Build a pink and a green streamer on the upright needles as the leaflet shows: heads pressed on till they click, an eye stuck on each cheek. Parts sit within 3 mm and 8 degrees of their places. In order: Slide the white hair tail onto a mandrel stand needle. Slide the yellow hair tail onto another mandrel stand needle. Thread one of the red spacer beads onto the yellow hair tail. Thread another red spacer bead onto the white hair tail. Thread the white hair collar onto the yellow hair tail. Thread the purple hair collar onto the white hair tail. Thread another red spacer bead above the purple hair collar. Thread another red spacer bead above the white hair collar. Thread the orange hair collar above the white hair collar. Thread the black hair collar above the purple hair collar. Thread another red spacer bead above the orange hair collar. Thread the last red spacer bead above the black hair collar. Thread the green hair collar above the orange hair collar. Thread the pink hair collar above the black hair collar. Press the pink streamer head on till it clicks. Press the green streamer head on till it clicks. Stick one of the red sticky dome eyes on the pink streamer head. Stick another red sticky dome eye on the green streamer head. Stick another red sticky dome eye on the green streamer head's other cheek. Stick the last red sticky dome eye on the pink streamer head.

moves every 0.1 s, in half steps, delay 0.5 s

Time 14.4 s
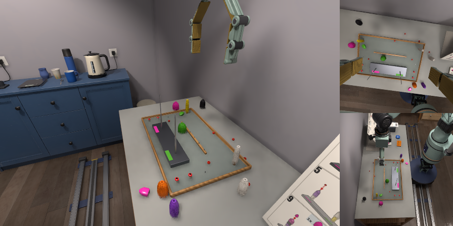C530 R530524375500600500535500406176e467379295

hold
B500496504
B500487513
B500474526
B499461539
B498451550
B496444557
B493440560
B490440561
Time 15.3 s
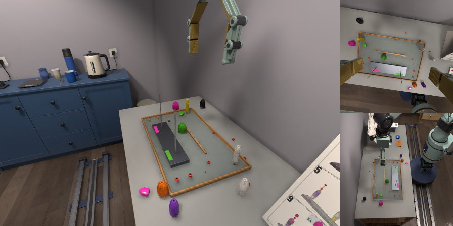C530 R526524375500600500538500408176e467380292

B488443559
B487450553
B487458545
B489469534
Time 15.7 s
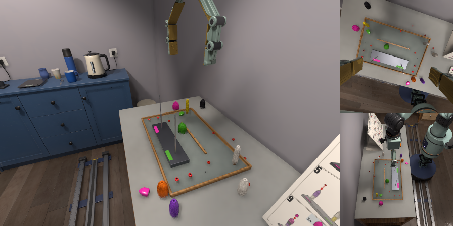C530 R508524370500600499552499415176e462380279

B493481521
hold
hold
hold
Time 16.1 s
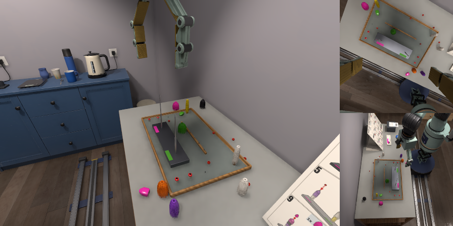C530 R487524361501600500565499424176e456380264

hold
hold
hold
R516510497500500500460
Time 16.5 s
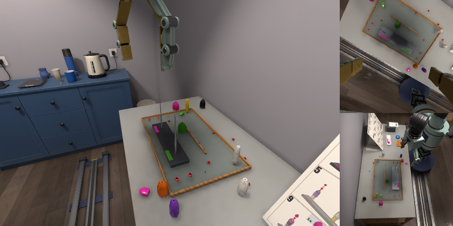C530 R482524358501600500568500427176e455379260

R536520492500498500460
R557538489500496500460
R571550484500496500460
R583560483500496500460
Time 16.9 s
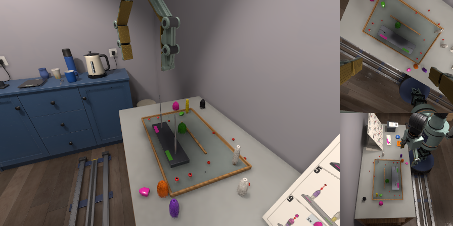C530 R482524358500600500568500427176e455379260

R587562481500496500460
R587564481502496498460
R587564481502496498460
R587564481502496496460
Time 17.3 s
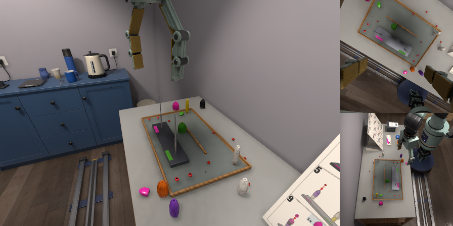C530 R493531356500600500570500428142e461382262

R587566483500496496460
R583564481500496496460
R587566483502496496500
R587566481502496496500
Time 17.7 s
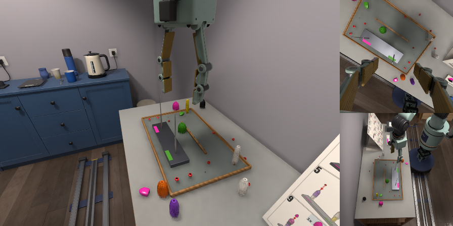C530 R512545352498600500572501431089e474388267

R585566481502496498500
R579564483500496498500
R575560484500496496500
R557548489
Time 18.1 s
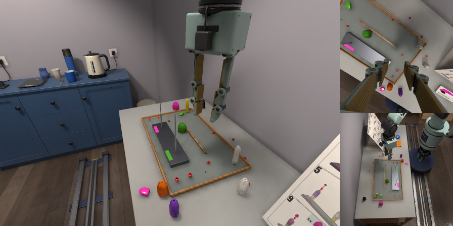C530 R530559348499600500574501433035e487397271

R538534494502498496500
R518516497
hold
hold
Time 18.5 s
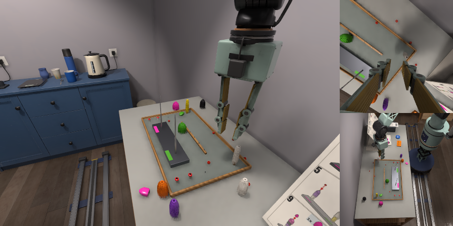C530 R547573344498600499576501435035e500407275

hold
hold
hold
R500516500
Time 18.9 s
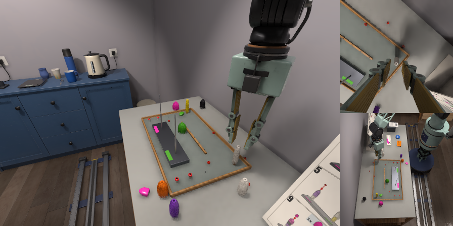C530 R553577343499600500577501436035e504410276

R500532500
R500544500
R500540500
R500532500
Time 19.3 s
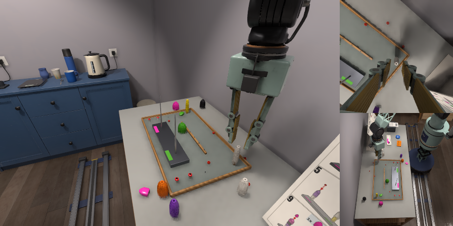C530 R552577343500600500577500436035e503409276

R500524498
R500512498
hold
hold
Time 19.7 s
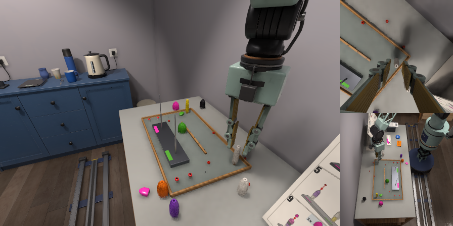C530 R552585343499600500577500436035e506414279

hold
R500500500500500500474
hold
hold
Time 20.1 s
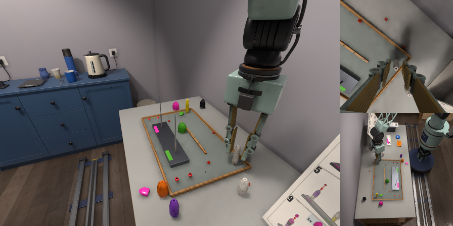C530 R552588343500600500577500436035e507416280

hold
hold
hold
hold
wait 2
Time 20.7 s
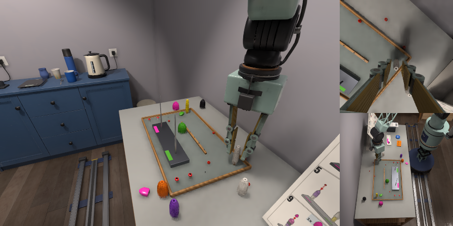C530 R552588343500600500577500436019e507415280

hold
R500486500
R500462500
R494440504
R485434513
R465436526
R444436541
R431440554
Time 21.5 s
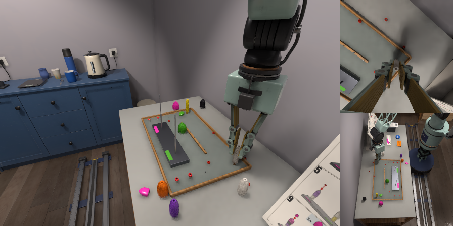C530 R552587343500600500577500436015e506413278

R425444558
R421450561
R419452561
R419454561
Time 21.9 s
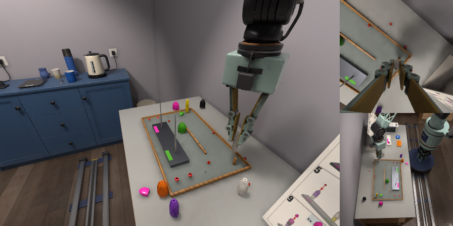C530 R547573346500600501577500436015e497406276

R419456561
R419458561
R419460563
R417462563
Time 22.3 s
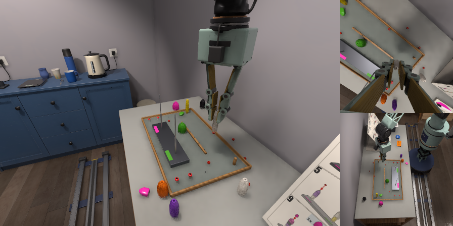C530 R531560359501600500577499436015e485402279

R417462563
R419464563
R423468558
R437478550
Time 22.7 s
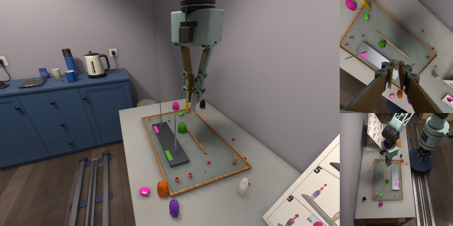C530 R514551372501600499577499436015e474401283

R454488537
R473510522
R488536509
R498558500
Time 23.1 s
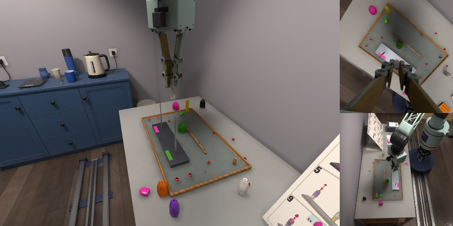C530 R496542386501600499577499436015e464402288

R502568500
R502562500
R500552500
R500534498
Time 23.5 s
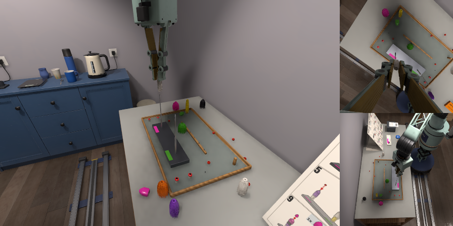C530 R488542393500600499577499436015e461405291

R500516500
R500502500
hold
hold
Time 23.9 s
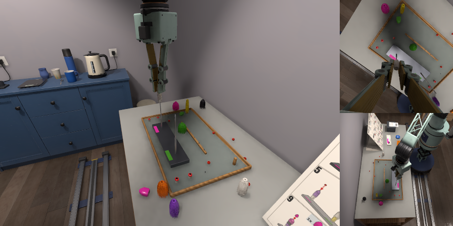C530 R488555393499600499577500436015e463410296

R500504498
R500510498
R500514498
R500512500
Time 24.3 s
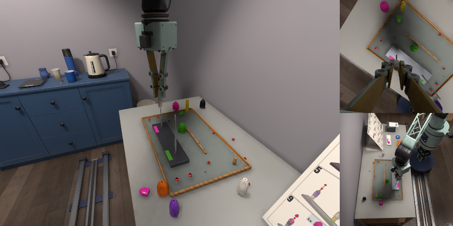C530 R488559393500600500577500436015e463411296

R500506500
R500504500
hold
hold
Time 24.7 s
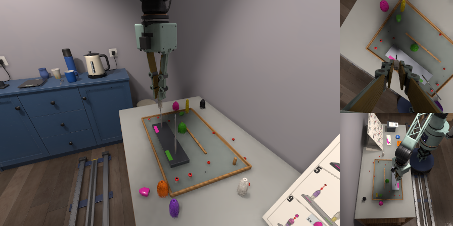C530 R488560392500600500577500436015e463411297

R500526500
R500548500
R500570500
R500572498
R500568500
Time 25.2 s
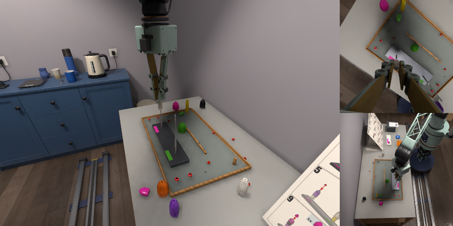C530 R488561392500600500577500436015e463412297

R500556498
R500542500
R500526498
R500514500
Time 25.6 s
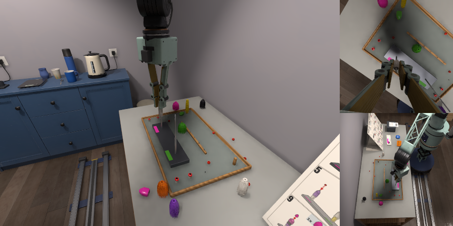C530 R488573392499600500577501436015e465417301

hold
hold
R500500500500500500519
hold
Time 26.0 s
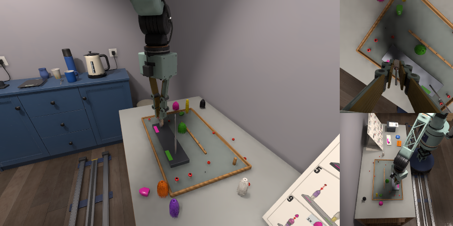C530 R488583392500600500577500436015e465422305

hold
hold
hold
R500500500
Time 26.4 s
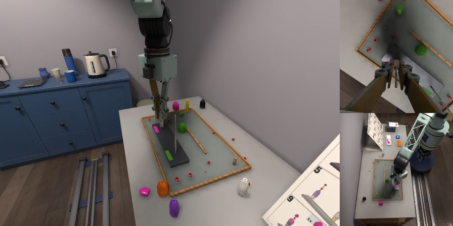C530 R488583392500600500577500436016e465423305

R502500502
R515494517
R528488534
R543486554
R554488569
R563490579
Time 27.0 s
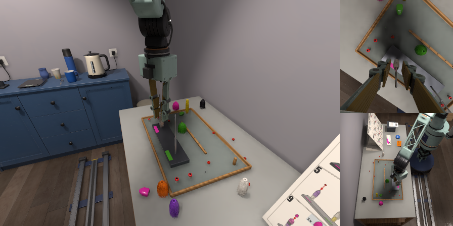C530 R488583392500600500577500436034e465423305

R565490580
R565488580
R565490580
R560494577
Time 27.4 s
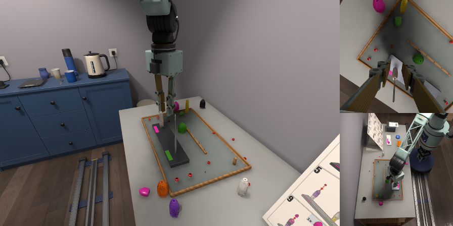C530 R496580403499600499577500436034e470430309

R556496569
R543502554
R528504536
R513504519
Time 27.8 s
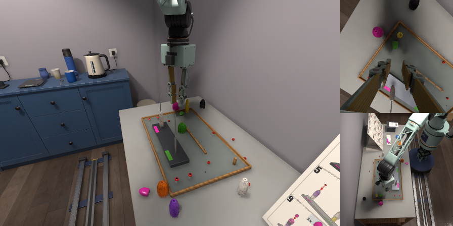C530 R510577420499600498577500436034e477448317

R506502508
hold
hold
hold
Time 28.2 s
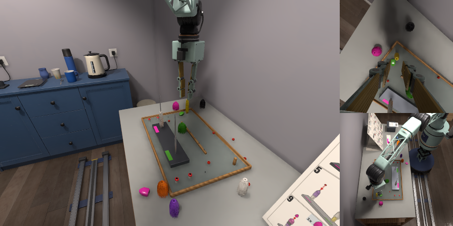C530 R519577431499600498577500436034e482466323

hold
R500516502
R500534502
R502546502
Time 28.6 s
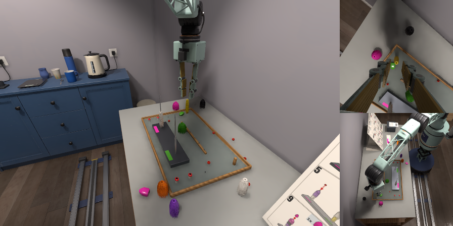C530 R520577432499600500577500436034e483466323

R502542500
R500532500
R500524500
R500512500
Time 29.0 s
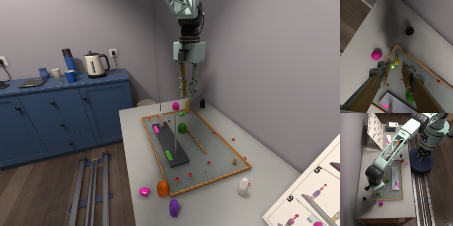C530 R520580432500600500577500436034e483468324

R500504500
hold
hold
R500500500500500500475
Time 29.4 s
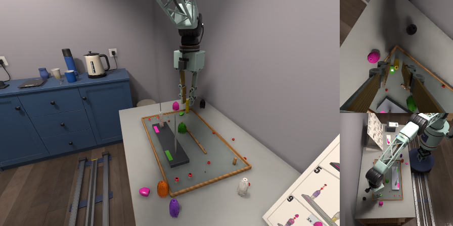C530 R520588432500600500577500436034e483471325

hold
hold
hold
hold
hold
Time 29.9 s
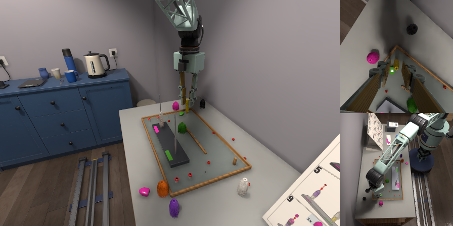C530 R520588432500600500577500436034e483471325

R500500500500500500494
hold
R500496500
R500474500
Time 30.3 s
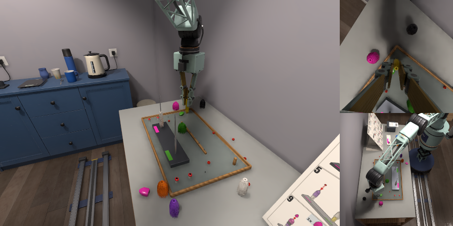C530 R520588432500600500577500436015e483471325

R500450498
R497434488
R494434472
R489438449
R486440431
R481442417
R481444409
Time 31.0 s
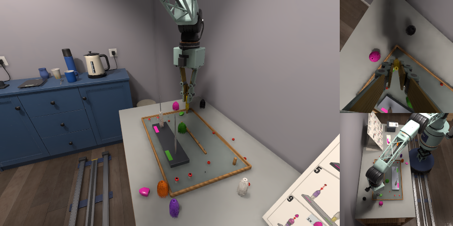C530 R520579431500600501577500436015e482465323

R481446405
R480450403
R478452401
R478454401
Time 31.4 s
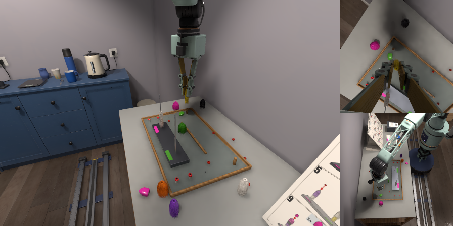C530 R517567418500600502577501436015e480440312

R478454401
R478456401
R478458399
R478460399
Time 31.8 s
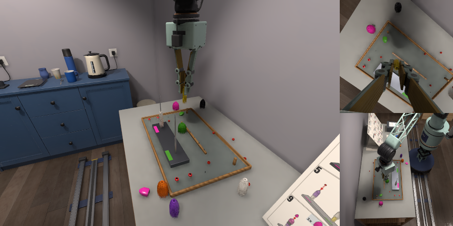C530 R512556397501600503577501436015e476417297

R478462401
R481466407
R484478425
R489490449
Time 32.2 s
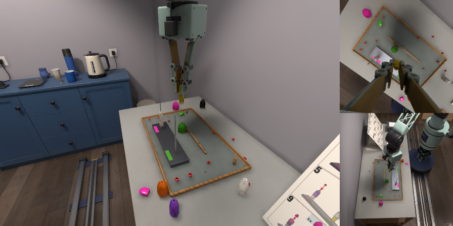C530 R508547376501600503577501436015e472399281

R495516474
R497540490
R500562502
R500568502
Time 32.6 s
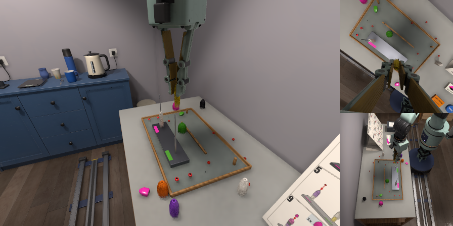C530 R503540356500600503577501436015e467386266

R500562502
R500550500
R500530500
hold
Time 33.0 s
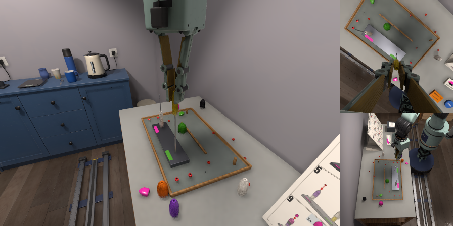C530 R502547352499600499577500436015e469388268

hold
hold
hold
R500506500
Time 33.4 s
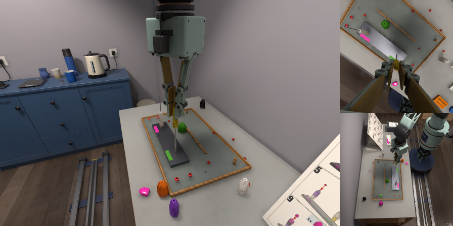C530 R502558353499600500577500436015e471393274

R500510500
R500514500
R498512500
hold
hold
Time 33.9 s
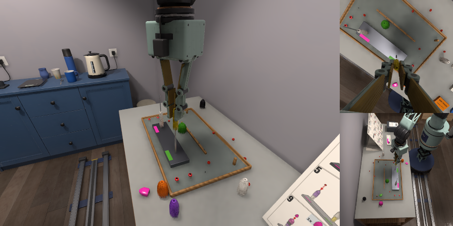C530 R502558353500600500577500436015e471393274

hold
hold
hold
R500500502
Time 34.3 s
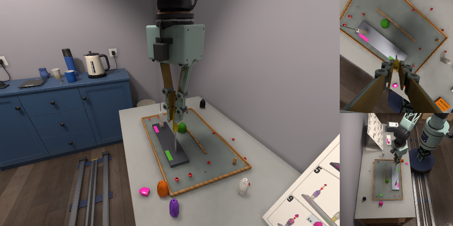C530 R502561353500600500577500436015e471394275

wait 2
R500522502
R500546502
R500570502
R502574502
R500580498
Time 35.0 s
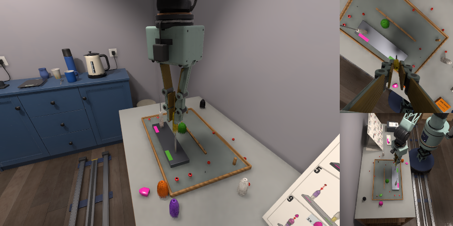C530 R502561353500600500577500436015e471394275

R502582498
R500500502500500498500
hold
hold
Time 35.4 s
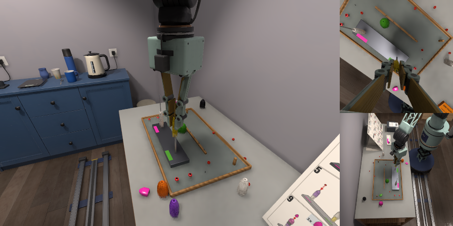C530 R502569353499600500577501436015e474399280

hold
R500500502
R500498502500500502500
R500496500496500502500
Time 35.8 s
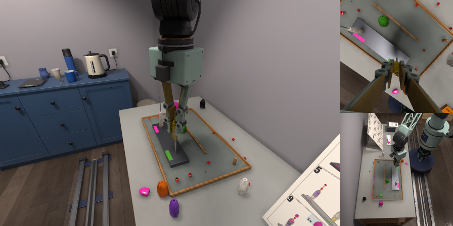C530 R503572353499600499577501436015e474399281

R500496500494500502500
R500502500
R500508500498500500500
R500510500
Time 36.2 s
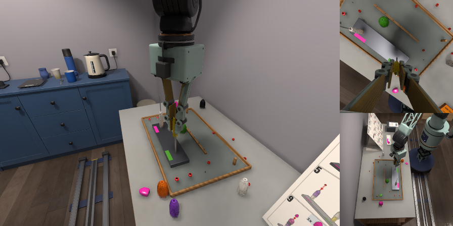C530 R503571353498600500577501436014e474399280

R500510500
R500510500
R500510500
hold
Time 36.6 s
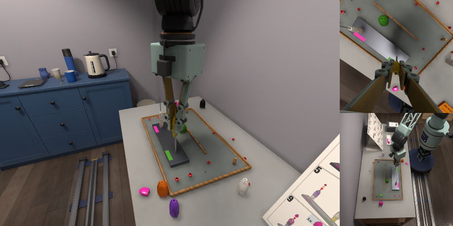C530 R503571353497600497577500436014e475400282

hold
hold
hold
hold
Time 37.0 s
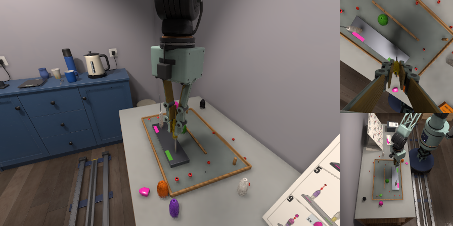C530 R503573353497600497577500436014e475401283

hold
hold
R500500498
hold
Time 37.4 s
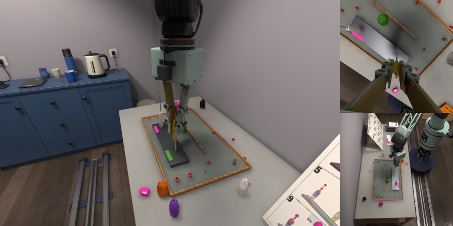C530 R503574353497600497577500436014e475401283

hold
R500516500
R500534500
R500546500
R500544500
R500538500
R500534502
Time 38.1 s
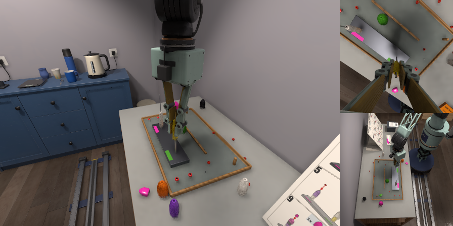C530 R502575353497600497577500436014e475402283

R500524500
R500516500
R500510500
hold
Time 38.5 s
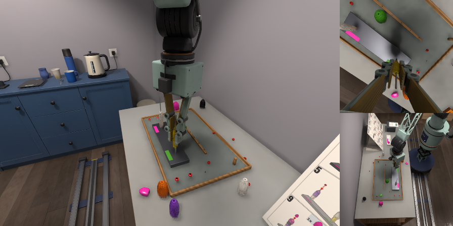C530 R503584353497600496577500436014e477407288

hold
hold
R500500500500500500515
hold
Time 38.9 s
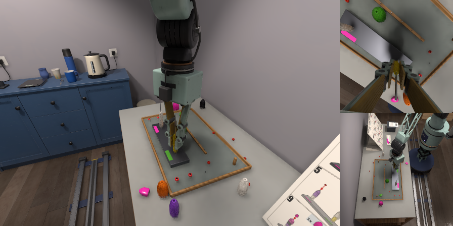C530 R503588353497600497577500436014e478410290

hold
hold
hold
hold
hold
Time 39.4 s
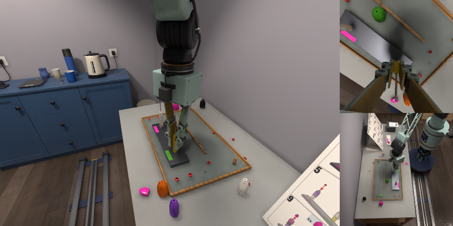C530 R503588353497600497577500436020e478409290

hold
R509496510
R524490527
R544486538
R564486536502500498500
R577494514
R581506479504500498500
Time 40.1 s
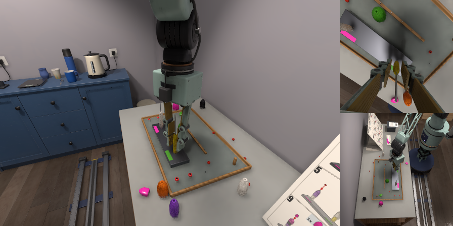C530 R503588354497600497577500436029e478410290

R575520452506500498500
R564528432
R546528435504500496500
R529526452
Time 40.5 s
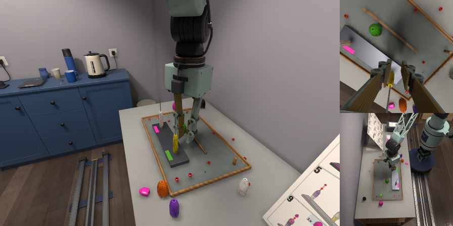C530 R515585360498600497577500436029e484413291

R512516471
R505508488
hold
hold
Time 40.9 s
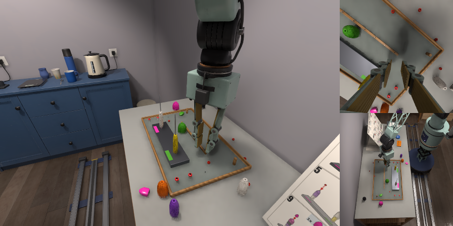C530 R529590348498600500577501436030e494413285

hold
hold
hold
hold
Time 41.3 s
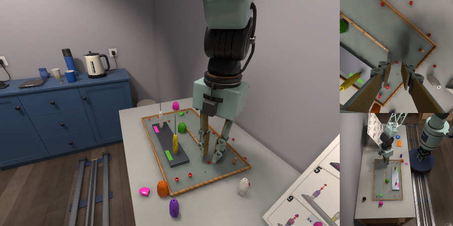C530 R531593344499600500577501436030e496413284

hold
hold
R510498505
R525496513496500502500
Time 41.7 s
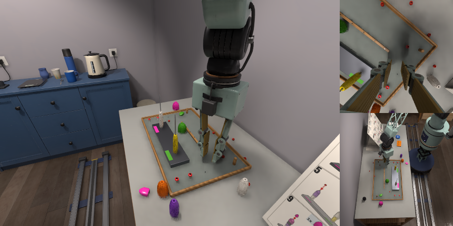C530 R531593344500600500577500436029e496413284

R541496522492500506500
R554498529490500509500
R560500533490500509500
R558502531490500509500
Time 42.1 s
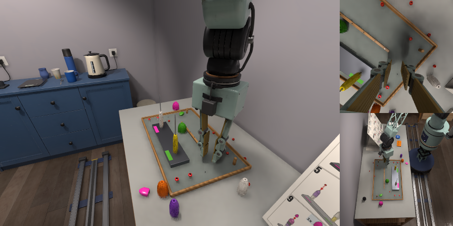C530 R532592345500600500577500436030e496413284

R546504525492500506500
R531504516
R514502507500500500500
hold
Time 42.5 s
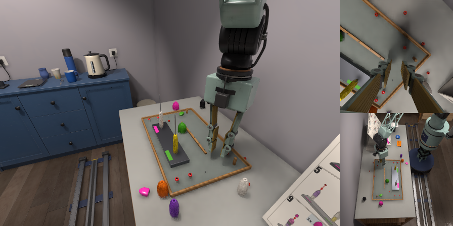C530 R542591350494600493577500436030e503421288

hold
hold
R500496500504486496500
R500494502508472494500
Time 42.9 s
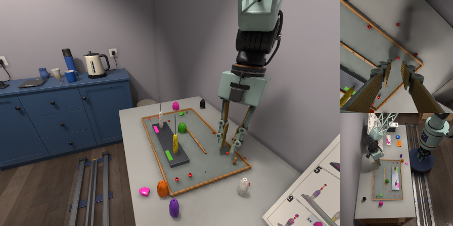C530 R549592354490599489577501436029e508429291

R500490502510464493500
R502490500510464493500
R502490500512464495500
R500490500512464495500
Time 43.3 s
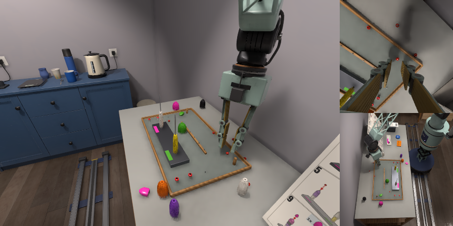C530 R549592354492599490579501439030e508428290

R502492500510464495500
R500492502510466497500
R500492502512466499500
R502490500512464499500
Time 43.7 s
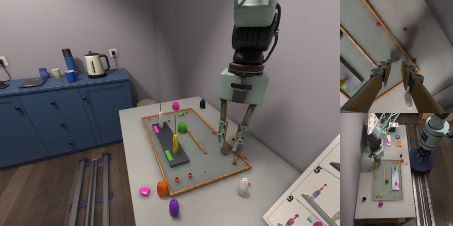C530 R549590354498600496593501462030e505423287

R500490500512464499500
R500492502512466501500
R500492502512466501500
R502492502512466503500
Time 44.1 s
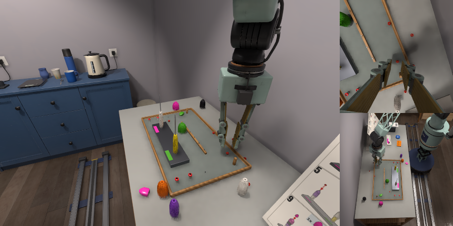C530 R550588354500600504599500488029e504418284

R502496502510470503500
R502500502508474504500
R500504502508470504500
R500508500510466505500
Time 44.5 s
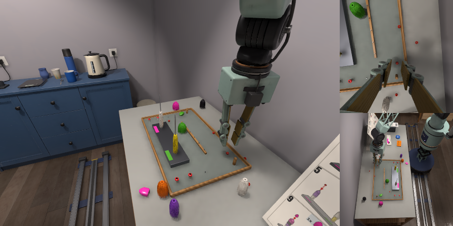C530 R550587355499599512599500515030e505415280

R500510500512464507500
R500508500512464507500
R500508500510466507500
R500508500509466510500
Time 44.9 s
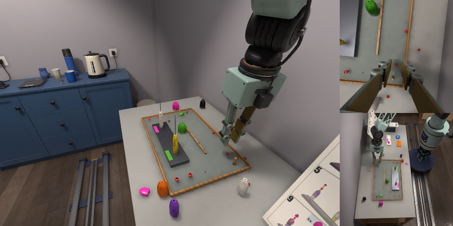C530 R550586355493598518593500537030e508415278

R500510500509464510500
R500508500511464509500
R500508500509464510500
R500510500507466512500
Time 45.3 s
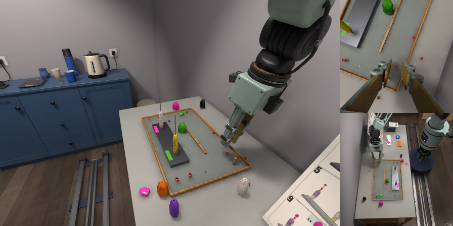C530 R550588355484596522580499560029e514418277

R500508502507466512500
R500508500507466512500
R500506500504480508500
R498504498502494504500
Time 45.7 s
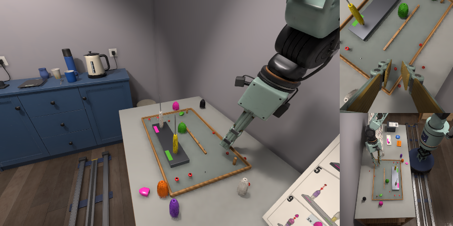C530 R550590355472594522561500579030e520424277

R498500498
hold
R502504500
R502518500
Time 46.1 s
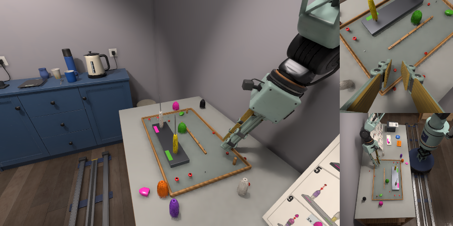C530 R550591355462591518542500591029e525431279

R502536500
R500540500
R500532500
R500516500
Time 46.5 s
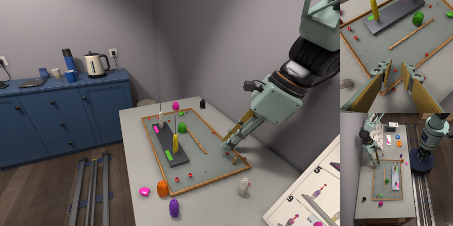C530 R550592355461590518542500591030e526432279

hold
hold
hold
hold
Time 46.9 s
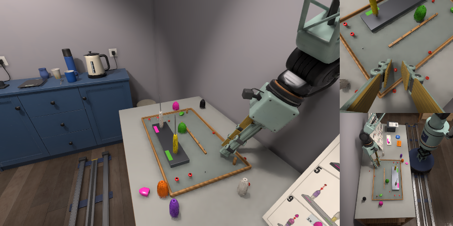C530 R550599355461590518542500591029e528436281

hold
hold
hold
R500500500500500500478
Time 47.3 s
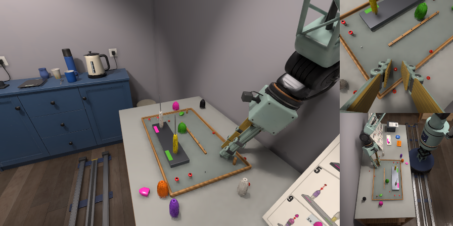C530 R550599355461590518542500591030e528437281

hold
hold
hold
hold
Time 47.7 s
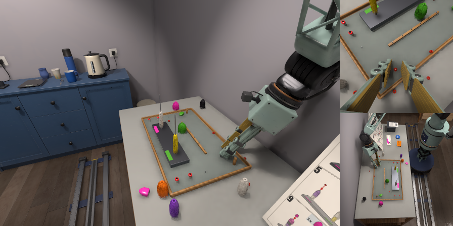C530 R550599355461590518542500591030e528436281

hold
hold
R500500500500500500497
R500496500500500498500
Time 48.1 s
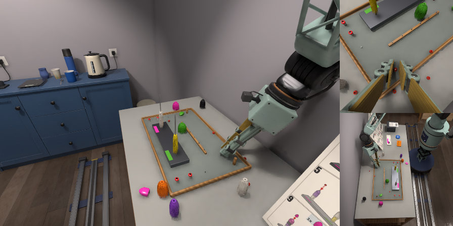C530 R550599355461590518542500591010e528436281

R496476500498502494500
R488452501493504488500
R472430500489506479500
R456420501484508471500
R442414501482508467500
R438416504480508467500
R434422504478508467500
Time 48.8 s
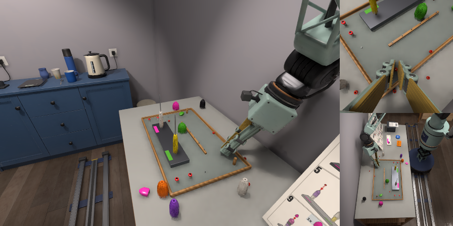C530 R549596355464591518543500590010e524431280

R432424502478508467500
R428426502476510467500
R426428502476510467500
R422432502476510469500
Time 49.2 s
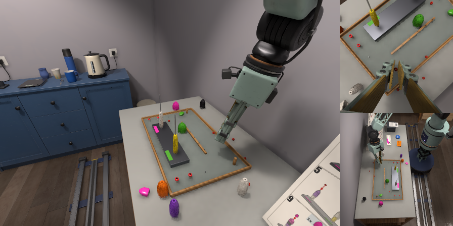C530 R540580355483598511549499587010e502411278

R420436503474510469500
R418446503474510469500
R416462505474508471500
R430488504479508475500
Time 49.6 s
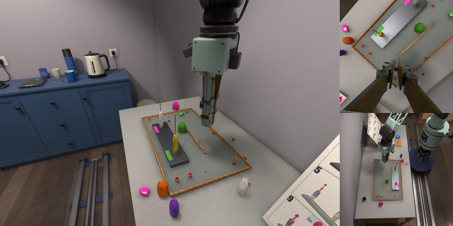C530 R525563355506600498555499584010e479399279

R450516503481506481500
R472536500485504487500
R488538501492504492500
R498524500496502496500
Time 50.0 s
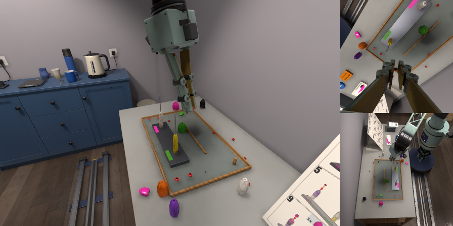C530 R508551356526595482561499580010e459397283

hold
hold
R500502500
hold
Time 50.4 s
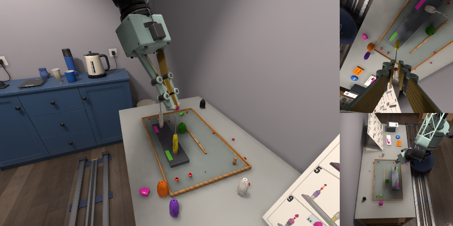C530 R499554356537588470563500577010e452405293

hold
R500500498509500487500
R500504496517500475500
R496508496515500479500
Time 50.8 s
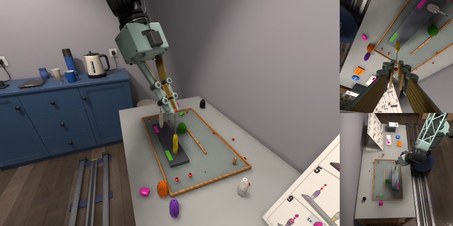C530 R499556356538587469564500577010e452406294

R498512500509500489500
R500510500
hold
hold
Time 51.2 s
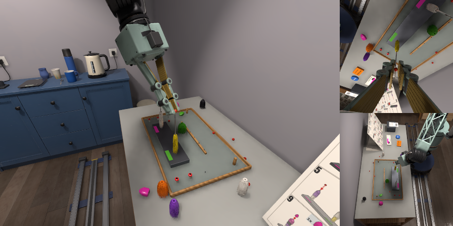C530 R499557356542586472564493577010e449404293

hold
R500518500
R500538500
R500554500
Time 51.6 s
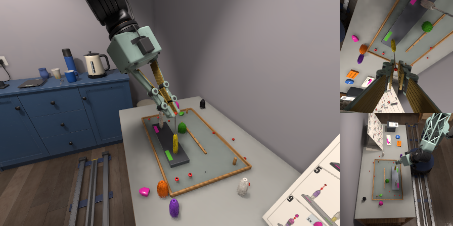C530 R498558356549584477563484576010e447404292

R500558500
R500554500
R500544500
R500528500
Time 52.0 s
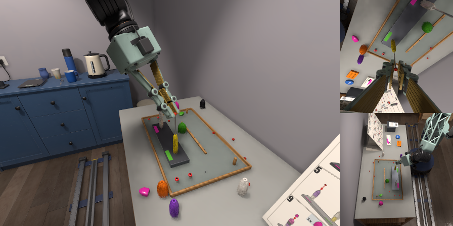C530 R499561355548584477563484576010e447405294

R500518500
R498510500
hold
R500500500
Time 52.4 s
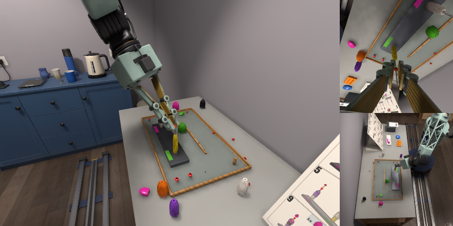C530 R499573355549584477563484576010e448412300

hold
R500500500500500500519
hold
hold
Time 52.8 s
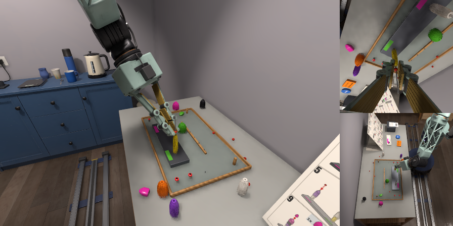C530 R498576356549584477563484576010e448413301

hold
hold
hold
hold
hold
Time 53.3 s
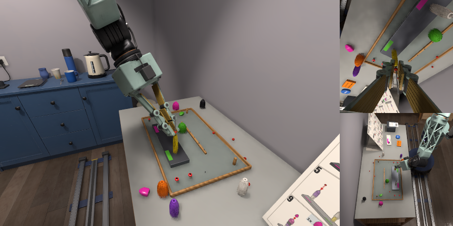C530 R498576356549584477563484576016e448413301

R498498502
R485492517500502502500
R474488534502506504500
R487492545502510506500
R513498547505516510500
R551510547509522516500
R578518540511526517500
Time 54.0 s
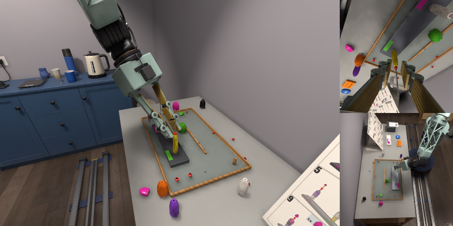C530 R498576356548584477563484576029e447413301

R598526532513528519500
R602528526515528519500
R605528518519528517500
R605530516519528515500
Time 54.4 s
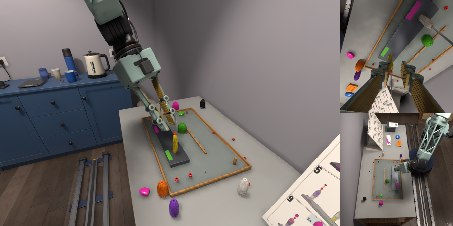C530 R497574366542587475571486569029e452418304

R605530512521528515500
R605532512521528515500
R605530510523528513500
R605532510523528511500
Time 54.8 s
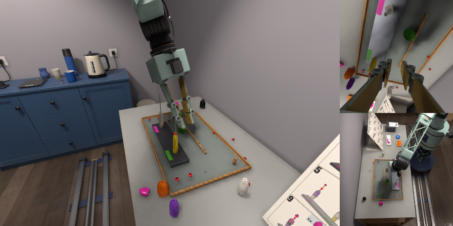C530 R517579372524594475585492552029e473426306

R601530506523526509500
R593530507522522507500
R572524504518518503500
R550520501514514501500
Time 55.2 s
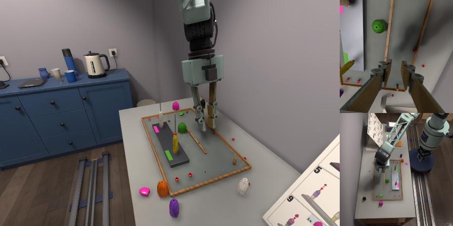C530 R539586375509598483595497532029e493434303

R524510501
R508502500
R500500500502500498500
R502500500
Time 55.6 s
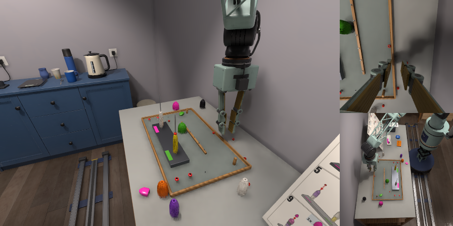C530 R559592376500600495599500514029e509440298

R502504500
R500516500
R502532498
R502534498
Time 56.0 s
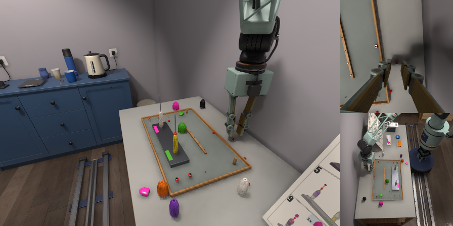C530 R563594377500600500600500509029e511440297

R500526500
R500520500
R500518500
hold
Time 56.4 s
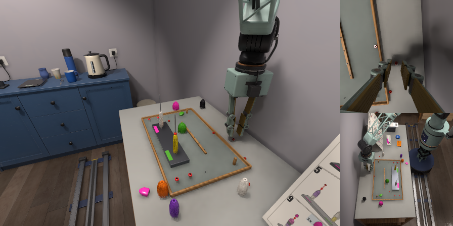C530 R564596377500600500600500509029e512442298

hold
R500504500500500500490
R500504500500500500490
R500504500500500500490
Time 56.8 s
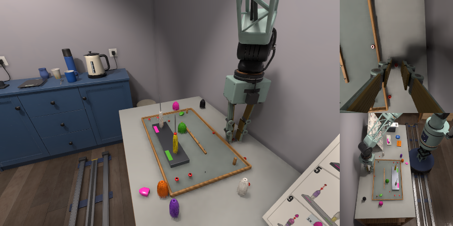C530 R564602376500600500600500509029e513445299

R500504500500500500477
hold
hold
hold
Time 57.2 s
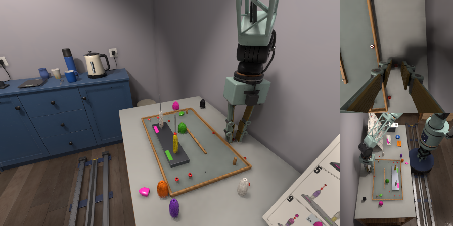C530 R564602376500600500600500509028e512445299

hold
hold
hold
R496490500
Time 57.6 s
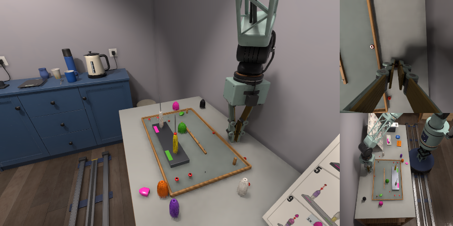C530 R564602376500600500600500509009e512445299

R490466503
R472442506
R447430511
R427430516
R417430517
R415436517
R413438519
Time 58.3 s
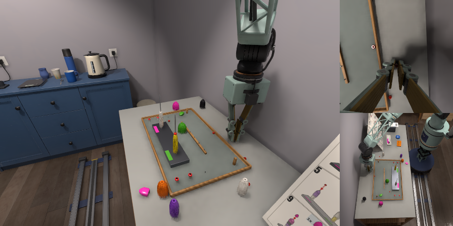C530 R562598377500600501600500509009e510440297

R411440519
R409442519
R409444519
R407446519
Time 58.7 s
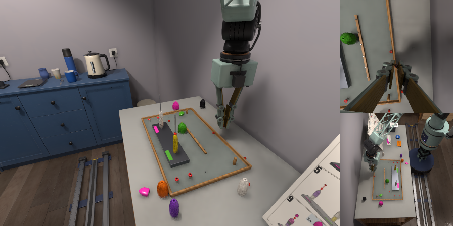C530 R547583380501600501600498509009e497427296

R407448521
R405450521
R405452521
R405454519
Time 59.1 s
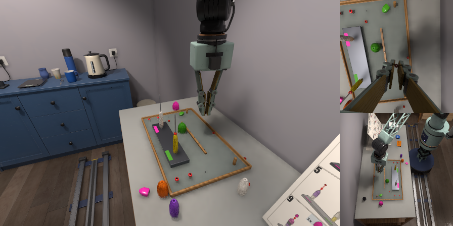C530 R528570384501600501600499509009e484418295

R413462519
R427472516
R449492511
R474510505
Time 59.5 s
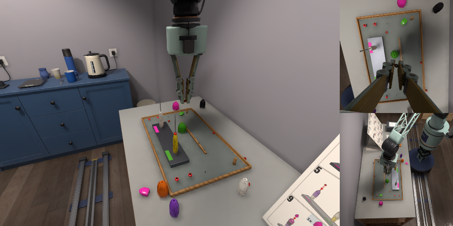C530 R508559388501600501600499509009e472411294

R492516502
R498512500
hold
R500500500
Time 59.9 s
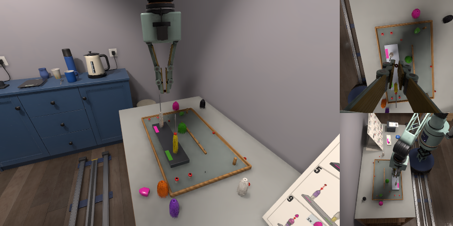C530 R490552392501600500600499509009e462408294

hold
R500502500
R500508502
R500512502
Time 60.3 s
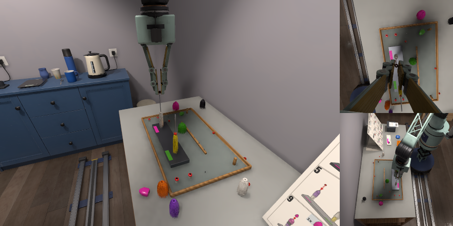C530 R488554392500600500600500509009e463409294

R500514500
R500510500
hold
hold
hold
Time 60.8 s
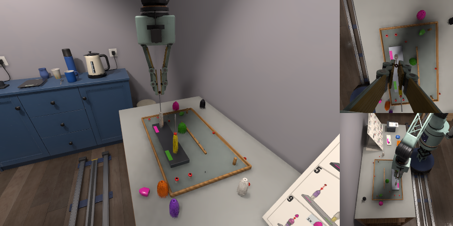C530 R488555393500600500600500509009e463410295

R500518500
R500538500
R500558500
R502564500
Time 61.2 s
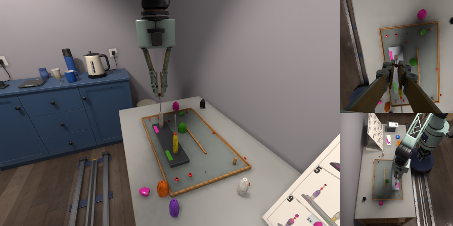C530 R488557393500600500600500509009e463410296

R500558500
R500546500
R500530500
R502522500
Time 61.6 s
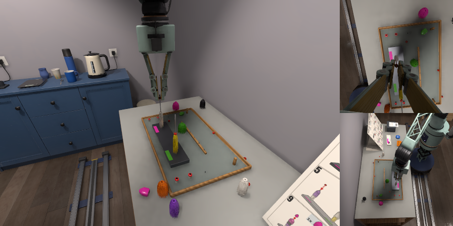C530 R488564393500600499600500509010e463414299

R500510500502500500500
R500504500
hold
hold
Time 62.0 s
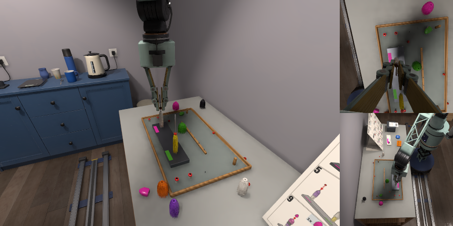C530 R488574393500600500600500509009e464418302

hold
R500500500498500500530
hold
R500500500500500500500
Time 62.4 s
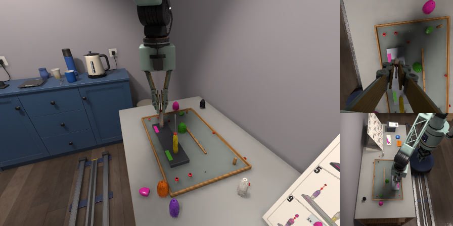C530 R488575393500600501600500509009e465418302

hold
hold
hold
hold
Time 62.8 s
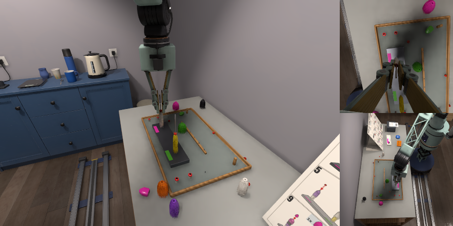C530 R488575393500600500600500509010e465419302

hold
R501496488
R504490466
R507484454
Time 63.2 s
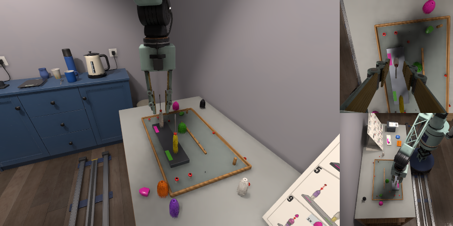C530 R488575393500600500600500509040e465419302

R511486455
R524490461
R546496461
R568498456
R579502445
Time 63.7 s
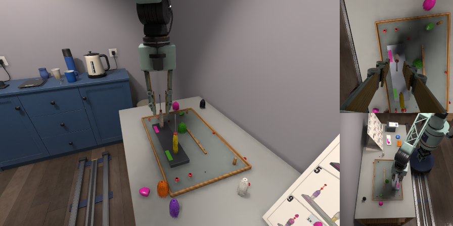C530 R489574387500600501600500509040e465414298

R584504435
R584506431
R582508429
R580508427
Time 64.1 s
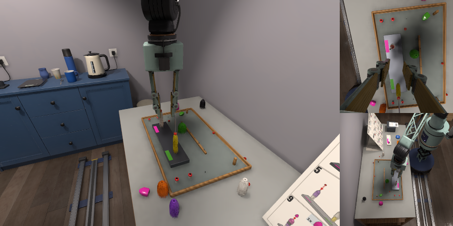C530 R498572378500600501600500509040e470410293

R580508427
R576510426
R576510424
R574512422
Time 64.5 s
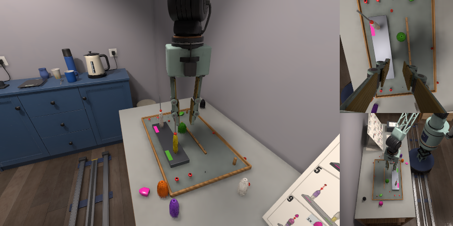C530 R515574364499600501600501509040e481407286

R570512420
R567516418
R559518415
R549520415
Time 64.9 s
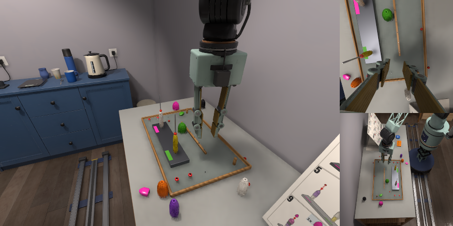C530 R532576347499600501600501509040e492404278

R528520426
R505518446
R492514468
hold
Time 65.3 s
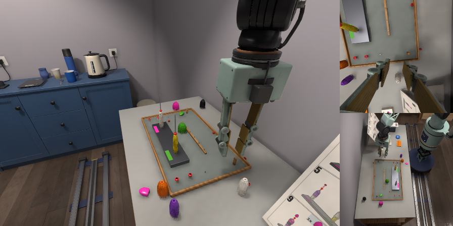C530 R546579330499600501600501509040e502403269

hold
hold
hold
R498520500
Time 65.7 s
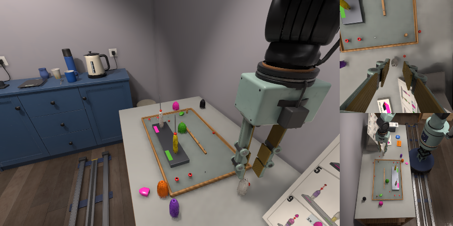C530 R549583317500600502600500509040e506402264

R496538500
R498552500
R498548498
R500542500
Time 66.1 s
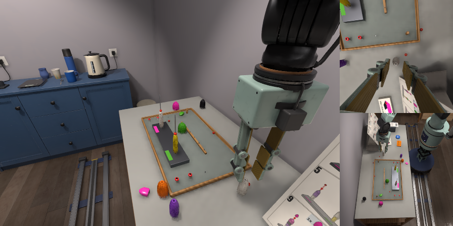C530 R549583317500600500600500509040e505402265

R500530500
R500514500
hold
hold
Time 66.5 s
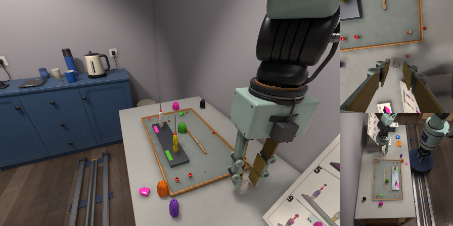C530 R548592317500600500600500509040e509408269

hold
R500500500500500500474
hold
hold
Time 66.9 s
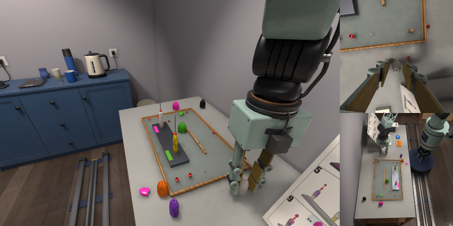C530 R548597317500600500600500509040e510410271

hold
hold
hold
R500500500500500500492
hold
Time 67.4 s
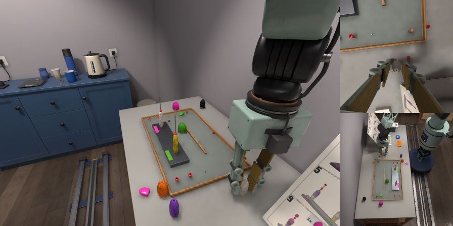C530 R548597317500600500600500509022e510410271

R498488502
R494466504
R483442513
R465428526
R452424537
R444426543
R440430545
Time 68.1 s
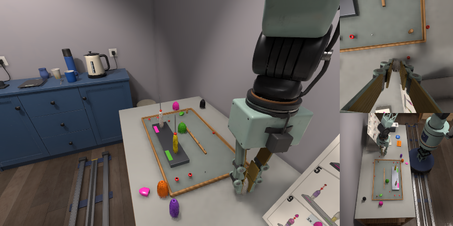C530 R548593318500600500600500509021e509408270

R437430548
R437434550
R435434550
R435438552
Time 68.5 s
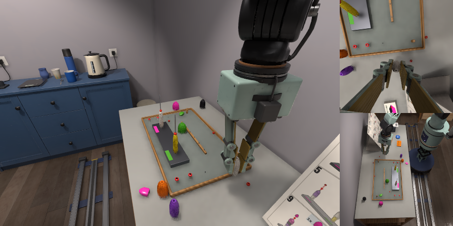C530 R539578325501600501600499509021e497398267

R433440552
R433442554
R431446552
R439456548
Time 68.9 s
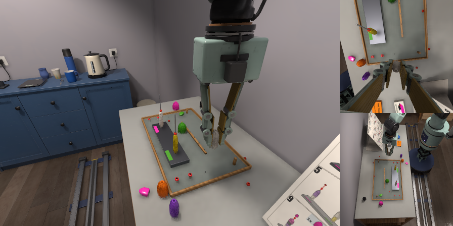C530 R525563335501600500600499509021e484392266

R448468539
R464490528
R481516515
R494542508
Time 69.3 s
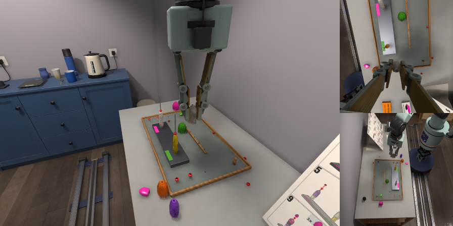C530 R511550346501600500600499509021e473388266

R500558502
R500560500
R500550500
R500532498
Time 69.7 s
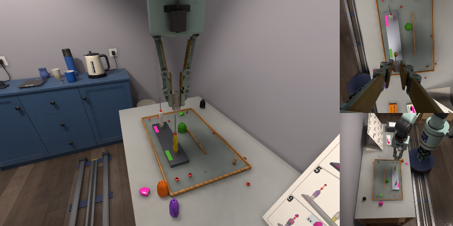C530 R503547352501600500600499509021e468388268

hold
R500500500
hold
hold
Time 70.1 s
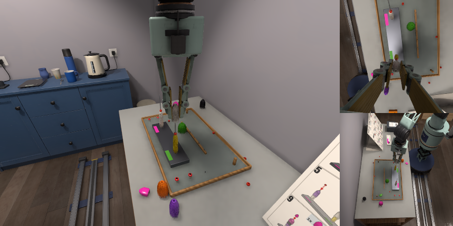C530 R502559353500600500600500509021e471393274

R500506500
R500510502
R500514502
R500512500
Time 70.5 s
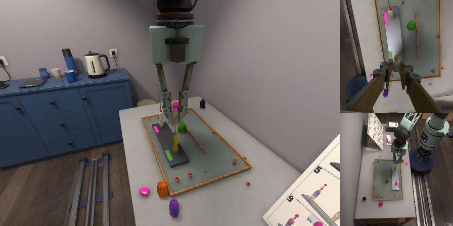C530 R503561353500600500600500509021e471393275

R500508500
hold
hold
hold
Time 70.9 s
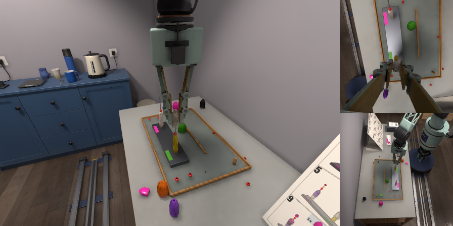C530 R503563353500600500600500509021e472394276

R500526500
R500552500
R500568502
R500562500
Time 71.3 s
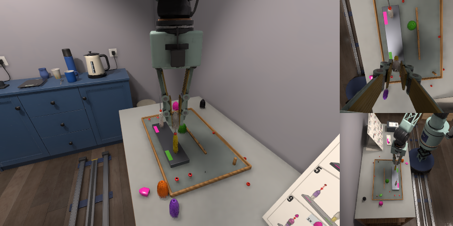C530 R503564353500600500600500509021e472395276

R500550500
R500532500
R500512500
hold
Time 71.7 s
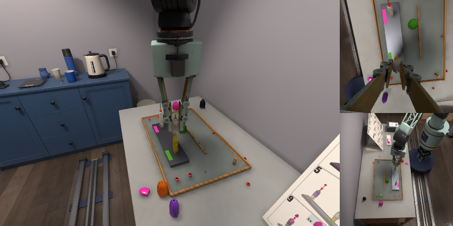C530 R502572353500600500600500509021e474399281

hold
hold
R500500500500500500519
hold
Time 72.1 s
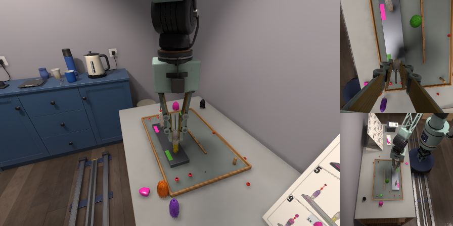C530 R503580353500600500600500509021e475403285

hold
hold
hold
hold
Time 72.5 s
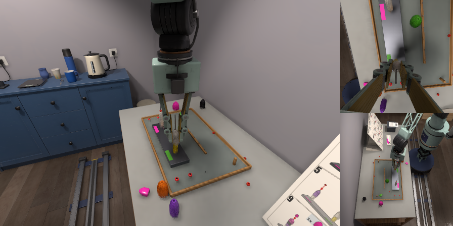C530 R503580353500600500600500509021e475403285

hold
hold
R501496488500502500500
R502492470
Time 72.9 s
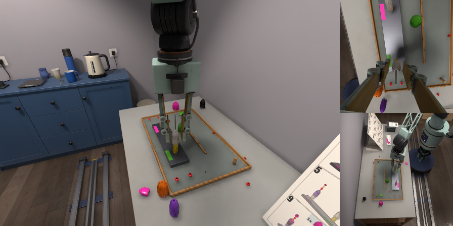C530 R503580353500600500600500509040e475403285

R503490444498506500500
R502494422494510500500
R499500408490514501500
R496504402488516501500
R496508400488516501500
R494508400488516501500
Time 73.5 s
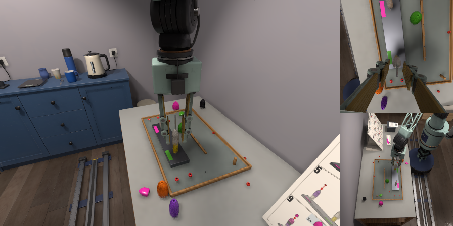C530 R503579347500600500600500507040e475400281

R495510404488516501500
R495512412488514501500
R496510426488512501500
R497510448490508501500
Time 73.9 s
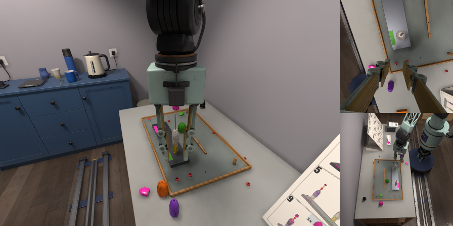C530 R502580327499600495600500496040e477395274

R498510470492506500500
R499506488
R500502496
hold
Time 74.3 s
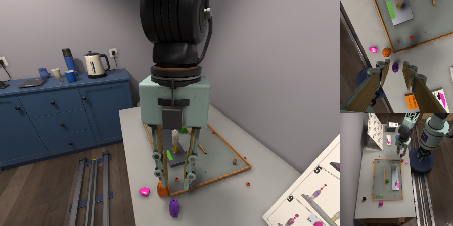C530 R501582308498599489599500485040e479392270

hold
R498518500
R498538500
R498552500
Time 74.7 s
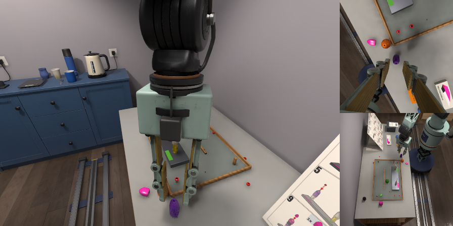C530 R501583304498599487598500483040e479393270

R498550498
R500540500502500500500
R500530500
R500514500
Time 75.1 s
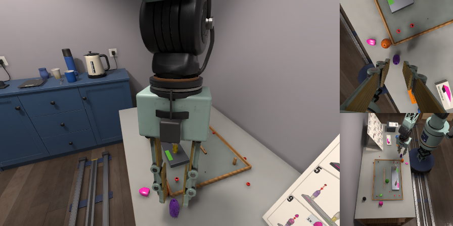C530 R501587304498599486599500483040e481395273

hold
hold
R500500500500500500474
hold
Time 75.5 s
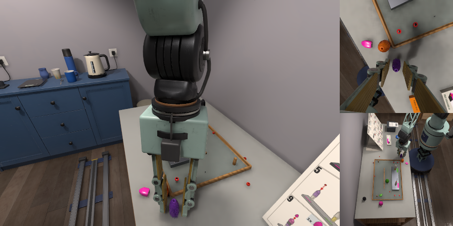C530 R500596304497599486599500483040e484402279

hold
hold
hold
hold
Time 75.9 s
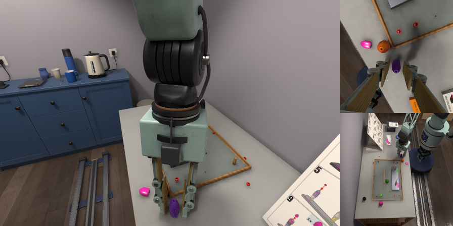C530 R500596304497599486599500483040e484402279

hold
R500500500500500500492
R500496500
R500474502
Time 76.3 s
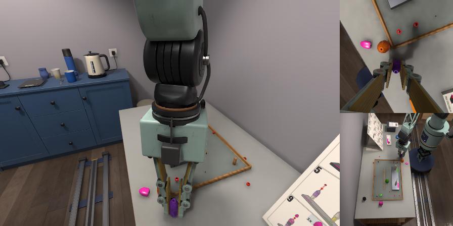C530 R500596304497599486599500483021e484402279

R498448506
R497424520
R494412538
R491412559
R490418571
R489428583
R489434587
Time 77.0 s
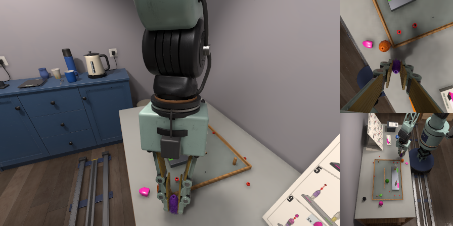C530 R500589305498599487599500483021e480395273

R487440593
R487446597
R486452599
R486456601
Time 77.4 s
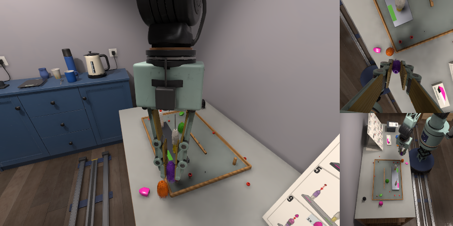C530 R498571317498599486599500483021e472389269

R486458603
R486462605
R486468605
R484472607
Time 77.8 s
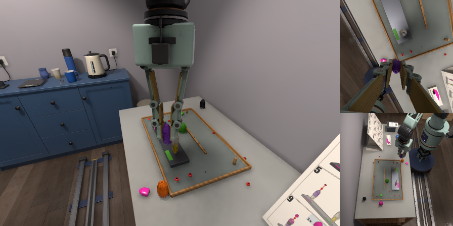C530 R496558337498599485599500483021e468391273

R484476609
R484482607
R486494603
R487506595
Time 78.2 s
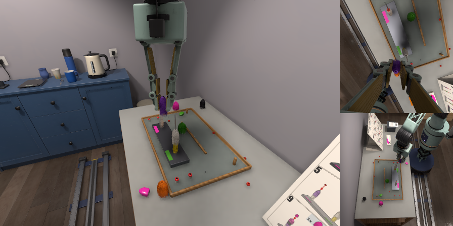C530 R493548359498599485598500483021e465397282

R492526567
R494544538
R499558516
R500566504
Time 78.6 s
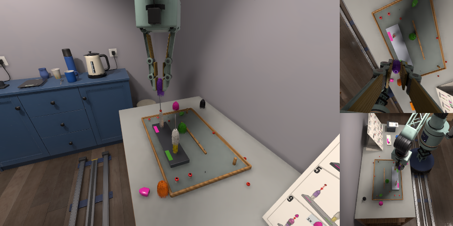C530 R490543381497599485598500483021e464409294

R500562500
R500548500
R500524500
R500510500
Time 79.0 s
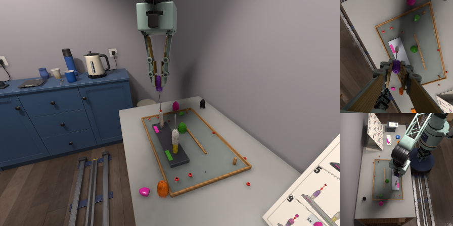C530 R488549393497599485599500483021e464418302

hold
hold
R500506500
R500510500
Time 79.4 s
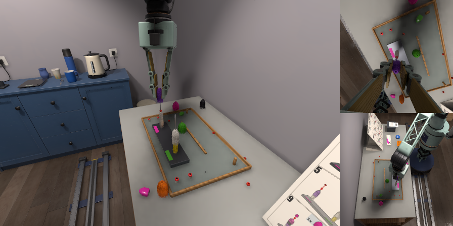C530 R488560393497599486599500483021e465421304

R502514500
R502512500
hold
R500504500
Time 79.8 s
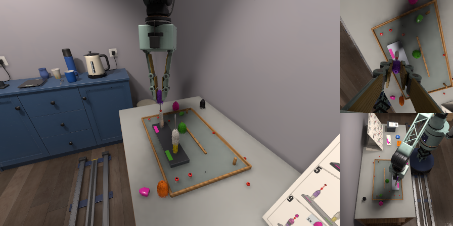C530 R488561393497599486599500483021e465421304

hold
hold
R500526500
R500552500
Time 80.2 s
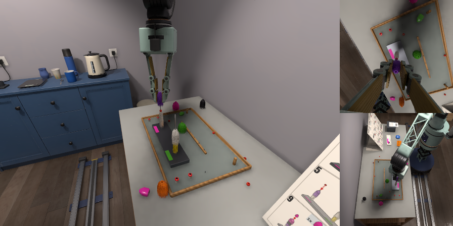C530 R488563393497599486599500483021e465422305

R500570500
R500564500
R500548500
R500532500
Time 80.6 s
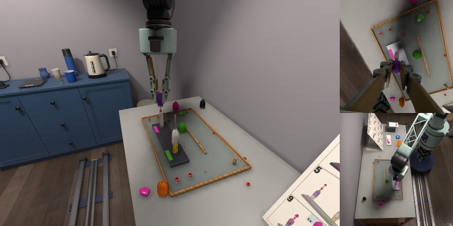C530 R488564393497599486599500483021e465423306

R500514500
hold
hold
hold
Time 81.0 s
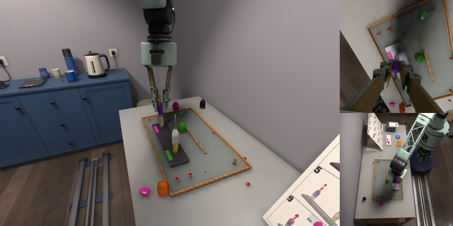C530 R488577393497599485599500483021e466430310

R500500500500500500513
hold
hold
hold
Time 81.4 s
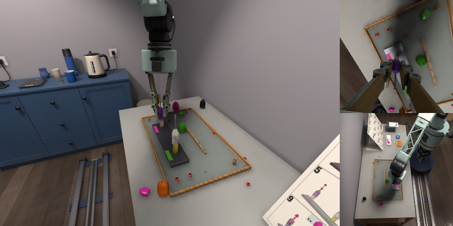C530 R488580393497599486599500483021e466430310

hold
hold
R500500502
R503496518500502500500
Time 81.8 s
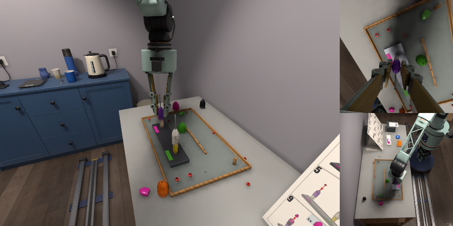C530 R488580393497599486599500483034e466430310

R508494540502504500500
R517510557508512498500
R526530565512522497500
R530548562514528497500
R529556556516526495500
R520548539516520495500
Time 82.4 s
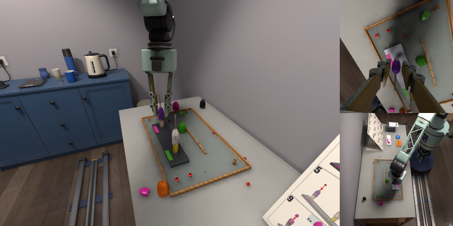C530 R489579396497599487598500482034e466432312

R513536525514514495500
R509518512508508498500
hold
hold
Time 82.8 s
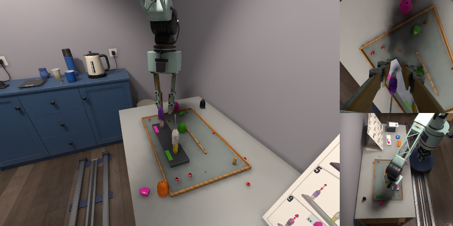C530 R494586409498600493594500466034e470443317

hold
R500518500502500498495
R500532500
R498536500
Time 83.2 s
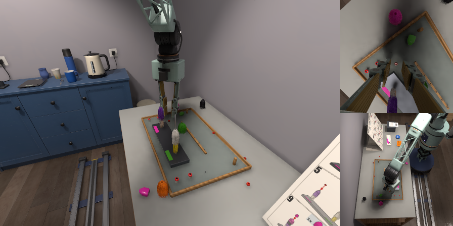C530 R497593413499600499591500458034e471445318

R500524500
R500518500
R500516500
R500510500
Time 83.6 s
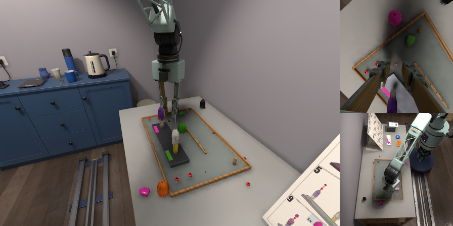C530 R497595413500600500591500458031e471446319

hold
hold
R500502500500500500490
R500502500500500500490
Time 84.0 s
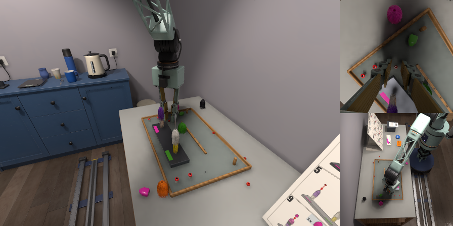C530 R497600413500600500591500458029e471449320

R500502500500500500490
R500502500500500500475
hold
hold
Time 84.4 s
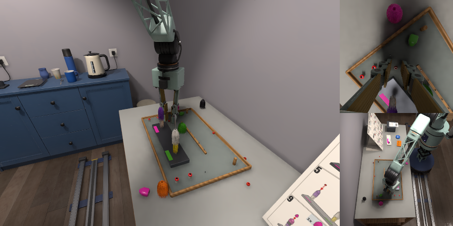C530 R497601413500600500591500458029e471449320

hold
hold
hold
hold
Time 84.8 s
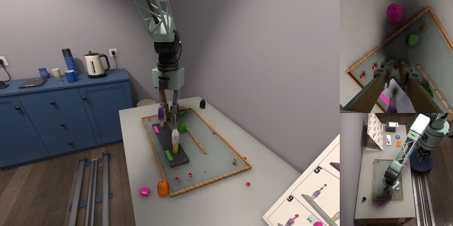C530 R497601413500600500591500458018e471449320

R500486500
R500464500
R498436498
R496418492
R493404486
R493398478
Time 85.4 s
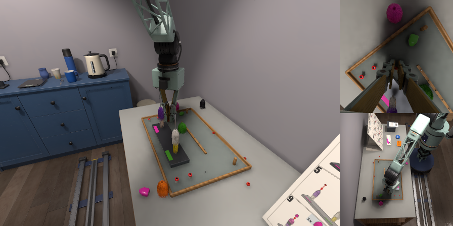C530 R497600413500600500591500458009e471448319

R488402473
R486404465
R481410455
R479418447
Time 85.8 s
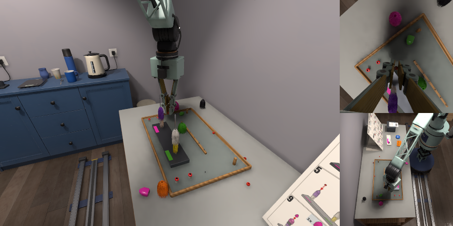C530 R496583412501600502591500458009e469437314

R477432447
R479452455
R486480467
R493504484
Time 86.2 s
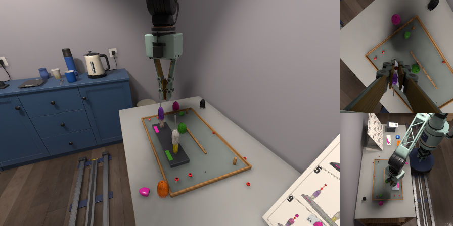C530 R493563405501600502591500458009e466421304

R498516494
hold
hold
hold
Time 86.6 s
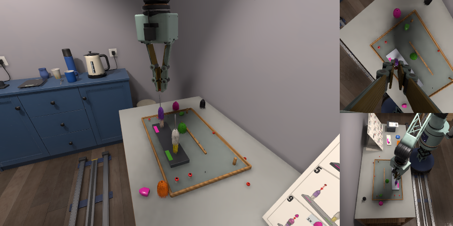C530 R489552395501600502591500458009e463409295

R500506500
R500510498
R500514498
R500512500
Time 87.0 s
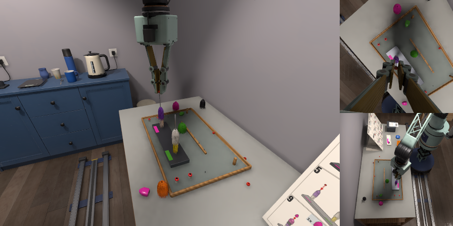C530 R489554394500600500591500458009e463410296

hold
R500506500
hold
hold
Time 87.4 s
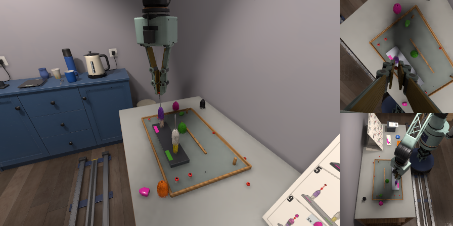C530 R489556394500600500591500458009e463411296

R502522500
R502542500
R502558500
R500558498
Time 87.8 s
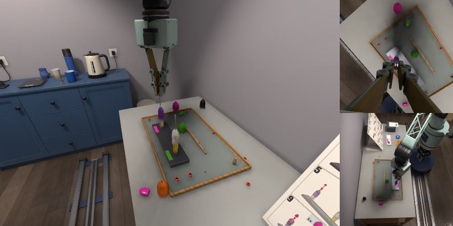C530 R488557394500600500591500458009e463411296

R500542500
R500526500
R500512500
hold
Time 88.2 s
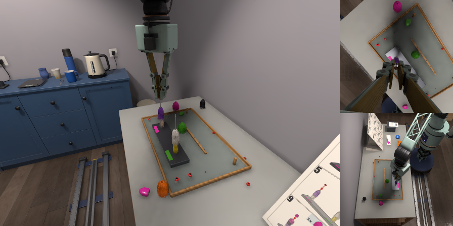C530 R489563394499600500591501458009e464414299

hold
R500500500500500500520
hold
hold
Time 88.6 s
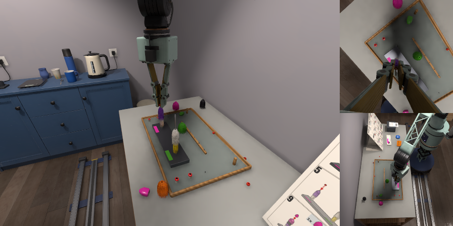C530 R489570394500600500591500458009e464417301

hold
hold
hold
R502500504
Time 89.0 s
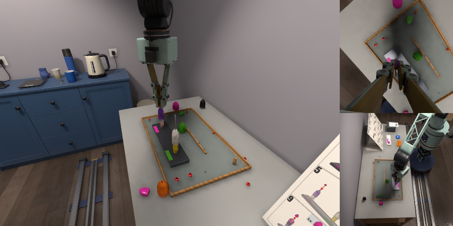C530 R489570394500600500591500458021e464417301

R511494519
R524488533
R543492524
R560500501
R574510470
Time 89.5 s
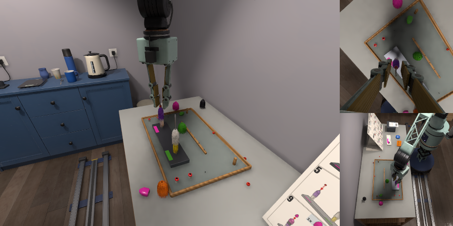C530 R489570394500600500591500458029e464417301

R581518445
R580522427
R574524422
R570524420
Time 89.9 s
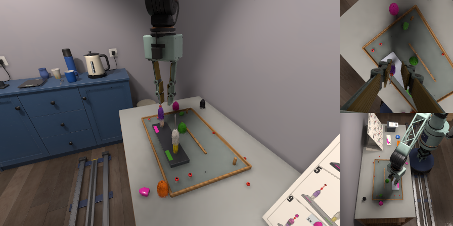C530 R497569398500600499591500458029e469421303

R569526418
R567528416
R565526414
R561526414
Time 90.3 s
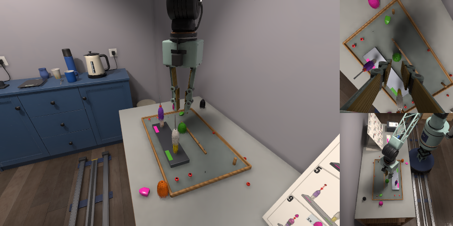C530 R514573384500600501591501458029e479417296

R561528412
R561530412
R561530412
R561528412
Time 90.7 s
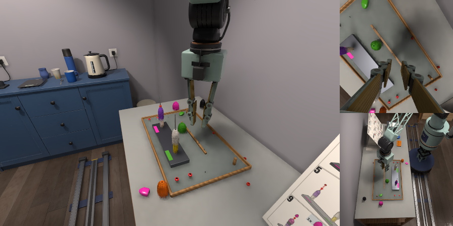C530 R528579366500600501591501458029e489414289

R559530413
R555530417
R550528423
R539522440
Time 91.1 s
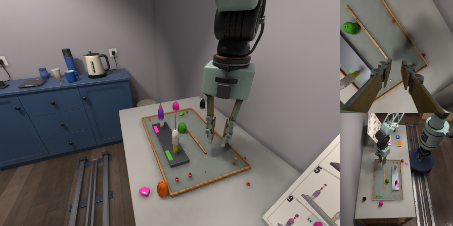C530 R541585348500600501591501458029e499412281

R526518458
R513510479
hold
hold
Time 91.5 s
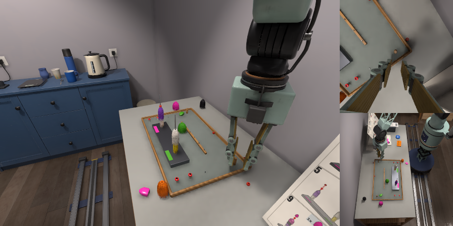C530 R553592330500600501591501458029e510412274

R500500502498500500500
hold
hold
R498516500
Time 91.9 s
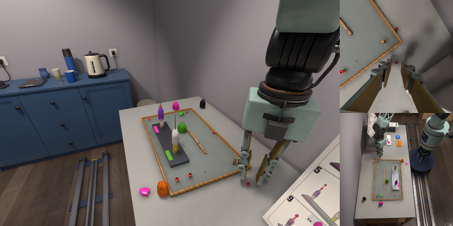C530 R557594324500600501591501458029e513413272

R500532498
R500536500
R500524500
R500518500
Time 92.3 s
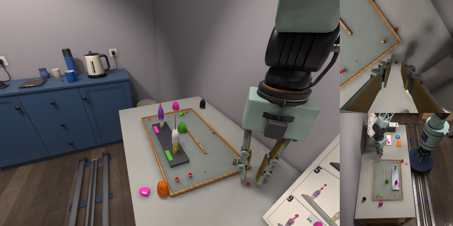C530 R557594324500600500591500458029e513413272

R500516500
R500510500
hold
hold
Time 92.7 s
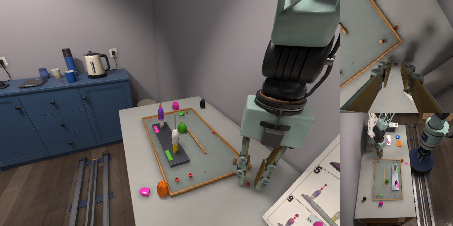C530 R557600324500600500591500458029e515417275

R500504500500500500490
R500504500500500500490
R500504500500500500490
R500504500500500500490
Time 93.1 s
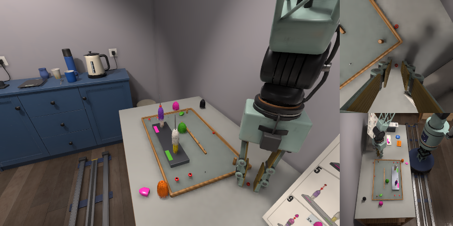C530 R557602324500600500591500458029e516418275

R500502500500500500480
hold
hold
hold
hold
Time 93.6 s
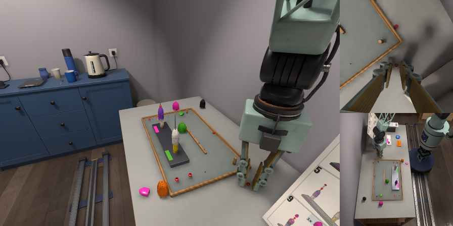C530 R557602324500600500591500458018e516418276

hold
R498488500
R496464502
R484436509
R469418518
R451412525
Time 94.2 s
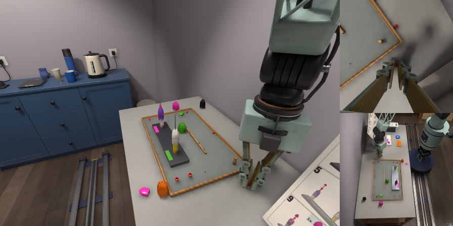C530 R557602324500600500591500458009e516418276

R442416531
R434424536
R428430538
R424434540
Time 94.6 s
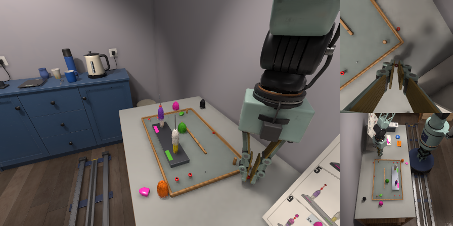C530 R553591326501600501591500458009e509410272

R420436543
R418440543
R418444545
R416448545
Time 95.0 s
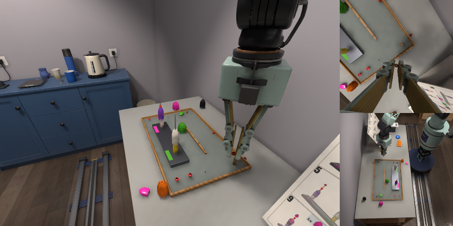C530 R540574333501600500591499458009e495399269

R415452547
R420462543
R432476536
R453492527
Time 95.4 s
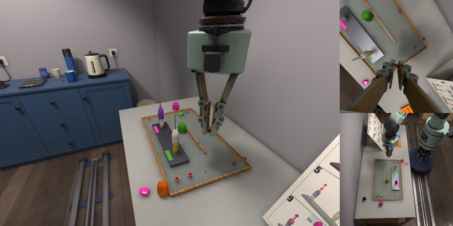C530 R522561342502600500591499458009e481392269

R477510513
R492518504
R498510500
R500502500
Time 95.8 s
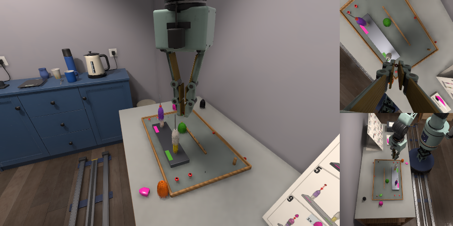C530 R506552351501600500591499458009e470389270

hold
hold
R500506500
R500510502
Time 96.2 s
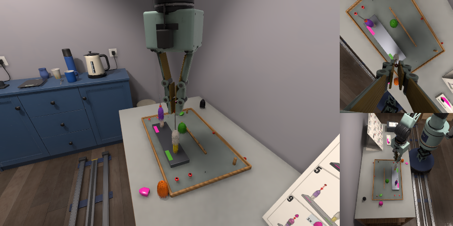C530 R503554353500600500591500458009e470391271

R500514502
R500512500
hold
hold
hold
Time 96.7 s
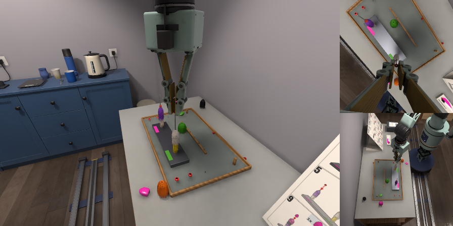C530 R503555353500600500591500458009e470391272

R500522500
R500544500
R500556502
R500548500
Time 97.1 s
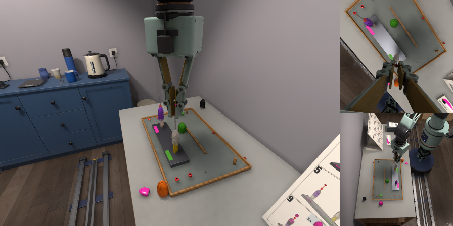C530 R503557353500600500591500458009e470392273

R500538500
R500526500
R500510500
hold
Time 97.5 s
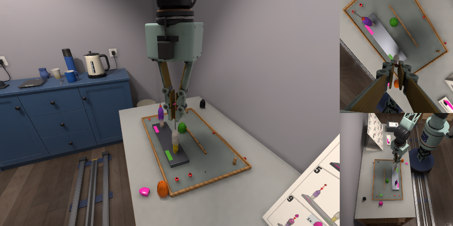C530 R503563353500600500591500458010e472395277

hold
hold
hold
R500500500500500500537
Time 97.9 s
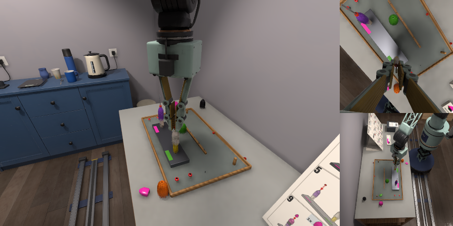C530 R502570353500600500591500458009e473398279

hold
hold
hold
hold
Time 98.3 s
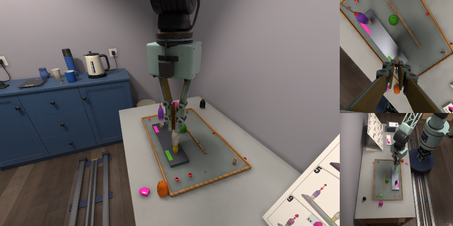C530 R502570353500600500591500458009e473398279

hold
hold
hold
hold
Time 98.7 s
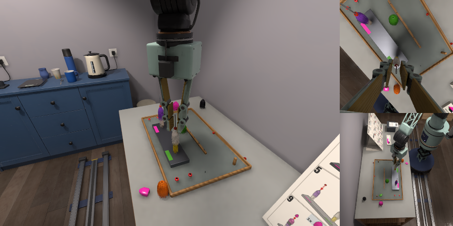C530 R502570353500600500591500458037e473398279

R493496486500504500500
R486492469498508500500
R481494453498516502500
R481506449496526502500
R483516447494534504500
R483518449492534504500
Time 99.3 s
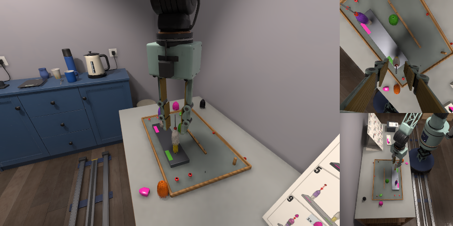C530 R502570353500600500591500458047e473397279

R485520447492534506500
R485522447494534506500
R487524449494534506500
R487526451494534506500
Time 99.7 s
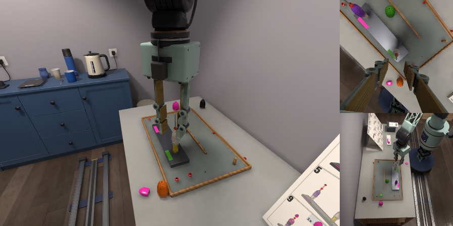C530 R499570343499600499583500445047e472394275

R487528451494534506500
R487528453494534506500
R487526455494532506500
R490528461496528504500
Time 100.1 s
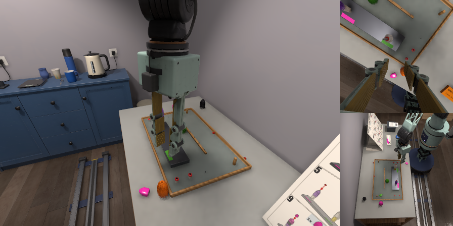C530 R495575332495600496566501425047e474393273

R493520474498520504500
hold
hold
hold
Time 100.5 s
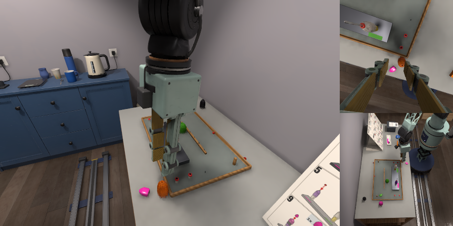C530 R492581321489599495545500411047e477394273

hold
R500520500
R500538500
R502550502
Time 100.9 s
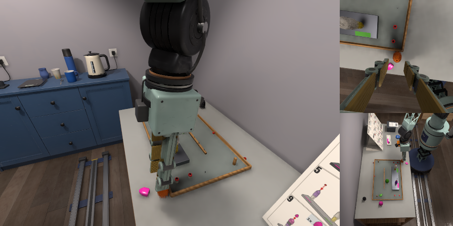C530 R491584317487599496534501406047e479395273

R500546500
R500540500
R500528500
R500514500
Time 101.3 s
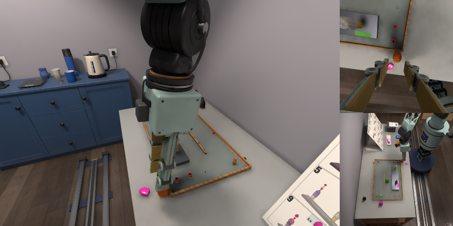C530 R491587317487599495534500406047e480398276

hold
hold
hold
R500500498500500500474
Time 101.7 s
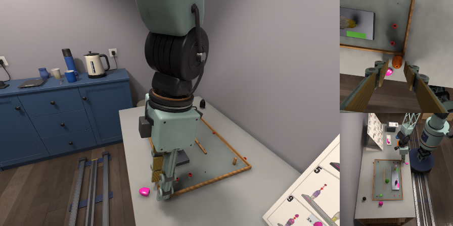C530 R491596317486599495534500406047e483404281

hold
R500500500
hold
hold
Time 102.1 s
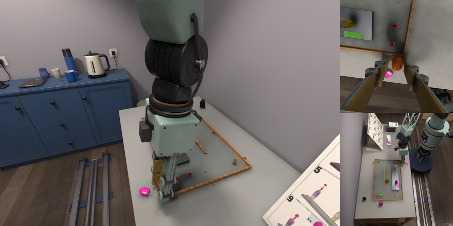C530 R491597317486599495534500406047e483404282

hold
hold
R500500500500500500493
R500496500
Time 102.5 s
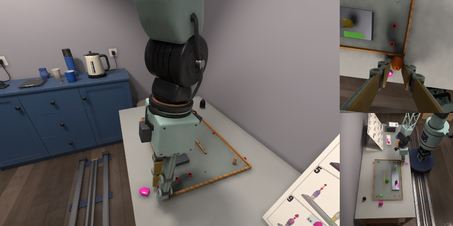C530 R491597317486599495534500406027e483404282

R500474502
R502448506
R505422518
R510408533
R513404545
R515408557
R518414567
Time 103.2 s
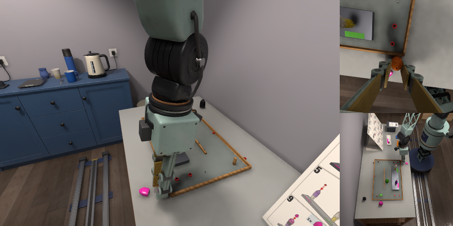C530 R491593317487599496534500406027e481400278

R520418571
R520422575
R520428577
R520440575
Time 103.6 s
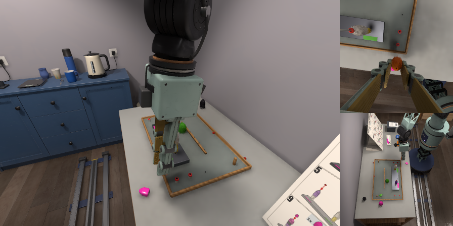C530 R493574325487599496534500406027e476391269

R520452565
R513476545
R508502528
R503534514
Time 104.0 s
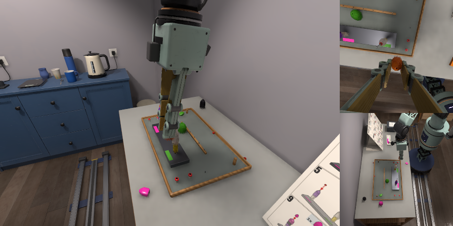C530 R497556340487599495534500406027e474389268

R500554506
R500556500
R500544500
R500526498
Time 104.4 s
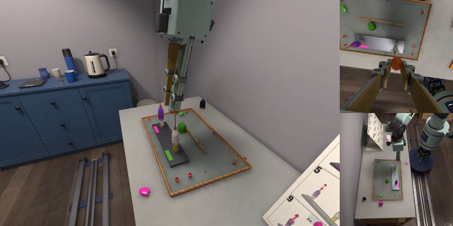C530 R501548351486599494534499406027e474392272

hold
hold
hold
R502504502
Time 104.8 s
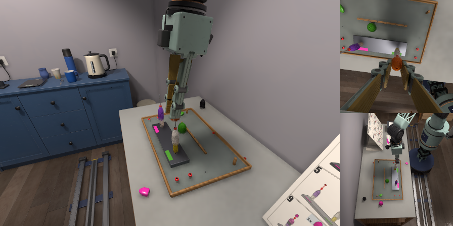C530 R501558352486599495534500406027e477397277

R502510502
R502514502
R500512500
hold
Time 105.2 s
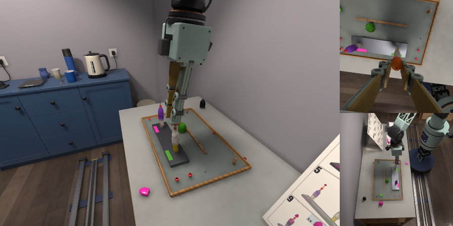C530 R501560352486599496534500406027e477397277

hold
R500502500
hold
R500504500
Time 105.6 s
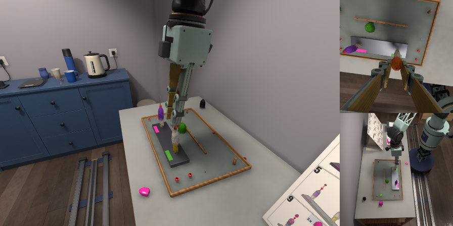C530 R501562353486599495534500406027e477398278

R500518500
R500536500
R500544500
R500538500
R500528500
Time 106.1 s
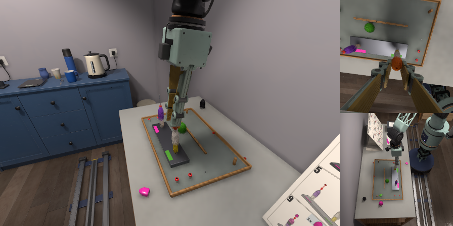C530 R501563352486599495534500406027e477398278

R500522500
hold
hold
hold
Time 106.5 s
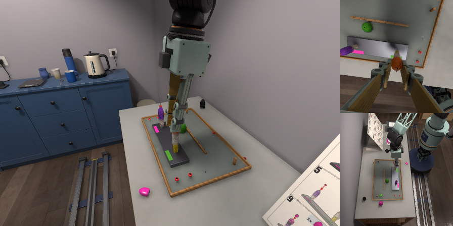C530 R501570352486599495534500406027e479402282

R500500500
R500500500500500500520
R500500500
hold
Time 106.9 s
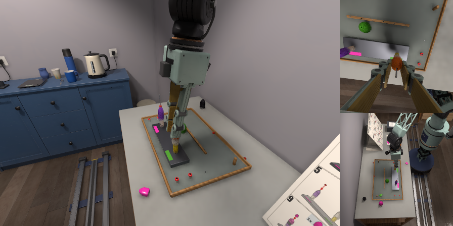C530 R501574352486599495534500406027e480404283

hold
hold
hold
R504500502
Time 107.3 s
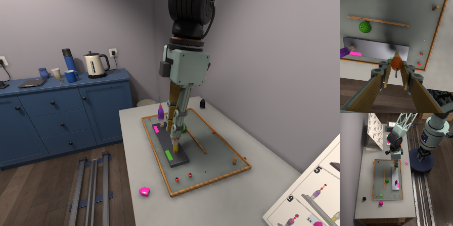C530 R501574352487599495534500406032e480403283

R523494509
R543486518
R564482530500496498500
R575482546502492494500
R572490566503488490500
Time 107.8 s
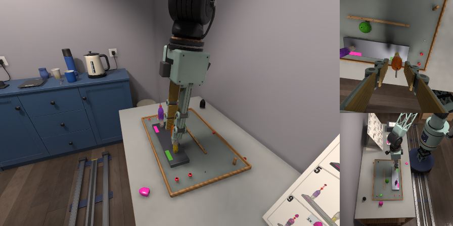C530 R501574352487599495534500406047e480404283

R563498581505484488500
R553506593507484488500
R546512598507484486500
R538514598509484485500
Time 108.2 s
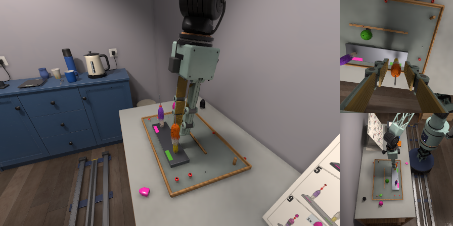C530 R512570357487599495536500407047e485407284

R532516600509484485500
R532516602511484485500
R528520605511484487500
R526520603513484487500
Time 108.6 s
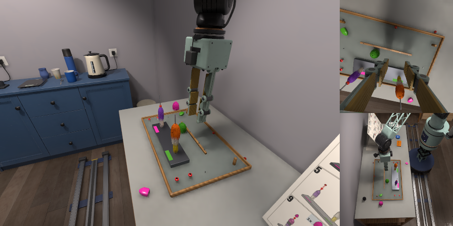C530 R525570375494600497546500411047e488418293

R524522605513484487500
R522522603513484487500
R522522605513484487500
R522524605515484487500
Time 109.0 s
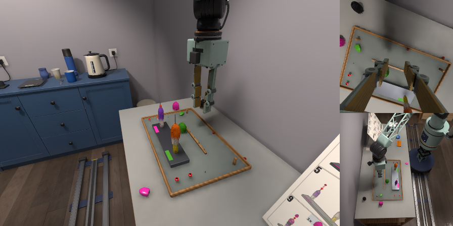C530 R532573396502600500556499417047e488431303

R520524605515484487500
R518526601515484489500
R513526593515486489500
R510522572514490491500
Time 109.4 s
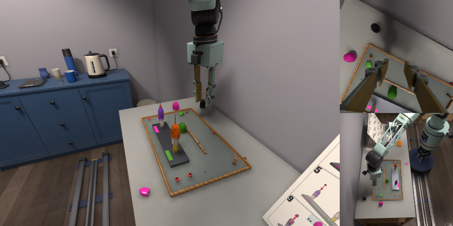C530 R538577417508599506566499424047e489448313

R507518550512492493500
R506512528
hold
hold
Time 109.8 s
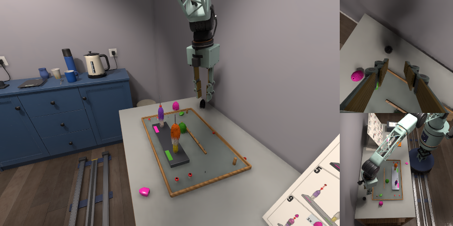C530 R542582438513598514574499432047e489468322

hold
R498518500
R498536500
R498550500
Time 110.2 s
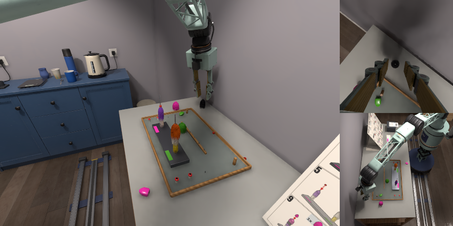C530 R543585447516597519577500436047e489475324

R500548500
R500540500
R500530500
R500512500
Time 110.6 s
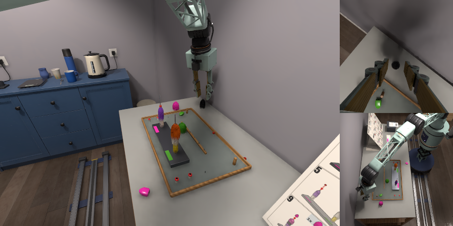C530 R543587447516597520577500436047e488475324

hold
hold
R500500500
R500502500500500500474
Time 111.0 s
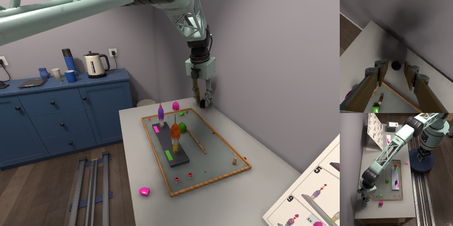C530 R543597447516597520577500436047e489479325

hold
R500500500
hold
hold
hold
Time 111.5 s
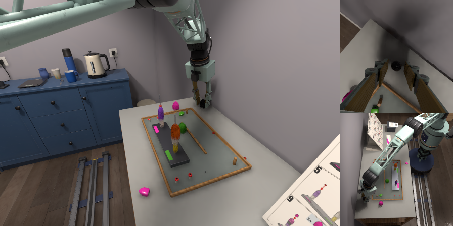C530 R543597447516597520577500436047e489479325

hold
R500500500500500500492
R500496500
R496478496
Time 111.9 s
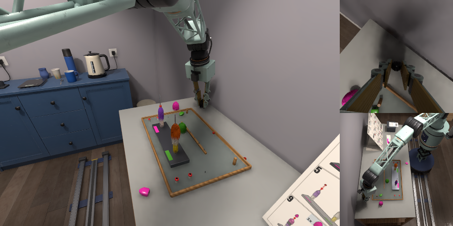C530 R543597447516597520577500436027e489479325

R487454489
R470434472
R455430454
R445430443
R440434439
R438438437
R436440438
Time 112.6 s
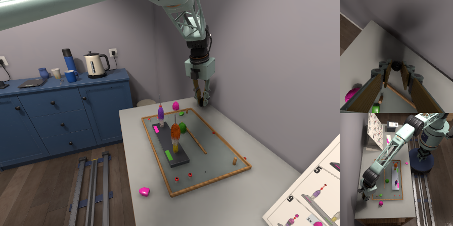C530 R541591445517596521577501436027e487468322

R436442436
R436444436
R436446436
R434448436
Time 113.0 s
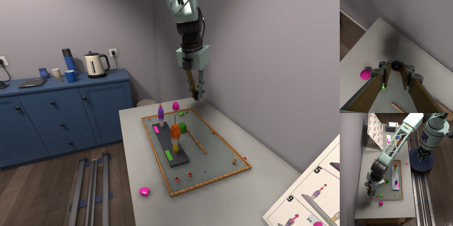C530 R529577434517596523577501436027e479441313

R432450436
R434452434
R434452434
R432456434494500502500
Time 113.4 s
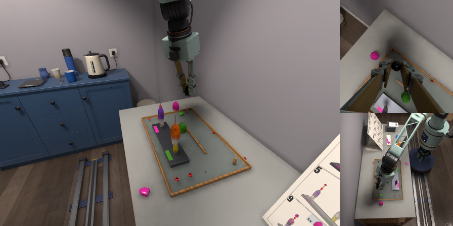C530 R516564420517596523577501436027e470421302

R438464439
R449476449
R464496466
R481516483
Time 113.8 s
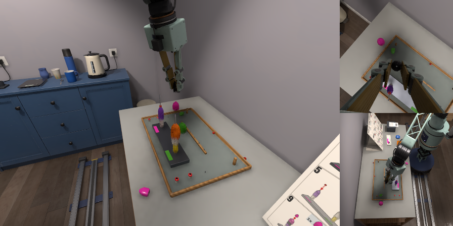C530 R501554406517596522577501436027e461404291

R494542494
R498558500
R500558502
R500544500
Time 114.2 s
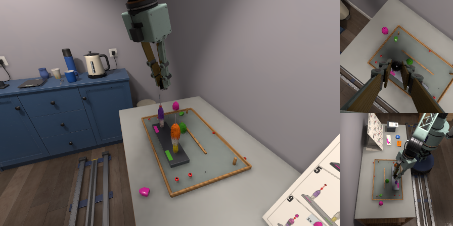C530 R489547393517596522577501436027e454395282

R500524500
hold
hold
R500504500
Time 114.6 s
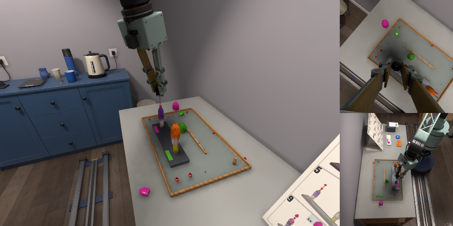C530 R487556392516597519577500436027e455400287

R500510500
R500514500
R500512500
hold
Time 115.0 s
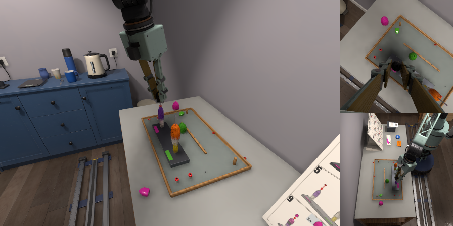C530 R487560392516597520577500436027e455401288

hold
R500522500
R500540500
R500548500
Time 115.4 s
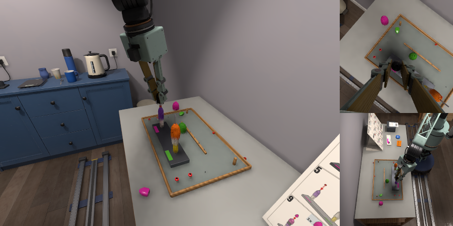C530 R487562392516597520577500436027e455402289

R500538500
R500530500
R500522500
R500508500
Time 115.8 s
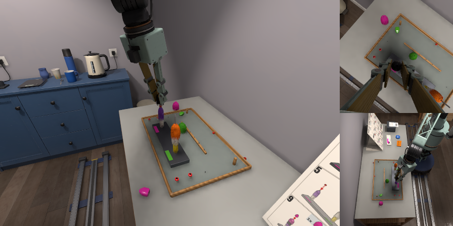C530 R487565392516597520577500436027e456404291

hold
hold
hold
hold
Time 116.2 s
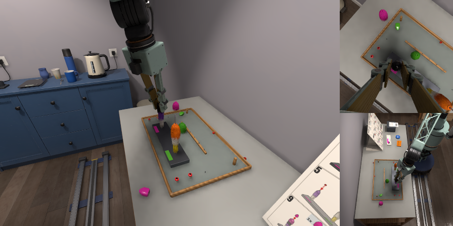C530 R487573392516597520577500436027e457407295

hold
R500500500500500500513
hold
hold
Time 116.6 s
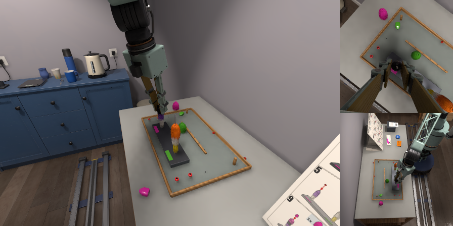C530 R487574392516597520577500436027e457408295

hold
hold
hold
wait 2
R509496510
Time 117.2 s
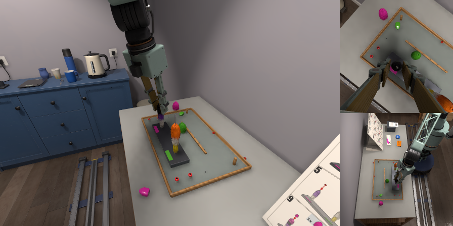C530 R487574392516597520577500436040e457408295

R521490525
R534486536
R540486540498502500500
R551492523498506502500
R568504498498510502500
R583512473498514504500
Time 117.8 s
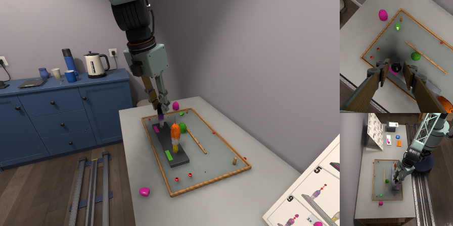C530 R489573394516597520577500436041e458408295

R586520457496516504500
R587524449494518504500
R585524445494518504500
R585524443494516506500
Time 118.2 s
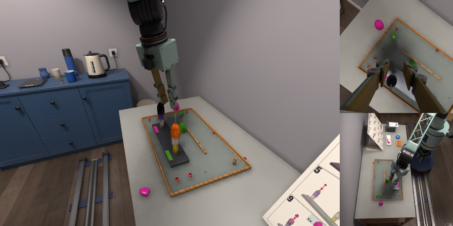C530 R500571399516597517574500433041e464413298

R583524441494516506500
R583526439494518506500
R579528439494518504500
R579528437494518504500
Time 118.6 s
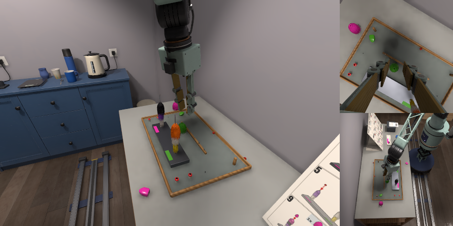C530 R519576389513598512565500424041e476415296

R579530437494516506500
R581530437494516506500
R579528437494518506500
R575528438494516506500
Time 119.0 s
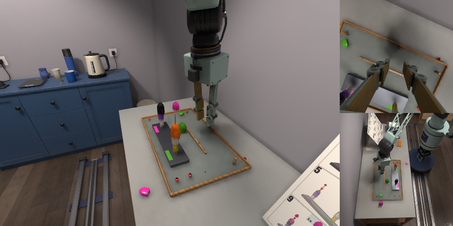C530 R536581376509599507555501416041e490418292

R571528442496516506500
R559526451496514504500
R542520464498510502500
R523514481
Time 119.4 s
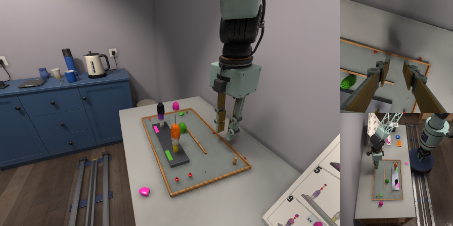C530 R553588362504600503544500410041e503422288

R510506491498502498500
hold
hold
hold
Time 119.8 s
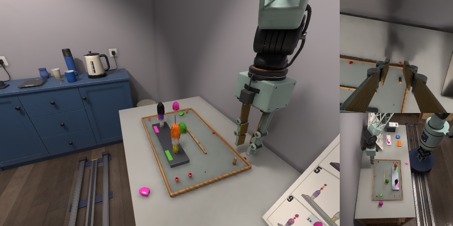C530 R566593351499600501535501406041e514426284

R502516500500500500489
R502532500
R502536502
R500526500
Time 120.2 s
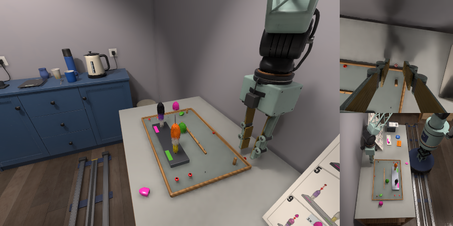C530 R567594350500600500534500406041e515427284

R500518500
R500516500
R500508500
hold
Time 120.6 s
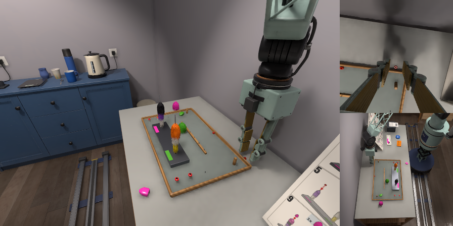C530 R567599350500600500534500406030e517430286

R500502500
hold
R500502500500500500490
R500502500500500500490
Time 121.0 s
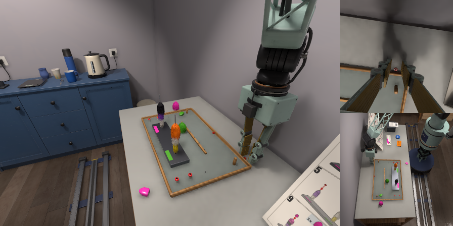C530 R567602350500600500534500406030e517432287

R500502500500500500490
R500502500500500500473
hold
hold
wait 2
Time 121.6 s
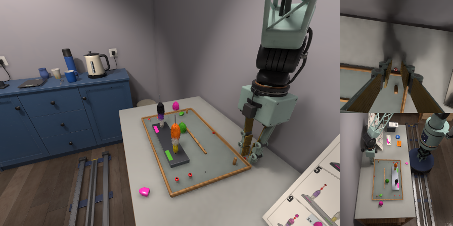C530 R567602350500600500534500406020e517432286

hold
hold
R498496500
R494476500
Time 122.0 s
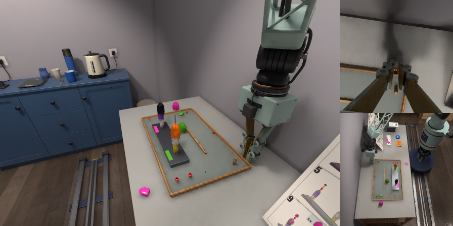C530 R567602350500600500534500406009e517432286

R484454501
R462434502
R442428503
R426424504
R418428505
R416434503
R414436503
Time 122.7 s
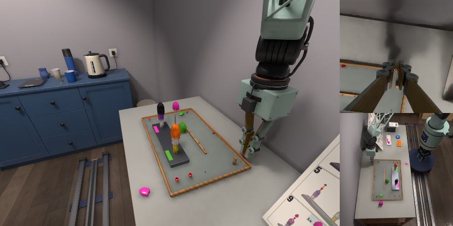C530 R563594351501600501534501406009e513425284

R412436505
R410438505
R410440505
R410442505
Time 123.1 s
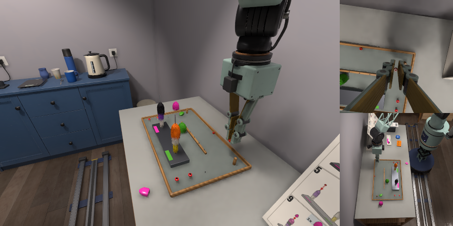C530 R547578352502600501534501406009e499411280

R408444503
R412448503498498504500
R426458504
R444472503
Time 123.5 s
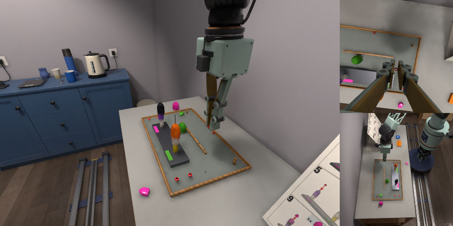C530 R528565353502600501534500406009e485400276

R466494504
R486510503
hold
R500504500
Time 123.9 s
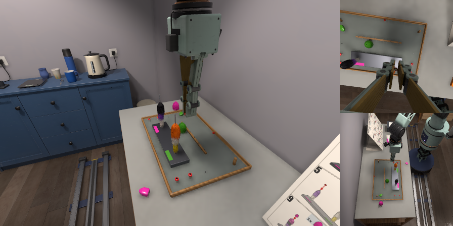C530 R510554353502600501534500406009e473391271

hold
hold
R500506500
R500512500
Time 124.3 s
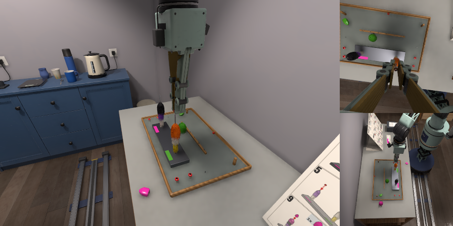C530 R505554354500600500535500406009e471391272

R500514500
R500512500
hold
hold
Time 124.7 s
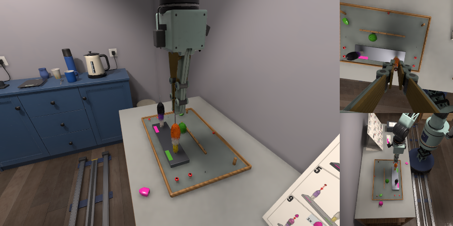C530 R505554354500600500535500406009e471391272

hold
R500520500
R500540500
R500542500
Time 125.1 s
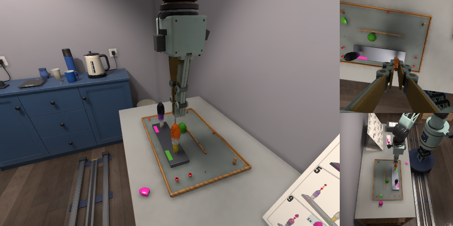C530 R505557354500600500535500406009e472393273

R500526500
R500512500
hold
R500500500
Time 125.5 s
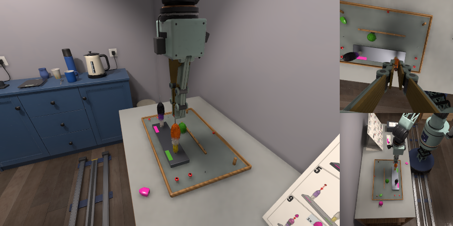C530 R505561354500600500535500406010e473394275

hold
hold
hold
R500500500500500500519
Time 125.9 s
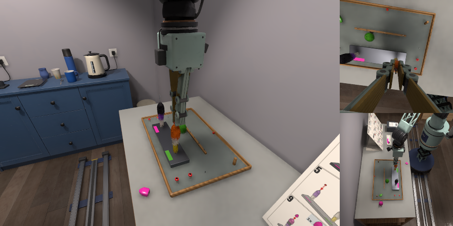C530 R505564354500600500535500406009e473396277

hold
hold
hold
hold
hold
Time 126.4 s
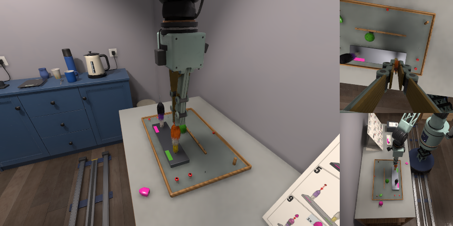C530 R505565354500600500535500406009e473396277

R504500502
R525494511
R547494521498500502500
R568510538498500504500
R577532554498500506500
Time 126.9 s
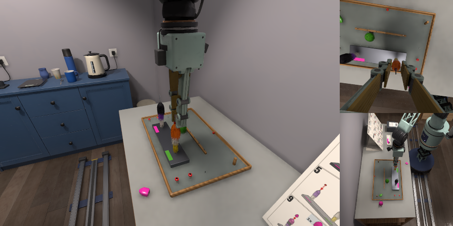C530 R505565354500600500535500406029e473396277

R580550564496500508500
R576560566498502508500
R570566566500502506500
R564570564500500504500
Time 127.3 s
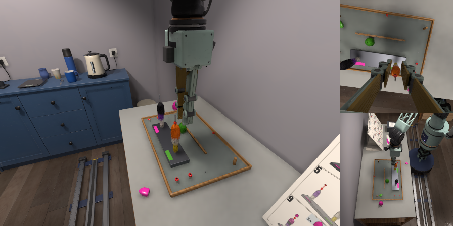C530 R514564358499600500535500406029e479400280

R560572563500500504500
R555570559502500504500
R543558544504500504500
R526542529504500502500
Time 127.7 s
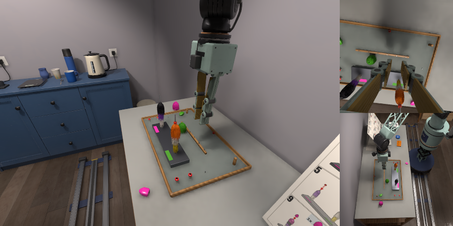C530 R530575372492600496534499406029e493420292

R511522515
hold
hold
hold
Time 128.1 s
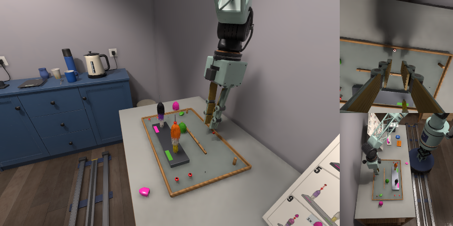C530 R542589383487599493534498406029e503442303

R500516500
R500530500
R502534500
R500524500
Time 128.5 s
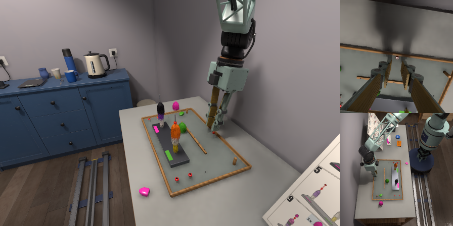C530 R543592385487599495534500406029e505445304

R500518500
R500518500
hold
hold
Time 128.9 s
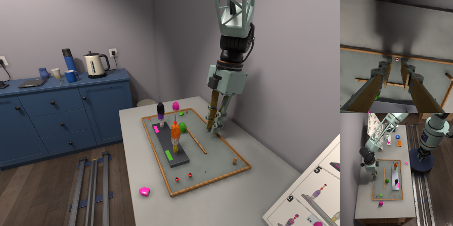C530 R543597385487599495534500406029e505447305

R500500500
hold
R500500500500500500479
hold
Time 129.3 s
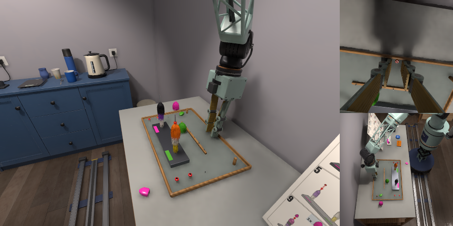C530 R543600385487599495534500406029e506449305

hold
hold
hold
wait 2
R500500500500500500497
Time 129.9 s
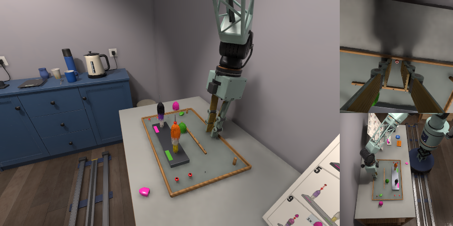C530 R543600385487599495534500406020e506449305

R500496500500500500497
R498476500500500500497
R492452500500500500497
R476428501500500500497
R460418504500500500497
R442414505498500500497
R432420508498500500497
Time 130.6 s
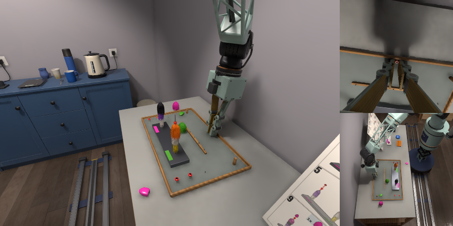C530 R543599385487599495534500406010e505448305

R426428508498500502497
R420432509498500502497
R416436511498500502497
R412440511
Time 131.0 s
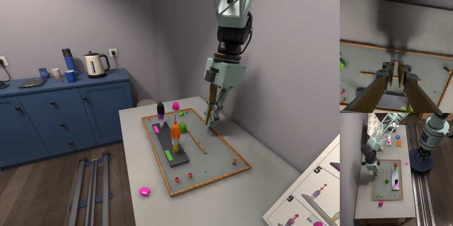C530 R537584386487599496534501406010e498435301

R412442509496498502497
R410446509498498502497
R408452511498500502497
R412456509
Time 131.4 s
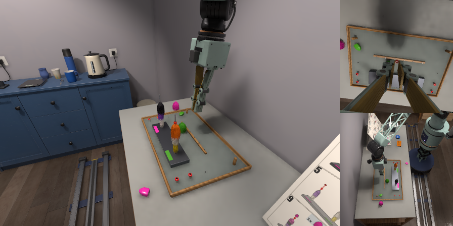C530 R521569388488599497534501406010e487423298

R422470510498500504497
R438484508498500504497
R464506504
R484518501
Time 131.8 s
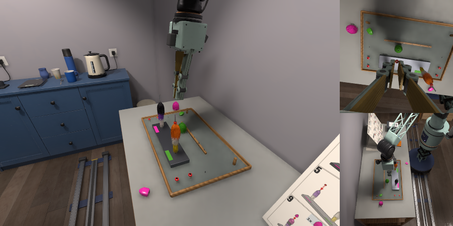C530 R502556390489599496535500406010e474415296

R496516500
hold
R500500500502500500497
R500500500502500500497
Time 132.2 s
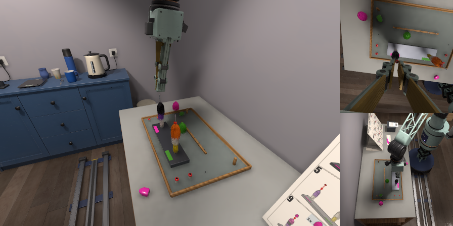C530 R487551392488599495534500406010e467412296

R500500500500500500500
hold
R500500500500500500497
hold
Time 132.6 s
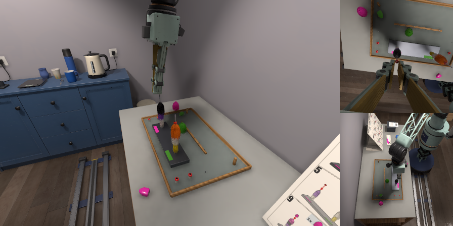C530 R486553392487599495534500406010e467413297

R500500500
R500504502
R500510502
R500514500
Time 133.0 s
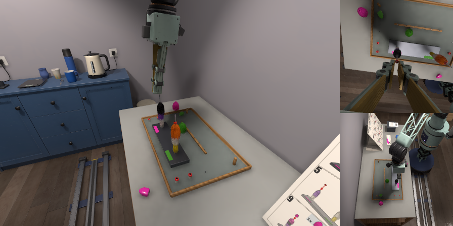C530 R486553392487599495534500406010e467413297

R500512500
R500506500
hold
hold
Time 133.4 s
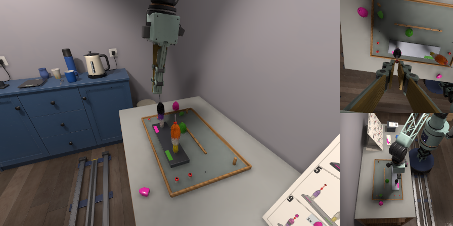C530 R486554392487599496534500406010e467413297

hold
R500520500
R500540500
R500542500
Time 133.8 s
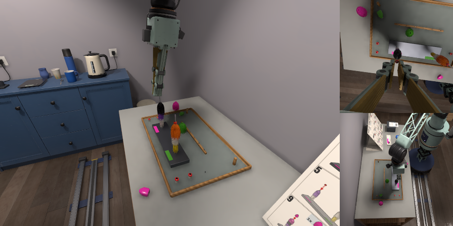C530 R486556392487599496534500406010e468414297

R500526500
R500512500
hold
hold
R500498500500500500497
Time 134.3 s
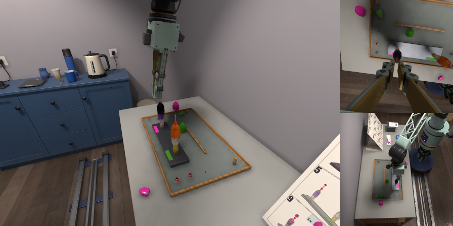C530 R486561392487599495534500406010e468417300

R500500500498500500497
R500500500500500500540
R500502500500500500540
R500500500500500500540
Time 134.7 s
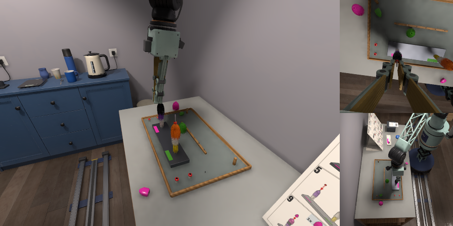C530 R486564392487599496534500406010e468417300

R500500500500500500540
R500500500500500500531
hold
hold
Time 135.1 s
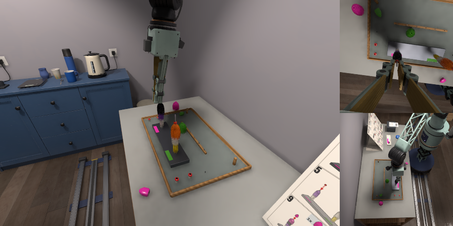C530 R486564392487599496534500406010e468417300

hold
hold
hold
R502498500
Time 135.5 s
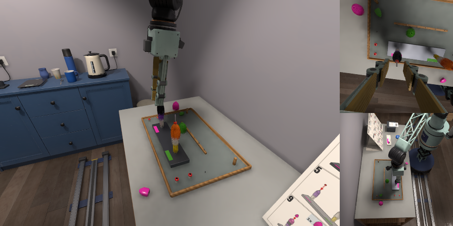C530 R486564392487599496534500406050e468417300

R518494507500500498500
R539492512
R559506511502500496500
R570524506504500492500
R570548496503500490500
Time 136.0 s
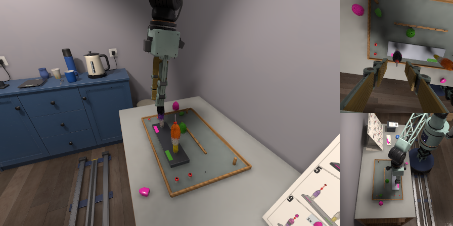C530 R486564392487599496534500406053e469417300

R563566488505500488500
R551574483505500488500
R541566482505500488500
R527552486503500490500
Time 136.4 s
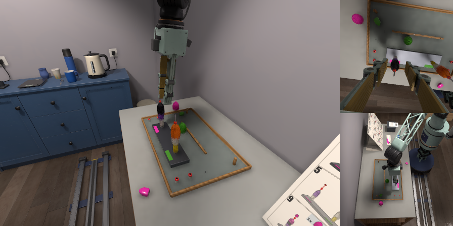C530 R497565394490599496534500406053e473420301

R515538489504500492500
R506520494
hold
hold
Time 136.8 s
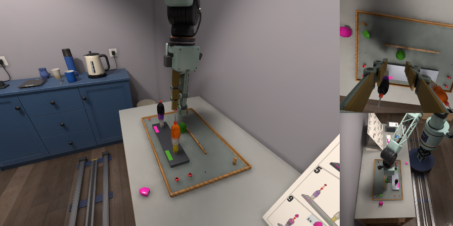C530 R509579391497600499535500406053e478425303

hold
R500518500
R498536500
R498550500
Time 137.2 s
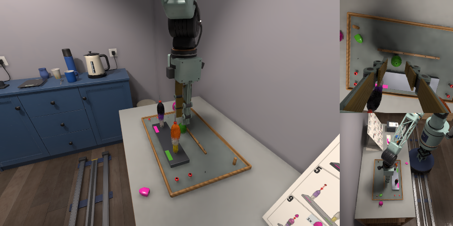C530 R511584390500600500535500406053e479426303

R500546498
R500538498
R500528500
R500512500
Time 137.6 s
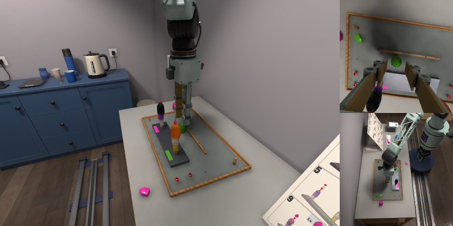C530 R511588390500600500535500406053e479428305

R500504500
R500500500
hold
R500500500500500500474
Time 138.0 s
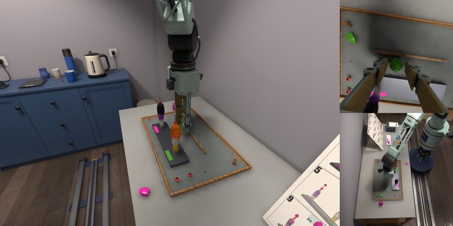C530 R510596389500600500535500406053e480432308

hold
hold
hold
hold
hold
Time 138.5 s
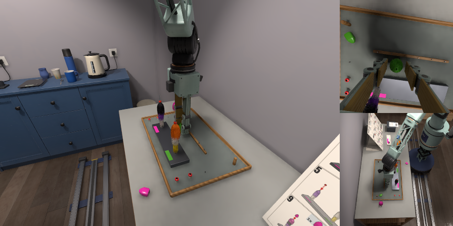C530 R510597389500600500535500406053e480433308

R500500500500500500492
hold
R500496500
R500476494
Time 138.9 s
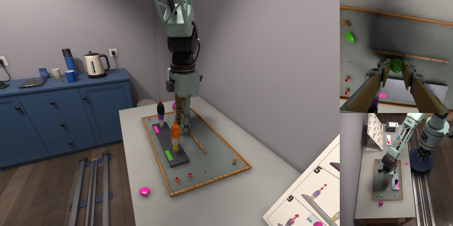C530 R510597389500600500535500406034e480433308

R497452486
R492430468
R489420453
R489412443
R486412439
R486414435
R486416433
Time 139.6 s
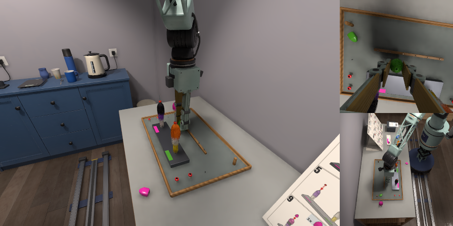C530 R510588386501600501535501406034e479425303

R486416433
R486418433
R486428437
R489444443
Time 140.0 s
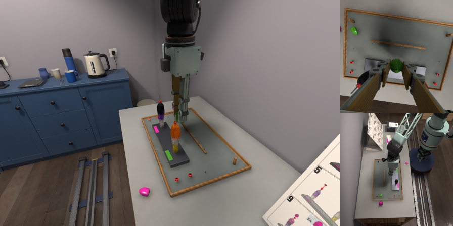C530 R507569373501600502535502406034e474407289

R492470458
R497496474
R499530490
R500550496
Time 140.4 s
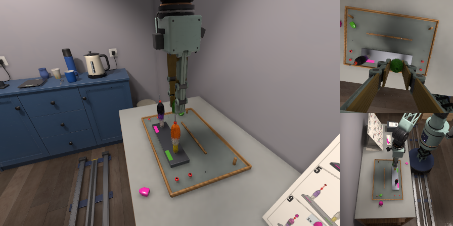C530 R504552359501600502535502406034e470392273

R500554500
R500542500
R500524500
hold
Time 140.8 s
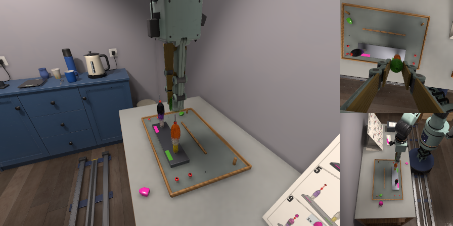C530 R502550353500600500535500406034e469389270

hold
hold
R498506500
R498510500
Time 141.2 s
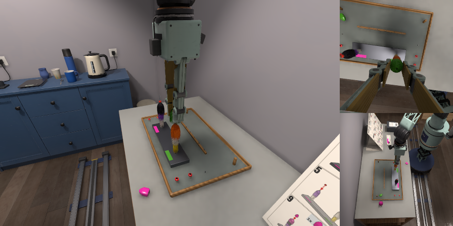C530 R502560353500600500535500406034e471393275

R498512500
R498510500
R500508500
R500504500
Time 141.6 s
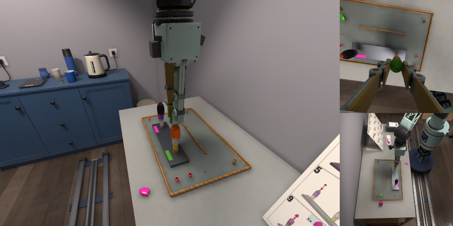C530 R502560353500600500535500406034e471393275

hold
hold
R500514500
R500528500
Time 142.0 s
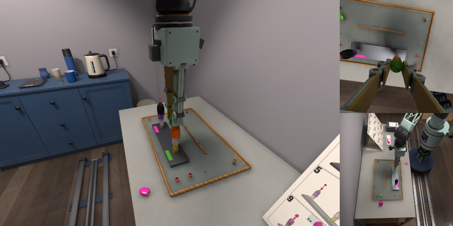C530 R502562353500600500535500406034e471394275

R500530500
R500520500
R500510500
R500504500
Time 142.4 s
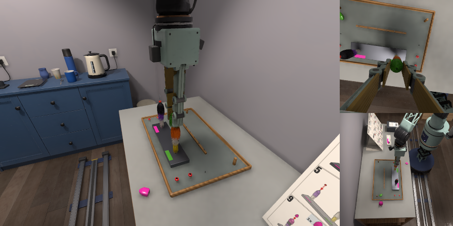C530 R502563353500600500535500406034e471394276

hold
hold
R500500500500500500519
hold
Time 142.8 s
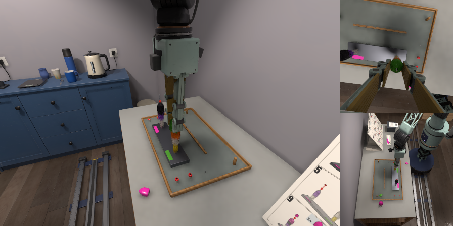C530 R502568353500600500535500406034e472397278

hold
hold
hold
hold
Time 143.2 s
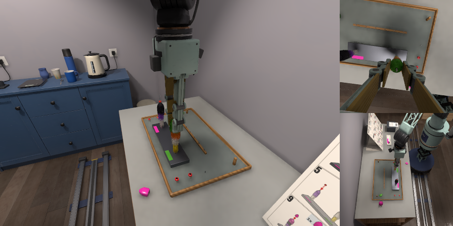C530 R502568353500600500535500406035e472397278

R504500502
R523494509500496500500
R543488520500492500500
R562490539500480498500
R567496558502470496500
R560504577502464496500
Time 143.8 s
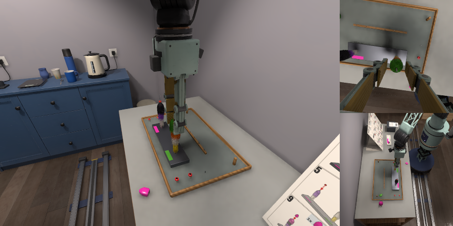C530 R502568353500600500535500406053e472397278

R545508588504464496500
R530516596504464496500
R520520599506464494500
R512522601508462494500
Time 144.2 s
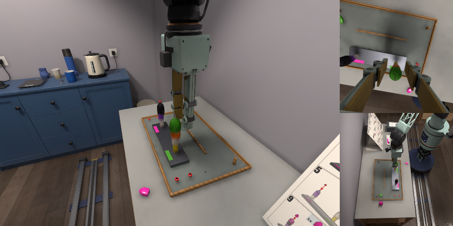C530 R512566359501600500544500410053e478401281

R506522600508462496500
R502524602508464496500
R496528602508464496500
R488528601510464495500
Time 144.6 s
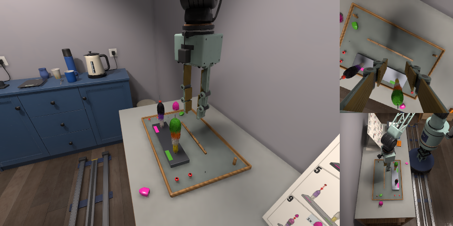C530 R521567377501600501566500425053e482413292

R486526601510464497500
R482526599510464497500
R478530599510462497500
R471530596510462497500
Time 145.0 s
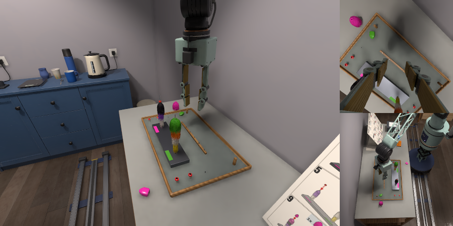C530 R522572399503600503584500446053e482428304

R467530594510464499500
R459530588510466499500
R452528579508466500500
R453522557508472500500
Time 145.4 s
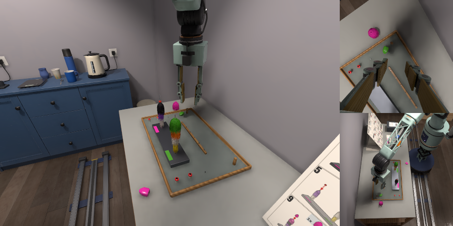C530 R519577420502600507596500471053e481445315

R462516532508482500500
R477506513506492500500
R490502505
hold
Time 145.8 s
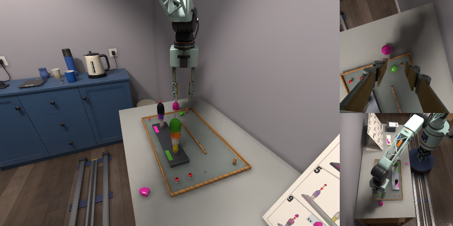C530 R512583438500599510600500497053e478463324

hold
R502518500
R502536500
R500550500
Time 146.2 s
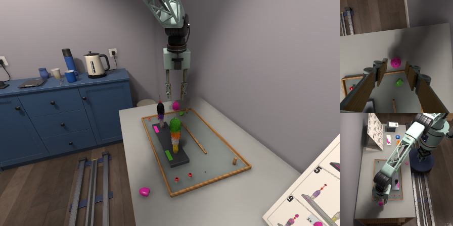C530 R505586445499599513600500509053e475466326

R500546500
R500536500502498500500
R500528500
R498514500
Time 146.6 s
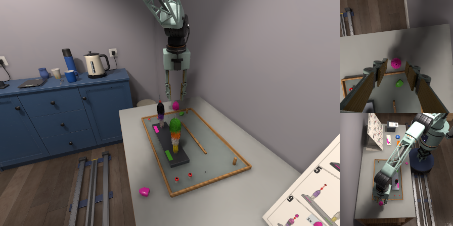C530 R506588445499599513600500508053e475467326

hold
R500500500
hold
hold
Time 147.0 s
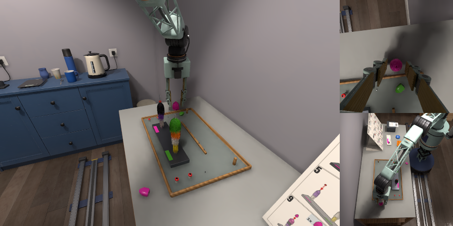C530 R506597445499599513600500509053e476472327

hold
R500498500500500500474
hold
hold
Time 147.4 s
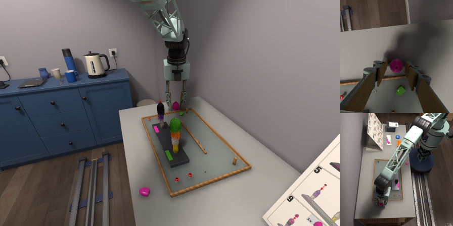C530 R506598445499599514600500509053e476472327

hold
hold
hold
R500500500500500500492
hold
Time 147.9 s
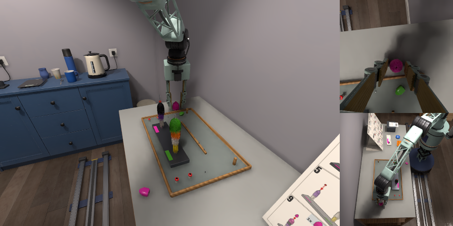C530 R506598445499599514600500509036e476472327

R498488496
R498464492
R493438476
R485424455
R478420437
R476420429
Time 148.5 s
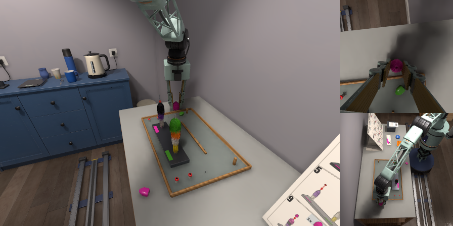C530 R505598445499599514600500509034e476471327

R476424423
R475428421
R475430419
R473432419
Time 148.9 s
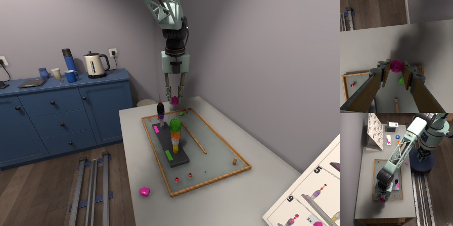C530 R503583436499599516600499509034e473450320

R473434417
R473436417
R475442419
R476446425
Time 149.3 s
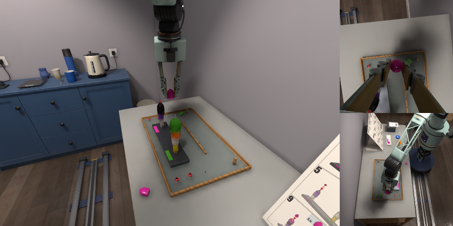C530 R497568420500599517600499509034e469426307

R481462439
R488482459
R495510478
R498536494
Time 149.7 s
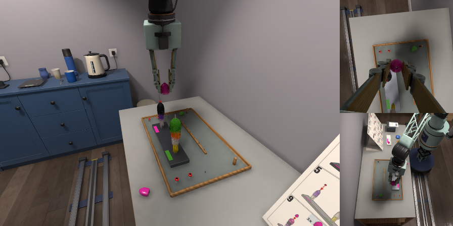C530 R491554402500599517600499509034e465407292

R500552500
R500552502
R500534500
R500514500
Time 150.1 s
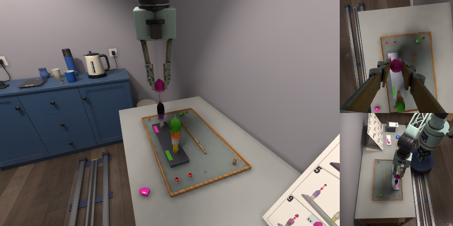C530 R488550392499599515600500509034e462400286

hold
hold
R500504500
R500510500
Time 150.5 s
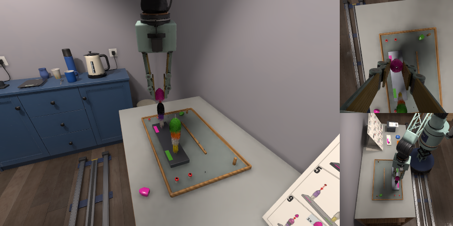C530 R488559392498599513600500509034e464405290

R500514502
R500512500
R500506500
hold
hold
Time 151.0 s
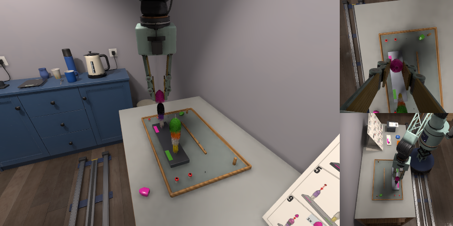C530 R488560392499599514600500509034e464405290

hold
R500514500
R500528500
R500530502
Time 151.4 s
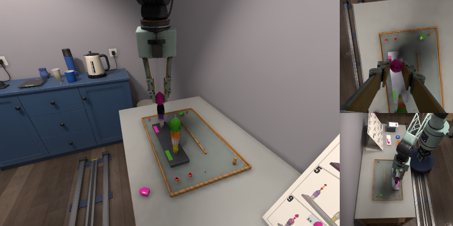C530 R488562392499599514600500509034e464406291

R500518500
R500508500
hold
hold
hold
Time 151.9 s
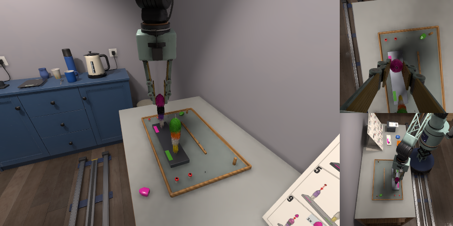C530 R488566392499599513600500509034e465408293

hold
R500500500500500500513
hold
hold
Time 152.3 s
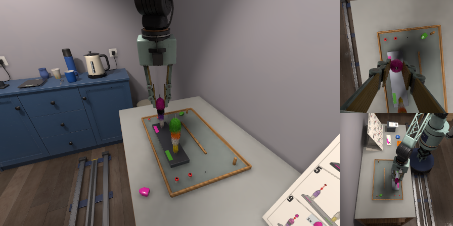C530 R488568392499599514600500509034e465408293

hold
hold
hold
R500496500500502500500
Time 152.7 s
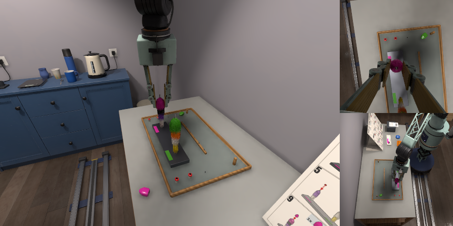C530 R488568392499599514600500509042e465408294

R500478496502508500500
R500460492502518500500
R497456474504528500500
R494470460506534500500
R493484448506536500500
R493496442504538500500
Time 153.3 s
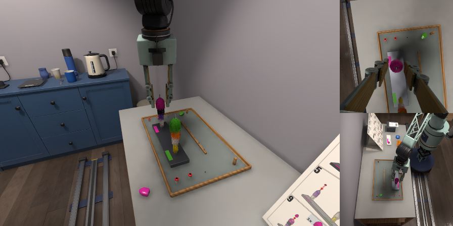C530 R488567392499599514600500508047e464407292

R493508442504538498500
R493512442504538498500
R493516442502536498500
R493520444502536498500
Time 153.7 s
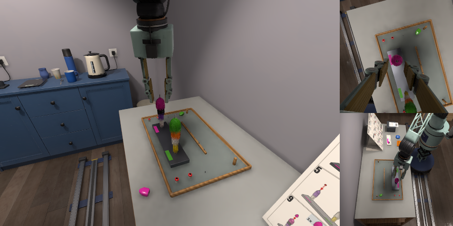C530 R487560386502598518599500487047e461398284

R493520446502536496500
R493520448502538496500
R493520450502536496500
R493520452502532496500
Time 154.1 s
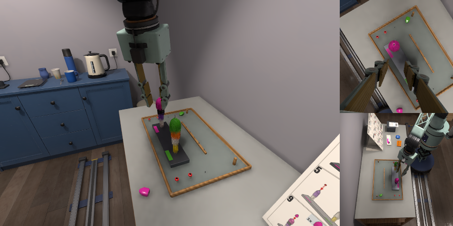C530 R486561374509597521591501459047e458392277

R496520456502532496500
R496522456500532496500
R496524456500532496500
R493524454500534496500
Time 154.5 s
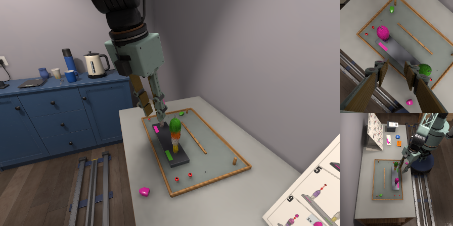C530 R484566362516596521577501436047e454390275

R495524452502536494500
R495526448500538494500
R493528448500538494500
R493528448500538494500
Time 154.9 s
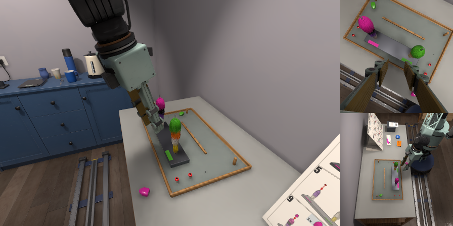C530 R483570352523596519560501420047e451389276

R493530446500538494500
R495532448500538494500
R493532448498540492500
R493532448498540492500
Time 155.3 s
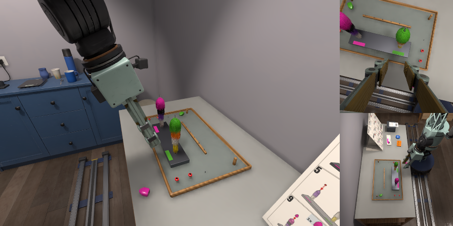C530 R482575342530594513537501407047e447391278

R493532448498538494500
R493532454498536494500
R496530458498532494500
R497520474498520498500
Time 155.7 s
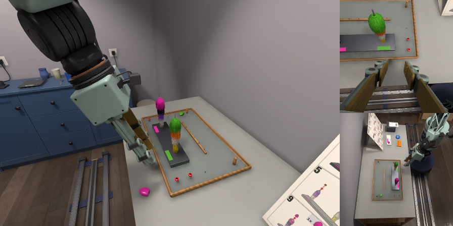C530 R480582331537593505510501401047e444395283

R499506490498508500500
R500500498
R498502500498500500500
R500504500498500500492
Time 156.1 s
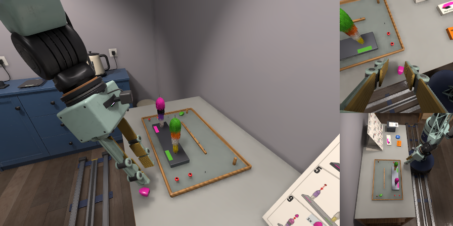C530 R479589321541591494483501402047e441400290

R498522500
R498542500
R498548502
R500538502
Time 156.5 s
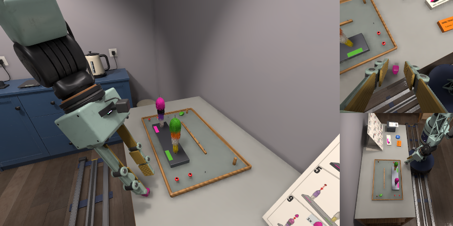C530 R479590318541591491476501403047e441401291

R500522500
hold
hold
hold
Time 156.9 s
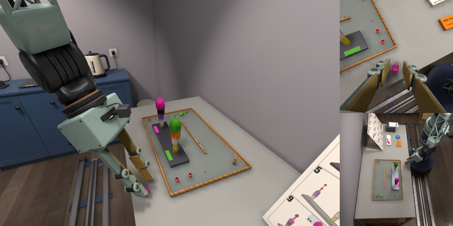C530 R478596318541591490476500403039e441407296

R500500500500502500461
hold
hold
hold
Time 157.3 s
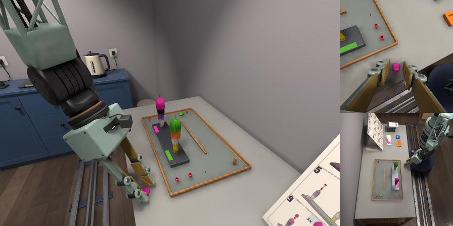C530 R478600318541591490476500403039e441409298

hold
hold
hold
hold
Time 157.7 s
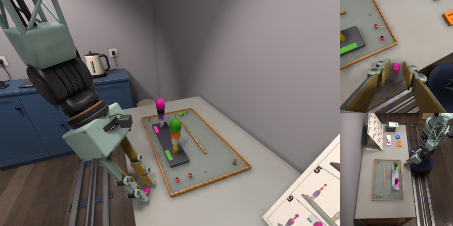C530 R478600318541591489476500403034e441409298

R500498500500500502500
R500482504502504508500
R501462510505510516500
R503454520505514522500
R506458528508516528500
R506464534508518530500
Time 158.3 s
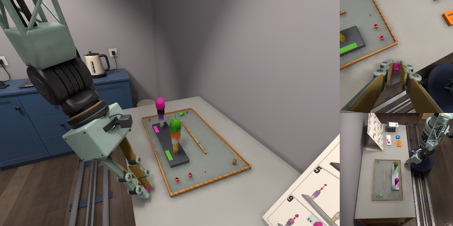C530 R478600318541591489476500403020e441409298

R508464538510518529500
R506468540512518527500
R506468542514518527500
R506468544516518529500
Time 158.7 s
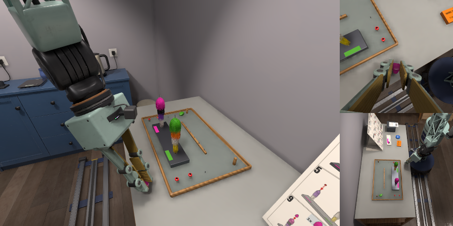C530 R478593321530595490469500405020e449401289

R509468546518518529500
R509468548520518529500
R509466550520520531500
R509466552522520531500
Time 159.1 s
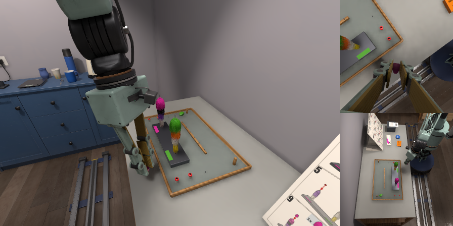C530 R480585329511599494456499410020e459396282

R509466554524520531500
R509466556526520529500
R511464555526522529500
R511466555528522528500
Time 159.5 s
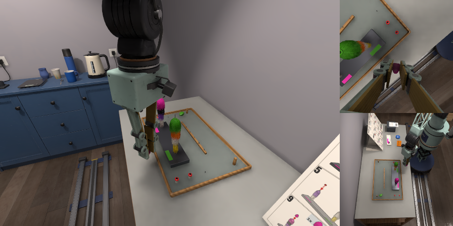C530 R481578339492600505445500417020e468393276

R511468555530522526500
R511468555529520524500
R511468557529522524500
R511468557531522522500
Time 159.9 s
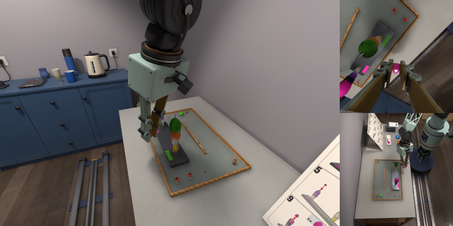C530 R483571350476594522433500426020e477393272

R511470557533522520500
R513470555533522520500
R513472555533522520500
R511474557533522518500
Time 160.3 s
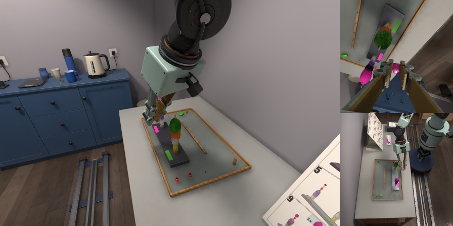C530 R485565361465584542423499437020e484395270

R511478559533522516500
R513482559535522514500
R512496543529518510500
R507512524518512505500
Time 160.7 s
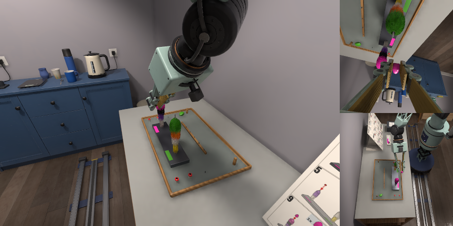C530 R487558373462568563414499450020e490399272

R502516508510506503500
hold
R500502500
hold
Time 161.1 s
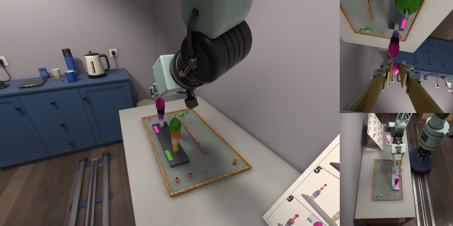C530 R489554385467549581407499462020e494406278

hold
R500502500
R500508500
R500510500
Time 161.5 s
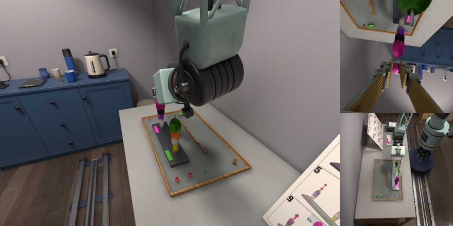C530 R490556387469542585406500466020e495410281

R500510500
R500506498
hold
hold
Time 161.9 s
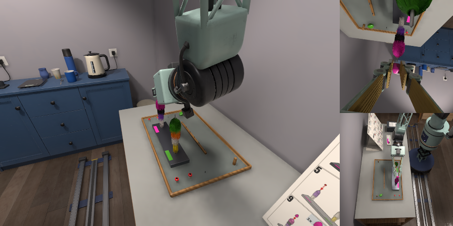C530 R490557387469543585406500466020e495410281

hold
R500502502
R500506500
R502510500
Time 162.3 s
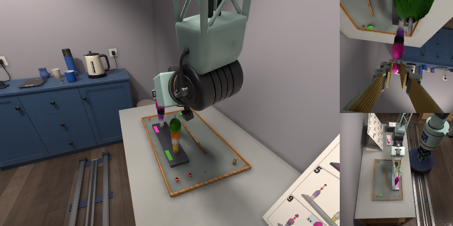C530 R490558387469542585406500466020e496411282

R502514500
R500514502
R500516502
R500516502
hold
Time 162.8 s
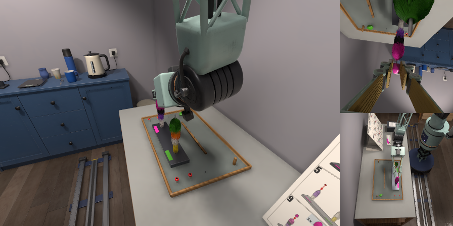C530 R490559387469542585406500466020e497412283

hold
R500506502498500498511
R500502502
hold
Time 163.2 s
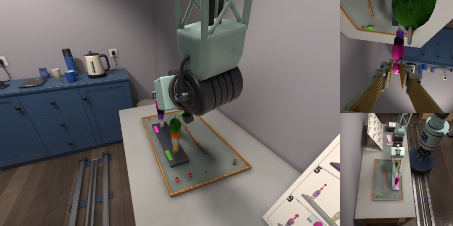C530 R490560387469542585406500466020e497413284

hold
hold
hold
hold
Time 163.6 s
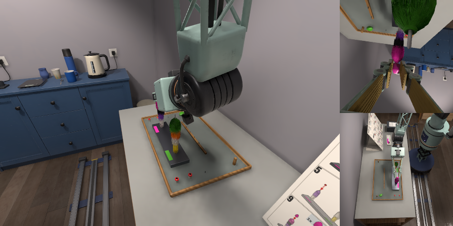C530 R490561387469542585406500465023e497413284

hold
R505492486496494498500
R510486471492488496500
R516482463488478495500
R516486467484470493500
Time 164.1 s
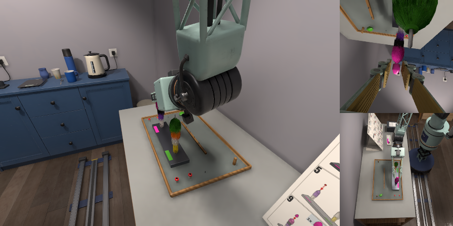C530 R490561387469542585406500466031e497413284

R520490473481468491500
R525492479483468489500
R528500492483468489500
R528510506483468487500
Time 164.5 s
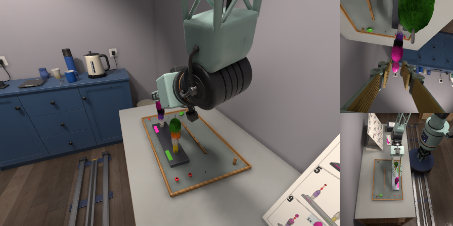C530 R492558382463547580409501458031e499409278

R525518519485468485500
R519518525487470485500
R516520527489470485500
R514518527489470483500
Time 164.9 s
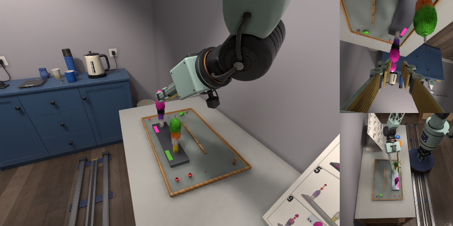C530 R496557378451559564421501439031e502407274

R512520527491470482500
R510520529493472482500
R510520529493472482500
R508518532495470480500
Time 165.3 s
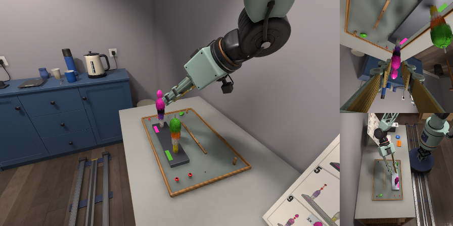C530 R501561383444570545438501422031e503414280

R508520530497470480500
R508520530497470480500
R506520530499470480500
R506520532501470480500
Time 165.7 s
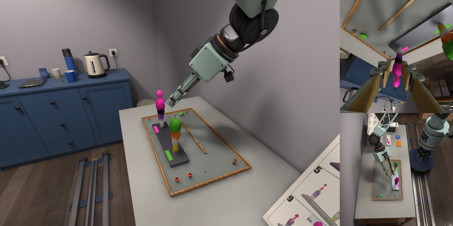C530 R504565389445579527457502410031e502422289

R506520530501470480500
R506520532501470480500
R504520532503470480500
R504520532505470480500
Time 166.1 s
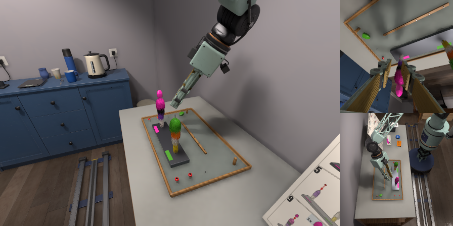C530 R506569395452587513480503402031e499431298

R504520530507468480500
R504520530507468480500
R506520530507470480500
R504520532509470479500
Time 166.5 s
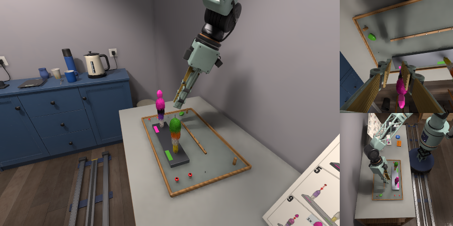C530 R508573401463593503503505400031e494438305

R504520532511470481500
R504518532511468481500
R504518530513468481500
R504520530515468483500
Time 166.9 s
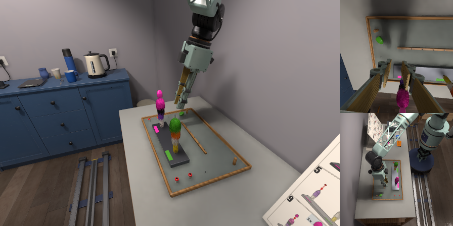C530 R509577408475597499528506404031e489443311

R504520530515468483500
R504520532515468485500
R502520530517470485500
R504520530517470487500
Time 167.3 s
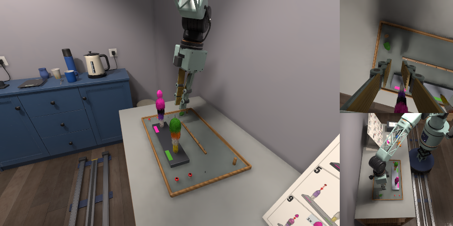C530 R511581415488599502550508414031e484446314

R502518528517470487500
R503520526517472489500
R501510514512482493500
R500502504
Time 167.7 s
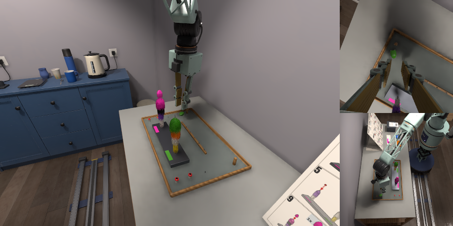C530 R512586421497599510570509429031e480445315

hold
hold
R500524498
R498546500
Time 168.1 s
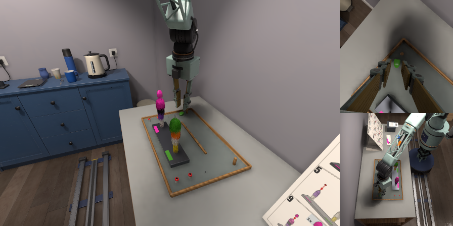C530 R513589426501598519582510444031e479445315

R500554500
R500538500
R500518498
hold
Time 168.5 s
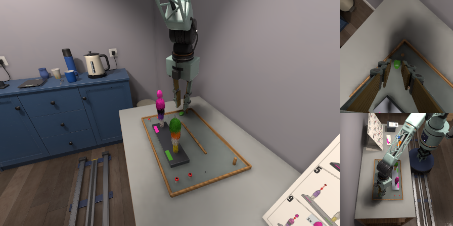C530 R513590426501598520583510445031e479445315

hold
R500500500
hold
hold
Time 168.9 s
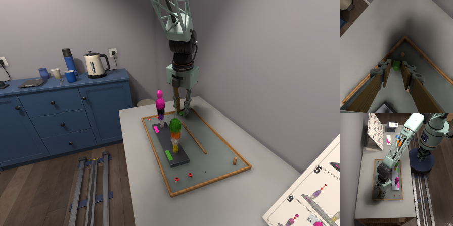C530 R513599426501598519583510445031e480450317

R500500500500500500469
hold
hold
hold
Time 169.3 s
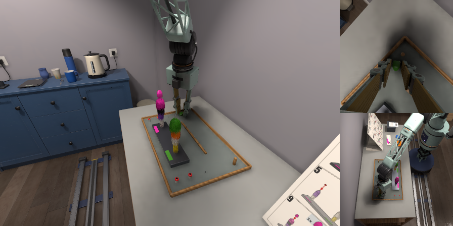C530 R513599426501598520583510445031e480450317

hold
hold
hold
hold
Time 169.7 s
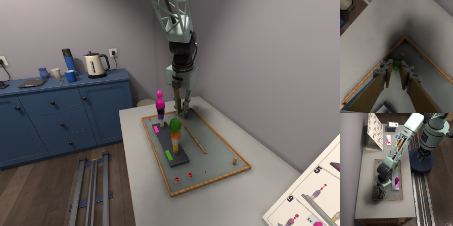C530 R513599426501598520583510445020e480450317

R500490498498504502500
R500472494494512504500
R499460488488520507500
R497460480485526511500
R496468472483528513500
R496470468483530515500
R496472466483530517500
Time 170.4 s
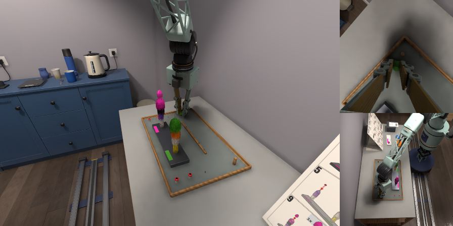C530 R512597426501598518580511441020e480449317

R498474466483530519500
R498474464483530519500
R496474464485530521500
R494476462487530521500
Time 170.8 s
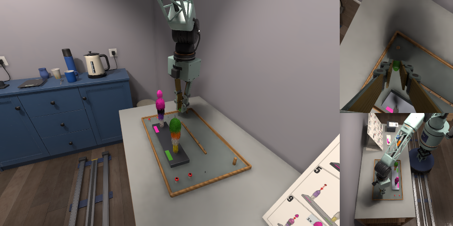C530 R512589420495600509565510425020e481447316

R496476462487530523500
R496476462489530523500
R498474462489530523500
R496474462491530525500
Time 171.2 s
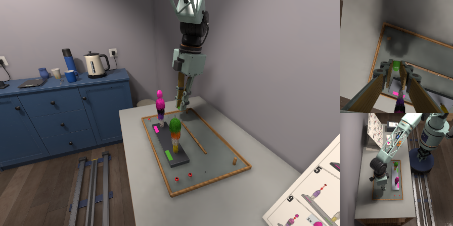C530 R511583413484599501545508411020e486446314

R496478462493530524500
R496478462493530524500
R496476462495530524500
R498476462497530524500
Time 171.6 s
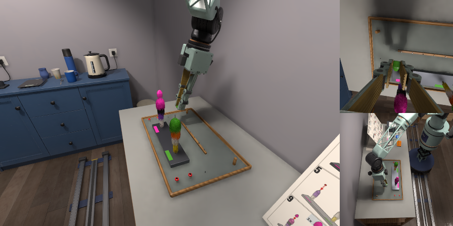C530 R510577405470596500523507403020e492443309

R498478460499530526500
R498478460501530526500
R496478460501528524500
R496478462503528524500
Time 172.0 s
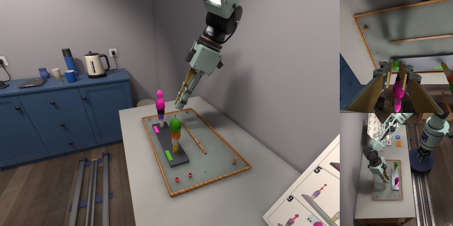C530 R509572397456590505500505400020e498437303

R498478460503530522500
R498480460505530524500
R496478460505528522500
R496480462507528522500
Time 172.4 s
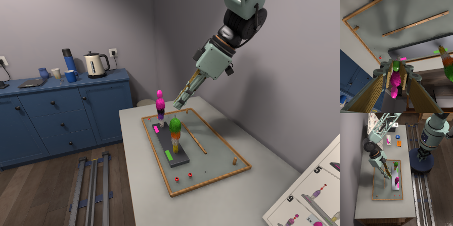C530 R508568389444581517477504403020e504429293

R496480460509528522500
R498480460511528521500
R498482460511528519500
R498482460511528519500
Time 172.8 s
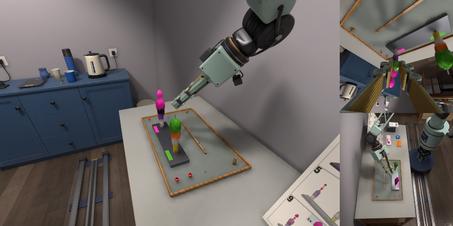C530 R507563381438571533455503411020e509421283

R498482458513528517500
R498482458513528517500
R496484458515528515500
R496486460517526515500
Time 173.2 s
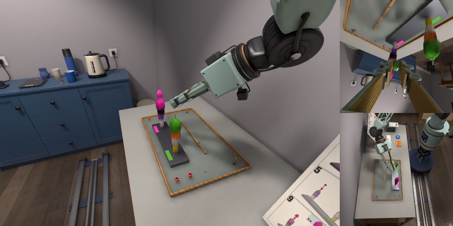C530 R506559372439559553436502423020e513414274

R496486460517526515500
R496488460519526513500
R496488458519528511500
R498494458521528511500
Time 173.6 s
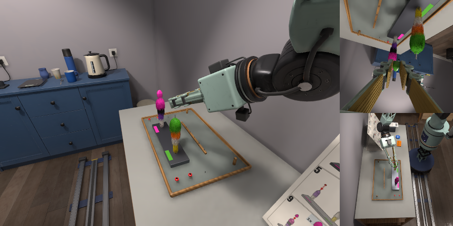C530 R505555363447546571420501440020e515410266

R496502458521526511500
R498512468519522509500
R499524482514516505500
R498524496510508503500
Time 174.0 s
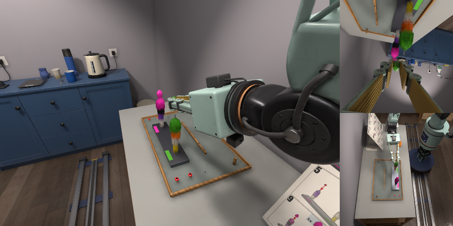C530 R504552354461532586409501458020e519410263

R498514502
hold
hold
hold
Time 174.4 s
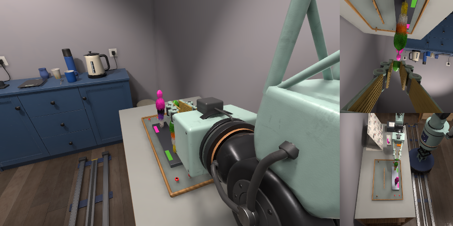C530 R504554347476520595403500475020e525419267

hold
hold
R498500500
hold
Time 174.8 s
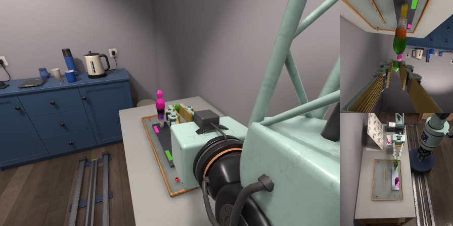C530 R504556347476517596403500476020e527424270

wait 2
R500504502504500502500
R500508502508500502500
R500512500508500502500
R500510498
R500506500
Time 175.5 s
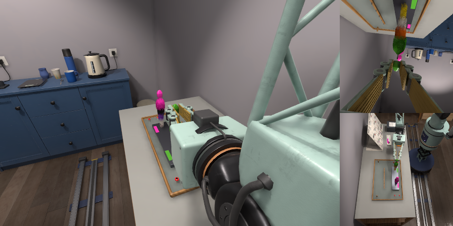C530 R504556347476517596403500476020e527423270

hold
hold
R500502500
hold
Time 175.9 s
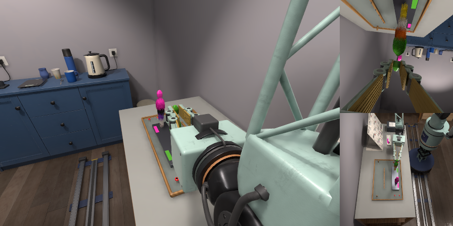C530 R504557347476513596403500476020e530429272

R500506500
R500510500
R500512502
R500512502
R500512500
R500514500
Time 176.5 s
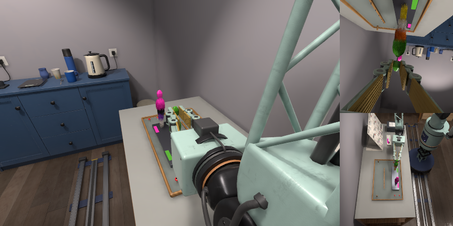C530 R504558347476513596403500476020e531430272

hold
R500508500
hold
hold
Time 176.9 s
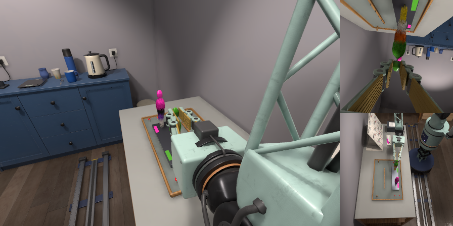C530 R504559347476512596403500476020e532432273

R500502500498500500511
R500500500
hold
hold
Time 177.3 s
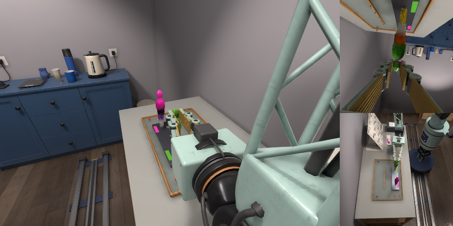C530 R504560347476512596403500476020e532433274

hold
hold
hold
R507496478
R514494457
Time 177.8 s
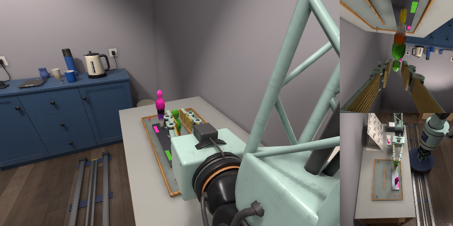C530 R504561347476513596403500476031e532432274

R524494459496498498500
R531498484488496497500
R549502517478494495500
R563508545469492492500
R564512564463490488500
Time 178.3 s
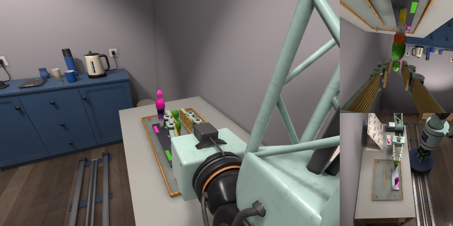C530 R505560344476513596403500476031e534432270

R554514575459492486500
R541516582457494484500
R531518586459496484500
R523518591461498482500
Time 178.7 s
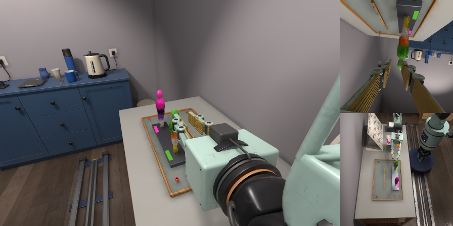C530 R513560343474523594404500473031e532421262

R515520591461498482500
R505520588465498482500
R499520582469498482500
R492518577471498482500
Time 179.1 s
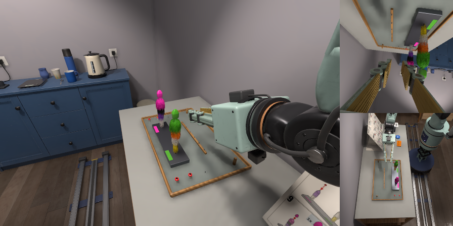C530 R524564360468548582406499465031e520412264

R488518571473498484500
R484520567475498483500
R480522565475496483500
R474522564477496485500
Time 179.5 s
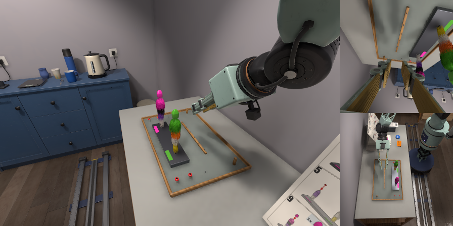C530 R527569378470570565408498460031e509412274

R469524562477496485500
R459528562475494483500
R449530563473494482500
R439534560471494480500
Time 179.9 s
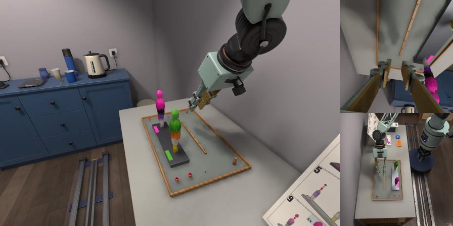C530 R525573393475584548410498457031e500417285

R431536552469492478500
R420536541469492476500
R411536527469492476500
R406532511469492478500
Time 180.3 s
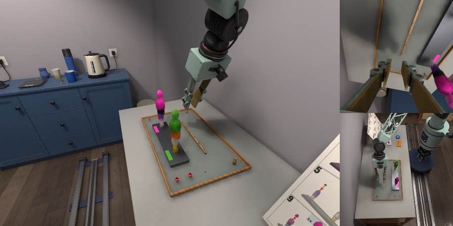C530 R518578406482594530412498452031e490427299

R408530499469492478500
R421526490473492480500
R437518486479494483500
R463510488487496491500
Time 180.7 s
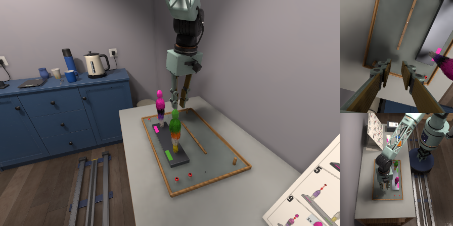C530 R504585416494600507415499448031e474442315

R486506493494498496500
hold
hold
R498500500
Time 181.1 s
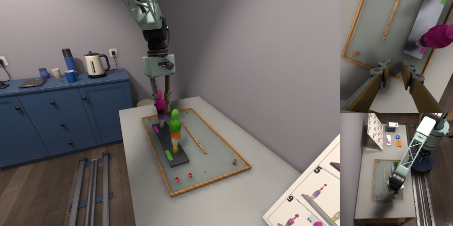C530 R486590416509599487418500443031e458453325

hold
R500506500500500500485
R500522500
R500532500
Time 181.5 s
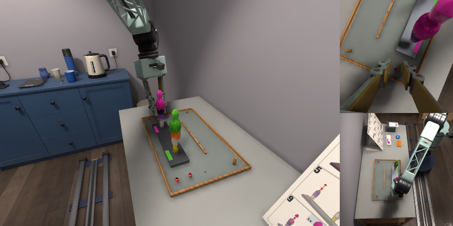C530 R483591415512598483418500442031e456454326

R500528500
R500516500
R500510500
R500508500
hold
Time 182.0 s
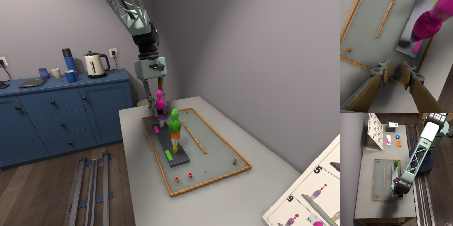C530 R483594415512598483418500442025e456457327

hold
hold
R500498500
R500496500
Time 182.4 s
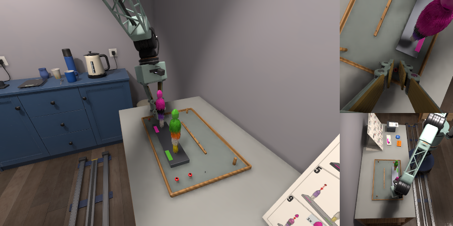C530 R483597415512598483418500442016e456458327

R500498500
hold
hold
hold
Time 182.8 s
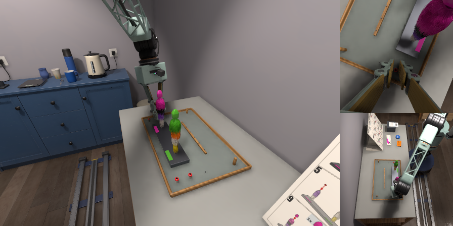C530 R483597415512598483418500442016e456458327

hold
hold
hold
hold
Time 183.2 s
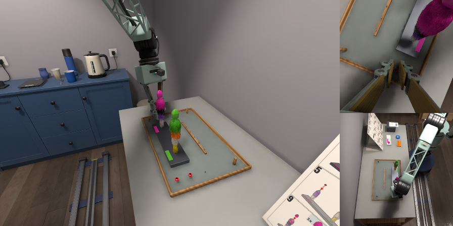C530 R483597415512598483418500442016e456458327

hold
hold
R500502498
hold
hold
R500500500
hold
hold
hold
R500500500498500500491
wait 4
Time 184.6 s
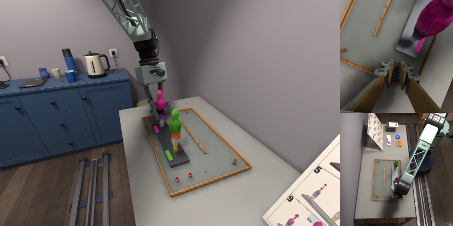C530 R483597415512598483418500442016e456458327

hold
R500484500
R500464500
R500438500502500500500
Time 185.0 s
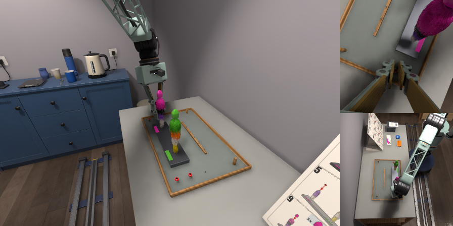C530 R483597415512598482418500442011e456459327

R498424498504502502500
R492418494513504509500
R487424491521506519500
R487428485527508522500
R487428481531508524500
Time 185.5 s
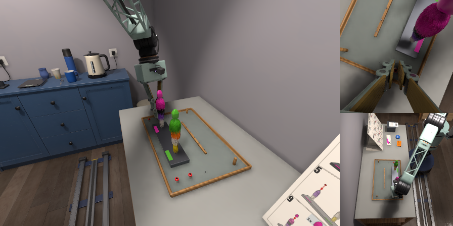C530 R483592415512598483418500442011e456454325

R489428475531508524500
R492432468531508524500
R496436464531508522500
R498438458529506522500
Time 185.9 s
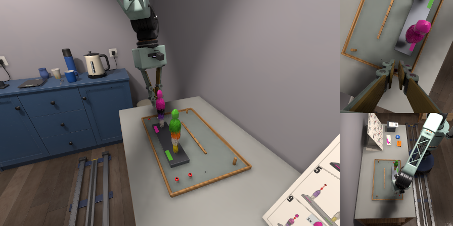C530 R481576414505600494417501445011e458433314

R499444456527506520500
R503452456527506518500
R504462458525504517500
R508470458521504515500
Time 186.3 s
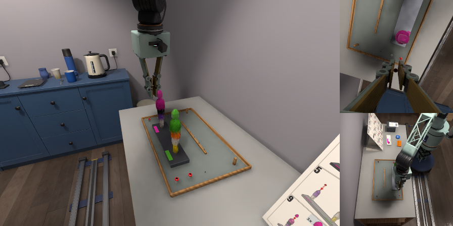C530 R479562408491598518413501450011e463410296

R510476459519504513500
R512482461519504513500
R514492461519502511500
R518500463519502511500
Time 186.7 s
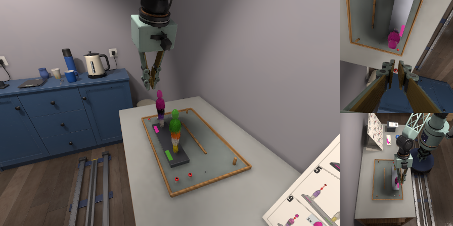C530 R478550399481590540411501455011e467396279

R518504463521504511500
R522516469521504511500
R525532477523504511500
R527544482525504513500
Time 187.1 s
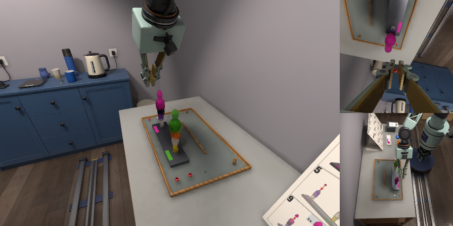C530 R480545390476581553409500458011e471390270

R529554490531506514500
R530560502531506512500
R525556511529506510500
R515538509521504509500
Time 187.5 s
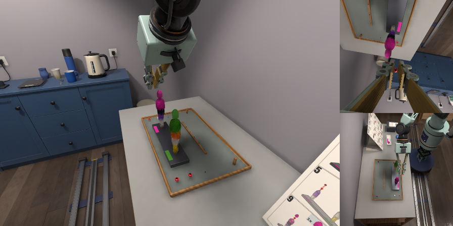C530 R484547383472570565408500461011e479392269

R506520506
hold
hold
hold
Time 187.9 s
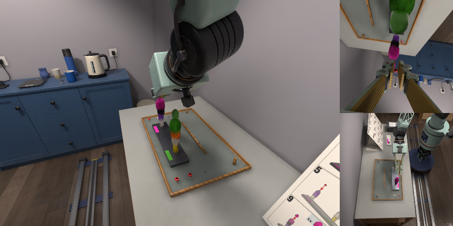C530 R490559382470554579406500465011e494406278

R496502502
R496502504
R496502506
R496500508
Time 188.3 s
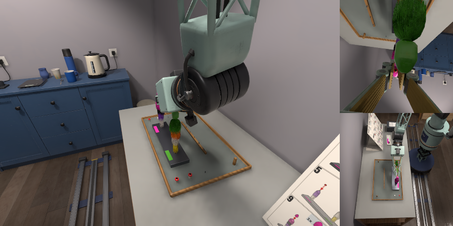C530 R492562383470547583406499466011e498411281

R496500508
R498500506
R498500504
hold
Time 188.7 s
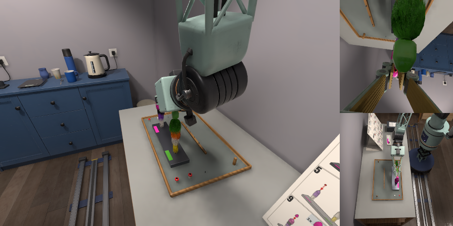C530 R491563383470547583406499466011e497411282

hold
R498500502500500500515
hold
hold
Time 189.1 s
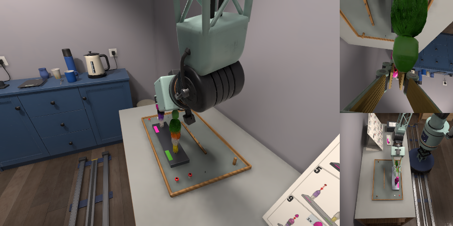C530 R491563384470547583406499466011e496411282

hold
hold
hold
hold
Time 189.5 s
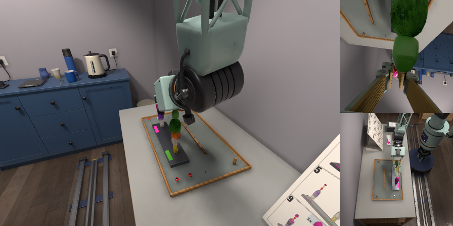C530 R491563384470547583406499466011e496411282

hold
hold
R499492490498500498500
R495482480492498496500
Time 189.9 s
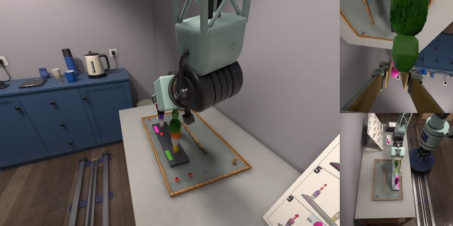C530 R491563385470547583406499466026e496411282

R477462475482496493500
R461452478471494490500
R443448485465492486500
R440456493463492484500
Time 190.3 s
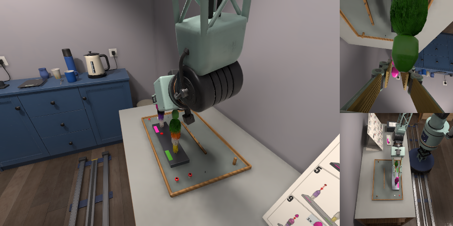C530 R491562384470548583406500466026e496410282

R440474505467494486500
R443488513471494488500
R449502521473494487500
R457510524477494489500
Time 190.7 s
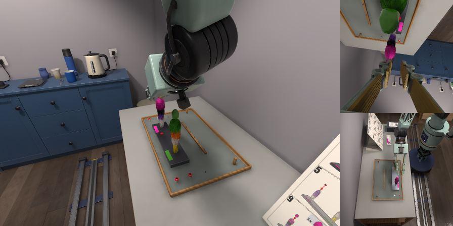C530 R483553379470562572407499462026e483395272

R465518526479496489500
R470524528479496491500
R472528530481496489500
R482534529481496489500
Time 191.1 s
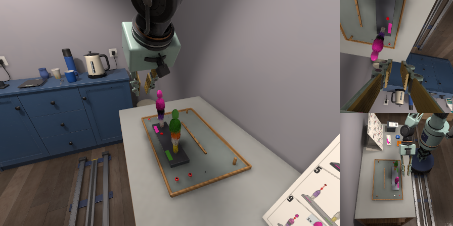C530 R471550382474579556409499458026e468388269

R484536529481496489500
R490540533479496489500
R492546535477494487500
R498554538475494483500
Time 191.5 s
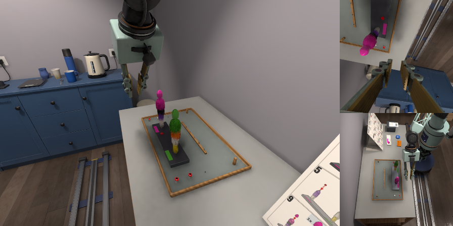C530 R464555388478588543411499455026e461392277

R504560540475494481500
R512564541473494480500
R520568541471494480500
R526566539473494480500
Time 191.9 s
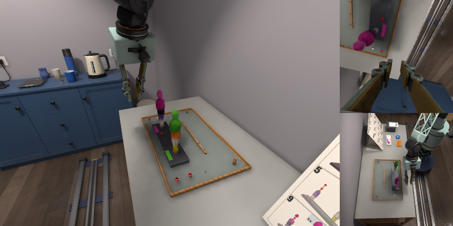C530 R462563395483595527413498451026e457402289

R532566536473494480500
R534560530475492479500
R531552524479494481500
R523536517485496485500
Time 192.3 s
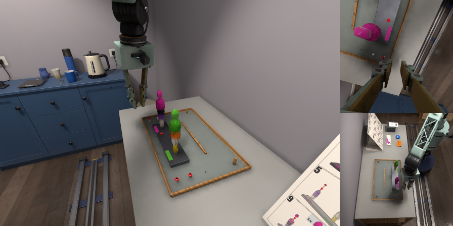C530 R464576404495600505415498447026e453421306

R510518507
hold
hold
hold
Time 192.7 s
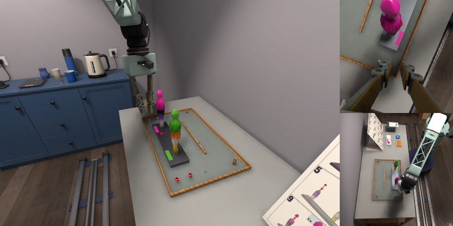C530 R471588410508599485417498444026e451445322

R500518500500498498491
R500530502
R500532502500500500500
R500520500
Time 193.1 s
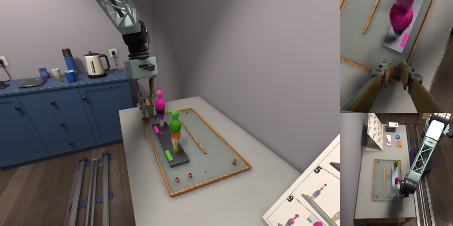C530 R473591411511598483418499443026e450450324

R500512500
R500510500
hold
hold
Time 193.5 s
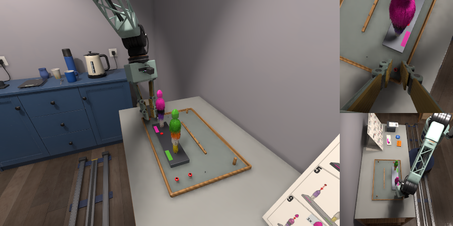C530 R473595411512598482418500442017e450453326

hold
R500498500
R498498500
hold
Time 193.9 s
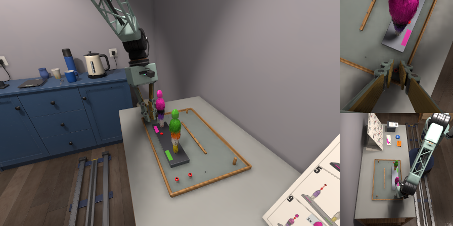C530 R473597411512598483418500443017e450454326

hold
hold
R500502500
hold
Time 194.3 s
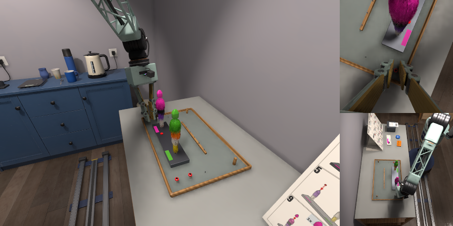C530 R473597411512598483418500443017e450453326

hold
hold
R500498500
hold
hold
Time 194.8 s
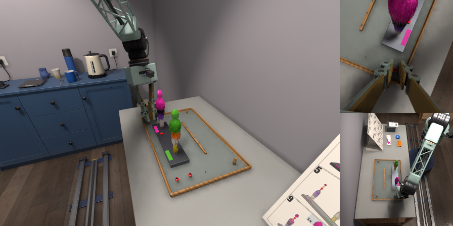C530 R473597411512598483418500443017e450453326

hold
hold
hold
hold
R502500500502498500500
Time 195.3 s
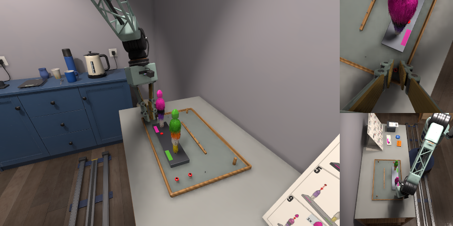C530 R473597411512598483418500443017e450453326

hold
hold
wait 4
R500502500
R500502500498502500500
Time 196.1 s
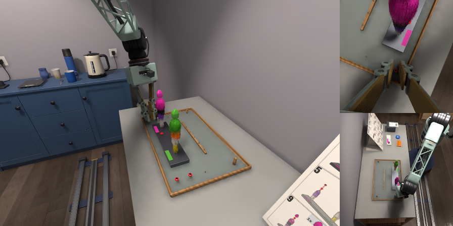C530 R473597411512598484419500442017e450452325

R500502500
hold
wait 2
R498500500
hold
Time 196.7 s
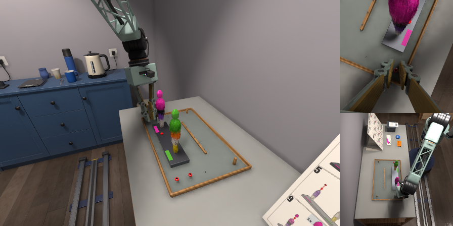C530 R473597411512598483418500442017e450453326

hold
hold
R500498502
hold
R502498500
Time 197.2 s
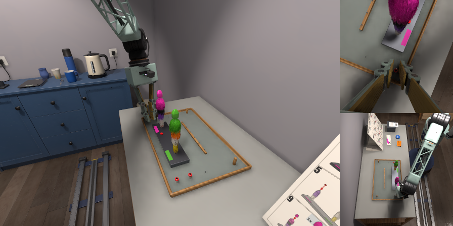C530 R473597411512598483418500443017e450453326

hold
R500500500
hold
hold
hold
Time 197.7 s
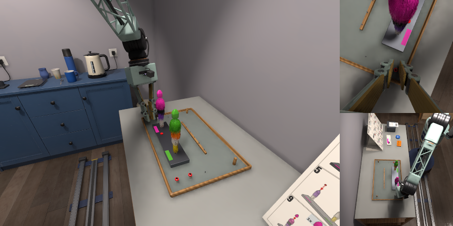C530 R473597412512598483418500443017e450453326

R500500500500498500491
hold
hold
hold
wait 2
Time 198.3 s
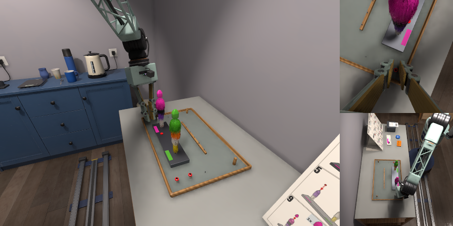C530 R473597412512598483418500442017e450453326

R500482500500500500496
R500462498502502500500
R496440494512504507500
R491432488521506515500
R491422482529506522500
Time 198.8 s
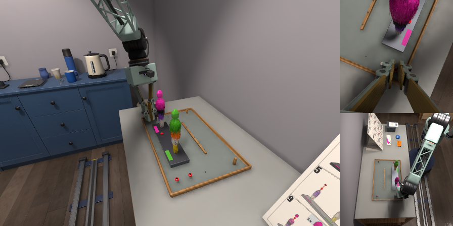C530 R473597412512598483419500442011e450453326

R491422478531508524500
R496424472532508526500
R500426468532508526500
R504430464531506524500
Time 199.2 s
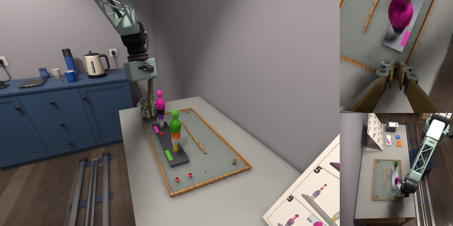C530 R472589411510599488418501443011e451440319

R506434462531506522500
R510442463527506520500
R514452465523506517500
R512460469521504515500
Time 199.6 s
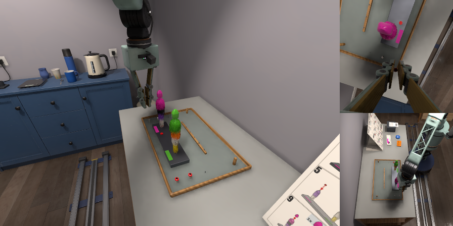C530 R470573406495599512415502448011e457415301

R514464469521504515500
R516468467521504513500
R518468467521504513500
R518472467521504513500
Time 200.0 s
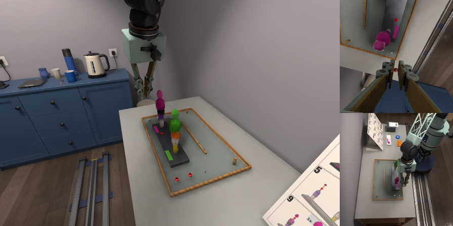C530 R472559398483592534412501453011e463400285

R522480465521502513500
R526484464521502511500
R532492466523504513500
R538510470527506513500
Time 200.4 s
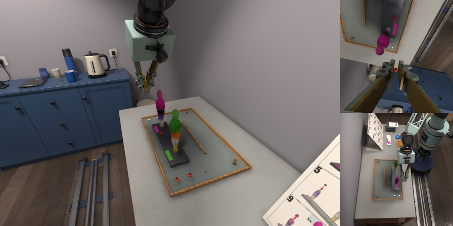C530 R475552391477584549410501456011e468392274

R545530477529506514500
R544546492533506514500
R538558504535506514500
R529560514531506512500
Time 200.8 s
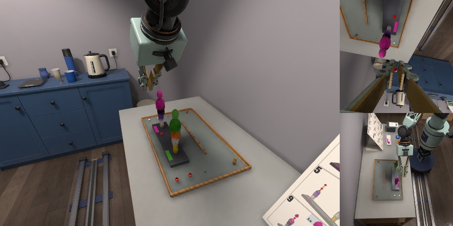C530 R480547384473573562409501459011e475390268

R519550515527504511500
R509532510516504507500
hold
hold
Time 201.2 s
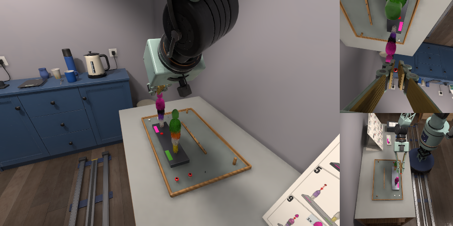C530 R488554380470556577407500463011e491401275

hold
hold
hold
R496502504
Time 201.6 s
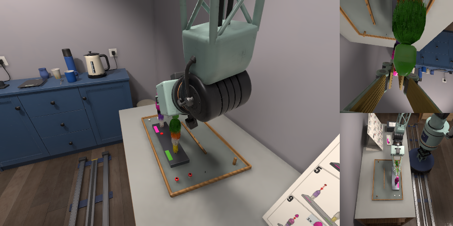C530 R492563382469541586406500466011e500414283

R494502506
R494502508
R496500508
R498500508
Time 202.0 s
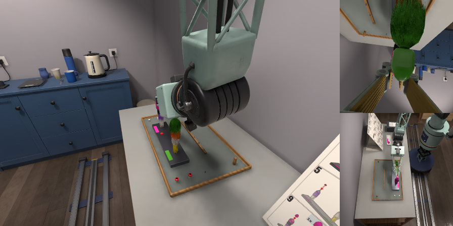C530 R492562382470542586406500467011e500414283

R498500506
hold
hold
hold
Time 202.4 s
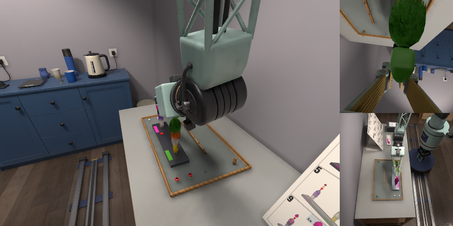C530 R491563384469542586406500466011e499414284

R498500504500500500515
hold
hold
hold
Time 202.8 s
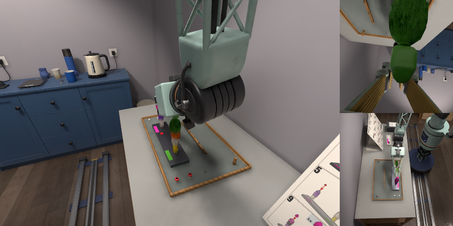C530 R491563384469542586406500466011e499414284

hold
hold
hold
hold
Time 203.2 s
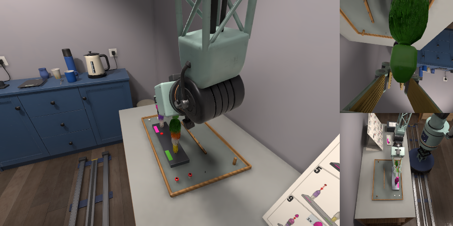C530 R490563385469542585406500466025e499414284

R503490482494498498500
R504476466488494495500
R501460448477490491500
R499454442469486488500
R496452432465484484500
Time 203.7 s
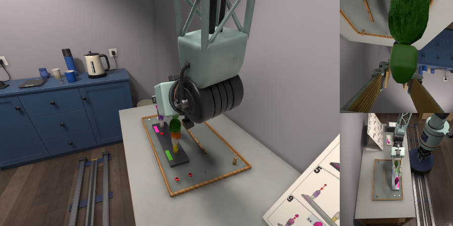C530 R491563385469542586406500466026e499414284

R500460426463484482500
R500474424465484482500
R502486422465486482500
R503500420465486482500
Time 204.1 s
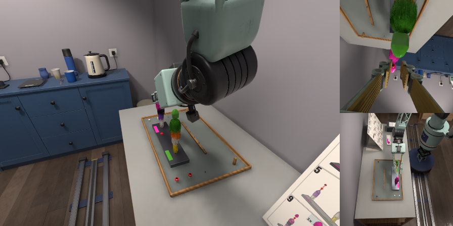C530 R491556375467554577408500461026e494401272

R505510418465484480500
R507526419465484480500
R510538425465484478500
R512550431465484478500
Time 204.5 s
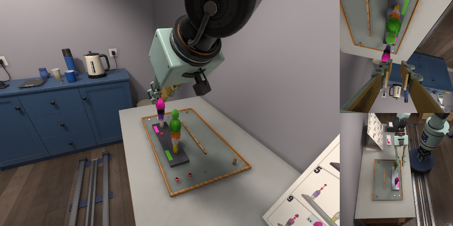C530 R491550359468574559413501452026e484386257

R514556437465486476500
R517562447467486476500
R519566455468486474500
R522570463470486474500
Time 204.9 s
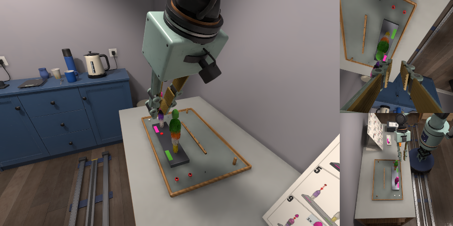C530 R492554342474589538418501442026e479382253

R522568473470486474500
R525570481472486474500
R525572487474488471500
R526568493476488471500
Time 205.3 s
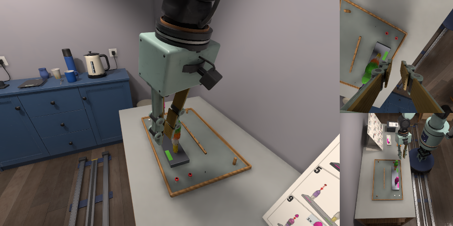C530 R496567330486598516425500434026e477385260

R524562499478488473500
R518544501485492479500
R508522504493496486500
hold
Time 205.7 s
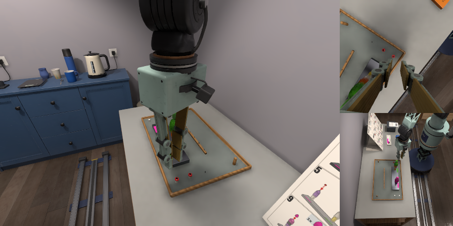C530 R501581325502600497431499427026e475394274

hold
R500516500500500498491
R500532502
R500532502
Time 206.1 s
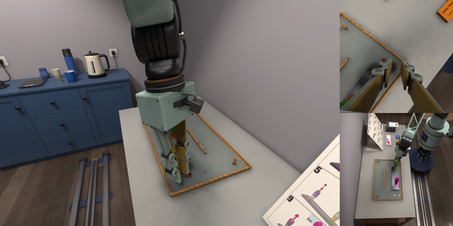C530 R504591325514598487436499424026e473403285

R500518500
R500510500
R500508500
R500504500
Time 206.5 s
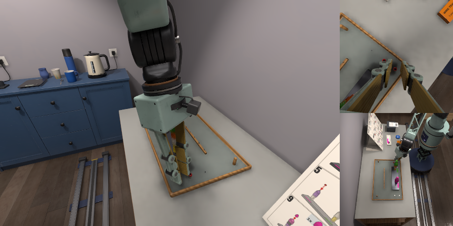C530 R505594325516598486436500423025e473405288

hold
hold
hold
R500500500500500500491
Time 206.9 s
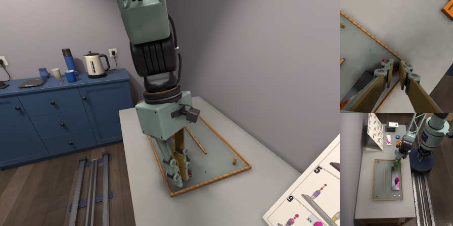C530 R505597325516598486436500423017e474408290

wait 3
R500500500
hold
R500500500500500500496
R500500500500500500504
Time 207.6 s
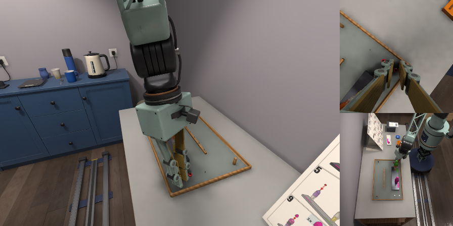C530 R505597325516598486436500423011e474408290

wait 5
R500494500502502504500
R500486502506504508500
R500478504513506515500
R502474506517510521500
R504474508519510523500
R503476510519510523500
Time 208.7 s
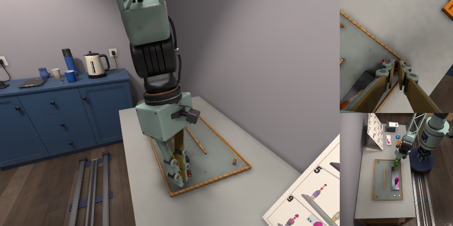C530 R505597325515598487435500424011e474407289

R502478508519510521500
R502478508521510521500
R504476508521510521500
R505476510521510519500
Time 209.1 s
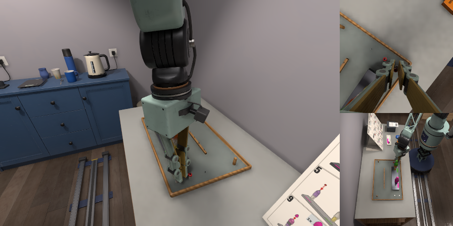C530 R505592326504600497431500428011e480402281

R503478510521510521500
R503476510521510519500
R505476512523510519500
R503472512525510521500
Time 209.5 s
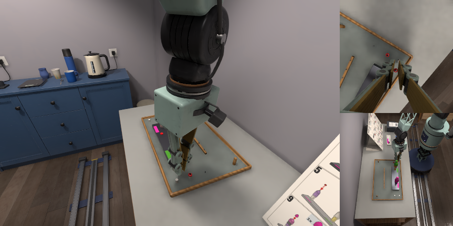C530 R505587328491599511426501433011e487398273

R505470514527512522500
R505468514531514522500
R505468516533514522500
R505466516535514522500
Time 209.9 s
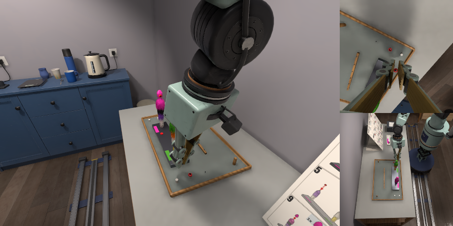C530 R505582330481595525421500439011e493396266

R505466518535514522500
R503468518535514520500
R503468520535514520500
R503468522537514520500
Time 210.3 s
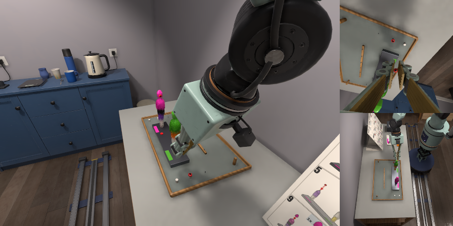C530 R506576332471584546415500447011e501395259

R503470522539514518500
R501476524537514516500
R497484524531512512500
R497492520523508509500
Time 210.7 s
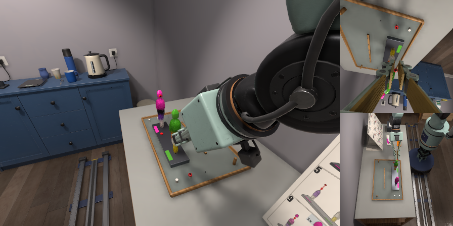C530 R506569336467567567410500456011e510399256

R499496510
hold
hold
R498502502
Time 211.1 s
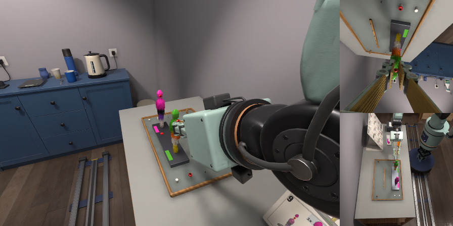C530 R506563341469547583406500465011e519407259

R496502504
R496502506
R496500508
R496500508
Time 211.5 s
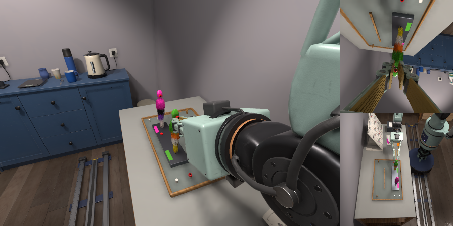C530 R506563342469542585406500466011e522410260

R496500506
R498500506
hold
hold
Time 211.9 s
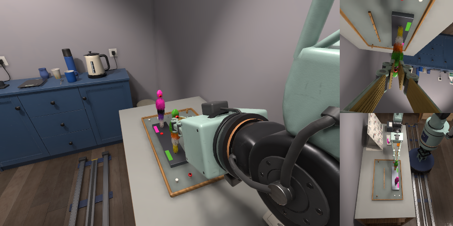C530 R506563343469542585406500466011e521411261

hold
R500500504
hold
hold
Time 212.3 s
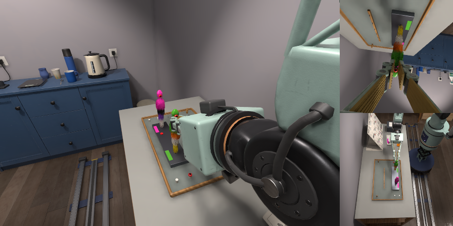C530 R505563344469542585406500466011e521411262

R500500504500500500515
hold
hold
hold
hold
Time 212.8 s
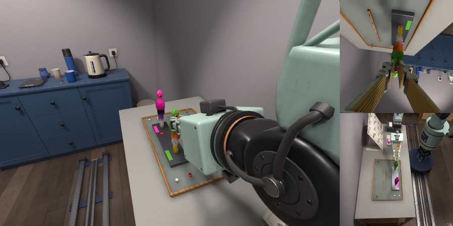C530 R505563345469542585406500466011e521411262

R500500498
hold
hold
hold
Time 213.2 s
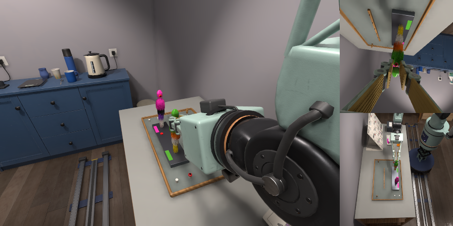C530 R505563345469542585406500466026e520411262

hold
hold
hold
hold
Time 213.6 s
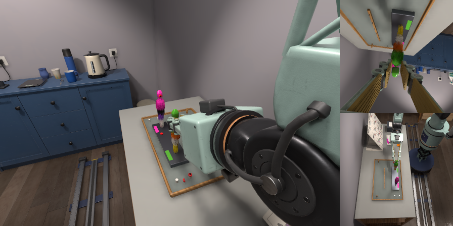C530 R505563345469542585406500466026e520411262

hold
R500498498
R506490492496500498500
R513480483492500496500
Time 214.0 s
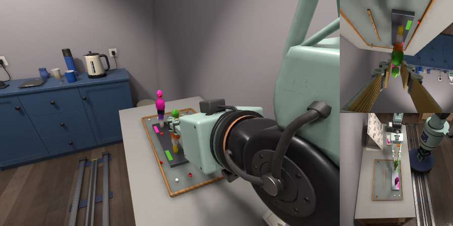C530 R505563345469542585406500466026e520411262

R519462485484500495500
R524448495475500491500
R521440513469498490500
R518442539465500488500
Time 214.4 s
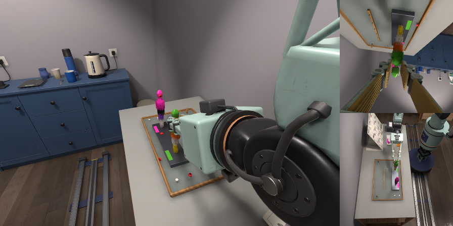C530 R505563345469542585406500466026e520409261

R509458560465500486500
R496476570467500484500
R490492571469502486500
R482500567473502487500
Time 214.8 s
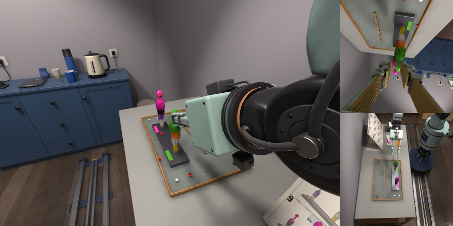C530 R509554342471553579406500466026e507394251

R477504559475502487500
R475508554477502487500
R467506548479502489500
R462506542479502489500
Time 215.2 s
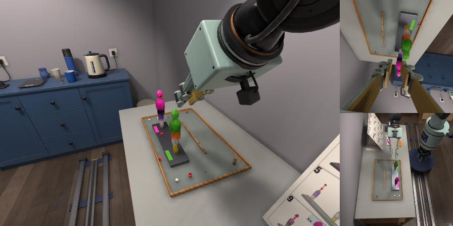C530 R511547355475573563407499464026e490386252

R460506538479502489500
R457500524479500491500
R458494508482500493500
R474496499490502495500
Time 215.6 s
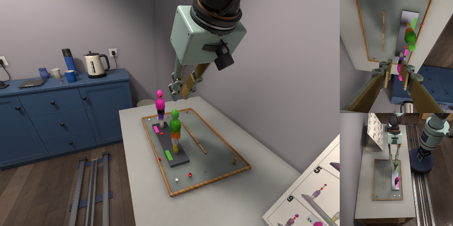C530 R506548367481585549406499465026e481387261

hold
R500500500500500500500
hold
R500500500
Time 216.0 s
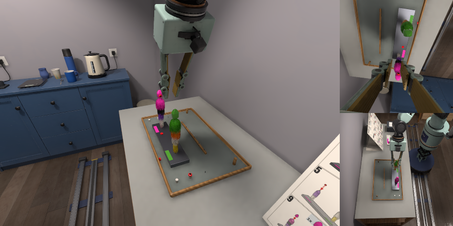C530 R497548373486593535406499465026e472388267

hold
hold
hold
hold
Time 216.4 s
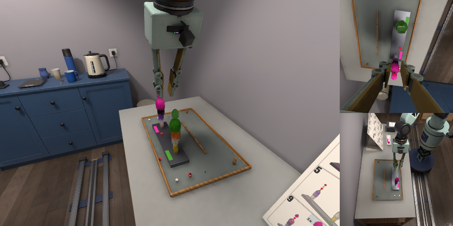C530 R495548373488594532406500466026e471388267

R502500498
hold
R500500500
hold
R502500492496498498510
R509498477490496497500
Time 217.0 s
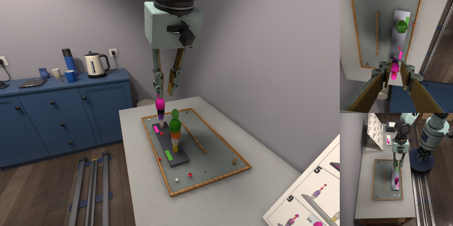C530 R495548373488594532406500466026e471388267

R514496461482494493500
R519496449475492489500
R521498443473490487500
R523502441471490488500
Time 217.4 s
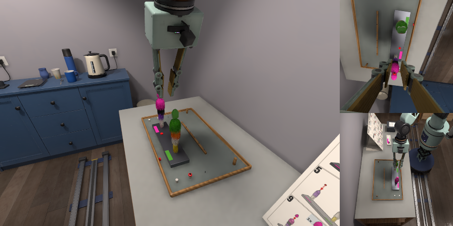C530 R495548373488594532406500466026e471388267

R521506447473492487500
R518510459477494487500
R512508471483494491500
hold
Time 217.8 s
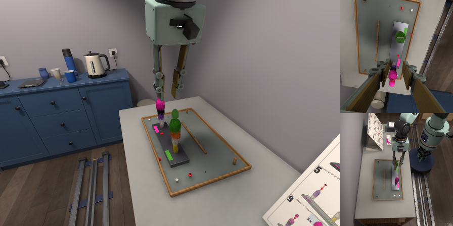C530 R498547364492598519408500461036e470387266

R500502496
hold
hold
hold
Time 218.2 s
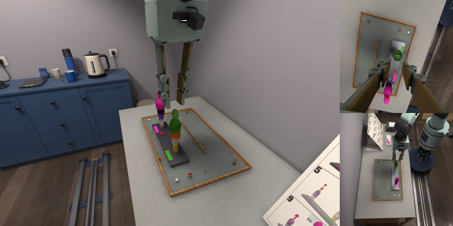C530 R502549354499600503410500456036e469388268

R500514500
R500526500498500500500
R500530500
R500524500
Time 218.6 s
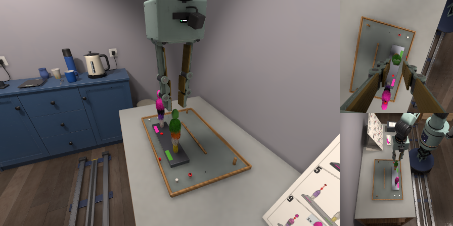C530 R502549353500600501411500455036e469388269

R500520500
R500520500
hold
hold
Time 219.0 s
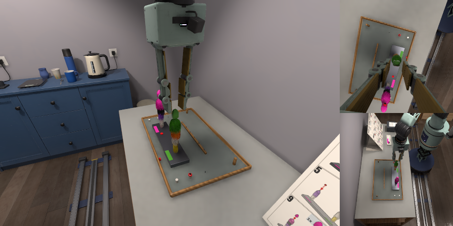C530 R502553353500600500411500455036e470391271

R500500500
hold
R500500500500500500480
hold
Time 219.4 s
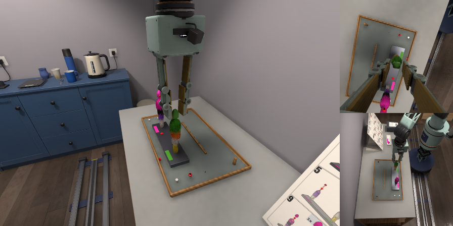C530 R502557353500600500411499455036e471392273

hold
hold
hold
hold
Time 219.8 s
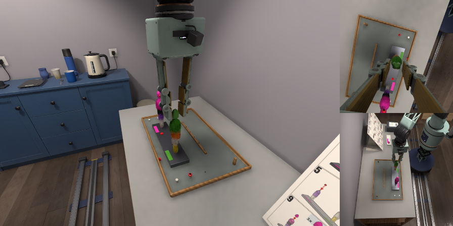C530 R502557353500600500411500455036e470392273

R500502500500500500495
hold
hold
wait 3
R500502500500514500500
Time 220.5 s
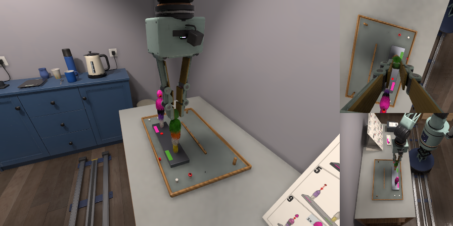C530 R502557353500600500411500455020e470392273

R500502500500526500500
R500502500500520500500
hold
hold
R500500500500500500516
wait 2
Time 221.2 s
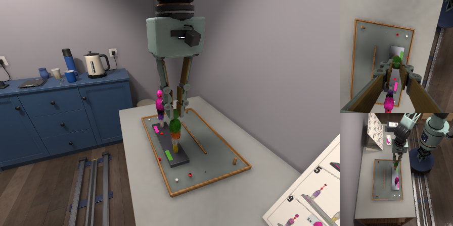C530 R502557353500600500406500466020e470392273

hold
hold
hold
R500496500
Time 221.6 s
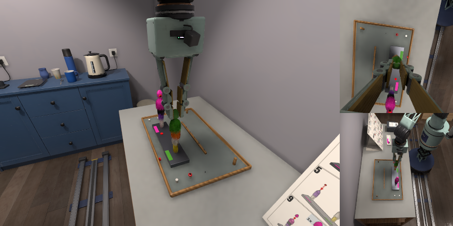C530 R502557353500600500406500466032e470392273

R500476500
R502456500500498500500
R506450492498490498500
R511464481496482498500
R518496467494472498500
R524528457494466496500
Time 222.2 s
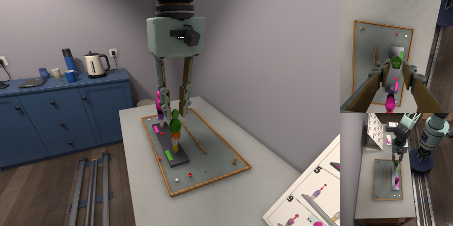C530 R502556353500600500406500466037e470391272

R526550456492462496500
R524554461492462494500
R524558463494462494500
R520558465494462492500
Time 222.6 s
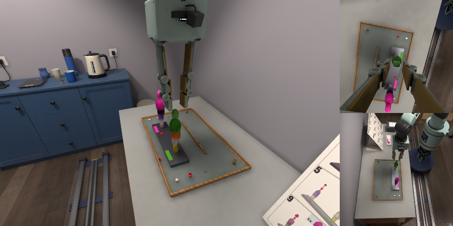C530 R504548350501600499410500457037e469387267

R518558467496462492500
R514562471496462492500
R514562473496462492500
R513564477496464492500
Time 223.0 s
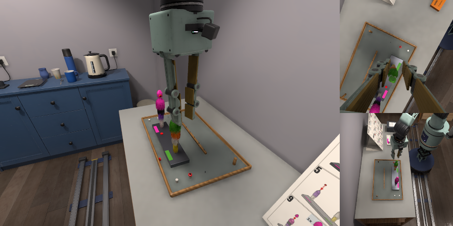C530 R509558341504600495425500434037e473390270

R511566479497464490500
R509566483497462490500
R505560490498464492500
R504552496500472492500
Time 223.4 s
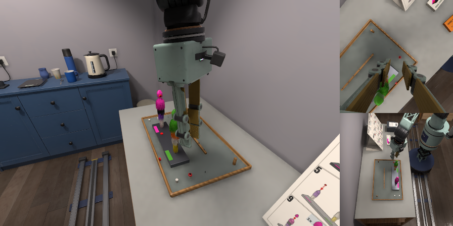C530 R513571334510599493447500415037e475395275

R500532498500484494500
hold
hold
hold
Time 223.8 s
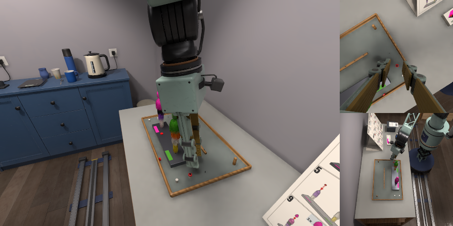C530 R515585330517598495473499404037e477401281

hold
hold
R500516498500500500480
R500530498
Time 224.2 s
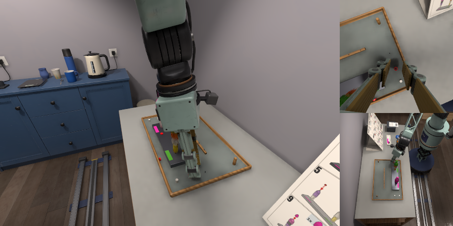C530 R516591330521598496483500401037e477403284

R502530498
R500518498
R500512500
R500510500
R500504500
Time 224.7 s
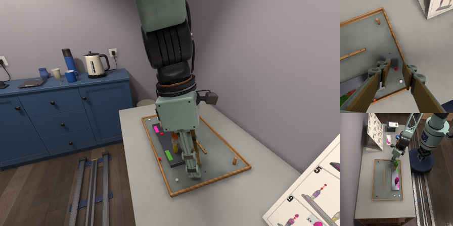C530 R516593330521598496483500402029e478405286

hold
hold
R500498502
hold
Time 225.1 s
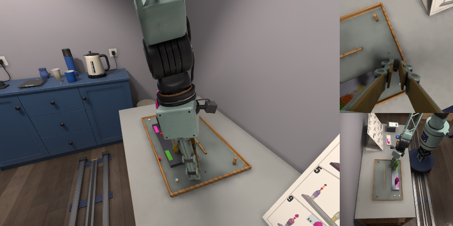C530 R516597330521598496483500401017e479408288

hold
R502500500
hold
hold
hold
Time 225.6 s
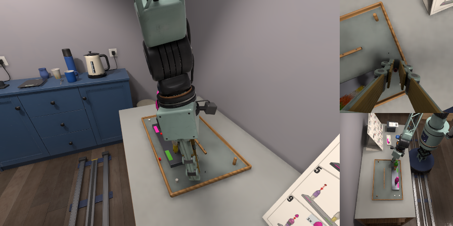C530 R516597330521598496483500402017e479407288

R498500500500498500500
hold
hold
hold
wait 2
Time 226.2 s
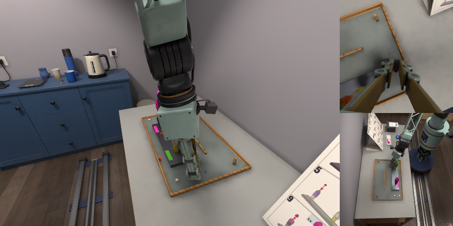C530 R516597330521598496483500401017e479407288

hold
R500502500
R498502498
R498502498500502500500
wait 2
R500500500502500500500
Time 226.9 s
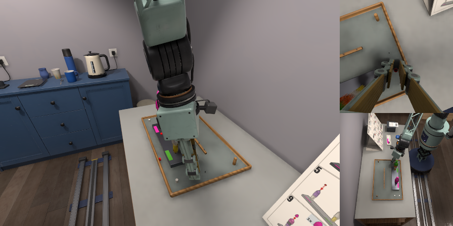C530 R516597330521598496484500401017e479408288

R500500500502500502500
hold
hold
hold
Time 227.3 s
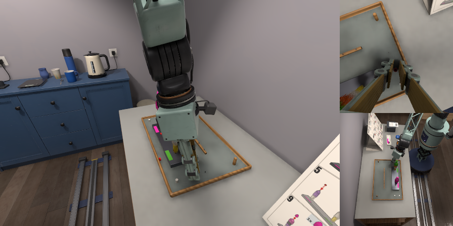C530 R515598330521598496483500402017e479408288

R500498500
R500496500
hold
hold
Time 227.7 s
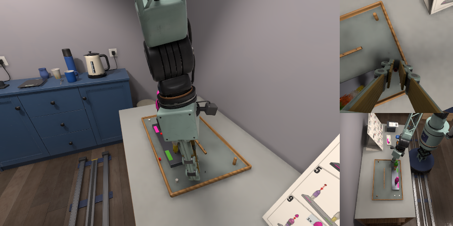C530 R515598330520598497483501402017e479407287

R500502500
hold
hold
hold
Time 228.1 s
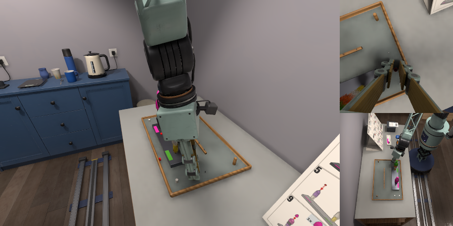C530 R515597330520598497483501402017e479407287

R502498502500498498500
hold
R502500502
hold
hold
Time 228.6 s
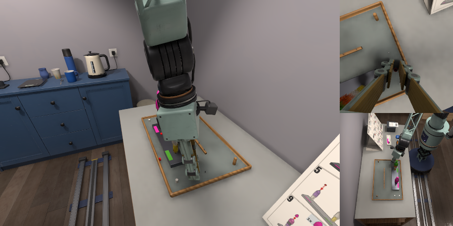C530 R515597330520598497483501402017e479407287

hold
hold
R500500500500500500491
hold
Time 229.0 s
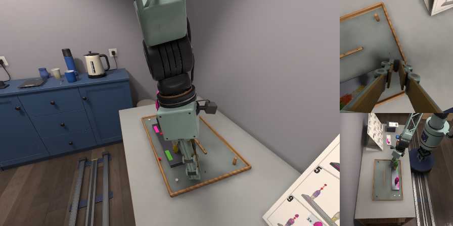C530 R516597330521598497484501401017e479407287

hold
R500500502
hold
hold
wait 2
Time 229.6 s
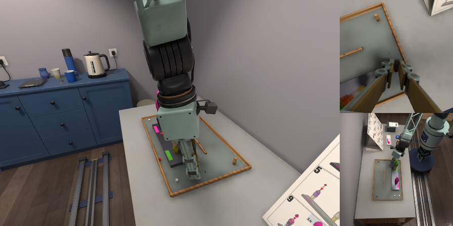C530 R516597330521598497484500401011e479407287

R500494500500504504500
R500486500500508508500
R500480498503512516500
R498480500505514522500
R498480500505518526500
R496478502508520528500
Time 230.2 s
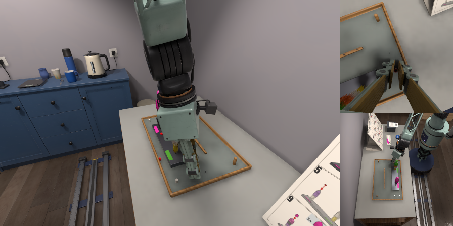C530 R516597330521598497483501401011e479407287

R496476504510522529500
R496472504512522529500
R498472504514522531500
R496472504516524531500
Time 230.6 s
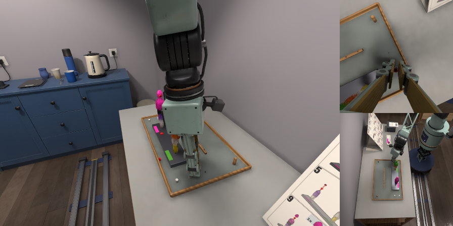C530 R516593330510599498474501403011e484404282

R496472506516524531500
R494472508518524531500
R494472508520524531500
R494472508522524529500
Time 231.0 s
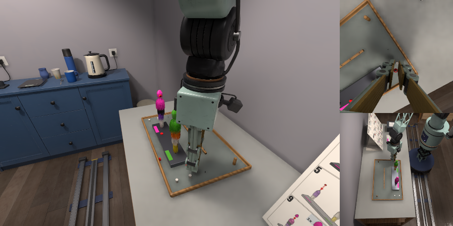C530 R515587331492600504459500409011e492402274

R494470508522524527500
R492472508524524527500
R493472510525524525500
R493472510525524525500
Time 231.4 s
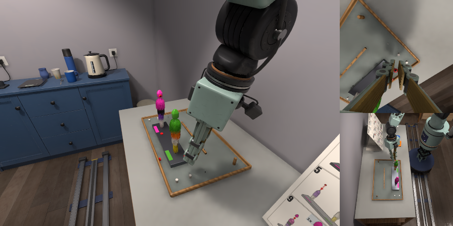C530 R514582332474595518443500418011e500400267

R493472510525524523500
R493474510527524522500
R491476513527522520500
R491476515529522518500
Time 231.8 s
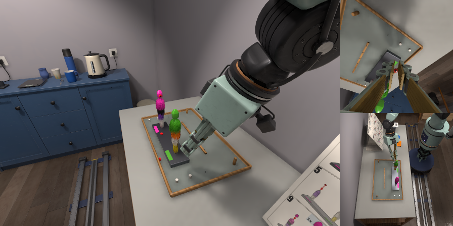C530 R512576334463585537430500429011e507399260

R489476515529524518500
R489478515529524518500
R487480517529524516500
R489486521527520513500
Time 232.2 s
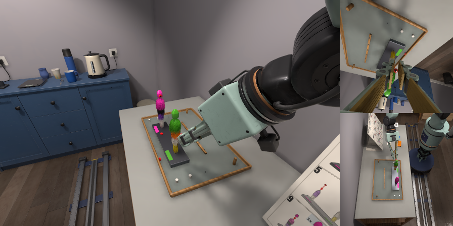C530 R510570336460571558418500442011e513401256

R491490519523516509500
R495498510514508505500
R496500502
hold
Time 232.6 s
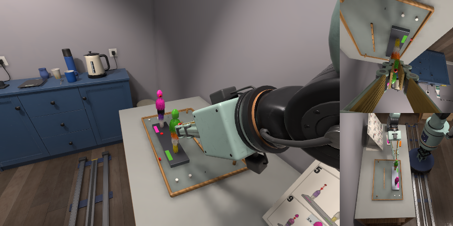C530 R508565339464554576410500457011e518405257

hold
hold
hold
R498502504
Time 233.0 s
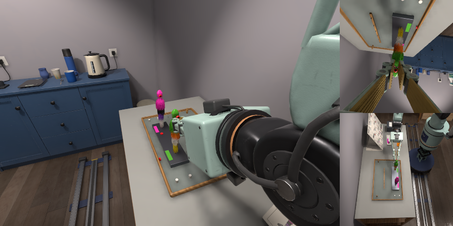C530 R506563342470542585406500466011e522410260

R496502506
R496502506
R498500504
hold
R498500502
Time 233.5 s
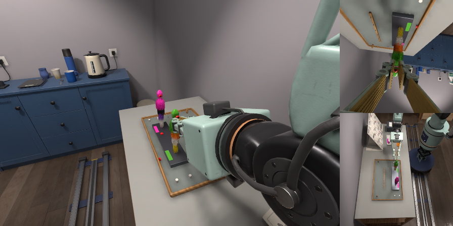C530 R506563342469542585406500466011e522410260

hold
R500500500
hold
hold
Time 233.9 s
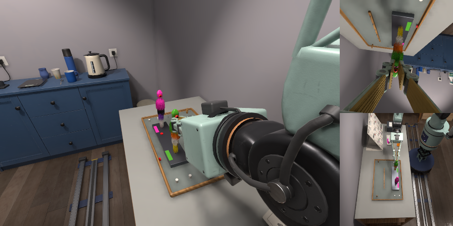C530 R506563344469542585406500466011e521411261

R498500504500500502500
R496500506
R498500506
hold
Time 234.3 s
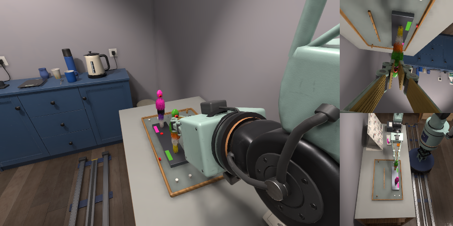C530 R506563344469542585406500466011e521411261

hold
hold
R500500502500500500515
hold
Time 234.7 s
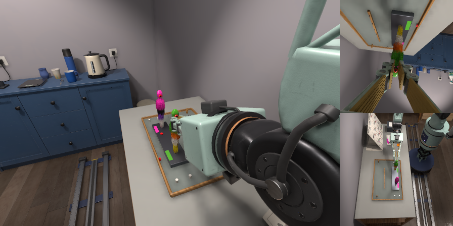C530 R505563344469542585406499466011e521411262

hold
hold
hold
hold
hold
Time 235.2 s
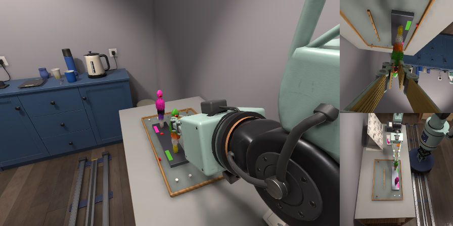C530 R505563344469542585406499466014e521411262

hold
R497500484494494498496
R494500468488488495500
R490500461481480491500
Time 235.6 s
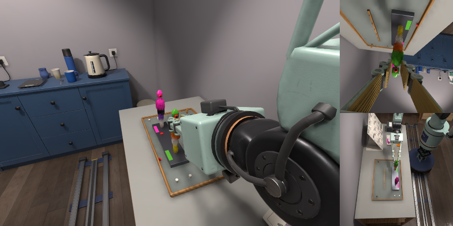C530 R505563345469542585406499466026e521411262

R480504463477474489500
R472504470473470487500
R465504476473470486500
R461506488475470483500
R458506496475470481500
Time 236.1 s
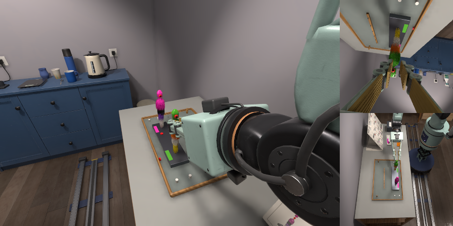C530 R504563339464548580409500459022e519406258

R458508508477470479500
R461508516477470479500
R465510522479472479500
R467510526481472479500
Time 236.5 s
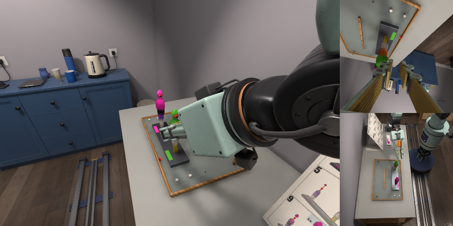C530 R497564334454564562419500441022e509398256

R470510528483472477500
R472510532485472477500
R474510534487472475500
R478512535487472475500
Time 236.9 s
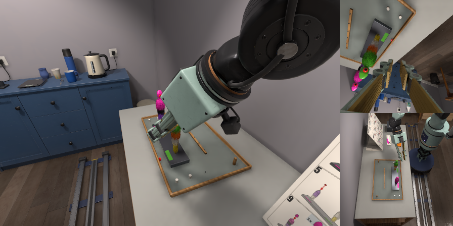C530 R489566337454579540434499425022e496394261

R478512535489472475500
R480514535491472474500
R482516535492472472500
R486516537492472472500
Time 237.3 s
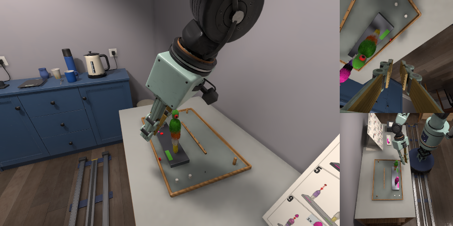C530 R483568343461589521451500413022e484394269

R488516537494474472500
R490516537496474472500
R492518537498472470500
R494520538500472470500
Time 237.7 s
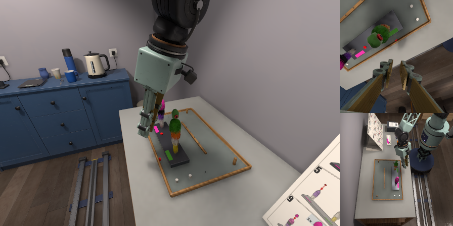C530 R479571351475596507471499404022e473396278

R498520538500472470500
R502520536502472470500
R504522534504472472500
R508522534504472472500
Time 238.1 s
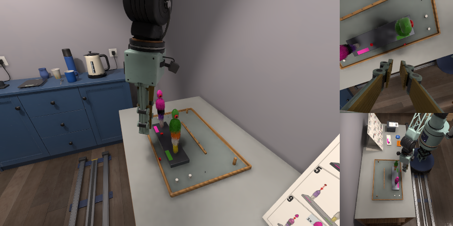C530 R477574359493600500491499400022e462400286

R512524533506472470500
R514526531508472471500
R515524525511474473500
R517520521511476475500
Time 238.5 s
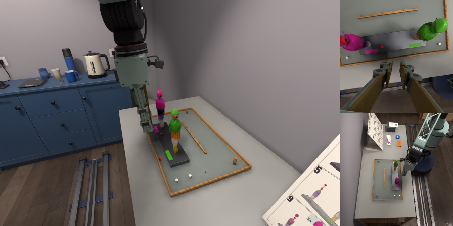C530 R478579367513599501512500401022e453404292

R517518519511478477500
R519520517509480479500
R519520515509480481500
R521518511509480481500
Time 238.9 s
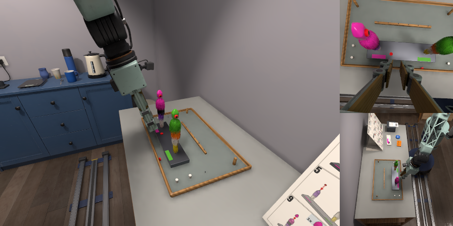C530 R481584374530595510532500405022e447408297

R521516509511482483500
R520516507511482483500
R516512505509486487500
R508508502
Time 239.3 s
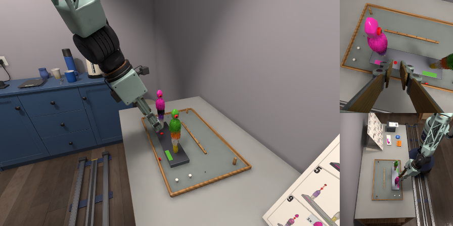C530 R484587379540589521546500411022e444411300

R504502498
hold
hold
hold
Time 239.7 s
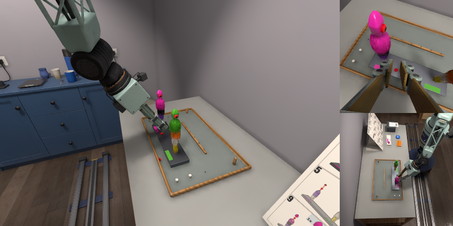C530 R488590381546583533557500418022e444414303

R500510498500500498497
R500516498
R500518500
R500512500
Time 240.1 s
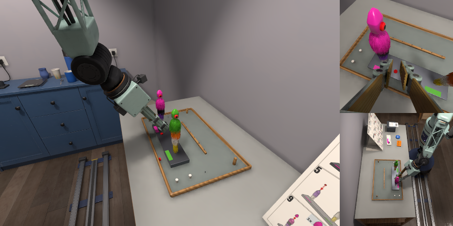C530 R488591381546582533558501418022e444415303

R500512500
R500510498
R500506498
R500502500
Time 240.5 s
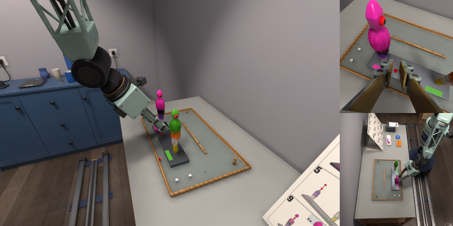C530 R488593381547582533558500418019e444417304

hold
hold
hold
R500500500500500500489
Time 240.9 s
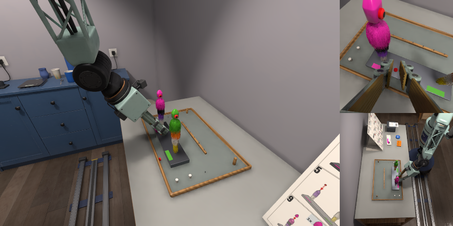C530 R488595381547582533558500418019e444418306

hold
hold
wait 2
R500500500500500500496
R500500500500500500504
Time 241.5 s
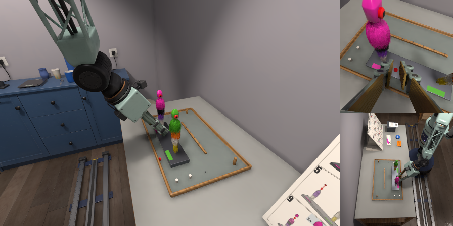C530 R488595381547582533558500418011e444418306

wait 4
R500476500
R500452500
R500426498498500502500
R502414500
R502408498
R500412500498498500500
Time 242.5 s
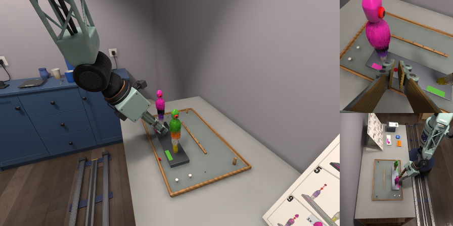C530 R488594381547581534558500418011e444417305

R504434500498494502500
R510454495496490502500
R520468493496486504500
R525474489496486504500
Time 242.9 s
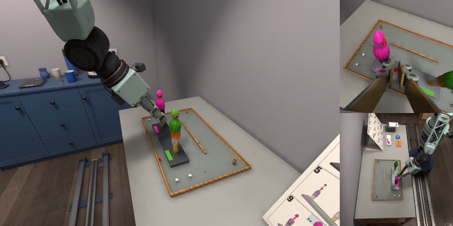C530 R488576381546582534558501419011e443405294

R533480484496486506500
R535486484496486506500
R537492484496486506500
R537496484494486506500
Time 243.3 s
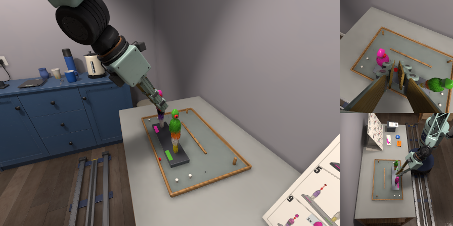C530 R490565380543583535564500423011e446396285

R537498482492486506500
R537502482492486506500
R533504484492488506500
R527504486494490504500
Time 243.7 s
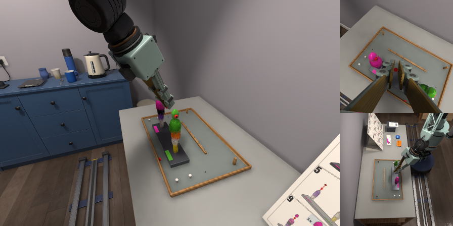C530 R497561376536586537571500430011e453392279

R525504489494490504500
R525504489492490504500
R525506487492492506500
R523508489492490506500
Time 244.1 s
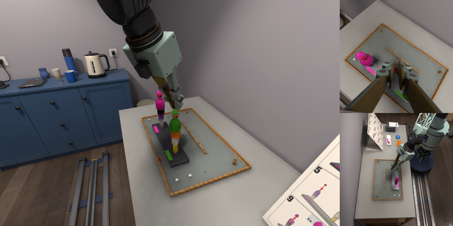C530 R505561373528589535578500437011e461391275

R527506486490488507500
R527510486488488507500
R531510484488488507500
R533510484486486509500
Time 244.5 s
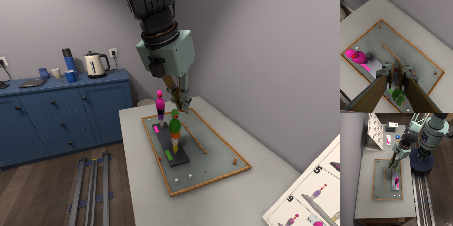C530 R511562370523592533582500443011e467392274

R535512484484486509500
R533514484482486509500
R533516482480486509500
R535514482478486509500
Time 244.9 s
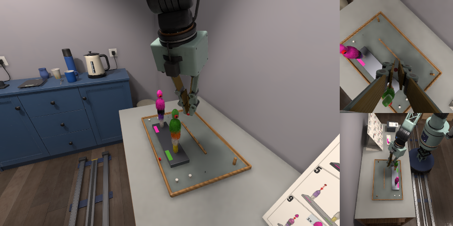C530 R517564367516595527587500450011e473394274

R535516484476486507500
R533518484476486507500
R533520484474488507500
R535520484474488507500
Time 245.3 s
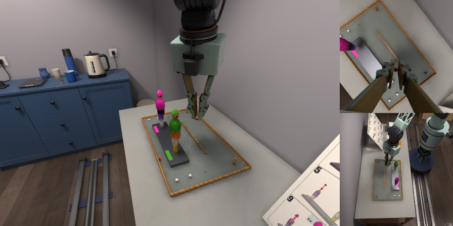C530 R524567364507598516592500460011e481399277

R533522484472486506500
R531522484470486506500
R531524484468486504500
R533524484466486504500
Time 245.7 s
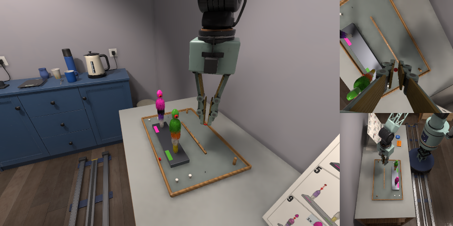C530 R531570360499600500595501469011e489408283

R531526484466484502500
R531528486464484502500
R527528484464486502500
R527530486462486500500
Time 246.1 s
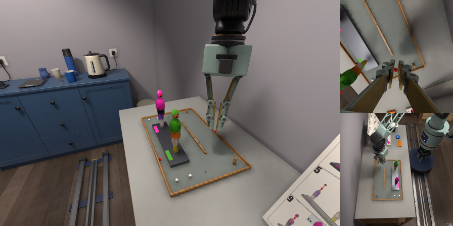C530 R538574356494598479598501479011e496421292

R525532487462484498500
R523534489460484498500
R521536489460484498500
R519540489460484496500
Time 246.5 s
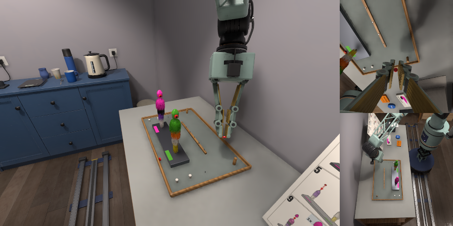C530 R544579353494590456599502489011e501440303

R514540491460484494500
R508540496460484494500
R504528496472488496500
hold
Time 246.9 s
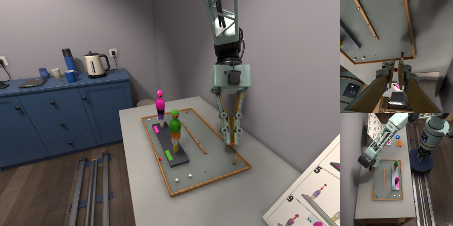C530 R550586351498575434600502499011e503465314

R500502498496498496500
R500500502500498498500
R500502502
R500506502
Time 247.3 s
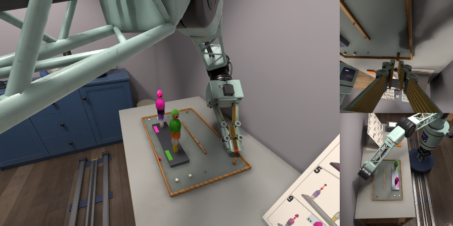C530 R552593349506557418600501508011e501492323

R502516502
R502520500
R502518500
R500512500
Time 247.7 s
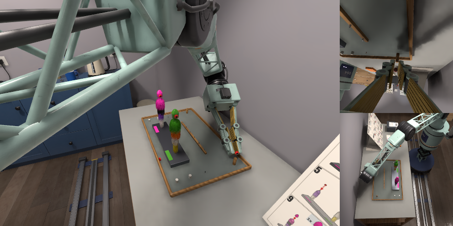C530 R552593349507556417600500509011e500494323

R500508500
R500504500
R500504500
hold
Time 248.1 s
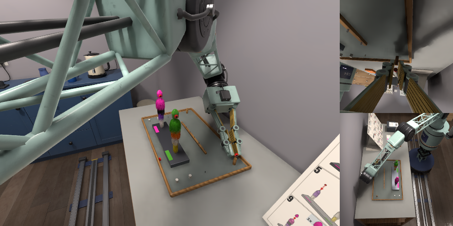C530 R552597349507556417600500509011e501497324

hold
R500504500500500500510
R500504500500500500508
hold
hold
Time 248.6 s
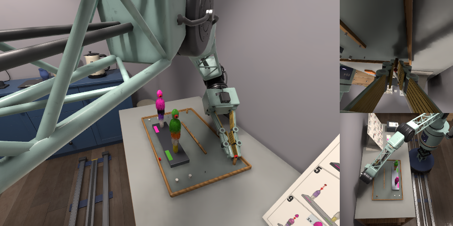C530 R552598349508556417600500509011e501498324

hold
hold
R500480500
R500462500
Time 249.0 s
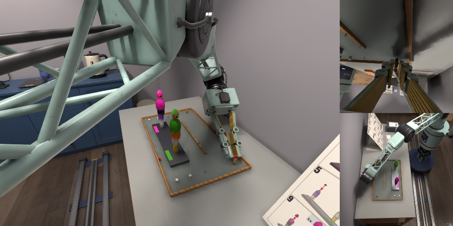C530 R552598349508555417600500509020e501499324

R500456500502500500500
R500466500
R500476500502502500500
R500490500504502502500
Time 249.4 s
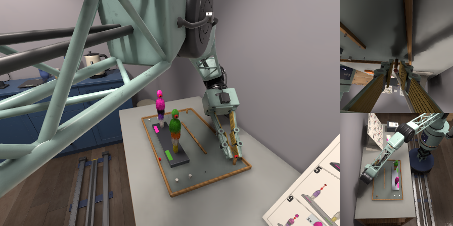C530 R552598349508555417600500509019e501497324

R502498498504500502500
R500496498504500500500
R500496498506500500500
R500496496508500502500
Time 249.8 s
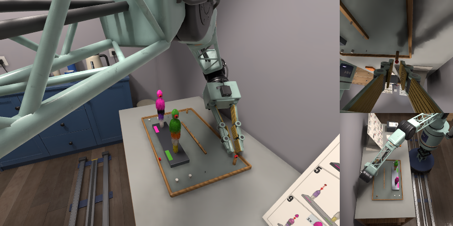C530 R552590349508556418600500509019e500490323

R500496496508500502500
R500496498510500501500
R500498498512500501500
R500496496512500501500
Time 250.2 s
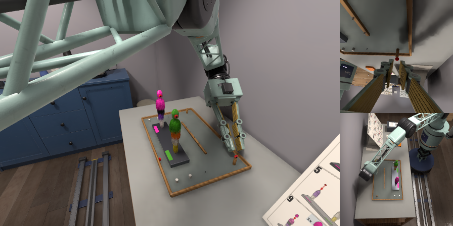C530 R552589349507559420600500509019e501485322

R500496496514502501500
R502498498516502501500
R502496498518500503500
R500496498518500503500
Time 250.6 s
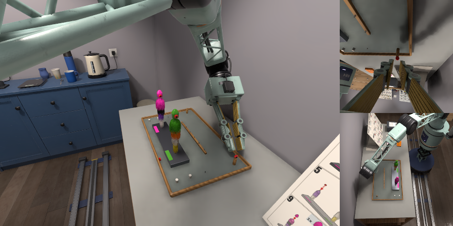C530 R552588348507563423600500509019e501477319

R502496496520500503500
R502498496522500503500
R500496496524500503500
R500496498526502503500
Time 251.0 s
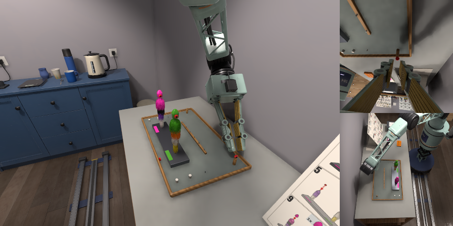C530 R552588347507571429600500509019e501466316

R500496498528502504500
R502498496530500504500
R502498496534500504500
R500496498534500504500
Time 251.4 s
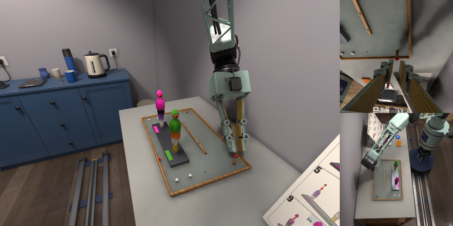C530 R552587346506580440600500509019e502453310

R502496498536500504500
R500498498536502506500
R500496496538502506500
R502496496540500506500
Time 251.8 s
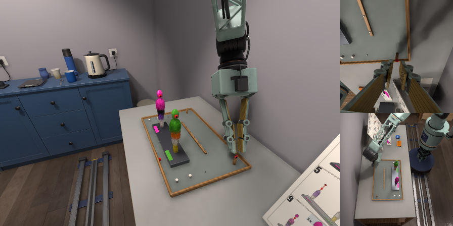C530 R552587346504590456600500509019e503437300

R500496496542500506500
R500498496542500506500
R500500496538500506500
R502498498534500506500
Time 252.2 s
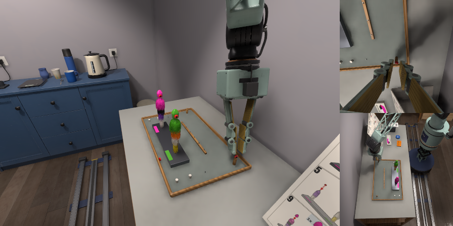C530 R552587345502598479600500509019e504423288

R502500500530500506500
R502498498524500505500
R502500498522500505500
R500502500520500505500
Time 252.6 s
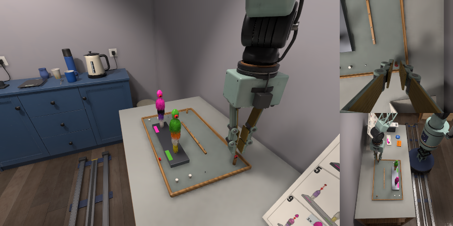C530 R552587345500600508600499509019e507412276

R500502500520500503500
R500500500520500503500
R500502500520500503500
R500502502520500503500
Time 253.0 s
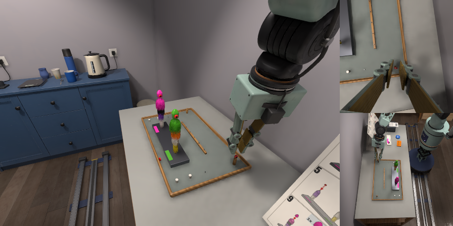C530 R553587344498596527600499509019e511409269

R500500502520500503500
R502500502
hold
hold
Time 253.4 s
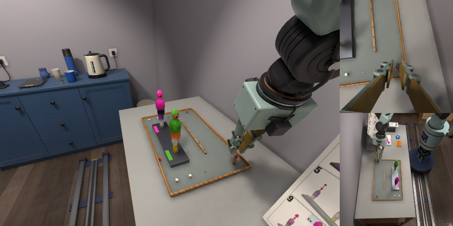C530 R553587344497592540600500509019e514408265

hold
R500510498
R500518498
R500518500
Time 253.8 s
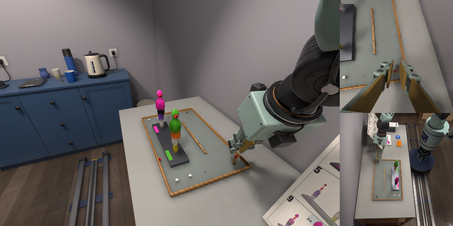C530 R553587344496587549600500508019e517409263

R500512500
R500510500
R500510500
hold
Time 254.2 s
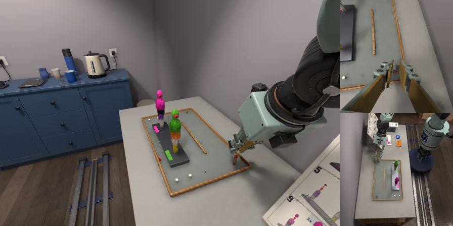C530 R553588344496587549600500509019e518411264

hold
hold
R500502500500500500489
hold
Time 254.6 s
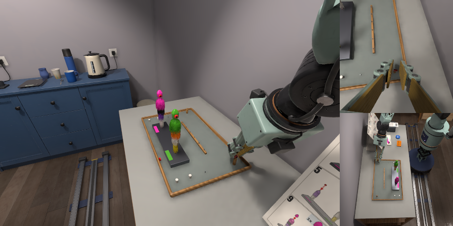C530 R553591344496587549600500509019e520412265

R500500500
hold
hold
R500500500500500500497
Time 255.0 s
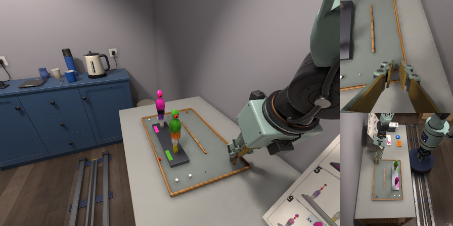C530 R553592344496587549600500509017e520412265

R500500500500500500497
R500500500500500500497
R500500500500498500504
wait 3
R500478500
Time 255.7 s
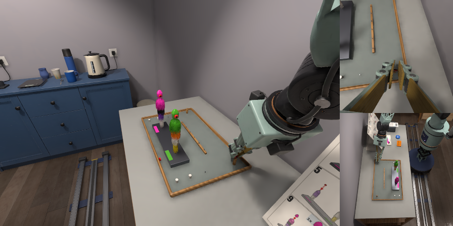C530 R553592344496587549600500509011e520412265

R498458500
R496460500492500500500
R498478502486498499500
R498492504482496499500
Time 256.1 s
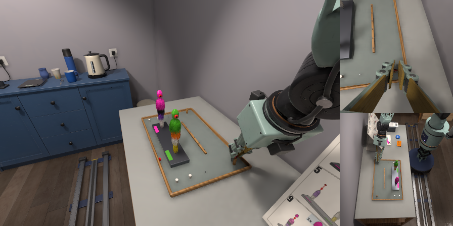C530 R553592344495587549600500509011e520413265

R498494504482496499500
R498500506480498497500
R496502506480498497500
R498500506480496495500
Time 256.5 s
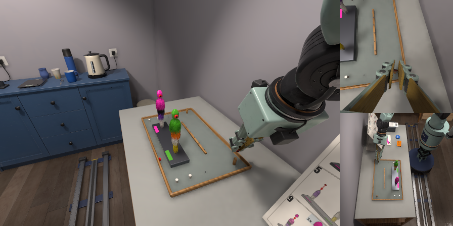C530 R552585344495589546600500510011e515407263

R496502506478496495500
R496504506476496495500
R498506506472496494500
R498508508468496494500
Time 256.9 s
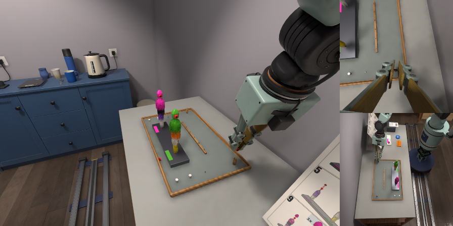C530 R552584345495594533599501512011e512407267

R496510508463496492500
R496510508461494490500
R494512506461492490500
R496514506461494490500
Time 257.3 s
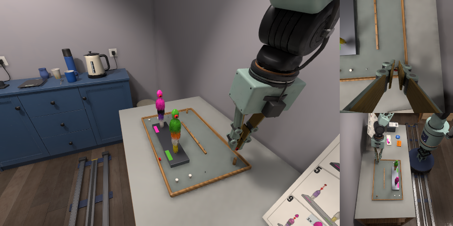C530 R551584346497598517599501515011e508410273

R496514504461494490500
R496514504459492490500
R496514502459492488500
R496516502461494488500
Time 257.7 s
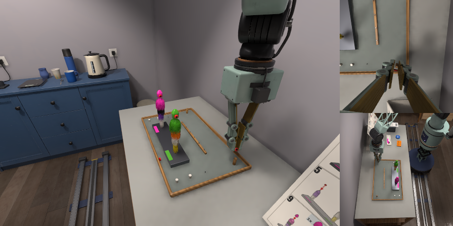C530 R551586348501600491598501519011e504419285

R496516502461492488500
R496516502461492488500
R494518500459492488500
R496516498459492486500
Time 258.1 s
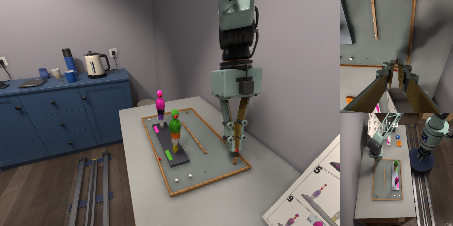C530 R551588348508593465597501523011e500434299

R496516500461492486500
R496516498461492486500
R496518498459492486500
R496518498459492486500
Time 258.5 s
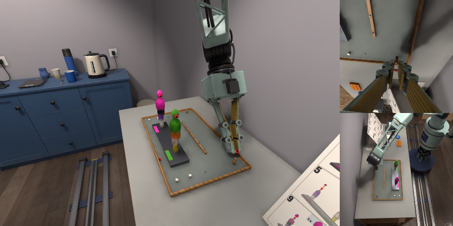C530 R551591349516580443596500528011e496452312

R496514498471494492500
hold
hold
R498502498500500500500
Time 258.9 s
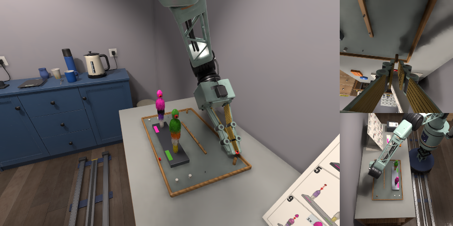C530 R551593349526561425595500532011e492474322

hold
hold
R500508500
R500516500
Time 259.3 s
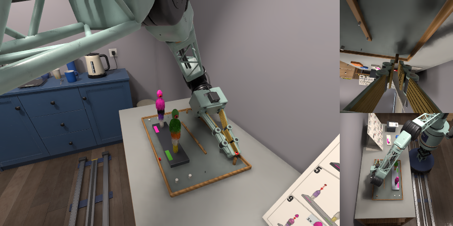C530 R550595349530550419594500535011e490486326

R500520500
R500516500
R500508500
R500504500
R500504500
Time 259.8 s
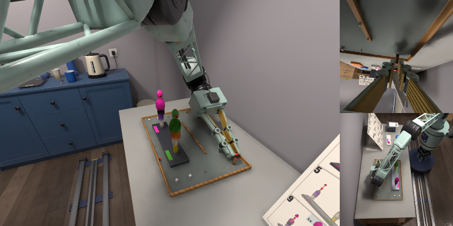C530 R550596349530550419594500534011e490487327

R500504500
R500504500
hold
hold
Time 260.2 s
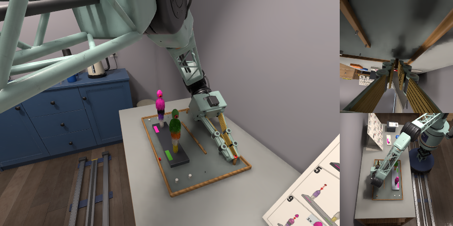C530 R550599349530550419594500534011e490489327

R500502500500500500510
R500502500500500500506
hold
hold
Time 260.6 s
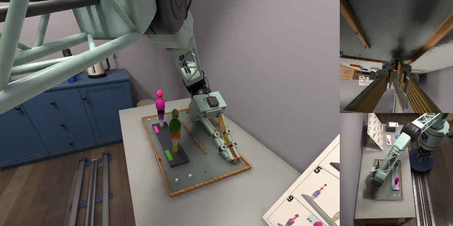C530 R550599349530550419594500534011e490489327

hold
hold
hold
hold
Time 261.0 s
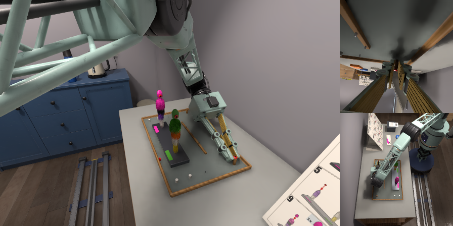C530 R550600349530550419594500534017e490490327

R500484500504500502500
R500472500510500503500
R500470500521500509500
R500482500531500512500
R500486500537502514500
R500486500539502516500
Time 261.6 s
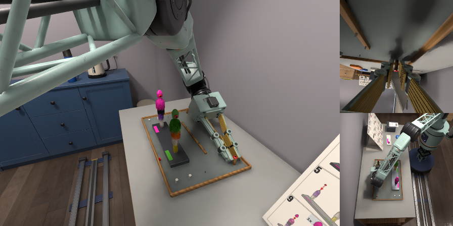C530 R550599349530551419594500534017e490488327

R500488500541502518500
R502486498541502518500
R502486498541500516500
R502486498541500516500
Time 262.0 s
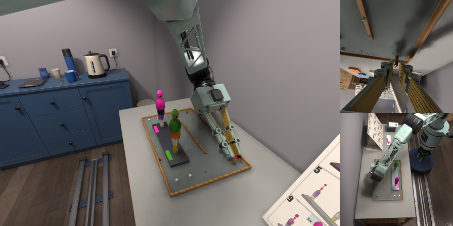C530 R550594348527566430594499535017e492468320

R500486498539502516500
R502486498539502518500
R502488496539502518500
R504486494539502518500
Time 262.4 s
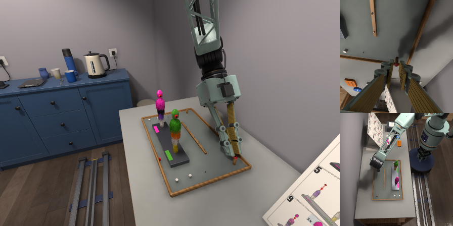C530 R551592348519585450594499535017e495445308

R502488496539500518500
R502490494539500518500
R502488494539502518500
R504488494539502516500
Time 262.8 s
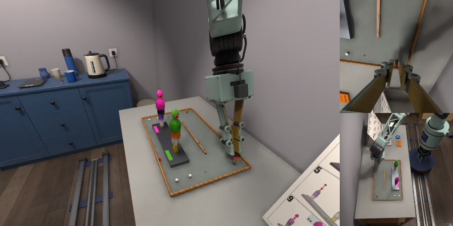C530 R551590347510596475594499535017e500427295

R504490494537500516500
R504492494533500514500
R506498494529500514500
R504500496525500513500
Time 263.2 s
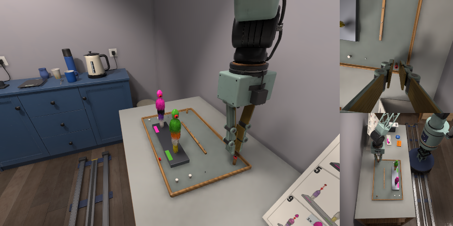C530 R551587346500600502594500535017e505415281

R504502498519500509500
hold
hold
hold
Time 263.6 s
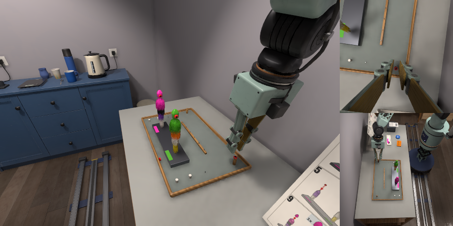C530 R551586345492597524594500534017e512410270

R500502500
R500516502
R500530502
R500530502
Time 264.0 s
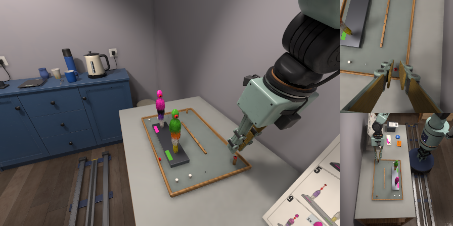C530 R552586344488594532594500534017e515410267

R500518500
R500510500
R500510500
hold
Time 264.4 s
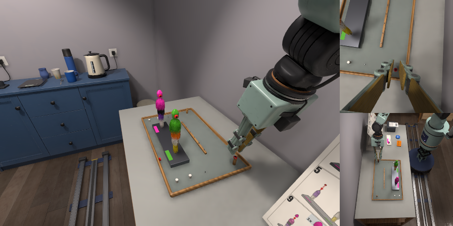C530 R552589345488594532594500534017e516413269

hold
hold
hold
hold
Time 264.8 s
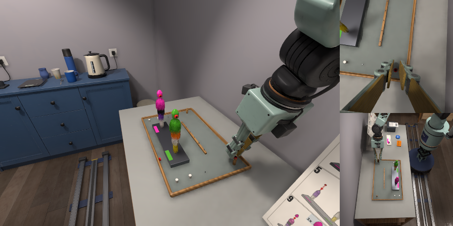C530 R552592345488594532594501534017e518415270

R500500500500500500491
hold
hold
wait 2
R500500500500500500496
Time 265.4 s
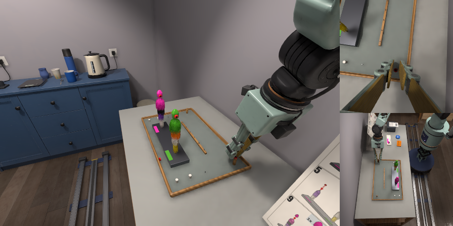C530 R552593345488594532594500534017e518415270

R500500500500500500504
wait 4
R498494502498500498500
R492488504496500498500
R479484511488500495500
R469482518480500493500
R461482524473500489500
R459480526469500488500
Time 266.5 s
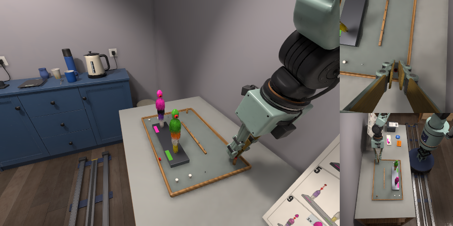C530 R552592345488594532594500534011e517414270

R456478529467500488500
R452476529465498486500
R446476531463498486500
R444474533461500484500
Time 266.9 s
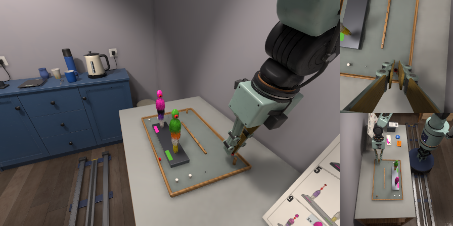C530 R547589348491597523594501534011e508412275

R444474533461500484500
R444474533461500484500
R442474531461500484500
R442474529461500484500
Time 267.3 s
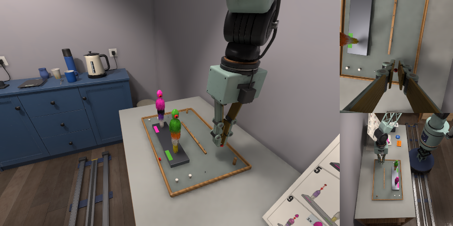C530 R537584354499600501594501535011e495414286

R441472527461500486500
R439472527459500486500
R439472525459500486500
R439472521459500484500
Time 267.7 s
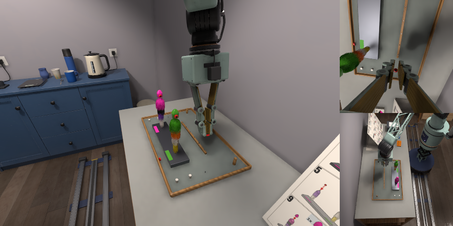C530 R526578361509596475594500534011e481423300

R439470517459500484500
R442470505459500486500
R447470491459500486500
R466478474465500488500
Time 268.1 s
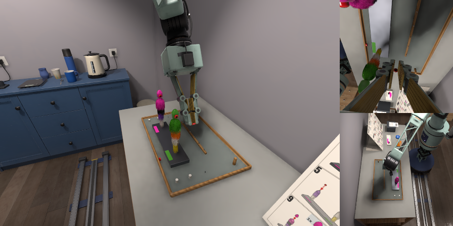C530 R513571367517585451594500534011e470438314

R490488463471500490500
R502496468480502495500
R501500486
hold
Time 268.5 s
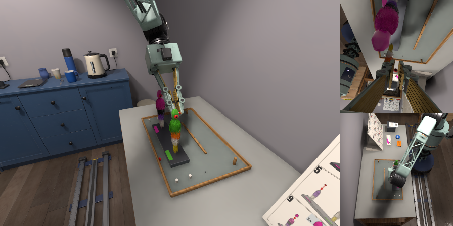C530 R501564369525568431594500534011e459455325

hold
R500502496
R502504492500498498500
R502504492
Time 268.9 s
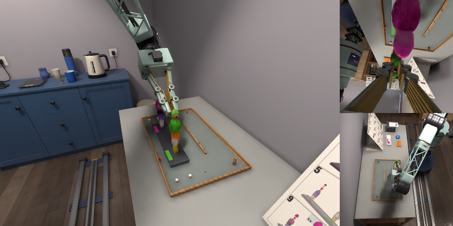C530 R499562363528555421594500534011e458460328

R500502494
hold
hold
hold
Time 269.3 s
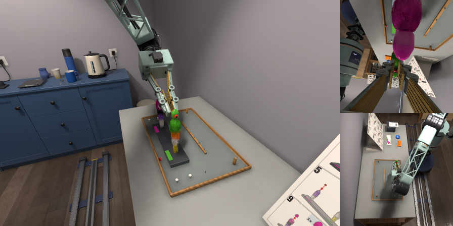C530 R499562363528554421594500534011e457460328

R502498500500502502500
R502498502
hold
hold
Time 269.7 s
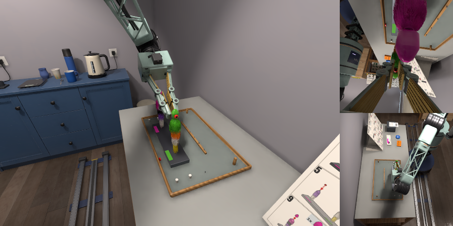C530 R499562362529554421594500535011e457459327

hold
R498500498
R498500496498498500500
hold
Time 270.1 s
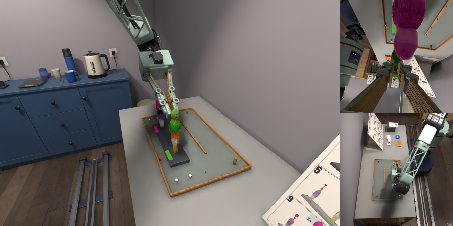C530 R499562362528554421594500534011e458459327

hold
hold
R502500498
R502500494
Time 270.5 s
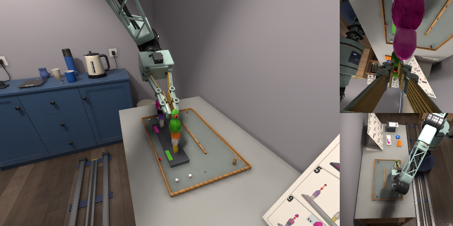C530 R499562362528554421594500534011e458459327

hold
hold
R502500498
hold
hold
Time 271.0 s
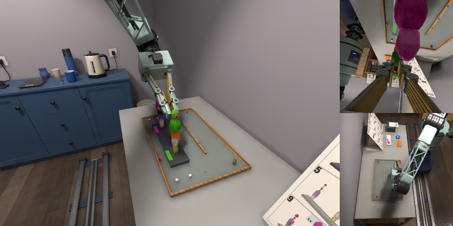C530 R499562361529553420594501535011e457459327

hold
R502500498500500500515
hold
hold
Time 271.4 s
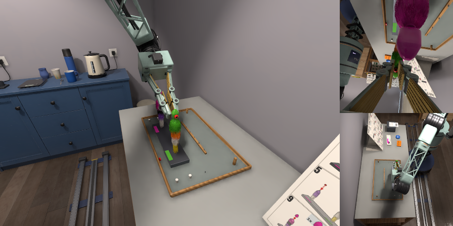C530 R499562361529553420594501535011e457459327

R500500498
hold
hold
hold
hold
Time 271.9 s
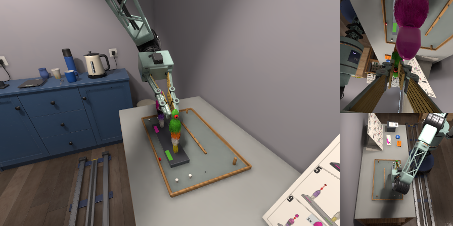C530 R499562361529553420594501534024e458459327

R497496510506500502510
R493490518514502503500
R493480516525504509500
R497476510533506512500
R500470502537508514500
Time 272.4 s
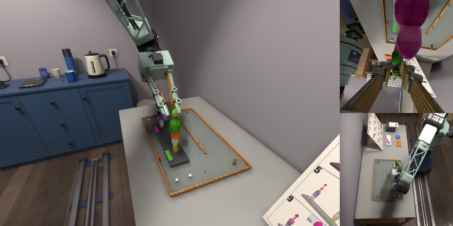C530 R499562361529553420594501535026e458458327

R502470498539508514500
R504472494539506514500
R505472490541506512500
R507476486541508512500
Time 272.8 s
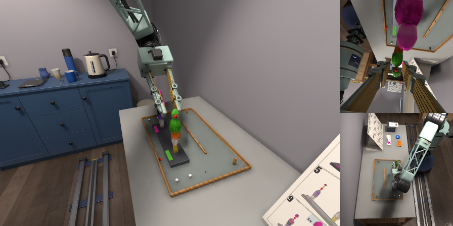C530 R498560364526563427594500533036e459447322

R509478481539508514500
R509480479539506512500
R509484477539506512500
R509486475539508512500
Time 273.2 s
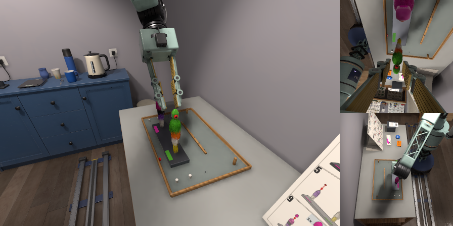C530 R498554363517582445596500529036e462424307

R513490475539508510500
R511496477537506510500
R509500479533504508500
R507502488520502505500
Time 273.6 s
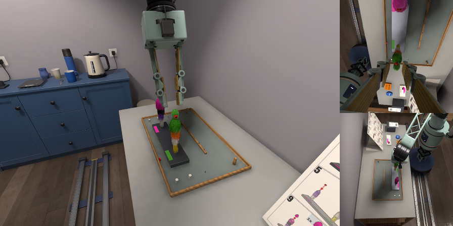C530 R500550359509594468597499525036e466404288

hold
hold
hold
R498514500498498500500
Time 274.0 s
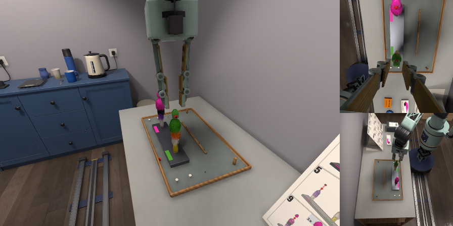C530 R502549354502600494598500520036e468390271

R498526502498496500500
R500532502
R500526500
R500520498
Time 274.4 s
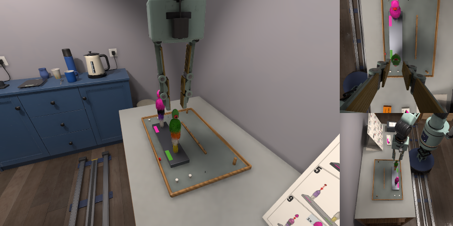C530 R503549353500600500598500519036e469388269

R500518500
R500512500
hold
hold
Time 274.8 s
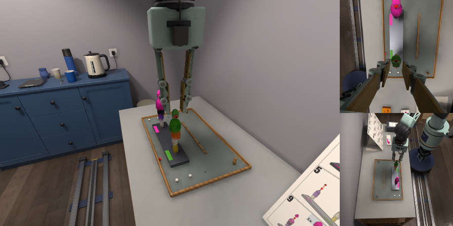C530 R503554353500600499598500521036e470391272

hold
hold
R500500500500500500480
hold
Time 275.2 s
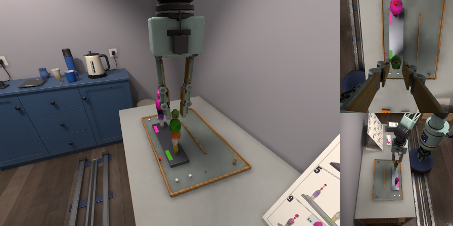C530 R503557353500600499598500521036e470392273

hold
hold
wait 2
R500500500500500500495
hold
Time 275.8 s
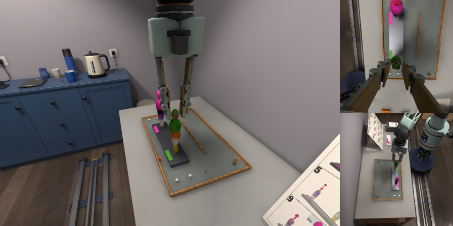C530 R503557353500600499598500521022e470392273

hold
R500500500500484500500
R500500500500472500500
R500500500500480500500
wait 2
R502500500500500500515
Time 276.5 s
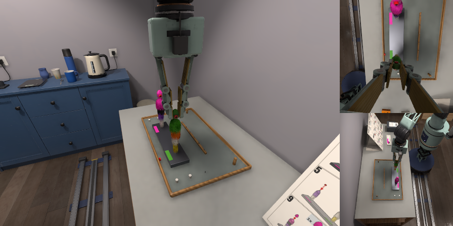C530 R502557353500600499598500522020e470392273

hold
hold
hold
hold
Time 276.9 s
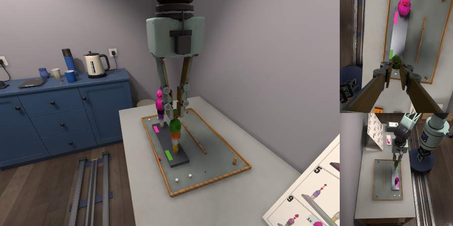C530 R502557353500600499594500534020e470392273

hold
R498496500
R498476500
R498456502500498500500
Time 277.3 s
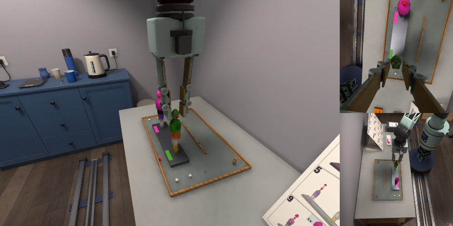C530 R503557353500600499594500534036e471392273

R496450508498488498500
R491460517492478496500
R481478525488470495500
R471496526486466495500
R467516520488464493500
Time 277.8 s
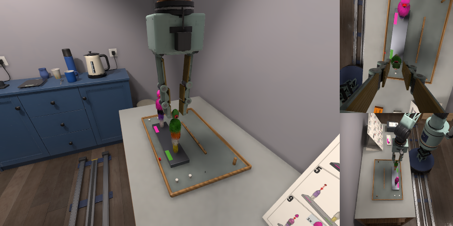C530 R502552353500600500594500534036e469390271

R469528512489464491500
R472538506489464491500
R476542501489466491500
R482544497491464488500
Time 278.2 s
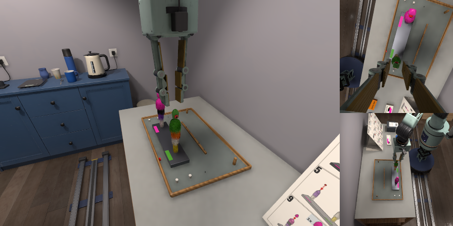C530 R499547357504600493585500553036e465391274

R484544495493464488500
R486542493493464488500
R488544493493464486500
R489546491495464486500
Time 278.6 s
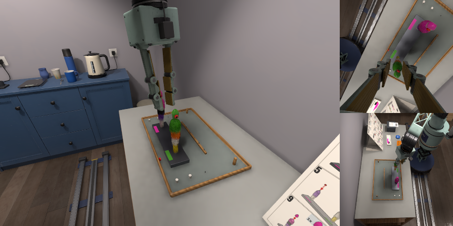C530 R493554359513598487568501573036e459396282

R491544490495466486500
R493542488497466486500
R493544488497464486500
R495544484499464484500
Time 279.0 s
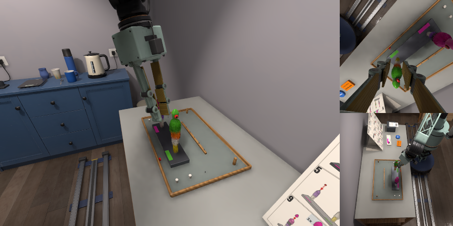C530 R490564358525596486546501589036e453399287

R497546486499464484500
R499544486499464486500
R501542486501464486500
R501540484503466486500
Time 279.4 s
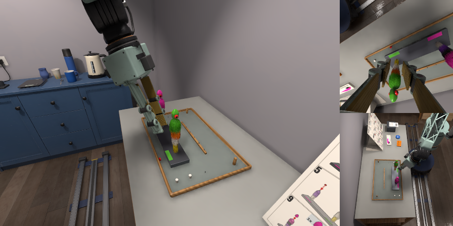C530 R488573355537593491521501598036e447402291

R499538484503468488500
R503536486503470488500
R503534488503472490500
R501528490504476492500
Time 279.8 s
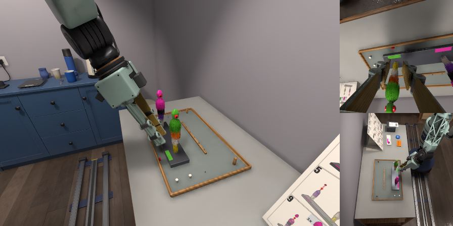C530 R488583353547588502494501600036e443405294

R502518494502486494500
hold
R500500500500500500500
hold
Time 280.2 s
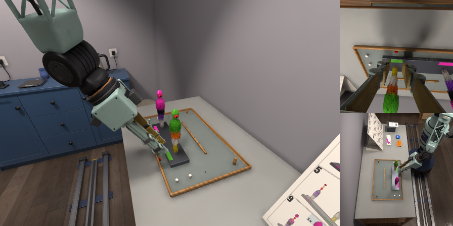C530 R488591349553583515472500596036e441409298

hold
R500510500498500504482
R500520500498500506500
R502522502
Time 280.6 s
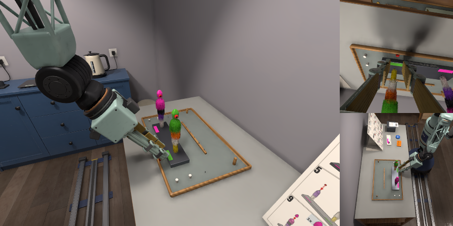C530 R489593349554582519466500594036e441411300

R500516500498500502500
R500512500
R500510500500500502500
R500506500
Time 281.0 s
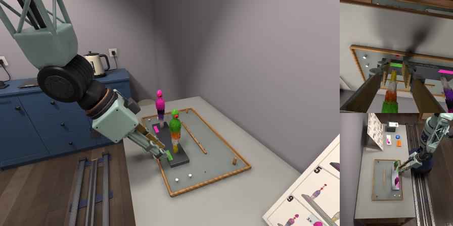C530 R489595349552583519466500594023e442412300

hold
hold
R500500500500500500490
hold
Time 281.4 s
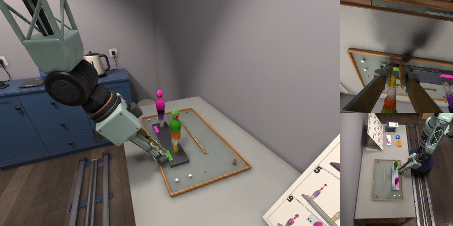C530 R489598349551584518466500594018e443414302

hold
hold
hold
hold
hold
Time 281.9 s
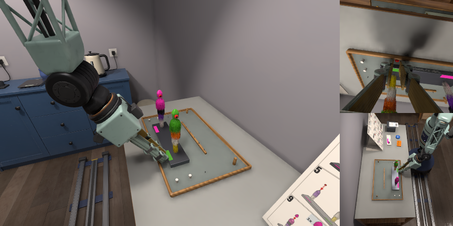C530 R489599349551584518466500594015e443414302

hold
R500478500
R502454496500502500500
R505436482496510506500
R510434469495518512500
R518434461495522518500
R522436459495524518500
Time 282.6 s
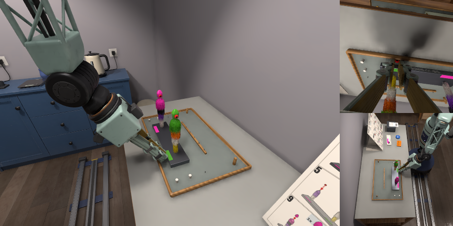C530 R489598349551584518466500594011e443413301

R532438460493526520500
R540440460493528520500
R552440463495528522500
R564444468497528522500
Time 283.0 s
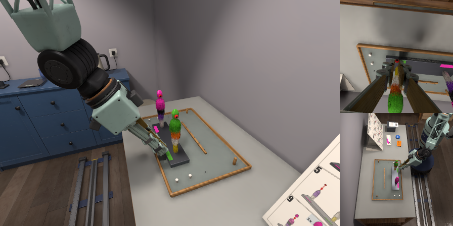C530 R490585344548587513474499597011e446400289

R575446482497530522500
R580448503499530522500
R576448526501530522500
R561448549503530522500
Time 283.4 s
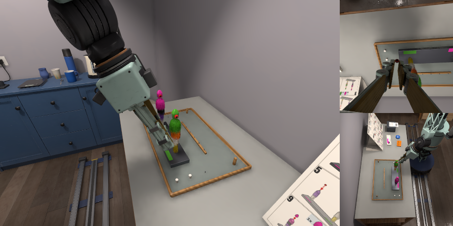C530 R497572336537593503492499600011e455389274

R542448566505530520500
R520448575505528518500
R508452572507524516500
R499466558507518514500
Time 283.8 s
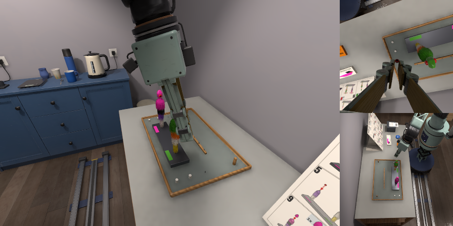C530 R513560333521598497514500599011e469386266

R498478538507514510500
R499490518
hold
hold
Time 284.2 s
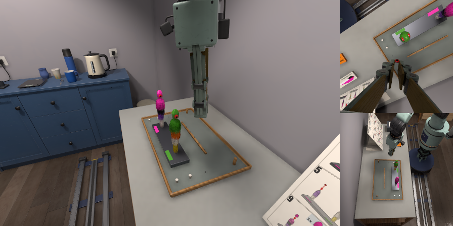C530 R520548347505600496535501594011e476390268

hold
B501502500
B504509500
B508520500
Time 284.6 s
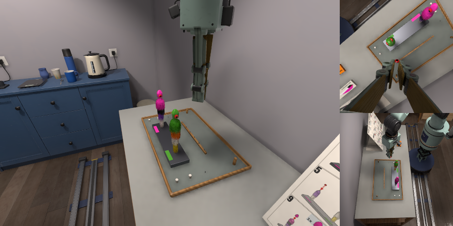C530 R520544354500600499542501591011e477391268

B513532500
B518542500
B522551500
B524557501
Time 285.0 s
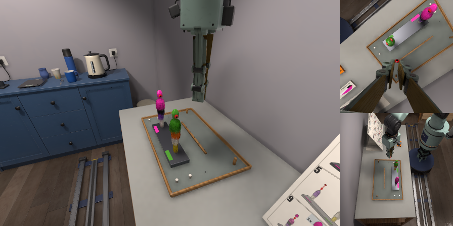C530 R520544354500600500542500591011e477391269

B525560501
B525559500
R500500500 B525557500
B523553500
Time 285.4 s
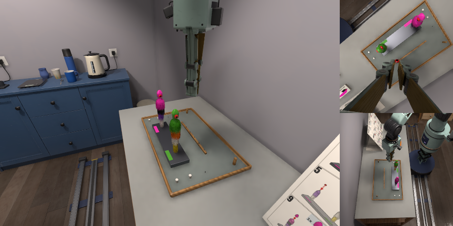C530 R515544369500600500542500591011e471391286

B519545500
R500498498502500500500 B515536500
B511525500
B506513500
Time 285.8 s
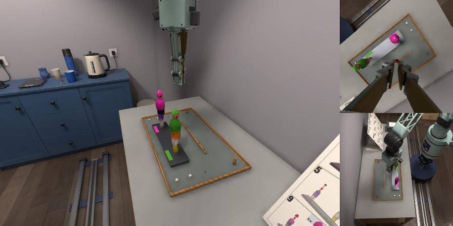C530 R505544395500600499542501591011e461391313

hold
hold
hold
hold
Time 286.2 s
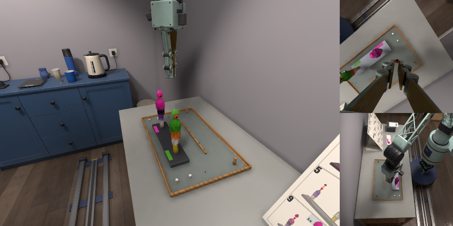C530 R498544414500600499542501591011e455391329

hold
R510522505505510512500
R521542509511520521500
R529556512516524529500
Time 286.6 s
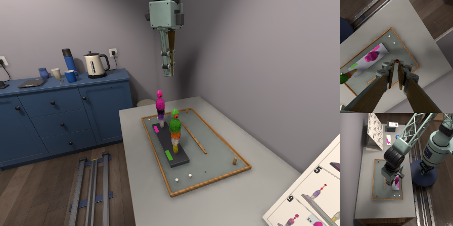C530 R498544416500600500542500591011e455390330

R527552511518524529500
R529554512520524527500
R529556512522524527500
R527554511523526525500
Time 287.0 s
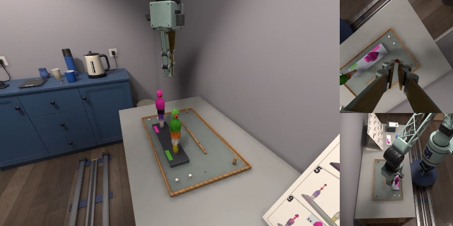C530 R499547416496600502546500589011e460393331

R527554511525526525500
R527554511525526523500
R529554512525526523500
R529554510525526521500
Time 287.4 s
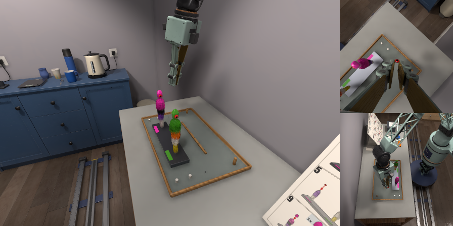C530 R504558419478596515561502579011e475401332

R529554512527526520500
R529554512527526518500
R529554510529526516500
R527554511529526516500
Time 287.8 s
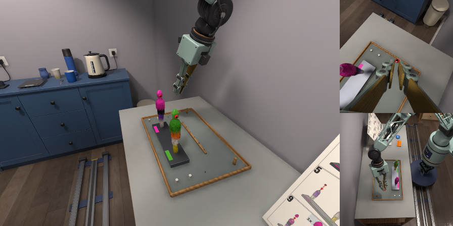C530 R510570421467588534574502567011e489409331

R529554510529526516500
R527554511529526512500
R523546509527524511500
R514528503516516505500
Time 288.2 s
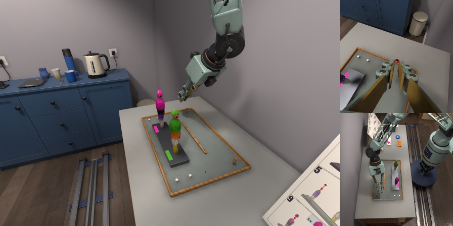C530 R516581424463575555584503554011e503421331

R506512500508506502500
hold
hold
hold
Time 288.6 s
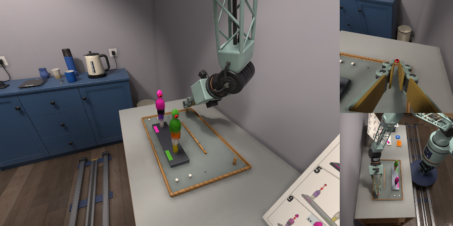C530 R521592426467559574592503539011e515436333

hold
R500510500
R500518500
R500520500
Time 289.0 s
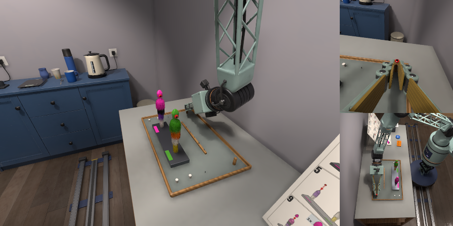C530 R522594426470554579594502535011e517438333

R500514498
R500508498
R500504500
R500504500
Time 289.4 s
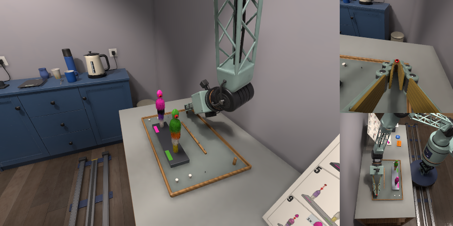C530 R522596426470554578594502535011e517440333

R500504500
hold
hold
hold
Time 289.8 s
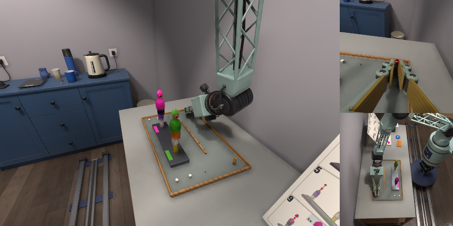C530 R522598426470554579594502535011e518442334

R500500500500500500510
R500500500500500500505
hold
hold
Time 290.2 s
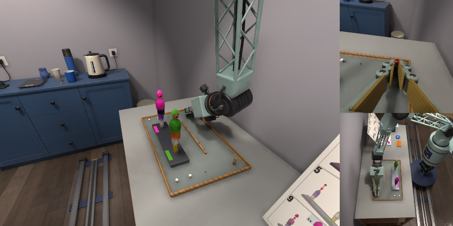C530 R522599426470554578594502535011e518442334

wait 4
R500486500496500498500
R500470500492500496500
R498466502482500493500
R498476504471500490500
R496480508465500486500
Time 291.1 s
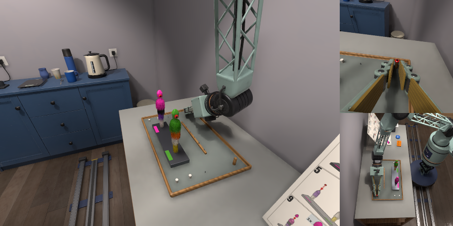C530 R522599426470554578594502535016e518442334

R495480510463500486500
R495480512463500484500
R495482514465500484500
R497484516467500486500
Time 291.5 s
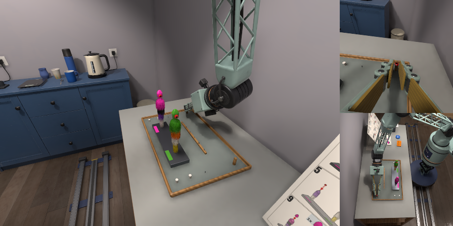C530 R522594426472561574594502534016e511432333

R497490514469500488500
R497490514473500487500
R495490514473500487500
R497492514473500487500
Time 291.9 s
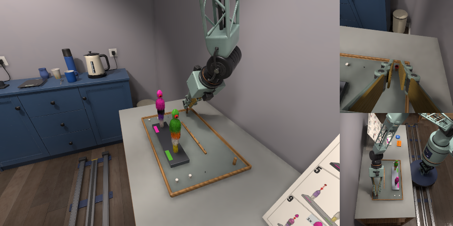C530 R521590428478580556594502534016e497421336

R497496514473500487500
R497498514473500487500
R499502510479500489500
hold
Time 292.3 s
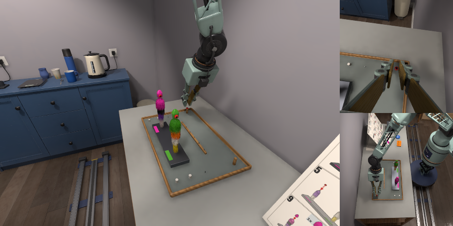C530 R520587431484590539594502534016e488418341

hold
R500500500
hold
R500510500
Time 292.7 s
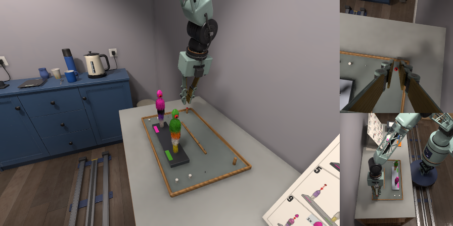C530 R519586434490597522594501535016e481420348

R500526500
R500532500
R500524498
R500514498
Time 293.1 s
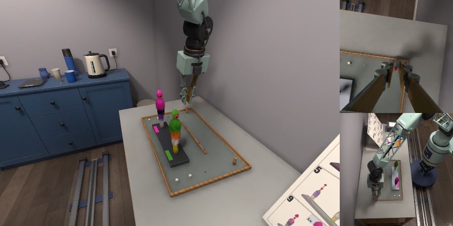C530 R519586435492598520594500534016e480420348

R500508500
R500506500
hold
hold
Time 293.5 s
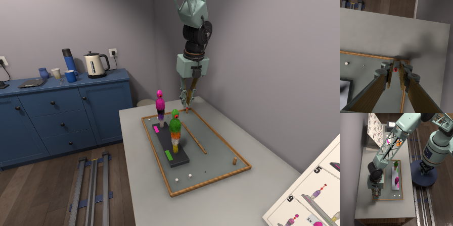C530 R519591435492598520594501535016e482423350

hold
R500498502498500500500
hold
hold
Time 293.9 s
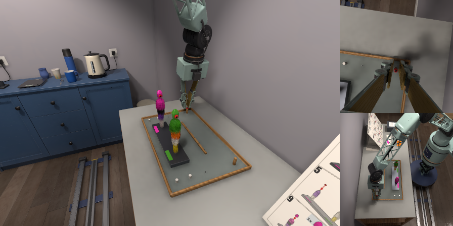C530 R519593434492598520594500534016e482424351

R500502500500498498500
hold
R500500500500500500500
hold
hold
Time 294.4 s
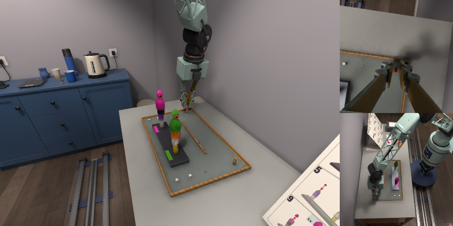C530 R519593435492598519594501534016e482424351

hold
R500500500500500500492
hold
hold
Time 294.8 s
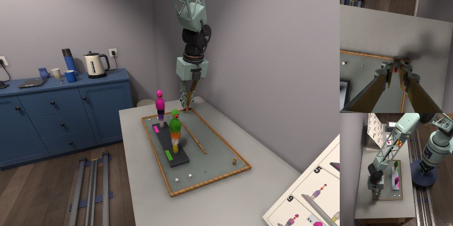C530 R519593435493598519594500535016e482424351

hold
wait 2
R500500500500500500496
hold
hold
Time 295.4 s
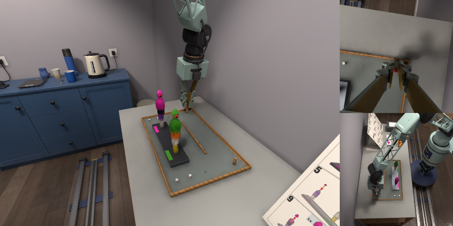C530 R519593435493598519594500535011e482424351

R500500500500500500510
R500500500500500500505
hold
hold
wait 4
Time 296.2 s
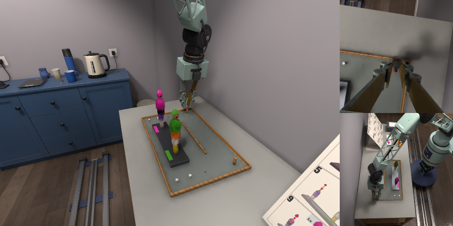C530 R519593435493598519594500535016e482424351

hold
hold
R498502498500502500500
hold
R500500500
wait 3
R500500500500500500492
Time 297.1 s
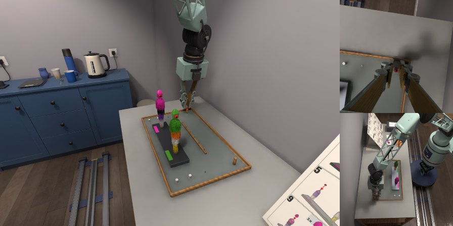C530 R519593434493598519594500534016e482424351

hold
hold
hold
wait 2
R500500500500500500496
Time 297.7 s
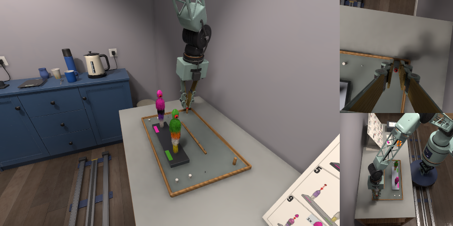C530 R519593435493598519594500534015e482424351

R500500500500500500504
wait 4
R498494498498500500500
R492488496494500498500
R479478487482498493500
R469472480469498488500
R467470476463500486500
R467472476461500484500
R464474474459498484500
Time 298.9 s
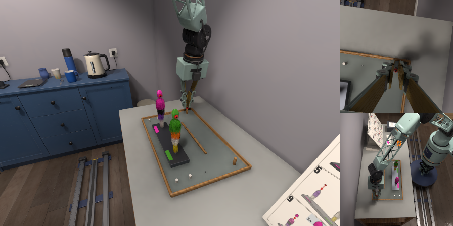C530 R519592434493598518594501534011e481423351

R462472474459498484500
R464474474461500484500
R464474472461500484500
R464472472461500484500
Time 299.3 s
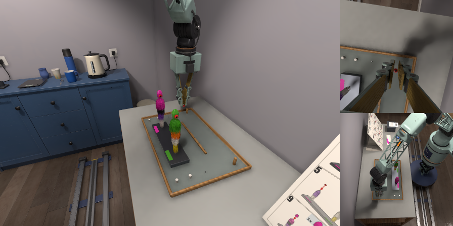C530 R513586430500600500594501535011e471421355

R464472472459500484500
R464474472459498486500
R464474472459498486500
R464474470459500484500
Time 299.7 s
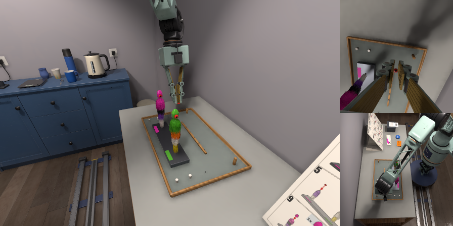C530 R505580424510596474594500535011e460425363

R464474470459500484500
R464474470459500484500
R466474470459500484500
R466474466459500484500
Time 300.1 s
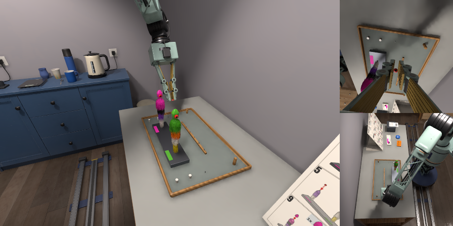C530 R497574419519585451593500536011e451432371

R470476466461500486500
R480480465465500488500
R490486467471500490500
R497494478482502493500
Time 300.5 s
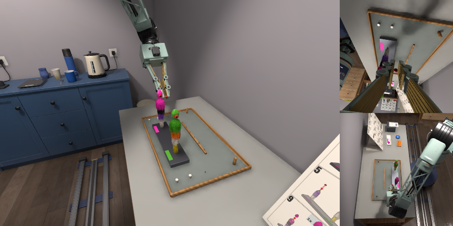C530 R490568412527568432593500536011e443441379

hold
hold
hold
hold
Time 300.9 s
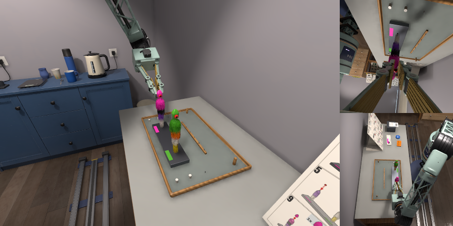C530 R484563405533548418593500537011e438450384

hold
R500500498
hold
hold
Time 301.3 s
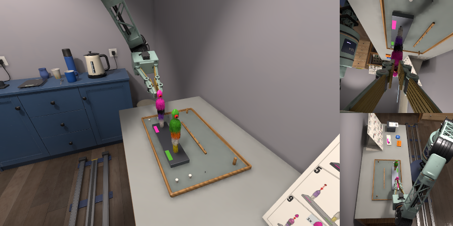C530 R484563403533542415593500536011e439452386

hold
R500500496
R502502494
R502502494
R502502496
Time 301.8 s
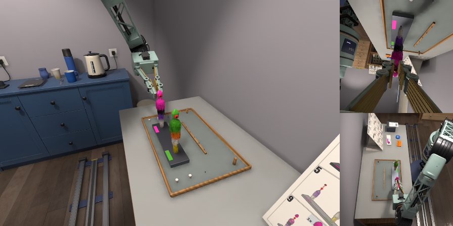C530 R484563403533542415593500536011e439452385

R500500496
hold
R500500500
hold
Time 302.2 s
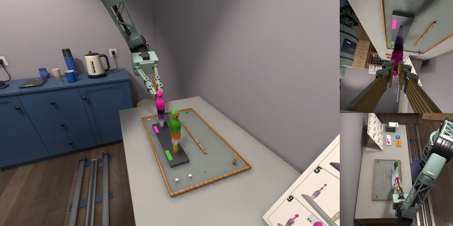C530 R484563402533542415593500536011e439451385

hold
hold
R502500496
R504500492
hold
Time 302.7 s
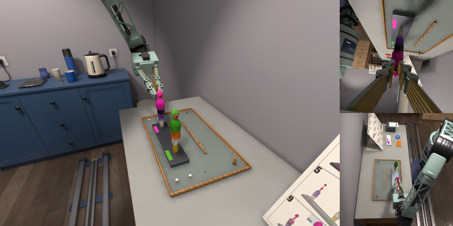C530 R484563402533542415593500536011e439451385

R500500496
hold
hold
hold
R502500496500502502515
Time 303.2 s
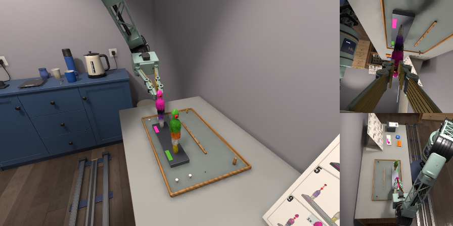C530 R485563401533542415593500537011e439450385

hold
hold
hold
hold
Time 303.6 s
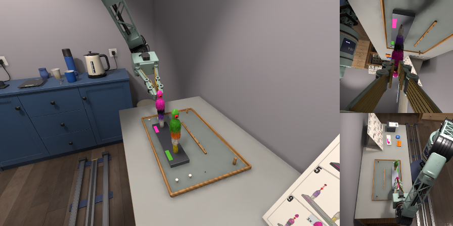C530 R485563401533542416593500537011e439450385

hold
hold
hold
R497496510506500502510
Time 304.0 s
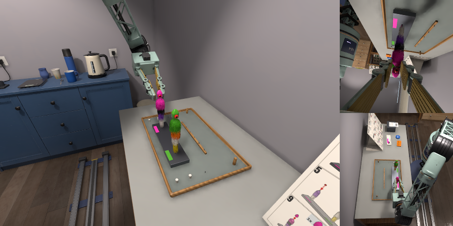C530 R485563400532542415593501536026e440450384

R493490518514502505500
R493482516525504509500
R497478510533504512500
R498474504537504512500
R498474500537506514500
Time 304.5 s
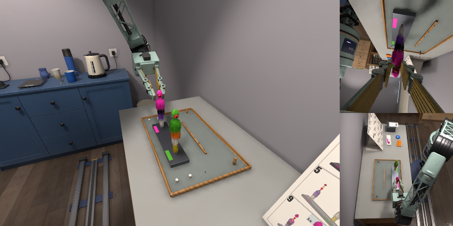C530 R485563400532543415593501536026e439449384

R500474498537506514500
R504474494539506514500
R505474490539506514500
R507478488539506514500
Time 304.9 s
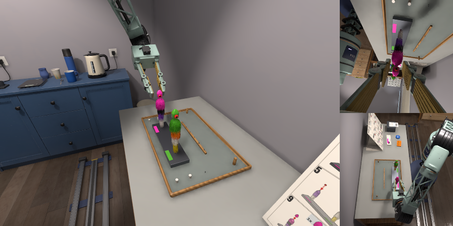C530 R484559404528559424594500534036e440434376

R505480486539508514500
R507482482539506514500
R509484479537506512500
R509488479537506512500
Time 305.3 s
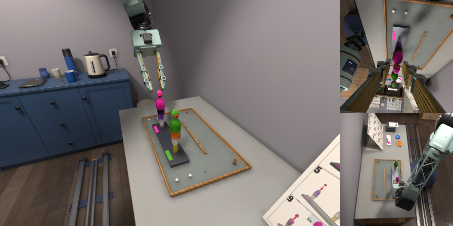C530 R484554403520578441595500531036e443414360

R509490479539506512500
R511490477539506512500
R509494479535506510500
R509500483531504508500
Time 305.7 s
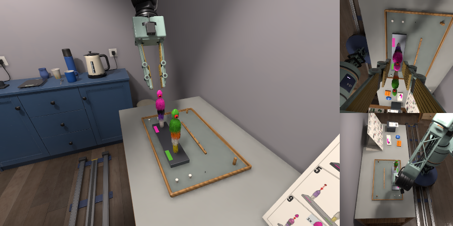C530 R485551399511592463596500527036e446396341

R505502490518502505500
hold
hold
hold
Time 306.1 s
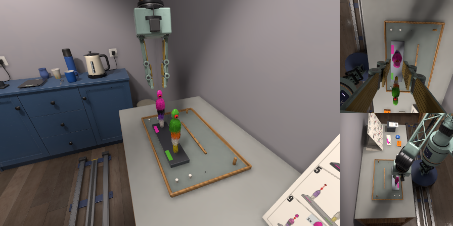C530 R487549395503599489597500523036e449384323

R500512500500502500500
R500526500500504500500
R500530500
R498524498
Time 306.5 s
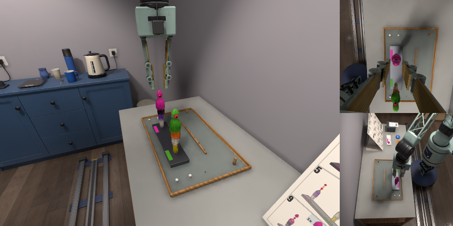C530 R488549393500600500598500522036e450381318

R498520500
R500518500
R500512500
hold
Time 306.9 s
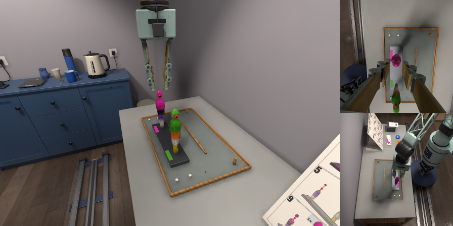C530 R488552393500600500598500520036e451383321

hold
hold
R500500500500500500480
hold
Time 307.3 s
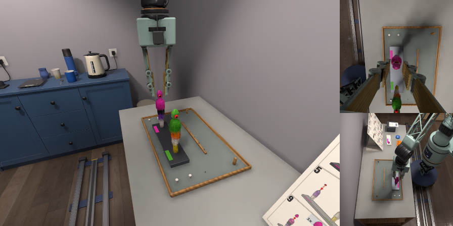C530 R488557393500600500598500520036e452385323

hold
hold
R500500500
hold
R500500500500500500495
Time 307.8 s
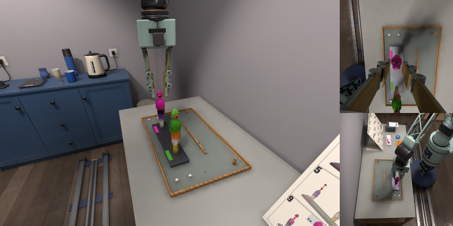C530 R488557393500600500598500520032e452385323

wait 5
R500500500500492500500
R500500500500484500500
R500500500500480500500
R500500500500482500500
R500500500500488500500
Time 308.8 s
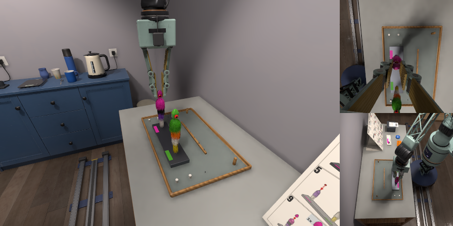C530 R488557393500600500598500520020e452385323

hold
hold
R500500500500500500515
hold
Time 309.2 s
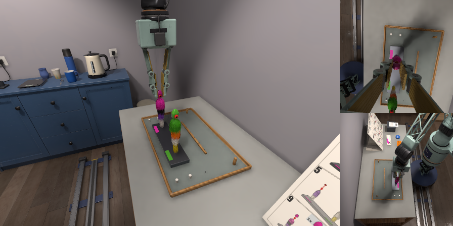C530 R488557393500600500595500532020e452385323

hold
hold
hold
hold
hold
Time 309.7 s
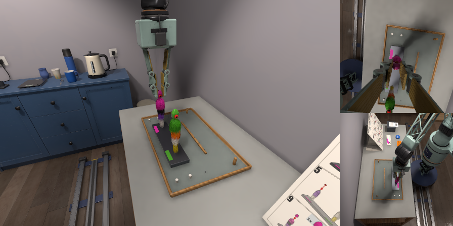C530 R488557393500600500594500534021e452385323

hold
R500496500
R500478500
R500458498
R502450492496500498500
R507458484492500496500
R516478463484500495500
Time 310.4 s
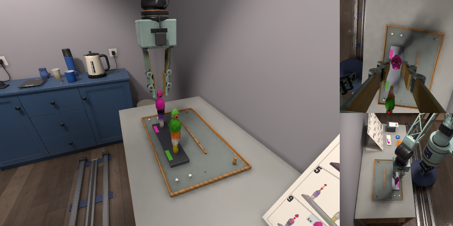C530 R488557393500600500594500534036e452385323

R523494443480500493500
R521508445480500493500
R514510459484500495500
R507508480
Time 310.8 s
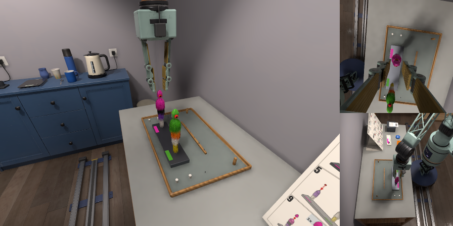C530 R488548392501600498594500534036e449381318

R504504492
hold
hold
R500474500498500500524
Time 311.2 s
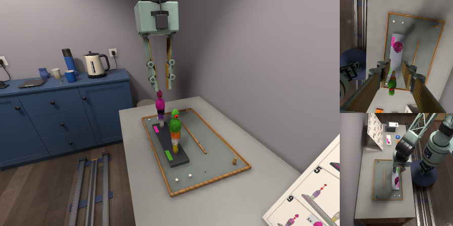C530 R492547381505599487594500534036e450381318

R500448500
R500422500
R500418500
R500428500
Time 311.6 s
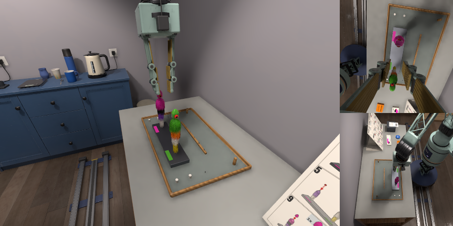C530 R493548380506599484594500534036e450382318

R500450500
R502476500498500500500
hold
hold
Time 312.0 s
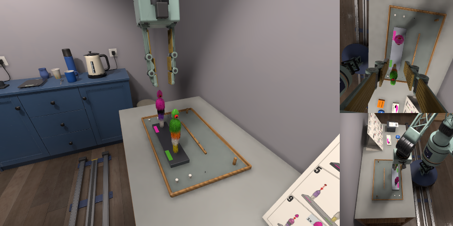C530 R493536380506599484594500534059e446376311

hold
hold
hold
hold
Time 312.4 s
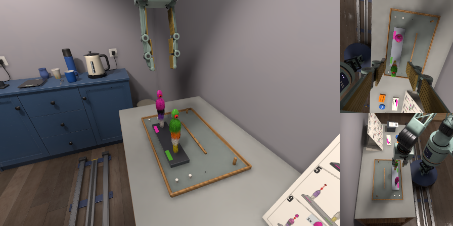C530 R493526380506599484594500535060e444374308

hold
hold
hold
hold
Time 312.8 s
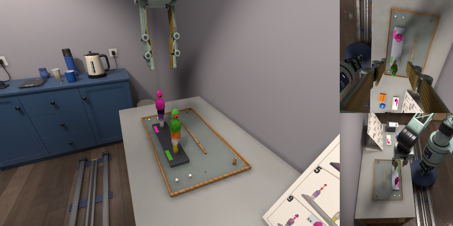C530 R493527380506598484594500535060e445375308

hold
hold
hold
hold
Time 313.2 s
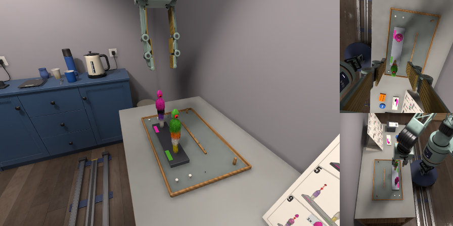C530 R493527380506598484594500535060e445375308

hold
hold
hold
hold
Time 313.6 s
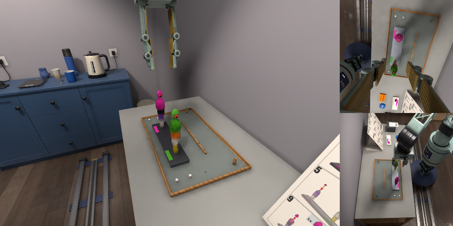C530 R493527380506598484594500535060e445375308

done
